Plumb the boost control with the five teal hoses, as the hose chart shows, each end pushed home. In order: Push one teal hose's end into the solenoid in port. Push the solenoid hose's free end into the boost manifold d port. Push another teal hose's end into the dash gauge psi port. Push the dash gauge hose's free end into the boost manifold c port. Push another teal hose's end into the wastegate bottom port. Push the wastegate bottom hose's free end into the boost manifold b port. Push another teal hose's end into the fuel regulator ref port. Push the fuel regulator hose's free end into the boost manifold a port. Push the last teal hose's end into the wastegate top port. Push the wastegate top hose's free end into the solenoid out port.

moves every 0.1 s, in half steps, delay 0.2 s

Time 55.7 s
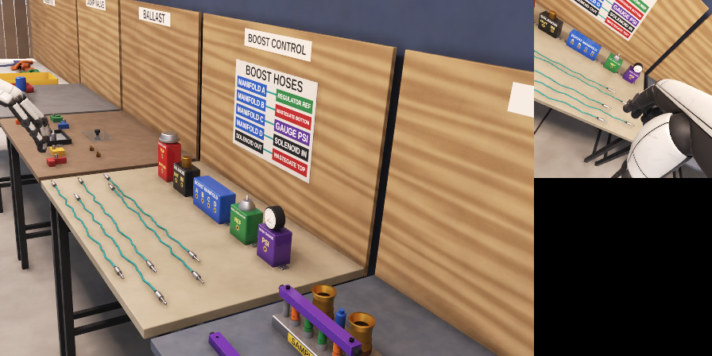C519 R356598568500600499593500537136t521485675i530648677m506649678r482650673l460647646e258535627

hold
B503498500
B511493501
B522486502
R506502499 B532479504
B541473504
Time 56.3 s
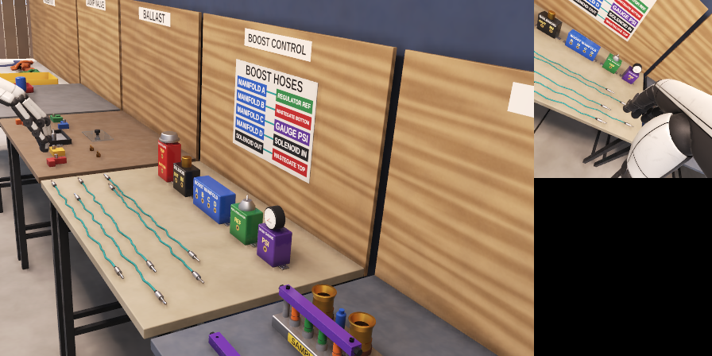C519 R359598568500600499593500537136t521484675i530648677m506649678r482650673l460647646e260535627

B547469505
B551466505
B551466505
B551467505
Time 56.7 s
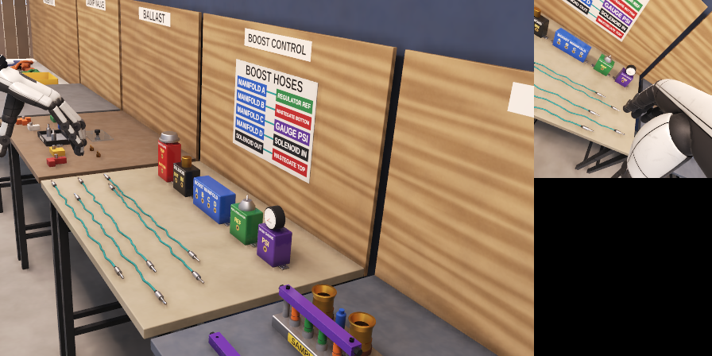C519 R382598565500600499592500538136t521484675i530648677m506649678r482650673l460647646e280535623

B547470505
B541473505
B534477504
B525483503
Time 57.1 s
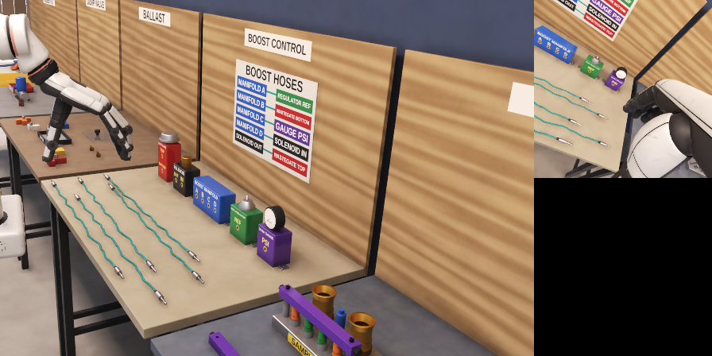C519 R406599562500600499592501539136t521484675i530648677m506649678r482650673l460647646e306535618

B514491501
hold
hold
hold
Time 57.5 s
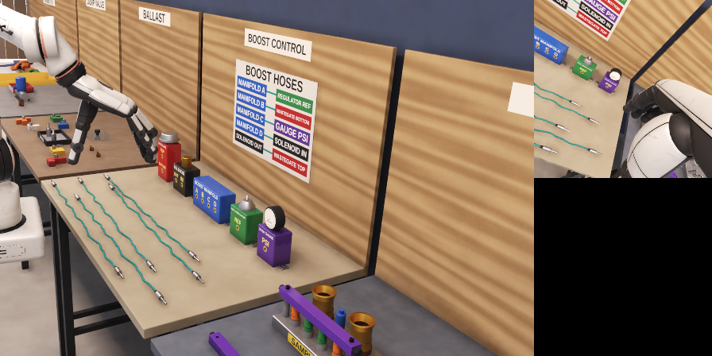C519 R421599561499600499592501540136t521484675i530648677m506649678r482650673l460647646e320535616

hold
hold
hold
hold
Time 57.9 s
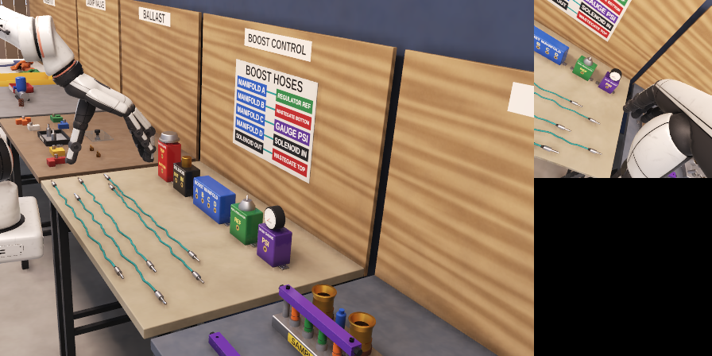C519 R420599561500600499592500540136t521484675i530648677m506649678r482650673l460647646e319535616

hold
Ri498500500m500482499r500493501l500499500
Ri495500500m500444486r500461498l502479508
Ri493500499m502422452r502417467l507436502
Ri494500499m503441433r503422431l510414467
Rm503475449r502459431l506439435
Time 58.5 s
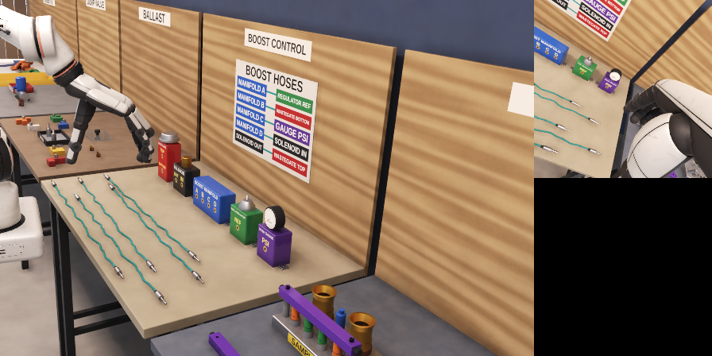C519 R420599561500600499592500540129t521485675i527648677m505621675r482633674l461640649e319535616

Rr501493461l502480444
Rm500499494l500500474
Rr501500497l502500495
Rr501500498l501500497
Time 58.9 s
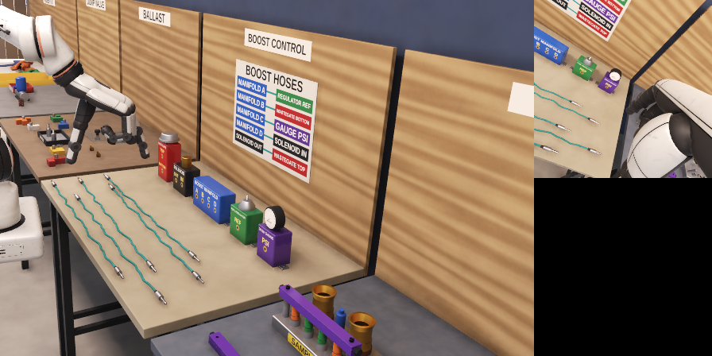C519 R420598561500600499592500540100t521484675i521648676m509562607r485557598l469554593e319535616

hold
hold
Rl500501499
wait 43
R510508531t500504501i500488502
R522516564500498500500t500510501i500483502
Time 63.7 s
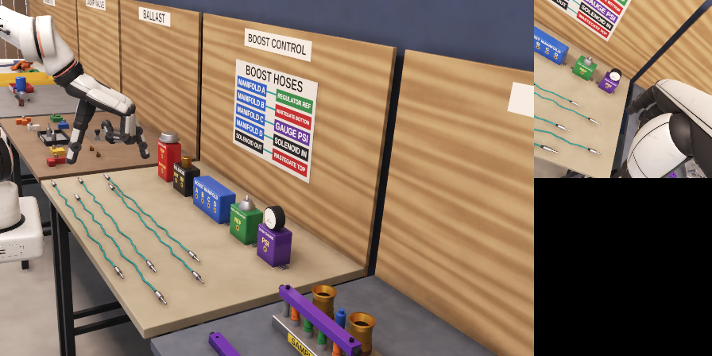C519 R420599561500600499592500540100t521484675i521648676m508562605r486557594l469556585e319535616

R531522587t500512501i500483501
R532524597500498498500t500513500i500487500
R529528603502496498500t500512500i500487500
R525530604t500512500i500487500
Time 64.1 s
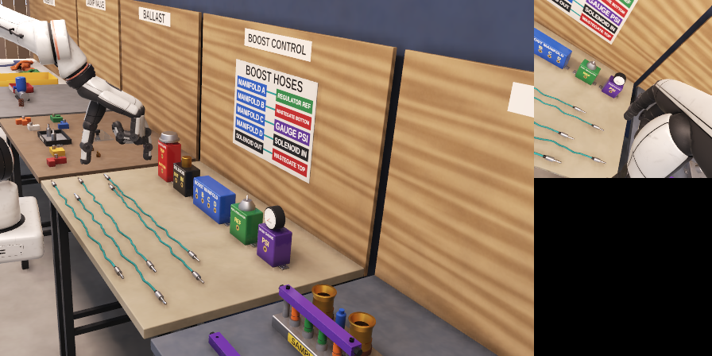C519 R424602572499600499591501541081t522494677i521631678m508562605r486557594l469556585e316535618

R521532604501498496500t500513500i500487494
R517530605501496496500t500512500i500488487
R511532603t500510499i502488480
R507534604t500509494i502490486
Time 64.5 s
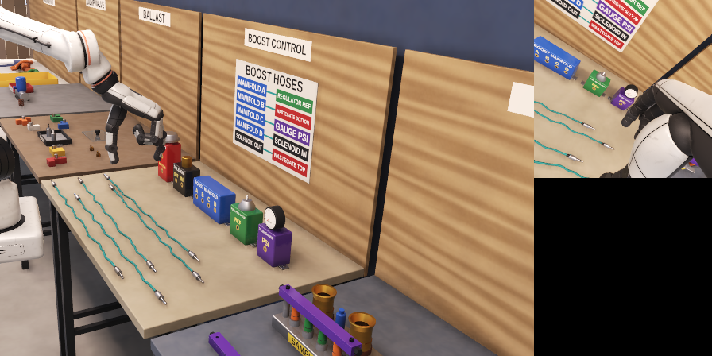C519 R430609594500600499590501543056t522510677i522613676m508562605r486557594l469556585e309536618

R501534605503498496500t500510486i502490493
R497536605503496496500t500509484i501490499
R493538604t501507485i501495500
R491538602504498498500t502509492i501495500
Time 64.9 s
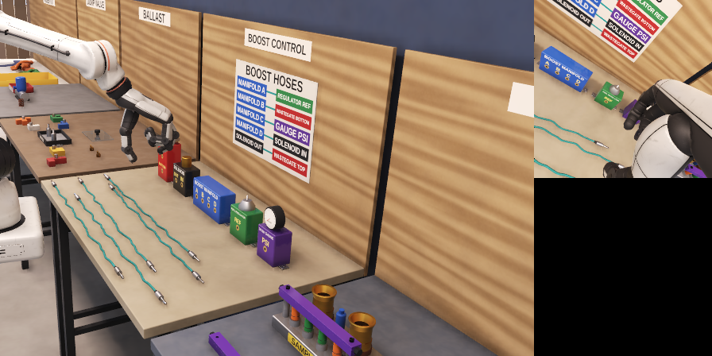C519 R432615614500600499590500544036t522523673i524599657m508562605r486557594l469556585e304537614

R486538600504496498500t502510496i500497500
R482540599t501509499
R479542601502498498500
R476540598502498498500
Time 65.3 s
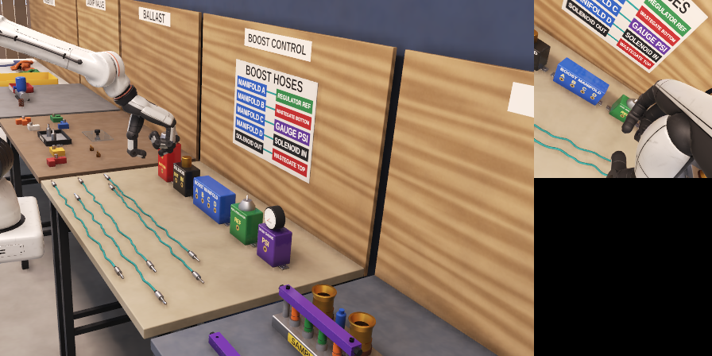C519 R431624640502600500588499547018t524537655i525590657m508561605r486557594l469556585e304537608

R472540598t500501500
R468542599504496499500t500501500
R464542597t500502500
R464542595504498498500t501503499i501495498m500500499r500501498l501500499
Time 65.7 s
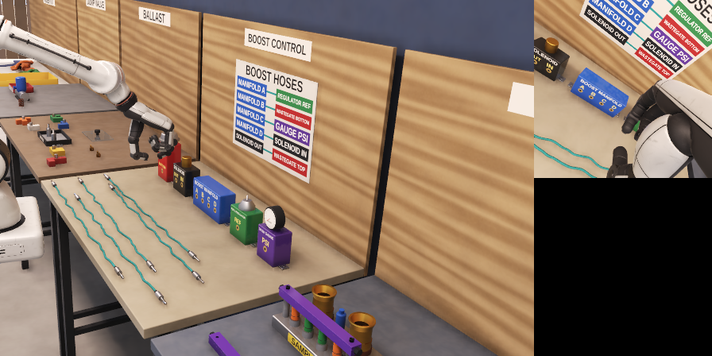C519 R426634661502600499588498548012t524542655i525590657m509561605r486557594l469556585e308536604

R461542594504498498500t500501500i500499500m500500501r500501500l501500500
R457544592
R455544592502498500500m500501501
R453542593502496500500
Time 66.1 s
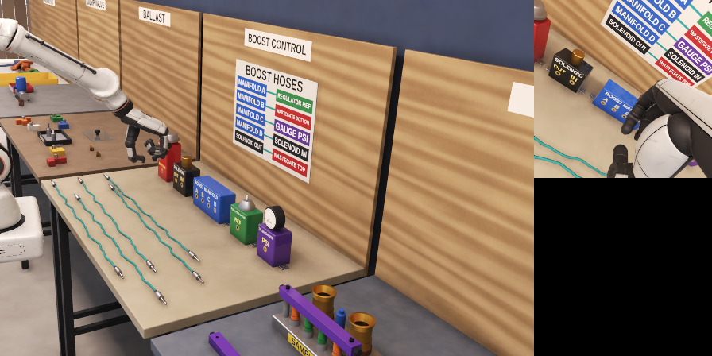C519 R419643682503600500587497550009t524545654i525588656m509561605r486557593l470556584e317535605

R451542589504496499500
R448544587
R448542585504498499500
R448542583
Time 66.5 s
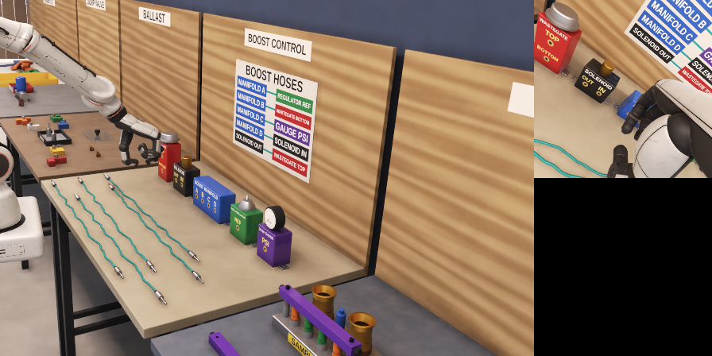C519 R409652702503600501586497551010t524544655i525589657m509562605r486558594l470556585e326534613

R446542583502498500500
R444542584502496500500
R442542582
R441542578504498499500
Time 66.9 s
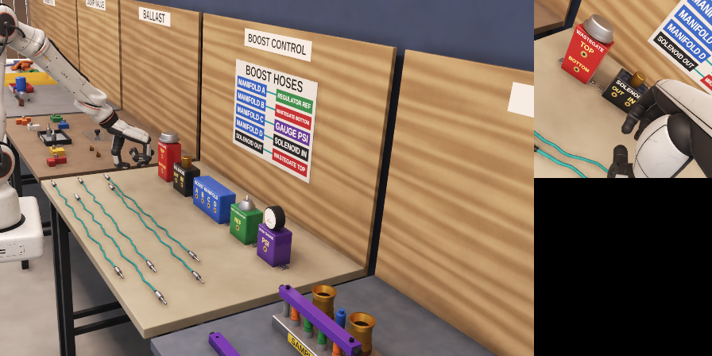C519 R397662721504600501585496552010t524544655i525589657m509562605r486558594l470556585e332536626

R439540578
R439540576502498500500
R439540576502496500500
R439540574
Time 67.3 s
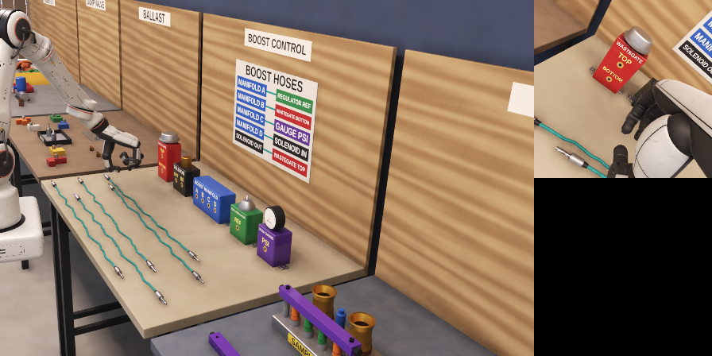C519 R384671740504600502584496554010t524544655i525589657m509562605r486558594l470556585e334541642

R447532563
R460524547
R479512523504498499500
hold
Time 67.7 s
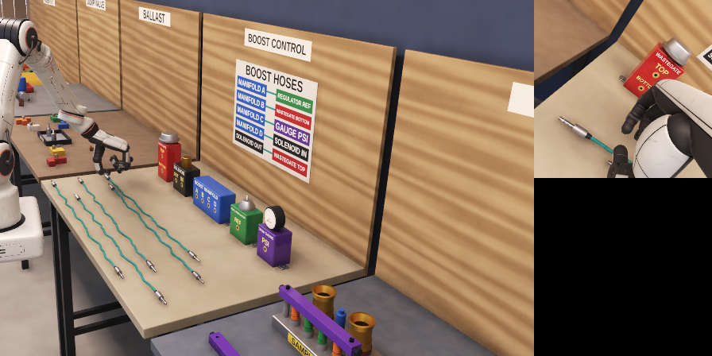C519 R371680756505600502584495555010t524544655i525589657m509562605r486558594l470556585e332548657

hold
R502496498
R500500502
R493514511500502500500
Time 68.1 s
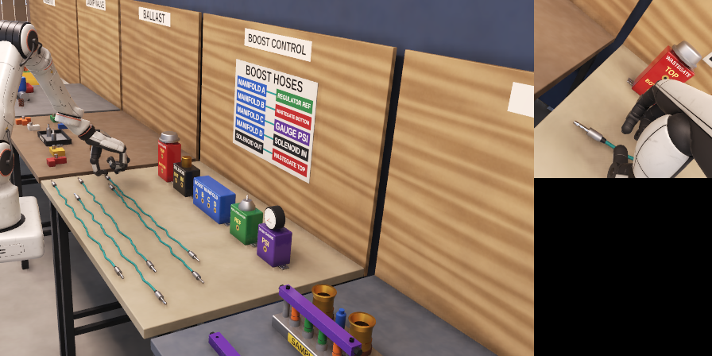C519 R369682759505600503583494555010t524544655i525589657m509562605r486558594l470556585e331549660

R488528520
R490532517500502500500
R495528511
R499526504
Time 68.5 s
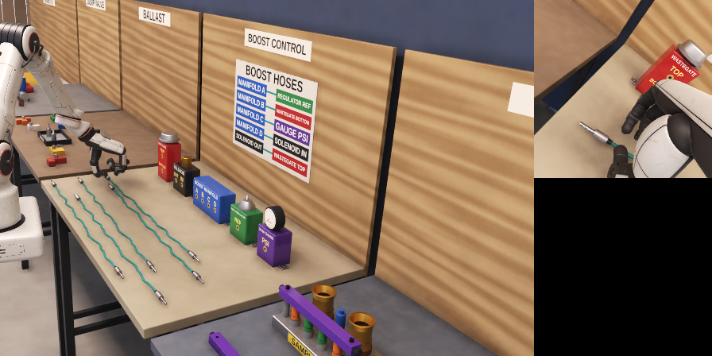C519 R368684761505600503584495555010t524544655i525589657m509562605r486558594l470556585e331552664

R498522500
R500516498
Rt501500501
hold
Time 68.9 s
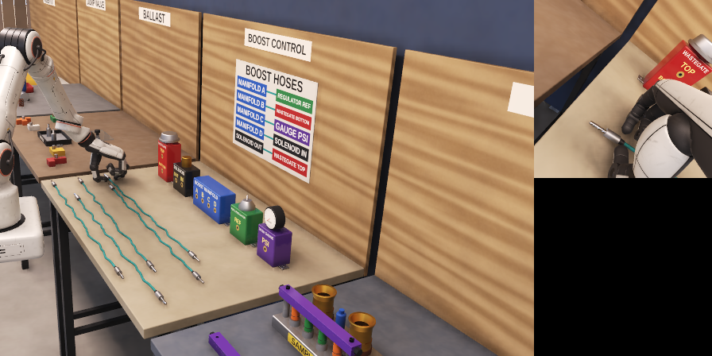C519 R367690764505600503584494554010t523544654i525589656m509562605r486558594l470556585e331555668

R499514496t502500502
R499512496
R498506496
R498500496t503500503
hold
R498506496500500500500
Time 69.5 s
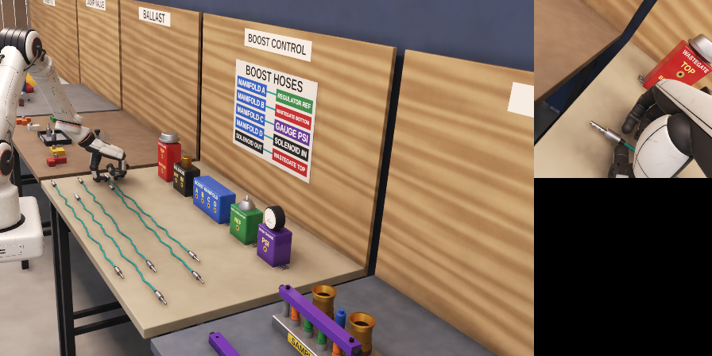C519 R367690764504600503584495554009t524545654i525589657m509562605r486558594l470556585e331555668

Rt500501501i500496500
Rt500503500i501494499
hold
Rt500503500i500495500
Ri500495500
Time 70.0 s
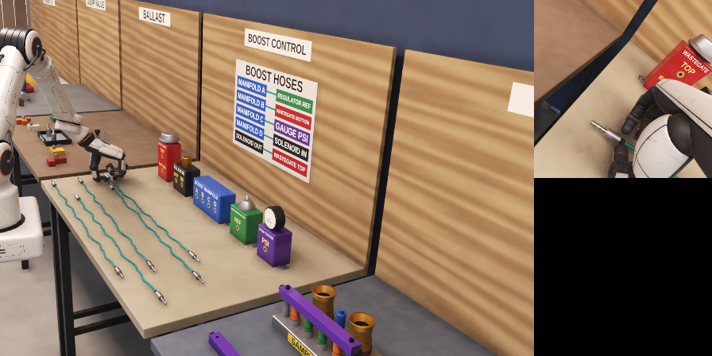C519 R366690764504600503584495554006t524547655i525587657m509562605r486558594l470556585e330555667

Rt500502501
Rt500503500i500495500
Rt500503501
Rt500503500i500496500
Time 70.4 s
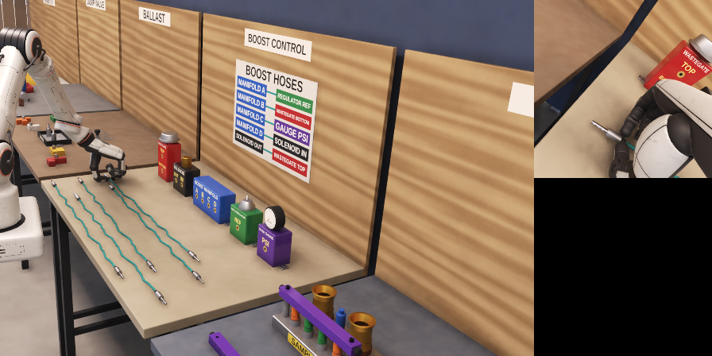C519 R366690764504600503584495554001t524550654i526581656m509562605r486558594l470556585e330555667

Rt501500500i500499500
Rt501504497i501495497m500500497r500500497l500500497
Rt502508496i502491495m500500495r500500496
Rt502509496r500500496l501500496
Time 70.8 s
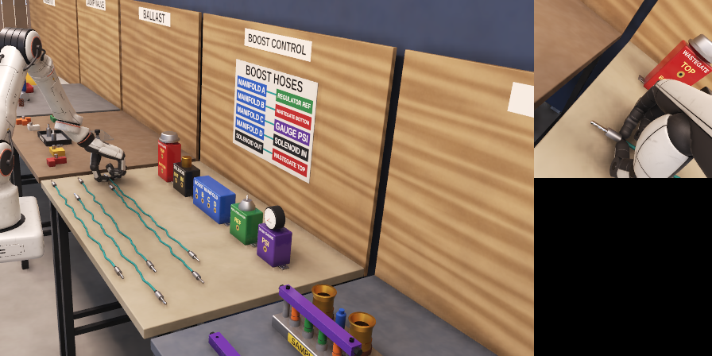C519 R366690764504600503584495554000t524552654i526579656m509562605r486558594l470556585e330555667

Rt501509497i501491496m500500495r499500496l501501496
Rm500500496r499500496
Rt501509497m500500496r500501496l501501497
Ri502491496m500500496r500501496l500501497
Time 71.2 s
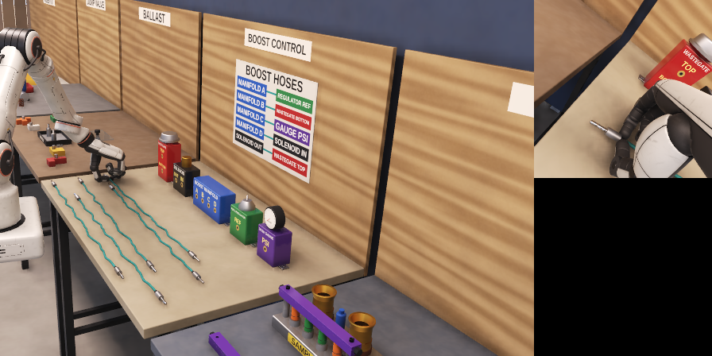C519 R366691764504600503584495554000t525553653i527577655m509562600r486557590l470556581e330555668

R502500498m500500496r500501496l500501497
R500490498m500500496r500501496l500501497
R500476500t501510496m500501496r500501496l500501497
R503456496502504500500t501507497i501493497m500501497r499501497
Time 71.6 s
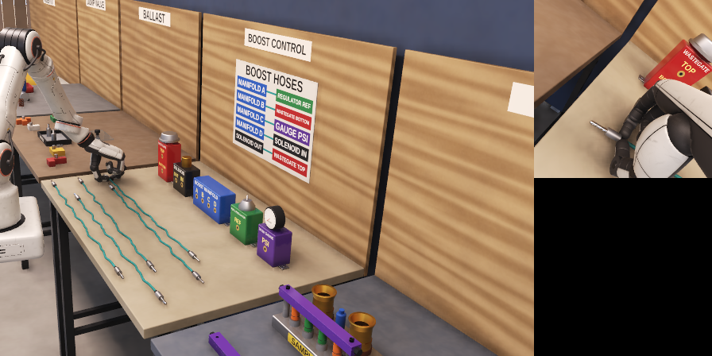C519 R366690764504600503584495554000t525553653i527577655m509562594r486558584l470558576e330555668

R511444489502510502500t500504499i500496499m500502498r499502498l500501498
R519448477502520502500
R528460470504528501500t501506498i501494497r500502499
R534474465506534503500t501508497i501493496
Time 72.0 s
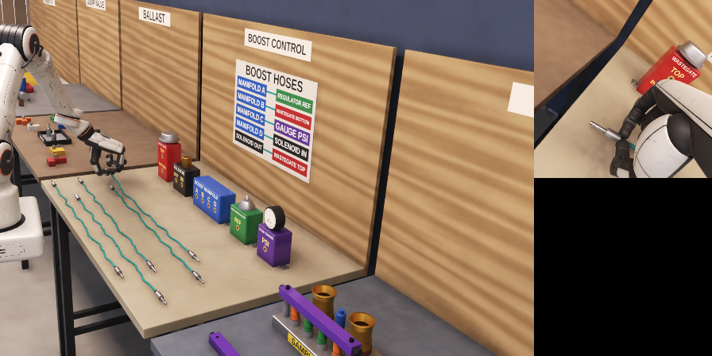C519 R367682763504600504586494551000t525553654i527577656m509563590r486559580l469559573e330551663

R536484465506536503500t501509496i501491495
R534488465506534501500t501509496
R534488465506534501500t501510495i502489494
R536488465504534501500t501511495
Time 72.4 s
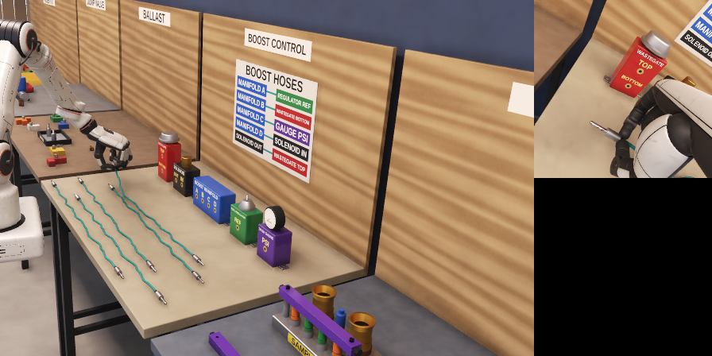C519 R374676757503600508596495529000t524554654i526577657m509564589r486561579l469559572e331548659

R536492465504534501500
R534494465506536501500
R534498463506536499500
R534500465506534499500
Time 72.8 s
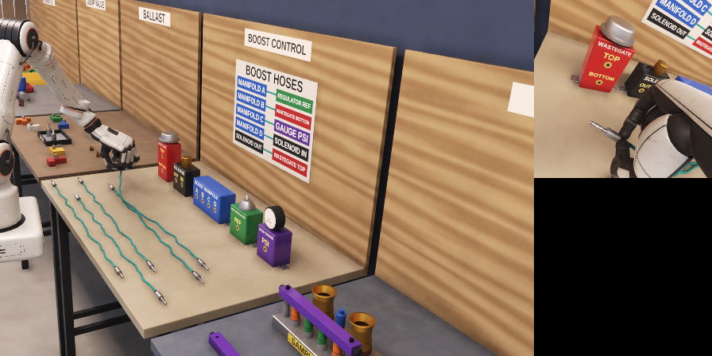C519 R382674750504599512600495503000t524554654i526577656m509564589r486561579l469559572e332548657

R534502465506534499500
R534502465506534497500
R534506465504534498500
R532508468504534498500
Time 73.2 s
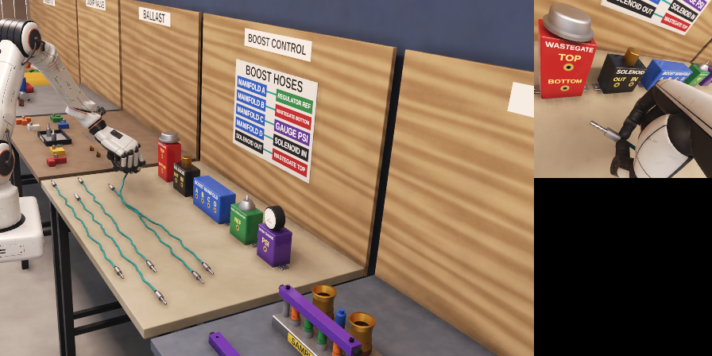C519 R389674744507598516598496479000t524554654i526577656m509564589r486561579l469559572e334548657

R532508468506534497500
R534508467508534497500
R534510465506534497500
R534512465506534497500
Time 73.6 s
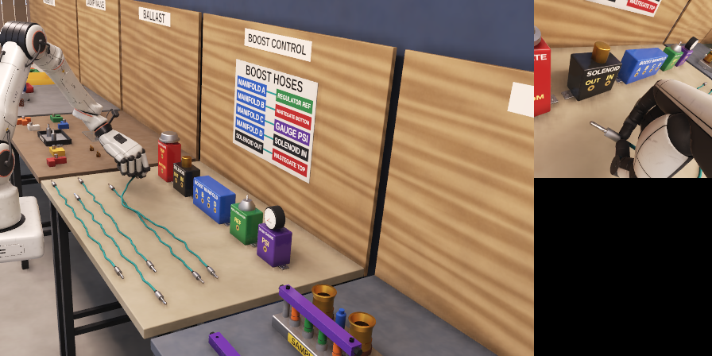C519 R396676737513598517589496454000t524554654i526577656m509564589r486561579l469559572e337550660

R532512466506534497500
R532514468506534497500
R532514468506534497500
R529512472504528498500
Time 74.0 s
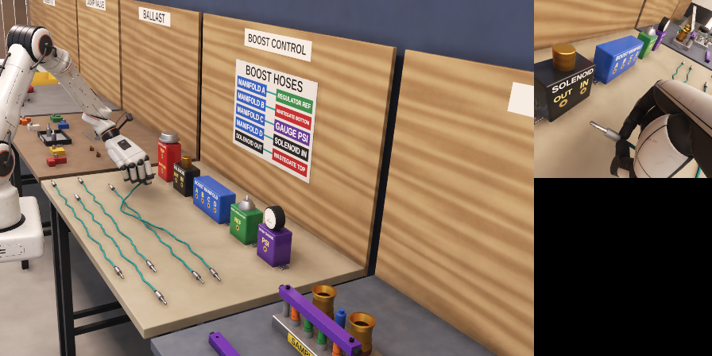C519 R405679729520596518571498430000t524554654i526577656m509564589r486561579l469559572e341552662

R522508479504522498500
R510504487
R503500494
R500496498500500500500
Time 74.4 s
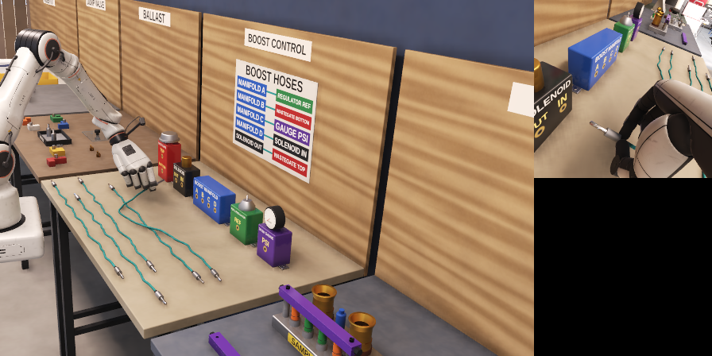C519 R412681723526595517554500416000t524554654i526577656m509564589r486561579l469559572e345555664

hold
hold
hold
R517500506493502511500
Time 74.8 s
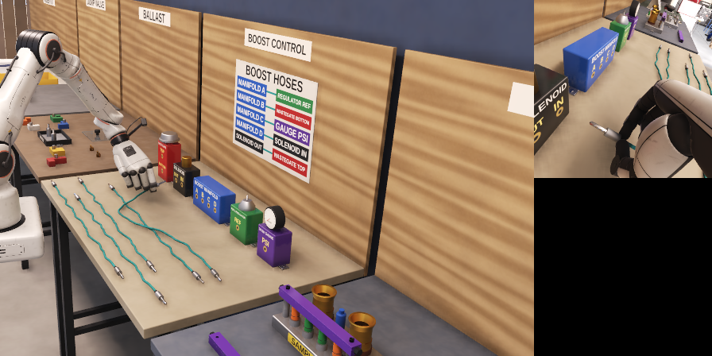C519 R412682723526595517553500415000t524554654i526577656m509564589r486561579l469559572e345555664

R534500516485506522500
R543502521483508528500
R541504519485506528500
R534502516490504519500
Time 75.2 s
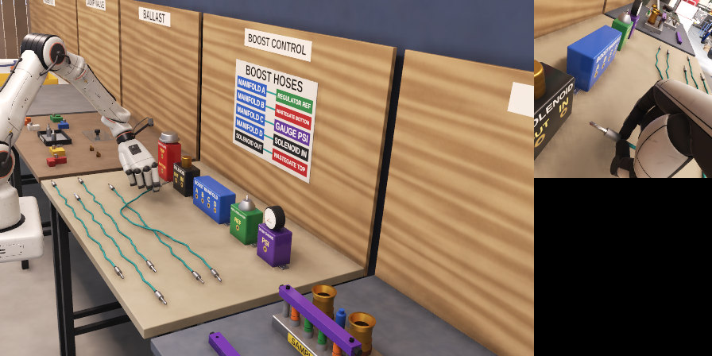C519 R416682724519598511551499414000t524554654i526577656m509564589r486561579l469559572e349559667

R526500513495502511500
R519498510499500504500
R519498508
R515496506502500498500
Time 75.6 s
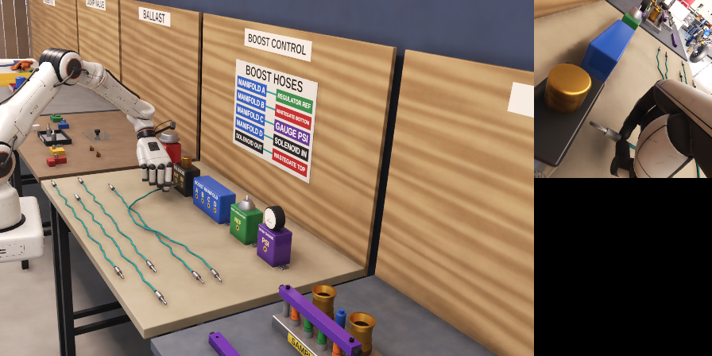C519 R422683728503600501548500412000t524554654i526577656m509564589r486561579l469559572e357569674

R508494503503500496500
R502494502
hold
hold
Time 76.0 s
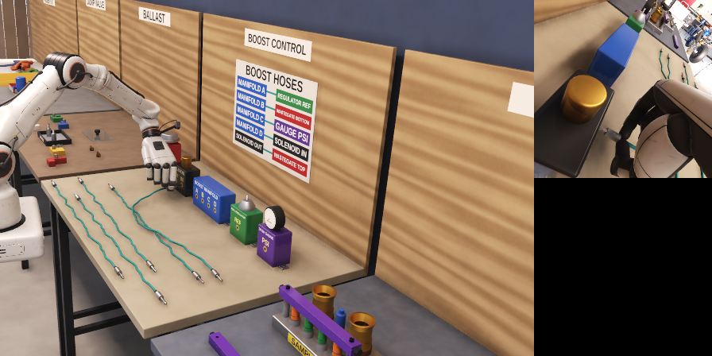C519 R426682729504600502548500412000t524554654i526577656m509564589r486561579l469559572e359571674

hold
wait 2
R499496496
hold
R498496496
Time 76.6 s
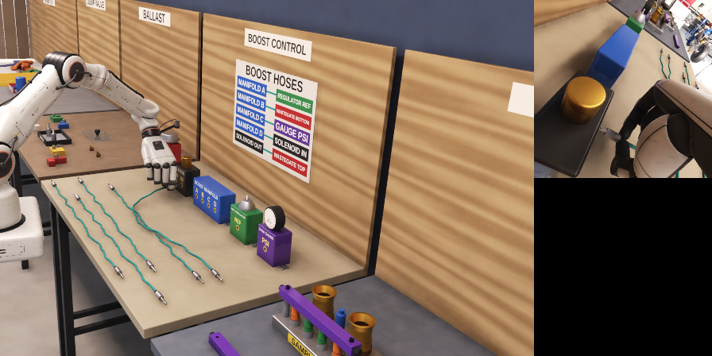C519 R426682730505600502548500412000t524554654i526577656m509564589r486561579l469559572e358571674

hold
hold
R500498498505502489500t502513494i503487493l501500501
R502498500511504478500t503520489i504481488r500500501
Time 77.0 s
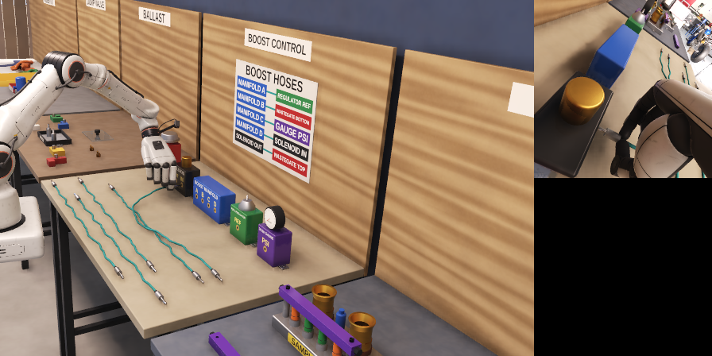C519 R426682729505600502548500412000t524554654i526577656m509564589r486561579l469559572e358570674

R502496502515504474500t504522488i504480487
R504496503515504474500t503522488i503479487r499500500
R507496505513502472500
R511496507513502474500
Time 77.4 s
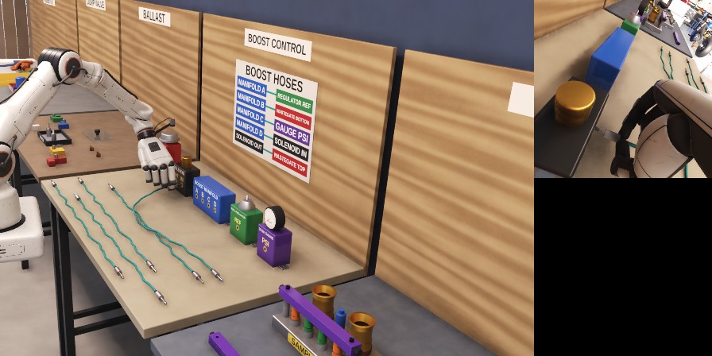C519 R427682730517598509546500411000t524554655i527576656m509564589r486561580l469559573e356567673

R513494508508502485500
R513492508503502494500
R511492507
R513492510
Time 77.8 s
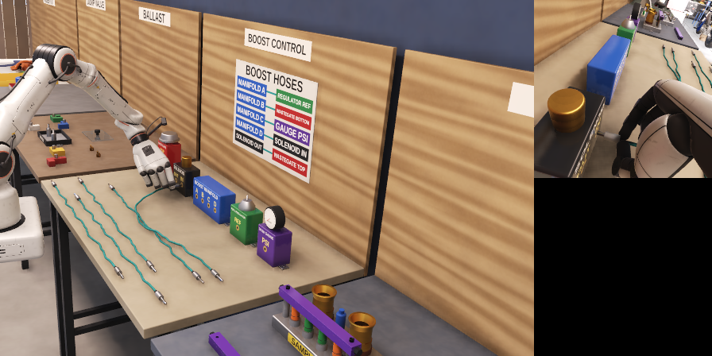C519 R429682732532593516545500410000t522554655i526576657m509564589r485561580l469559573e353566673

R516492512
R516490512
R516490514
R516494512
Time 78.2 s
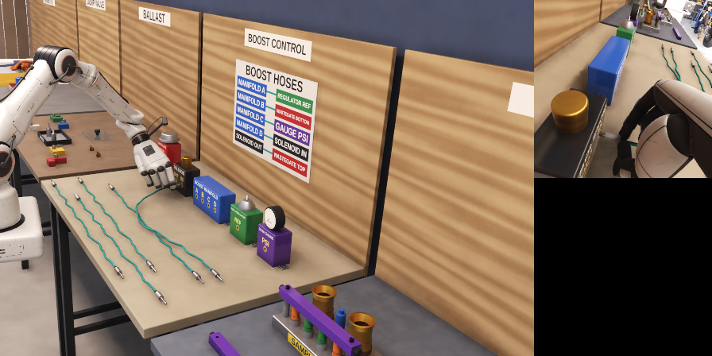C519 R430682732533593515543499410000t521554655i526577657m509564589r485561580l469559573e353567673

R513494510
R513494506
R511494507
R511494507
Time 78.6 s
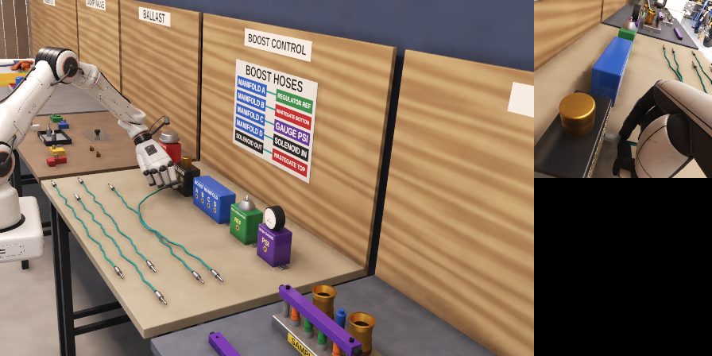C519 R431682733534593516543499410000t521554655i526577657m509564589r485561580l469559573e354568674

R509494507
hold
hold
R504496501t506520489i504481488m500499501
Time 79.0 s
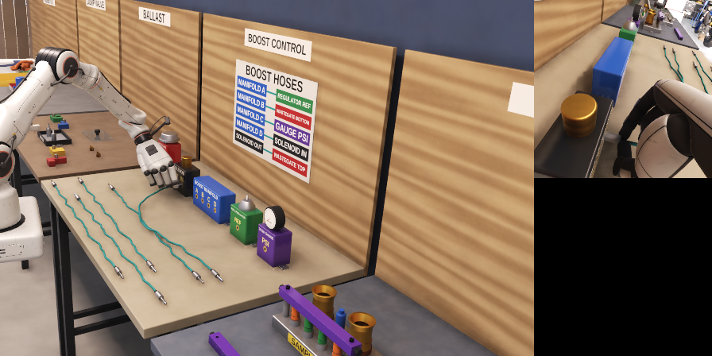C519 R432682734534593516543500410000t521554655i526577657m509564589r485561580l469559573e354568674

R498496496t505508494i502493494m500498506r500500504l501498505
R498496496t504495499i499507498m500498512r501496507l502496507
R498494496t503490501i498512500m500499513r501497512l501498506
R495494495t502490501i498513501l500499503
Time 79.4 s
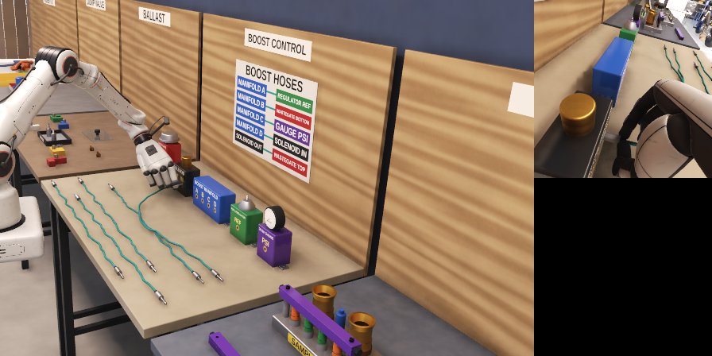C519 R432682733534593516544500410000t522553655i527577656m509562593r485560583l469558576e354567674

R491490491t500494500i499507501l500500502
R480470484t500499499i500501500m500500502l500500502
R474448471500502502500l500500502
R485448445499512504500l500500503
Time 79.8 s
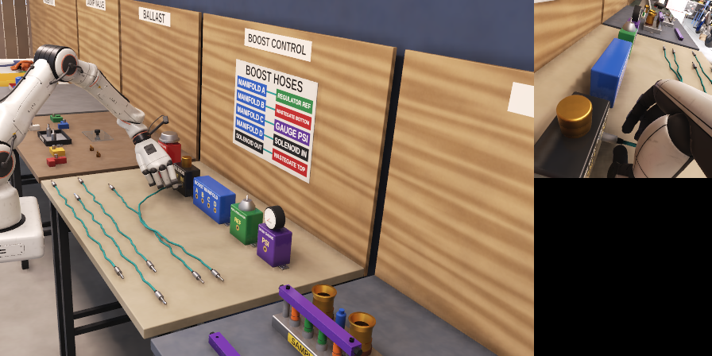C519 R431681733534593516544500410011t524544655i525590656m509562604r486557593l469556580e353566673

R504464421499522506500
R522482404497530508500l501500502
R531492397497534508500
R535500397497534508500
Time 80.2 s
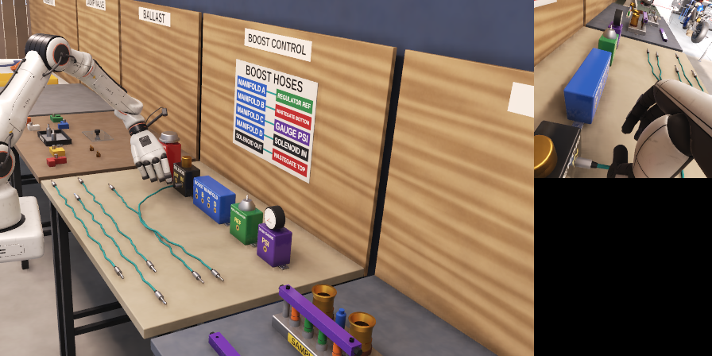C519 R429671719533594513534501406010t524544654i525589656m509562605r486558593l469556584e351558665

R537500397497534508500
R537498397497534510500
R535498397497534510500
R537500397497534508500
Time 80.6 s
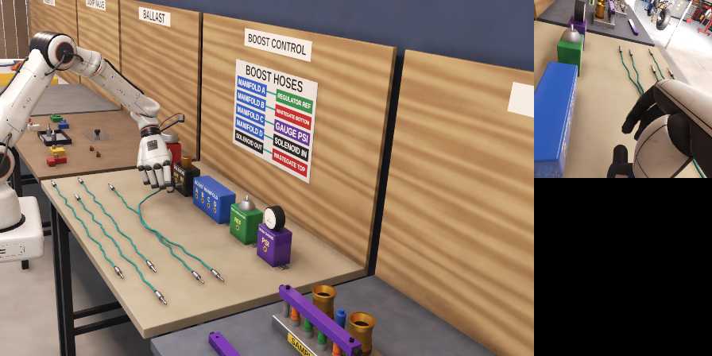C519 R436671697528596504509501400010t524544654i525589656m509562605r486558593l470556585e357555658

R540504398497534508500
R541506396497536508500
R541506396499534508500
R541504396501534508500
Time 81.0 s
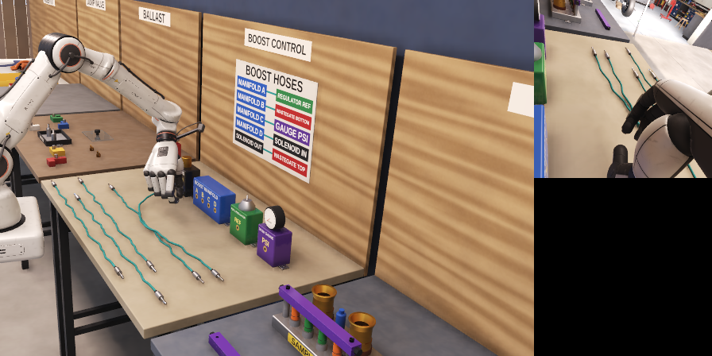C519 R444672674521598497483500401010t524544654i525589656m509562605r486558593l470556585e365555651

R541506396501534510500
R542508400501534508500
R544510398501534508500
R542510400503534508500
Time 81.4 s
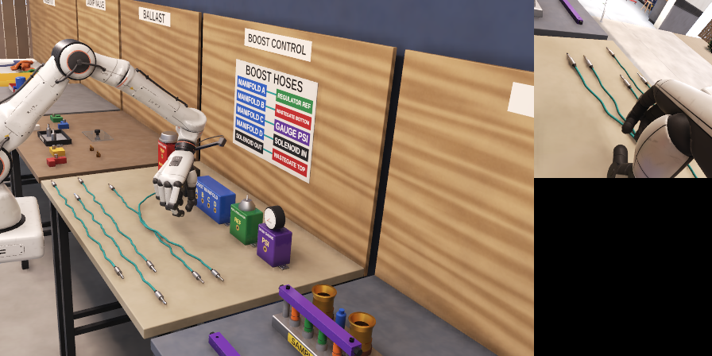C519 R453673651513599493458499409010t524544654i525589656m509562605r486558593l470556585e376558644

R544510398503534508500
R544510400501534508500
R544512400501534506500
R544514400503534506500
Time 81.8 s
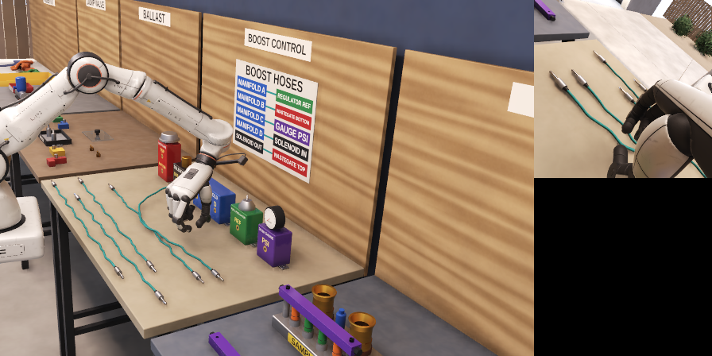C519 R462676629504600494436498423010t524544654i525589656m509562605r486558593l470556585e388565634

R544512402505532505500
R538510415503528506500
R528508434502522504500
R516506464500512500500
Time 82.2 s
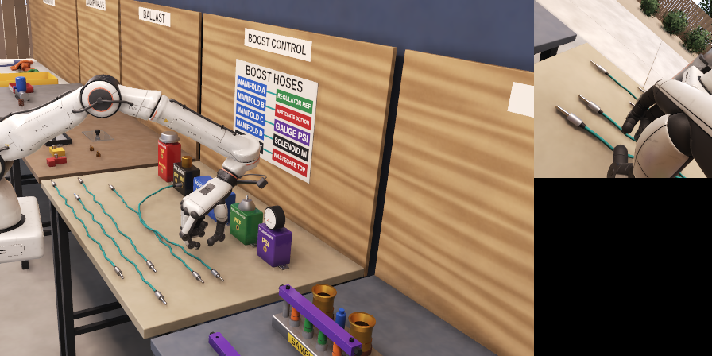C519 R471678608497600496419495442010t524544654i525589656m509562605r486558593l470556585e400578623

hold
hold
hold
hold
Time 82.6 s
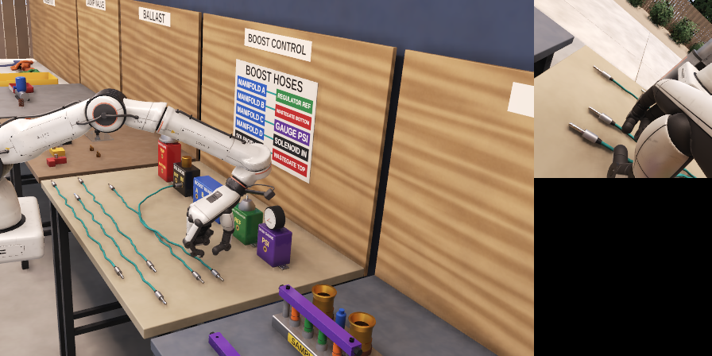C519 R474680601495600497414494449010t524544654i525589656m509562605r486558593l470556585e405586617

R498498500500500500500
R501506492500498500500
R507522477500496500500t500504499i500496499m500500498r500500498l500500498
R510534470500496500500t500501500i500499500m499500500r500499500l500499500
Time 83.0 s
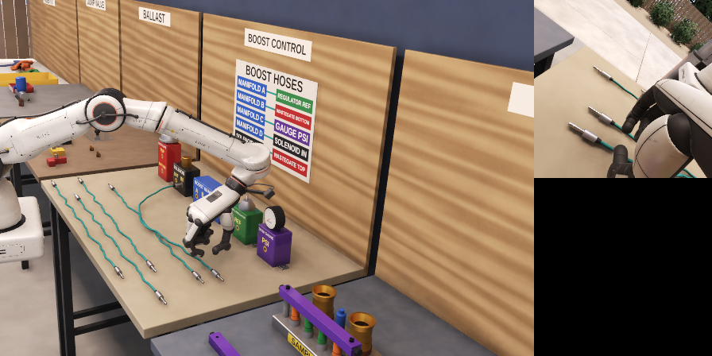C519 R474680601495600497414494448010t524544654i525589656m509562605r486558593l470556585e405585618

R509536475500496500500t501504499i501496499m500500498r500500499l500500499
R504532485t500500501i500500501m500500501r500500501l500500501
R501528492t500502499i500497499m500501500r499500500l501500500
R500520498t499499501i499501501m500500502r500500501l500500501
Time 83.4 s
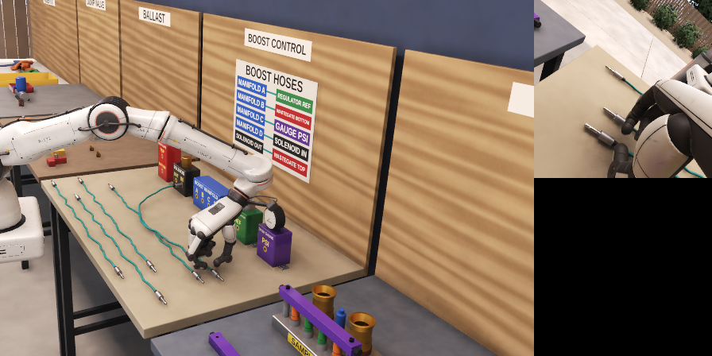C519 R476686596495600497416494446007t525547654i525587656m509561604r486557593l470555584e407590616

R498514500t500501501i500499501r500500501
Rt500503501i500497502
Rt500505500i500497501
Rt500504500i501496501l501500500
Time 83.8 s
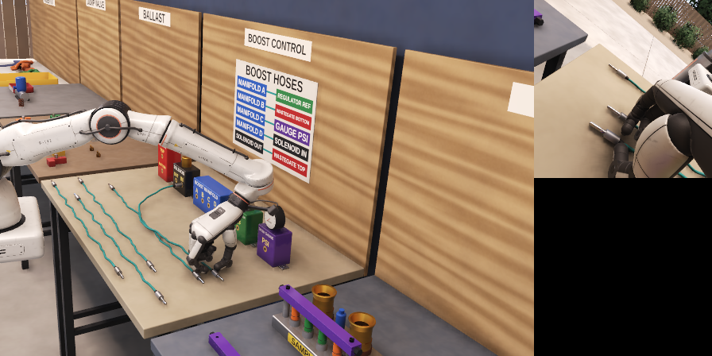C519 R477689595494600496416493446005t524547654i525586655m509561605r486557593l469556584e408593616

Rt500503500i501496501
Rt500503500i500497501
Rt500498500i499500500
Rt500501499i500497499m500500498r500500499l500500499
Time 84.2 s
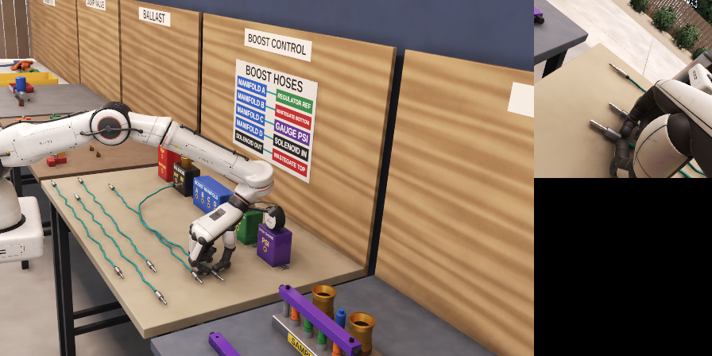C519 R477690595494600496416493446000t525553654i526580656m509561605r486557594l470556585e408594616

Rt501506497i501494497m500500496r500500496l500500496
Rt502509496i502491495m500499495l501500496
Rt502509497i502491496m500500495r500500496l501501496
Rt501509497m500500495r500500496l501501496
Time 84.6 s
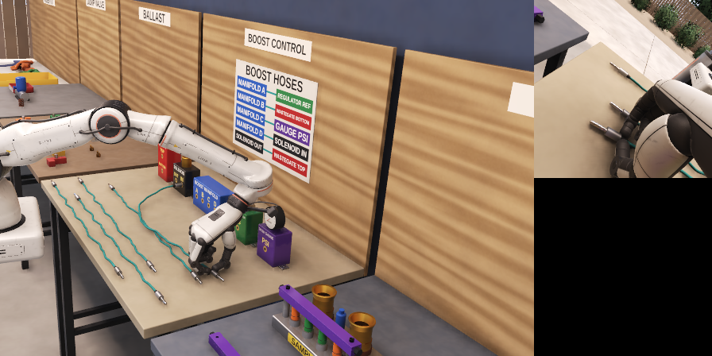C519 R477690595495600496416494446000t524554653i526578655m509561602r486557591l470556582e408593615

Rm500500496r500500496
Ri501491496m500500496r500501496l500501497
Rm500500496r499501496l500501497
R498500498m500500496r499501496l500501497
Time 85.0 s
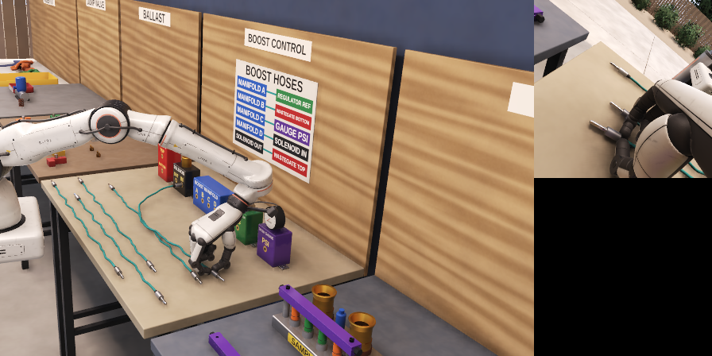C519 R477690595495600497416494446000t525554653i527578655m509561597r486557587l470557578e408593615

R498490498t501509496m500501496r499501496l500501497
R498476500
R495456507500496498500t501510496i502491495m500502498r500502498l500501498
R492444513500492498500t501506498i501494498m500502498
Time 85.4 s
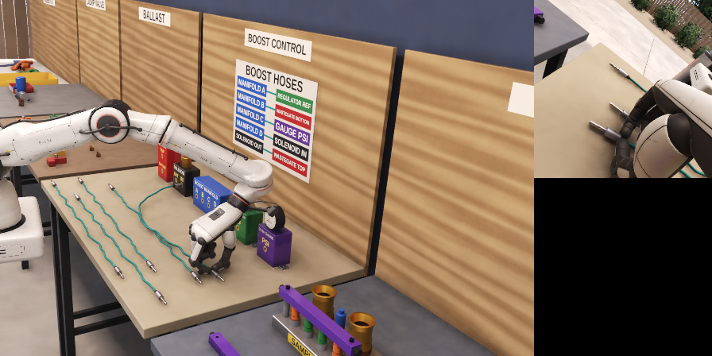C519 R477690595495600497416494446000t525554653i526577656m509562591r486558582l469558574e408592615

R483448528498482496500t501505498r500502499
R477460543498472496500t501507497i501493497r499502499
R475472554497468494500t501509497i502492496
R473482554495466495500t501510496i502491495
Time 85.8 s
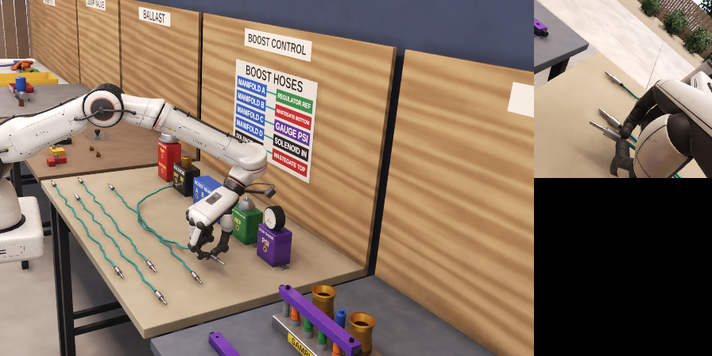C519 R475679599498600496422496437000t524554654i526577656m509564589r486560580l469559572e403582618

R473486554495466495500t501511495i502489494
R473486554497466494500
R473486554499466494500
R473490554499466494500
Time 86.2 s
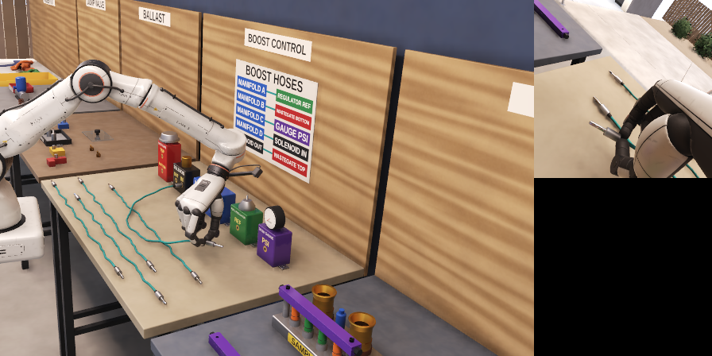C519 R470676610503600493438497421000t525555654i527577656m509564589r485561579l469559572e393569625

R474492552497466494500
R472496552499466494500
R472498552501466494500
R472500552501466494500
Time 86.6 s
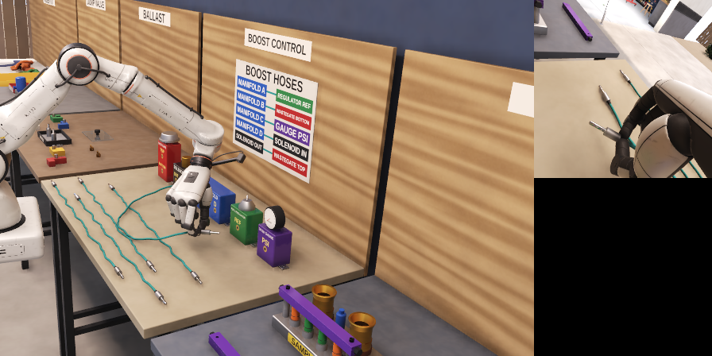C519 R465674623511599494464498407000t524555654i526577656m509564589r485561579l469559572e383559631

R474502552501466492500
R474504550501466492500
R474506550501466494500
R474506550501468494500
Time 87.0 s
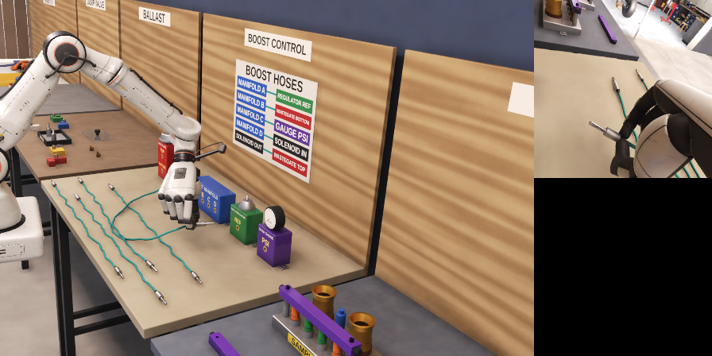C519 R460675635517598498490500400000t524555654i526577656m509564589r485561579l469559572e373552634

R474508552501468494500
R474508550503466494500
R474510550503466494500
R474512550503464494500
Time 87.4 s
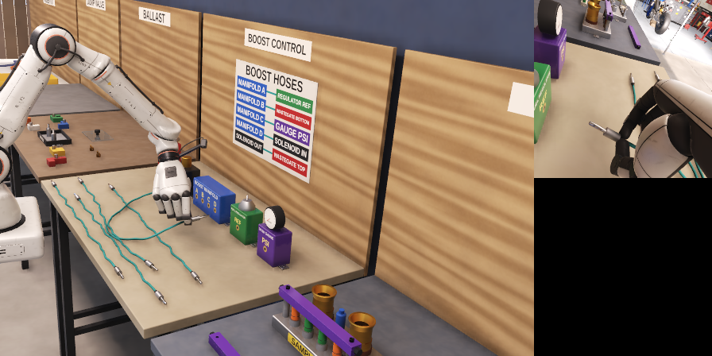C519 R455677647522597503516500401000t524555654i526577656m509564589r485561579l469559572e365548636

R476512549503466494500
R478512547503468494500
R479510541503472494500
R482508533503476496500
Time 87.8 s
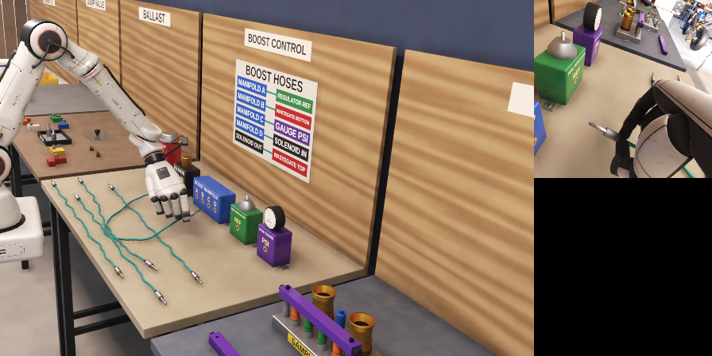C519 R450679658525596510538500408000t524555654i526577656m509564589r485561579l469559572e359545637

R490504515
R498500502502496500500
Rt501509496i501491496
Rt501506497i501494497
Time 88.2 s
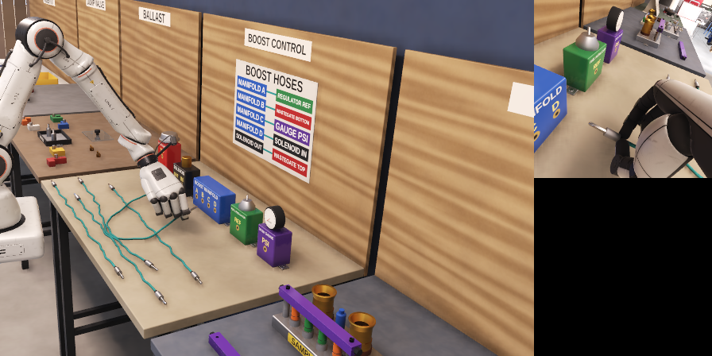C519 R447681665526595516553500415000t524555654i526577656m509564589r485561579l469559572e356544638

R502498500500502502500t501505498i501495498
R515498508493506511500
R531500518487510522500
R539504525485510528500i501494497
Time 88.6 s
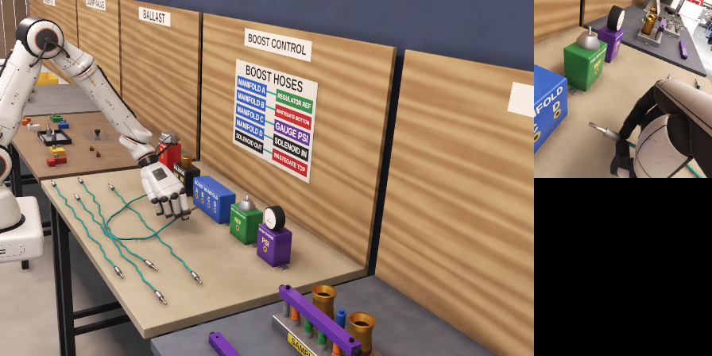C519 R447681665524596515553500415000t524554655i526578657m509564589r485561579l469559572e356544637

R537504526485510528500t501507497i501493497
R531502520488508520500t501508496i501492496
R522500515495504511500t501509496i502491495
R520500512t501511495i502490494
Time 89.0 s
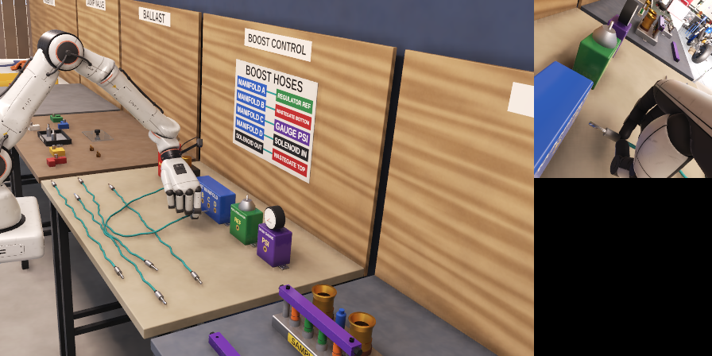C519 R455682670506600503546500411000t524554655i526577657m509564589r485561579l469559572e367553645

R517498510t501512495i502489494
R513496506t501508496i501492496
R509494505501500496500t501505498i501495498
R504494501
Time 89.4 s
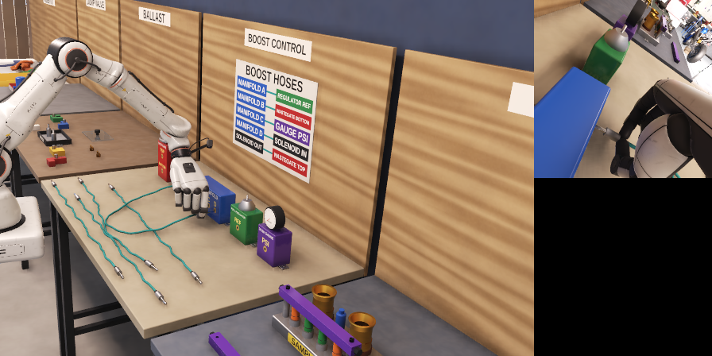C519 R458682673502600501545500411000t524555655i526577657m509564589r485561579l469559572e372558648

hold
R500498498i501494497
hold
hold
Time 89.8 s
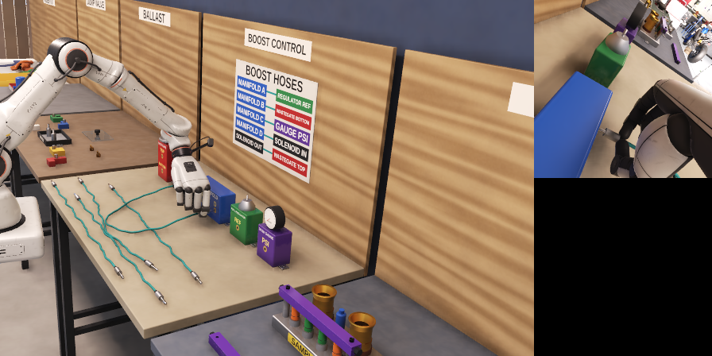C519 R460682674504600502545500411000t524554655i526578657m509564589r485561579l469559572e372558648

hold
R500498500507500489500t501509496i502492496m500500501r500500501l501500501
R502498502511500476500t501511495i502490494
R502498502513500472500t502512494i502488493
R505498505513502474500i502489494r500501499
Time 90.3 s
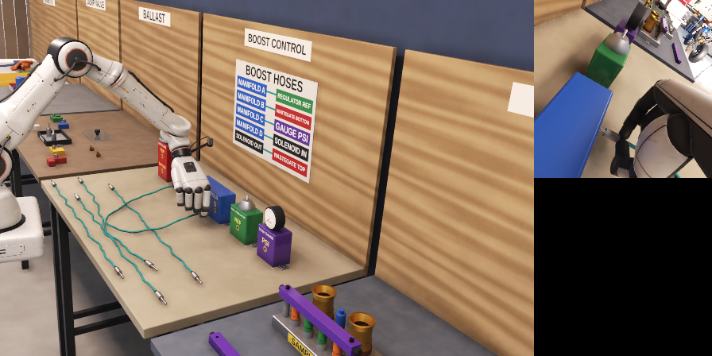C519 R460682674507600504545500411000t524554655i526577657m509564589r485561579l469559572e371557648

R509498507513502474500t503513493i502487493
R511496509513500474500t504515492i503485492
R511494509508500485500t505517491i503483490r500500499
R511498507t506519490i504481488
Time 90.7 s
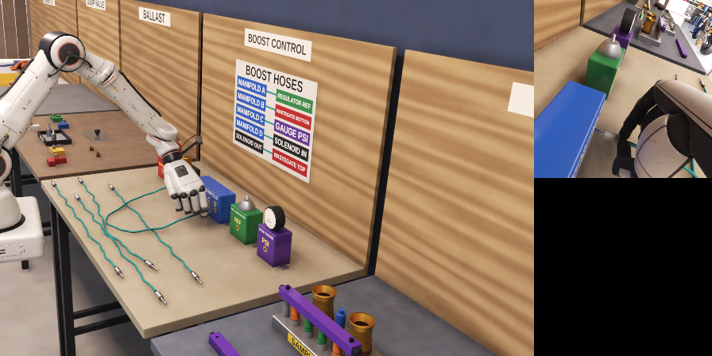C519 R462682675527596513544500410000t521555655i526577657m509564589r486561580l469559573e367554646

R513494510t506521489i503479486
R514492514t506521488i502477485
R514494516
R516492516
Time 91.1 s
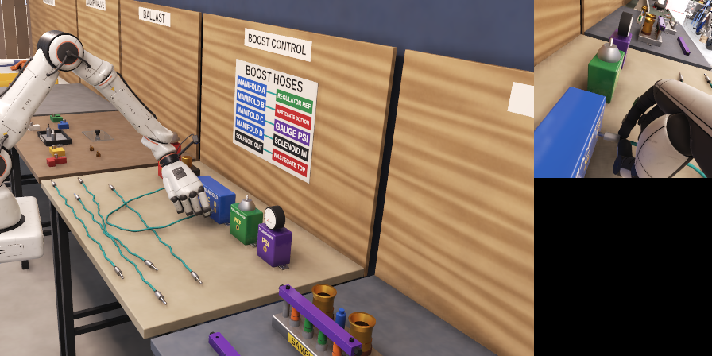C519 R463682676533593516543500410000t520556654i527578658m509564589r486561580l469559573e367553646

R518492518
hold
R513496510
R513496508
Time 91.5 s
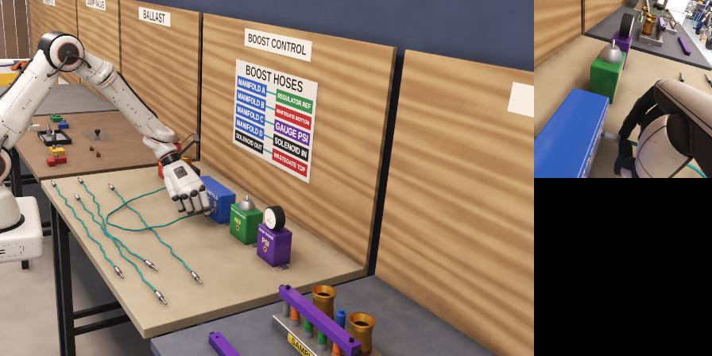C519 R465682677533593516543500410000t520556654i526578658m509564589r486561580l469559573e367554647

R513496508
R511496511
hold
hold
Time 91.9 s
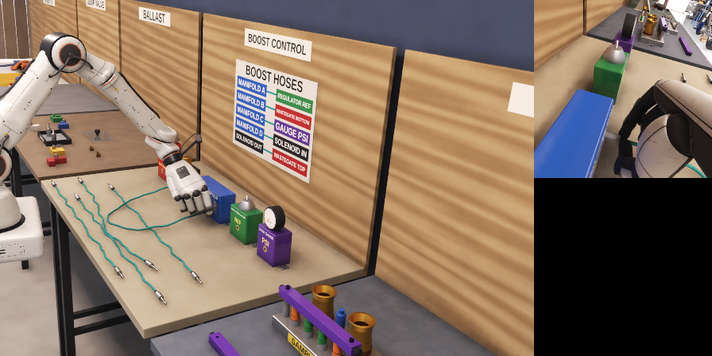C519 R466682678533593516543500410000t520556654i527578658m509564589r486561580l469559573e368554647

R502496504t507518490i504480487m500500501r500500501
R498496498t506506495i502492493m500498507r500500504l501498505
R498498496t505493500i500506497m499498512r500497507l502496507
R496496497t504488502i499511499m499499507r500496511l501498506
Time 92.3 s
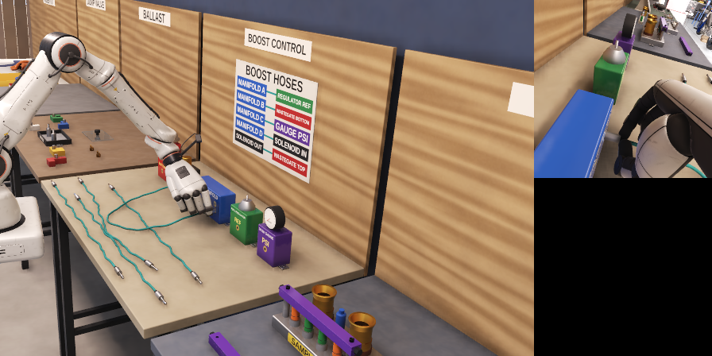C519 R466682678533593516543500410000t520556654i526578658m509564590r486561580l469559573e368554647

Rt503488502i497512501m500500504l500499503
R493490495i498507501m500500503r500499506l500500502
R482470486t500498500i499501501l500500502
R471450475500502500500t500501500i500499500m500500503l500500502
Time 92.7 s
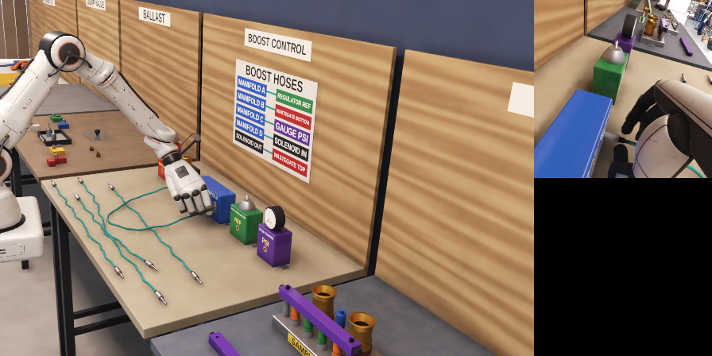C519 R465681678533593516544500410010t524544655i525589656m509562600r486557592l469556580e367554647

R472450457500514502500m500500503l501500503
R481464444499524506500m500500503l501500502
R492482438497530510500l501500502
R498494438497534510500
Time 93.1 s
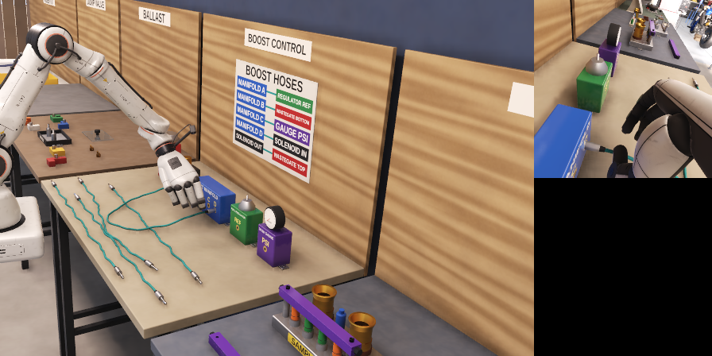C519 R460672671533593514538500407010t524544655i525590657m509561604r486557594l470556583e361548642

R502500439497536510500
R502500439497536510500
R502500439497534510500
R502500439497534508500
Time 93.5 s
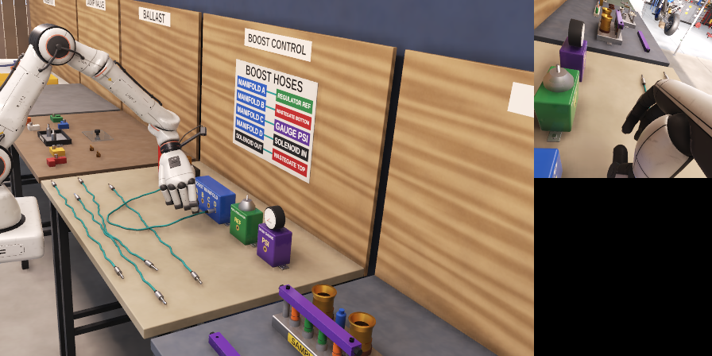C519 R459671659530595506517501401010t524544655i525590657m509561605r486557594l470556585e363548639

R502502439499536508500
R502504439499534508500
R500504439499534510500
R502506439501534510500
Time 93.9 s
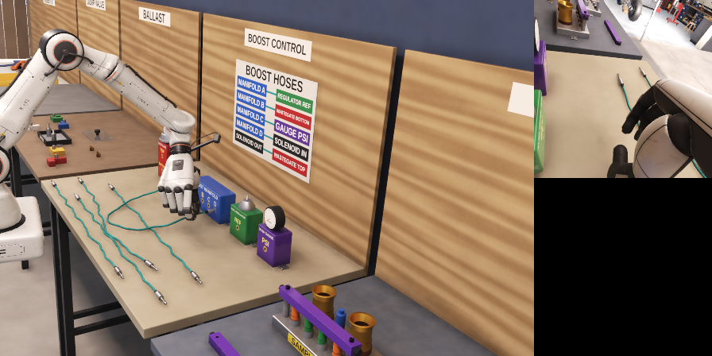C519 R460671644523597497487500401010t524544655i525590657m509561605r486557594l470556585e370551638

R502506439501534508500
R502508439501534508500
R502508439501534508500
R502508439503532508500
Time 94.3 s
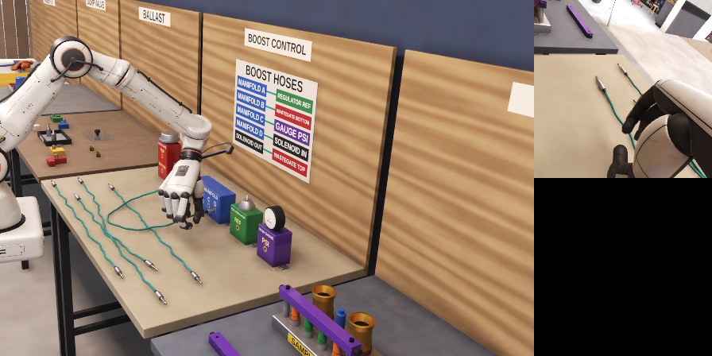C519 R460673630515599493462499408010t524544655i525590657m509561605r486557594l470556585e377555634

R502508439503532508500
R502510439503534508500
R503512441503534508500
R504512439503534508500
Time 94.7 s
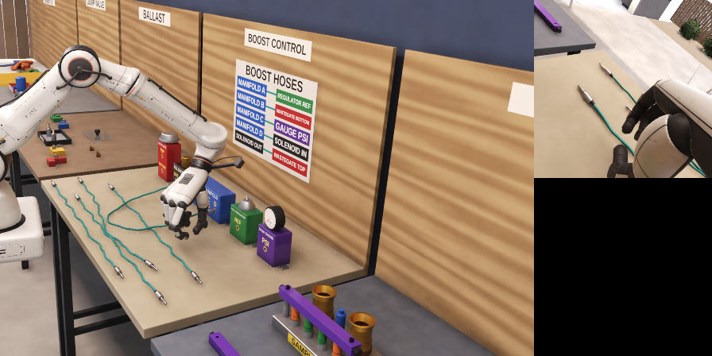C519 R460675617507600493440498420010t524544655i525590657m509561605r486557594l470556585e385560629

R504512437503534508500
R502512439505532507500
R500510450505526507500
R499506462503520506500
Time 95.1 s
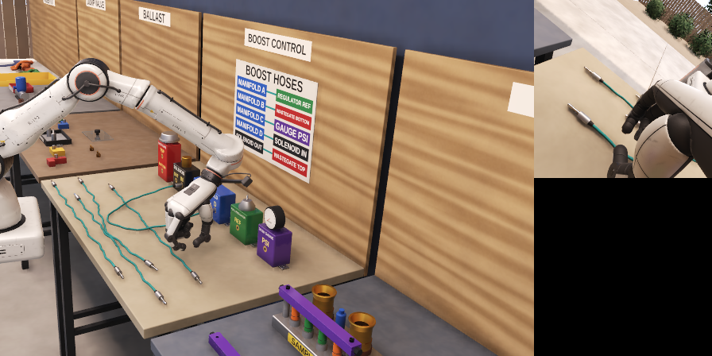C519 R461678604499600495421496439010t524544655i525590657m509561605r486557594l470556585e393567621

R499504480500512502500
hold
R498498500
hold
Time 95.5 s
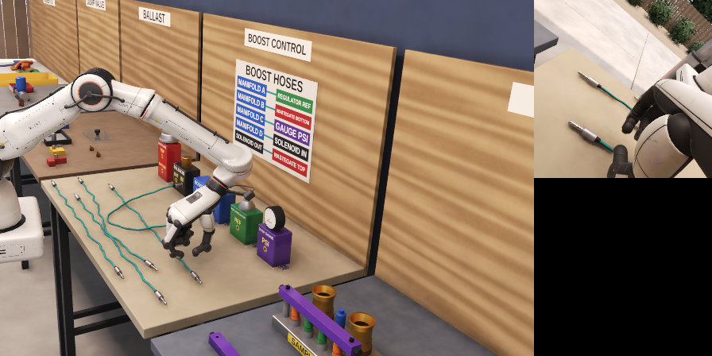C519 R461680597495600498414494450010t524544655i525590657m509561605r486557594l470556585e397572615

R500500498t500502500i500497500
R504514485t500502499i500497499m500500499r500500499l500500499
R510530470500502500500t500501500i500498500m500501500r499500500l500499500
R510536468t500503499i500497499m500500499r500500499l500500499
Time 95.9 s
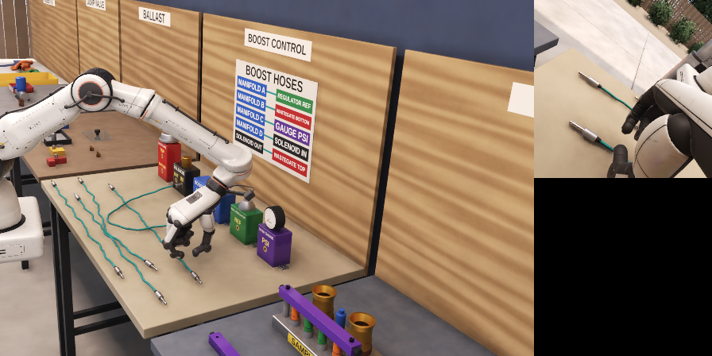C519 R461680597495600497414494449008t524545655i525588657m509561605r486557594l470556585e398572615

R507532479t500500501i500499500m500500501r500500501l500500501
R503530490t500503499i500496499m500500499r500500499l501500499
R499526494t500499500i500501500m500501501r500501500l501500501
R498514498500502498500
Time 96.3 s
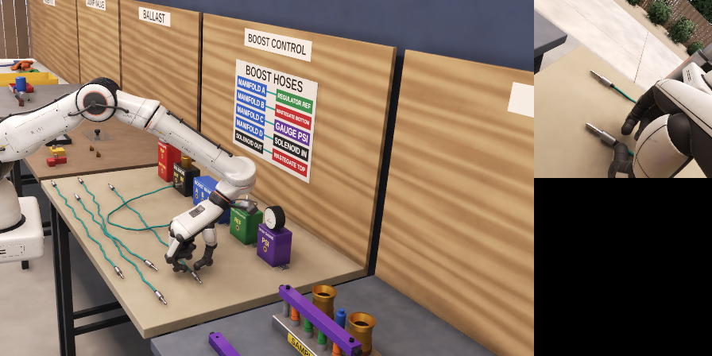C519 R463688591494600498413494450006t525547655i525586656m509561605r486557594l469555584e401578613

Rt500498501r500500501
R498502498i500501501
Rt500500502i500498501
Rt500503501i500496501
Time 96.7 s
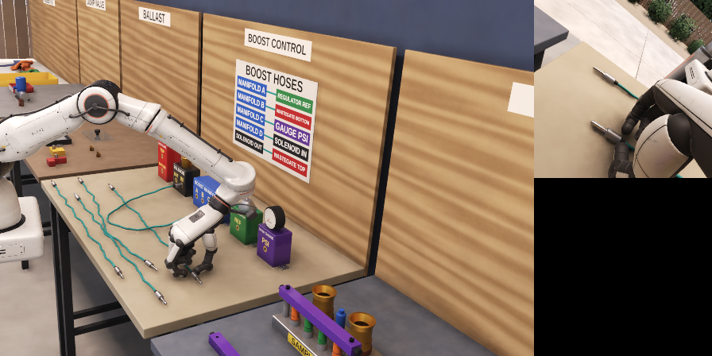C519 R463690591495600498413495451005t524548653i525587656m509562605r486557594l470555585e402579613

hold
Rt500504500i500495500
Ri500496501
Rt500502501i500496501
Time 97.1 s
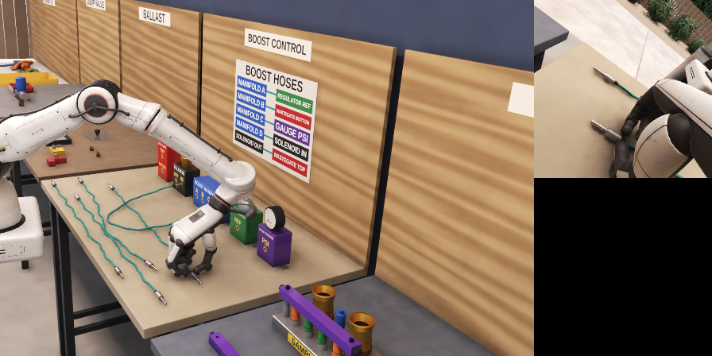C519 R464690591495600498413495451001t524551654i525583656m509562605r486557594l470555585e402579612

Rt500502501i500496501
Rt500499500i500495500
Rt500501499i500498499r500500499l500500499
Rt501505497i501495497m500500497r500500496l500500497
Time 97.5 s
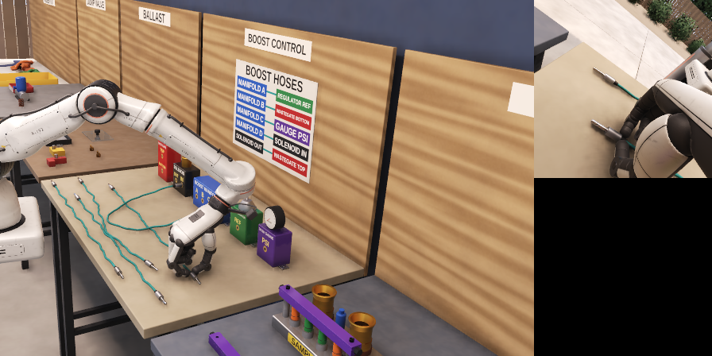C519 R463690591495600497413495451000t524553655i526579657m509562605r486557594l470555585e402579612

Rt502510496i502492496m500499495l501500496
Rt502511496i502491496r500500496l501501496
Rm500500495r500500496l501501496
Ri501491496m500500495r500500496l501501496
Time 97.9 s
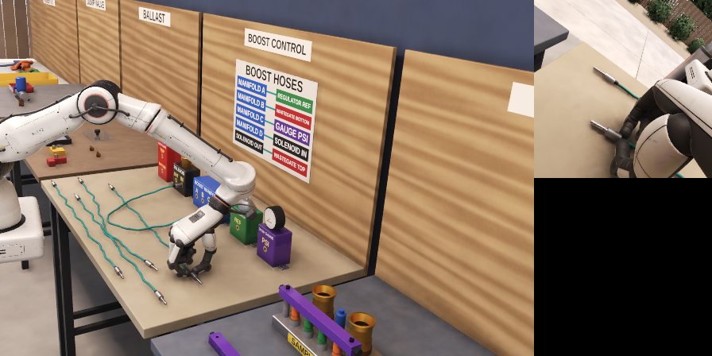C519 R464690591495600497413495451000t525554653i527578655m509562601r486557591l470556581e402579612

Rm500500496r500501496l500501497
Rm500500496r500501496l500501497
Rm500500496r500501496l500501497
R498500500m500500496r499501496l500501497
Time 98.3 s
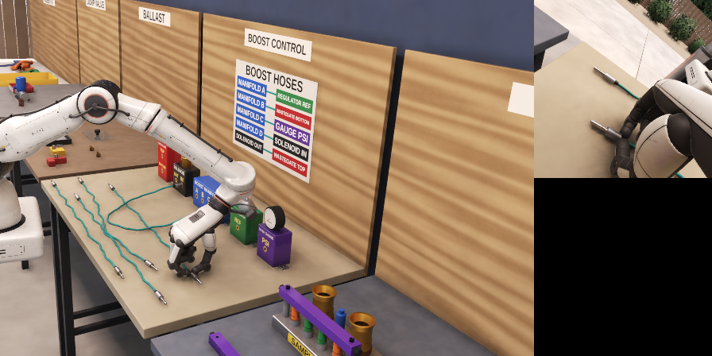C519 R464690591495600498413495451000t524554653i526578655m509562596r486557585l470557577e402579612

R498488500m500501496l500501497
R498474498r499502498l500501498
R502456500500492498500t501509496m500502498
R506446501499484496500t501505498i501495498r500502499
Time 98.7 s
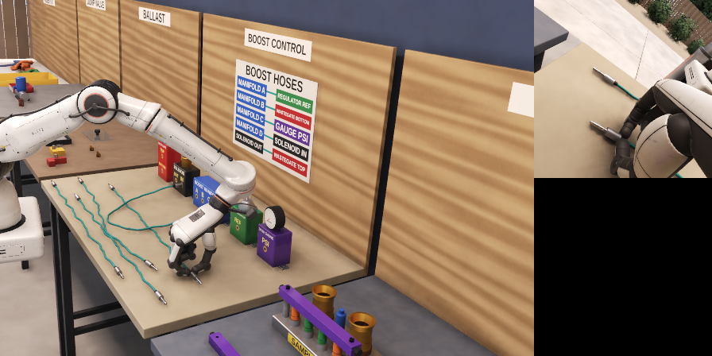C519 R464689591495600498413495451000t524554654i526578656m509562590r486558581l469559573e402579612

R509452507498476496500r500502499
R513464506496470497500t501506497i501494497
R515474508495466495500t501508497i501493497
R515478506495466493500t501509496i501492496
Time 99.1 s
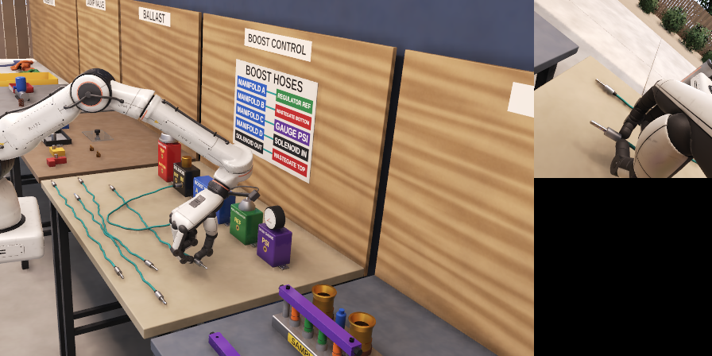C519 R466679591498600496421496439000t524554654i526578656m509564589r486561580l469559572e398572614

R513482506497466492500t502510495i502491495
R513484506497464494500t502511495i502489495
R513488506497464494500
R515492506497466492500
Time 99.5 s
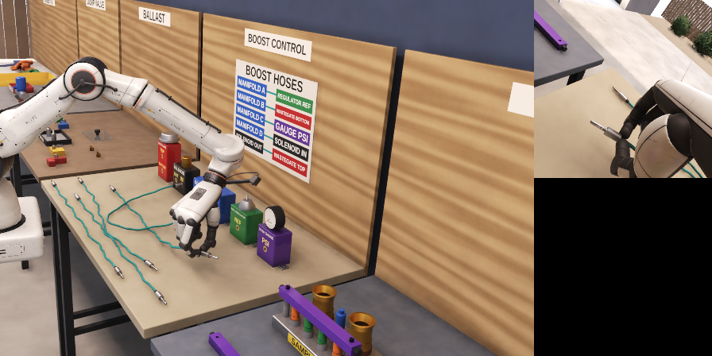C519 R469675592504600494437498423000t524554654i526578656m509564589r486561580l469559572e392566617

R515494504497466492500
R515496504499466492500
R515498504499466492500
R513500504499466492500
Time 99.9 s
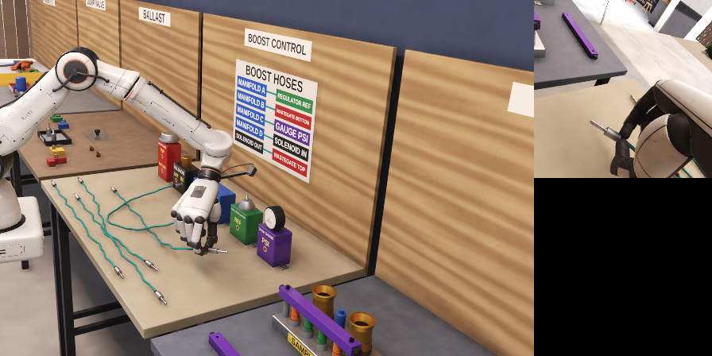C519 R474674594510599494463499407000t524554654i526577657m509564589r486561580l469559572e387560619

R513504506501466492500
R515504504501466492500
R515504504501466492500
R515506504501466492500
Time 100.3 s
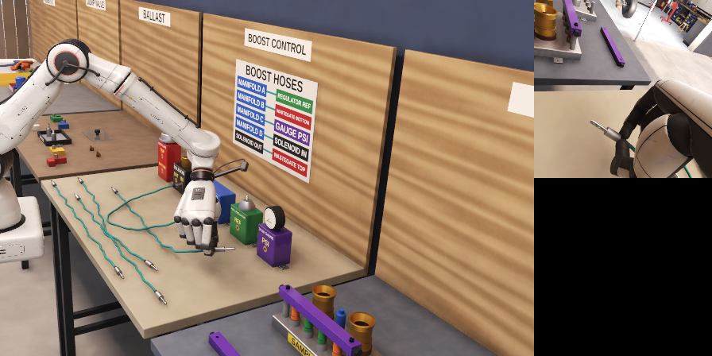C519 R478675596517599498489500401000t524554654i526577657m509564589r486561580l469559572e381555619

R515508504501466492500
R515510504501466492500
R517510504503464492500
R516510502503466492500
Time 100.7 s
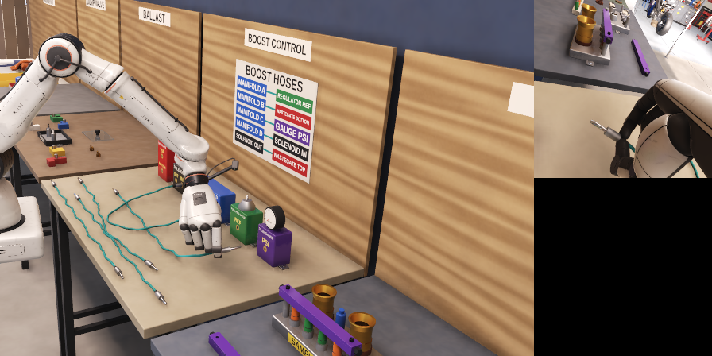C519 R482677597521598504515501401000t524554654i526577657m509564589r486561580l469559572e378552618

R514512500503466492500
R514512502503466492500
R512510502503472492500
R510508503501478494500
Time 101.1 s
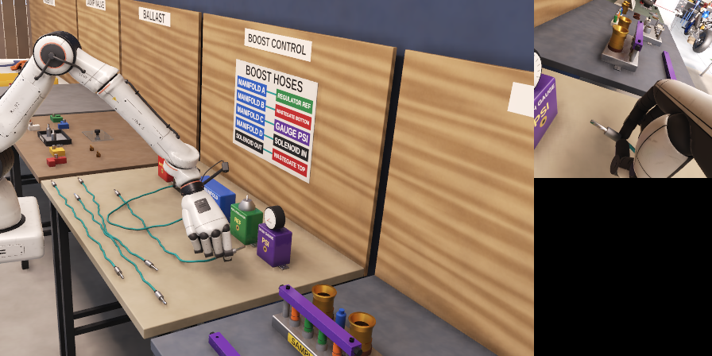C519 R486680599524596512541501409000t524554654i526577657m509564589r486561580l469559572e376550615

R504502499501488496500
R500498498
Rt501510496i502491495
Rt501506497i501494497
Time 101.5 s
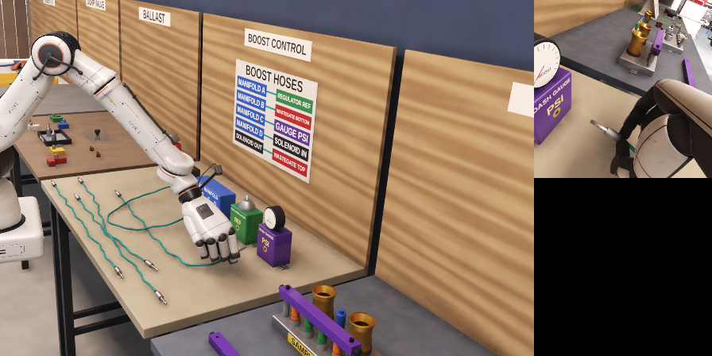C519 R487682600525595517553501415000t524554654i526577657m509564589r486561580l469559572e375550613

R502498500498500500500t501505498i501495498
R517498508491502511500
R533500520485502522500i501495497
R540504529483502528500t501507497i501494496
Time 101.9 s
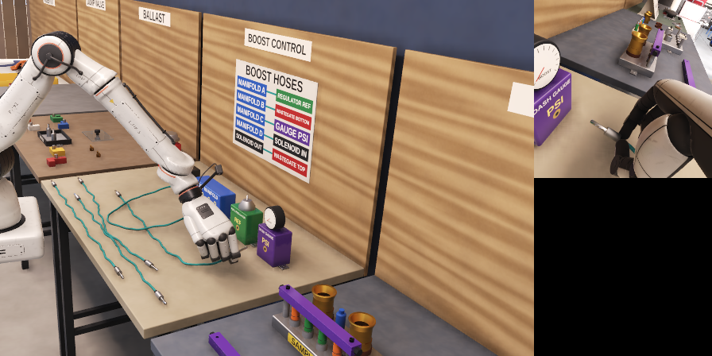C519 R488681599524596515553500415000t524554655i526577657m509564589r486561580l469559572e376550613

R538504529483502526500t501508496i501492496
R529502523488500518500t501509496i502491496
R522500517495500511500t501511495i502490495
R518498512499500504500t501512495i502490494
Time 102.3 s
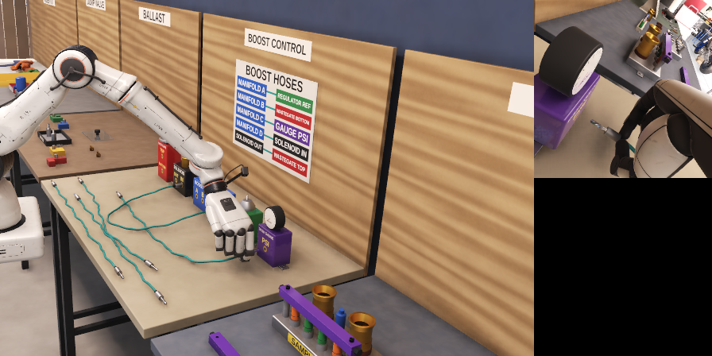C519 R496682604506600503552500414000t524554655i526577657m509564589r486561580l469559572e385559618

R517496510i502489494
R511496509501498496500t501510495i502491495
R509494505t501509496
R504494501501500496500t501506497i501495497r500501499
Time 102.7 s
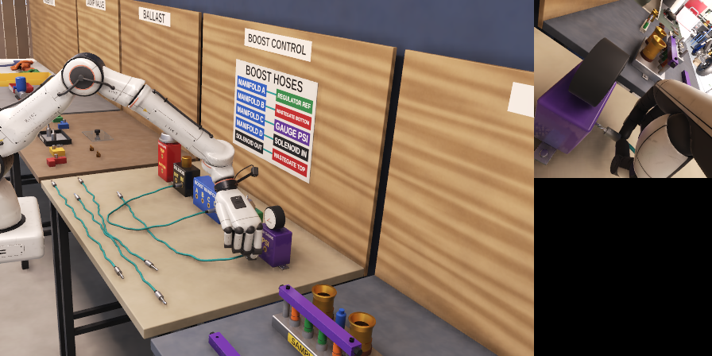C519 R500682607502600502552500414000t524555655i526577657m509564589r486561580l469559572e390564620

hold
hold
R498496500500500500500
hold
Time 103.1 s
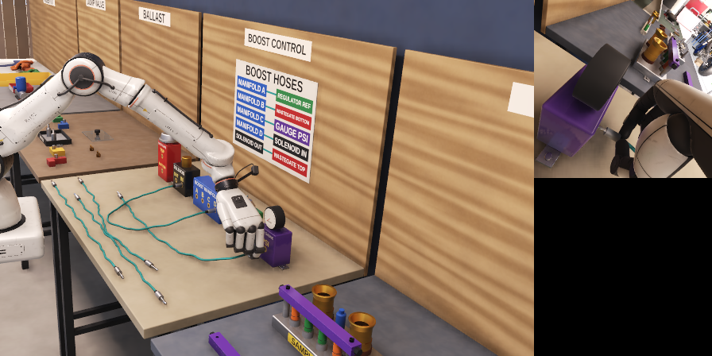C519 R501682608505600503552500415000t524554655i526578657m509564589r486562579l469559572e390564620

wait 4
R498498500
hold
hold
R498500500507504489500t501509496i501491495m500500501r500499501
R500500502511506478500t501511495i501489494
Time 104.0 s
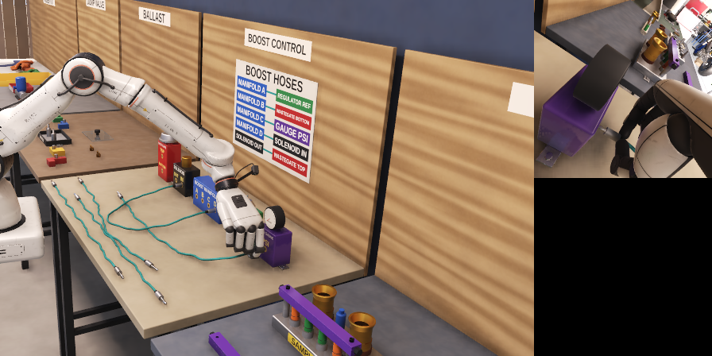C519 R501682608504600503552500414000t524554655i526578657m509564589r486562579l469559572e390563620

R501498504513508474500t501512494i502488493r499500500
R503496508515508474500t502512494i502488494
R505496509515508474500t503514493i503487493
R507496509513506476500t504517491i503485491m500500499
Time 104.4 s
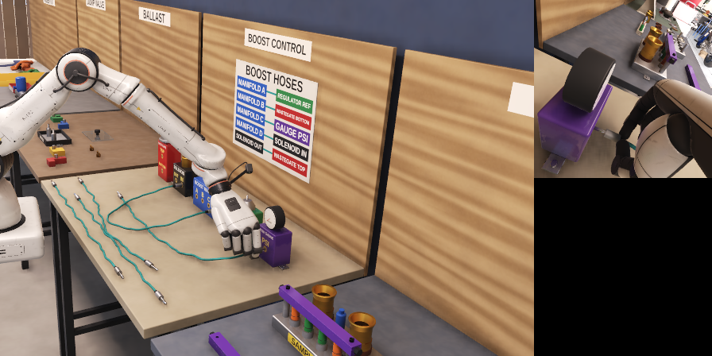C519 R502682609517598509548499412000t523554655i526577657m509564590r486561580l469559572e387561619

R511496511508504485500t504519490i503482490
R512496513t505521488i504480488
R511494511t505523487i504478487
R514492516500498498500i503478486
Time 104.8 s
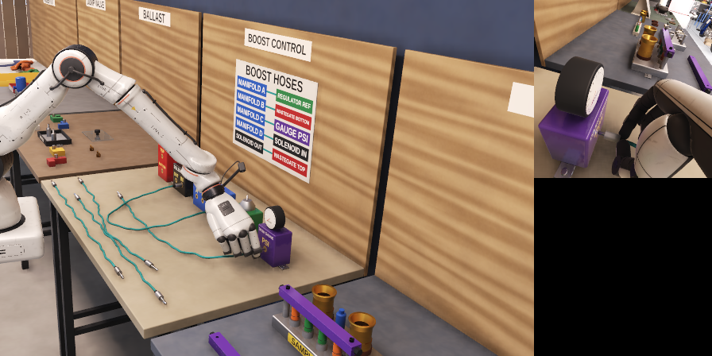C519 R504682610533593516543501410000t523555655i528578657m509564589r485561580l469559572e385559619

R514492516
R514492518
R517492520
R517492520
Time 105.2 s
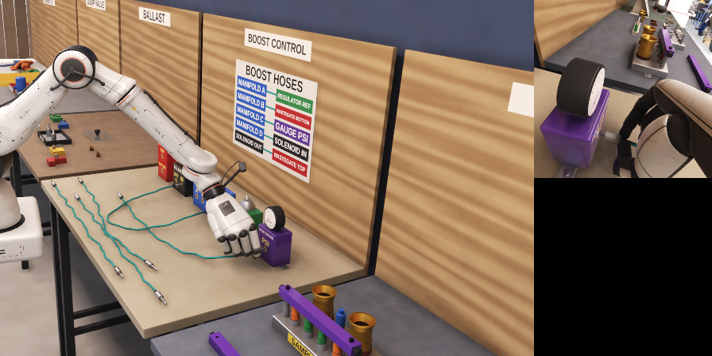C519 R504682611533593516543501410000t521555655i526578657m509564589r485561580l469559572e386559619

R521492520
R522492517
R520494518
R512496515
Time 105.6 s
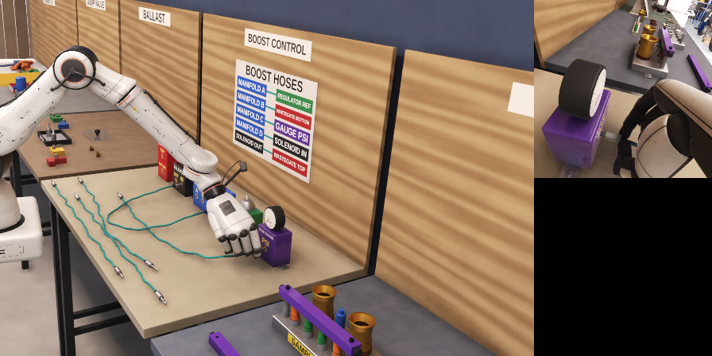C519 R506682612534593517543501410000t521555655i526578657m509564589r485561580l469559572e386559619

hold
hold
R503496508t506520489i504480488m500500502r500500501l500500501
R498498500t505508494i502492494m500498507r500498506l502497503
R496498501t504494498i500506498m500499508r501496511l502496507
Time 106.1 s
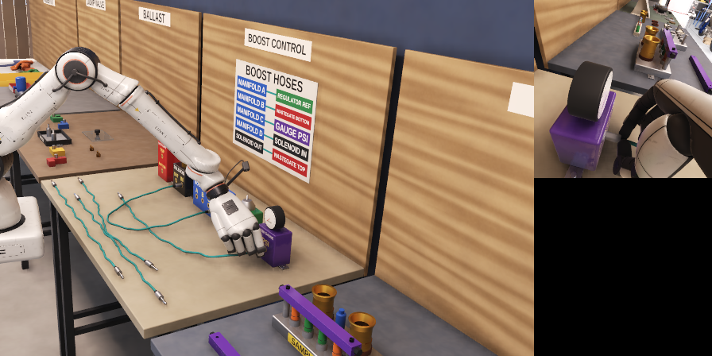C519 R507682612533593516543501410000t521555655i526578657m509564589r485561580l469559572e387560620

R496496501t503489500i498511500m499499508r500498507l501497510
R494494499t502488501i498511501m499500509
R489490495t500493501m500500503r500500503l500501504
R478468489t500499500i500501500m500500503l501501502
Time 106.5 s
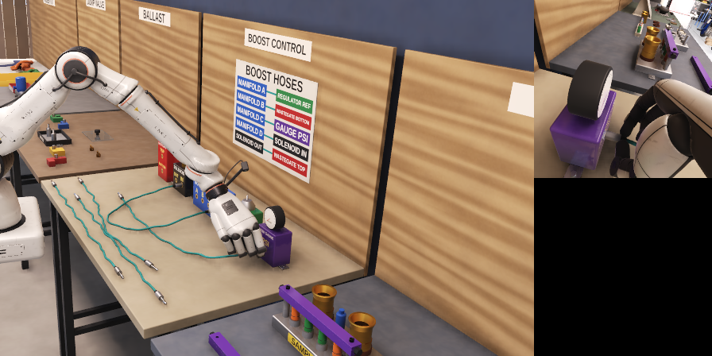C519 R507682612533593517544500410002t524550654i526584656m509562597r486557589l470555580e386560619

R464448488498498500500m500500503r500500503
R444450507498488502500r500500502
R430466535497478504500m500500502
R424482556495472505500
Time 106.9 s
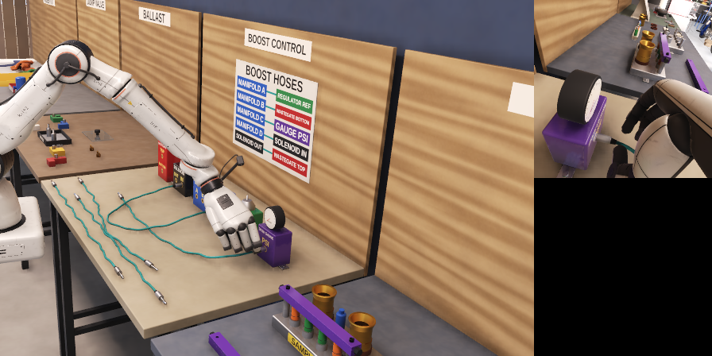C519 R502676610534593516545500410011t525544655i525590657m509562603r486558592l470556584e381555618

R422492568493468505500
R420498573493466507500
R420500573493466507500
R421500575495466507500
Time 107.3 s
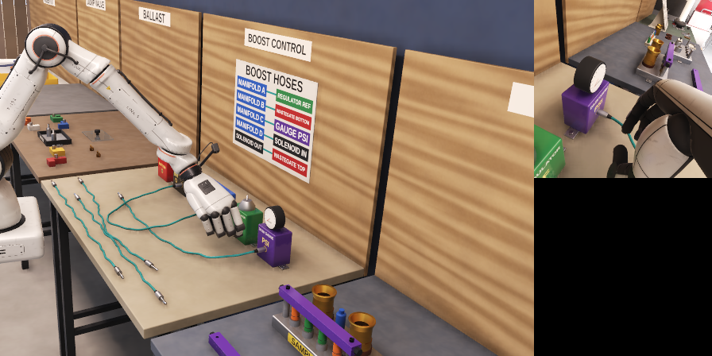C519 R486671621528594518561497421010t525544655i525589656m509562605r486557593l470556585e367546619

R421500575495466505500
R420500573495466505500
R421502575495466505500
R421504575493466505500
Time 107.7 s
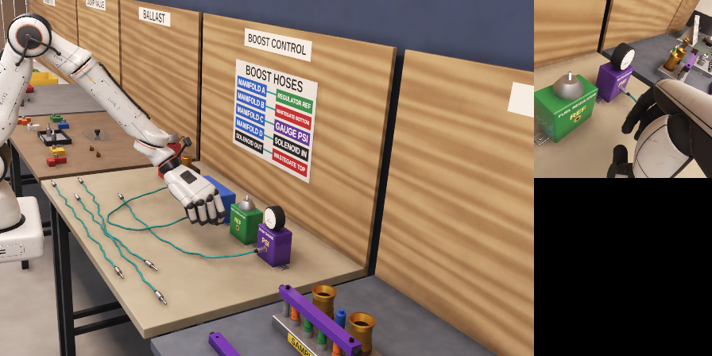C519 R468671638520596519579495439010t525544655i525589656m509562605r486557593l470556585e356540621

R419506575493464505500
R421508575495464505500
R421508575495466505500
R419508577492466503500
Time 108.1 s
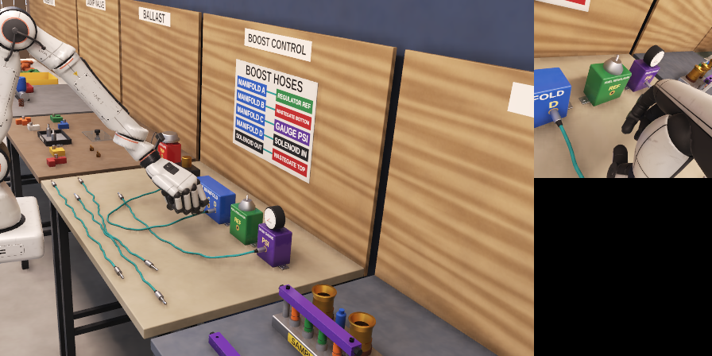C519 R451672654513598517592494461010t525544655i525589656m509562605r486557593l470556585e346537621

R419508577492466503500
R421510576494464503500
R421510576494464503500
R421512575494466503500
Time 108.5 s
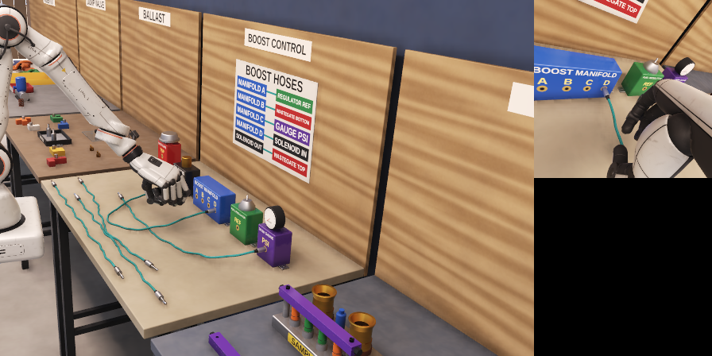C519 R433673670509599513599493485010t525544655i525589656m509562605r486557593l470556585e339536622

R419510577494466501500
R421510575494466501500
R421512575492466501500
R419514577492464503500
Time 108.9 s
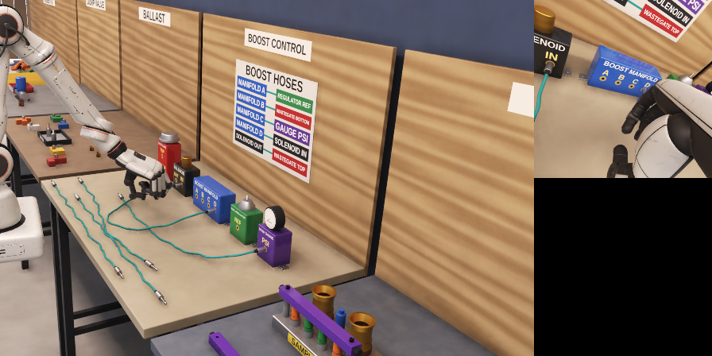C519 R416676687506599509599493511010t525544655i525589656m509562605r486557593l470556585e335536623

R423512574494466503500
R432510565496470501500
R448508549496476501500
R471504528
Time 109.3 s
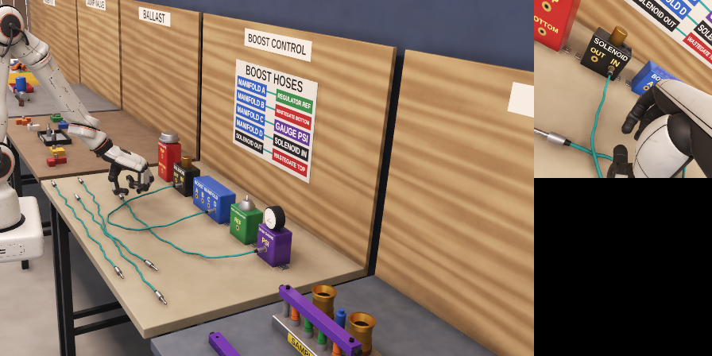C519 R401678701505600504594494533010t525544655i525589656m509562605r486557593l470556585e334536628

R491500509
hold
R500498498502498502500
hold
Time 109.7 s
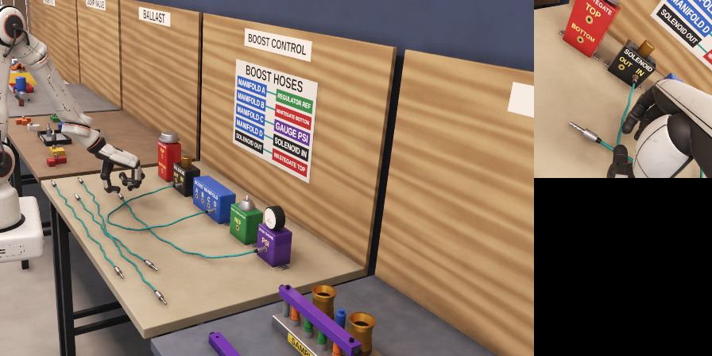C519 R392680710505600501589495546010t525544655i525589656m509562605r486557593l470556585e334537631

hold
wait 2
R502498498
R504498498
hold
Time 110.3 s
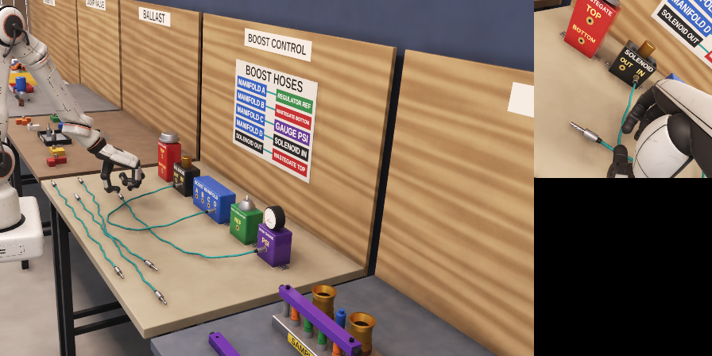C519 R392679710504600502588495546010t525544655i525589656m509562605r486557593l470556585e334537630

hold
hold
R491518511i500499500
R487534524500502500500t500504498i500496498m500500498r500500498l500500498
R487538524t500501500i500499500m500500501r500500501l500499500
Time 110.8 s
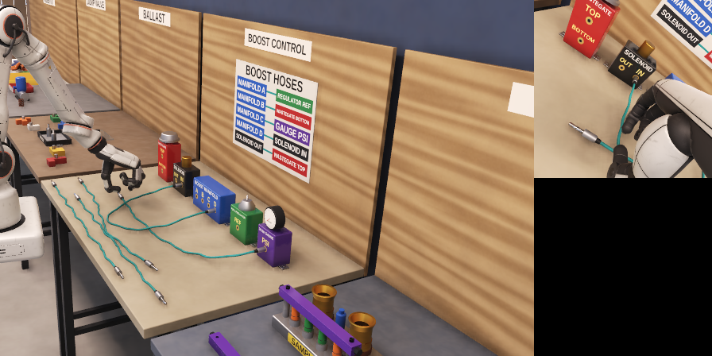C519 R392679710504600502588495546010t525544655i525589656m509562605r486557593l470556585e334537630

R492532517t500504499i500496499m500500498r500500499l500500498
R495530507t500500501i500500501m500500501r500500501l500500501
R496526502t500502499i500497499m500501500r500500499l501500500
R498514498t500499501i500501501m500500502r500500501l500500501
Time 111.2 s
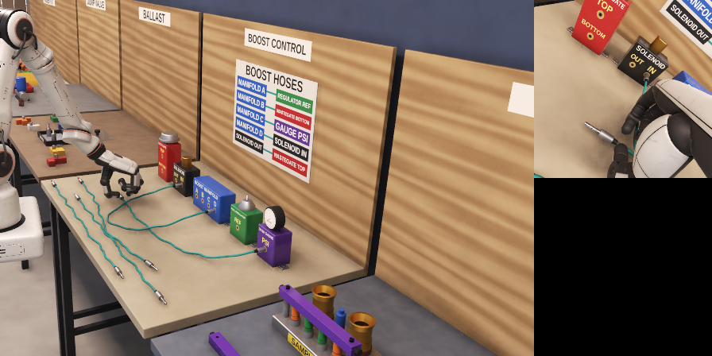C519 R390687715504600502589496546007t525547654i525587656m509561604r486557593l470555584e337540640

hold
R500502498t500498502
Rt500500501i500498501
Rt500503501i500496501
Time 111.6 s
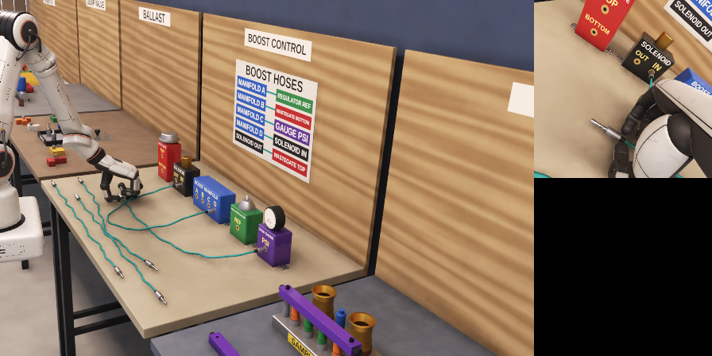C519 R389691715504600502589495545005t525548653i525586656m509561605r486557593l470555584e338541643

Rt500504501
Ri500495500
R499504496t500503500i500495500
Rt500503500i501495500
Ri500496500
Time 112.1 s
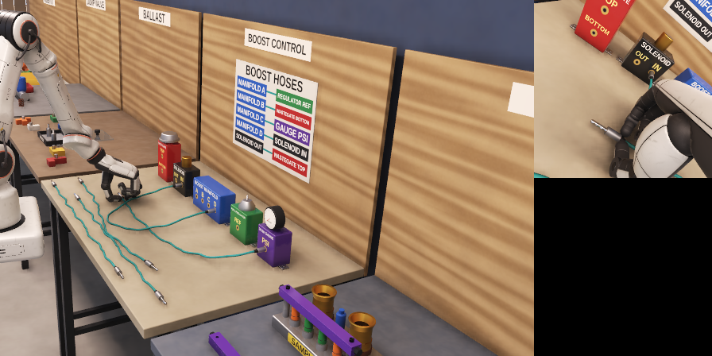C519 R389690715504600502589495545000t524552654i526581656m509561605r486557594l469555584e338541643

Rt500500499i500499500
Rt501505498i501494498m500501497r500500497l501500497
Rt501509496i502491495m500499495r500500496l501501496
Rt501510496i502490495m500500495r500500496
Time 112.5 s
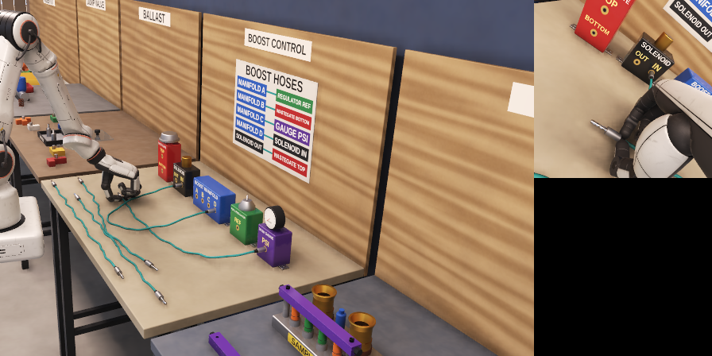C519 R389690715504600502589495545000t524553654i526579656m509561605r486557594l469555584e338541643

Rm500500495r500500496l501501496
Rm500500495r500500496
Rm500500496r500501496l501501497
Rm500500496r500501496l500501497
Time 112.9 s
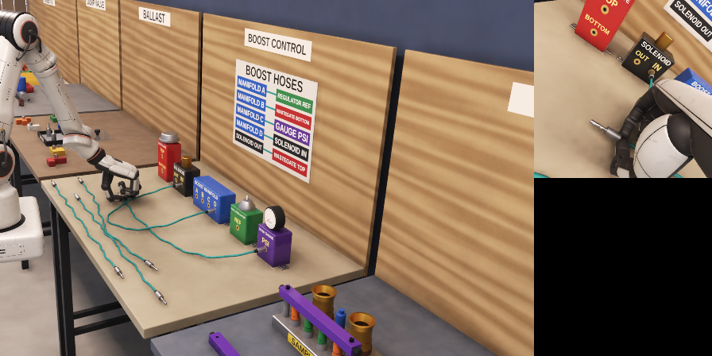C519 R389691715504600502589495545000t525554653i527578655m509561599r486557589l470557580e338541643

R499500496t501509496m500500496r499501496l500501497
R500488498m500500496r499501496l500501497
R502474498
R505454495502504500500t501506497i501493497m500502498r500502498l500501498
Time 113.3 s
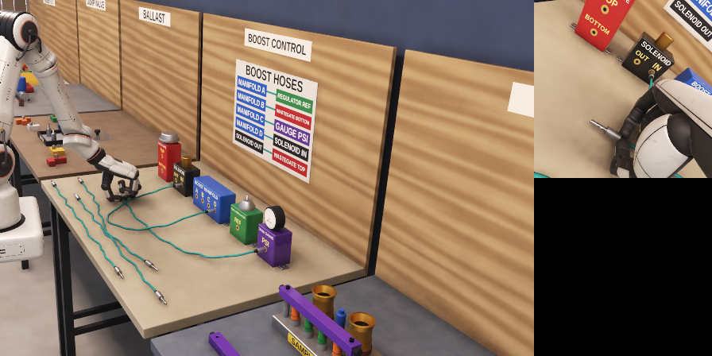C519 R389691715504600502589495545000t525554653i527578656m509561592r486558583l470558575e338541643

R513444488504512499500t500503499i500496499m500502498r500502498
R525448477504522501500t500504498m500502498
R536462467506530501500t501506498i501494497r499502499
R540476465506532501500t501508497i501492496
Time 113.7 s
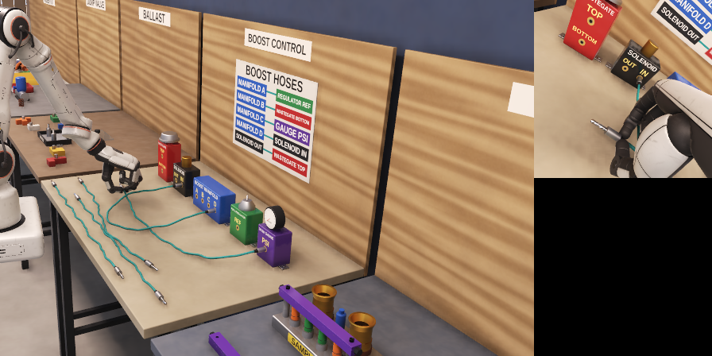C519 R391682714505600504591494542000t525554654i526578656m509563590r486560580l469559573e335538636

R542482464506534501500t501509497i502491496
R542486464506536499500t501510496i502490495
R542488462506536499500t501511495i502489494
R542490462506534499500
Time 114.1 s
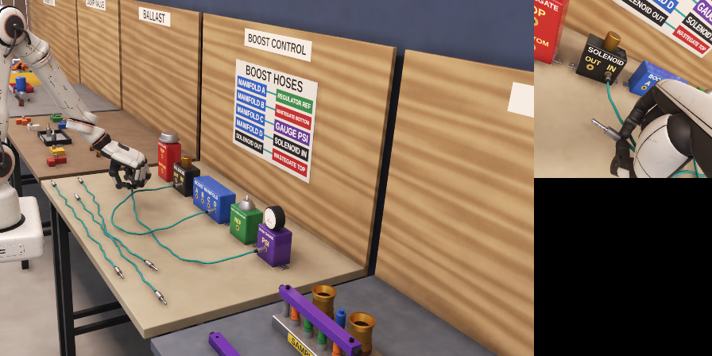C519 R400675707505600508599494515000t524554654i526577657m509564589r485561580l469559572e334537631

R542492462506534499500
R542498464506536497500
R542500464506536497500t501510496i502490495
R540502465506534497500t501511495i502489494
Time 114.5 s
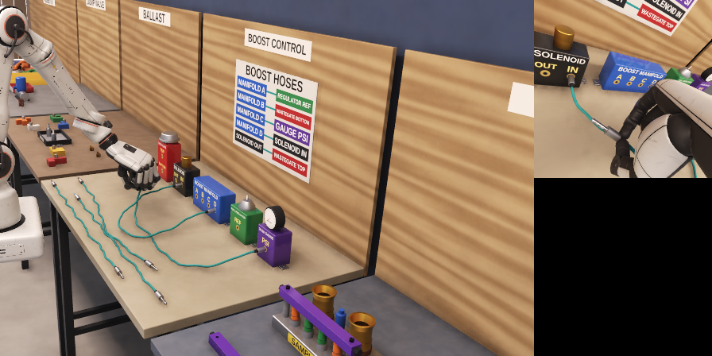C519 R410674699508599512599494488000t524555654i526577657m509564589r485561580l469559572e336537630

R540504463505534495500
R540506465505534495500
R542506464507536495500
R540510465505536495500
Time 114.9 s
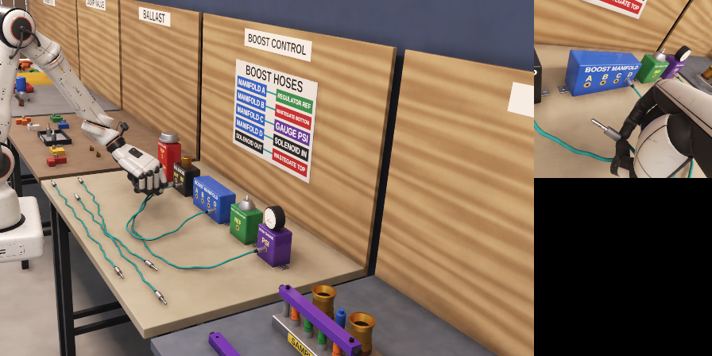C519 R418675693512598514594493465000t524555654i526577657m509564589r485561580l469559572e339538633

R540510465505534495500
R540512467505534495500t501508496i502491495m500500501
R540512465505534495500t501505498i501494497m500499503r500499502l501499502
R540514465505536495500t501504499i501496498m500499505r500498504l501498503
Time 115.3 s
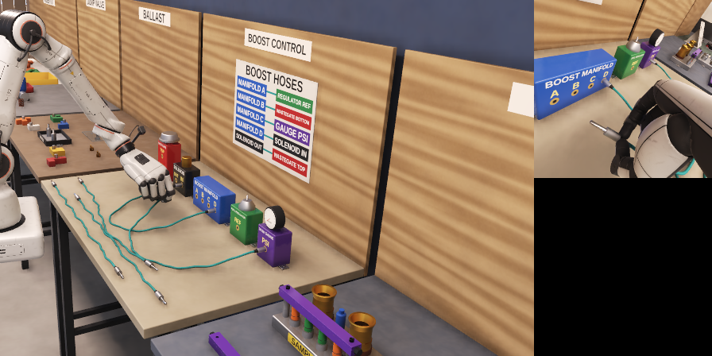C519 R429677684520597515579494438000t524555654i526577657m509564589r485561580l469559572e344540637

R540514467505534495500t501505498i501495497m500499505r500498504l501498504
R535514471503530496500
R527510476503524496500t501504498i501495498m500500503r500499502l501500502
R512504486m500500503r500499502l501500502
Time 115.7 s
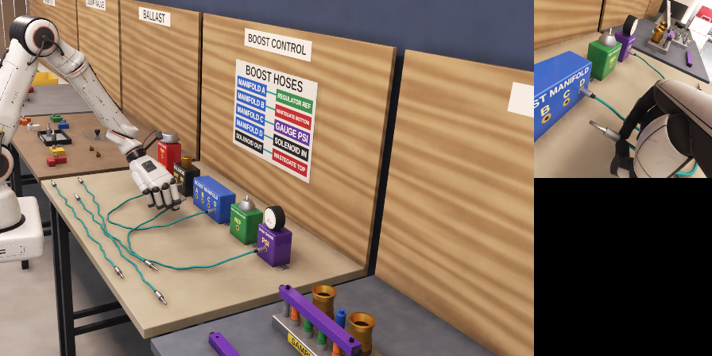C519 R438680677526596514560495420000t524554655i526578657m509563594r486559584l469557576e351544641

R503500494500504498500r500500502
Ri501495497
Rt501506498i501494497m500500499r500501499l501500499
Rm500500496r500501496l500501497
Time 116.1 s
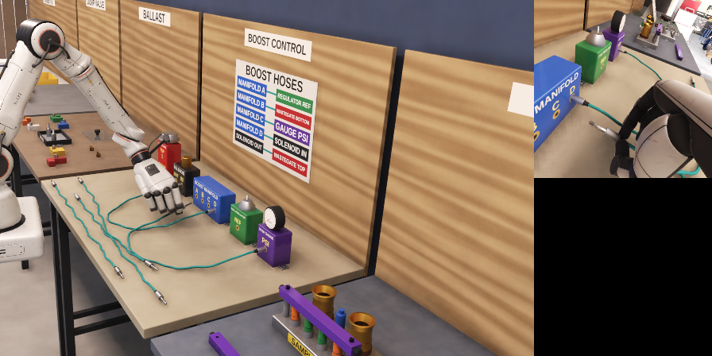C519 R441681675529595512553495415000t524554655i526578657m509562597r486558586l469557578e355546643

Rt500504498i500495498
R498498498r500500498
hold
R498498498
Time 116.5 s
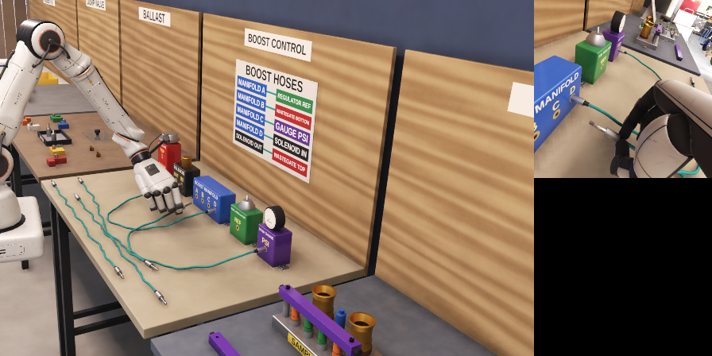C519 R441681675529595512553495415000t524554655i526577658m510563593r486559583l469558576e355546644

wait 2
R517498510493502511500
R535498522487506524500
R544500527483508528500t501505498m500500501r500500501l501500501
R539502523485506526500m499500502
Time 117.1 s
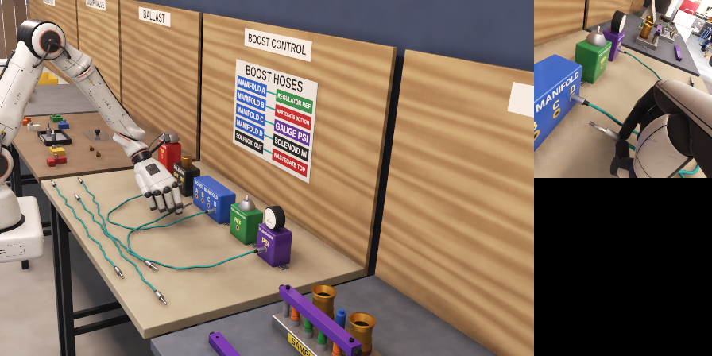C519 R442681676526596510553495415000t524553655i526577658m510562593r486559583l469558575e356547645

R531500518490504517500m499500503r500500502l501499502
R524500515495502509500
R520498512m500500502r500499502l501499502
R517498508m500500502
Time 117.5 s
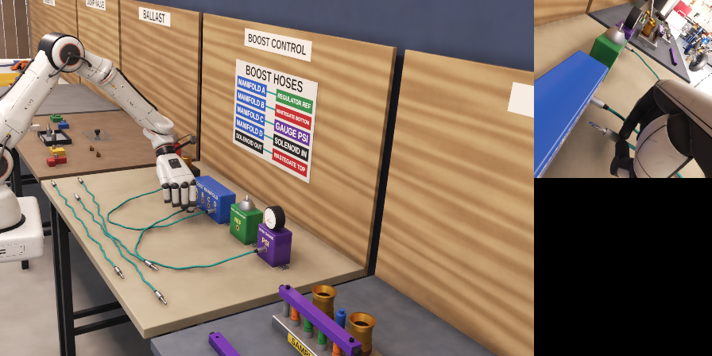C519 R450682681508600498549495413000t524554655i526577658m509562595r486559584l470558577e366556652

R515496506
R510496503502500498500m500501500
Rm500501499r500501499l500501499
Rm500500498r499501498l500501498
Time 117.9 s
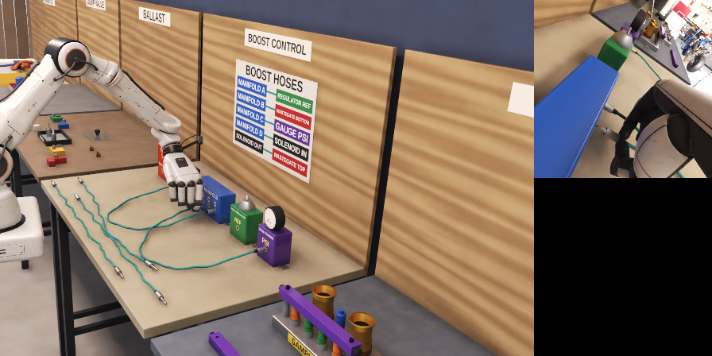C519 R453682683507600497549494413000t524554655i526577658m509562597r486558586l470557578e368559654

hold
hold
R500498500507500489500
R500500500513502478500m500500501r500500501l501500501
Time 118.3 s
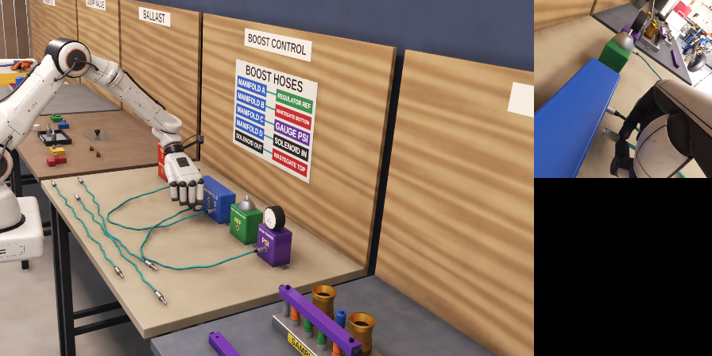C519 R454681683508600498549495413000t524554655i526577658m509562595r485559585l469558577e368559654

R500498502515504474500m500500502l501499502
R505498505513504474500t501506497i501495497r500499502
R507498507513504474500i501494497
R509498509513504476500t503507497
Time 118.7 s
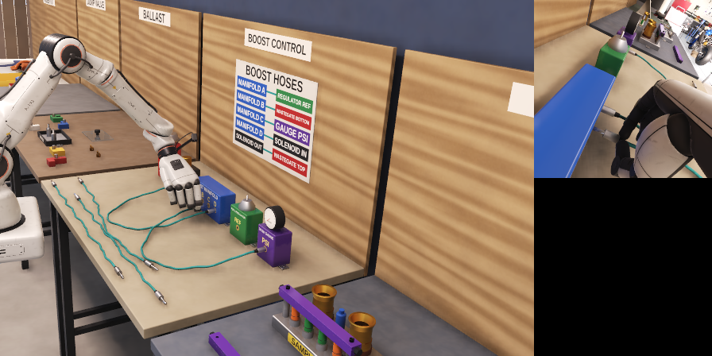C519 R455682684523597506546495412000t523554655i526577658m509562596r486559586l470557578e366556652

R513496508508502485500i501493496
R515494510503500494500t505508496
R516496512i502492495
R514494512t505509496i502491495
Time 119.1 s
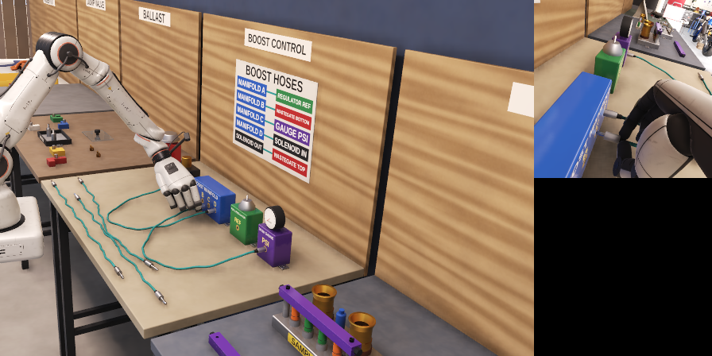C519 R457682686535593512544495410000t520554655i526577657m509562597r486558587l470557579e364555652

R514492514i502490495
R516494514t506510496i502489495r500501499
R518494516
R518494516
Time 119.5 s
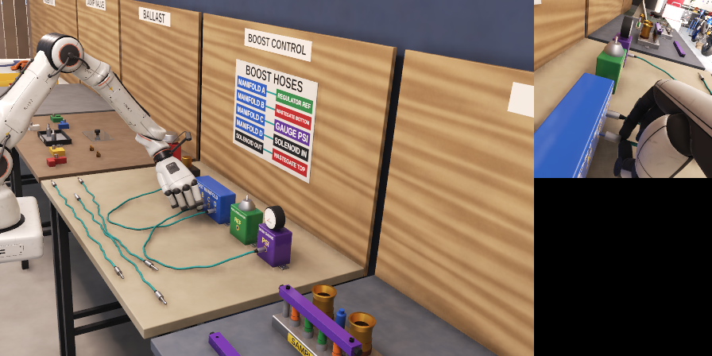C519 R458682686536593512543495410000t519555654i526578657m509562597r486558587l470557579e364556653

R520494516t507511495i503487493m500500499r500500499l500501499
R522496513
R522496515t507512494r500500499l501501499
R518496516t507513494i501486492m500501499r500500499l501500499
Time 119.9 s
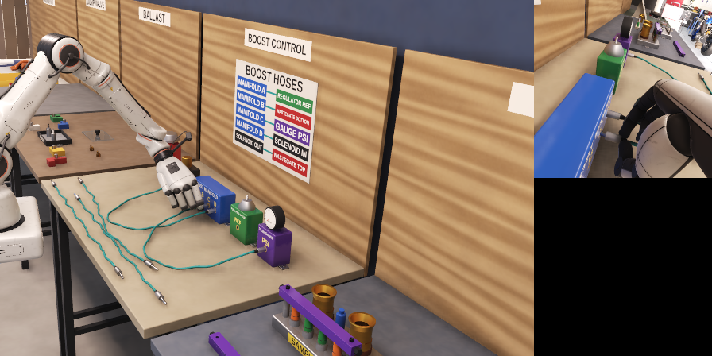C519 R458682687536593512543495410000t519555654i527578657m509562596r486559586l469557578e365556653

hold
R509496511t507514493i502485491m500500499r500501499l500500499
hold
Rt508515493i504484491m500500499r500501498l501501499
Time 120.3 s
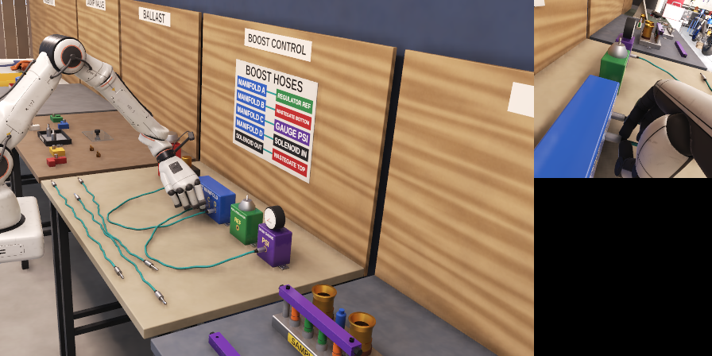C519 R460682688536593512543495410000t518555654i526578657m509563595r486559585l470557577e365557654

R507498509i503484491m500500499l500500499
R505496505t506508495i498488492m500500502r500499502l501499501
R498498500t506497499i494499496m500499507l501497504
R496498499t505489501i498509499m500500509r500496506l501497505
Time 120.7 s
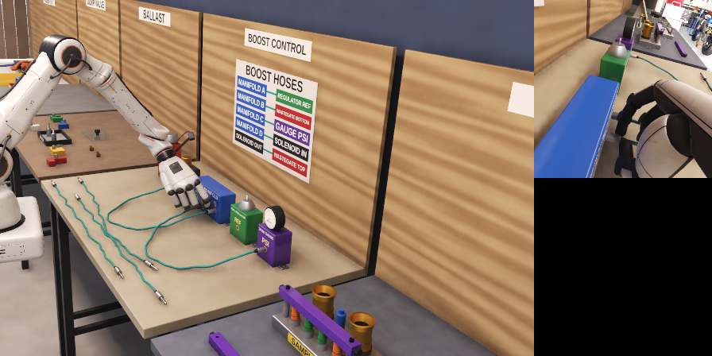C519 R460682688536592512543495410000t519556654i534579659m509563594r486560583l469558576e365557654

R496496499t505488502i498511500m500500508r500496506l501498504
R496494497i497510501m500500503r500498504
R493490493t500497500i499503500m500500502r500500503l500500502
R480470488r500501502
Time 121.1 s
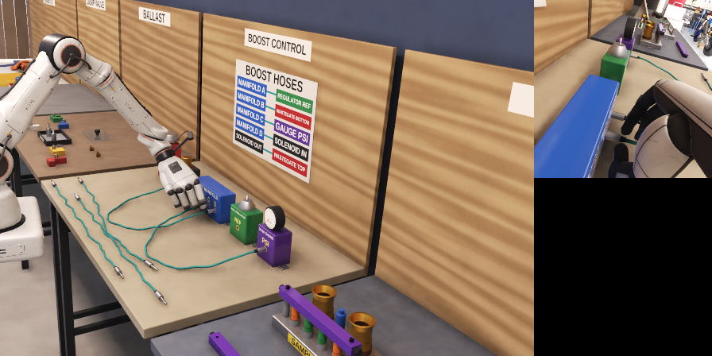C519 R459682688536592512544495410009t525545655i525588656m509562604r486555590l470554581e365556653

R466450484500496500500i500499500l500501502
R445450495498486502500r499501502
R431464513495478505500l500501502
R425482530493472505500r500501501
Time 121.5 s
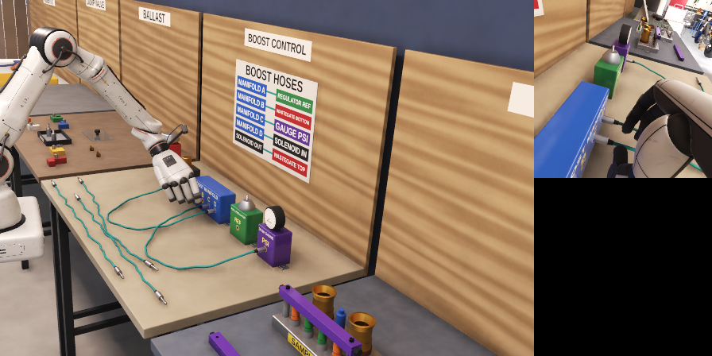C519 R454674686536592513546495411011t524544655i525590656m509562605r486556593l470555584e360551649

R424494538493466507500
R422498540493464507500l501500500
R424498540495466507500
R423498542495466507500
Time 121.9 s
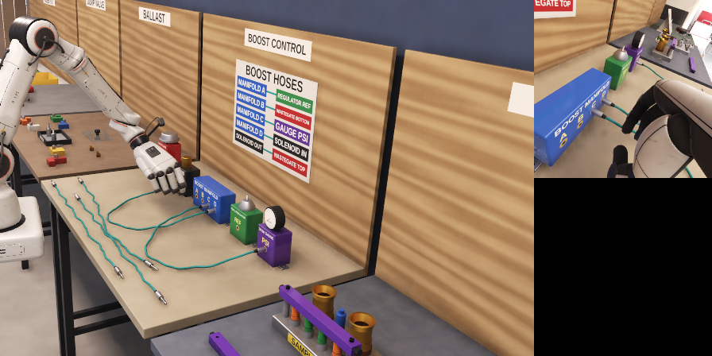C519 R437671693529594516565493425011t524544655i525590657m509562605r486557594l469555585e350545644

R425498542495464507500
R425500542495464507500
R424502540495466505500
R423502542493464505500
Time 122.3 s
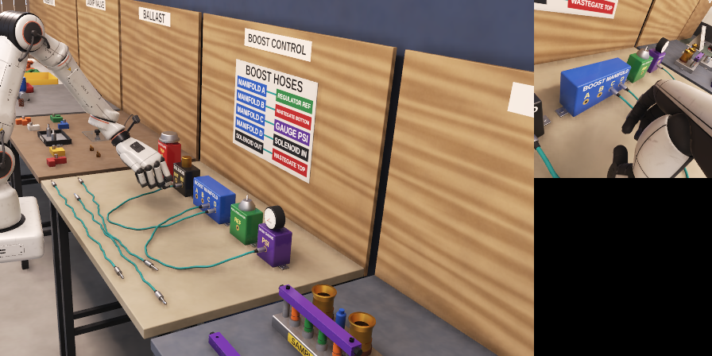C519 R420671703521596517583492445011t524544655i525590657m509562605r486557594l470555585e342541642

R425504542493464505500
R425504544495464505500
R425506542495466505500
R423506544492464503500
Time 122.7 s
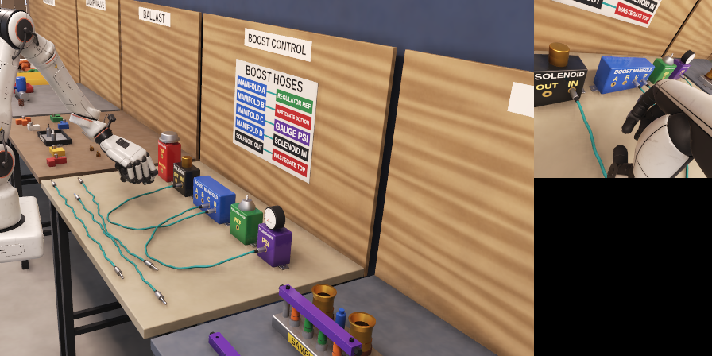C519 R403672712514598516595491469011t524544655i525590657m509562605r486557594l470555585e336540640

R427508542492464503500
R427508542492466503500
R425508542494466503500
R423510544494464503500
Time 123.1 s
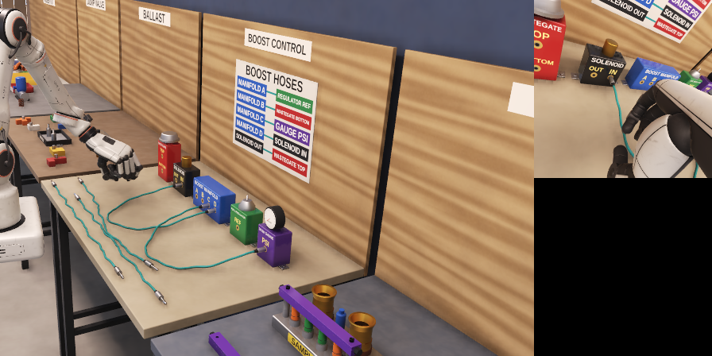C519 R386674722509599513600491496011t524544655i525590657m509562605r486557594l470555585e332540640

R425510544492464503500
R425510544492464501500
R425510544494464501500
R425510542494466503500
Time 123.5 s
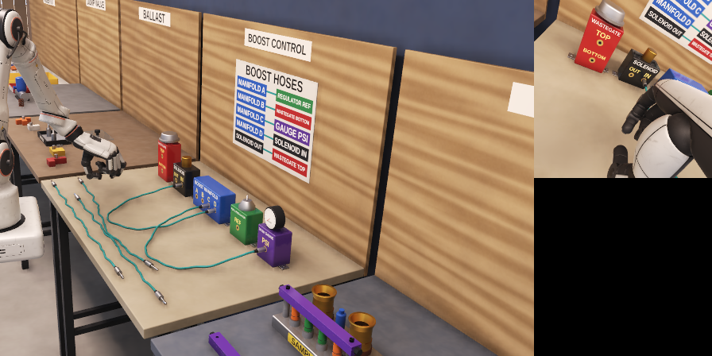C519 R369676732506599509597492523011t524544655i525590657m509562605r486557594l470555585e328540643

R425510542492466503500
R436508536494470501500
R451506528496476501500
R476502515498488502500
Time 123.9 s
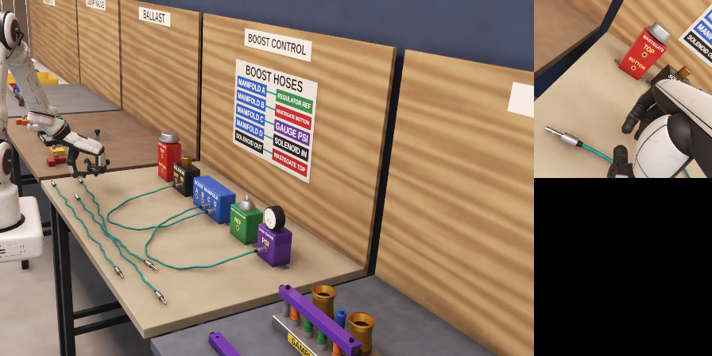C519 R353679741505600504588494547011t524544655i525590657m509562605r486557594l470555585e324542647

hold
hold
hold
hold
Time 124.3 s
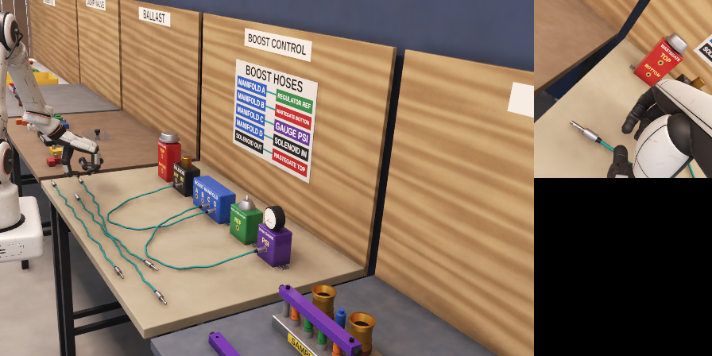C519 R348679744504600502584495554011t524544655i525590657m509562605r486557594l470555585e323543649

hold
hold
R502500498
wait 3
R492514513500502500500t500501500i500499500
R485532524500506500500t501504498i501496498m500500498r500500498l500500498
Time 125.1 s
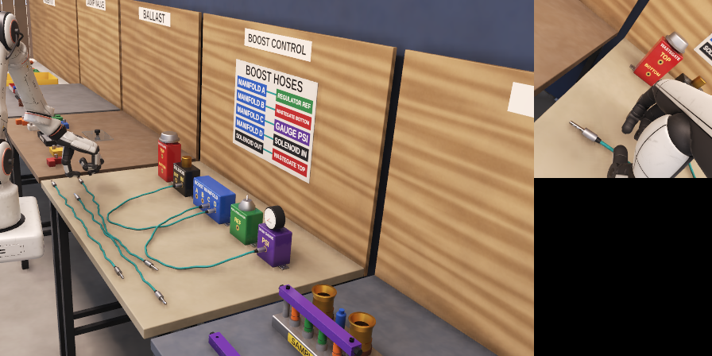C519 R348680744504600503584495554011t524544655i525590657m509562605r486557594l470555585e323543648

R485538524500506500500t500501500i500499500m499500500r500500499l500500499
R490534515502504500500t501504499i501496499m500500498r500500498l500500498
R493530507502502500500t500500501i500500501m500500501r500500501l500500501
R496526502t500501499i500498499r499500500l500500501
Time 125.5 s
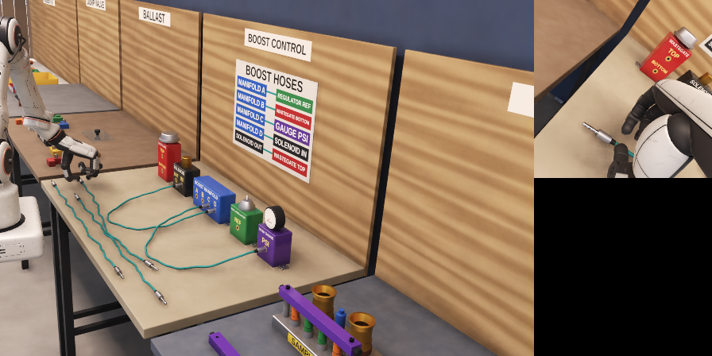C519 R345686748504600502586495551008t525546654i525588656m509562604r486557593l470555584e322546656

R500514500t499499501i499501501r500500501
hold
Rt500499502
Rt500501501i500498501
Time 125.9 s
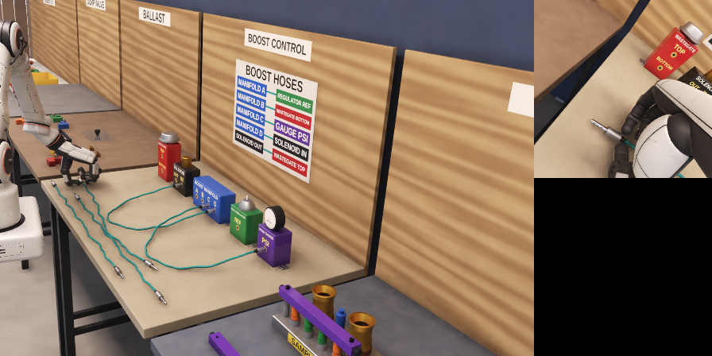C519 R345690749504600503586495550005t524547653i525586656m509562605r486557593l469555584e321549660

Rt500504501i500496501
hold
Rt500504500i501495500
Rt500503500i501495500
Ri500495500
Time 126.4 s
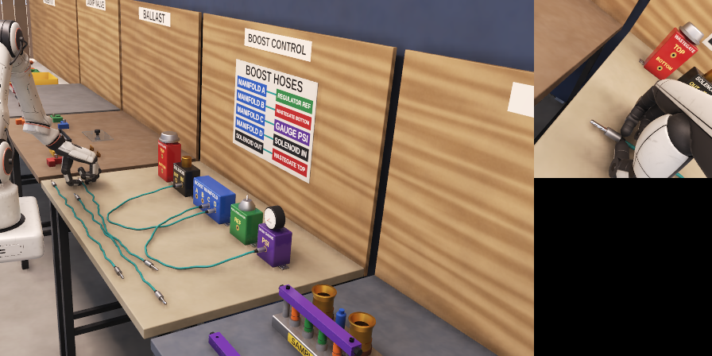C519 R345690749504600503586495550001t524551654i525584657m509562605r486557593l469555584e321549660

Rt500502501i500496501
Rt500500499i500499499
Rt501504497i501495497m500500497r500501497l501501497
Rt502509495i502492495m500500495r500500496l501501496
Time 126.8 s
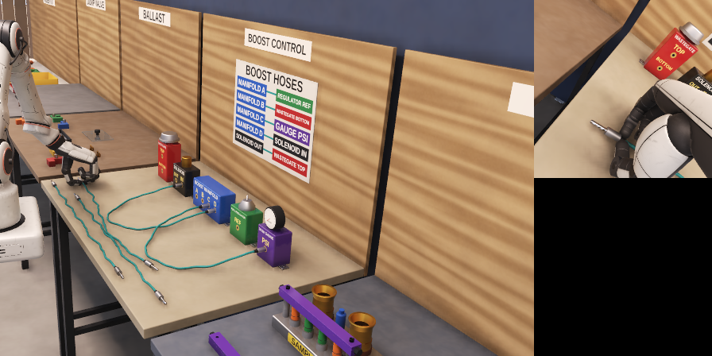C519 R345690749504600503586495550000t524553654i526579657m509562605r486557593l469555584e321549660

Rt502510496i502491496r500500496
Rt501509497m500500495r500500496l501501497
Ri501491496m500500496r500500496l501501497
Rm500500496r499501496l500501497
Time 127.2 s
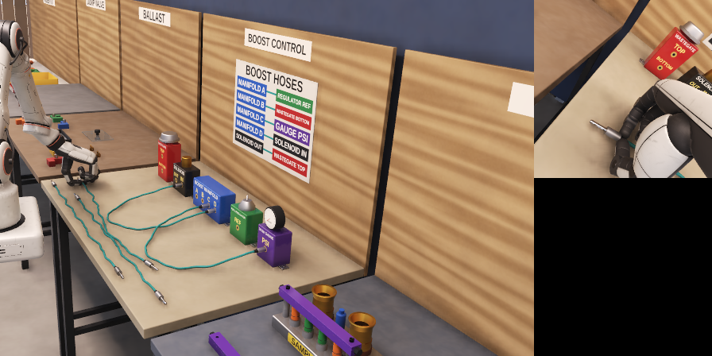C519 R345691749504600503586495550000t525554653i527578655m509562600r486557589l470556580e321549660

Rt501509496m500500496r499501496l500501497
R500500498m500500496r500501496l500501497
R500488498m500500496r500501496l500501497
R502472500500502500500m500501496l500501497
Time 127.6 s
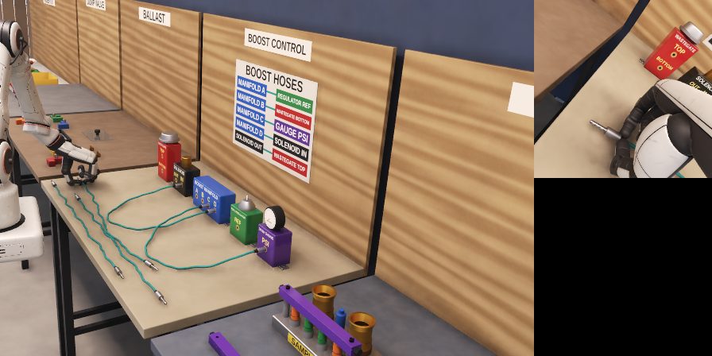C519 R345691749504600503586495550000t525554653i526577655m509562595r486558585l470558577e321549660

R508452501502508500500t501508497i502492497r499502498
R516442502502516502500t501505498i501495498m500502498r499502498
R525450503504524501500l500500499
R531464506506530501500t501506498i501494497r500502499
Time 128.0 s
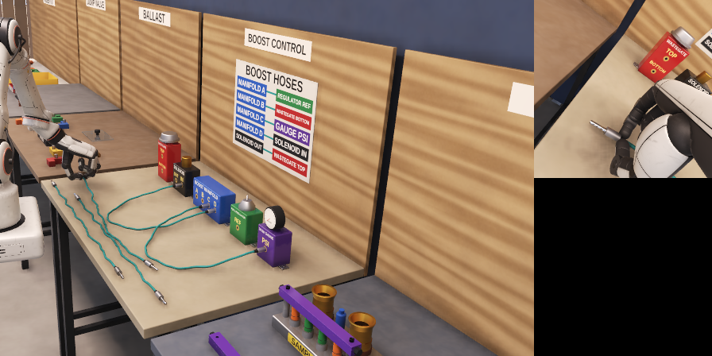C519 R346683750504600504588495546000t525554654i527577656m509563590r486560580l469559573e321547657

R533476508506534503500t501507497i501493497
R535482506506536503500t501508497i501492496
R535486506506536501500t501510496i501491495
R535488506506536501500t501511495i502490494
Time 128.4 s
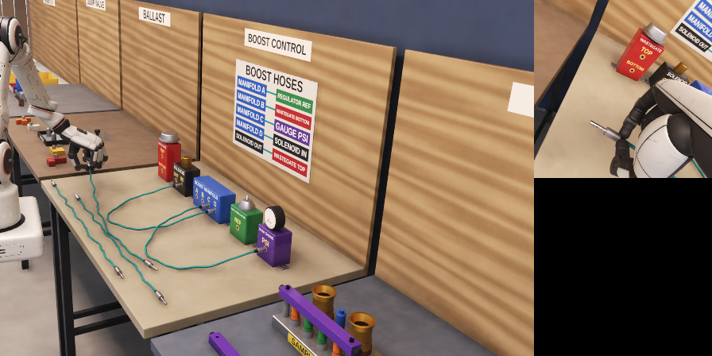C519 R352676751503600507596495528000t525554654i527578656m509564589r486561579l468559572e322546655

R533492508508536499500
R535494508508536499500
R535498506506536499500i502490495
R535502506506536499500
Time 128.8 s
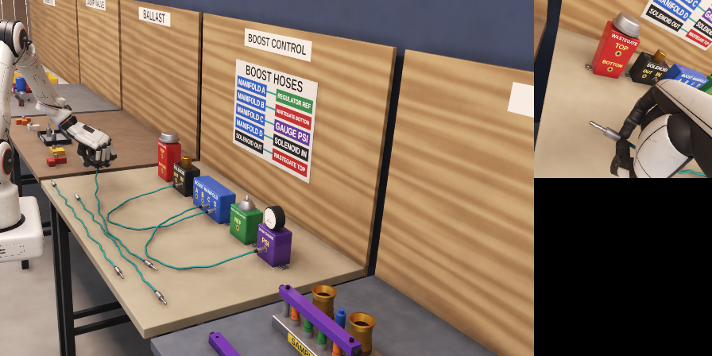C519 R360674754505599512600495496000t524555654i526577656m509564589r486562579l468559572e324549660

R533504508508534499500
R533506508508534497500
R533506506508536497500
R533508506508536497500
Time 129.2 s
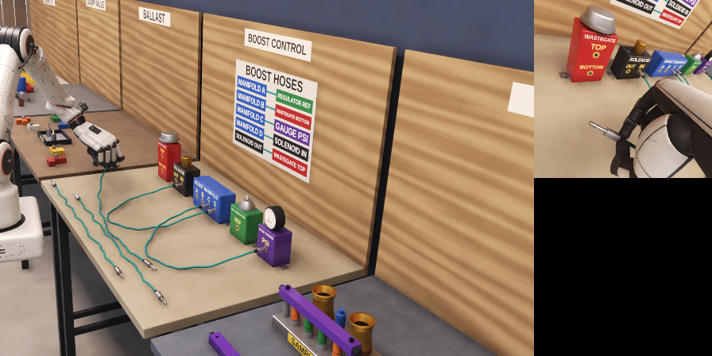C519 R368674756509598516595496470000t524555654i526577656m509564589r486562579l468559572e326553666

R533510508508534497500
R533514508506536497500
R533514508506536497500
R533514508508534497500
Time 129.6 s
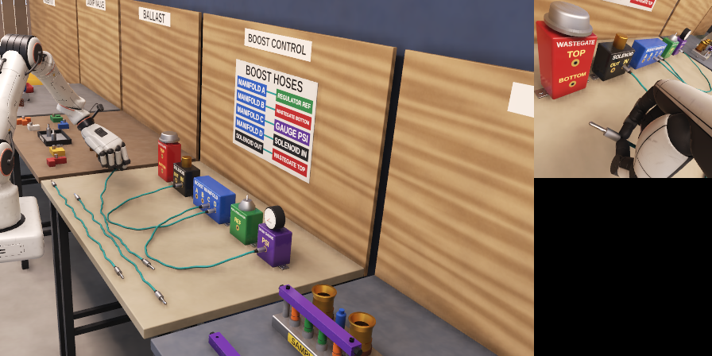C519 R376677758516597518583497444000t524555654i526577656m509564589r486562579l468559572e328560673

R533514506508534497500
R533516506508534497500
R529516506506530497500
R521512505506522497500
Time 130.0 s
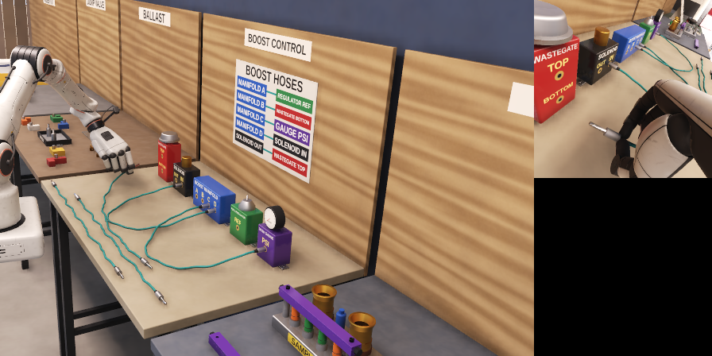C519 R384680760523596517565498424000t524555654i526577656m509564589r486562579l468559572e332569681

R512504502504512498500
hold
Rt502509496i502491495
Rt501505498i501494497
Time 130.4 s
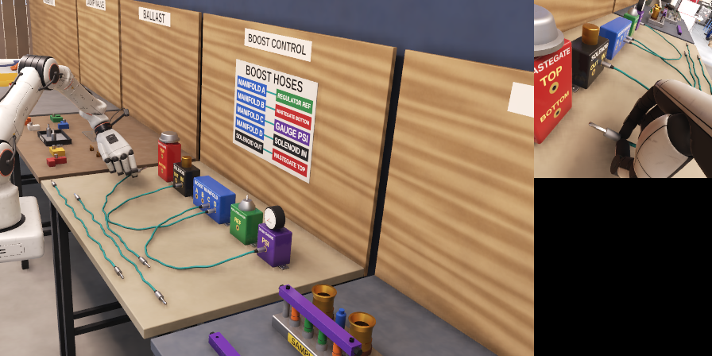C519 R388683761527595516553500415000t524555654i526577656m509564589r486562579l468559572e335576685

Rt501504498i501495498
hold
R498498496
hold
R498496498
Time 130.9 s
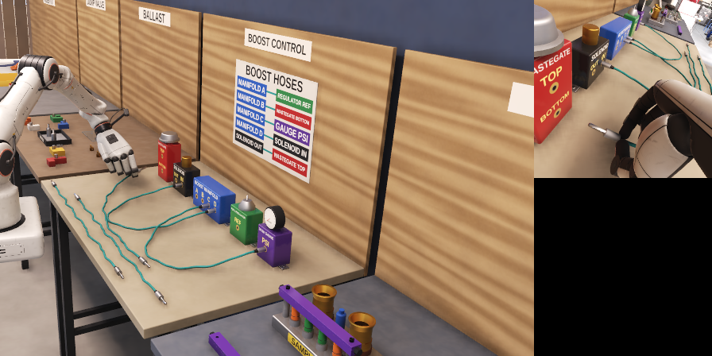C519 R388683761527595517553500415000t524554654i527578657m509564589r486562579l468559572e335576685

hold
hold
hold
R521508509500508502500
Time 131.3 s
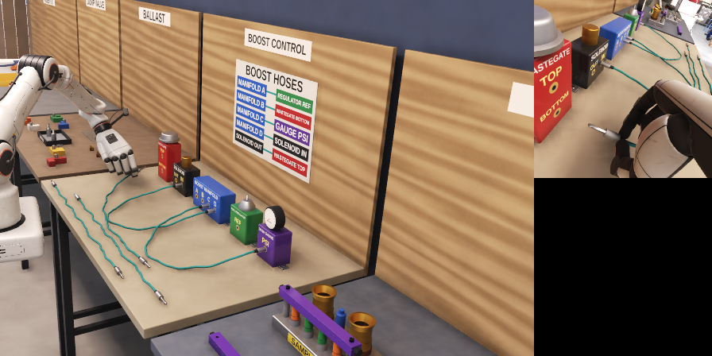C519 R388682761527595517553500415000t524554654i527578657m509564589r486562579l468559572e335576685

R541518523499516504500
R548524528497518504500t501506498i501494497
R541518525499514504500t501507497i501493496
R528510517500508502500t501509496i501492495
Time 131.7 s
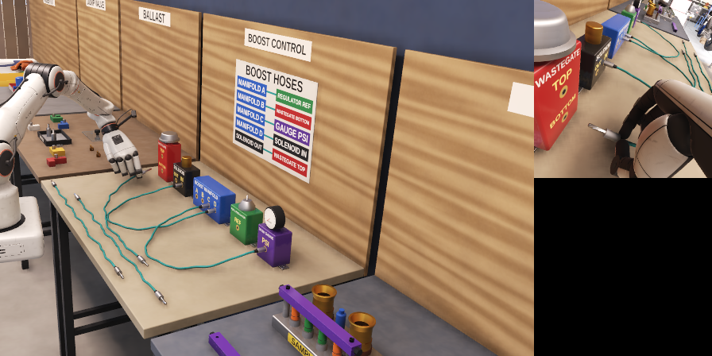C519 R394685764526596513547500412000t524554654i527578657m509564589r486562579l468559572e338582689

R522502511t501510496i501491495
R515498510t501508496i501492496
R515494508t501505498i501495498
R511482505504500498500
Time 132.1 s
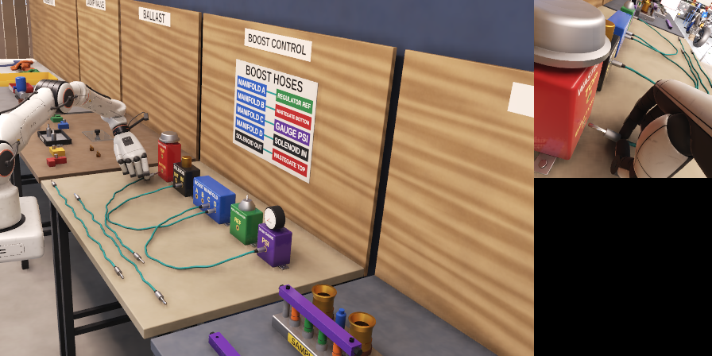C519 R399687768525596511542499409000t524554654i526577656m509564589r486562579l468559572e343595693

R506468501503500496500
R502474500
R500490498t502506497i501494497
hold
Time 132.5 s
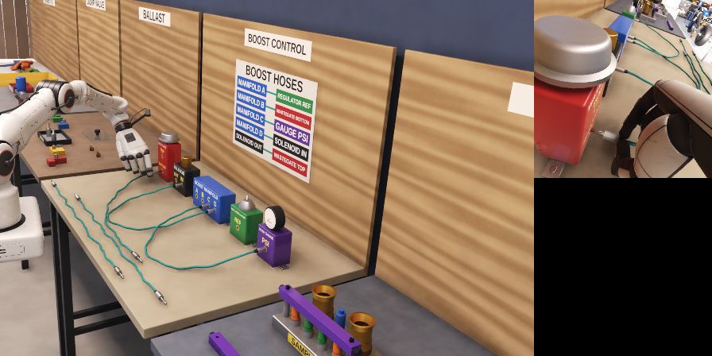C519 R402683770527596512542500409000t523554655i526578657m509564589r486562579l468559572e343596693

Rt502505498
Rt502506497i501494497m500500501l501500501
R500498498501500496500t503510496i502491495
R502498500503498494500t503510495i502490494
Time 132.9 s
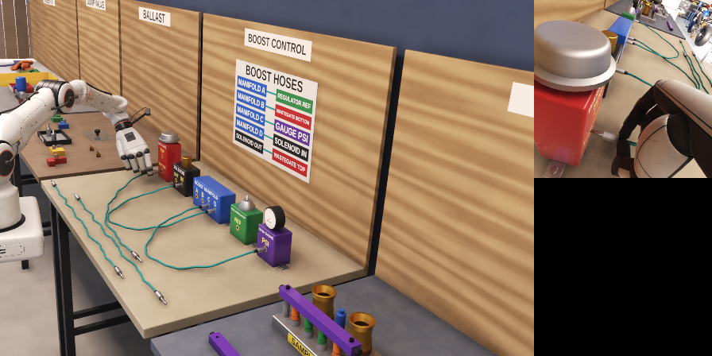C519 R402683770527596512542500409000t523554654i526577657m509564589r486562579l468559572e343595693

R504496503505498493500
R508494503505498493500t503511495i502489494
R511494505503498494500t504513494i503487493
R513494506503498494500t504515492i503485491m500500499
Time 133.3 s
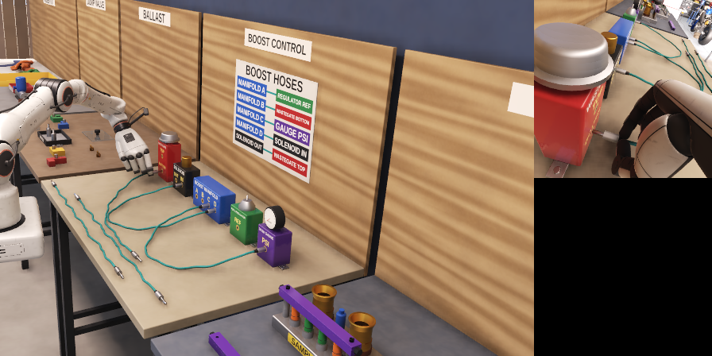C519 R403683770531594515543500410000t523555654i526577656m509564590r486562580l469559572e343594693

R511498507t504517491i503483490
R513494506501498496500t504519489i503480488
R515494508t505521488i505479487
R517492510
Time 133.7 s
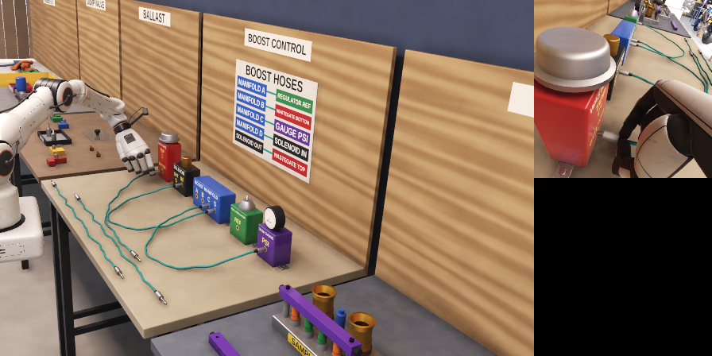C519 R404683771533593516543500410000t522555654i526577657m509564589r486562580l469559573e342594693

R519492510
R522492511t505521488
R515494510
R513492508
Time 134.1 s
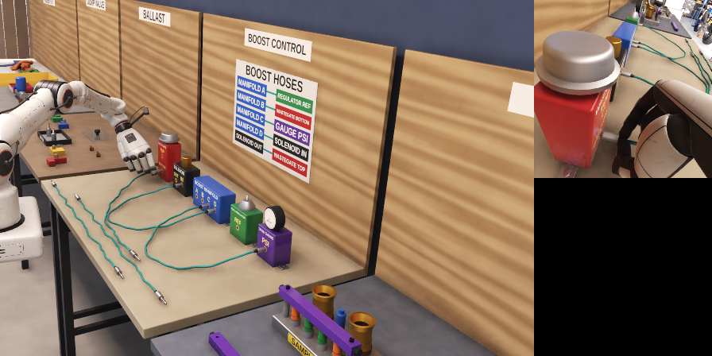C519 R406683772534593516543500410000t522556654i526578657m509564589r486562580l469559573e343596694

R515494506
hold
R515496506
hold
R515496508
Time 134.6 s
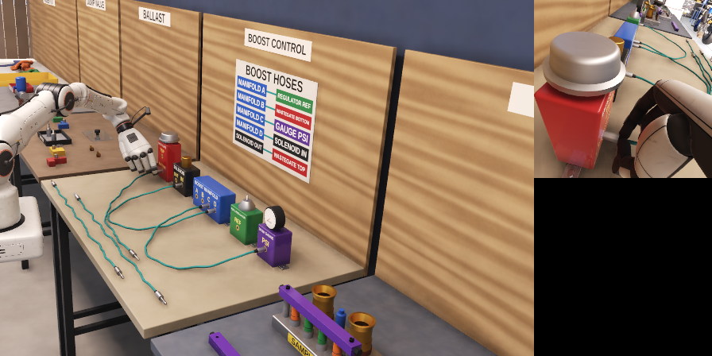C519 R407683773534593516543500410000t522556654i526578657m509564589r486562580l469559573e343598694

hold
hold
R506496503
R498498498t504513492i503485491m500500503r500499502l501499502
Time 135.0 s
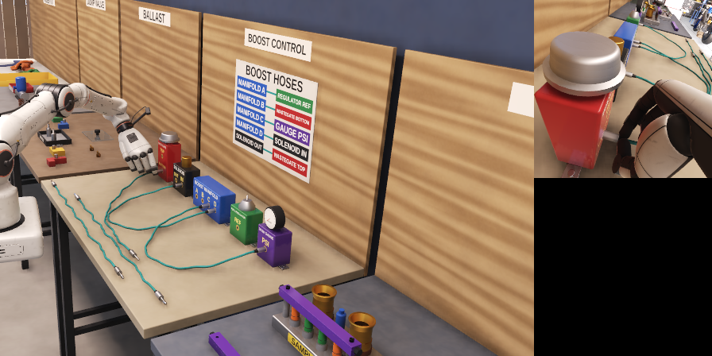C519 R407683773534593516543500410000t522556654i526578657m509564589r486562580l469559573e343599694

R496498499t503499498i501500497m500498510r500498504l501498504
Rt502489500i499510499m499499510r500496512l501497510
R496494497t502488501i499512500m499499506r500498507
R491488493t501489502i498510501m500500503
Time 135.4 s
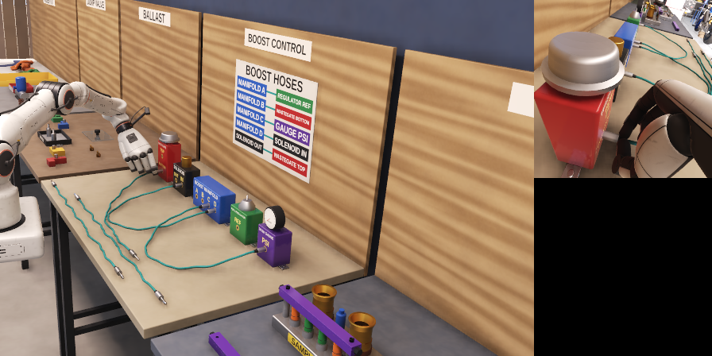C519 R407683773534592516544500410000t523556654i526578656m510563593r486560582l469558575e343597694

R480468484t500496501i499503501m500500503r500500503l500500502
R472450471500502502500m500500503l500500502
R475448447499510504500t500501500m500500503l501499502
R488462421499518506500i500499500m500500503r500499502
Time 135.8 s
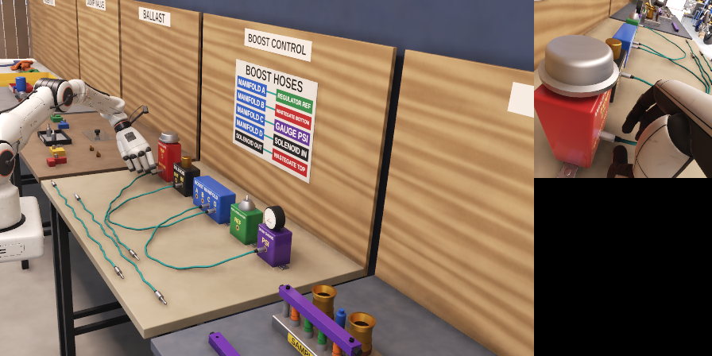C519 R404680772534592517544500410012t525543655i525590657m509562600r486558590l469556583e342592693

R500478403497526506500m500500503
R507488394497530508500
R511496394495532509500
R511494394495530509500
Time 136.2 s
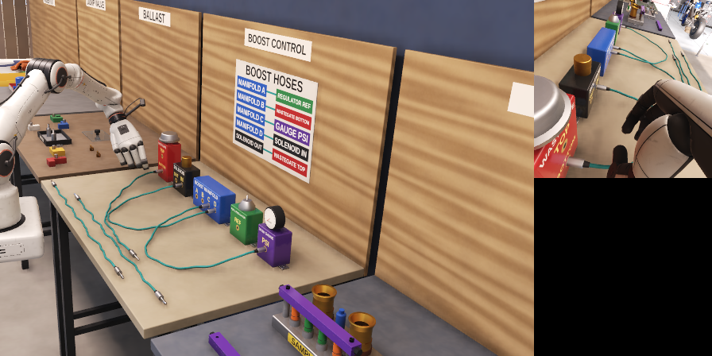C519 R401672757533594513533501406011t525544655i525590657m509562604r486557594l470555585e342576685

R511496392495530509500
R512496390495532511500
R512498390497532510500
R511500392497530508500
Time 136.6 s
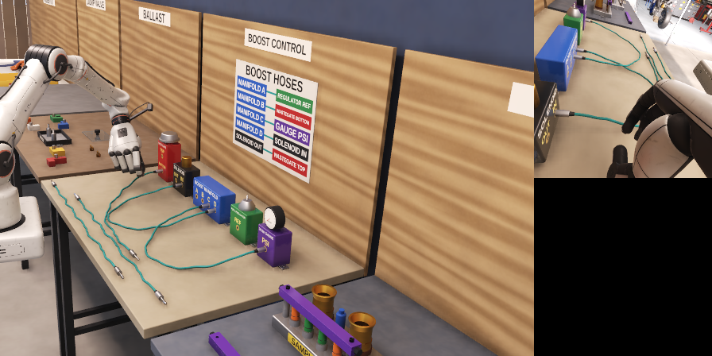C519 R403671734529595505512502401011t525544655i525590657m509562605r486557594l470555585e346565675

R511502392497530508500
R513502392497532510500
R513502392497532510500
R512504390499532510500
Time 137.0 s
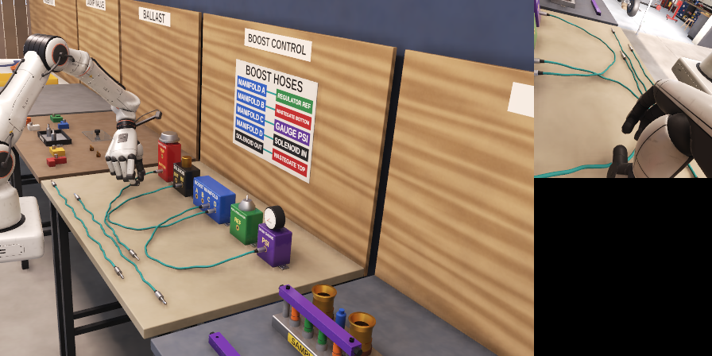C519 R405672713524597499493501400011t525544655i525590657m509562605r486557594l470555585e350557665

R512506390499530508500
R512506390499530508500
R513506392499530508500
R513506392501532510500
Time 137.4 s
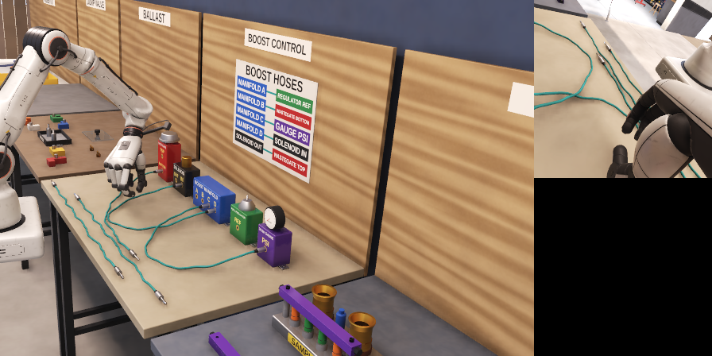C519 R407673686516599495467501406011t525544655i525590657m509562605r486557594l470555585e354551654

R513508392501530510500
R513508392501530508500
R510510390501530508500
R513510392501528508500
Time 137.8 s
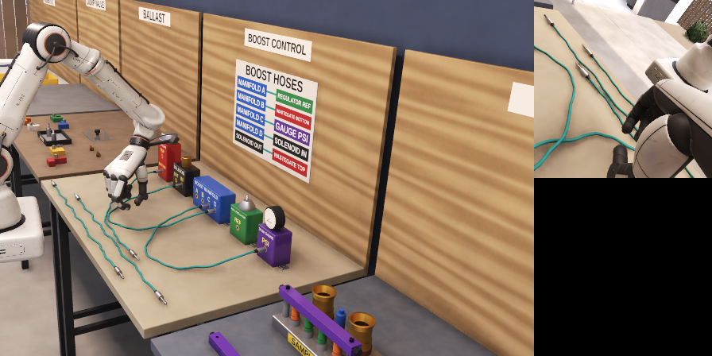C519 R409675663508600494447499415011t525544655i525590657m509562605r486557594l470555585e359548643

R513512392501530508500
R511510396501530508500
R509508408501524506500
R507508427501518504500
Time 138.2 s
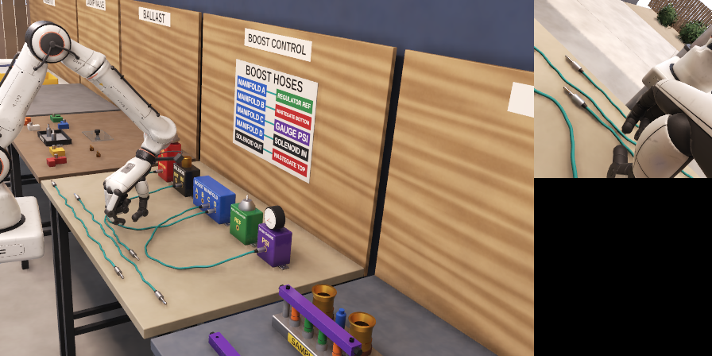C519 R411678640500600496429497430011t525544655i525590657m509562605r486557594l470555585e363546633

R503504461498510502500
R500500488
hold
hold
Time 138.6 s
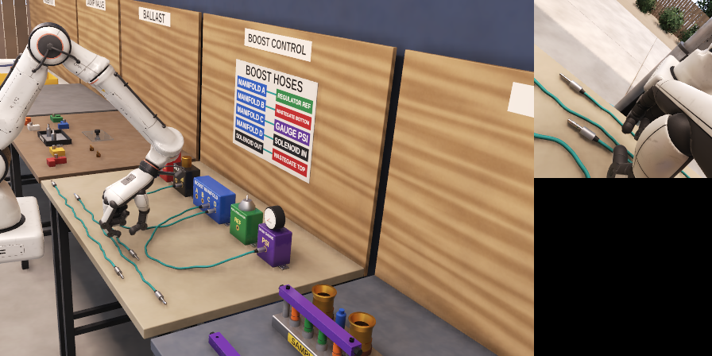C519 R412679624496600498420496441011t525544655i525590657m509562605r486557594l470555585e367547626

R500500500
hold
R500500500
R500500500
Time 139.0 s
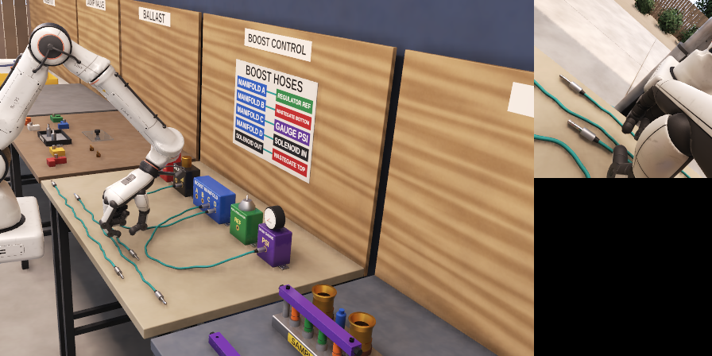C519 R412679624496600497420495441011t525544655i525590657m509562605r486557594l470555585e367547626

R500500500
hold
hold
R506514483500504500500t500502500i501496500
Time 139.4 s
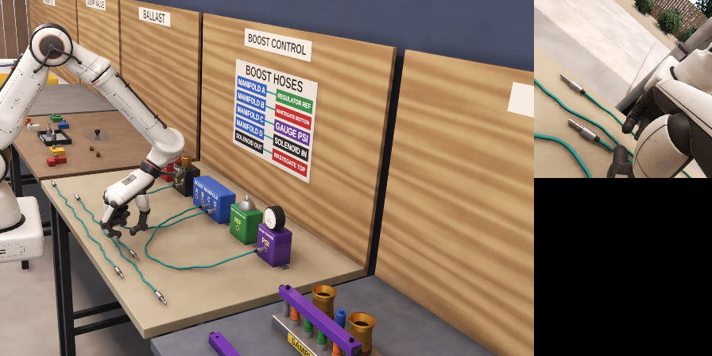C519 R412680624496600497420495441011t525544655i525590657m509562605r486557594l470555585e368547626

R514532470500506500500t500501499i500498499
R518540469500504500500t500505498i501495498m500500498r500501498l500501498
R513536478500504498500t500503500i500497500m500500501r500501500l500500499
R506526487t500502499i500496499m500500499r500500499l500500499
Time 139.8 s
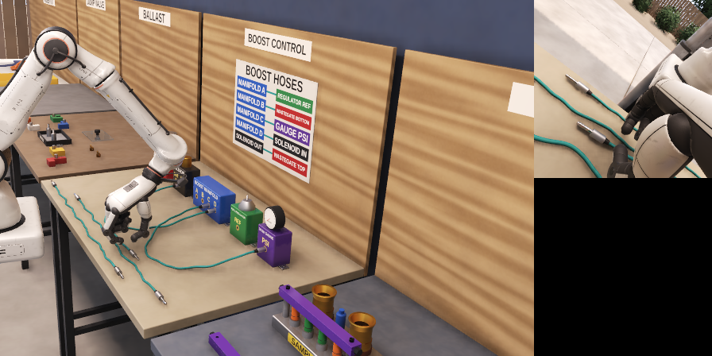C519 R415685621495600497418494443008t525545654i525588656m509562605r486557594l470555585e371549626

R501514496t500499501i500500501m500500502r500500501l500500501
R502506502500500500500t500501499i500498499m500500501l501500500
R505504505t500505498i501494498m500500497r500500497l501501497
R504504503t500500501i500500501m500501500r500500501l501500500
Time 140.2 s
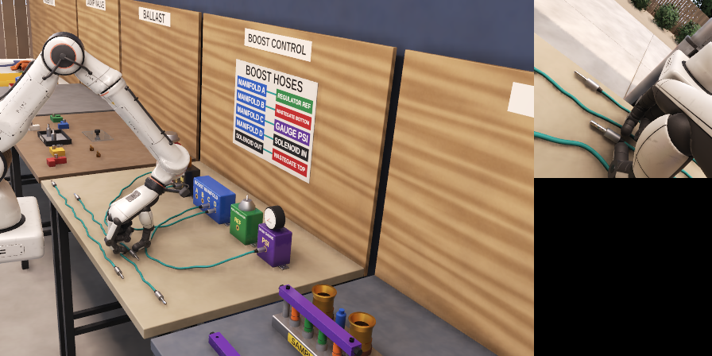C519 R416690618496600497417495444004t525548654i525585656m509561605r486557593l469555584e376552625

Rr500500501l500500501
Ri499503502
Rt499498501i499503501
R498502498i499503501
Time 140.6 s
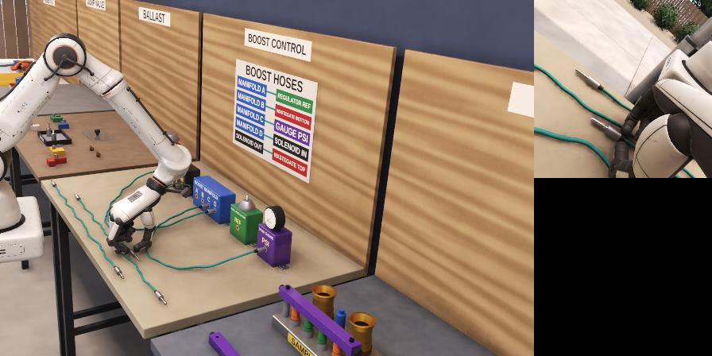C519 R417690619496600497417495444002t525549655i526583656m509562605r486557593l470556584e377553626

R498504498i499503501
R498506500t500503500i500499501
Rt500505500i500496501
R498506498t500505500
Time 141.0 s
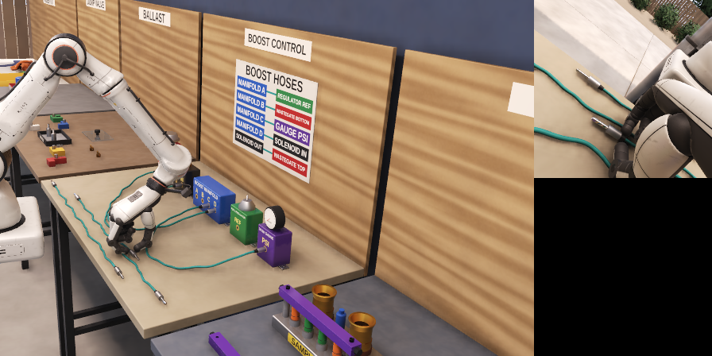C519 R417690619496600497417495444003t524549655i525584656m509562605r486557593l470556584e377553626

Rt500504500i500501500
Rt500503500
Rt500503500
Rt500503500
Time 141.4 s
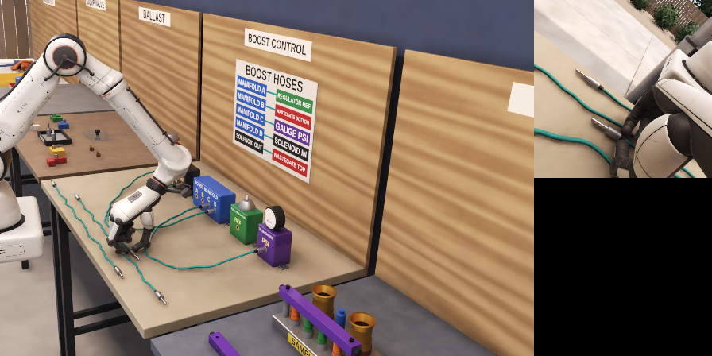C519 R417690619496600497417495444000t524554655i525583656m509562605r486557593l470556584e377553626

Rt500503500
Rt500503500
Rt500503500
Rt500503500
Rt500499500
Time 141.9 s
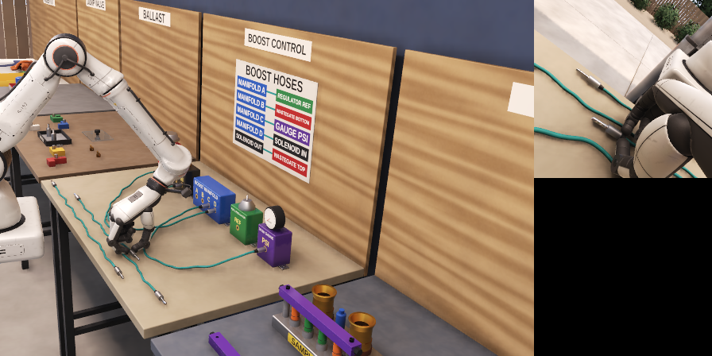C519 R418690619496600497417495444000t524556655i525584656m509562605r486557593l470556584e377553626

Rt501503498i501496499m500499499r500500499l500500499
Rt501507496i501492497m500499495r500500496l501500496
R498506498t502510495i502490496
Rm500500495r500500496l501501496
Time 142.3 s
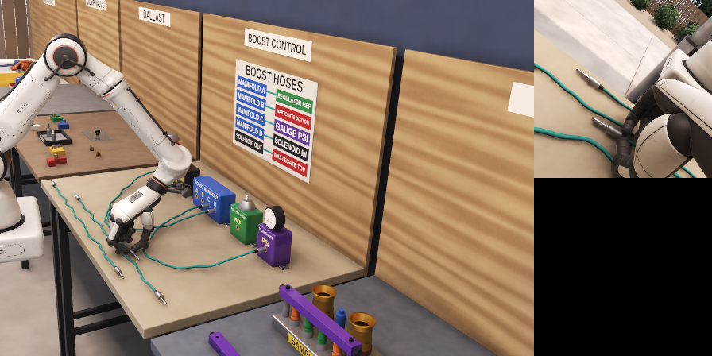C519 R417690619496600497417495444000t524557654i526584656m509562605r486557593l470556584e377553626

Rm500500495r500500496l501501496
Rr500500496
Ri501491496m500500496r499501496l500501497
R500502498m500500496r499501496l500501497
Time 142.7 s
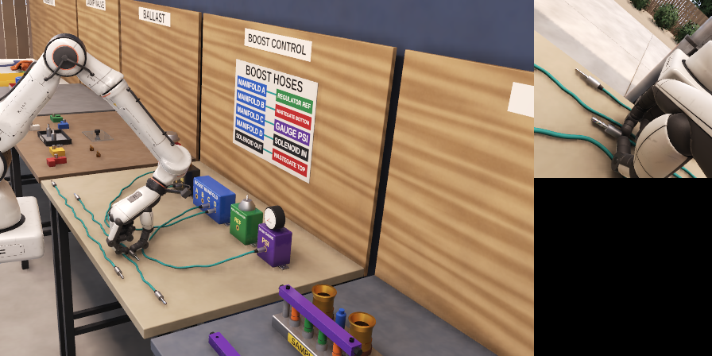C519 R417690619496600497417495444000t525559653i526583655m509562598r486557588l470557579e377553626

R500492500m500500496r500501496l500501497
R498478502m500501496r500501497l500501497
R499460506500496500500r500502498
R502446512498492498500t501509496m500502498r499502498l500501499
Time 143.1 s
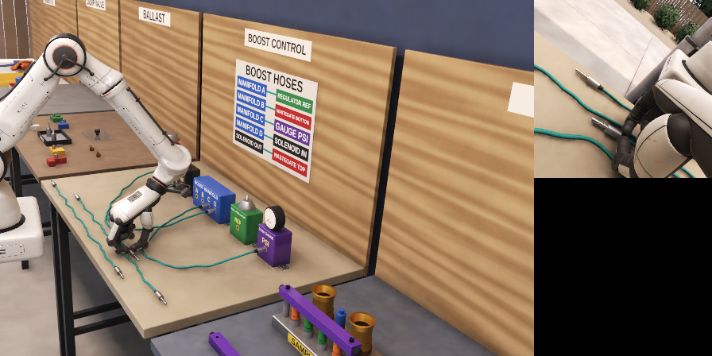C519 R417690619496600497417495444000t525559653i526582655m509562592r486558583l470558575e377553626

R505450526498482496500l500501499
R507462541498472496500r499502499
R508474549495468495500
R510482551495466495500
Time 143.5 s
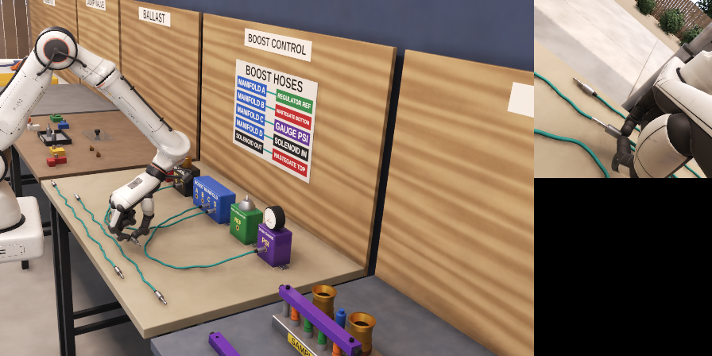C519 R418680622498600496422496438000t524559654i526582655m509564589r486560580l469559572e370548626

R510486549495466495500
R510488547497466492500
R510490549497466492500
R508492549497466494500
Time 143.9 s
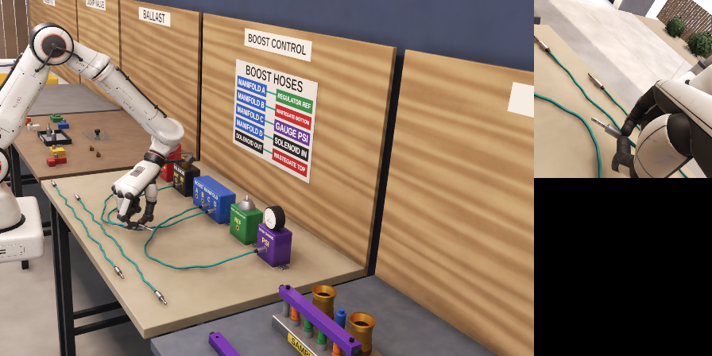C519 R421676633503600492440495420000t524559654i526582655m509564589r485561580l469560572e365547632

R508496547499468494500
R510498547499466492500
R510500547499466492500
R510500547501466494500
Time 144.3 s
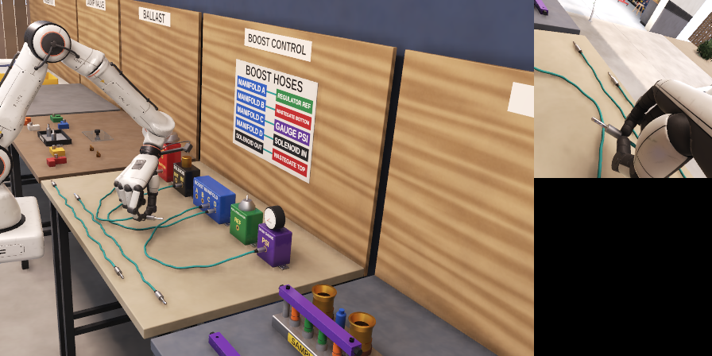C519 R424674644510599492462496408000t524559654i526582655m509564589r485561580l469560572e361546637

R510502547501466494500
R510504547501466492500
R510506547501466492500
R510508545501466492500
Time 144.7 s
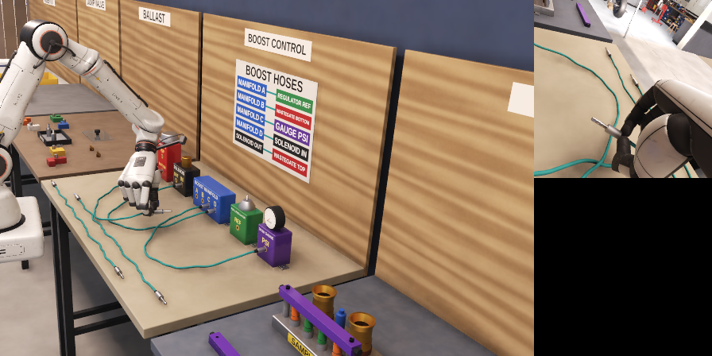C519 R427674655516598494487496401000t524559654i526582655m509564589r485561580l469560572e357546641

R510510545501466492500
R512510547501466492500
R512510547503466494500
R512512547503466494500
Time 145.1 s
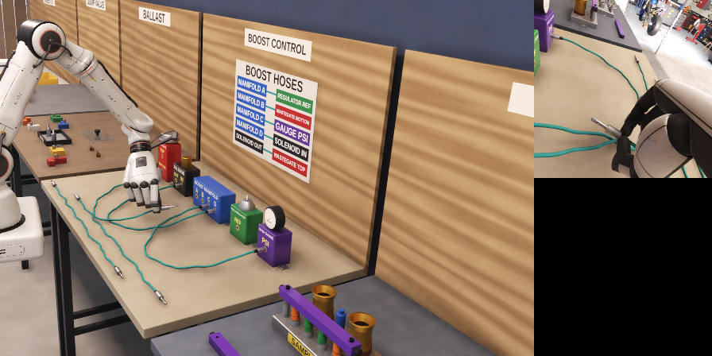C519 R429676665522598498510496401000t524559654i526582655m509564589r485561580l469560572e355546644

R512512545503466492500
R509512543503468492500
R509512537503472494500
R507508527501478496500
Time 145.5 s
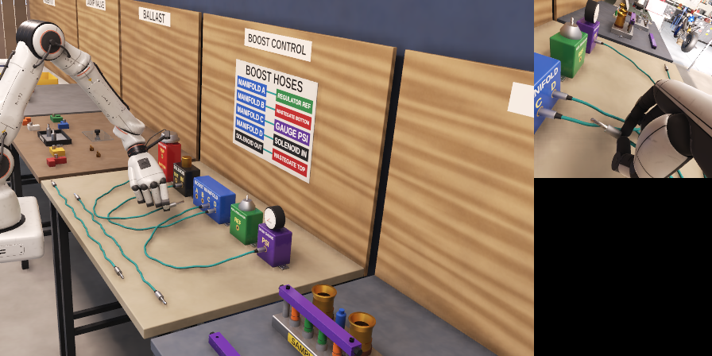C519 R433680678527596507538495408000t524559654i526582655m509564589r485561580l469560572e353547647

R504504514502488498500
hold
hold
hold
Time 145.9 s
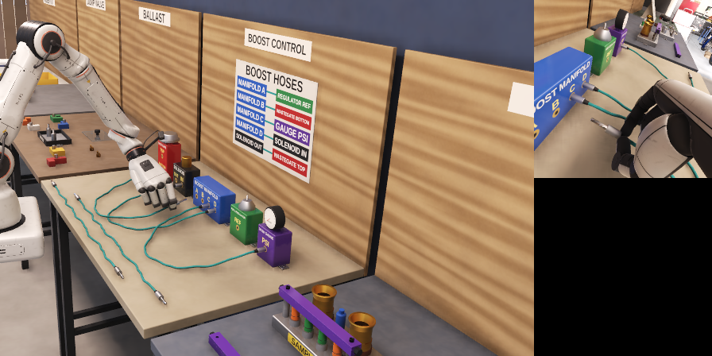C519 R435682685528595512553495415000t525559654i526582655m509564589r485561580l469560572e353548648

hold
hold
R499496496
hold
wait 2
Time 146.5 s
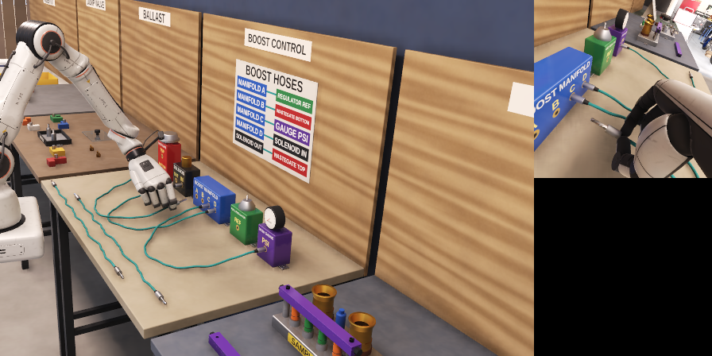C519 R435682685529595512553495415000t524559654i526582655m509564589r485561580l469560572e353547648

R518500512493502511500
R536502526487504522500
R540504531485504524500
R538504527487504522500
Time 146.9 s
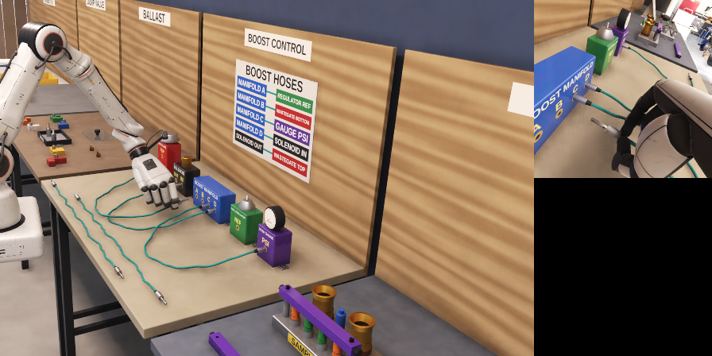C519 R437682686524597509552495415000t524559654i526582655m509564589r485561580l469560572e354548649

R529502521492502515500
R520500514497500508500
R515498508
R517498508
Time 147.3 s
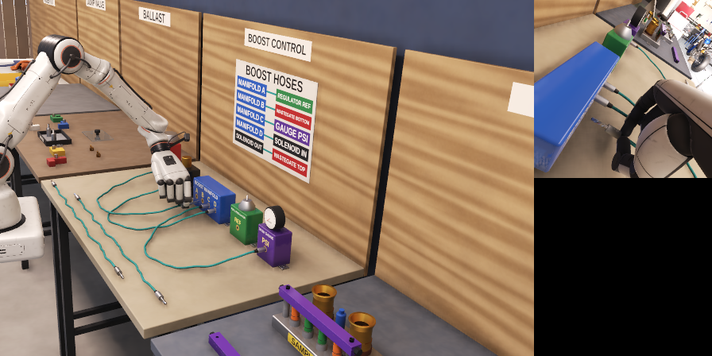C519 R443683691510600500551495414000t525559654i526582655m509564589r485561580l469560572e363557656

R513498506502500498500
R508494503501500496500
R504494501
hold
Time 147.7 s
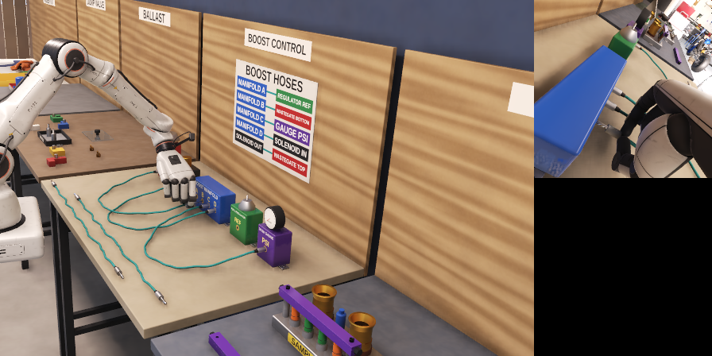C519 R447683694509600499551495414000t524559654i526582655m509564589r485561580l469560572e365559658

R500498498t501506497i501494498r500500499
Rt501503499i501496499m500500499
Rt501504498i501495498m499500500
R500498498507502491500t501508496i501492496m500500501r500500501l501500501
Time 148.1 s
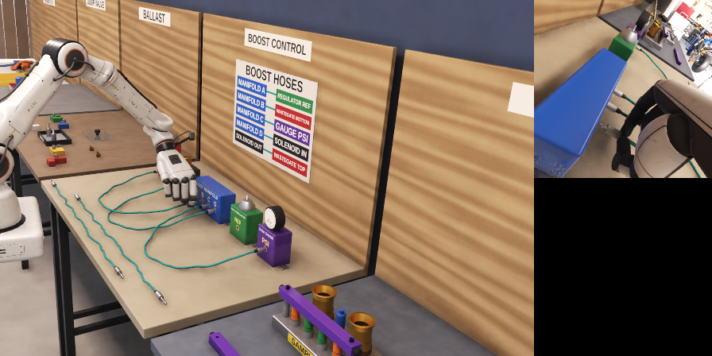C519 R448682694510599500551495414000t524559654i526582656m509564589r485561580l469560572e365559658

R502498500512504480500i501491496m500500501
R504496501513506478500t502510495i502490495r500501500
R506496503513506476500t502509495i502491496m500500499
R509496505511506476500t503511494i502489495
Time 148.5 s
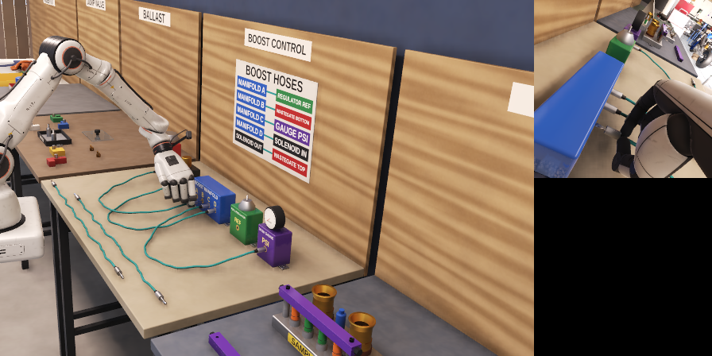C519 R448682694517598504549495413000t524559654i526582656m509564590r486561580l469560573e364558657

R511496507511506478500t504514493i502487494
R513496508508502485500t505516491i503485492
R511496507t505518490i503483491
R513494508t506520488i504481489
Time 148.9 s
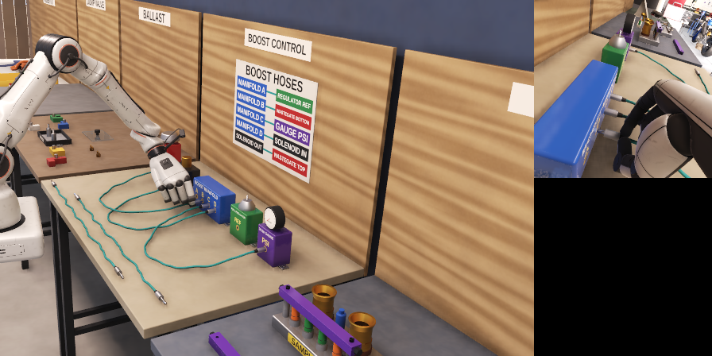C519 R450682696535593512544495410000t522559654i526581656m509564589r486562580l469560573e361557657

R516494512t506521488i504480489l500500499
R518492514
R520492518
R523492519
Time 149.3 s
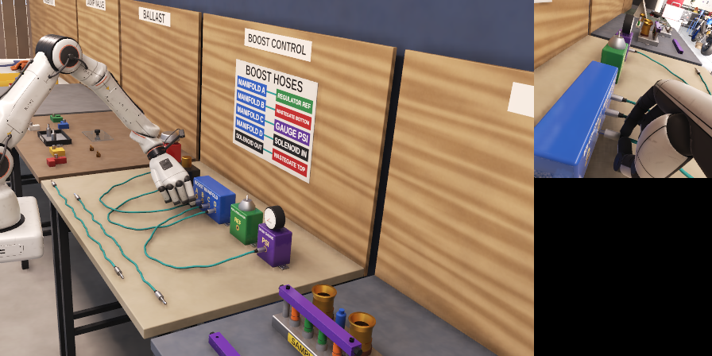C519 R451682696536593512543495410000t522560654i526582656m509564589r486562580l469560572e362557658

R523492519
R522494513i504479487
R515496506
R513496506
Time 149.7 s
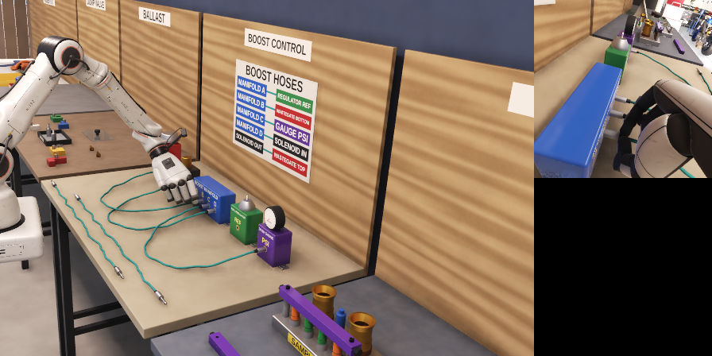C519 R452682698536593512543495410000t523560654i526582657m509564589r486562580l468560572e362558658

R513496508
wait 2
R506498503t505518489i504481489m500500502r500499501l501499501
R500498498t504505495i502491495m500498507r500500504l501498505
R498498496t503489501i500503499m500501510r500495508l501497509
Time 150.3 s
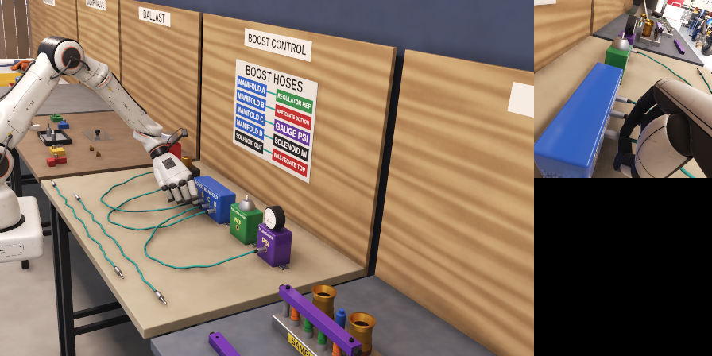C519 R453682698536593512543495410000t522560654i526582656m509564589r486562580l468560572e363558658

R496498497t502484502i499507500m500499513r500498506l501498507
R496496497t502484502i499509501
R491490493t500492500i499505501m500499505r500500503l500500502
R482468484t500499499i500501500m500500502l500500502
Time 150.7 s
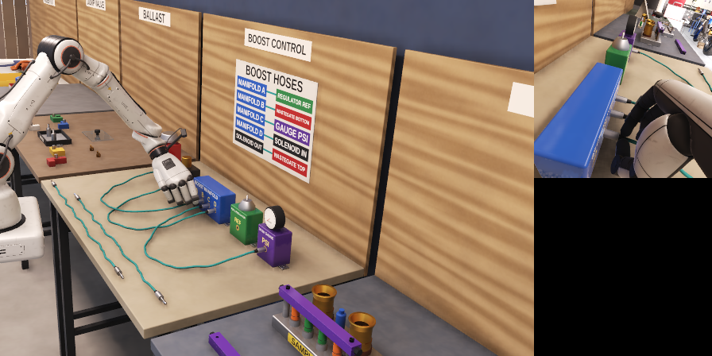C519 R453682698536592513544495410002t524551655i526585656m509563600r486558587l469556580e362558658

R472448471500504502500r500500503l501500502
R471450445501512504500r500500503l501500502
R478464420499522506500r500500503
R488482403497530508500r500499502l500499502
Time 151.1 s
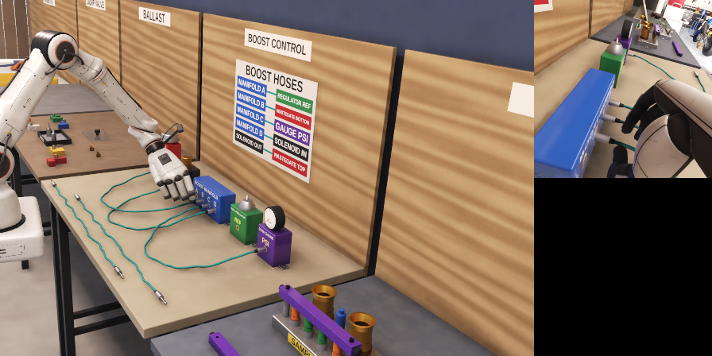C519 R449676695536593512543495410011t524544655i525590656m509562605r486558590l469556582e358553654

R495494396497534510500
R496498392497536510500
R496498390499538510500l501500500
R496498390499538510500
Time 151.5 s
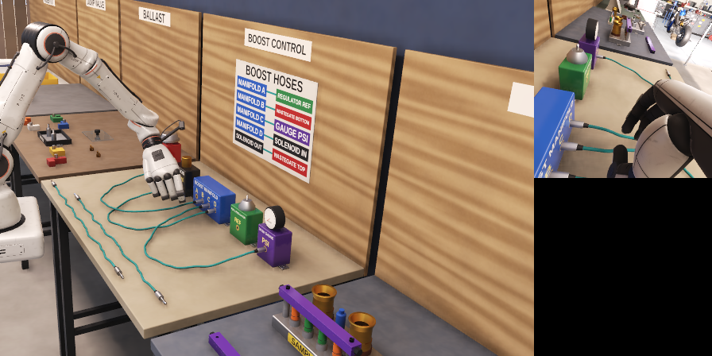C519 R445671675532594505525496403010t524544655i525590656m509562605r486557593l469555585e357548645

R498500389497536510500
R498504389499536510500
R496506390499538510500
R496506390499536510500
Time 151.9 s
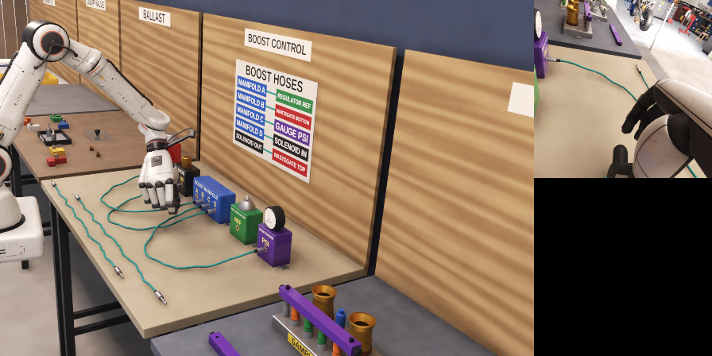C519 R444671651526597497498497400010t524544655i525590656m509562605r486557593l470555585e360546638

R498506389501536510500
R498508389501538510500
R498508391501536510500
R496512390501536510500
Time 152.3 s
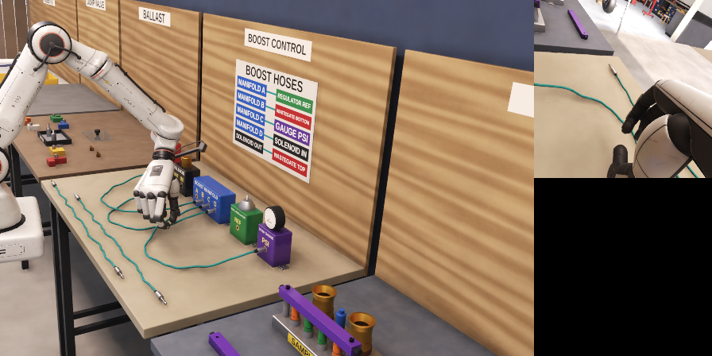C519 R443673627517598493471498404010t524544655i525590656m509562605r486557593l470555585e365546630

R498510389503536508500
R496512390503536510500
R496512392503534508500
R496514392503536508500
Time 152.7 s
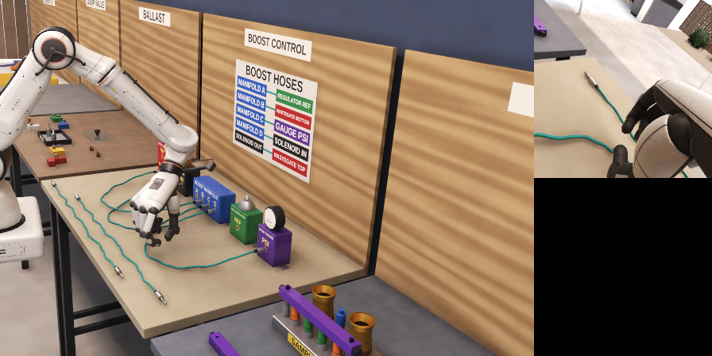C519 R442675606508599492449498414010t524544655i525590656m509562605r486557593l470555585e372549621

R497512396503534508500
R498512407503530508500
R497508428501522506500
R497504460498512502500
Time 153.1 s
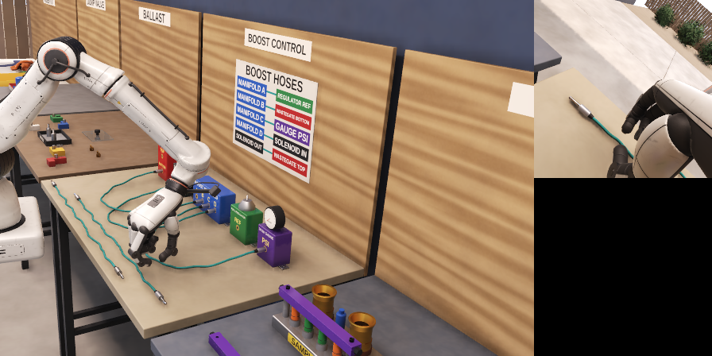C519 R441678579499600496426496433010t524544655i525590656m509562605r486557593l470555585e380554610

R498500488498504500500
hold
R498498502
hold
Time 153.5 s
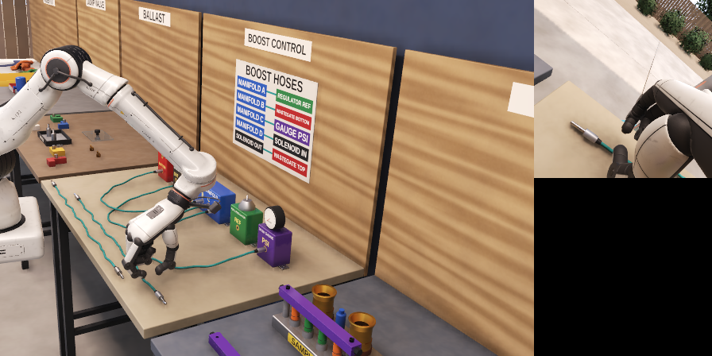C519 R441680569496600497419495442010t524544655i525590656m509562605r486557593l470555585e384557605

hold
R498498502
R497498504
hold
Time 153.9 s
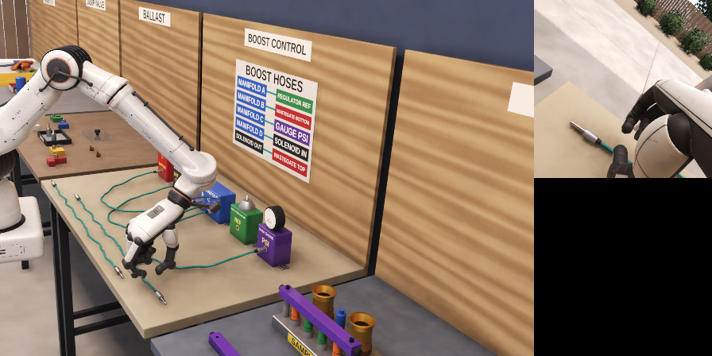C519 R441680569496600497419495442010t524544655i525590656m509562605r486557593l470555585e384557605

hold
hold
R506516487500504500500t500501500i500499500
R515532474500506500500t500504498i500496498m500500498r500500498l500500498
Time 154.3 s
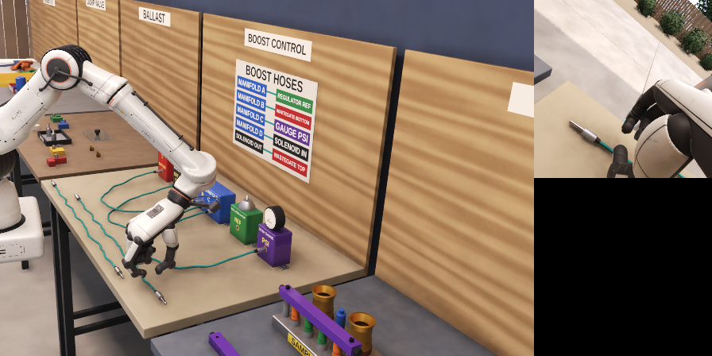C519 R441680570496600497419495442010t524544655i525590656m509562605r486557593l470555585e384557605

R515538472500506500500t500501500i500499500m499500500r500500501l500500499
R510534481500504498500t500504499i500496499m500500498r500500499l500500498
R503530492500504498500t500500501i500500501m500500501r500500501l500500501
R499526496t500502499i500497499m500499500r500500499l501500500
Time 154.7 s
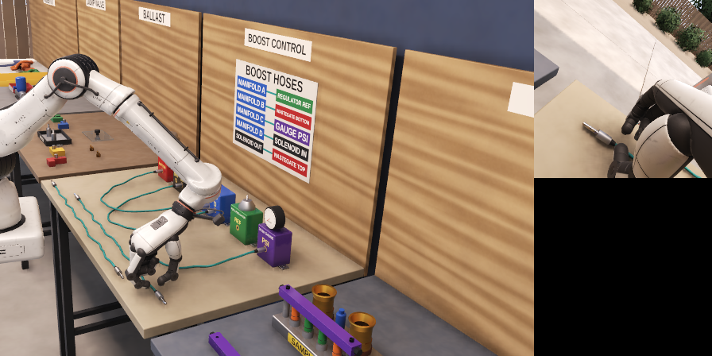C519 R443685566495600497417494444007t525547654i525587655m509562604r486557593l470555584e389562602

R498514498t500498501i500501501m500500502r500500501l501500501
R498504500t500498501
Rt500503501i500497501l500500501
hold
Rt500503501i500496501
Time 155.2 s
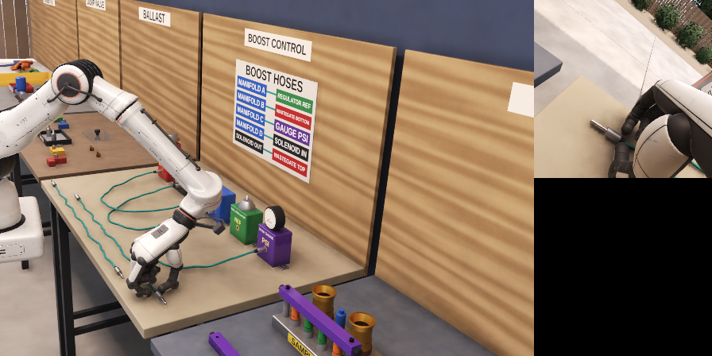C519 R444690564496600497416495446004t524548653i525586656m509561605r486557593l470555584e391565601

Rt500503501i500496501
Ri500496501
Rt500503501i500496501
Rt500503501i500496501
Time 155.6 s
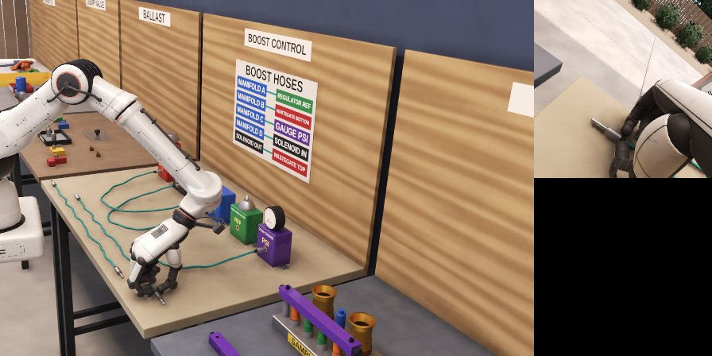C519 R444690564496600497416495446000t524552654i526582656m509562605r486557594l470555585e391565601

Rt500499500i500499500
Rt501504498i501495498m500500498r500500498l500500498
Rt501508496i501491496m500499495r500500496l501500496
Rt502511495i502489495r500500496l501501496
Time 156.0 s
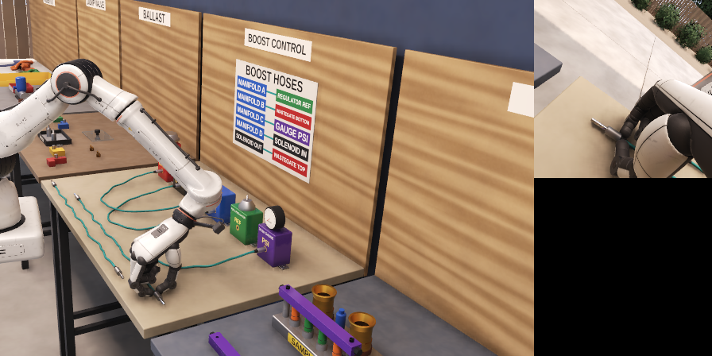C519 R444690564496600497416495446000t524553655i526580657m509562605r486557594l470555585e391565601

Rm500500495r500500496l501501496
Rm500500495r500500496l501501496
Rt501510496m500500496r500500496
Rm500500496r500501496l500501497
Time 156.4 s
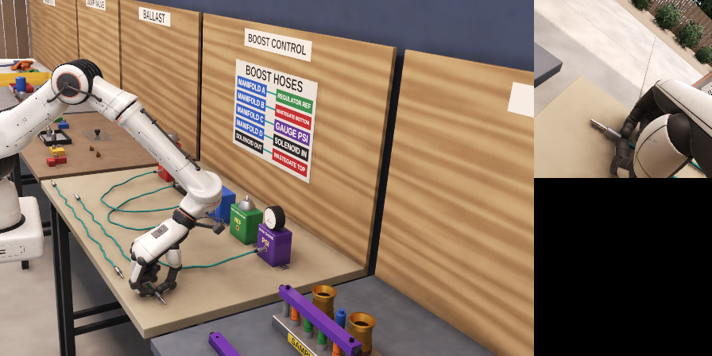C519 R444690564496600497416495446000t525554653i526578655m509561600r486557589l470556580e391565601

Rm500500496r499501496l500501497
Rm500500496r499501496l500501497
R498496500m500501496l500501497
R498484500r500502498l500501498
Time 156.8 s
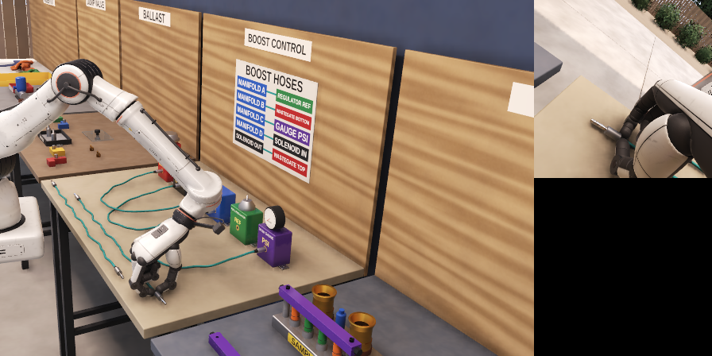C519 R444690564496600497416495446000t525554653i526578655m510561595r486557584l470557576e391565601

R499466504500498500500m500502498l500501499
R499448510500494498500
R503446524498486496500t501510495i502490495r499502499
R509454537498476496500
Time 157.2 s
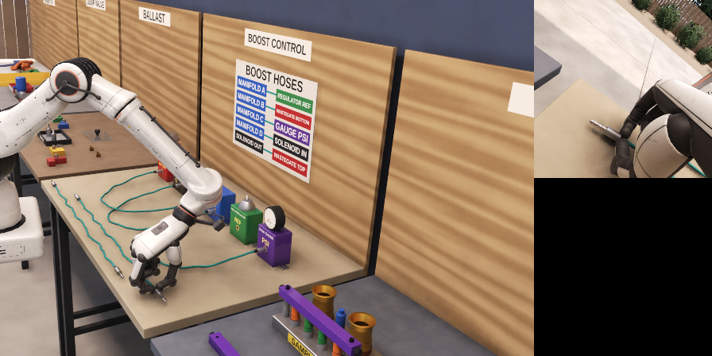C519 R444687565496600497416495446000t525554654i526578656m510563590r486559581l469559573e390563602

R512468549497470494500
R513480553497468494500
R513486553497466494500
R513486553497466492500
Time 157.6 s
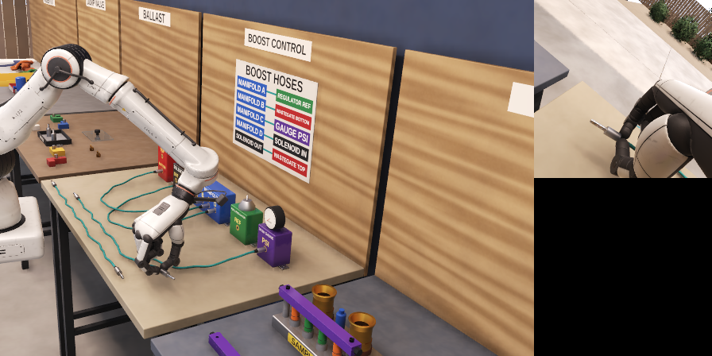C519 R447677572500600495426497432000t525554654i526578656m510563589r485561580l469559572e383556607

R513486553497466492500
R512488551497466494500
R512492551499466494500
R512496551499466492500
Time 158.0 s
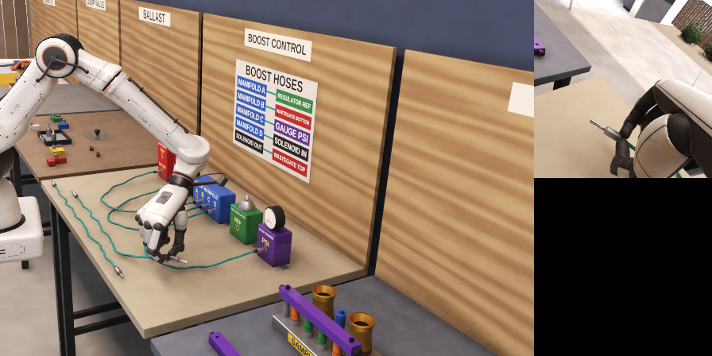C519 R450675584507600493446498416000t525554654i526578656m510563589r485561580l469559572e377551614

R512498551501466492500
R512500551501466492500
R512502551501466492500
R512504551501466492500
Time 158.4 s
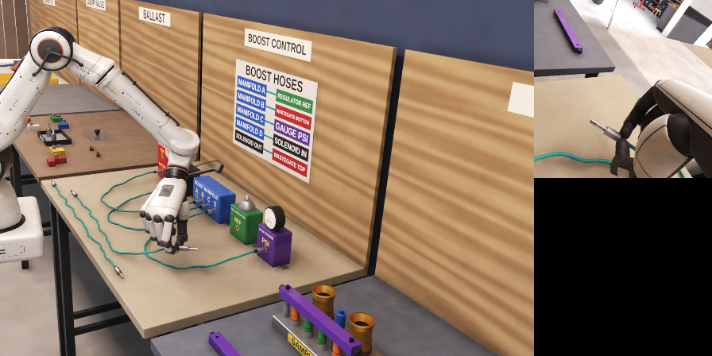C519 R454674594512599494467499406000t525554654i526578656m510563589r485561580l469559572e371548619

R512504551501466494500
R512506549503468494500
R514508551503466492500
R514510549503466492500
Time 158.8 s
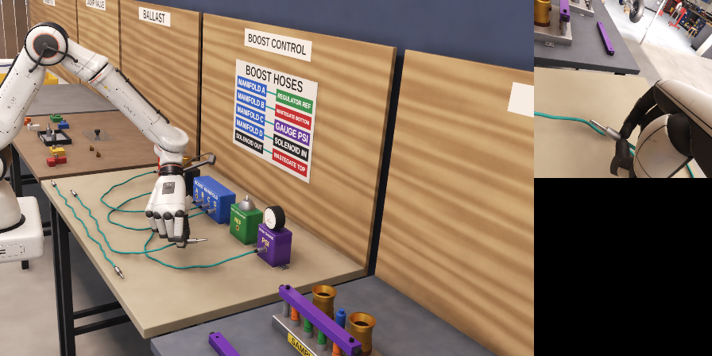C519 R458675607519598499496500400000t525554654i526578656m510563589r485561580l469559572e367546622

R514510549503466492500
R514510549503466492500
R514510549503466494500
R514512551503466494500
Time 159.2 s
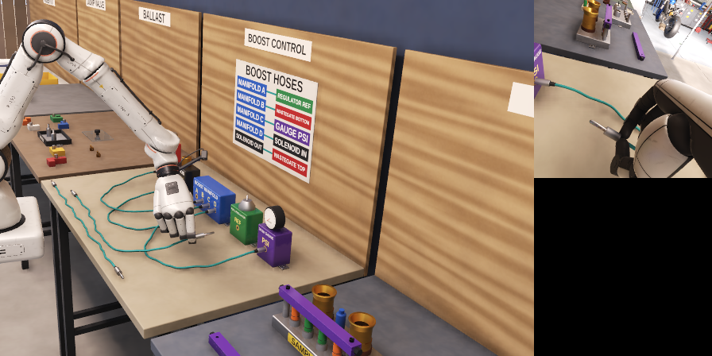C519 R462678619523597506522501403000t525554654i526578656m510563589r485561580l469559572e364545624

R514512545503470492500
R511510537503474494500
R507506523503482496500
R503502508502492498500
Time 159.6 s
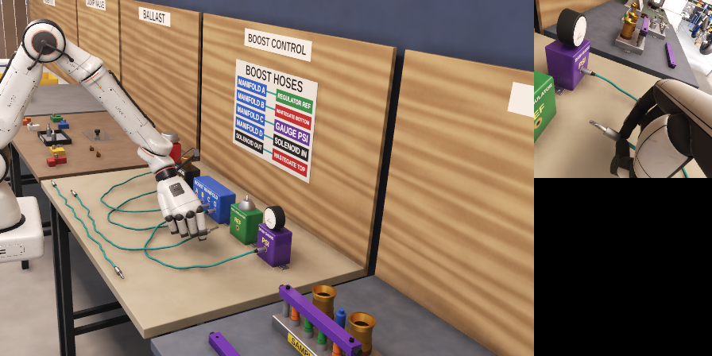C519 R465681630525596513546500411000t525554654i526578656m510563589r485561580l469559572e364545625

hold
hold
hold
hold
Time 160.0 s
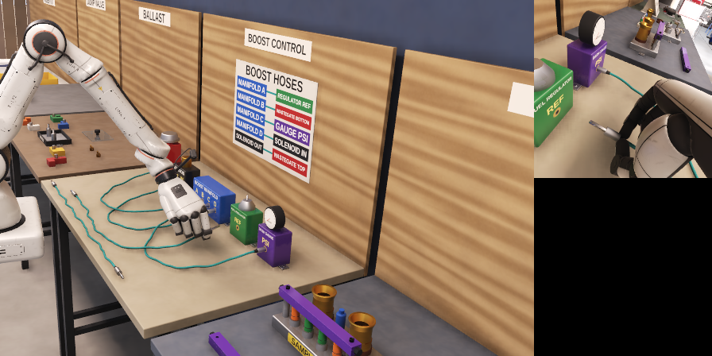C519 R466682634526595517553501415000t525554654i526578656m510563589r485561580l469559572e364545626

hold
R499496496
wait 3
R517500510493502509500
R537502522486504520500
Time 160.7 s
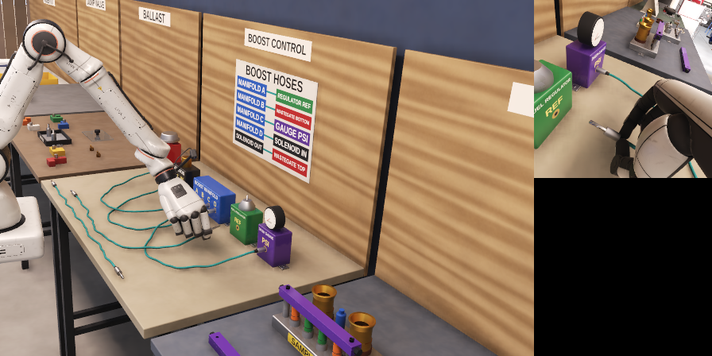C519 R466681633526595517553501415000t525554654i526578656m510563589r485561580l469559572e364545625

R542504529483504526500
R538504527485504526500
R529502523492502517500
R522502515497500508500
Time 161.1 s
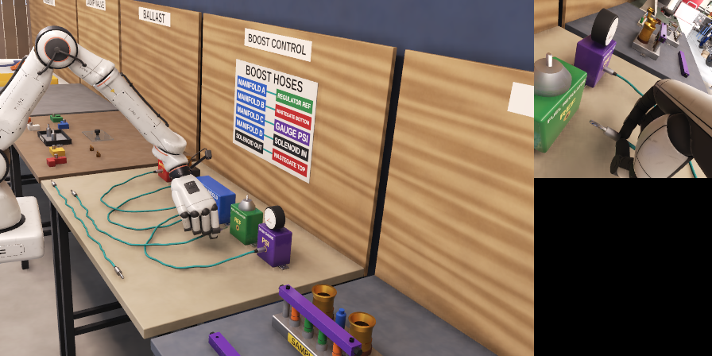C519 R472682636514599508551500414000t525554654i526578656m510563589r485561580l469559572e371550630

R517498510
R515498508
R513496506
R509496505501500496500
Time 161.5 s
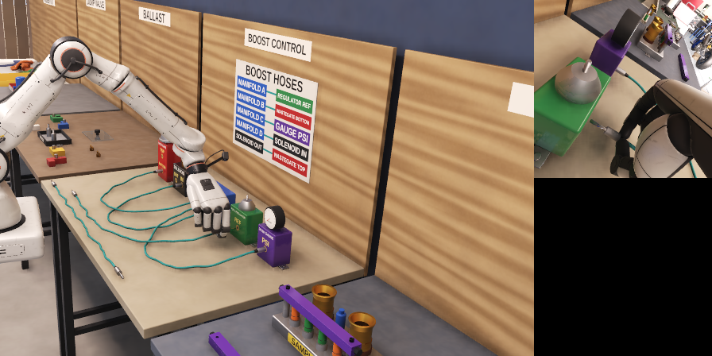C519 R477683640505600504550501413000t525554654i526578656m510563589r485561580l469559572e378556633

R504496501
hold
R500498498500500500500
hold
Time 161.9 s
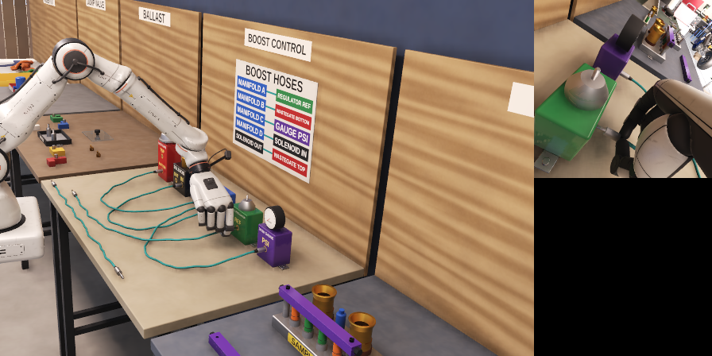C519 R480682642507600504550500413000t525554654i526578656m510563589r485561580l469559572e379556634

R498498498
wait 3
R498498500
hold
hold
R498498498
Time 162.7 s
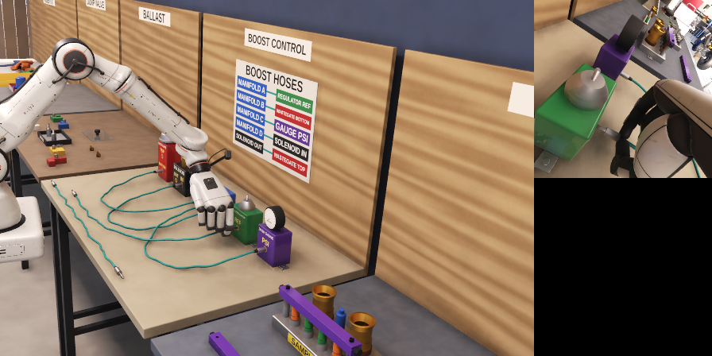C519 R480682642507600504550500413000t525554654i526578656m510563589r485561580l469559572e379556634

hold
R500498498503502496500t502516492i503485492
R500498500508504485500t503520489i504481488
R502498504511504478500t503521489i503481488
R503496508513506476500i502481488
R505496507513506474500
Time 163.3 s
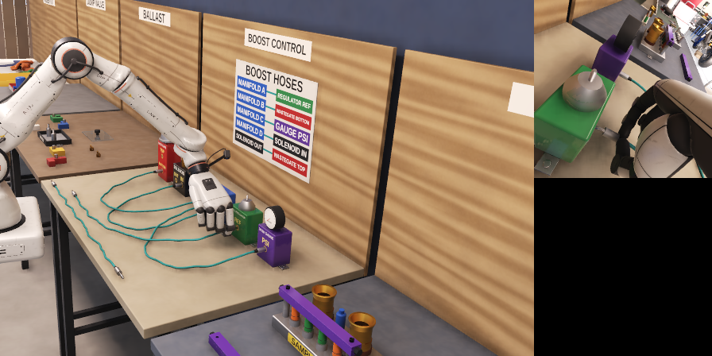C519 R480682642512599507548500413000t524555654i528576656m510563589r485561580l469559572e378555633

R509496509513506474500t505521488r500501499
R514494512510504481500
R518492516505500489500
R523490519
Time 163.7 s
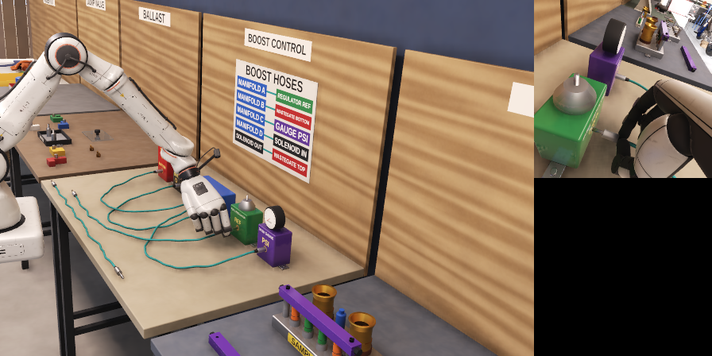C519 R481683643529595515544500410000t523555654i527577656m510563589r485561580l469559572e375553632

R525488523502498498500
R527488525
R530486527
R532486530
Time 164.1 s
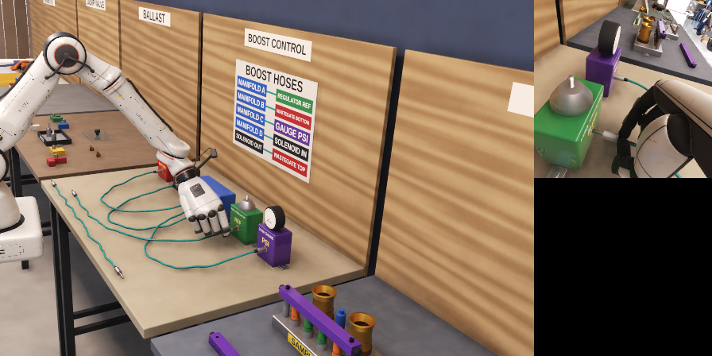C519 R481683643533593516543501410000t523556654i527577656m510563589r486561580l469559572e374553633

R534486530
R536486530
R540488529
R542488529
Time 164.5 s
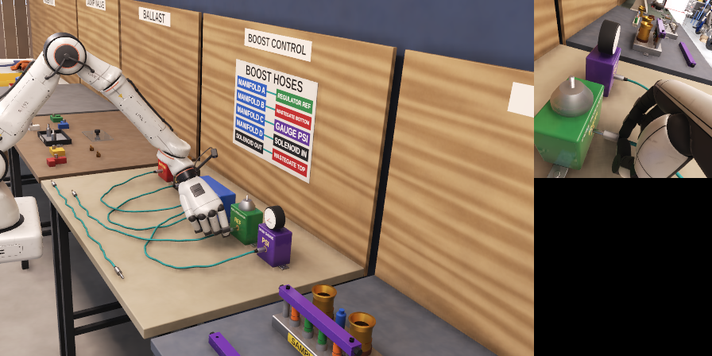C519 R481683643533593516542501409000t523556654i527578656m510563589r486561580l469559572e375553633

R542488531
R540488533
hold
hold
R527488523
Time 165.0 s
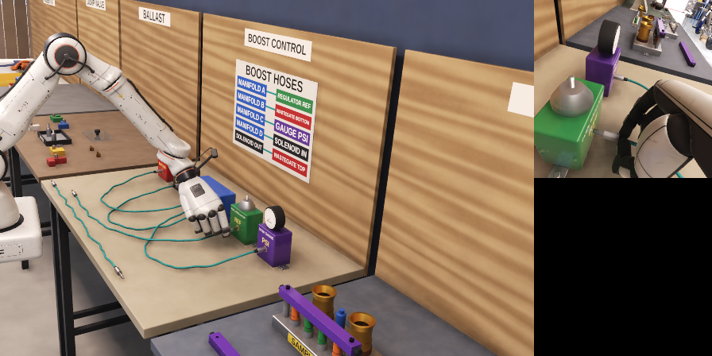C519 R481683643533593516542501409000t523557654i527578655m510563589r486561580l469559572e375553633

R516488512
R506492503
R502494498
R502494498
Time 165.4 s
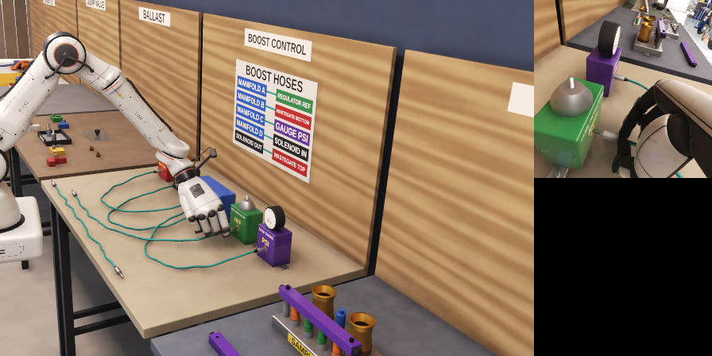C519 R481683643533593517543501410000t523556654i527578656m510563589r486561580l469559572e374553632

hold
hold
R502492500
R504490501
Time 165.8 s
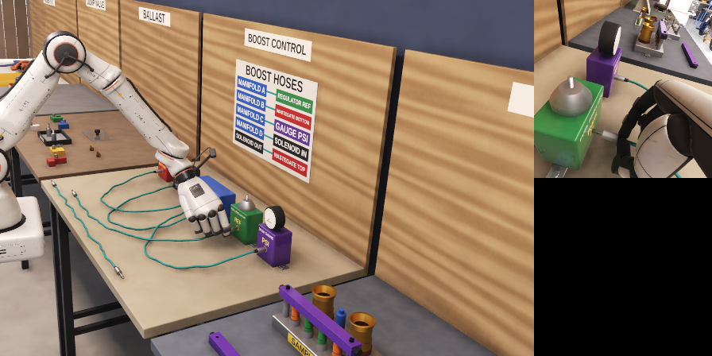C519 R481683643533593517544501410000t523556655i528577656m510563589r486561580l469559572e374552632

R504490503
R507490507
R509490509
R511490511
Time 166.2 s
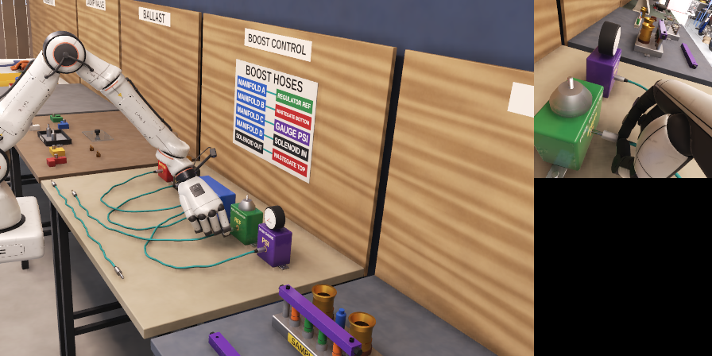C519 R481683643533593517544501410000t523556655i528577656m510563589r486561580l469559572e374552632

R514490512
R516490512
hold
R507494507
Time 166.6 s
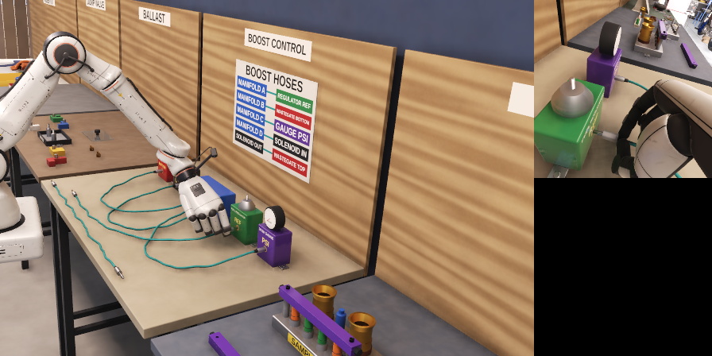C519 R481683643533593516543501410000t523556655i527577656m510563589r486561580l469559572e374552632

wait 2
R511494509
R513494510
R516494514
R516492518
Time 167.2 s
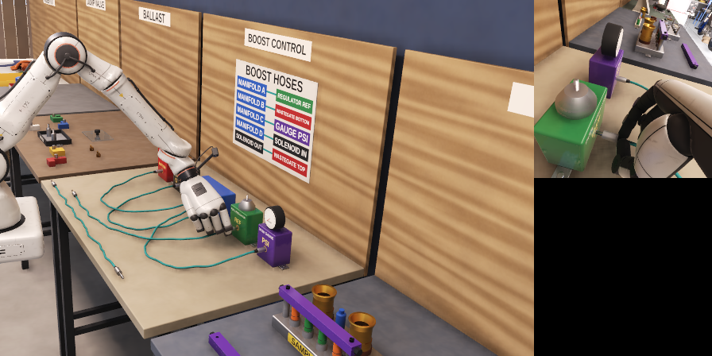C519 R482682644533593516543501410000t523556655i527577656m510563589r486561580l469559572e374553633

R519492520
R521492522
R523490523
R525492523
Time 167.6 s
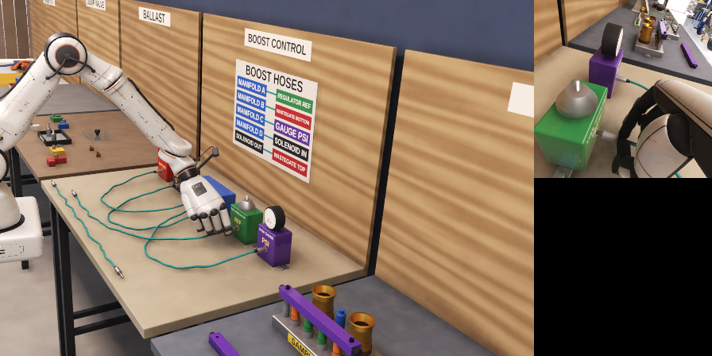C519 R482682644533593516543501410000t523556655i527577656m510563589r486561580l469559572e375553633

R527492523
R529492521
R531492522
R531494524
hold
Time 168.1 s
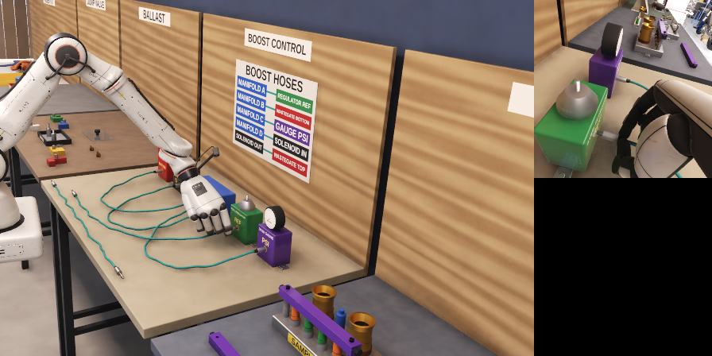C519 R482682644533593516543501409000t523556654i527577656m510563589r486561580l469559572e375553633

hold
R521492526
R513490525
R515488520
R516488518
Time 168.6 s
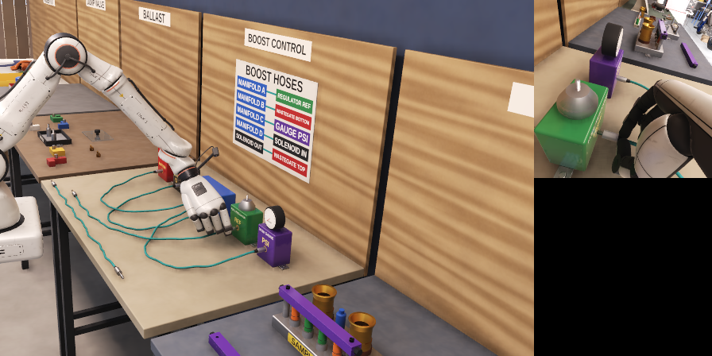C519 R482682644533593516543501410000t523556654i527578656m510563589r486561580l469559572e375553633

R518490516
R520492514
hold
hold
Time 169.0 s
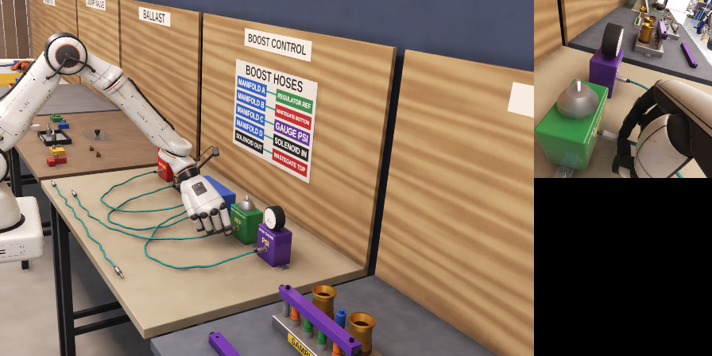C519 R482682644533593516543501410000t523557654i527578656m510563589r486561580l469559572e375553633

R518494514
hold
R518496516
R516496518
R515496520
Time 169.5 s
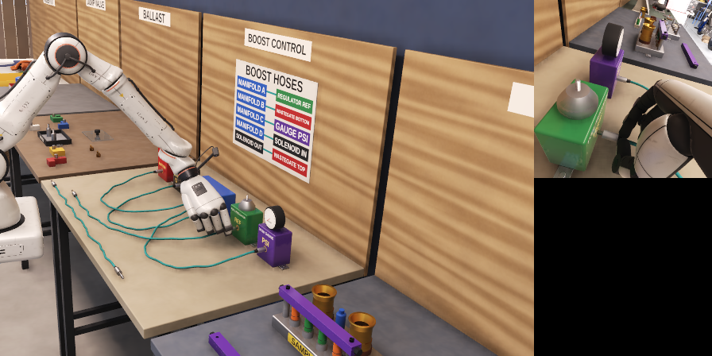C519 R482682644533593516543501410000t523557654i527578656m510563589r486561580l469559572e375553633

R513494523
hold
hold
R513492523
R513490523
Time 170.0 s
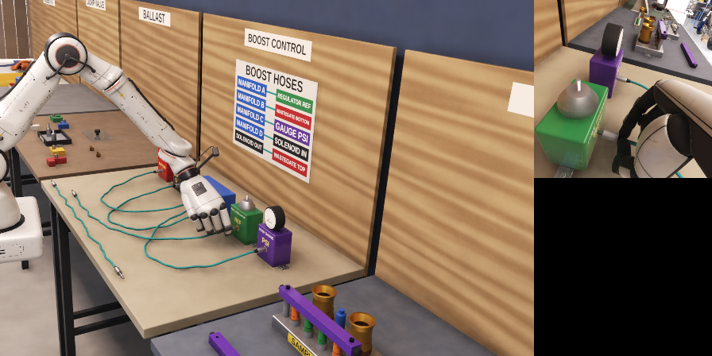C519 R482682645533593516543501410000t523557654i527578656m510563589r486561580l469559572e375553633

R515486520
R516484518
R518486514
R520488512
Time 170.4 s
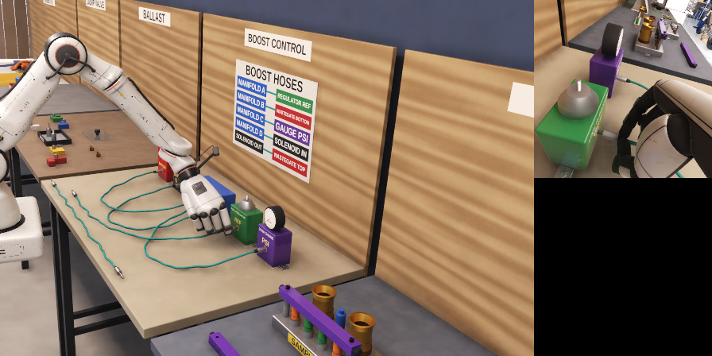C519 R482682645533593516542501409000t523557655i527579656m510563589r486561580l469559572e374553633

hold
hold
R520492512
R522494511
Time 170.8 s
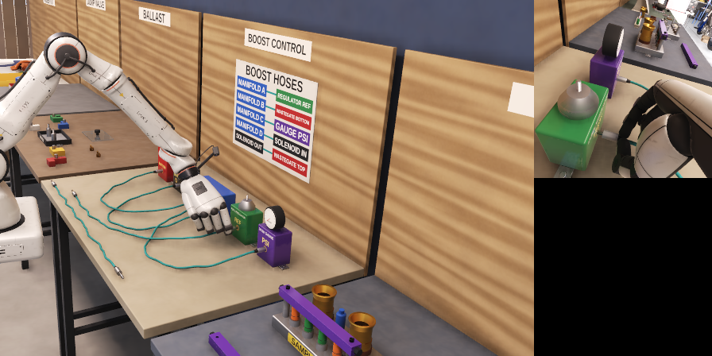C519 R482682645533593516543501410000t523557655i527578656m510563589r486561580l469559572e374553633

R518498514
R506502515
R502498518
R501496520
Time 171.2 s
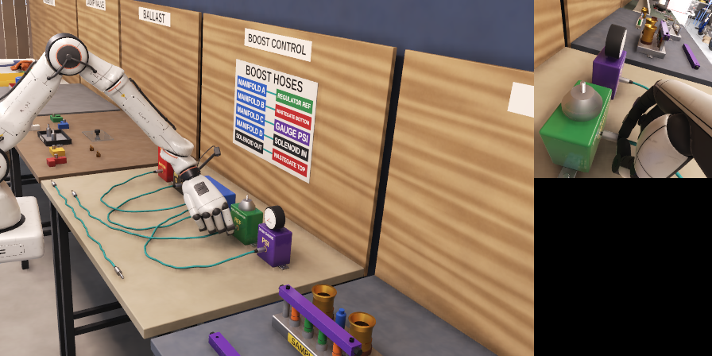C519 R484682645533593517543501410000t523557655i527578656m510563589r486561580l469559572e375553633

R501494520
hold
hold
R506496517
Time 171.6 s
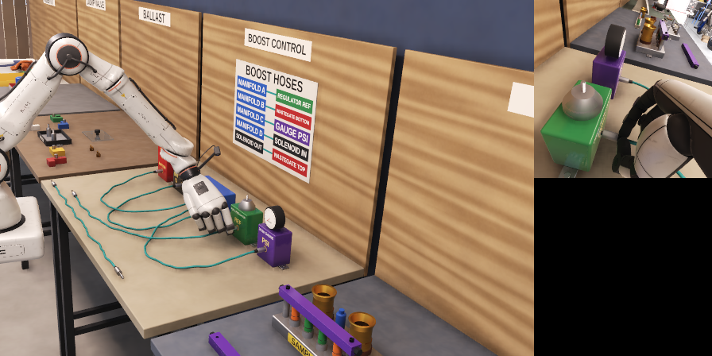C519 R483682645533593516543501410000t523557655i527579656m510563589r486561580l469559572e375553633

R508496519
R510496519
R515496520
R517496520
R517496522
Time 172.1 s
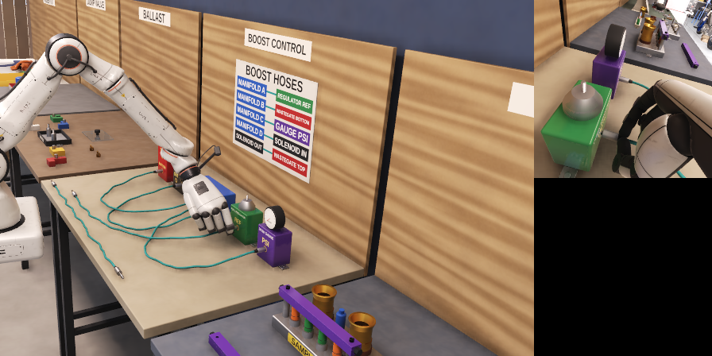C519 R483682646533593517543501409000t523558654i527579656m510563589r486561580l469559572e375554633

R517496522
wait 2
R515494524
R513492525
R513494527
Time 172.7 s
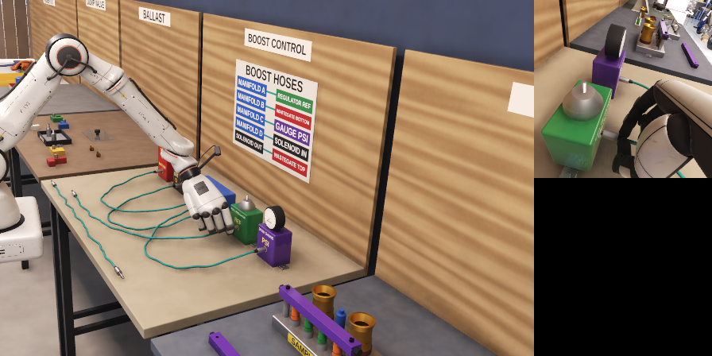C519 R484682646533593516542501409000t523558654i527579656m510563589r486561580l469559572e375554634

R514494529
hold
R515496526
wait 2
R513492527
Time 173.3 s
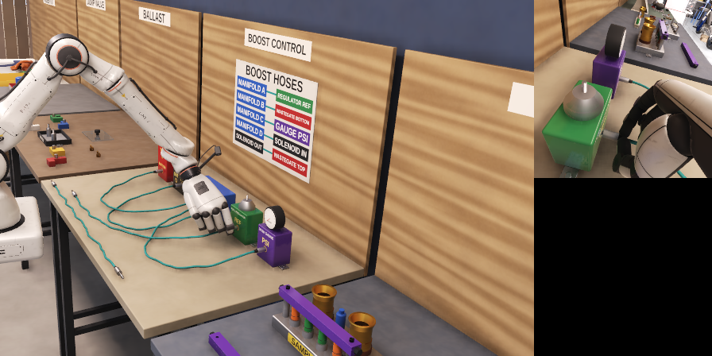C519 R484682646533593516542501409000t523558654i527580656m510563589r486561580l469559572e375554634

R513490527
R513488527
R513488525t505519488i504476487
hold
hold
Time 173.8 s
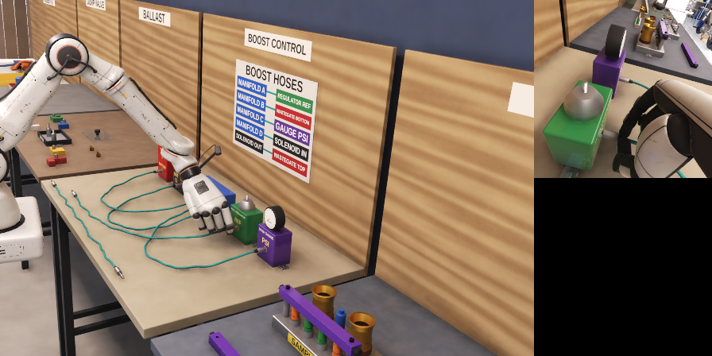C519 R484682646533593516542501409000t523559654i527580657m510563589r486561580l469559572e375554634

hold
R515490520
R516492516
R516494514
R516498514
R514502514
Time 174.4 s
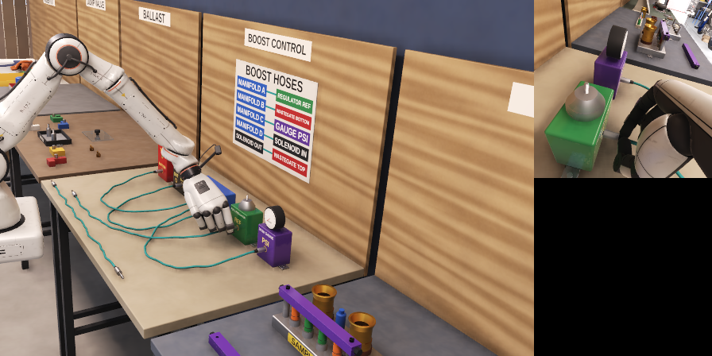C519 R484681646533593517543501410000t522559654i526580657m510563589r486561580l469559572e375554634

R514504514
hold
R514504514
hold
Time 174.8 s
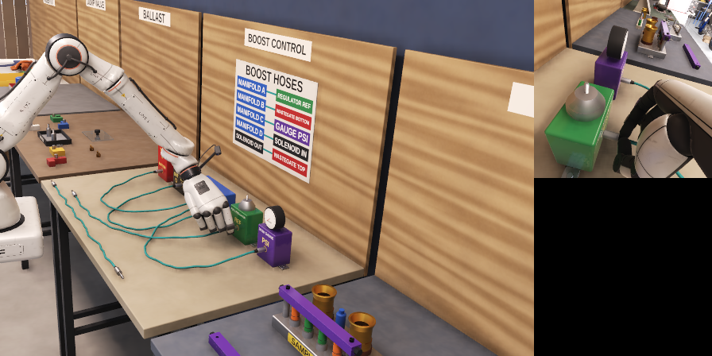C519 R484682646533593517543501410000t522558654i526580657m510563589r486561580l469559572e375554634

hold
R512500519
R513498525
R511494527
R513490527
R515488522
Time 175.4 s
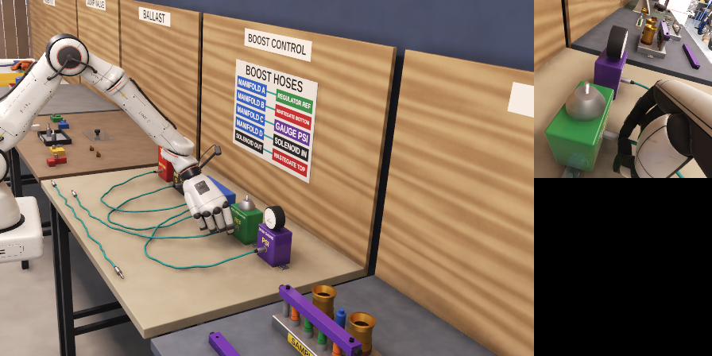C519 R484682646533593517543501410000t522558654i526580657m510563589r486561580l469559572e375554634

R515488520
R516490518
R516492516
R516494516
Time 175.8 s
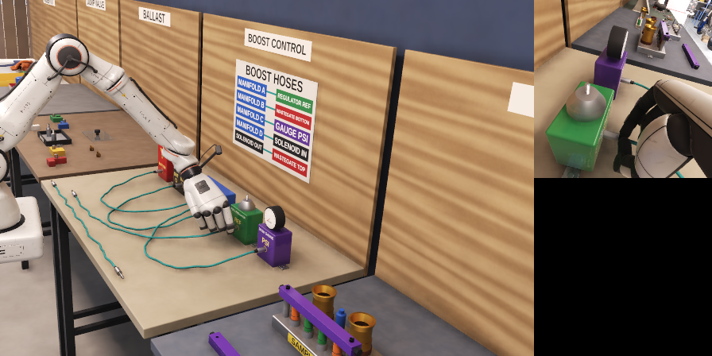C519 R484681646533593516543501410000t522559654i526580657m510563589r486561580l469559572e375554634

R514496518
R514496518
hold
hold
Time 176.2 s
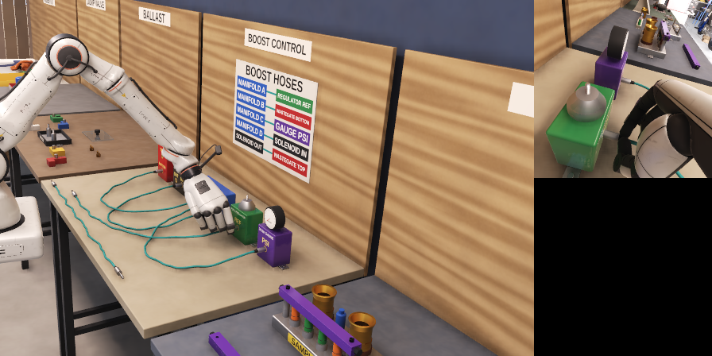C519 R484681646533593517543501410000t522559654i526580657m510563589r486561580l469559572e375554634

R505498507t505516489i504478488m500500501r500500501l500500501
R498498498t504505495i502490494m499499507r500500504l502497503
R496498499t502491500i499504498m499501510r500498506l502496507
R496498501t501486502i498510500m499499513r500496511l501497510
R492496499t501485503i498511501m500499509
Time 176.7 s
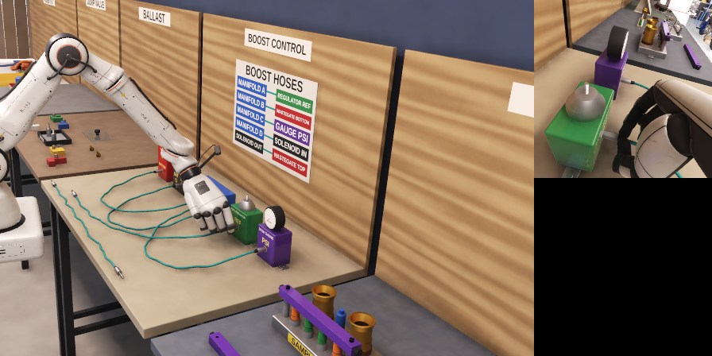C519 R484681646533593517544501410000t523558655i527579657m510563590r486561580l469559573e375553633

R489490495t500493500i499506501m500499505r500499506
R480470488t500499499i500501500l500500502
R466452484
R443450497498498502500r500500501
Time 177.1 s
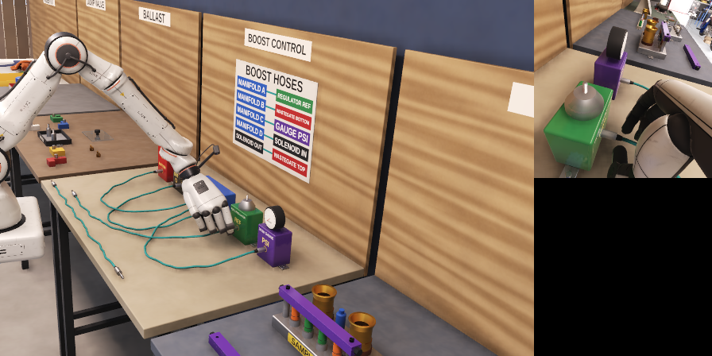C519 R483681646534593517544501410012t524543656i525590657m509562605r486557592l470555584e374552633

R425464515495494505500
R415482533493492507500
R411494545493490509500
R408500550495490511500
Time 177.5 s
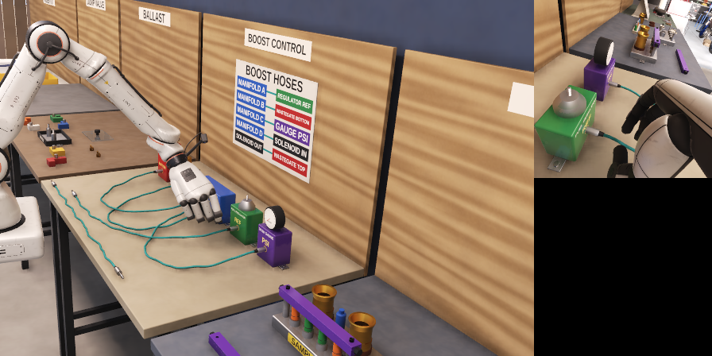C519 R474672645533593517545500411011t524544655i525590657m509562605r486557594l469555585e363545629

R408500550495490511500
R408500550493488509500
R406500550493486509500
R406502550493482509500
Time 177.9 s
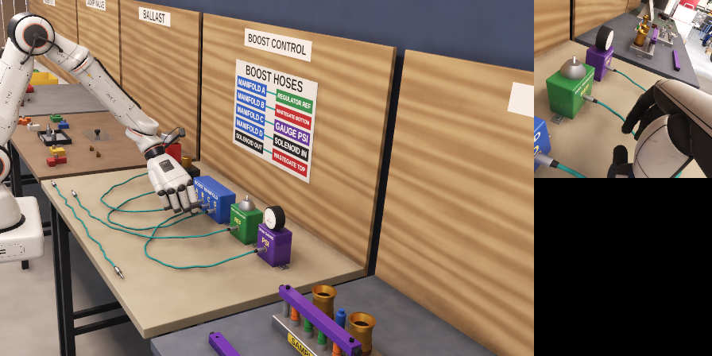C519 R455671654527595514551498414011t524544655i525590657m509562605r486557594l469555585e352541630

R408502550493478509500
R409504548493474509500
R407506548493470509500
R411506547493468507500
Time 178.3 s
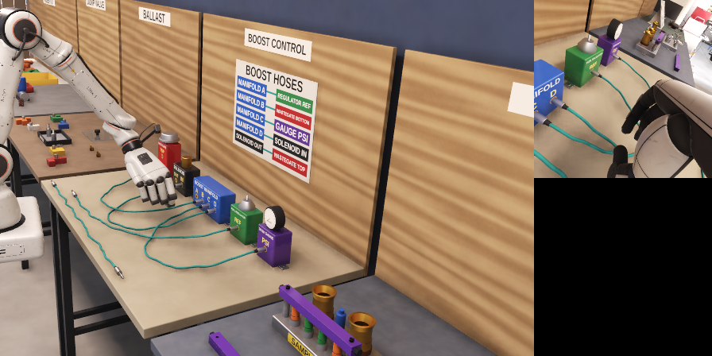C519 R432671667520597510563495422011t524544655i525590657m509562605r486557594l469555585e343538631

R413506547493466505500
R419506544493464505500
R421508542493464505500
R426508540493464505500
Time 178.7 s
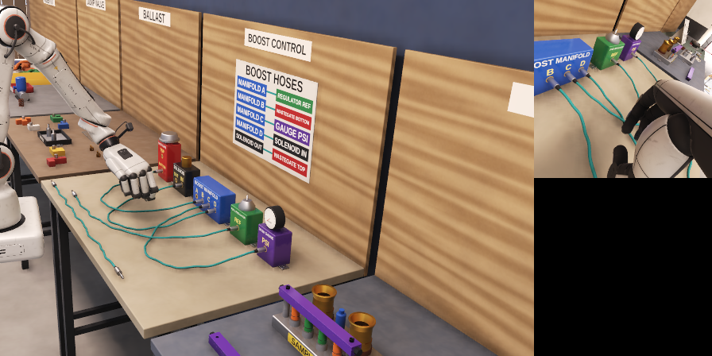C519 R415672676516598508577493436011t524544655i525590657m509562605r486557594l469555585e336537629

R430508539493464505500
R432506537493464505500
R434506535495464505500
R436506534495466505500
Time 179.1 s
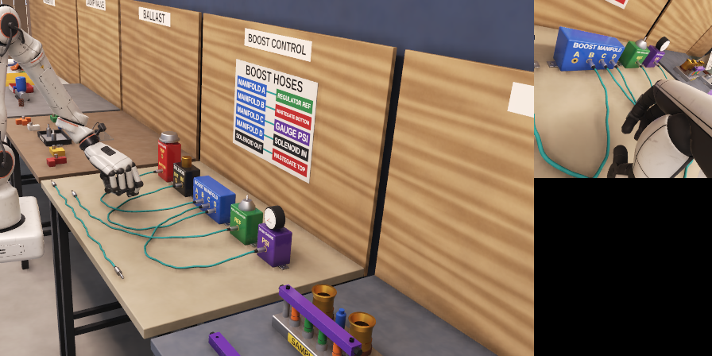C519 R396674686512599505592491463011t524544655i525590657m509562605r486557594l469555585e331536628

R438508534493466505500
R438508534492464503500
R440508534494464503500
R440508534495464505500
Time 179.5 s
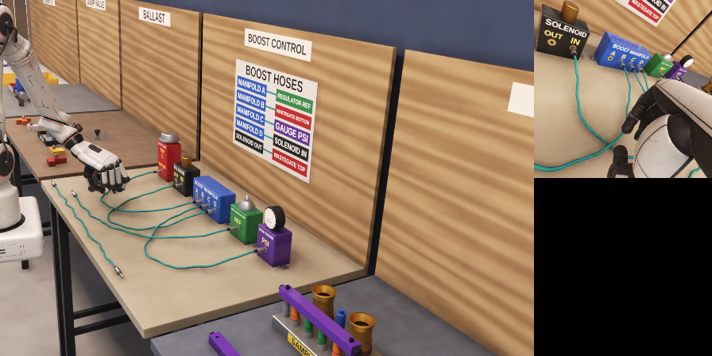C519 R381675694510600502599491488011t524544655i525590657m509562605r486557594l469555585e328536627

R441508532495464505500
R441506532494464503500
R443506531494464503500
R443508531494464503500
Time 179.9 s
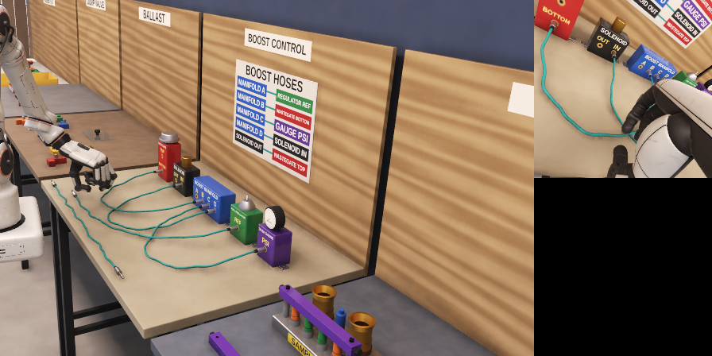C519 R368677702509600499598492515011t524544655i525590657m509562605r486557594l469555585e326536628

R447508529494466503500
R455506524496470502500
R466502516496478502500
R481500510498488502500
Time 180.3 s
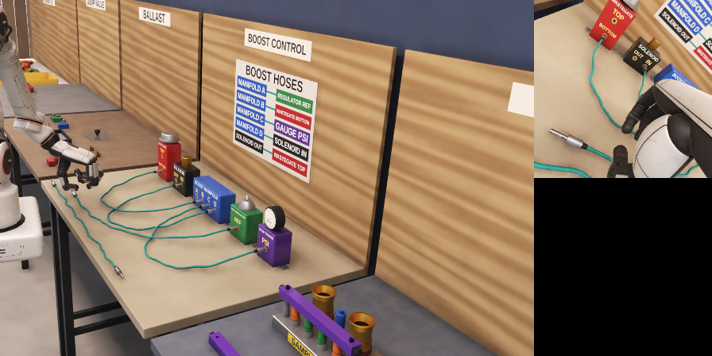C519 R356679708509599496591493541011t524544655i525590657m509562605r486557594l469555585e324536629

hold
hold
hold
hold
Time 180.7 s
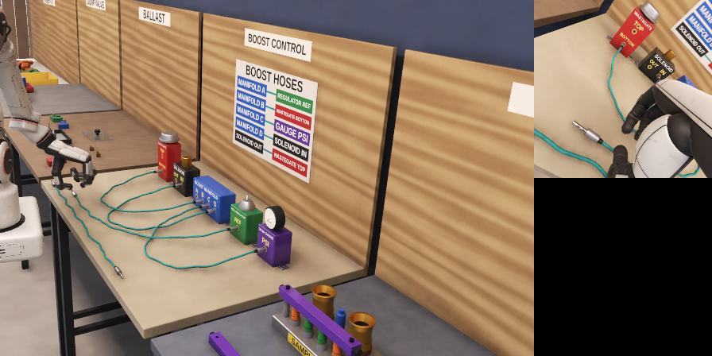C519 R351679711509599495586495550011t524544655i525590657m509562605r486557594l469555585e323536629

R500500498
R496510502
R492526513500504500500t500503499i500497499m500500499r500500499l501501499
R490536517t500502500i500498500m500500501r500499500l501500500
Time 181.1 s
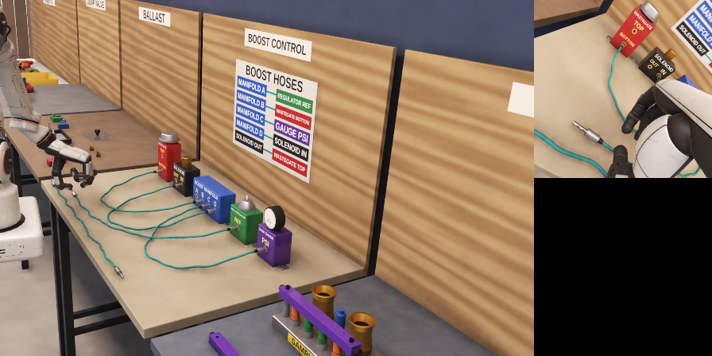C519 R351680711509600495586495550011t524544655i525590657m509562605r486557594l469555585e323536629

R491536511500504500500t500502499i500498499m500500501r500500499l501500500
R497532504t501505498i501494498m500500497r500501497l500501497
R498528500t500499500i500499500m500501500r500500501l500501500
R500520500t500503499i500496499m500500499r500500499l500500499
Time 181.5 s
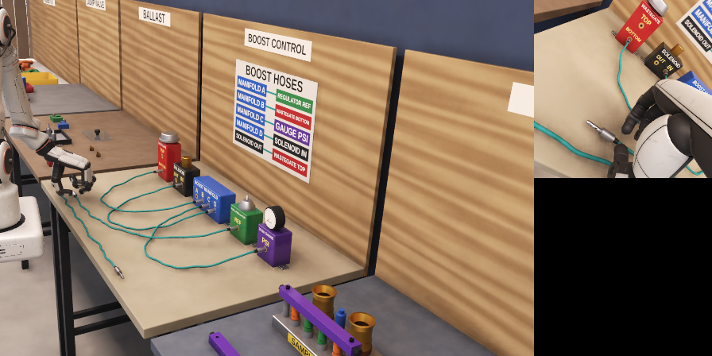C519 R349687714508599494588495548007t524546654i525588656m509561605r486557593l470555584e322539639

R500508500t500499501i500501501m500500502r500500502l500499502
Rt501501501i500498500m500500501r499500500l501500500
Rt501504499i501495498m500500497r500501497l501501497
Rt502509497i502491497m500500495r500500496
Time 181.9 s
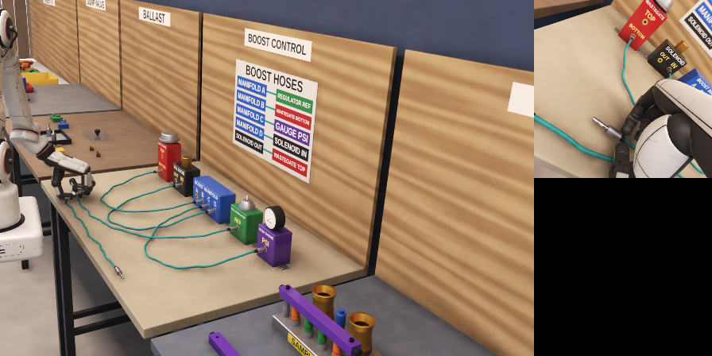C519 R349690714508600495588495548004t524548653i526585655m509561604r486557593l469555584e322540643

Rt502510497i502491497m500500495r500500496l501501496
Rt502509498i501494498m500500495r500500496l501501497
Rt501507498i500495498m500500496r500501496l501501497
Rt501508498i500494498m500500496r500501496l500501497
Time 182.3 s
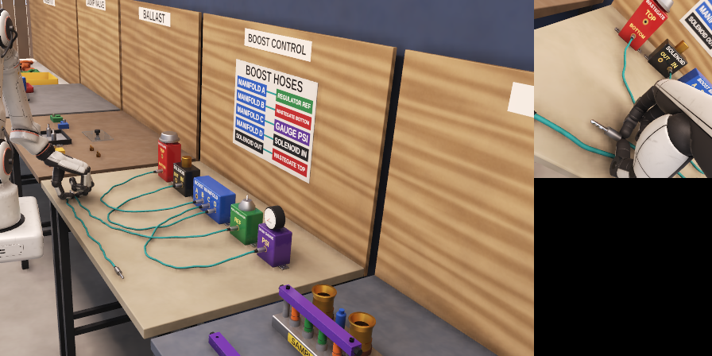C519 R349691714508600495588496548000t524553652i527578653m509561599r486557589l470557580e322540643

Rt501505499i500496499m500500496r500501496l500501497
Rt501502500i500498500m500501497l500501497
Rt501501501i500499501m500501500r499501500l500499500
Rm500500503r499500502l500499502
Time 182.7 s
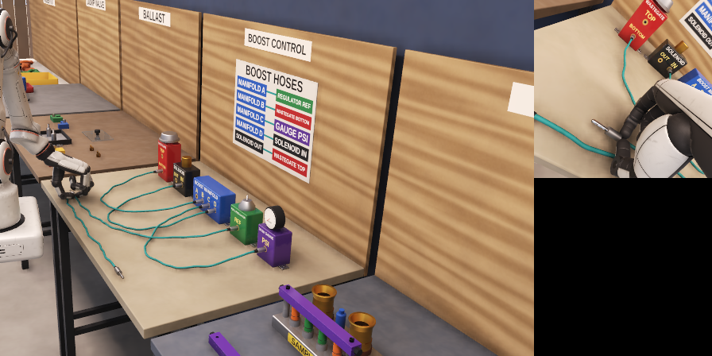C519 R349690715508600495588495548000t524554652i526578654m509562593r486558583l470559575e322540643

Rm500500504r500500503l501499503
R501502496
R502500498t501502500m500500503r500500502l501499502
hold
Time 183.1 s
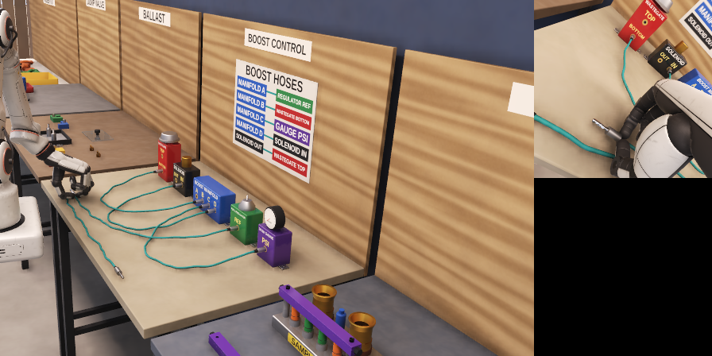C519 R349690715508600495588495548000t524554653i526578655m509562595r486558585l469558577e322540643

hold
Ri500498499
hold
hold
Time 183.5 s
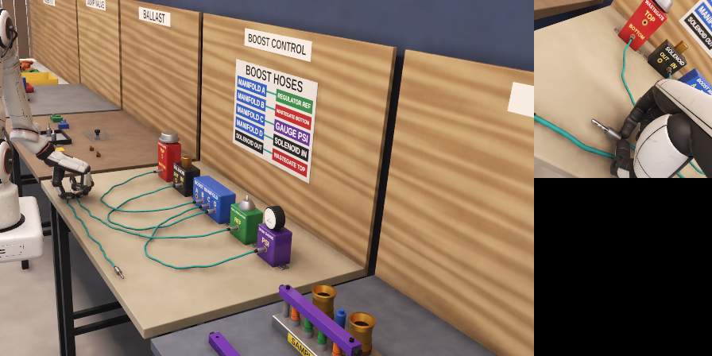C519 R349690715508600495588495548000t524554653i526578656m509562598r486558587l470557579e322540643

R500488498
R502472498
R510454497502504500500t500502499i500498499
R521444491504512501500t500503499i500497499
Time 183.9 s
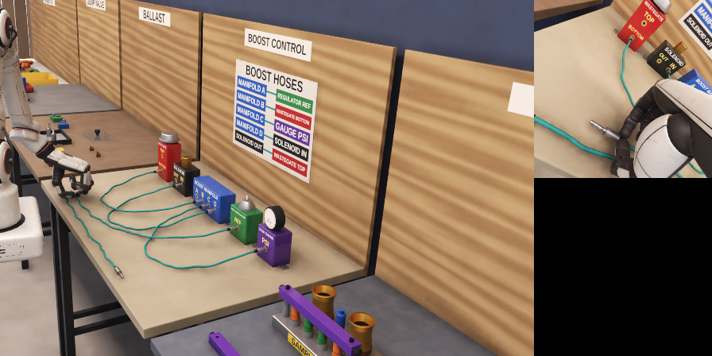C519 R349688715508600495588495548000t525554653i526578656m509562598r486558587l470557579e322540642

R539452487506522501500t500504499m500500499r500500499l500500499
R558466483506530501500i501496499r500500498
R566478482508534501500t501505498i501495498m500501498l501501498
R566484482510536501500t501506498i501494497m500501498r500501498
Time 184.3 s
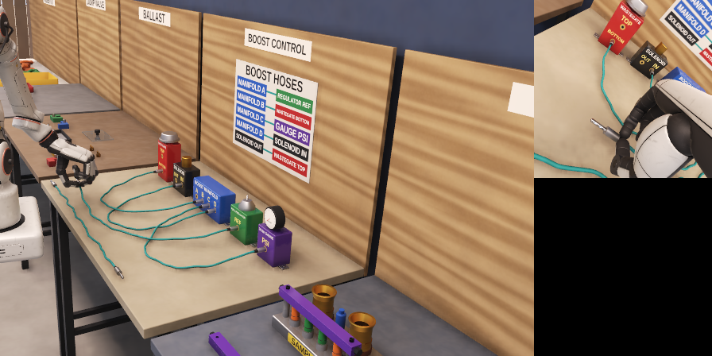C519 R353679713507600497592494539000t524555654i526578656m509562598r486558587l470557579e323537632

R566486480510536499500t501507497i501493496m500501498r500501498
R566488480508536499500t501508497m500500498l500501499
R566492482508534499500t501508496i502492496m500500498r499501498l500501498
R566496480508536497500t501509496i502491496m500500498r499501498
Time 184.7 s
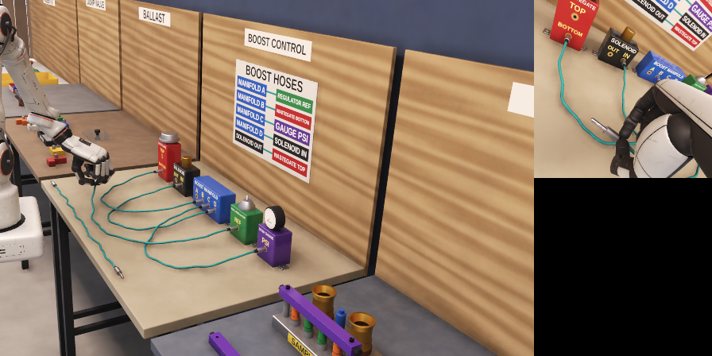C519 R369675709506600503599494510000t525555654i526578656m509563595r486559584l470558577e326536630

R566498480509536495500
R566498482509536495500t501510495i501490494m500501498r500501498l500500499
R566502482509536495500t501511495i501489494m500501497r500501498l500500498
R566506480507536495500
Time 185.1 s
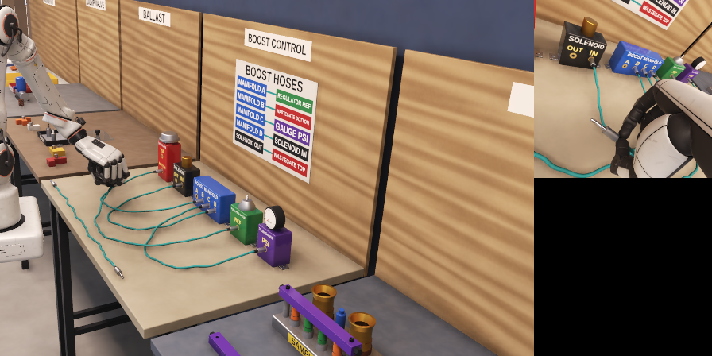C519 R384674706508599508598493483000t525555654i527577657m510563593r485560583l469559575e329537632

R566508480507536495500
R566508482509536493500m500500499r500501498l501501499
R566510480509536493500
R564510480507534493500
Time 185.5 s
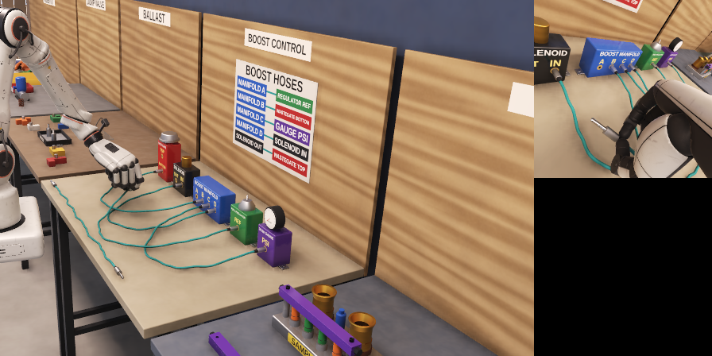C519 R399675702513598512590493456000t524555655i526577657m510564590r486561581l469559573e334539638

R564512482507536493500
R564514484507536493500
R564514482507536493500
R562514482507534493500
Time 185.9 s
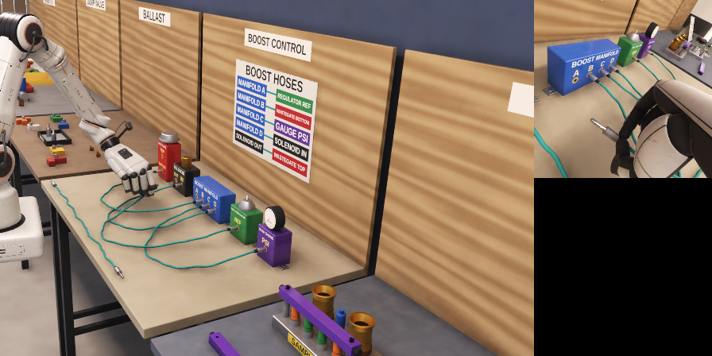C519 R413678698520597513574494433000t524555655i526577657m510564589r486561580l469560572e340542645

R554512483507528493500
R543510487505522495500t502509495i502491495
R521504491503514496500
hold
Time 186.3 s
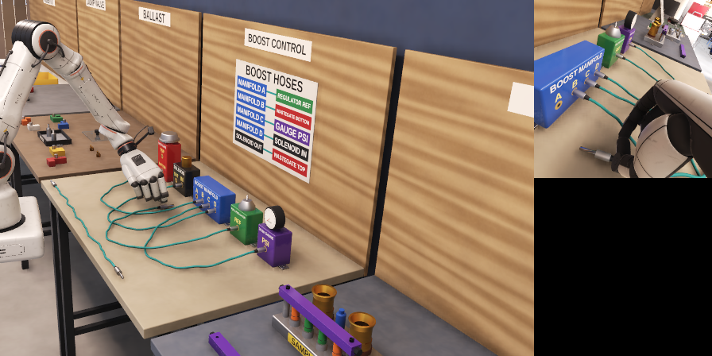C519 R426681695527596513558495419000t524558653i527574656m510564589r486561580l469560572e349547651

R500498498
hold
hold
R498498498t501508496i501493496m500501498r500501498l500501499
R494490499497498504500t501505497i501496497m500500499r500500499l500501500
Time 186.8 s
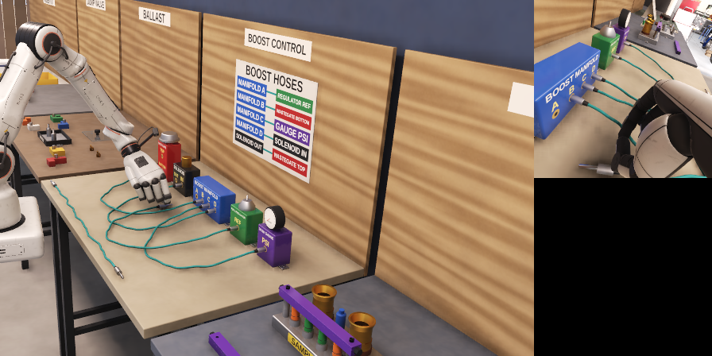C519 R429682694529595513553495415000t525558653i527574656m510564589r486561580l469560572e350549652

R486474500493494511500t500497499i500504499m499498506r500500504l501498505
R478466501490490515500t499488502i498513501m499495512r500499509l502496510
R474470501488486518500t500485503i498515502m500499510r500497508l501496510
R472484502486486520500t500489501m500500507r500498505
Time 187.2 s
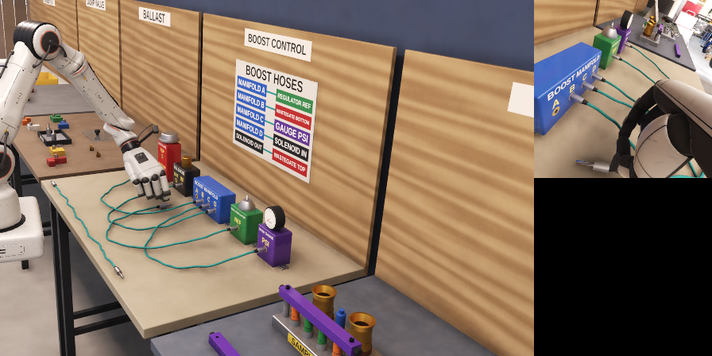C519 R426678695524597510556495417000t525556653i527577655m509562592r486561582l469558575e350548651

R472500502484488520500i499504500m500501507r500500503l500499503
R474514501486488518500r500500503l501500502
R478522501488490514500t500501500i500499500
R486518498493492509500t500501500i500499500r499499502
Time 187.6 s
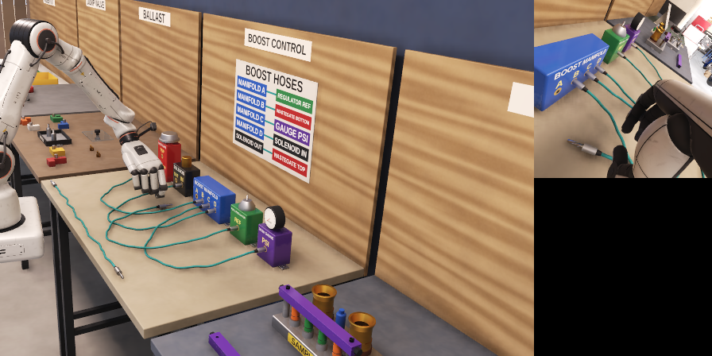C519 R420676695509600501564495424012t525543654i525590657m509561604r486559590l469555583e348547650

Rr500499502
R498500496500500502500r500499502
hold
Rr500499501
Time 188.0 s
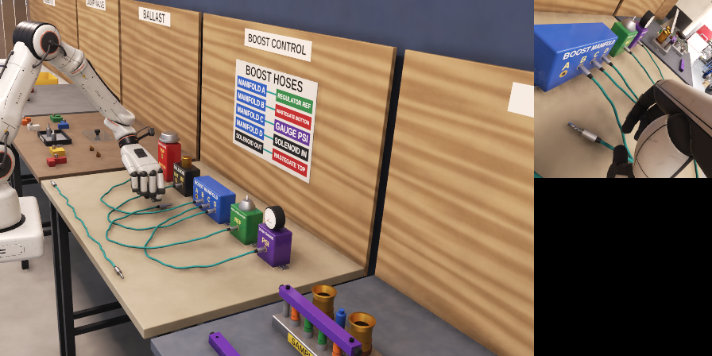C519 R417680695504600496568495427011t525544654i525590657m509561605r486558593l470555584e349548652

hold
hold
R502498498
hold
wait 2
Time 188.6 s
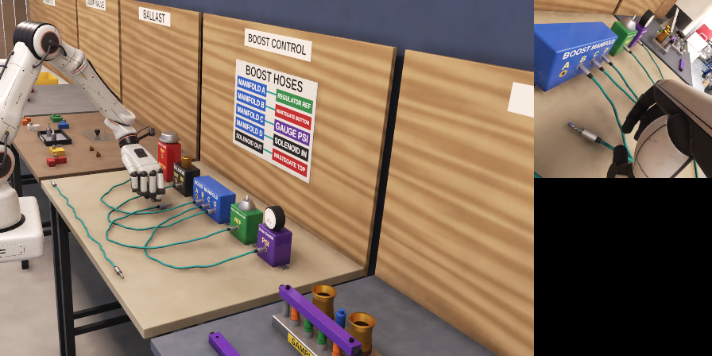C519 R417680695503600496568495427011t525544654i525590657m509561605r486557594l470555584e349548652

R511512509495500505500
R523526519491500509500t500503499i500497498m500500498r500500499l500500499
R523534519491500509500t500502500i500498500m500501500r499500500l500500501
R515530510495500507500t500502500i500498500l501500500
R506526503t501505498i501495498m500500497r500501497l501501497
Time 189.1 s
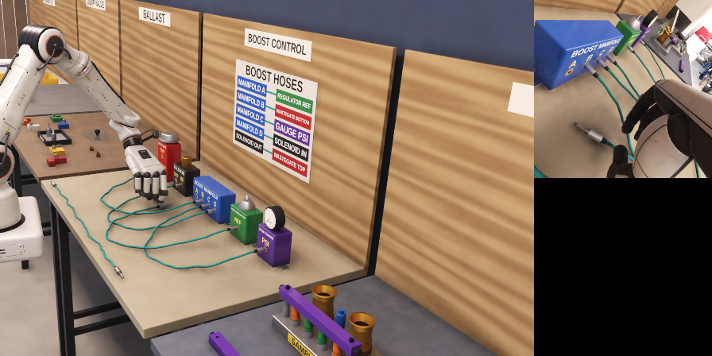C519 R419682697500600493568495427010t525544654i525589656m509561605r486557594l470555584e352552657

R502522500500500500500t500499500i500499500m500500501r501500500l501500500
R500512498t500503499i500497499m500500499r500500499l500500499
Rt499498502i499502502m500500502r500500502l500500502
Rl500500501
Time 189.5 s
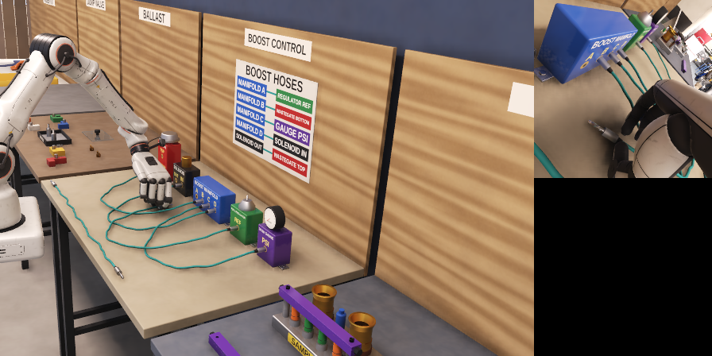C519 R421689699496599489568495427004t525548653i525586655m509561603r486557592l470556583e356557662

Rt500501501i500499501
Rt500505500i501495500
hold
Rt500504500i501495500
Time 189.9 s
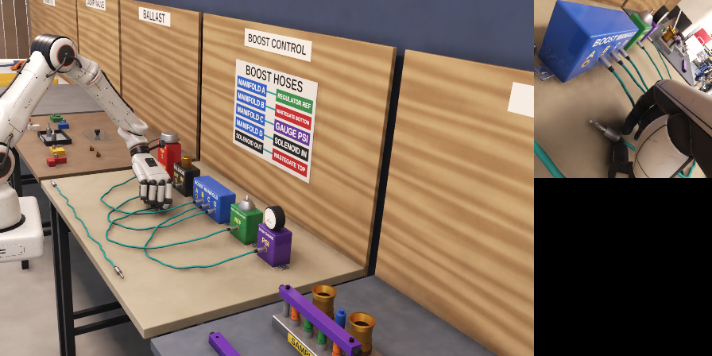C519 R421689699497599490568495427006t524547655i525587657m509561605r486557594l470556584e356557662

Ri500495500
Rt500502500i500495500
Rt500503500i500495500
Rt500501499i500497498
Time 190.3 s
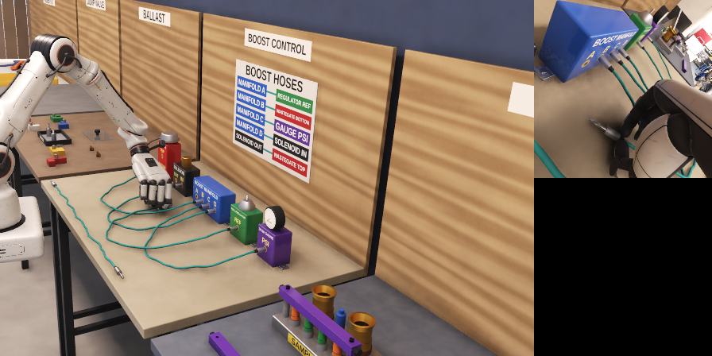C519 R421689699497599490568495427000t525553655i526580657m509561605r486557594l470556584e356557662

Rt501506497i502492496m500500497r500500497l500500497
Rt501511495i502488494m500500495r500500496l501500496
Rt501512495i502488494r500500496l501501496
Rm500500495r500500496l501501496
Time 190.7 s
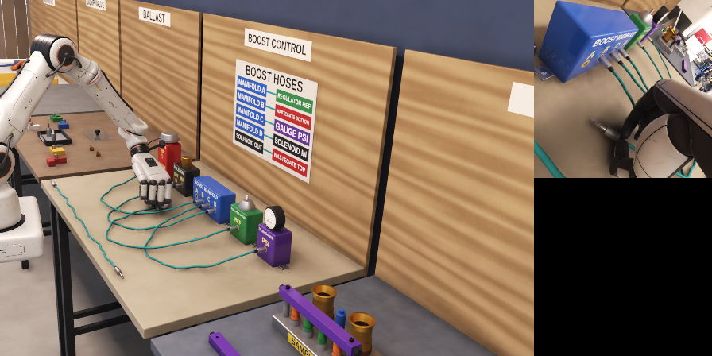C519 R421689699497599490568495427000t525553654i526578657m509561604r486557593l470556584e356557662

Rm500500496r500500496
Rm500500496r500501496l501501497
Rm500500496r500501496l500501497
hold
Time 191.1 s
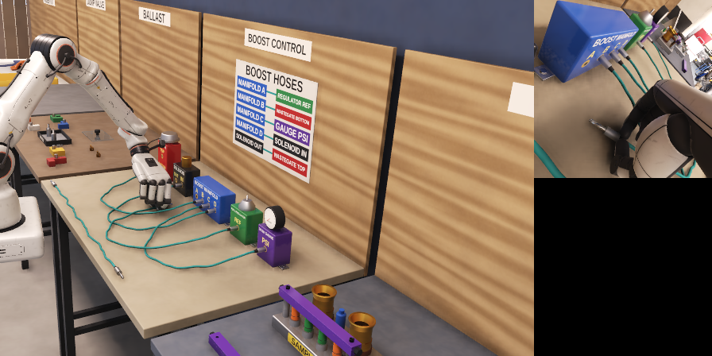C519 R421689699497599490568495427000t525554654i526577657m509562597r486557587l470557578e356557662

Rt500506496i501494495m500500501r500500501l501499501
Rt500497499i500504498m499500507r500499503l501497504
Rt500491501i499511500r499499508l500498508
R499494496t500490501i499511500
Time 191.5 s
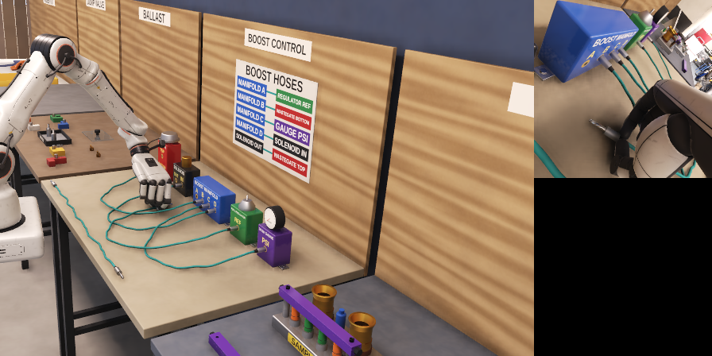C519 R421689699497599490568495427000t525554654i526577657m510562594r486558584l470558575e356557662

R495476495502500498500m500500503r500501505
R491456489503500496500m500500503l501500502
R479450480507500491500m500500503
R470460473511500489500m500501503r500500501
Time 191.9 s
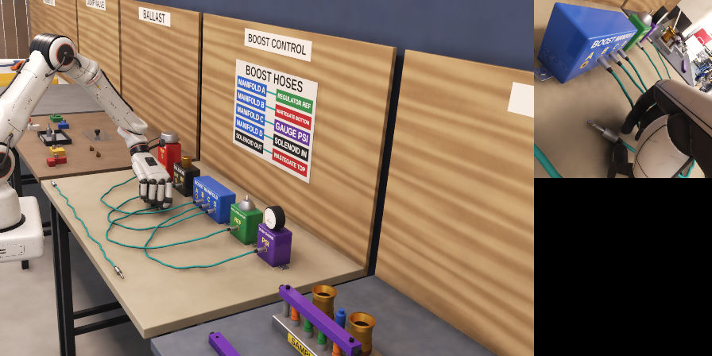C519 R421688698497599490568495427009t525545655i525589656m509561601r486557592l469555584e355556661

R479478480509500493500t500501500i500499500
R493492491
hold
R500500498498500500500
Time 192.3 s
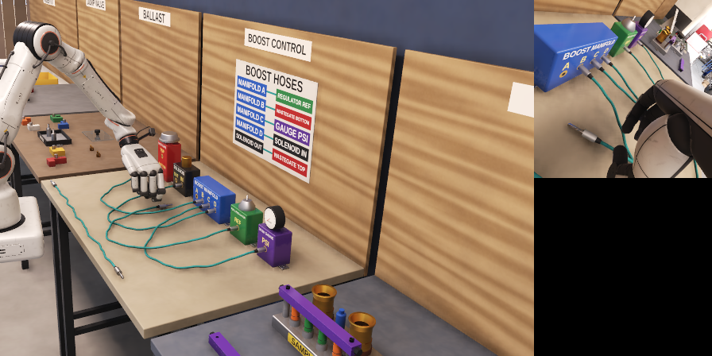C519 R417679695504600497568495427011t525544655i525590656m509562605r486557594l470555585e349548652

hold
R502502500t500502500i500498500
R511516509500498500500t500502499i500498499r500500499l500501499
R522530515500494500500t500501500i500498500r499500500l500501500
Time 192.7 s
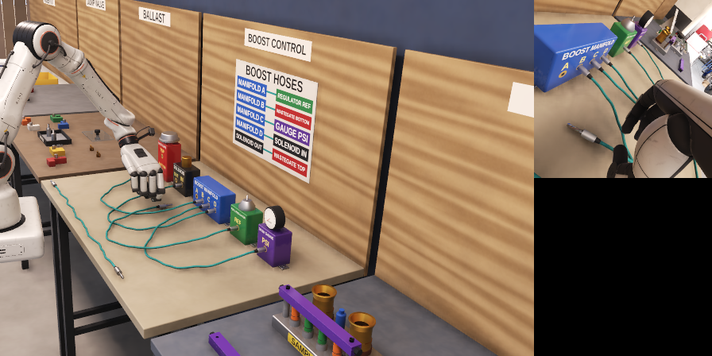C519 R417679695504600496568495427010t525544655i525589656m509562605r486557594l470555585e349548652

R522536515500494500500t500502499i500497499m500500499r500500499l500500499
R515532510502496500500t501506498i501494498m500500496r500500496l500501497
R509530505t500501500i500499500m500500501r500499500l501500500
R504526499t499498501i499502501r500500502l500500502
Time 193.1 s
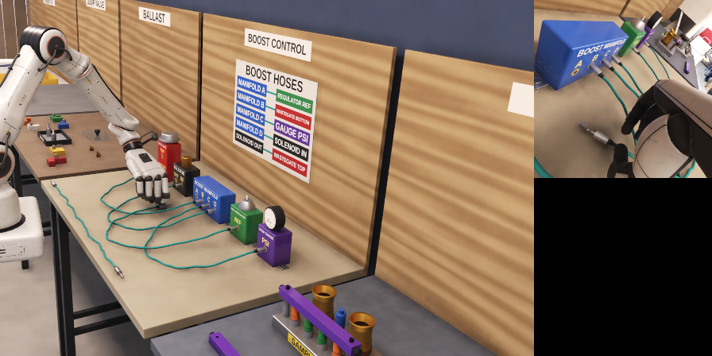C519 R421685698504600496570494429007t525546654i525587656m509562605r486557593l470556584e352552657

R500514498
hold
Rt500504501i500496501
hold
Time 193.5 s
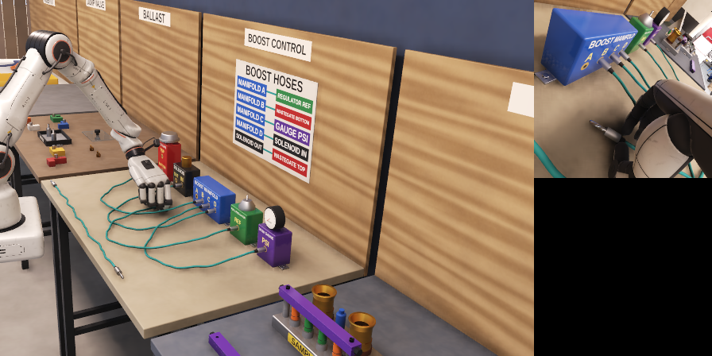C519 R422690699504600497571495430005t524548653i525586656m509562605r486557594l469556585e354555659

hold
Rt500503501i500496501
Ri500496501
Rt500502500i501495500
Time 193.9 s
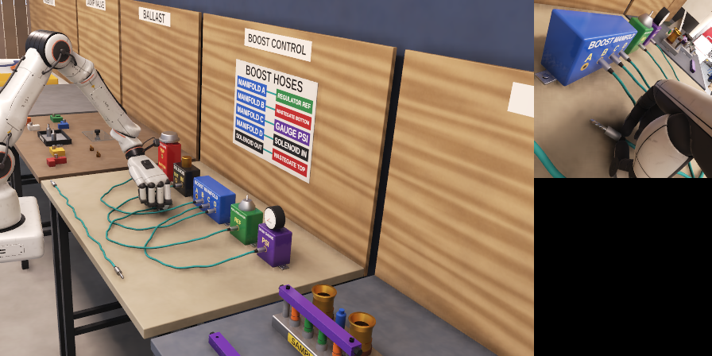C519 R422690699504600497571495430000t524552654i525583656m509562605r486557594l469556585e354555659

Rt500499500i501495500
Rt500501499i500498499m500500499l501500499
Rt501506497i501494497m500500496r500500496l501500497
Rt501511495i501491495m500499495l501501496
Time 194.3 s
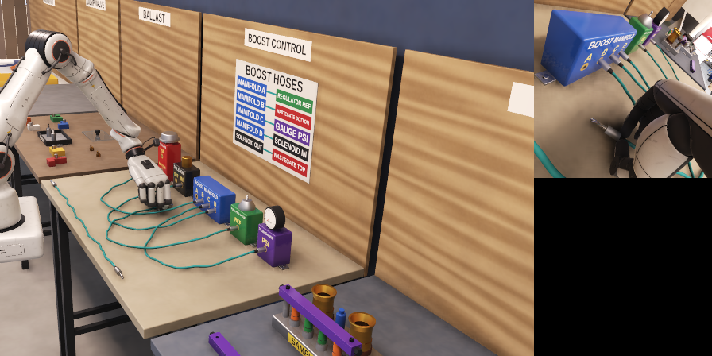C519 R422690699504600497571495430000t524553654i526579657m509562606r486557594l469556585e354555659

Ri502490495m500500495r500500496l501501496
Rt501510496m500500495r500500496l501501496
Rm500500496r500500496
Rm500500496r500501496l500501497
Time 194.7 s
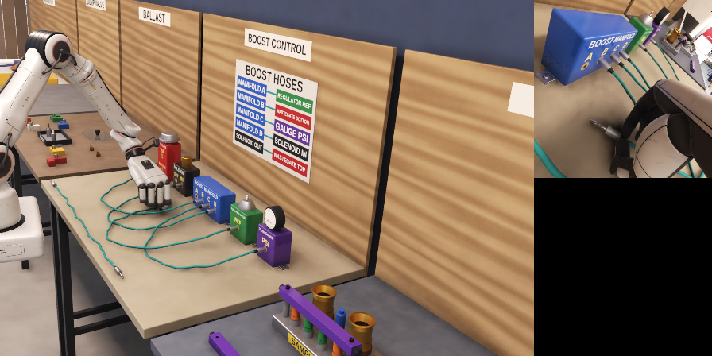C519 R422690699504600497571495430000t525554653i526578655m509561601r486557590l470556581e354555659

Rm500500496r499501496l500501497
R500494498m500500496r499501496l500501497
R500482498m500500496r500501496l500501497
R499462496
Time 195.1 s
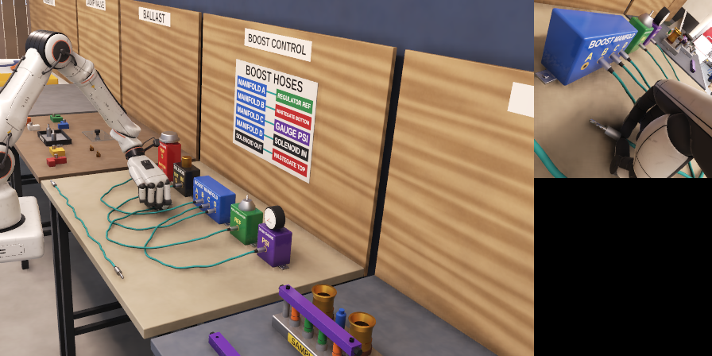C519 R422690699504600497571495430000t525554653i527578655m509562595r486558584l470558576e354555659

R501442496502502498500m500501497r500502498l500501498
R505434491507508491500
R510438487512514484500
R516460480516518480500m500501500r499502499
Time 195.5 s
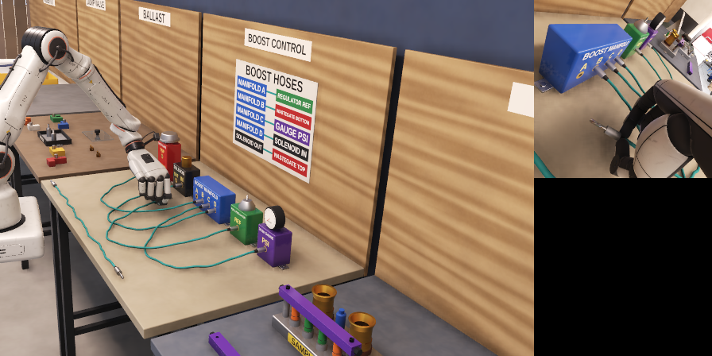C519 R422683699505600497570495429000t525554654i527578656m509562590r486559581l469559573e352551656

R518494480517520478500
R516526482518518480500
R512540484514514482500
R509532489508510487500
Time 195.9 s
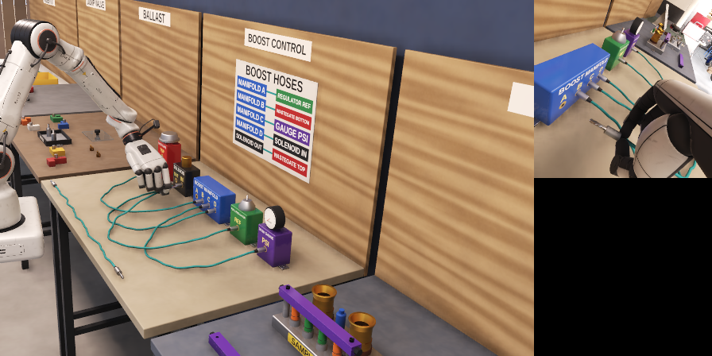C519 R426675696519598507560494420000t525554654i527578656m509563589r486561580l469560572e349547650

hold
R500500498
hold
hold
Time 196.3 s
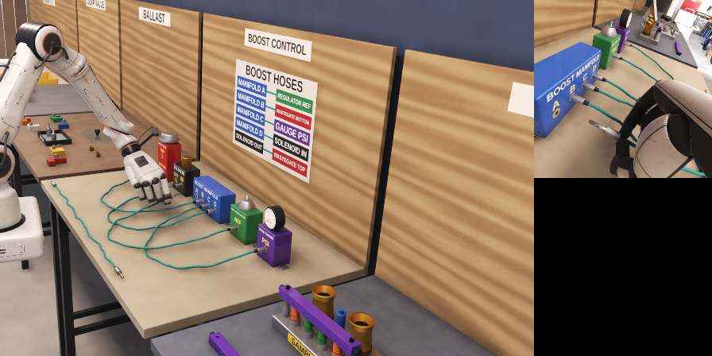C519 R429681694529595512553495416000t525554654i527578656m509564589r485561580l469560572e350549652

R519502510495504509500
R537506522488508520500
R544508527485508524500
R539506523488504520500
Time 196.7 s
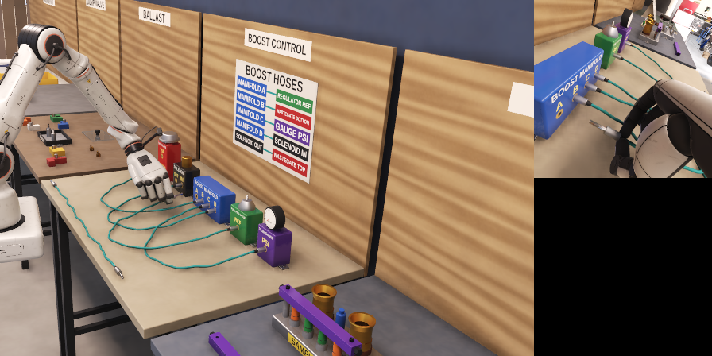C519 R431682696524597509552495415000t525554654i527578656m509564589r485561580l469560572e352550654

R530502516494502513500
R521500509
R515498508500500500500
R515498508
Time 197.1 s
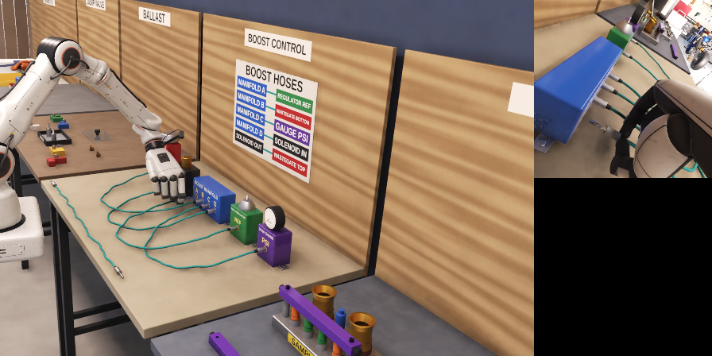C519 R438683700512599500549494413000t525554654i527578656m509564589r485561580l469560572e361559661

R513498506
R510496503504500498500
hold
R500496498
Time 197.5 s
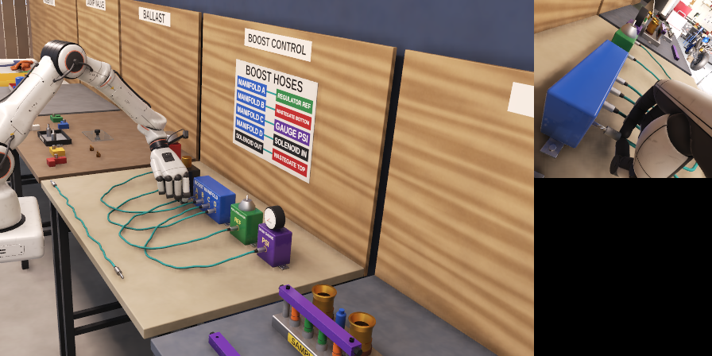C519 R442683703512599500549494413000t525554654i527578656m509564589r485561580l469560572e363561662

hold
hold
R502498500505502491500t502513494i502488494
R504496501510504483500t502519490i503482489
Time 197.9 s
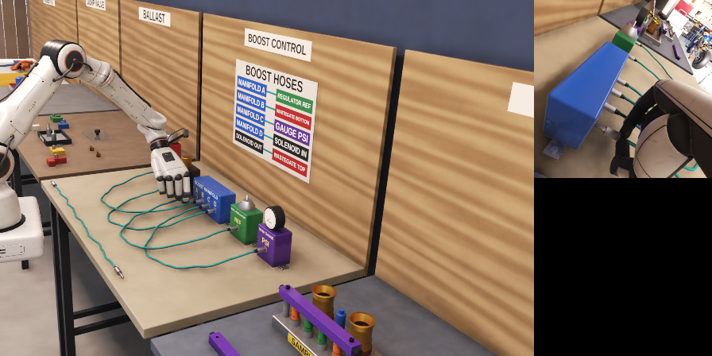C519 R442683703512599501549495413000t525554654i527578656m509564589r485561580l469560572e363561662

R505496505511504478500t503520489i504481488
R507496507511504478500t503520489
R509494509511502478500
R511494509511502478500
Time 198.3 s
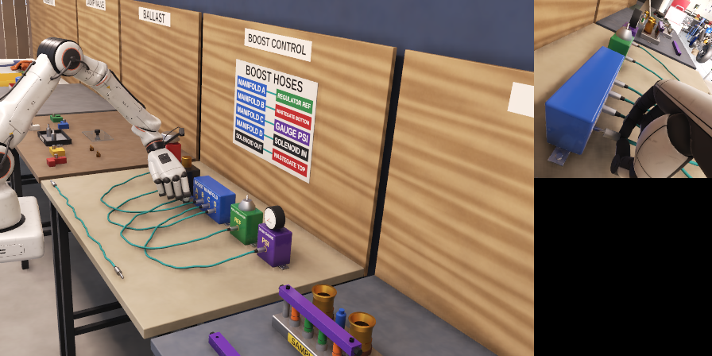C519 R443683704525597507546495411000t524555653i526578656m509564589r485561580l469560572e361560661

R513494508506502487500
R513496506
hold
hold
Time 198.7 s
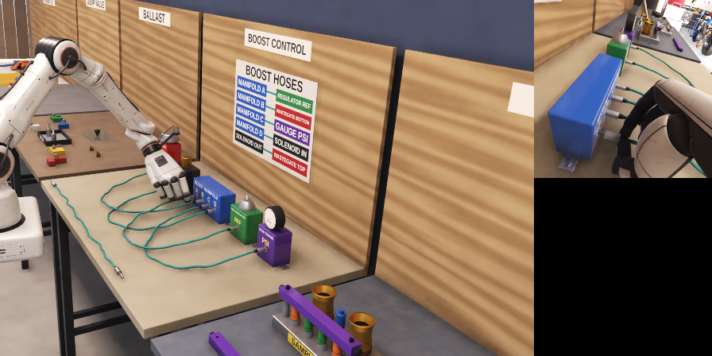C519 R445682705536593512544495410000t522555654i526578655m509564589r485561580l469560572e359559662

hold
R511494509
R514492512
R514492514
R516492516
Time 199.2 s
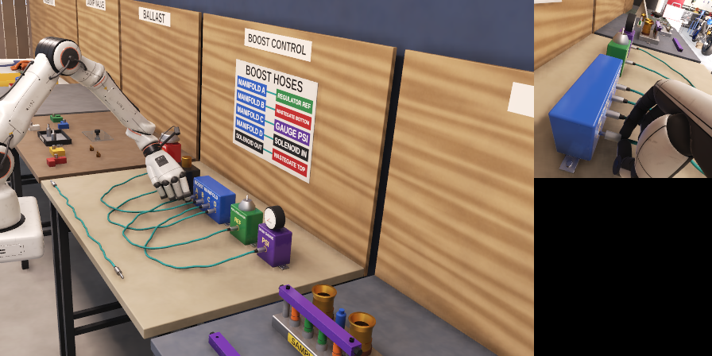C519 R446682705536593512544495410000t521555654i526578655m509564589r485561580l469560572e360559662

R520494516
R522494513
R520496514
hold
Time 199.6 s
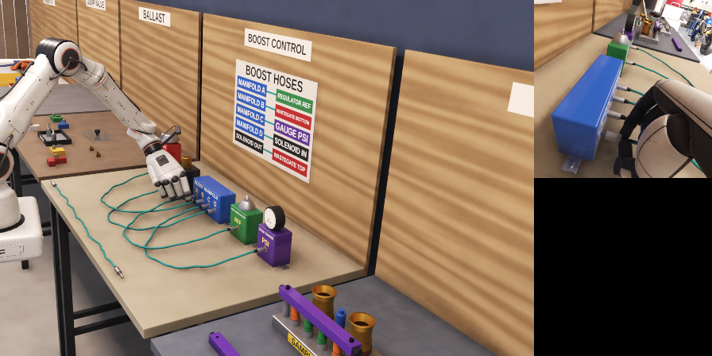C519 R446682706536593512543495410000t520556653i526578655m509564589r485561580l469560572e360560663

R509494509
hold
hold
R504496501t506517491i503483491m500500501r500499501l501499501
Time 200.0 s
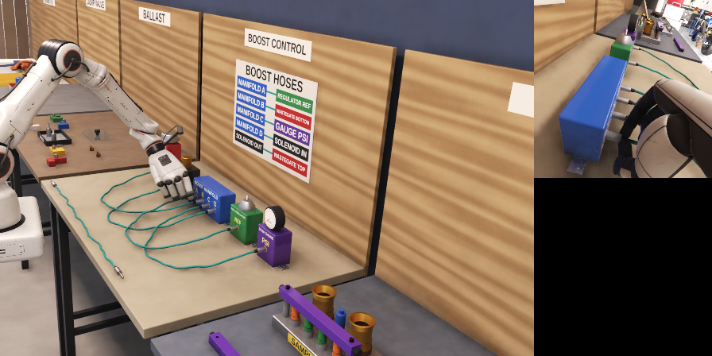C519 R448682707536593512543495410000t521556653i526578655m509564589r485561580l469560572e361561663

R500498498t505506496i501494496m500497505r500500504l501498505
R500498498t503493500i498506500m500498512r501495508l501497508
R500496500t502489502i497510501m499502511r500498506l501497509
R498496496t502489502i498511502m500501508
R493492491t500494501i498509502m500499505r500500503l501499503
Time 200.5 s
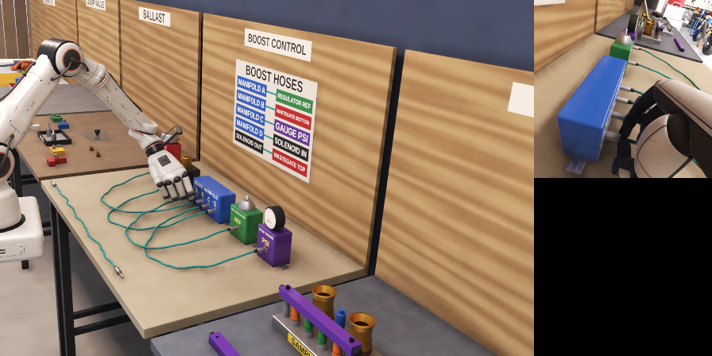C519 R448682707536592512544495410000t523554653i527580655m509561596r486559585l469557577e360560663

R480472484i498507501m500500502l500500502
R465452482500498500500i499503500m500500502r500500503
R444448489498488502500t500501500i500498500r500500503
R427462497497478504500r500500503
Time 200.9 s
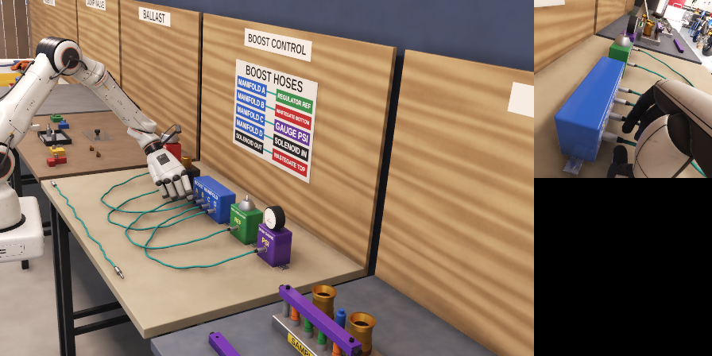C519 R446680706536593512544495410012t524543655i524592657m509562605r486558590l470555584e359558661

R418478508495472505500l501500500
R419490516493468505500
R418496518493466507500
R416498519493464507500
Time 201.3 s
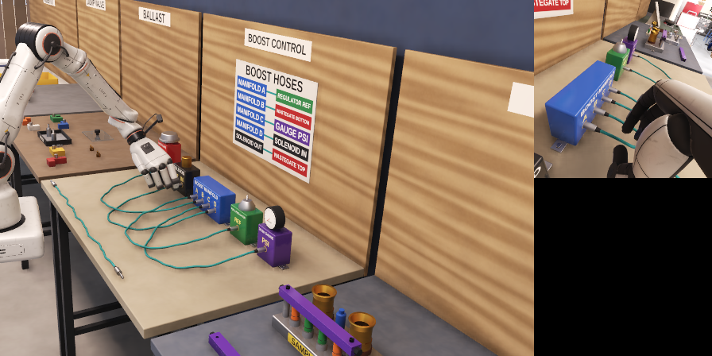C519 R431672706532593515557494418011t524544655i524590657m509562606r486558593l469556584e349549653

R417498516495466507500
R418498518495466507500
R418498518493466507500
R418500518493466505500
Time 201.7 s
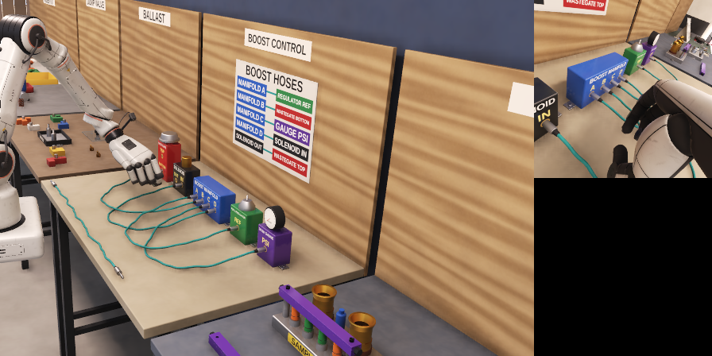C519 R413671711525595517576492436010t524544655i524590657m509562606r486558593l470556585e340544648

R418502520493464505500
R420504520493466505500
R418504520493466505500
R418504520493464505500
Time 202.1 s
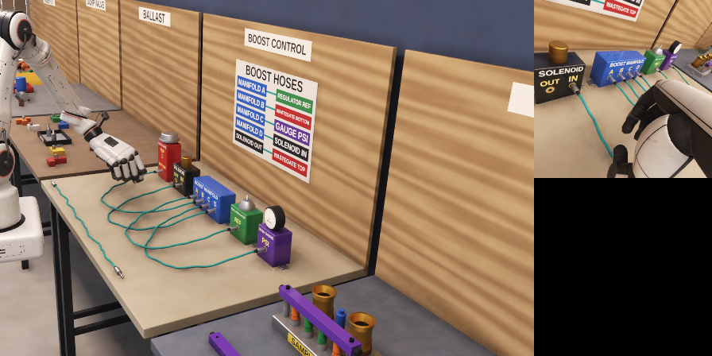C519 R394672715517597517591491459010t524544655i524590657m509562606r486558593l470556585e333541643

R418506520493464505500
R416506521492466503500
R418508520492466503500
R418508522492464503500
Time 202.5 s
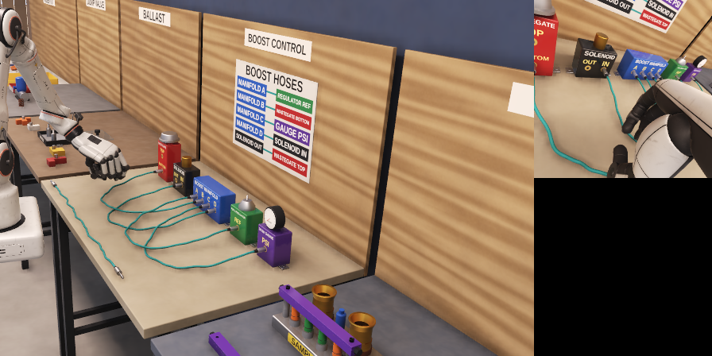C519 R375673720511598514598491484010t524544655i524590657m509562606r486558593l470556585e327539640

R418508522492464503500
R416508523492466503500
R418510520492466503500
R418510522492464503500
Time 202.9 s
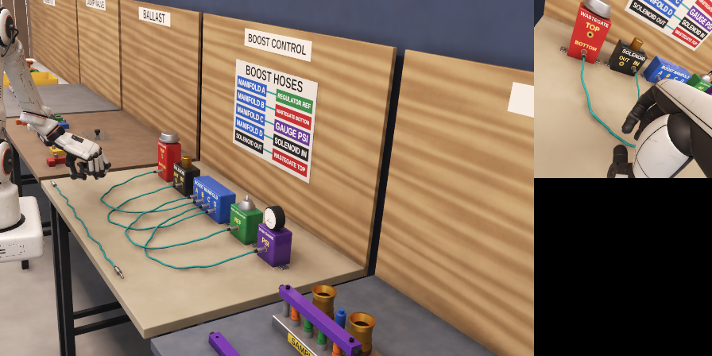C519 R357675725508599510599491511010t524544655i524590657m509562606r486558593l470556585e323539640

R418512522492466503500
R418512520494466501500
R432510517494470501500
R447506515494478503500
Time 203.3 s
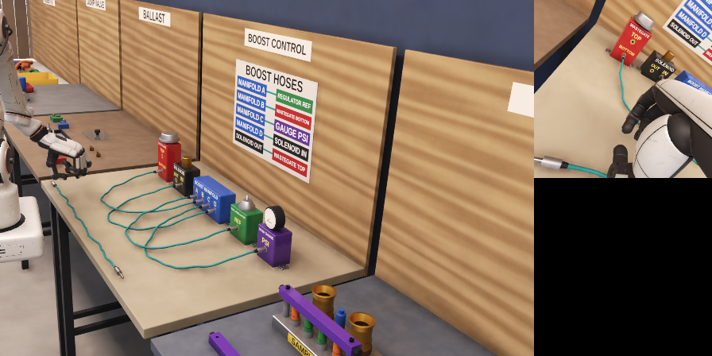C519 R339678729505600506593493537010t524544655i524590657m509562606r486558593l470556585e319540641

R471502510498488502500
R492500503500496502500
hold
hold
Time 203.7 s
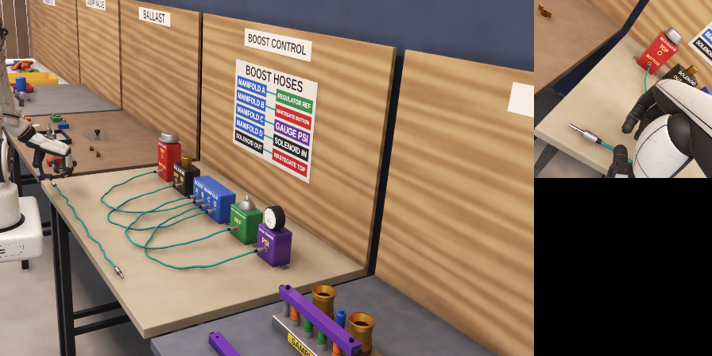C519 R327679732505600502585494552010t524544655i524590657m509562606r486558593l470556585e316541643

hold
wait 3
R502500500
hold
hold
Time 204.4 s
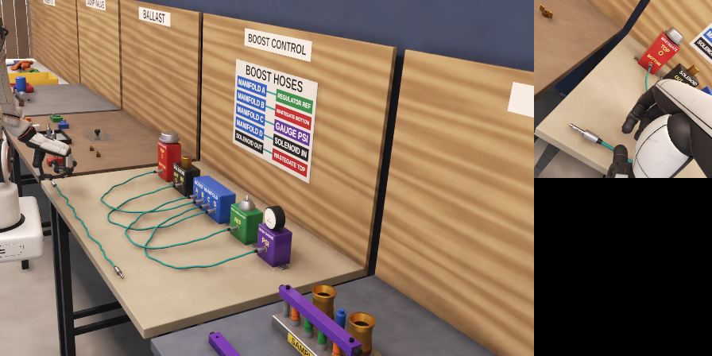C519 R327680733505600503585495552010t524544655i524590657m509562606r486558593l470556585e316540642

hold
R493516509500498500500t500499499i500498499
R486532520500496500500t500502499i501496498m500500498r500500499l500500499
R486538520t500501500i500497500m499500500r500499501l501500500
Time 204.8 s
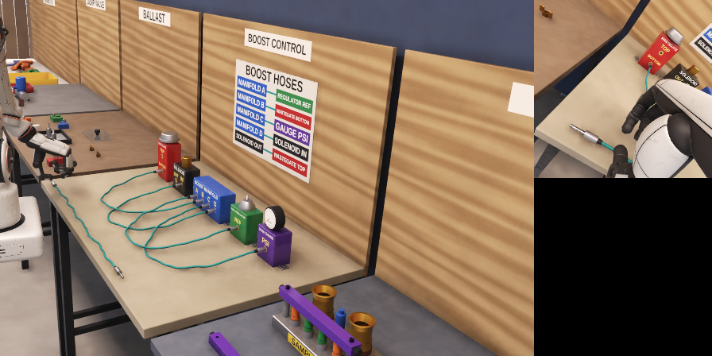C519 R327680733505600503585495552010t524544655i524590657m509562606r486558593l470556585e316541643

R492532513t500502499i500498499m499500500r500499500l501500500
R495530505502498502500t501506498i501494498m500500497r500500497l500500497
R498524502t500501500i500498500m500500501r499500500l499500500
R502514500t500503499i500496499m500500499r500501499l500500499
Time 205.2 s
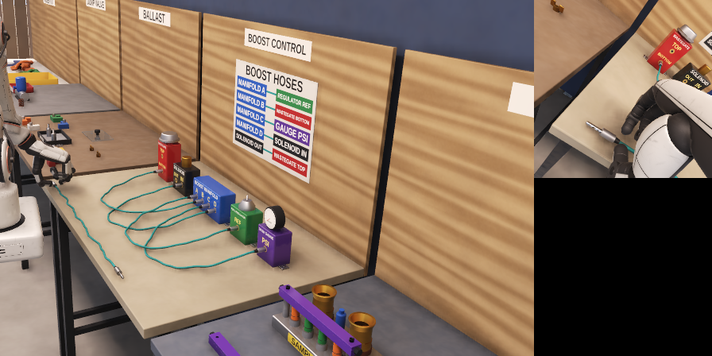C519 R324688737504600502584495554007t524546654i525587656m509561605r486557593l470556584e313545651

R502504498500500500500t499497501i499503501m500501503r500500502l500500502
Rt500497502m500501502
Rt500499503i500500502
Rt500503502i500497502
R500502498t500504501i500496501l501500500
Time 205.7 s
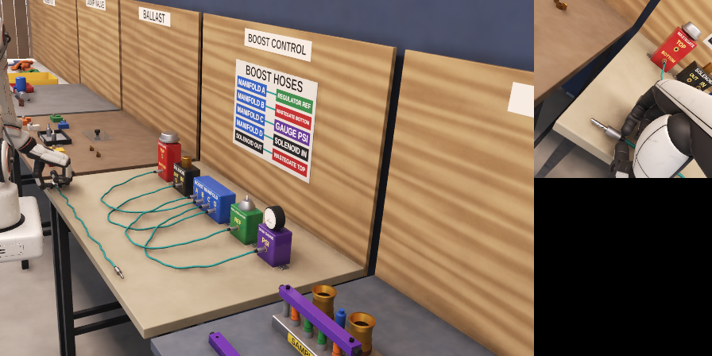C519 R324691737504600503584495555004t525549653i525585655m509562605r486557593l469556584e313546653

Rt500504500i501495500
Rt500503500i501495500
Ri500496501
Rt500498501i499501501
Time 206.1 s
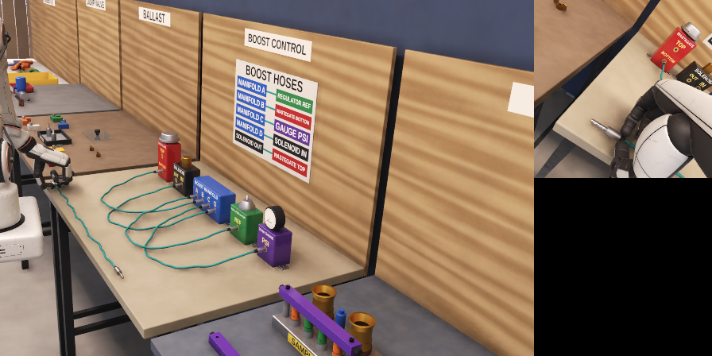C519 R324690737504600503584495555000t525552654i526583656m509562605r486557593l470556585e313546653

Rt500502499i500498499m500500499r500500499l500500499
Rt501506497i501494497m500499495r500500496l500500496
Rt502509495i502491495l501500496
Rt501510496i502490496m500500495r500500496l501501496
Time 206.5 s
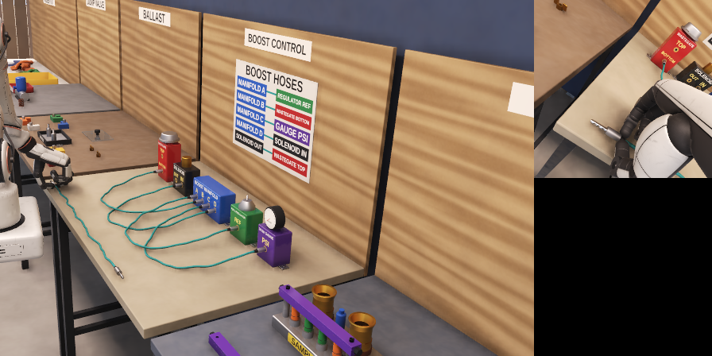C519 R324690737504600503584495555000t524553654i526580656m509562605r486557593l470556584e313546653

Rm500500495r500500496l501501496
Rm500500496r500501496
R502502498m500500496r500501496l500501497
Rm500500496r500501496l500501497
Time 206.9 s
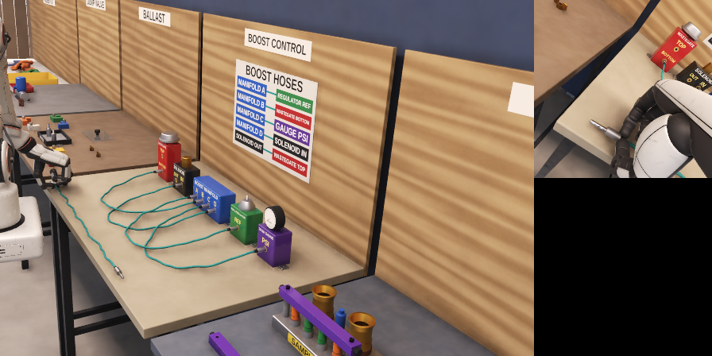C519 R324691737504600503584495555000t525554653i527578655m509562598r486557588l470557579e313546653

R502500498t501510496m500500496r499501496l500501497
R502490498m500501496r499501497l500501497
R502474498
R506454499502504500500i501490495m500502498r500502498l500501498
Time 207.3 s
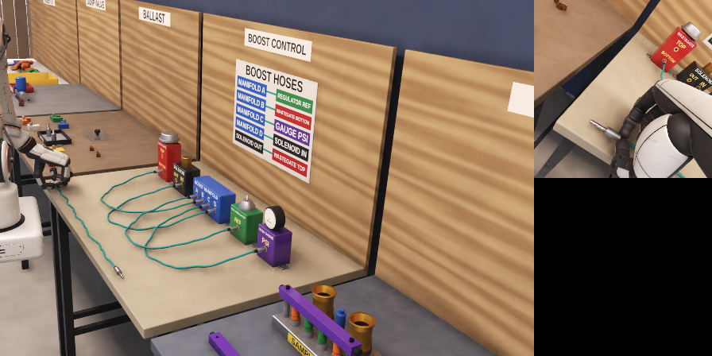C519 R324690737504600503584495555000t525554653i527577656m509561593r486558582l470558575e313546653

R514444502502510502500
R529452508502520502500
R542462515504530501500t501510495m500500499r499502499
R548476516506534503500
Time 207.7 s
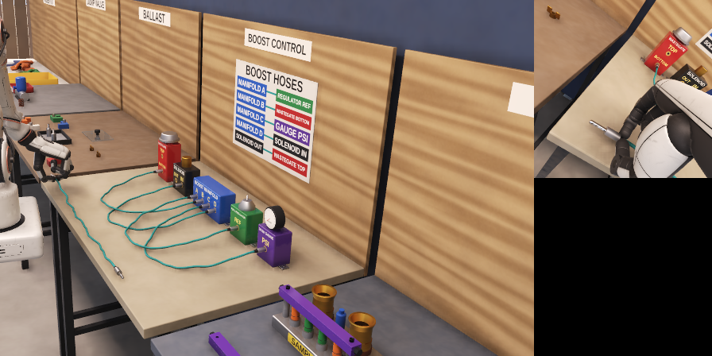C519 R325682738504600504585495552000t525554654i526577656m509564590r486560580l469559572e315543647

R550484514506534503500
R548488514506534501500
R548488516506534499500
R548486516508534499500
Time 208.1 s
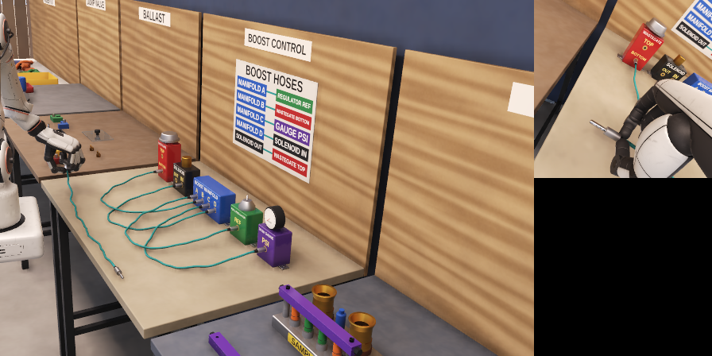C519 R334676741503600507594495532000t525554654i526577656m509564589r485561579l469559572e317543648

R548488514508536501500
R548488514506536501500
R548490516506534499500
R548490516506534497500
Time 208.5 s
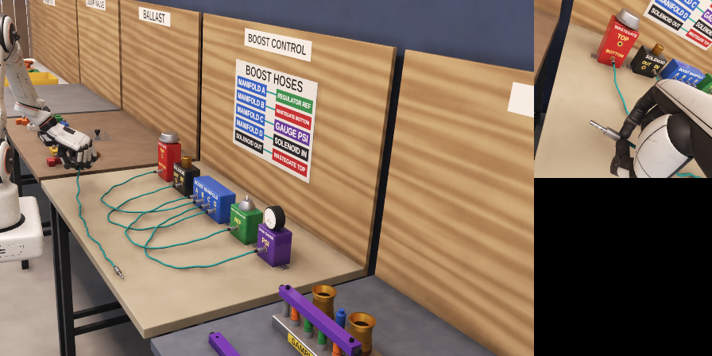C519 R346674745504599512600496503000t525554654i526577656m509564589r485561579l469559572e319545653

R548490514508534497500
R546490516508534497500
R546492516508534497500
R548494516506534499500
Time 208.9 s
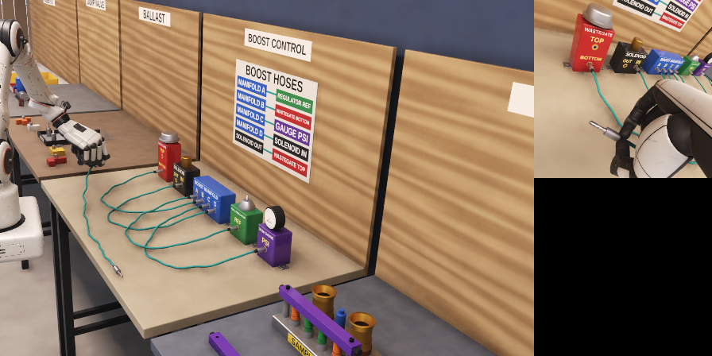C519 R357671749508599515597496476000t525554654i526577656m509564589r485561579l469559572e322549660

R548492514506534499500
R546492516508534497500
R546492516507534495500
R546494516506534497500
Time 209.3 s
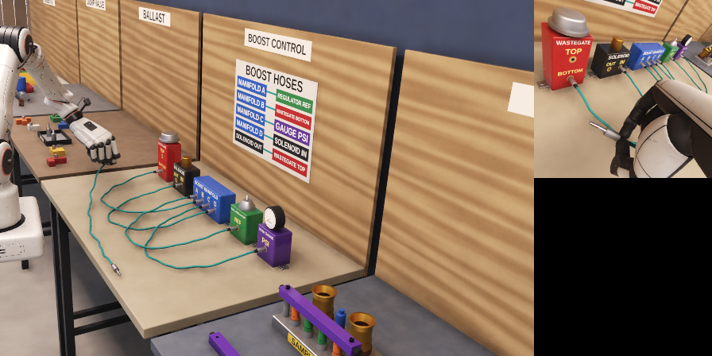C519 R367670753513598517587497451000t524554654i526577656m509564589r485561579l469559572e325554667

R548494516508534497500
R548494516508534497500
R546494516506532497500
R538496515506528497500
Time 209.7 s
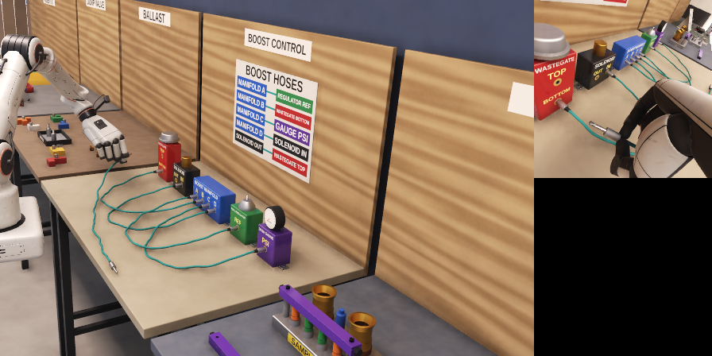C519 R378669757520596518571498430000t524554654i526577656m509564589r485561579l469559572e330561674

R530496510506522497500
R517496504504512498500
hold
hold
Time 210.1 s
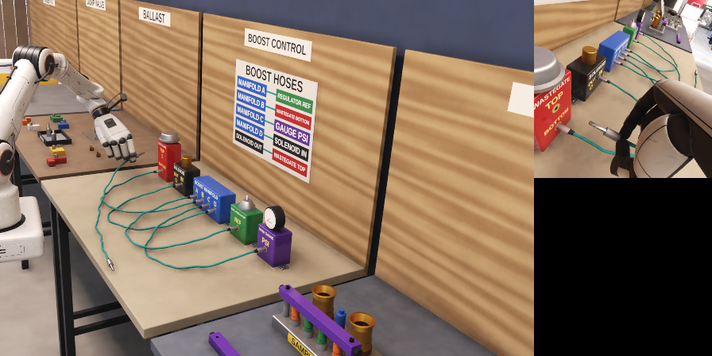C519 R387668761525595517555500416000t524554654i526577656m509564589r485561579l469559572e334569681

hold
hold
hold
R498496496
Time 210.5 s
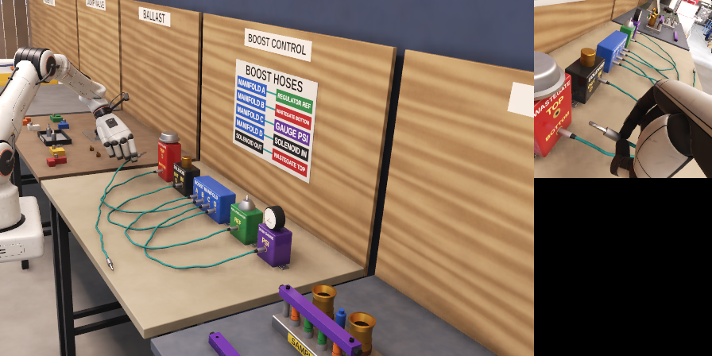C519 R388668761526595517553500415000t524554654i526577656m509564589r485561579l469559572e335570681

hold
hold
hold
R520508512498506502500
R539518525497510504500
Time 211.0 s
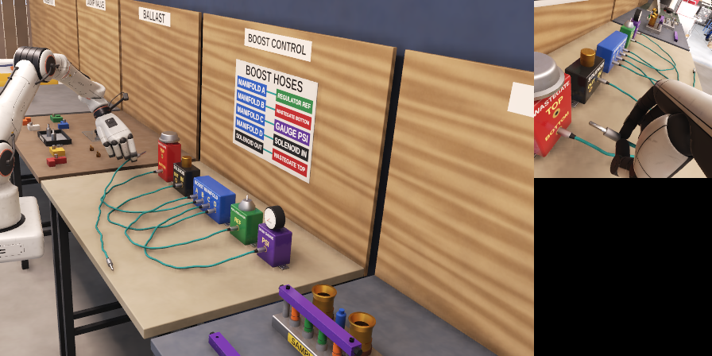C519 R388667761526595517553500415000t524554654i526577656m509564589r485561579l469559572e335569681

R548524528497510506500
R541518525499508506500
R530510516500506502500
R521502509500502500500
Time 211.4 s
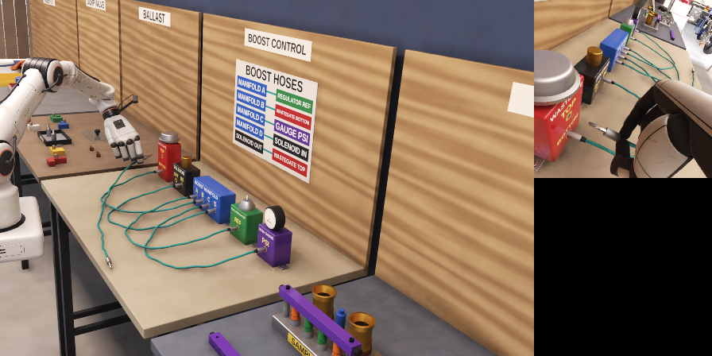C519 R393670764525596513549499413000t524554654i526577656m509564589r485561579l469559572e339579687

R515498508
R515494508
R511482507504500498500
R506472501503500496500
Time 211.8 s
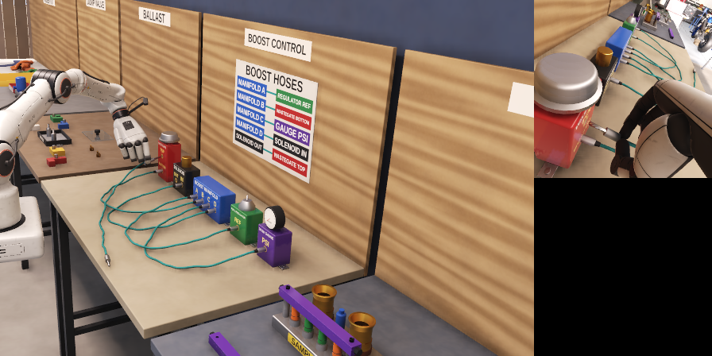C519 R400672768523597511546499411000t524554654i526577656m509564589r485561579l469559572e342587690

R502476498t501509496i501491496
R500490498t502508497i502492497
Rt502504499i501496498m500501500
hold
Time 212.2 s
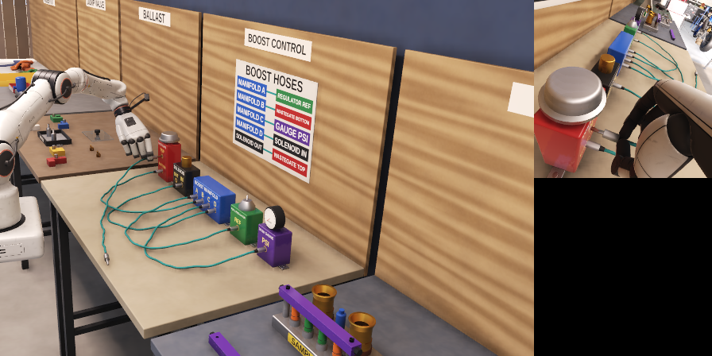C519 R402668770525596513546500411000t523555654i526577656m509564589r485561579l469559572e343587690

Ri500496498m500500502r500500501l501499502
Rt501504498m500499504r500499503l501499503
R500498498501502496500m500498505r500498504l501499504
R502496500503502494500m500499505r500498504l501499504
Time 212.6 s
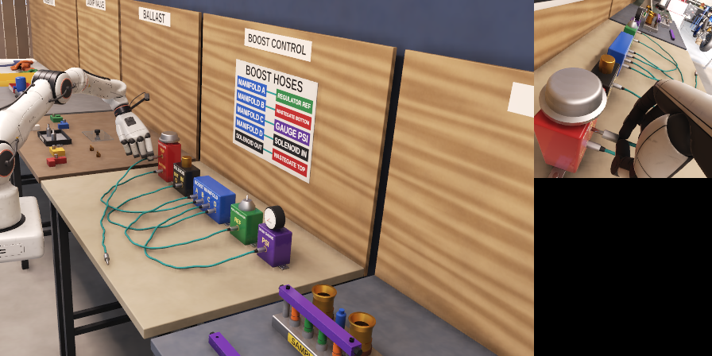C519 R402668770525596513546500411000t524554655i526577657m509564589r485561580l469559572e343587690

R506496501505502491500m500499504r500499503l501499503
R508494503505502491500m500500503r500499503l501499502
R511496507505502491500m500500503l501499502
R515496506505502491500
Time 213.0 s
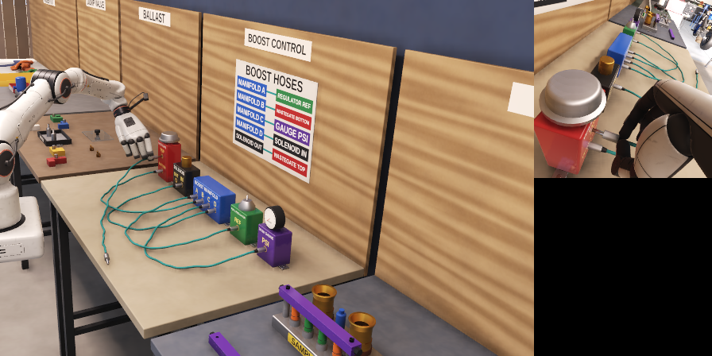C519 R403668770529595514545500411000t522554654i526578657m509562595r486559585l469557577e342587690

R517496506t504505498i501494497r500500501
R517494508
R515498504t505505498i501493496
Rt506506498i502492496
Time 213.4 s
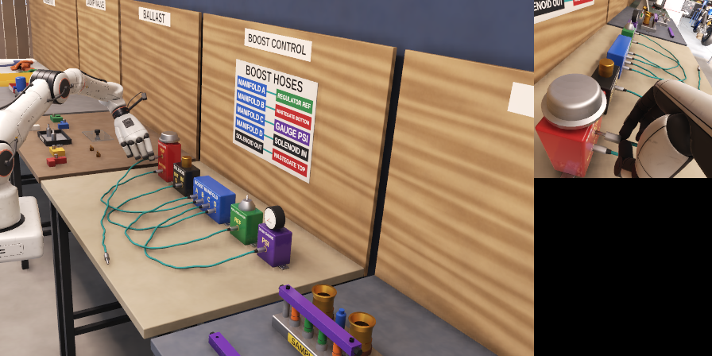C519 R404668771534593516543500410000t519555654i526578657m509562598r486558587l470556579e342587691

hold
Rt506507498i502491496r500500499
R510498503
R513496504t506508497i502490494m500500499l500501499
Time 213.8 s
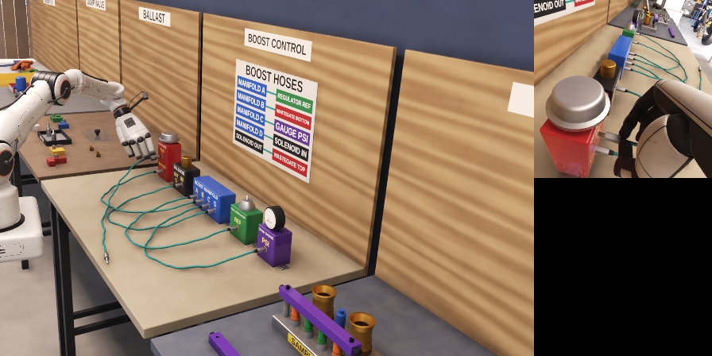C519 R405668772534593516543500410000t520555653i526579657m509562598r486558587l470556579e342588691

R517496506
R519494510t506509496i502488493m500500498r500500499
R520494512
R523496509t507510496i502487493r500501499l501500499
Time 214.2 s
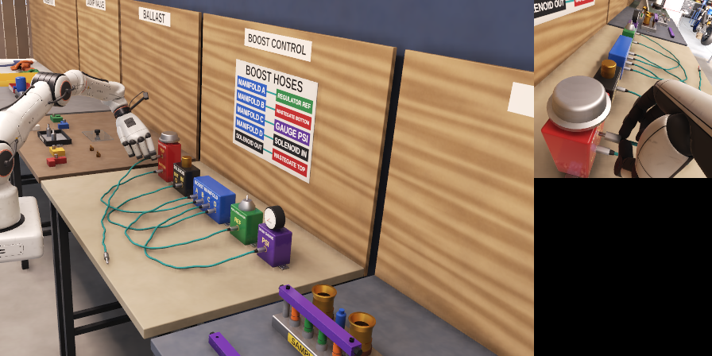C519 R405668772534593516543500410000t520556653i527579657m509562597r486558587l469557578e342589691

R525498509
R521500507t507511495i502486492m500501499r500501498l501500499
R513498504
Rt506512495i502485492m500500498l500501499
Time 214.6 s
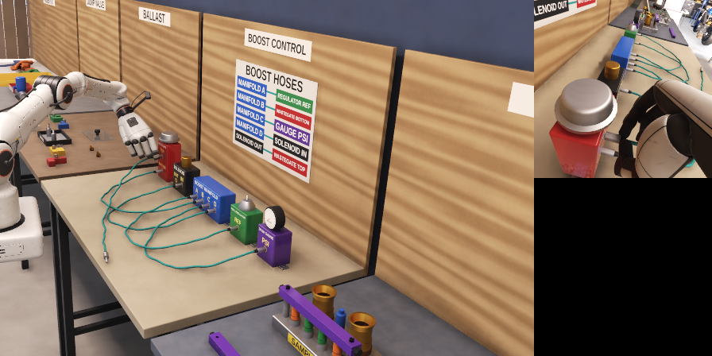C519 R407668773534593516543500410000t520556653i527579657m509562596r486559586l470557578e343592692

hold
Rt507513494i503484491r499500499l500500499
hold
Rt508514494i504483491m500501499r500500499
R506498499t507509496i503488493m500500502r500500501l501500501
R502498498t505498499i498498496m499499507r500497504l500500504
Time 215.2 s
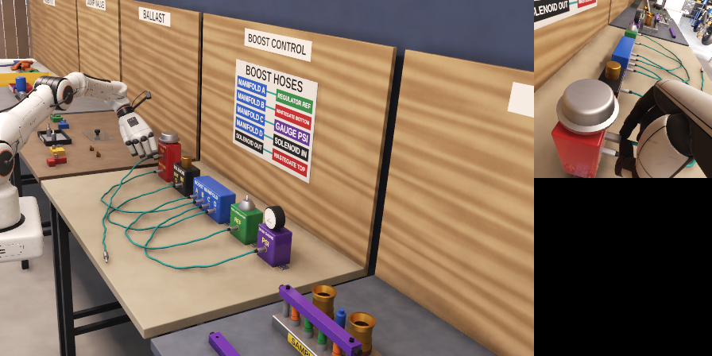C519 R408667774534593516543500410000t519556653i526579657m509562594r486559584l469558576e343593692

R500498498t504490501i492507497m499499511r500498510l500500505
Rt505488502i497510499r500499508l500500505
R498494498t505488503i498509501m500500503
R493492493t501496501m500500501r500500502
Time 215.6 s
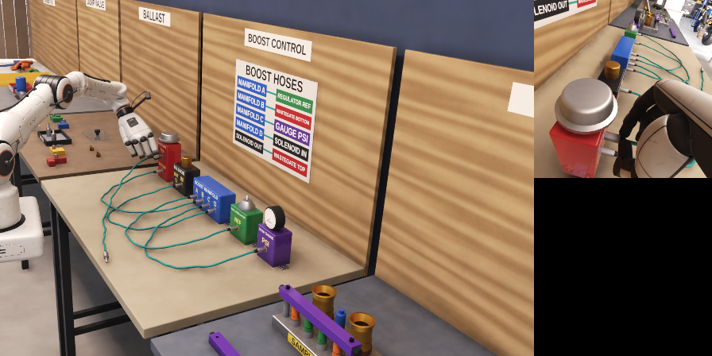C519 R407668773534593516543500410000t521555652i527580656m509562599r486557587l469557579e343591692

R480470484i499500501m500500501l501499501
R470450472500502500500
R471452445498510502500t499501500l501499501
R478472418499518506500l501499501
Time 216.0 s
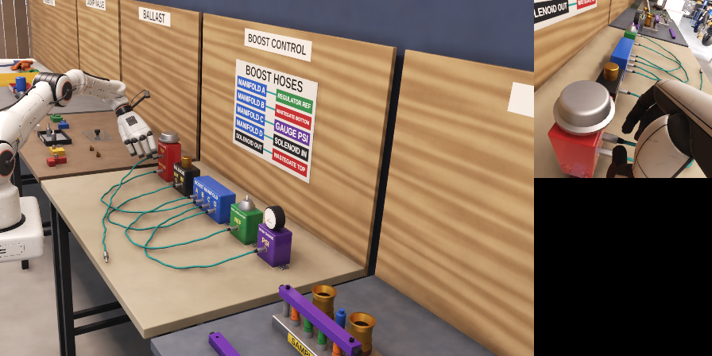C519 R407666773534593516544500410011t525543655i525590656m509562605r486557594l469557582e342588691

R487494401497526506500
R494506392497530508500l500499501
R496516390495532509500
R498514391495532509500
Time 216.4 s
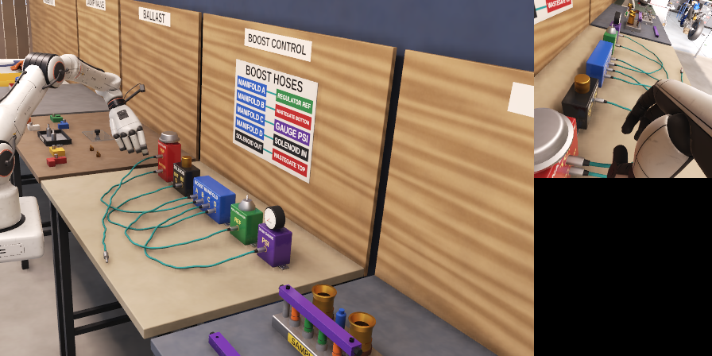C519 R400659757533593513533501406010t524544655i525590657m509561605r486557594l470556584e341572682

R498514391495532511500
R498514387495532511500
R498516387497532510500
R498516389497532508500
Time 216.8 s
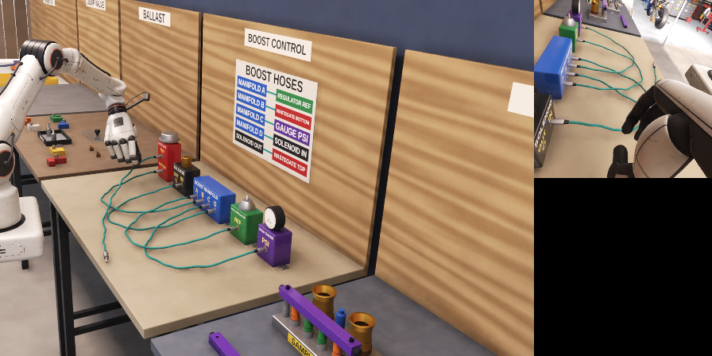C519 R399662733529596505511502401010t524544655i525590657m509561605r486557594l469555584e344562672

R498514389497532508500
R498514389497532510500
R498514389499532510500
R500514389499532510500
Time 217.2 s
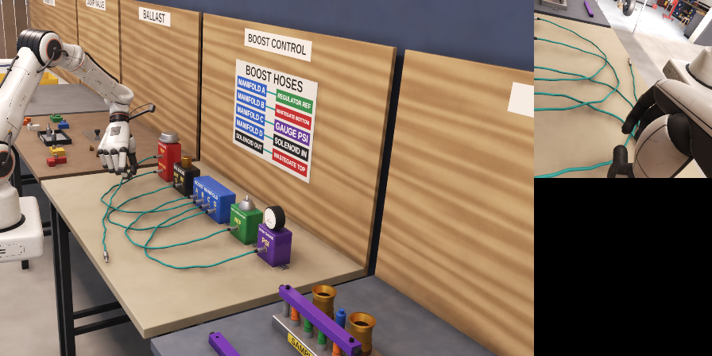C519 R398666709524597498487501401010t524544655i525590657m509561605r486557594l469555584e346554662

R498514387499532510500
R498514389499532510500
R498514389501532508500
R500514387501532508500
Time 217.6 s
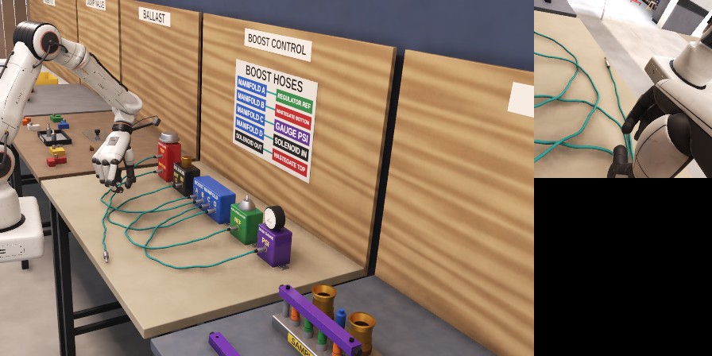C519 R397670685516599495464501407010t524544655i525590657m509561605r486557594l469555584e349547650

R498514387501530510500
R498514389501530510500
R498514389501530508500
R500516389501530508500
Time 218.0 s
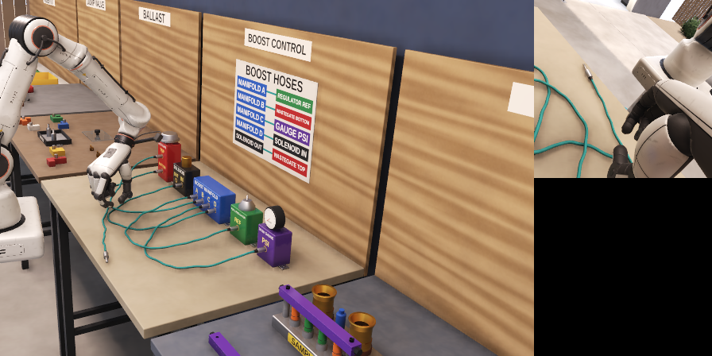C519 R396673661508599494443500418010t524544655i525590657m509561605r486557594l469555585e351543639

R500516389501532508500
R500514389501532508500
R498512405501526506500
R498510422501520504500
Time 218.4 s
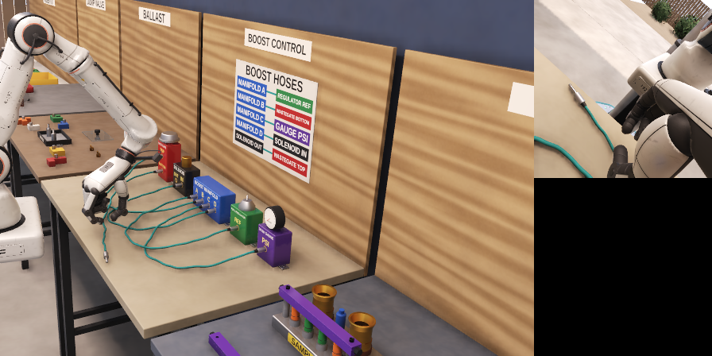C519 R395677637500600496426497433010t524544655i525590657m509561605r486557594l469555585e354541629

R500506454498512502500
hold
hold
hold
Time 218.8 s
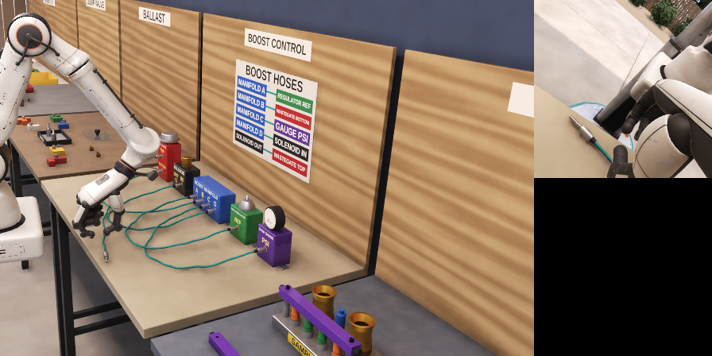C519 R394679620496600498416496446010t524544655i525590657m509561605r486557594l469555585e356541622

hold
hold
hold
R500500500
hold
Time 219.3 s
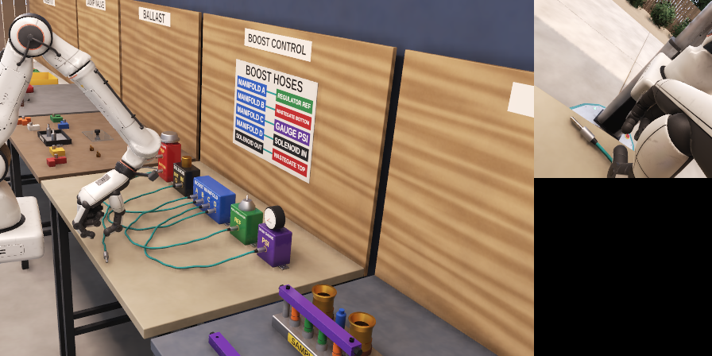C519 R395679620496600497416495446010t524544655i525590657m509561605r486557594l469555585e357541622

hold
hold
R508514487500514500500t500501499i500498499
R519526475500528500500t501504498i501495498m500500498r500501498l501501498
R523534471500530500500t500501499i500498499m500501500r500500499l501500500
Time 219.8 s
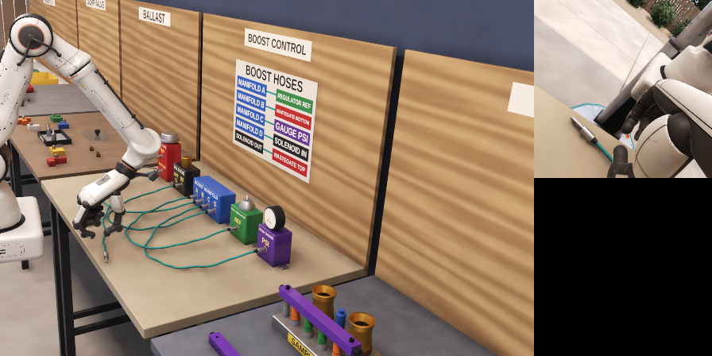C519 R395680620496600497415495447010t524544655i525589657m509561605r486557594l469555585e357541622

R519536475500526500500t501505499i501495498m500500498r500500497l501500498
R510536483500518500500t500500501i500500501m500500502r500500501l500500501
R503530492502510498500t500501500i500497500m500500501r500501500l500500501
R500516498t499498501i499502501m500501502r500500501
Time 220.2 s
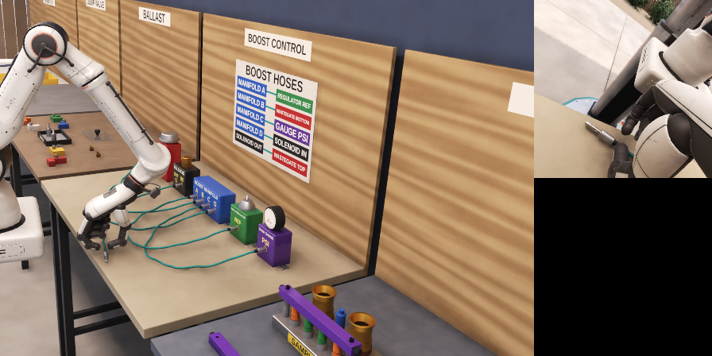C519 R399688615495600497406494466004t525548653i525585655m509561603r486557592l470555583e367546620

R500504500
Rt500503501i501496501
hold
Rt500503501i500496501
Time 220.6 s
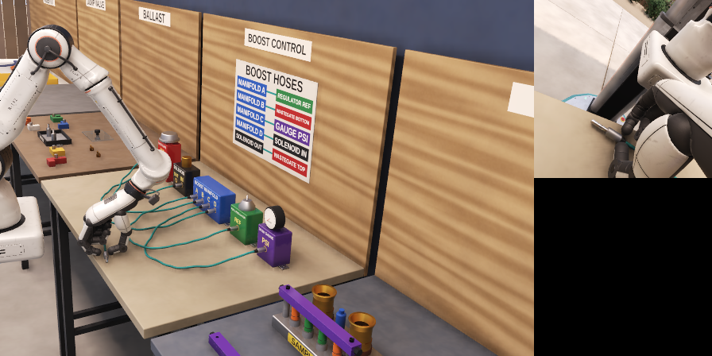C519 R400691614496600498405495469004t525548653i525586656m509562605r486557593l470555584e370547620

Rt500503501i500496501
Ri500496501
Rt500503501i500496501
Rt500500499i500499500
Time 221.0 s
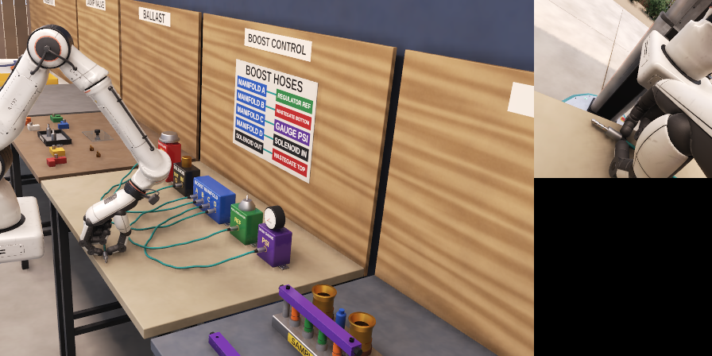C519 R400690614496600498405496469000t525552654i526581656m509562605r486557594l470555584e370547620

Rt501504498i501496498m500500497r500501497l500501498
Rt501508496i501492496m500499495r500500496l501501496
Rt501509496i501491496r500500496
Rt501510496i502491496m500500495r500500496l501501496
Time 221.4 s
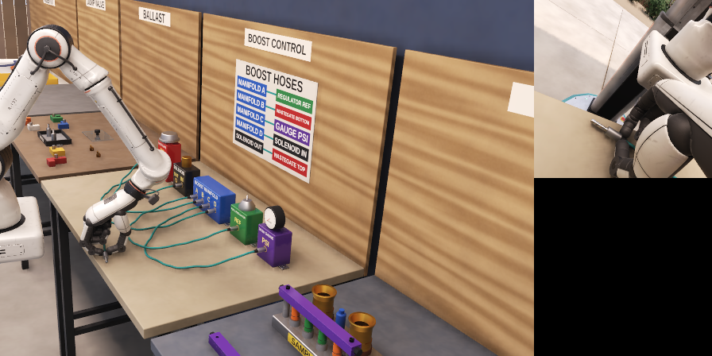C519 R400691614496600498405496469000t525553653i527578655m509562603r486557592l470556583e370547620

R498502498m500500495r500500496l501501497
Rm500500496r500501496l500501497
Ri501491496m500500496r500501496l500501497
Rm500500496r499501496l500501497
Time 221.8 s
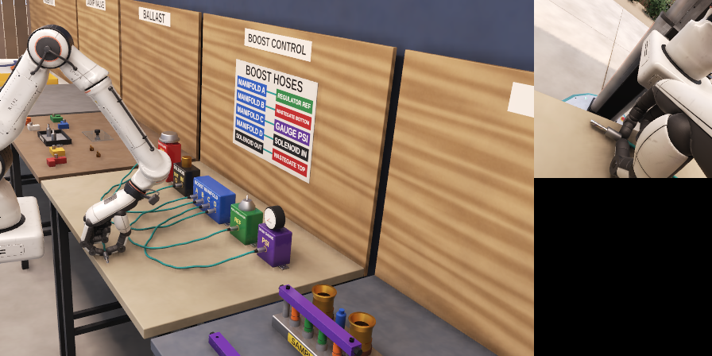C519 R400691614496600498405496469000t525554653i527578655m509562597r486557587l470557578e370547620

R498494498m500500496r499501496l500501497
R500482500m500501496l500501497
R501462506500498500500t501508497i501492497r500502498
R500444518500494498500t501505498i501495498m500502498r500502498
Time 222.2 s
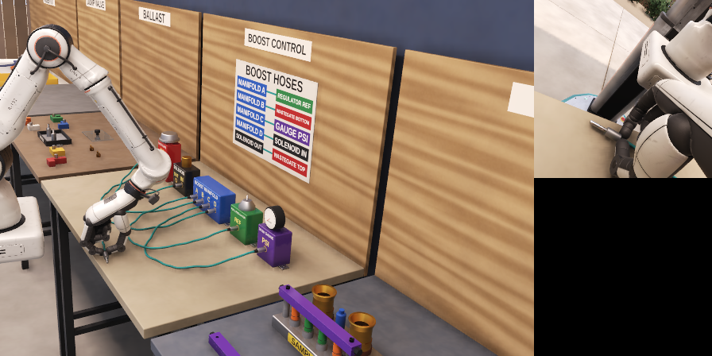C519 R400690614496600498405496469000t525554654i527577656m509562592r486558582l469559574e370547620

R499444538498484498500
R500462561496472497500t501507497i501494497r499502499
R502476578494464497500t501508497i501493497
R501484585494464497500t501509496i501492496
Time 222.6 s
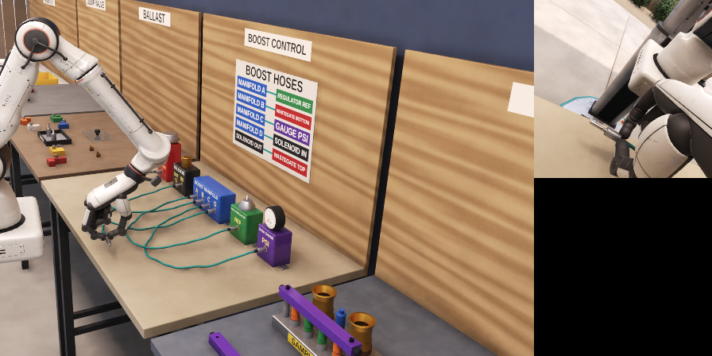C519 R400679620498600497408497461000t525553654i527577656m509564589r486560580l469559572e362543620

R500488583496464497500t501510495i502491495
R498490581498464496500t501511495i502490495
R500490581498464496500
R500490581497464494500
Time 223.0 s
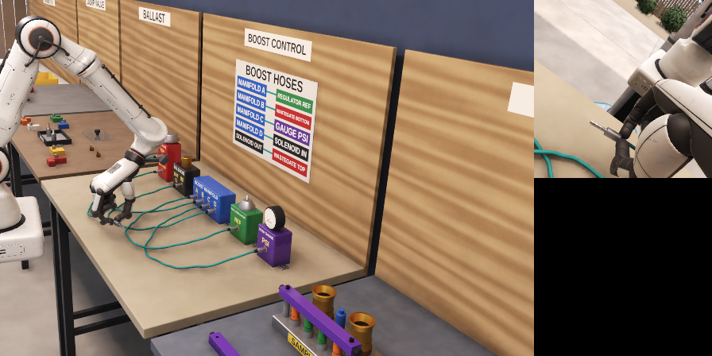C519 R401676638502600492423496437000t525554654i526577656m509564589r485561579l469559572e358543630

R500492581499464494500
R500494581499462494500
R500498579499464494500
R500500579499464494500
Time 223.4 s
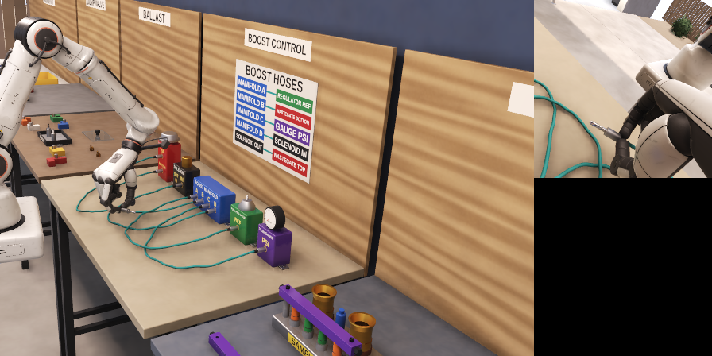C519 R402674657508599491443497418000t524554654i526577656m509564589r485561579l469559572e355544639

R500500581499464494500
R502502580499464494500
R502504578501464494500
R500506577501464494500
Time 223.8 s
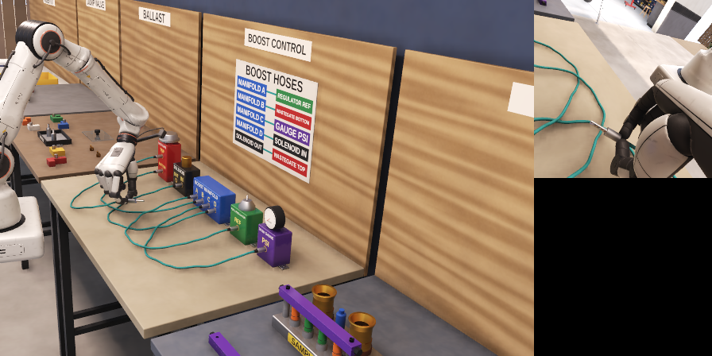C519 R403674675515599492468497405000t524554654i526577656m509564589r485561579l469559572e352547648

R500506579501462494500
R502508578501462494500
R504506576503464494500
R502508576503464494500
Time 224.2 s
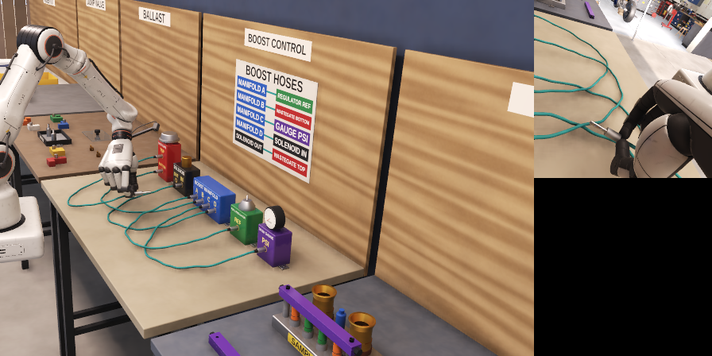C519 R404676693521598496496496400000t524554654i526577656m509564589r485561579l469559572e349551657

R502510578503464492500
R502510578503464492500
R504512578501462494500
R504512578503462494500
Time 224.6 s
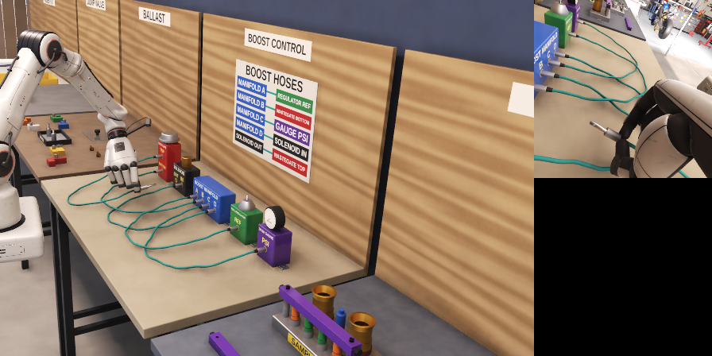C519 R405678711526597502523496403000t524554654i526577656m509564589r485561579l469559572e346555664

R503510570503466494500
R503508556503472494500
R503506538503480496500
R502502514
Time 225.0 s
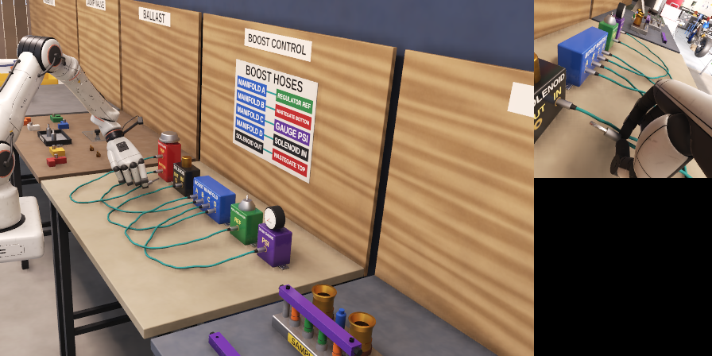C519 R405681729528595509548495412000t524554654i526577656m509564589r485561579l469559572e343560671

hold
Rt501509496i501491495
Rt501506497i501494497r500500499
Rt501505498i501495498
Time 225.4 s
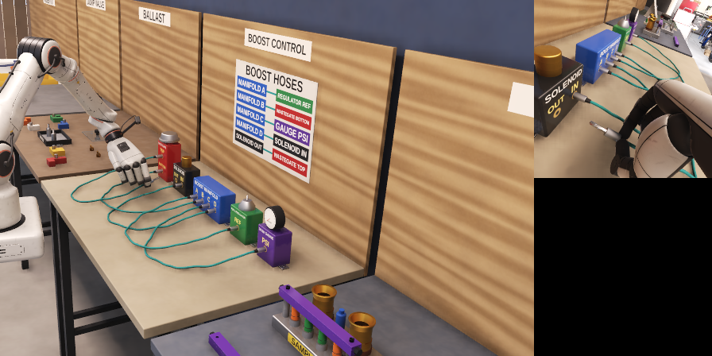C519 R406681732529595512553495415000t524554654i526577656m509564589r485561579l469559572e342561672

hold
R499496496
hold
R499498496
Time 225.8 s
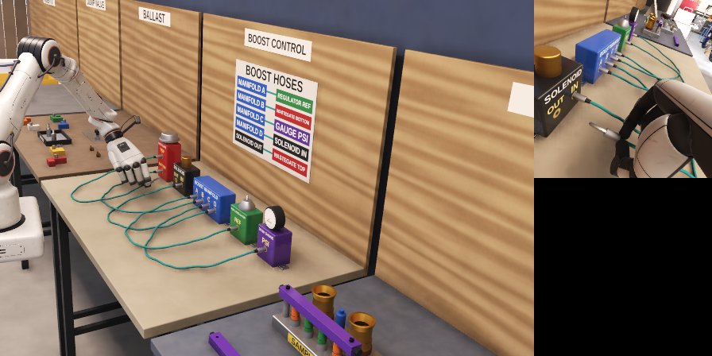C519 R406681732529595512553495415000t524554655i526578657m509564589r485561579l469559572e342561672

hold
hold
R517498510493504511500
R535500522487510522500
R543502525483512528500t501507497i501494497
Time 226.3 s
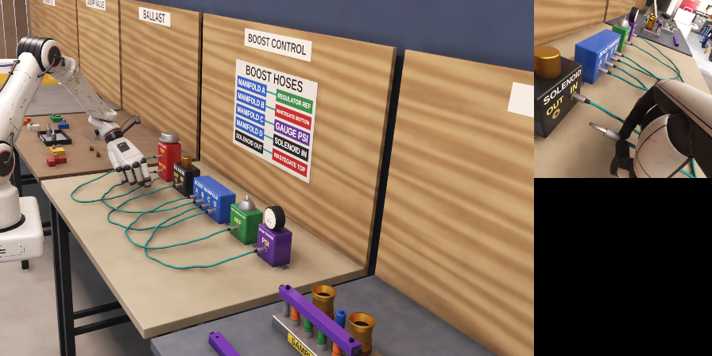C519 R406681732528595512553495415000t524554655i526578657m509564589r485561579l469559572e342560671

R541504523485510526500t501508496i501493496
R533502520492506517500t501509496i501492496
R524500515497502508500t501510496i502491495
R519498510501500504500t501511495i502490494
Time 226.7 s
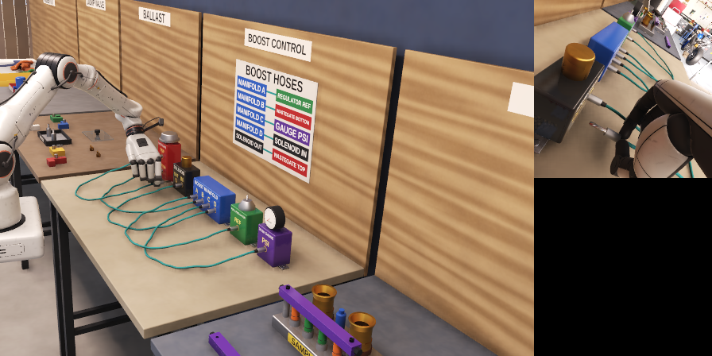C519 R414682737510599499547494412000t524554654i526577657m509564589r485561579l469559572e351572679

R517498508t501510495i502490495
R513496506502500498500t501506497i501494497
R509496505t501505498i501495498
R506496501
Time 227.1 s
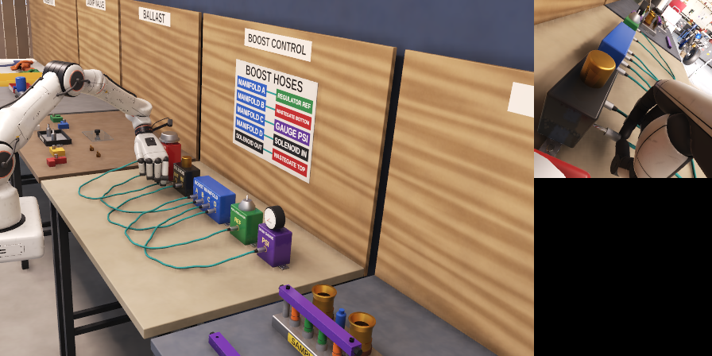C519 R418682739507600498546495411000t524554655i526577657m509564589r485561579l469559572e355579682

hold
hold
hold
R498498498507500489500t501508496i501492496m500500501r500500501
R500498500511500478500t502511495i502490494
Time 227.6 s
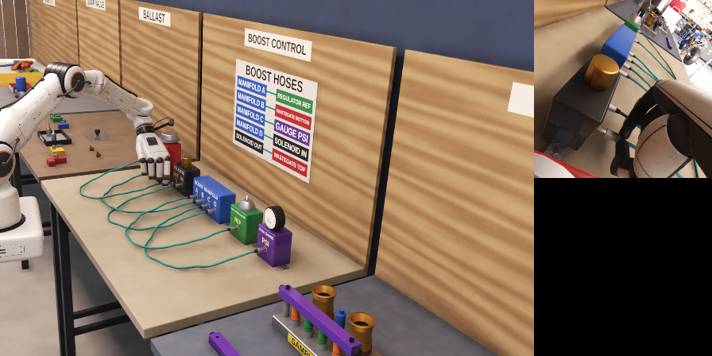C519 R419682740508600498546495411000t524554655i526578657m509564589r485561579l469559572e356580682

R500496502513500474500t502512494i502489493
R504496503513502474500t502514493i503487493r500500499
R509496505515502474500t503516492i503485492m500500499
R511496507513500476500t504518490i503483490
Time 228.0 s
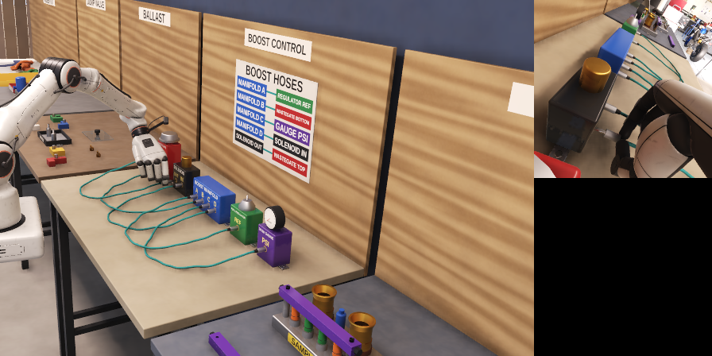C519 R420682741518598503546495411000t524554655i526577657m509564590r486561580l469559572e352575681

R513494508508500485500t505520489i504481489
R513496506t505523487i504479487
R511494505500500498500
hold
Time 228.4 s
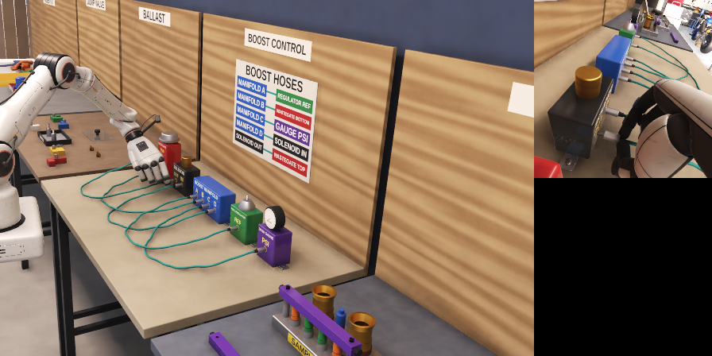C519 R422682743535593512544495410000t522554655i526577657m509564589r486561579l469559572e350573680

hold
R511494507
R513492510
R516490514
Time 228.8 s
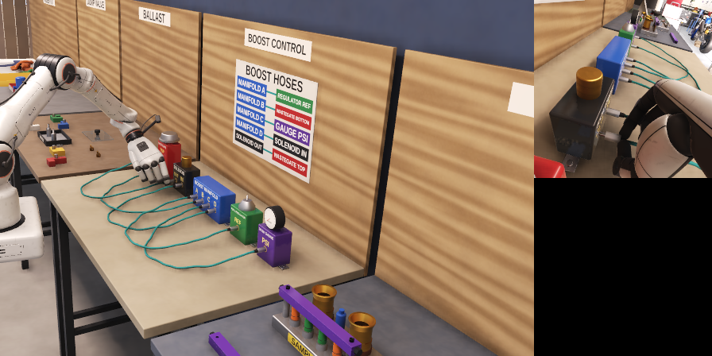C519 R423682743536593512543495410000t521555655i526577657m509564589r486561579l469559572e350574680

R518492514
R522492513
R524494513
hold
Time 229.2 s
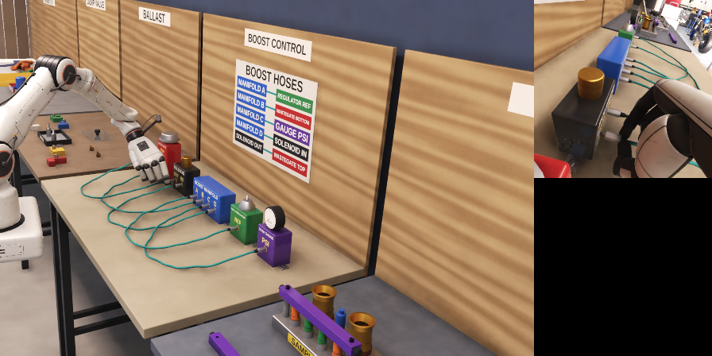C519 R423682744536593511543494410000t521555655i526578657m509564589r486561579l469559572e350575681

R513496508
hold
hold
R504498501
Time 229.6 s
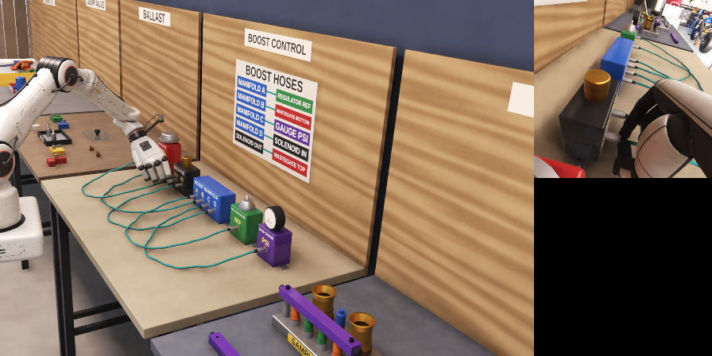C519 R425682745536593512543495410000t521555655i526578657m509564589r486561579l469559572e351576681

R500498498t506515491i503486491m500500503r500499502l501499502
R498498496t504501497i500500497m500498510r500499506l501499505
Rt503491499i499510499m500500510r500497512l502496508
R498496496t503489500i499512501m499499511l501497509
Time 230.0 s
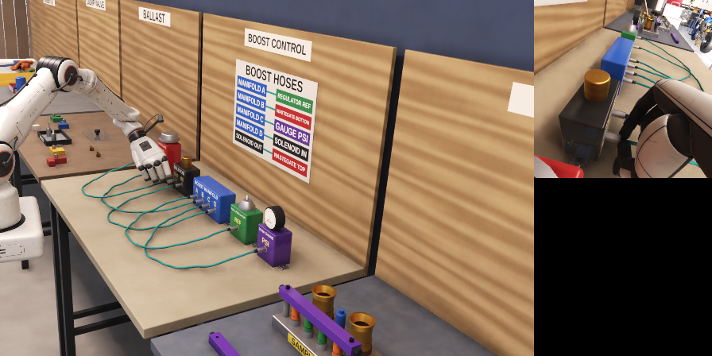C519 R425682745536592512543495410000t521555655i526578657m509564590r486560580l469559573e351575681

R493490493t501490501i498510501m499500508r500499506
R480470484t500496501i499503501m500499505r500500503
R469446478m500500502l500500502
R460430473t499495500i499505500
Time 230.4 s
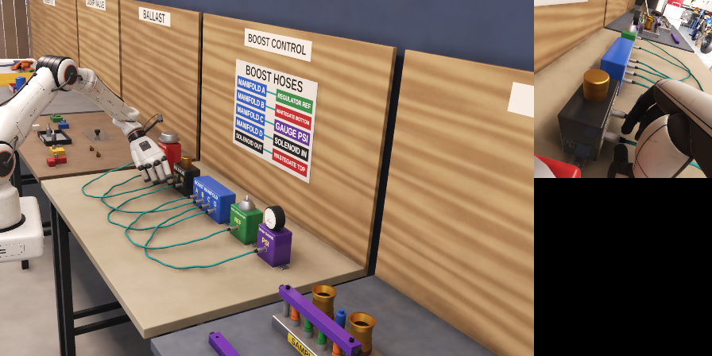C519 R424681744536592512544495410010t525544654i525589656m509562604r486558592l470555583e350574681

R454426470t499489501i499510499
R447422466t498489502i498511502
R445420463t499493502i499507502
R443418463
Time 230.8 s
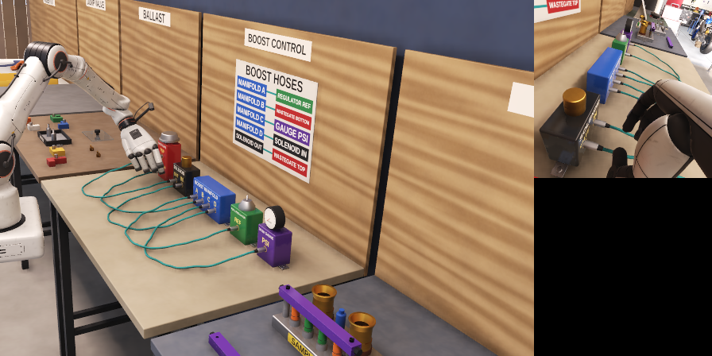C519 R416668739536592513544495410020t524538655i524595656m509562606r486558594l470555585e345563673

R445424465
R454436470
R467450476
R482474486
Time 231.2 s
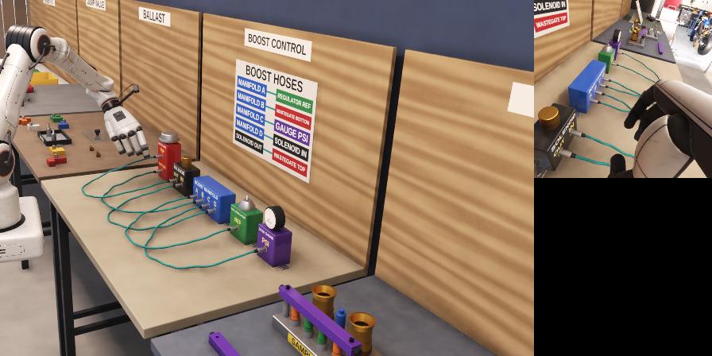C519 R404651732536592513544495410030t523531657i523602658m509562606r486558594l470555585e338551661

hold
R500500498
hold
hold
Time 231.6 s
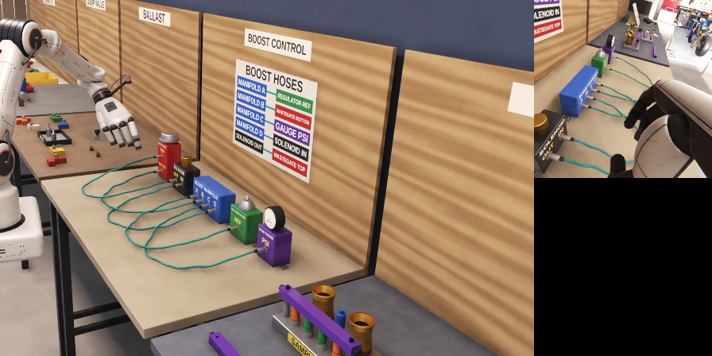C519 R399644729536592512544495410030t523531657i523602658m509562606r486558594l470555585e335548657

hold
hold
hold
hold
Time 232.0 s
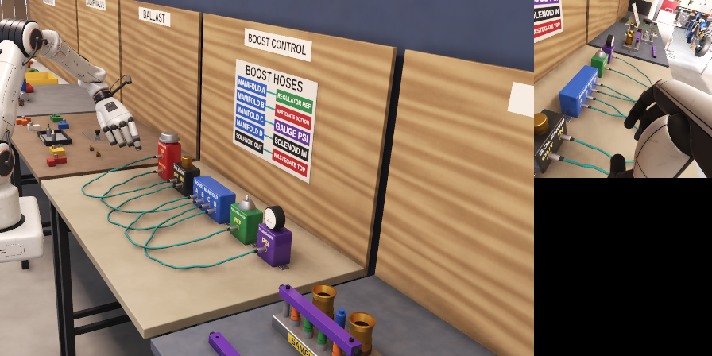C519 R400644729536592512544495410030t523531657i523602658m509562606r486558594l470555585e335548657

hold
hold
hold
hold
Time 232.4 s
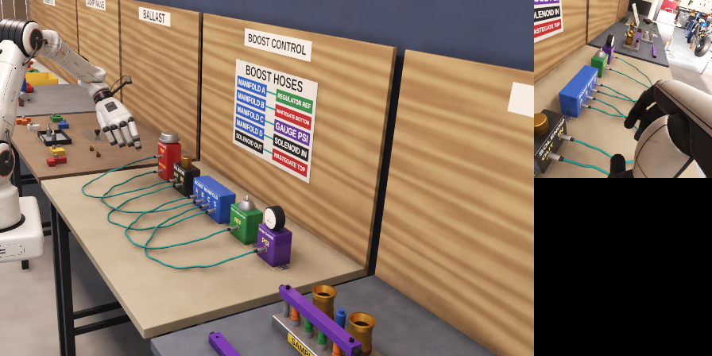C519 R400644729536592512544495410030t523531657i523602658m509562606r486558594l470555585e335548657

hold
hold
hold
hold
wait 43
done
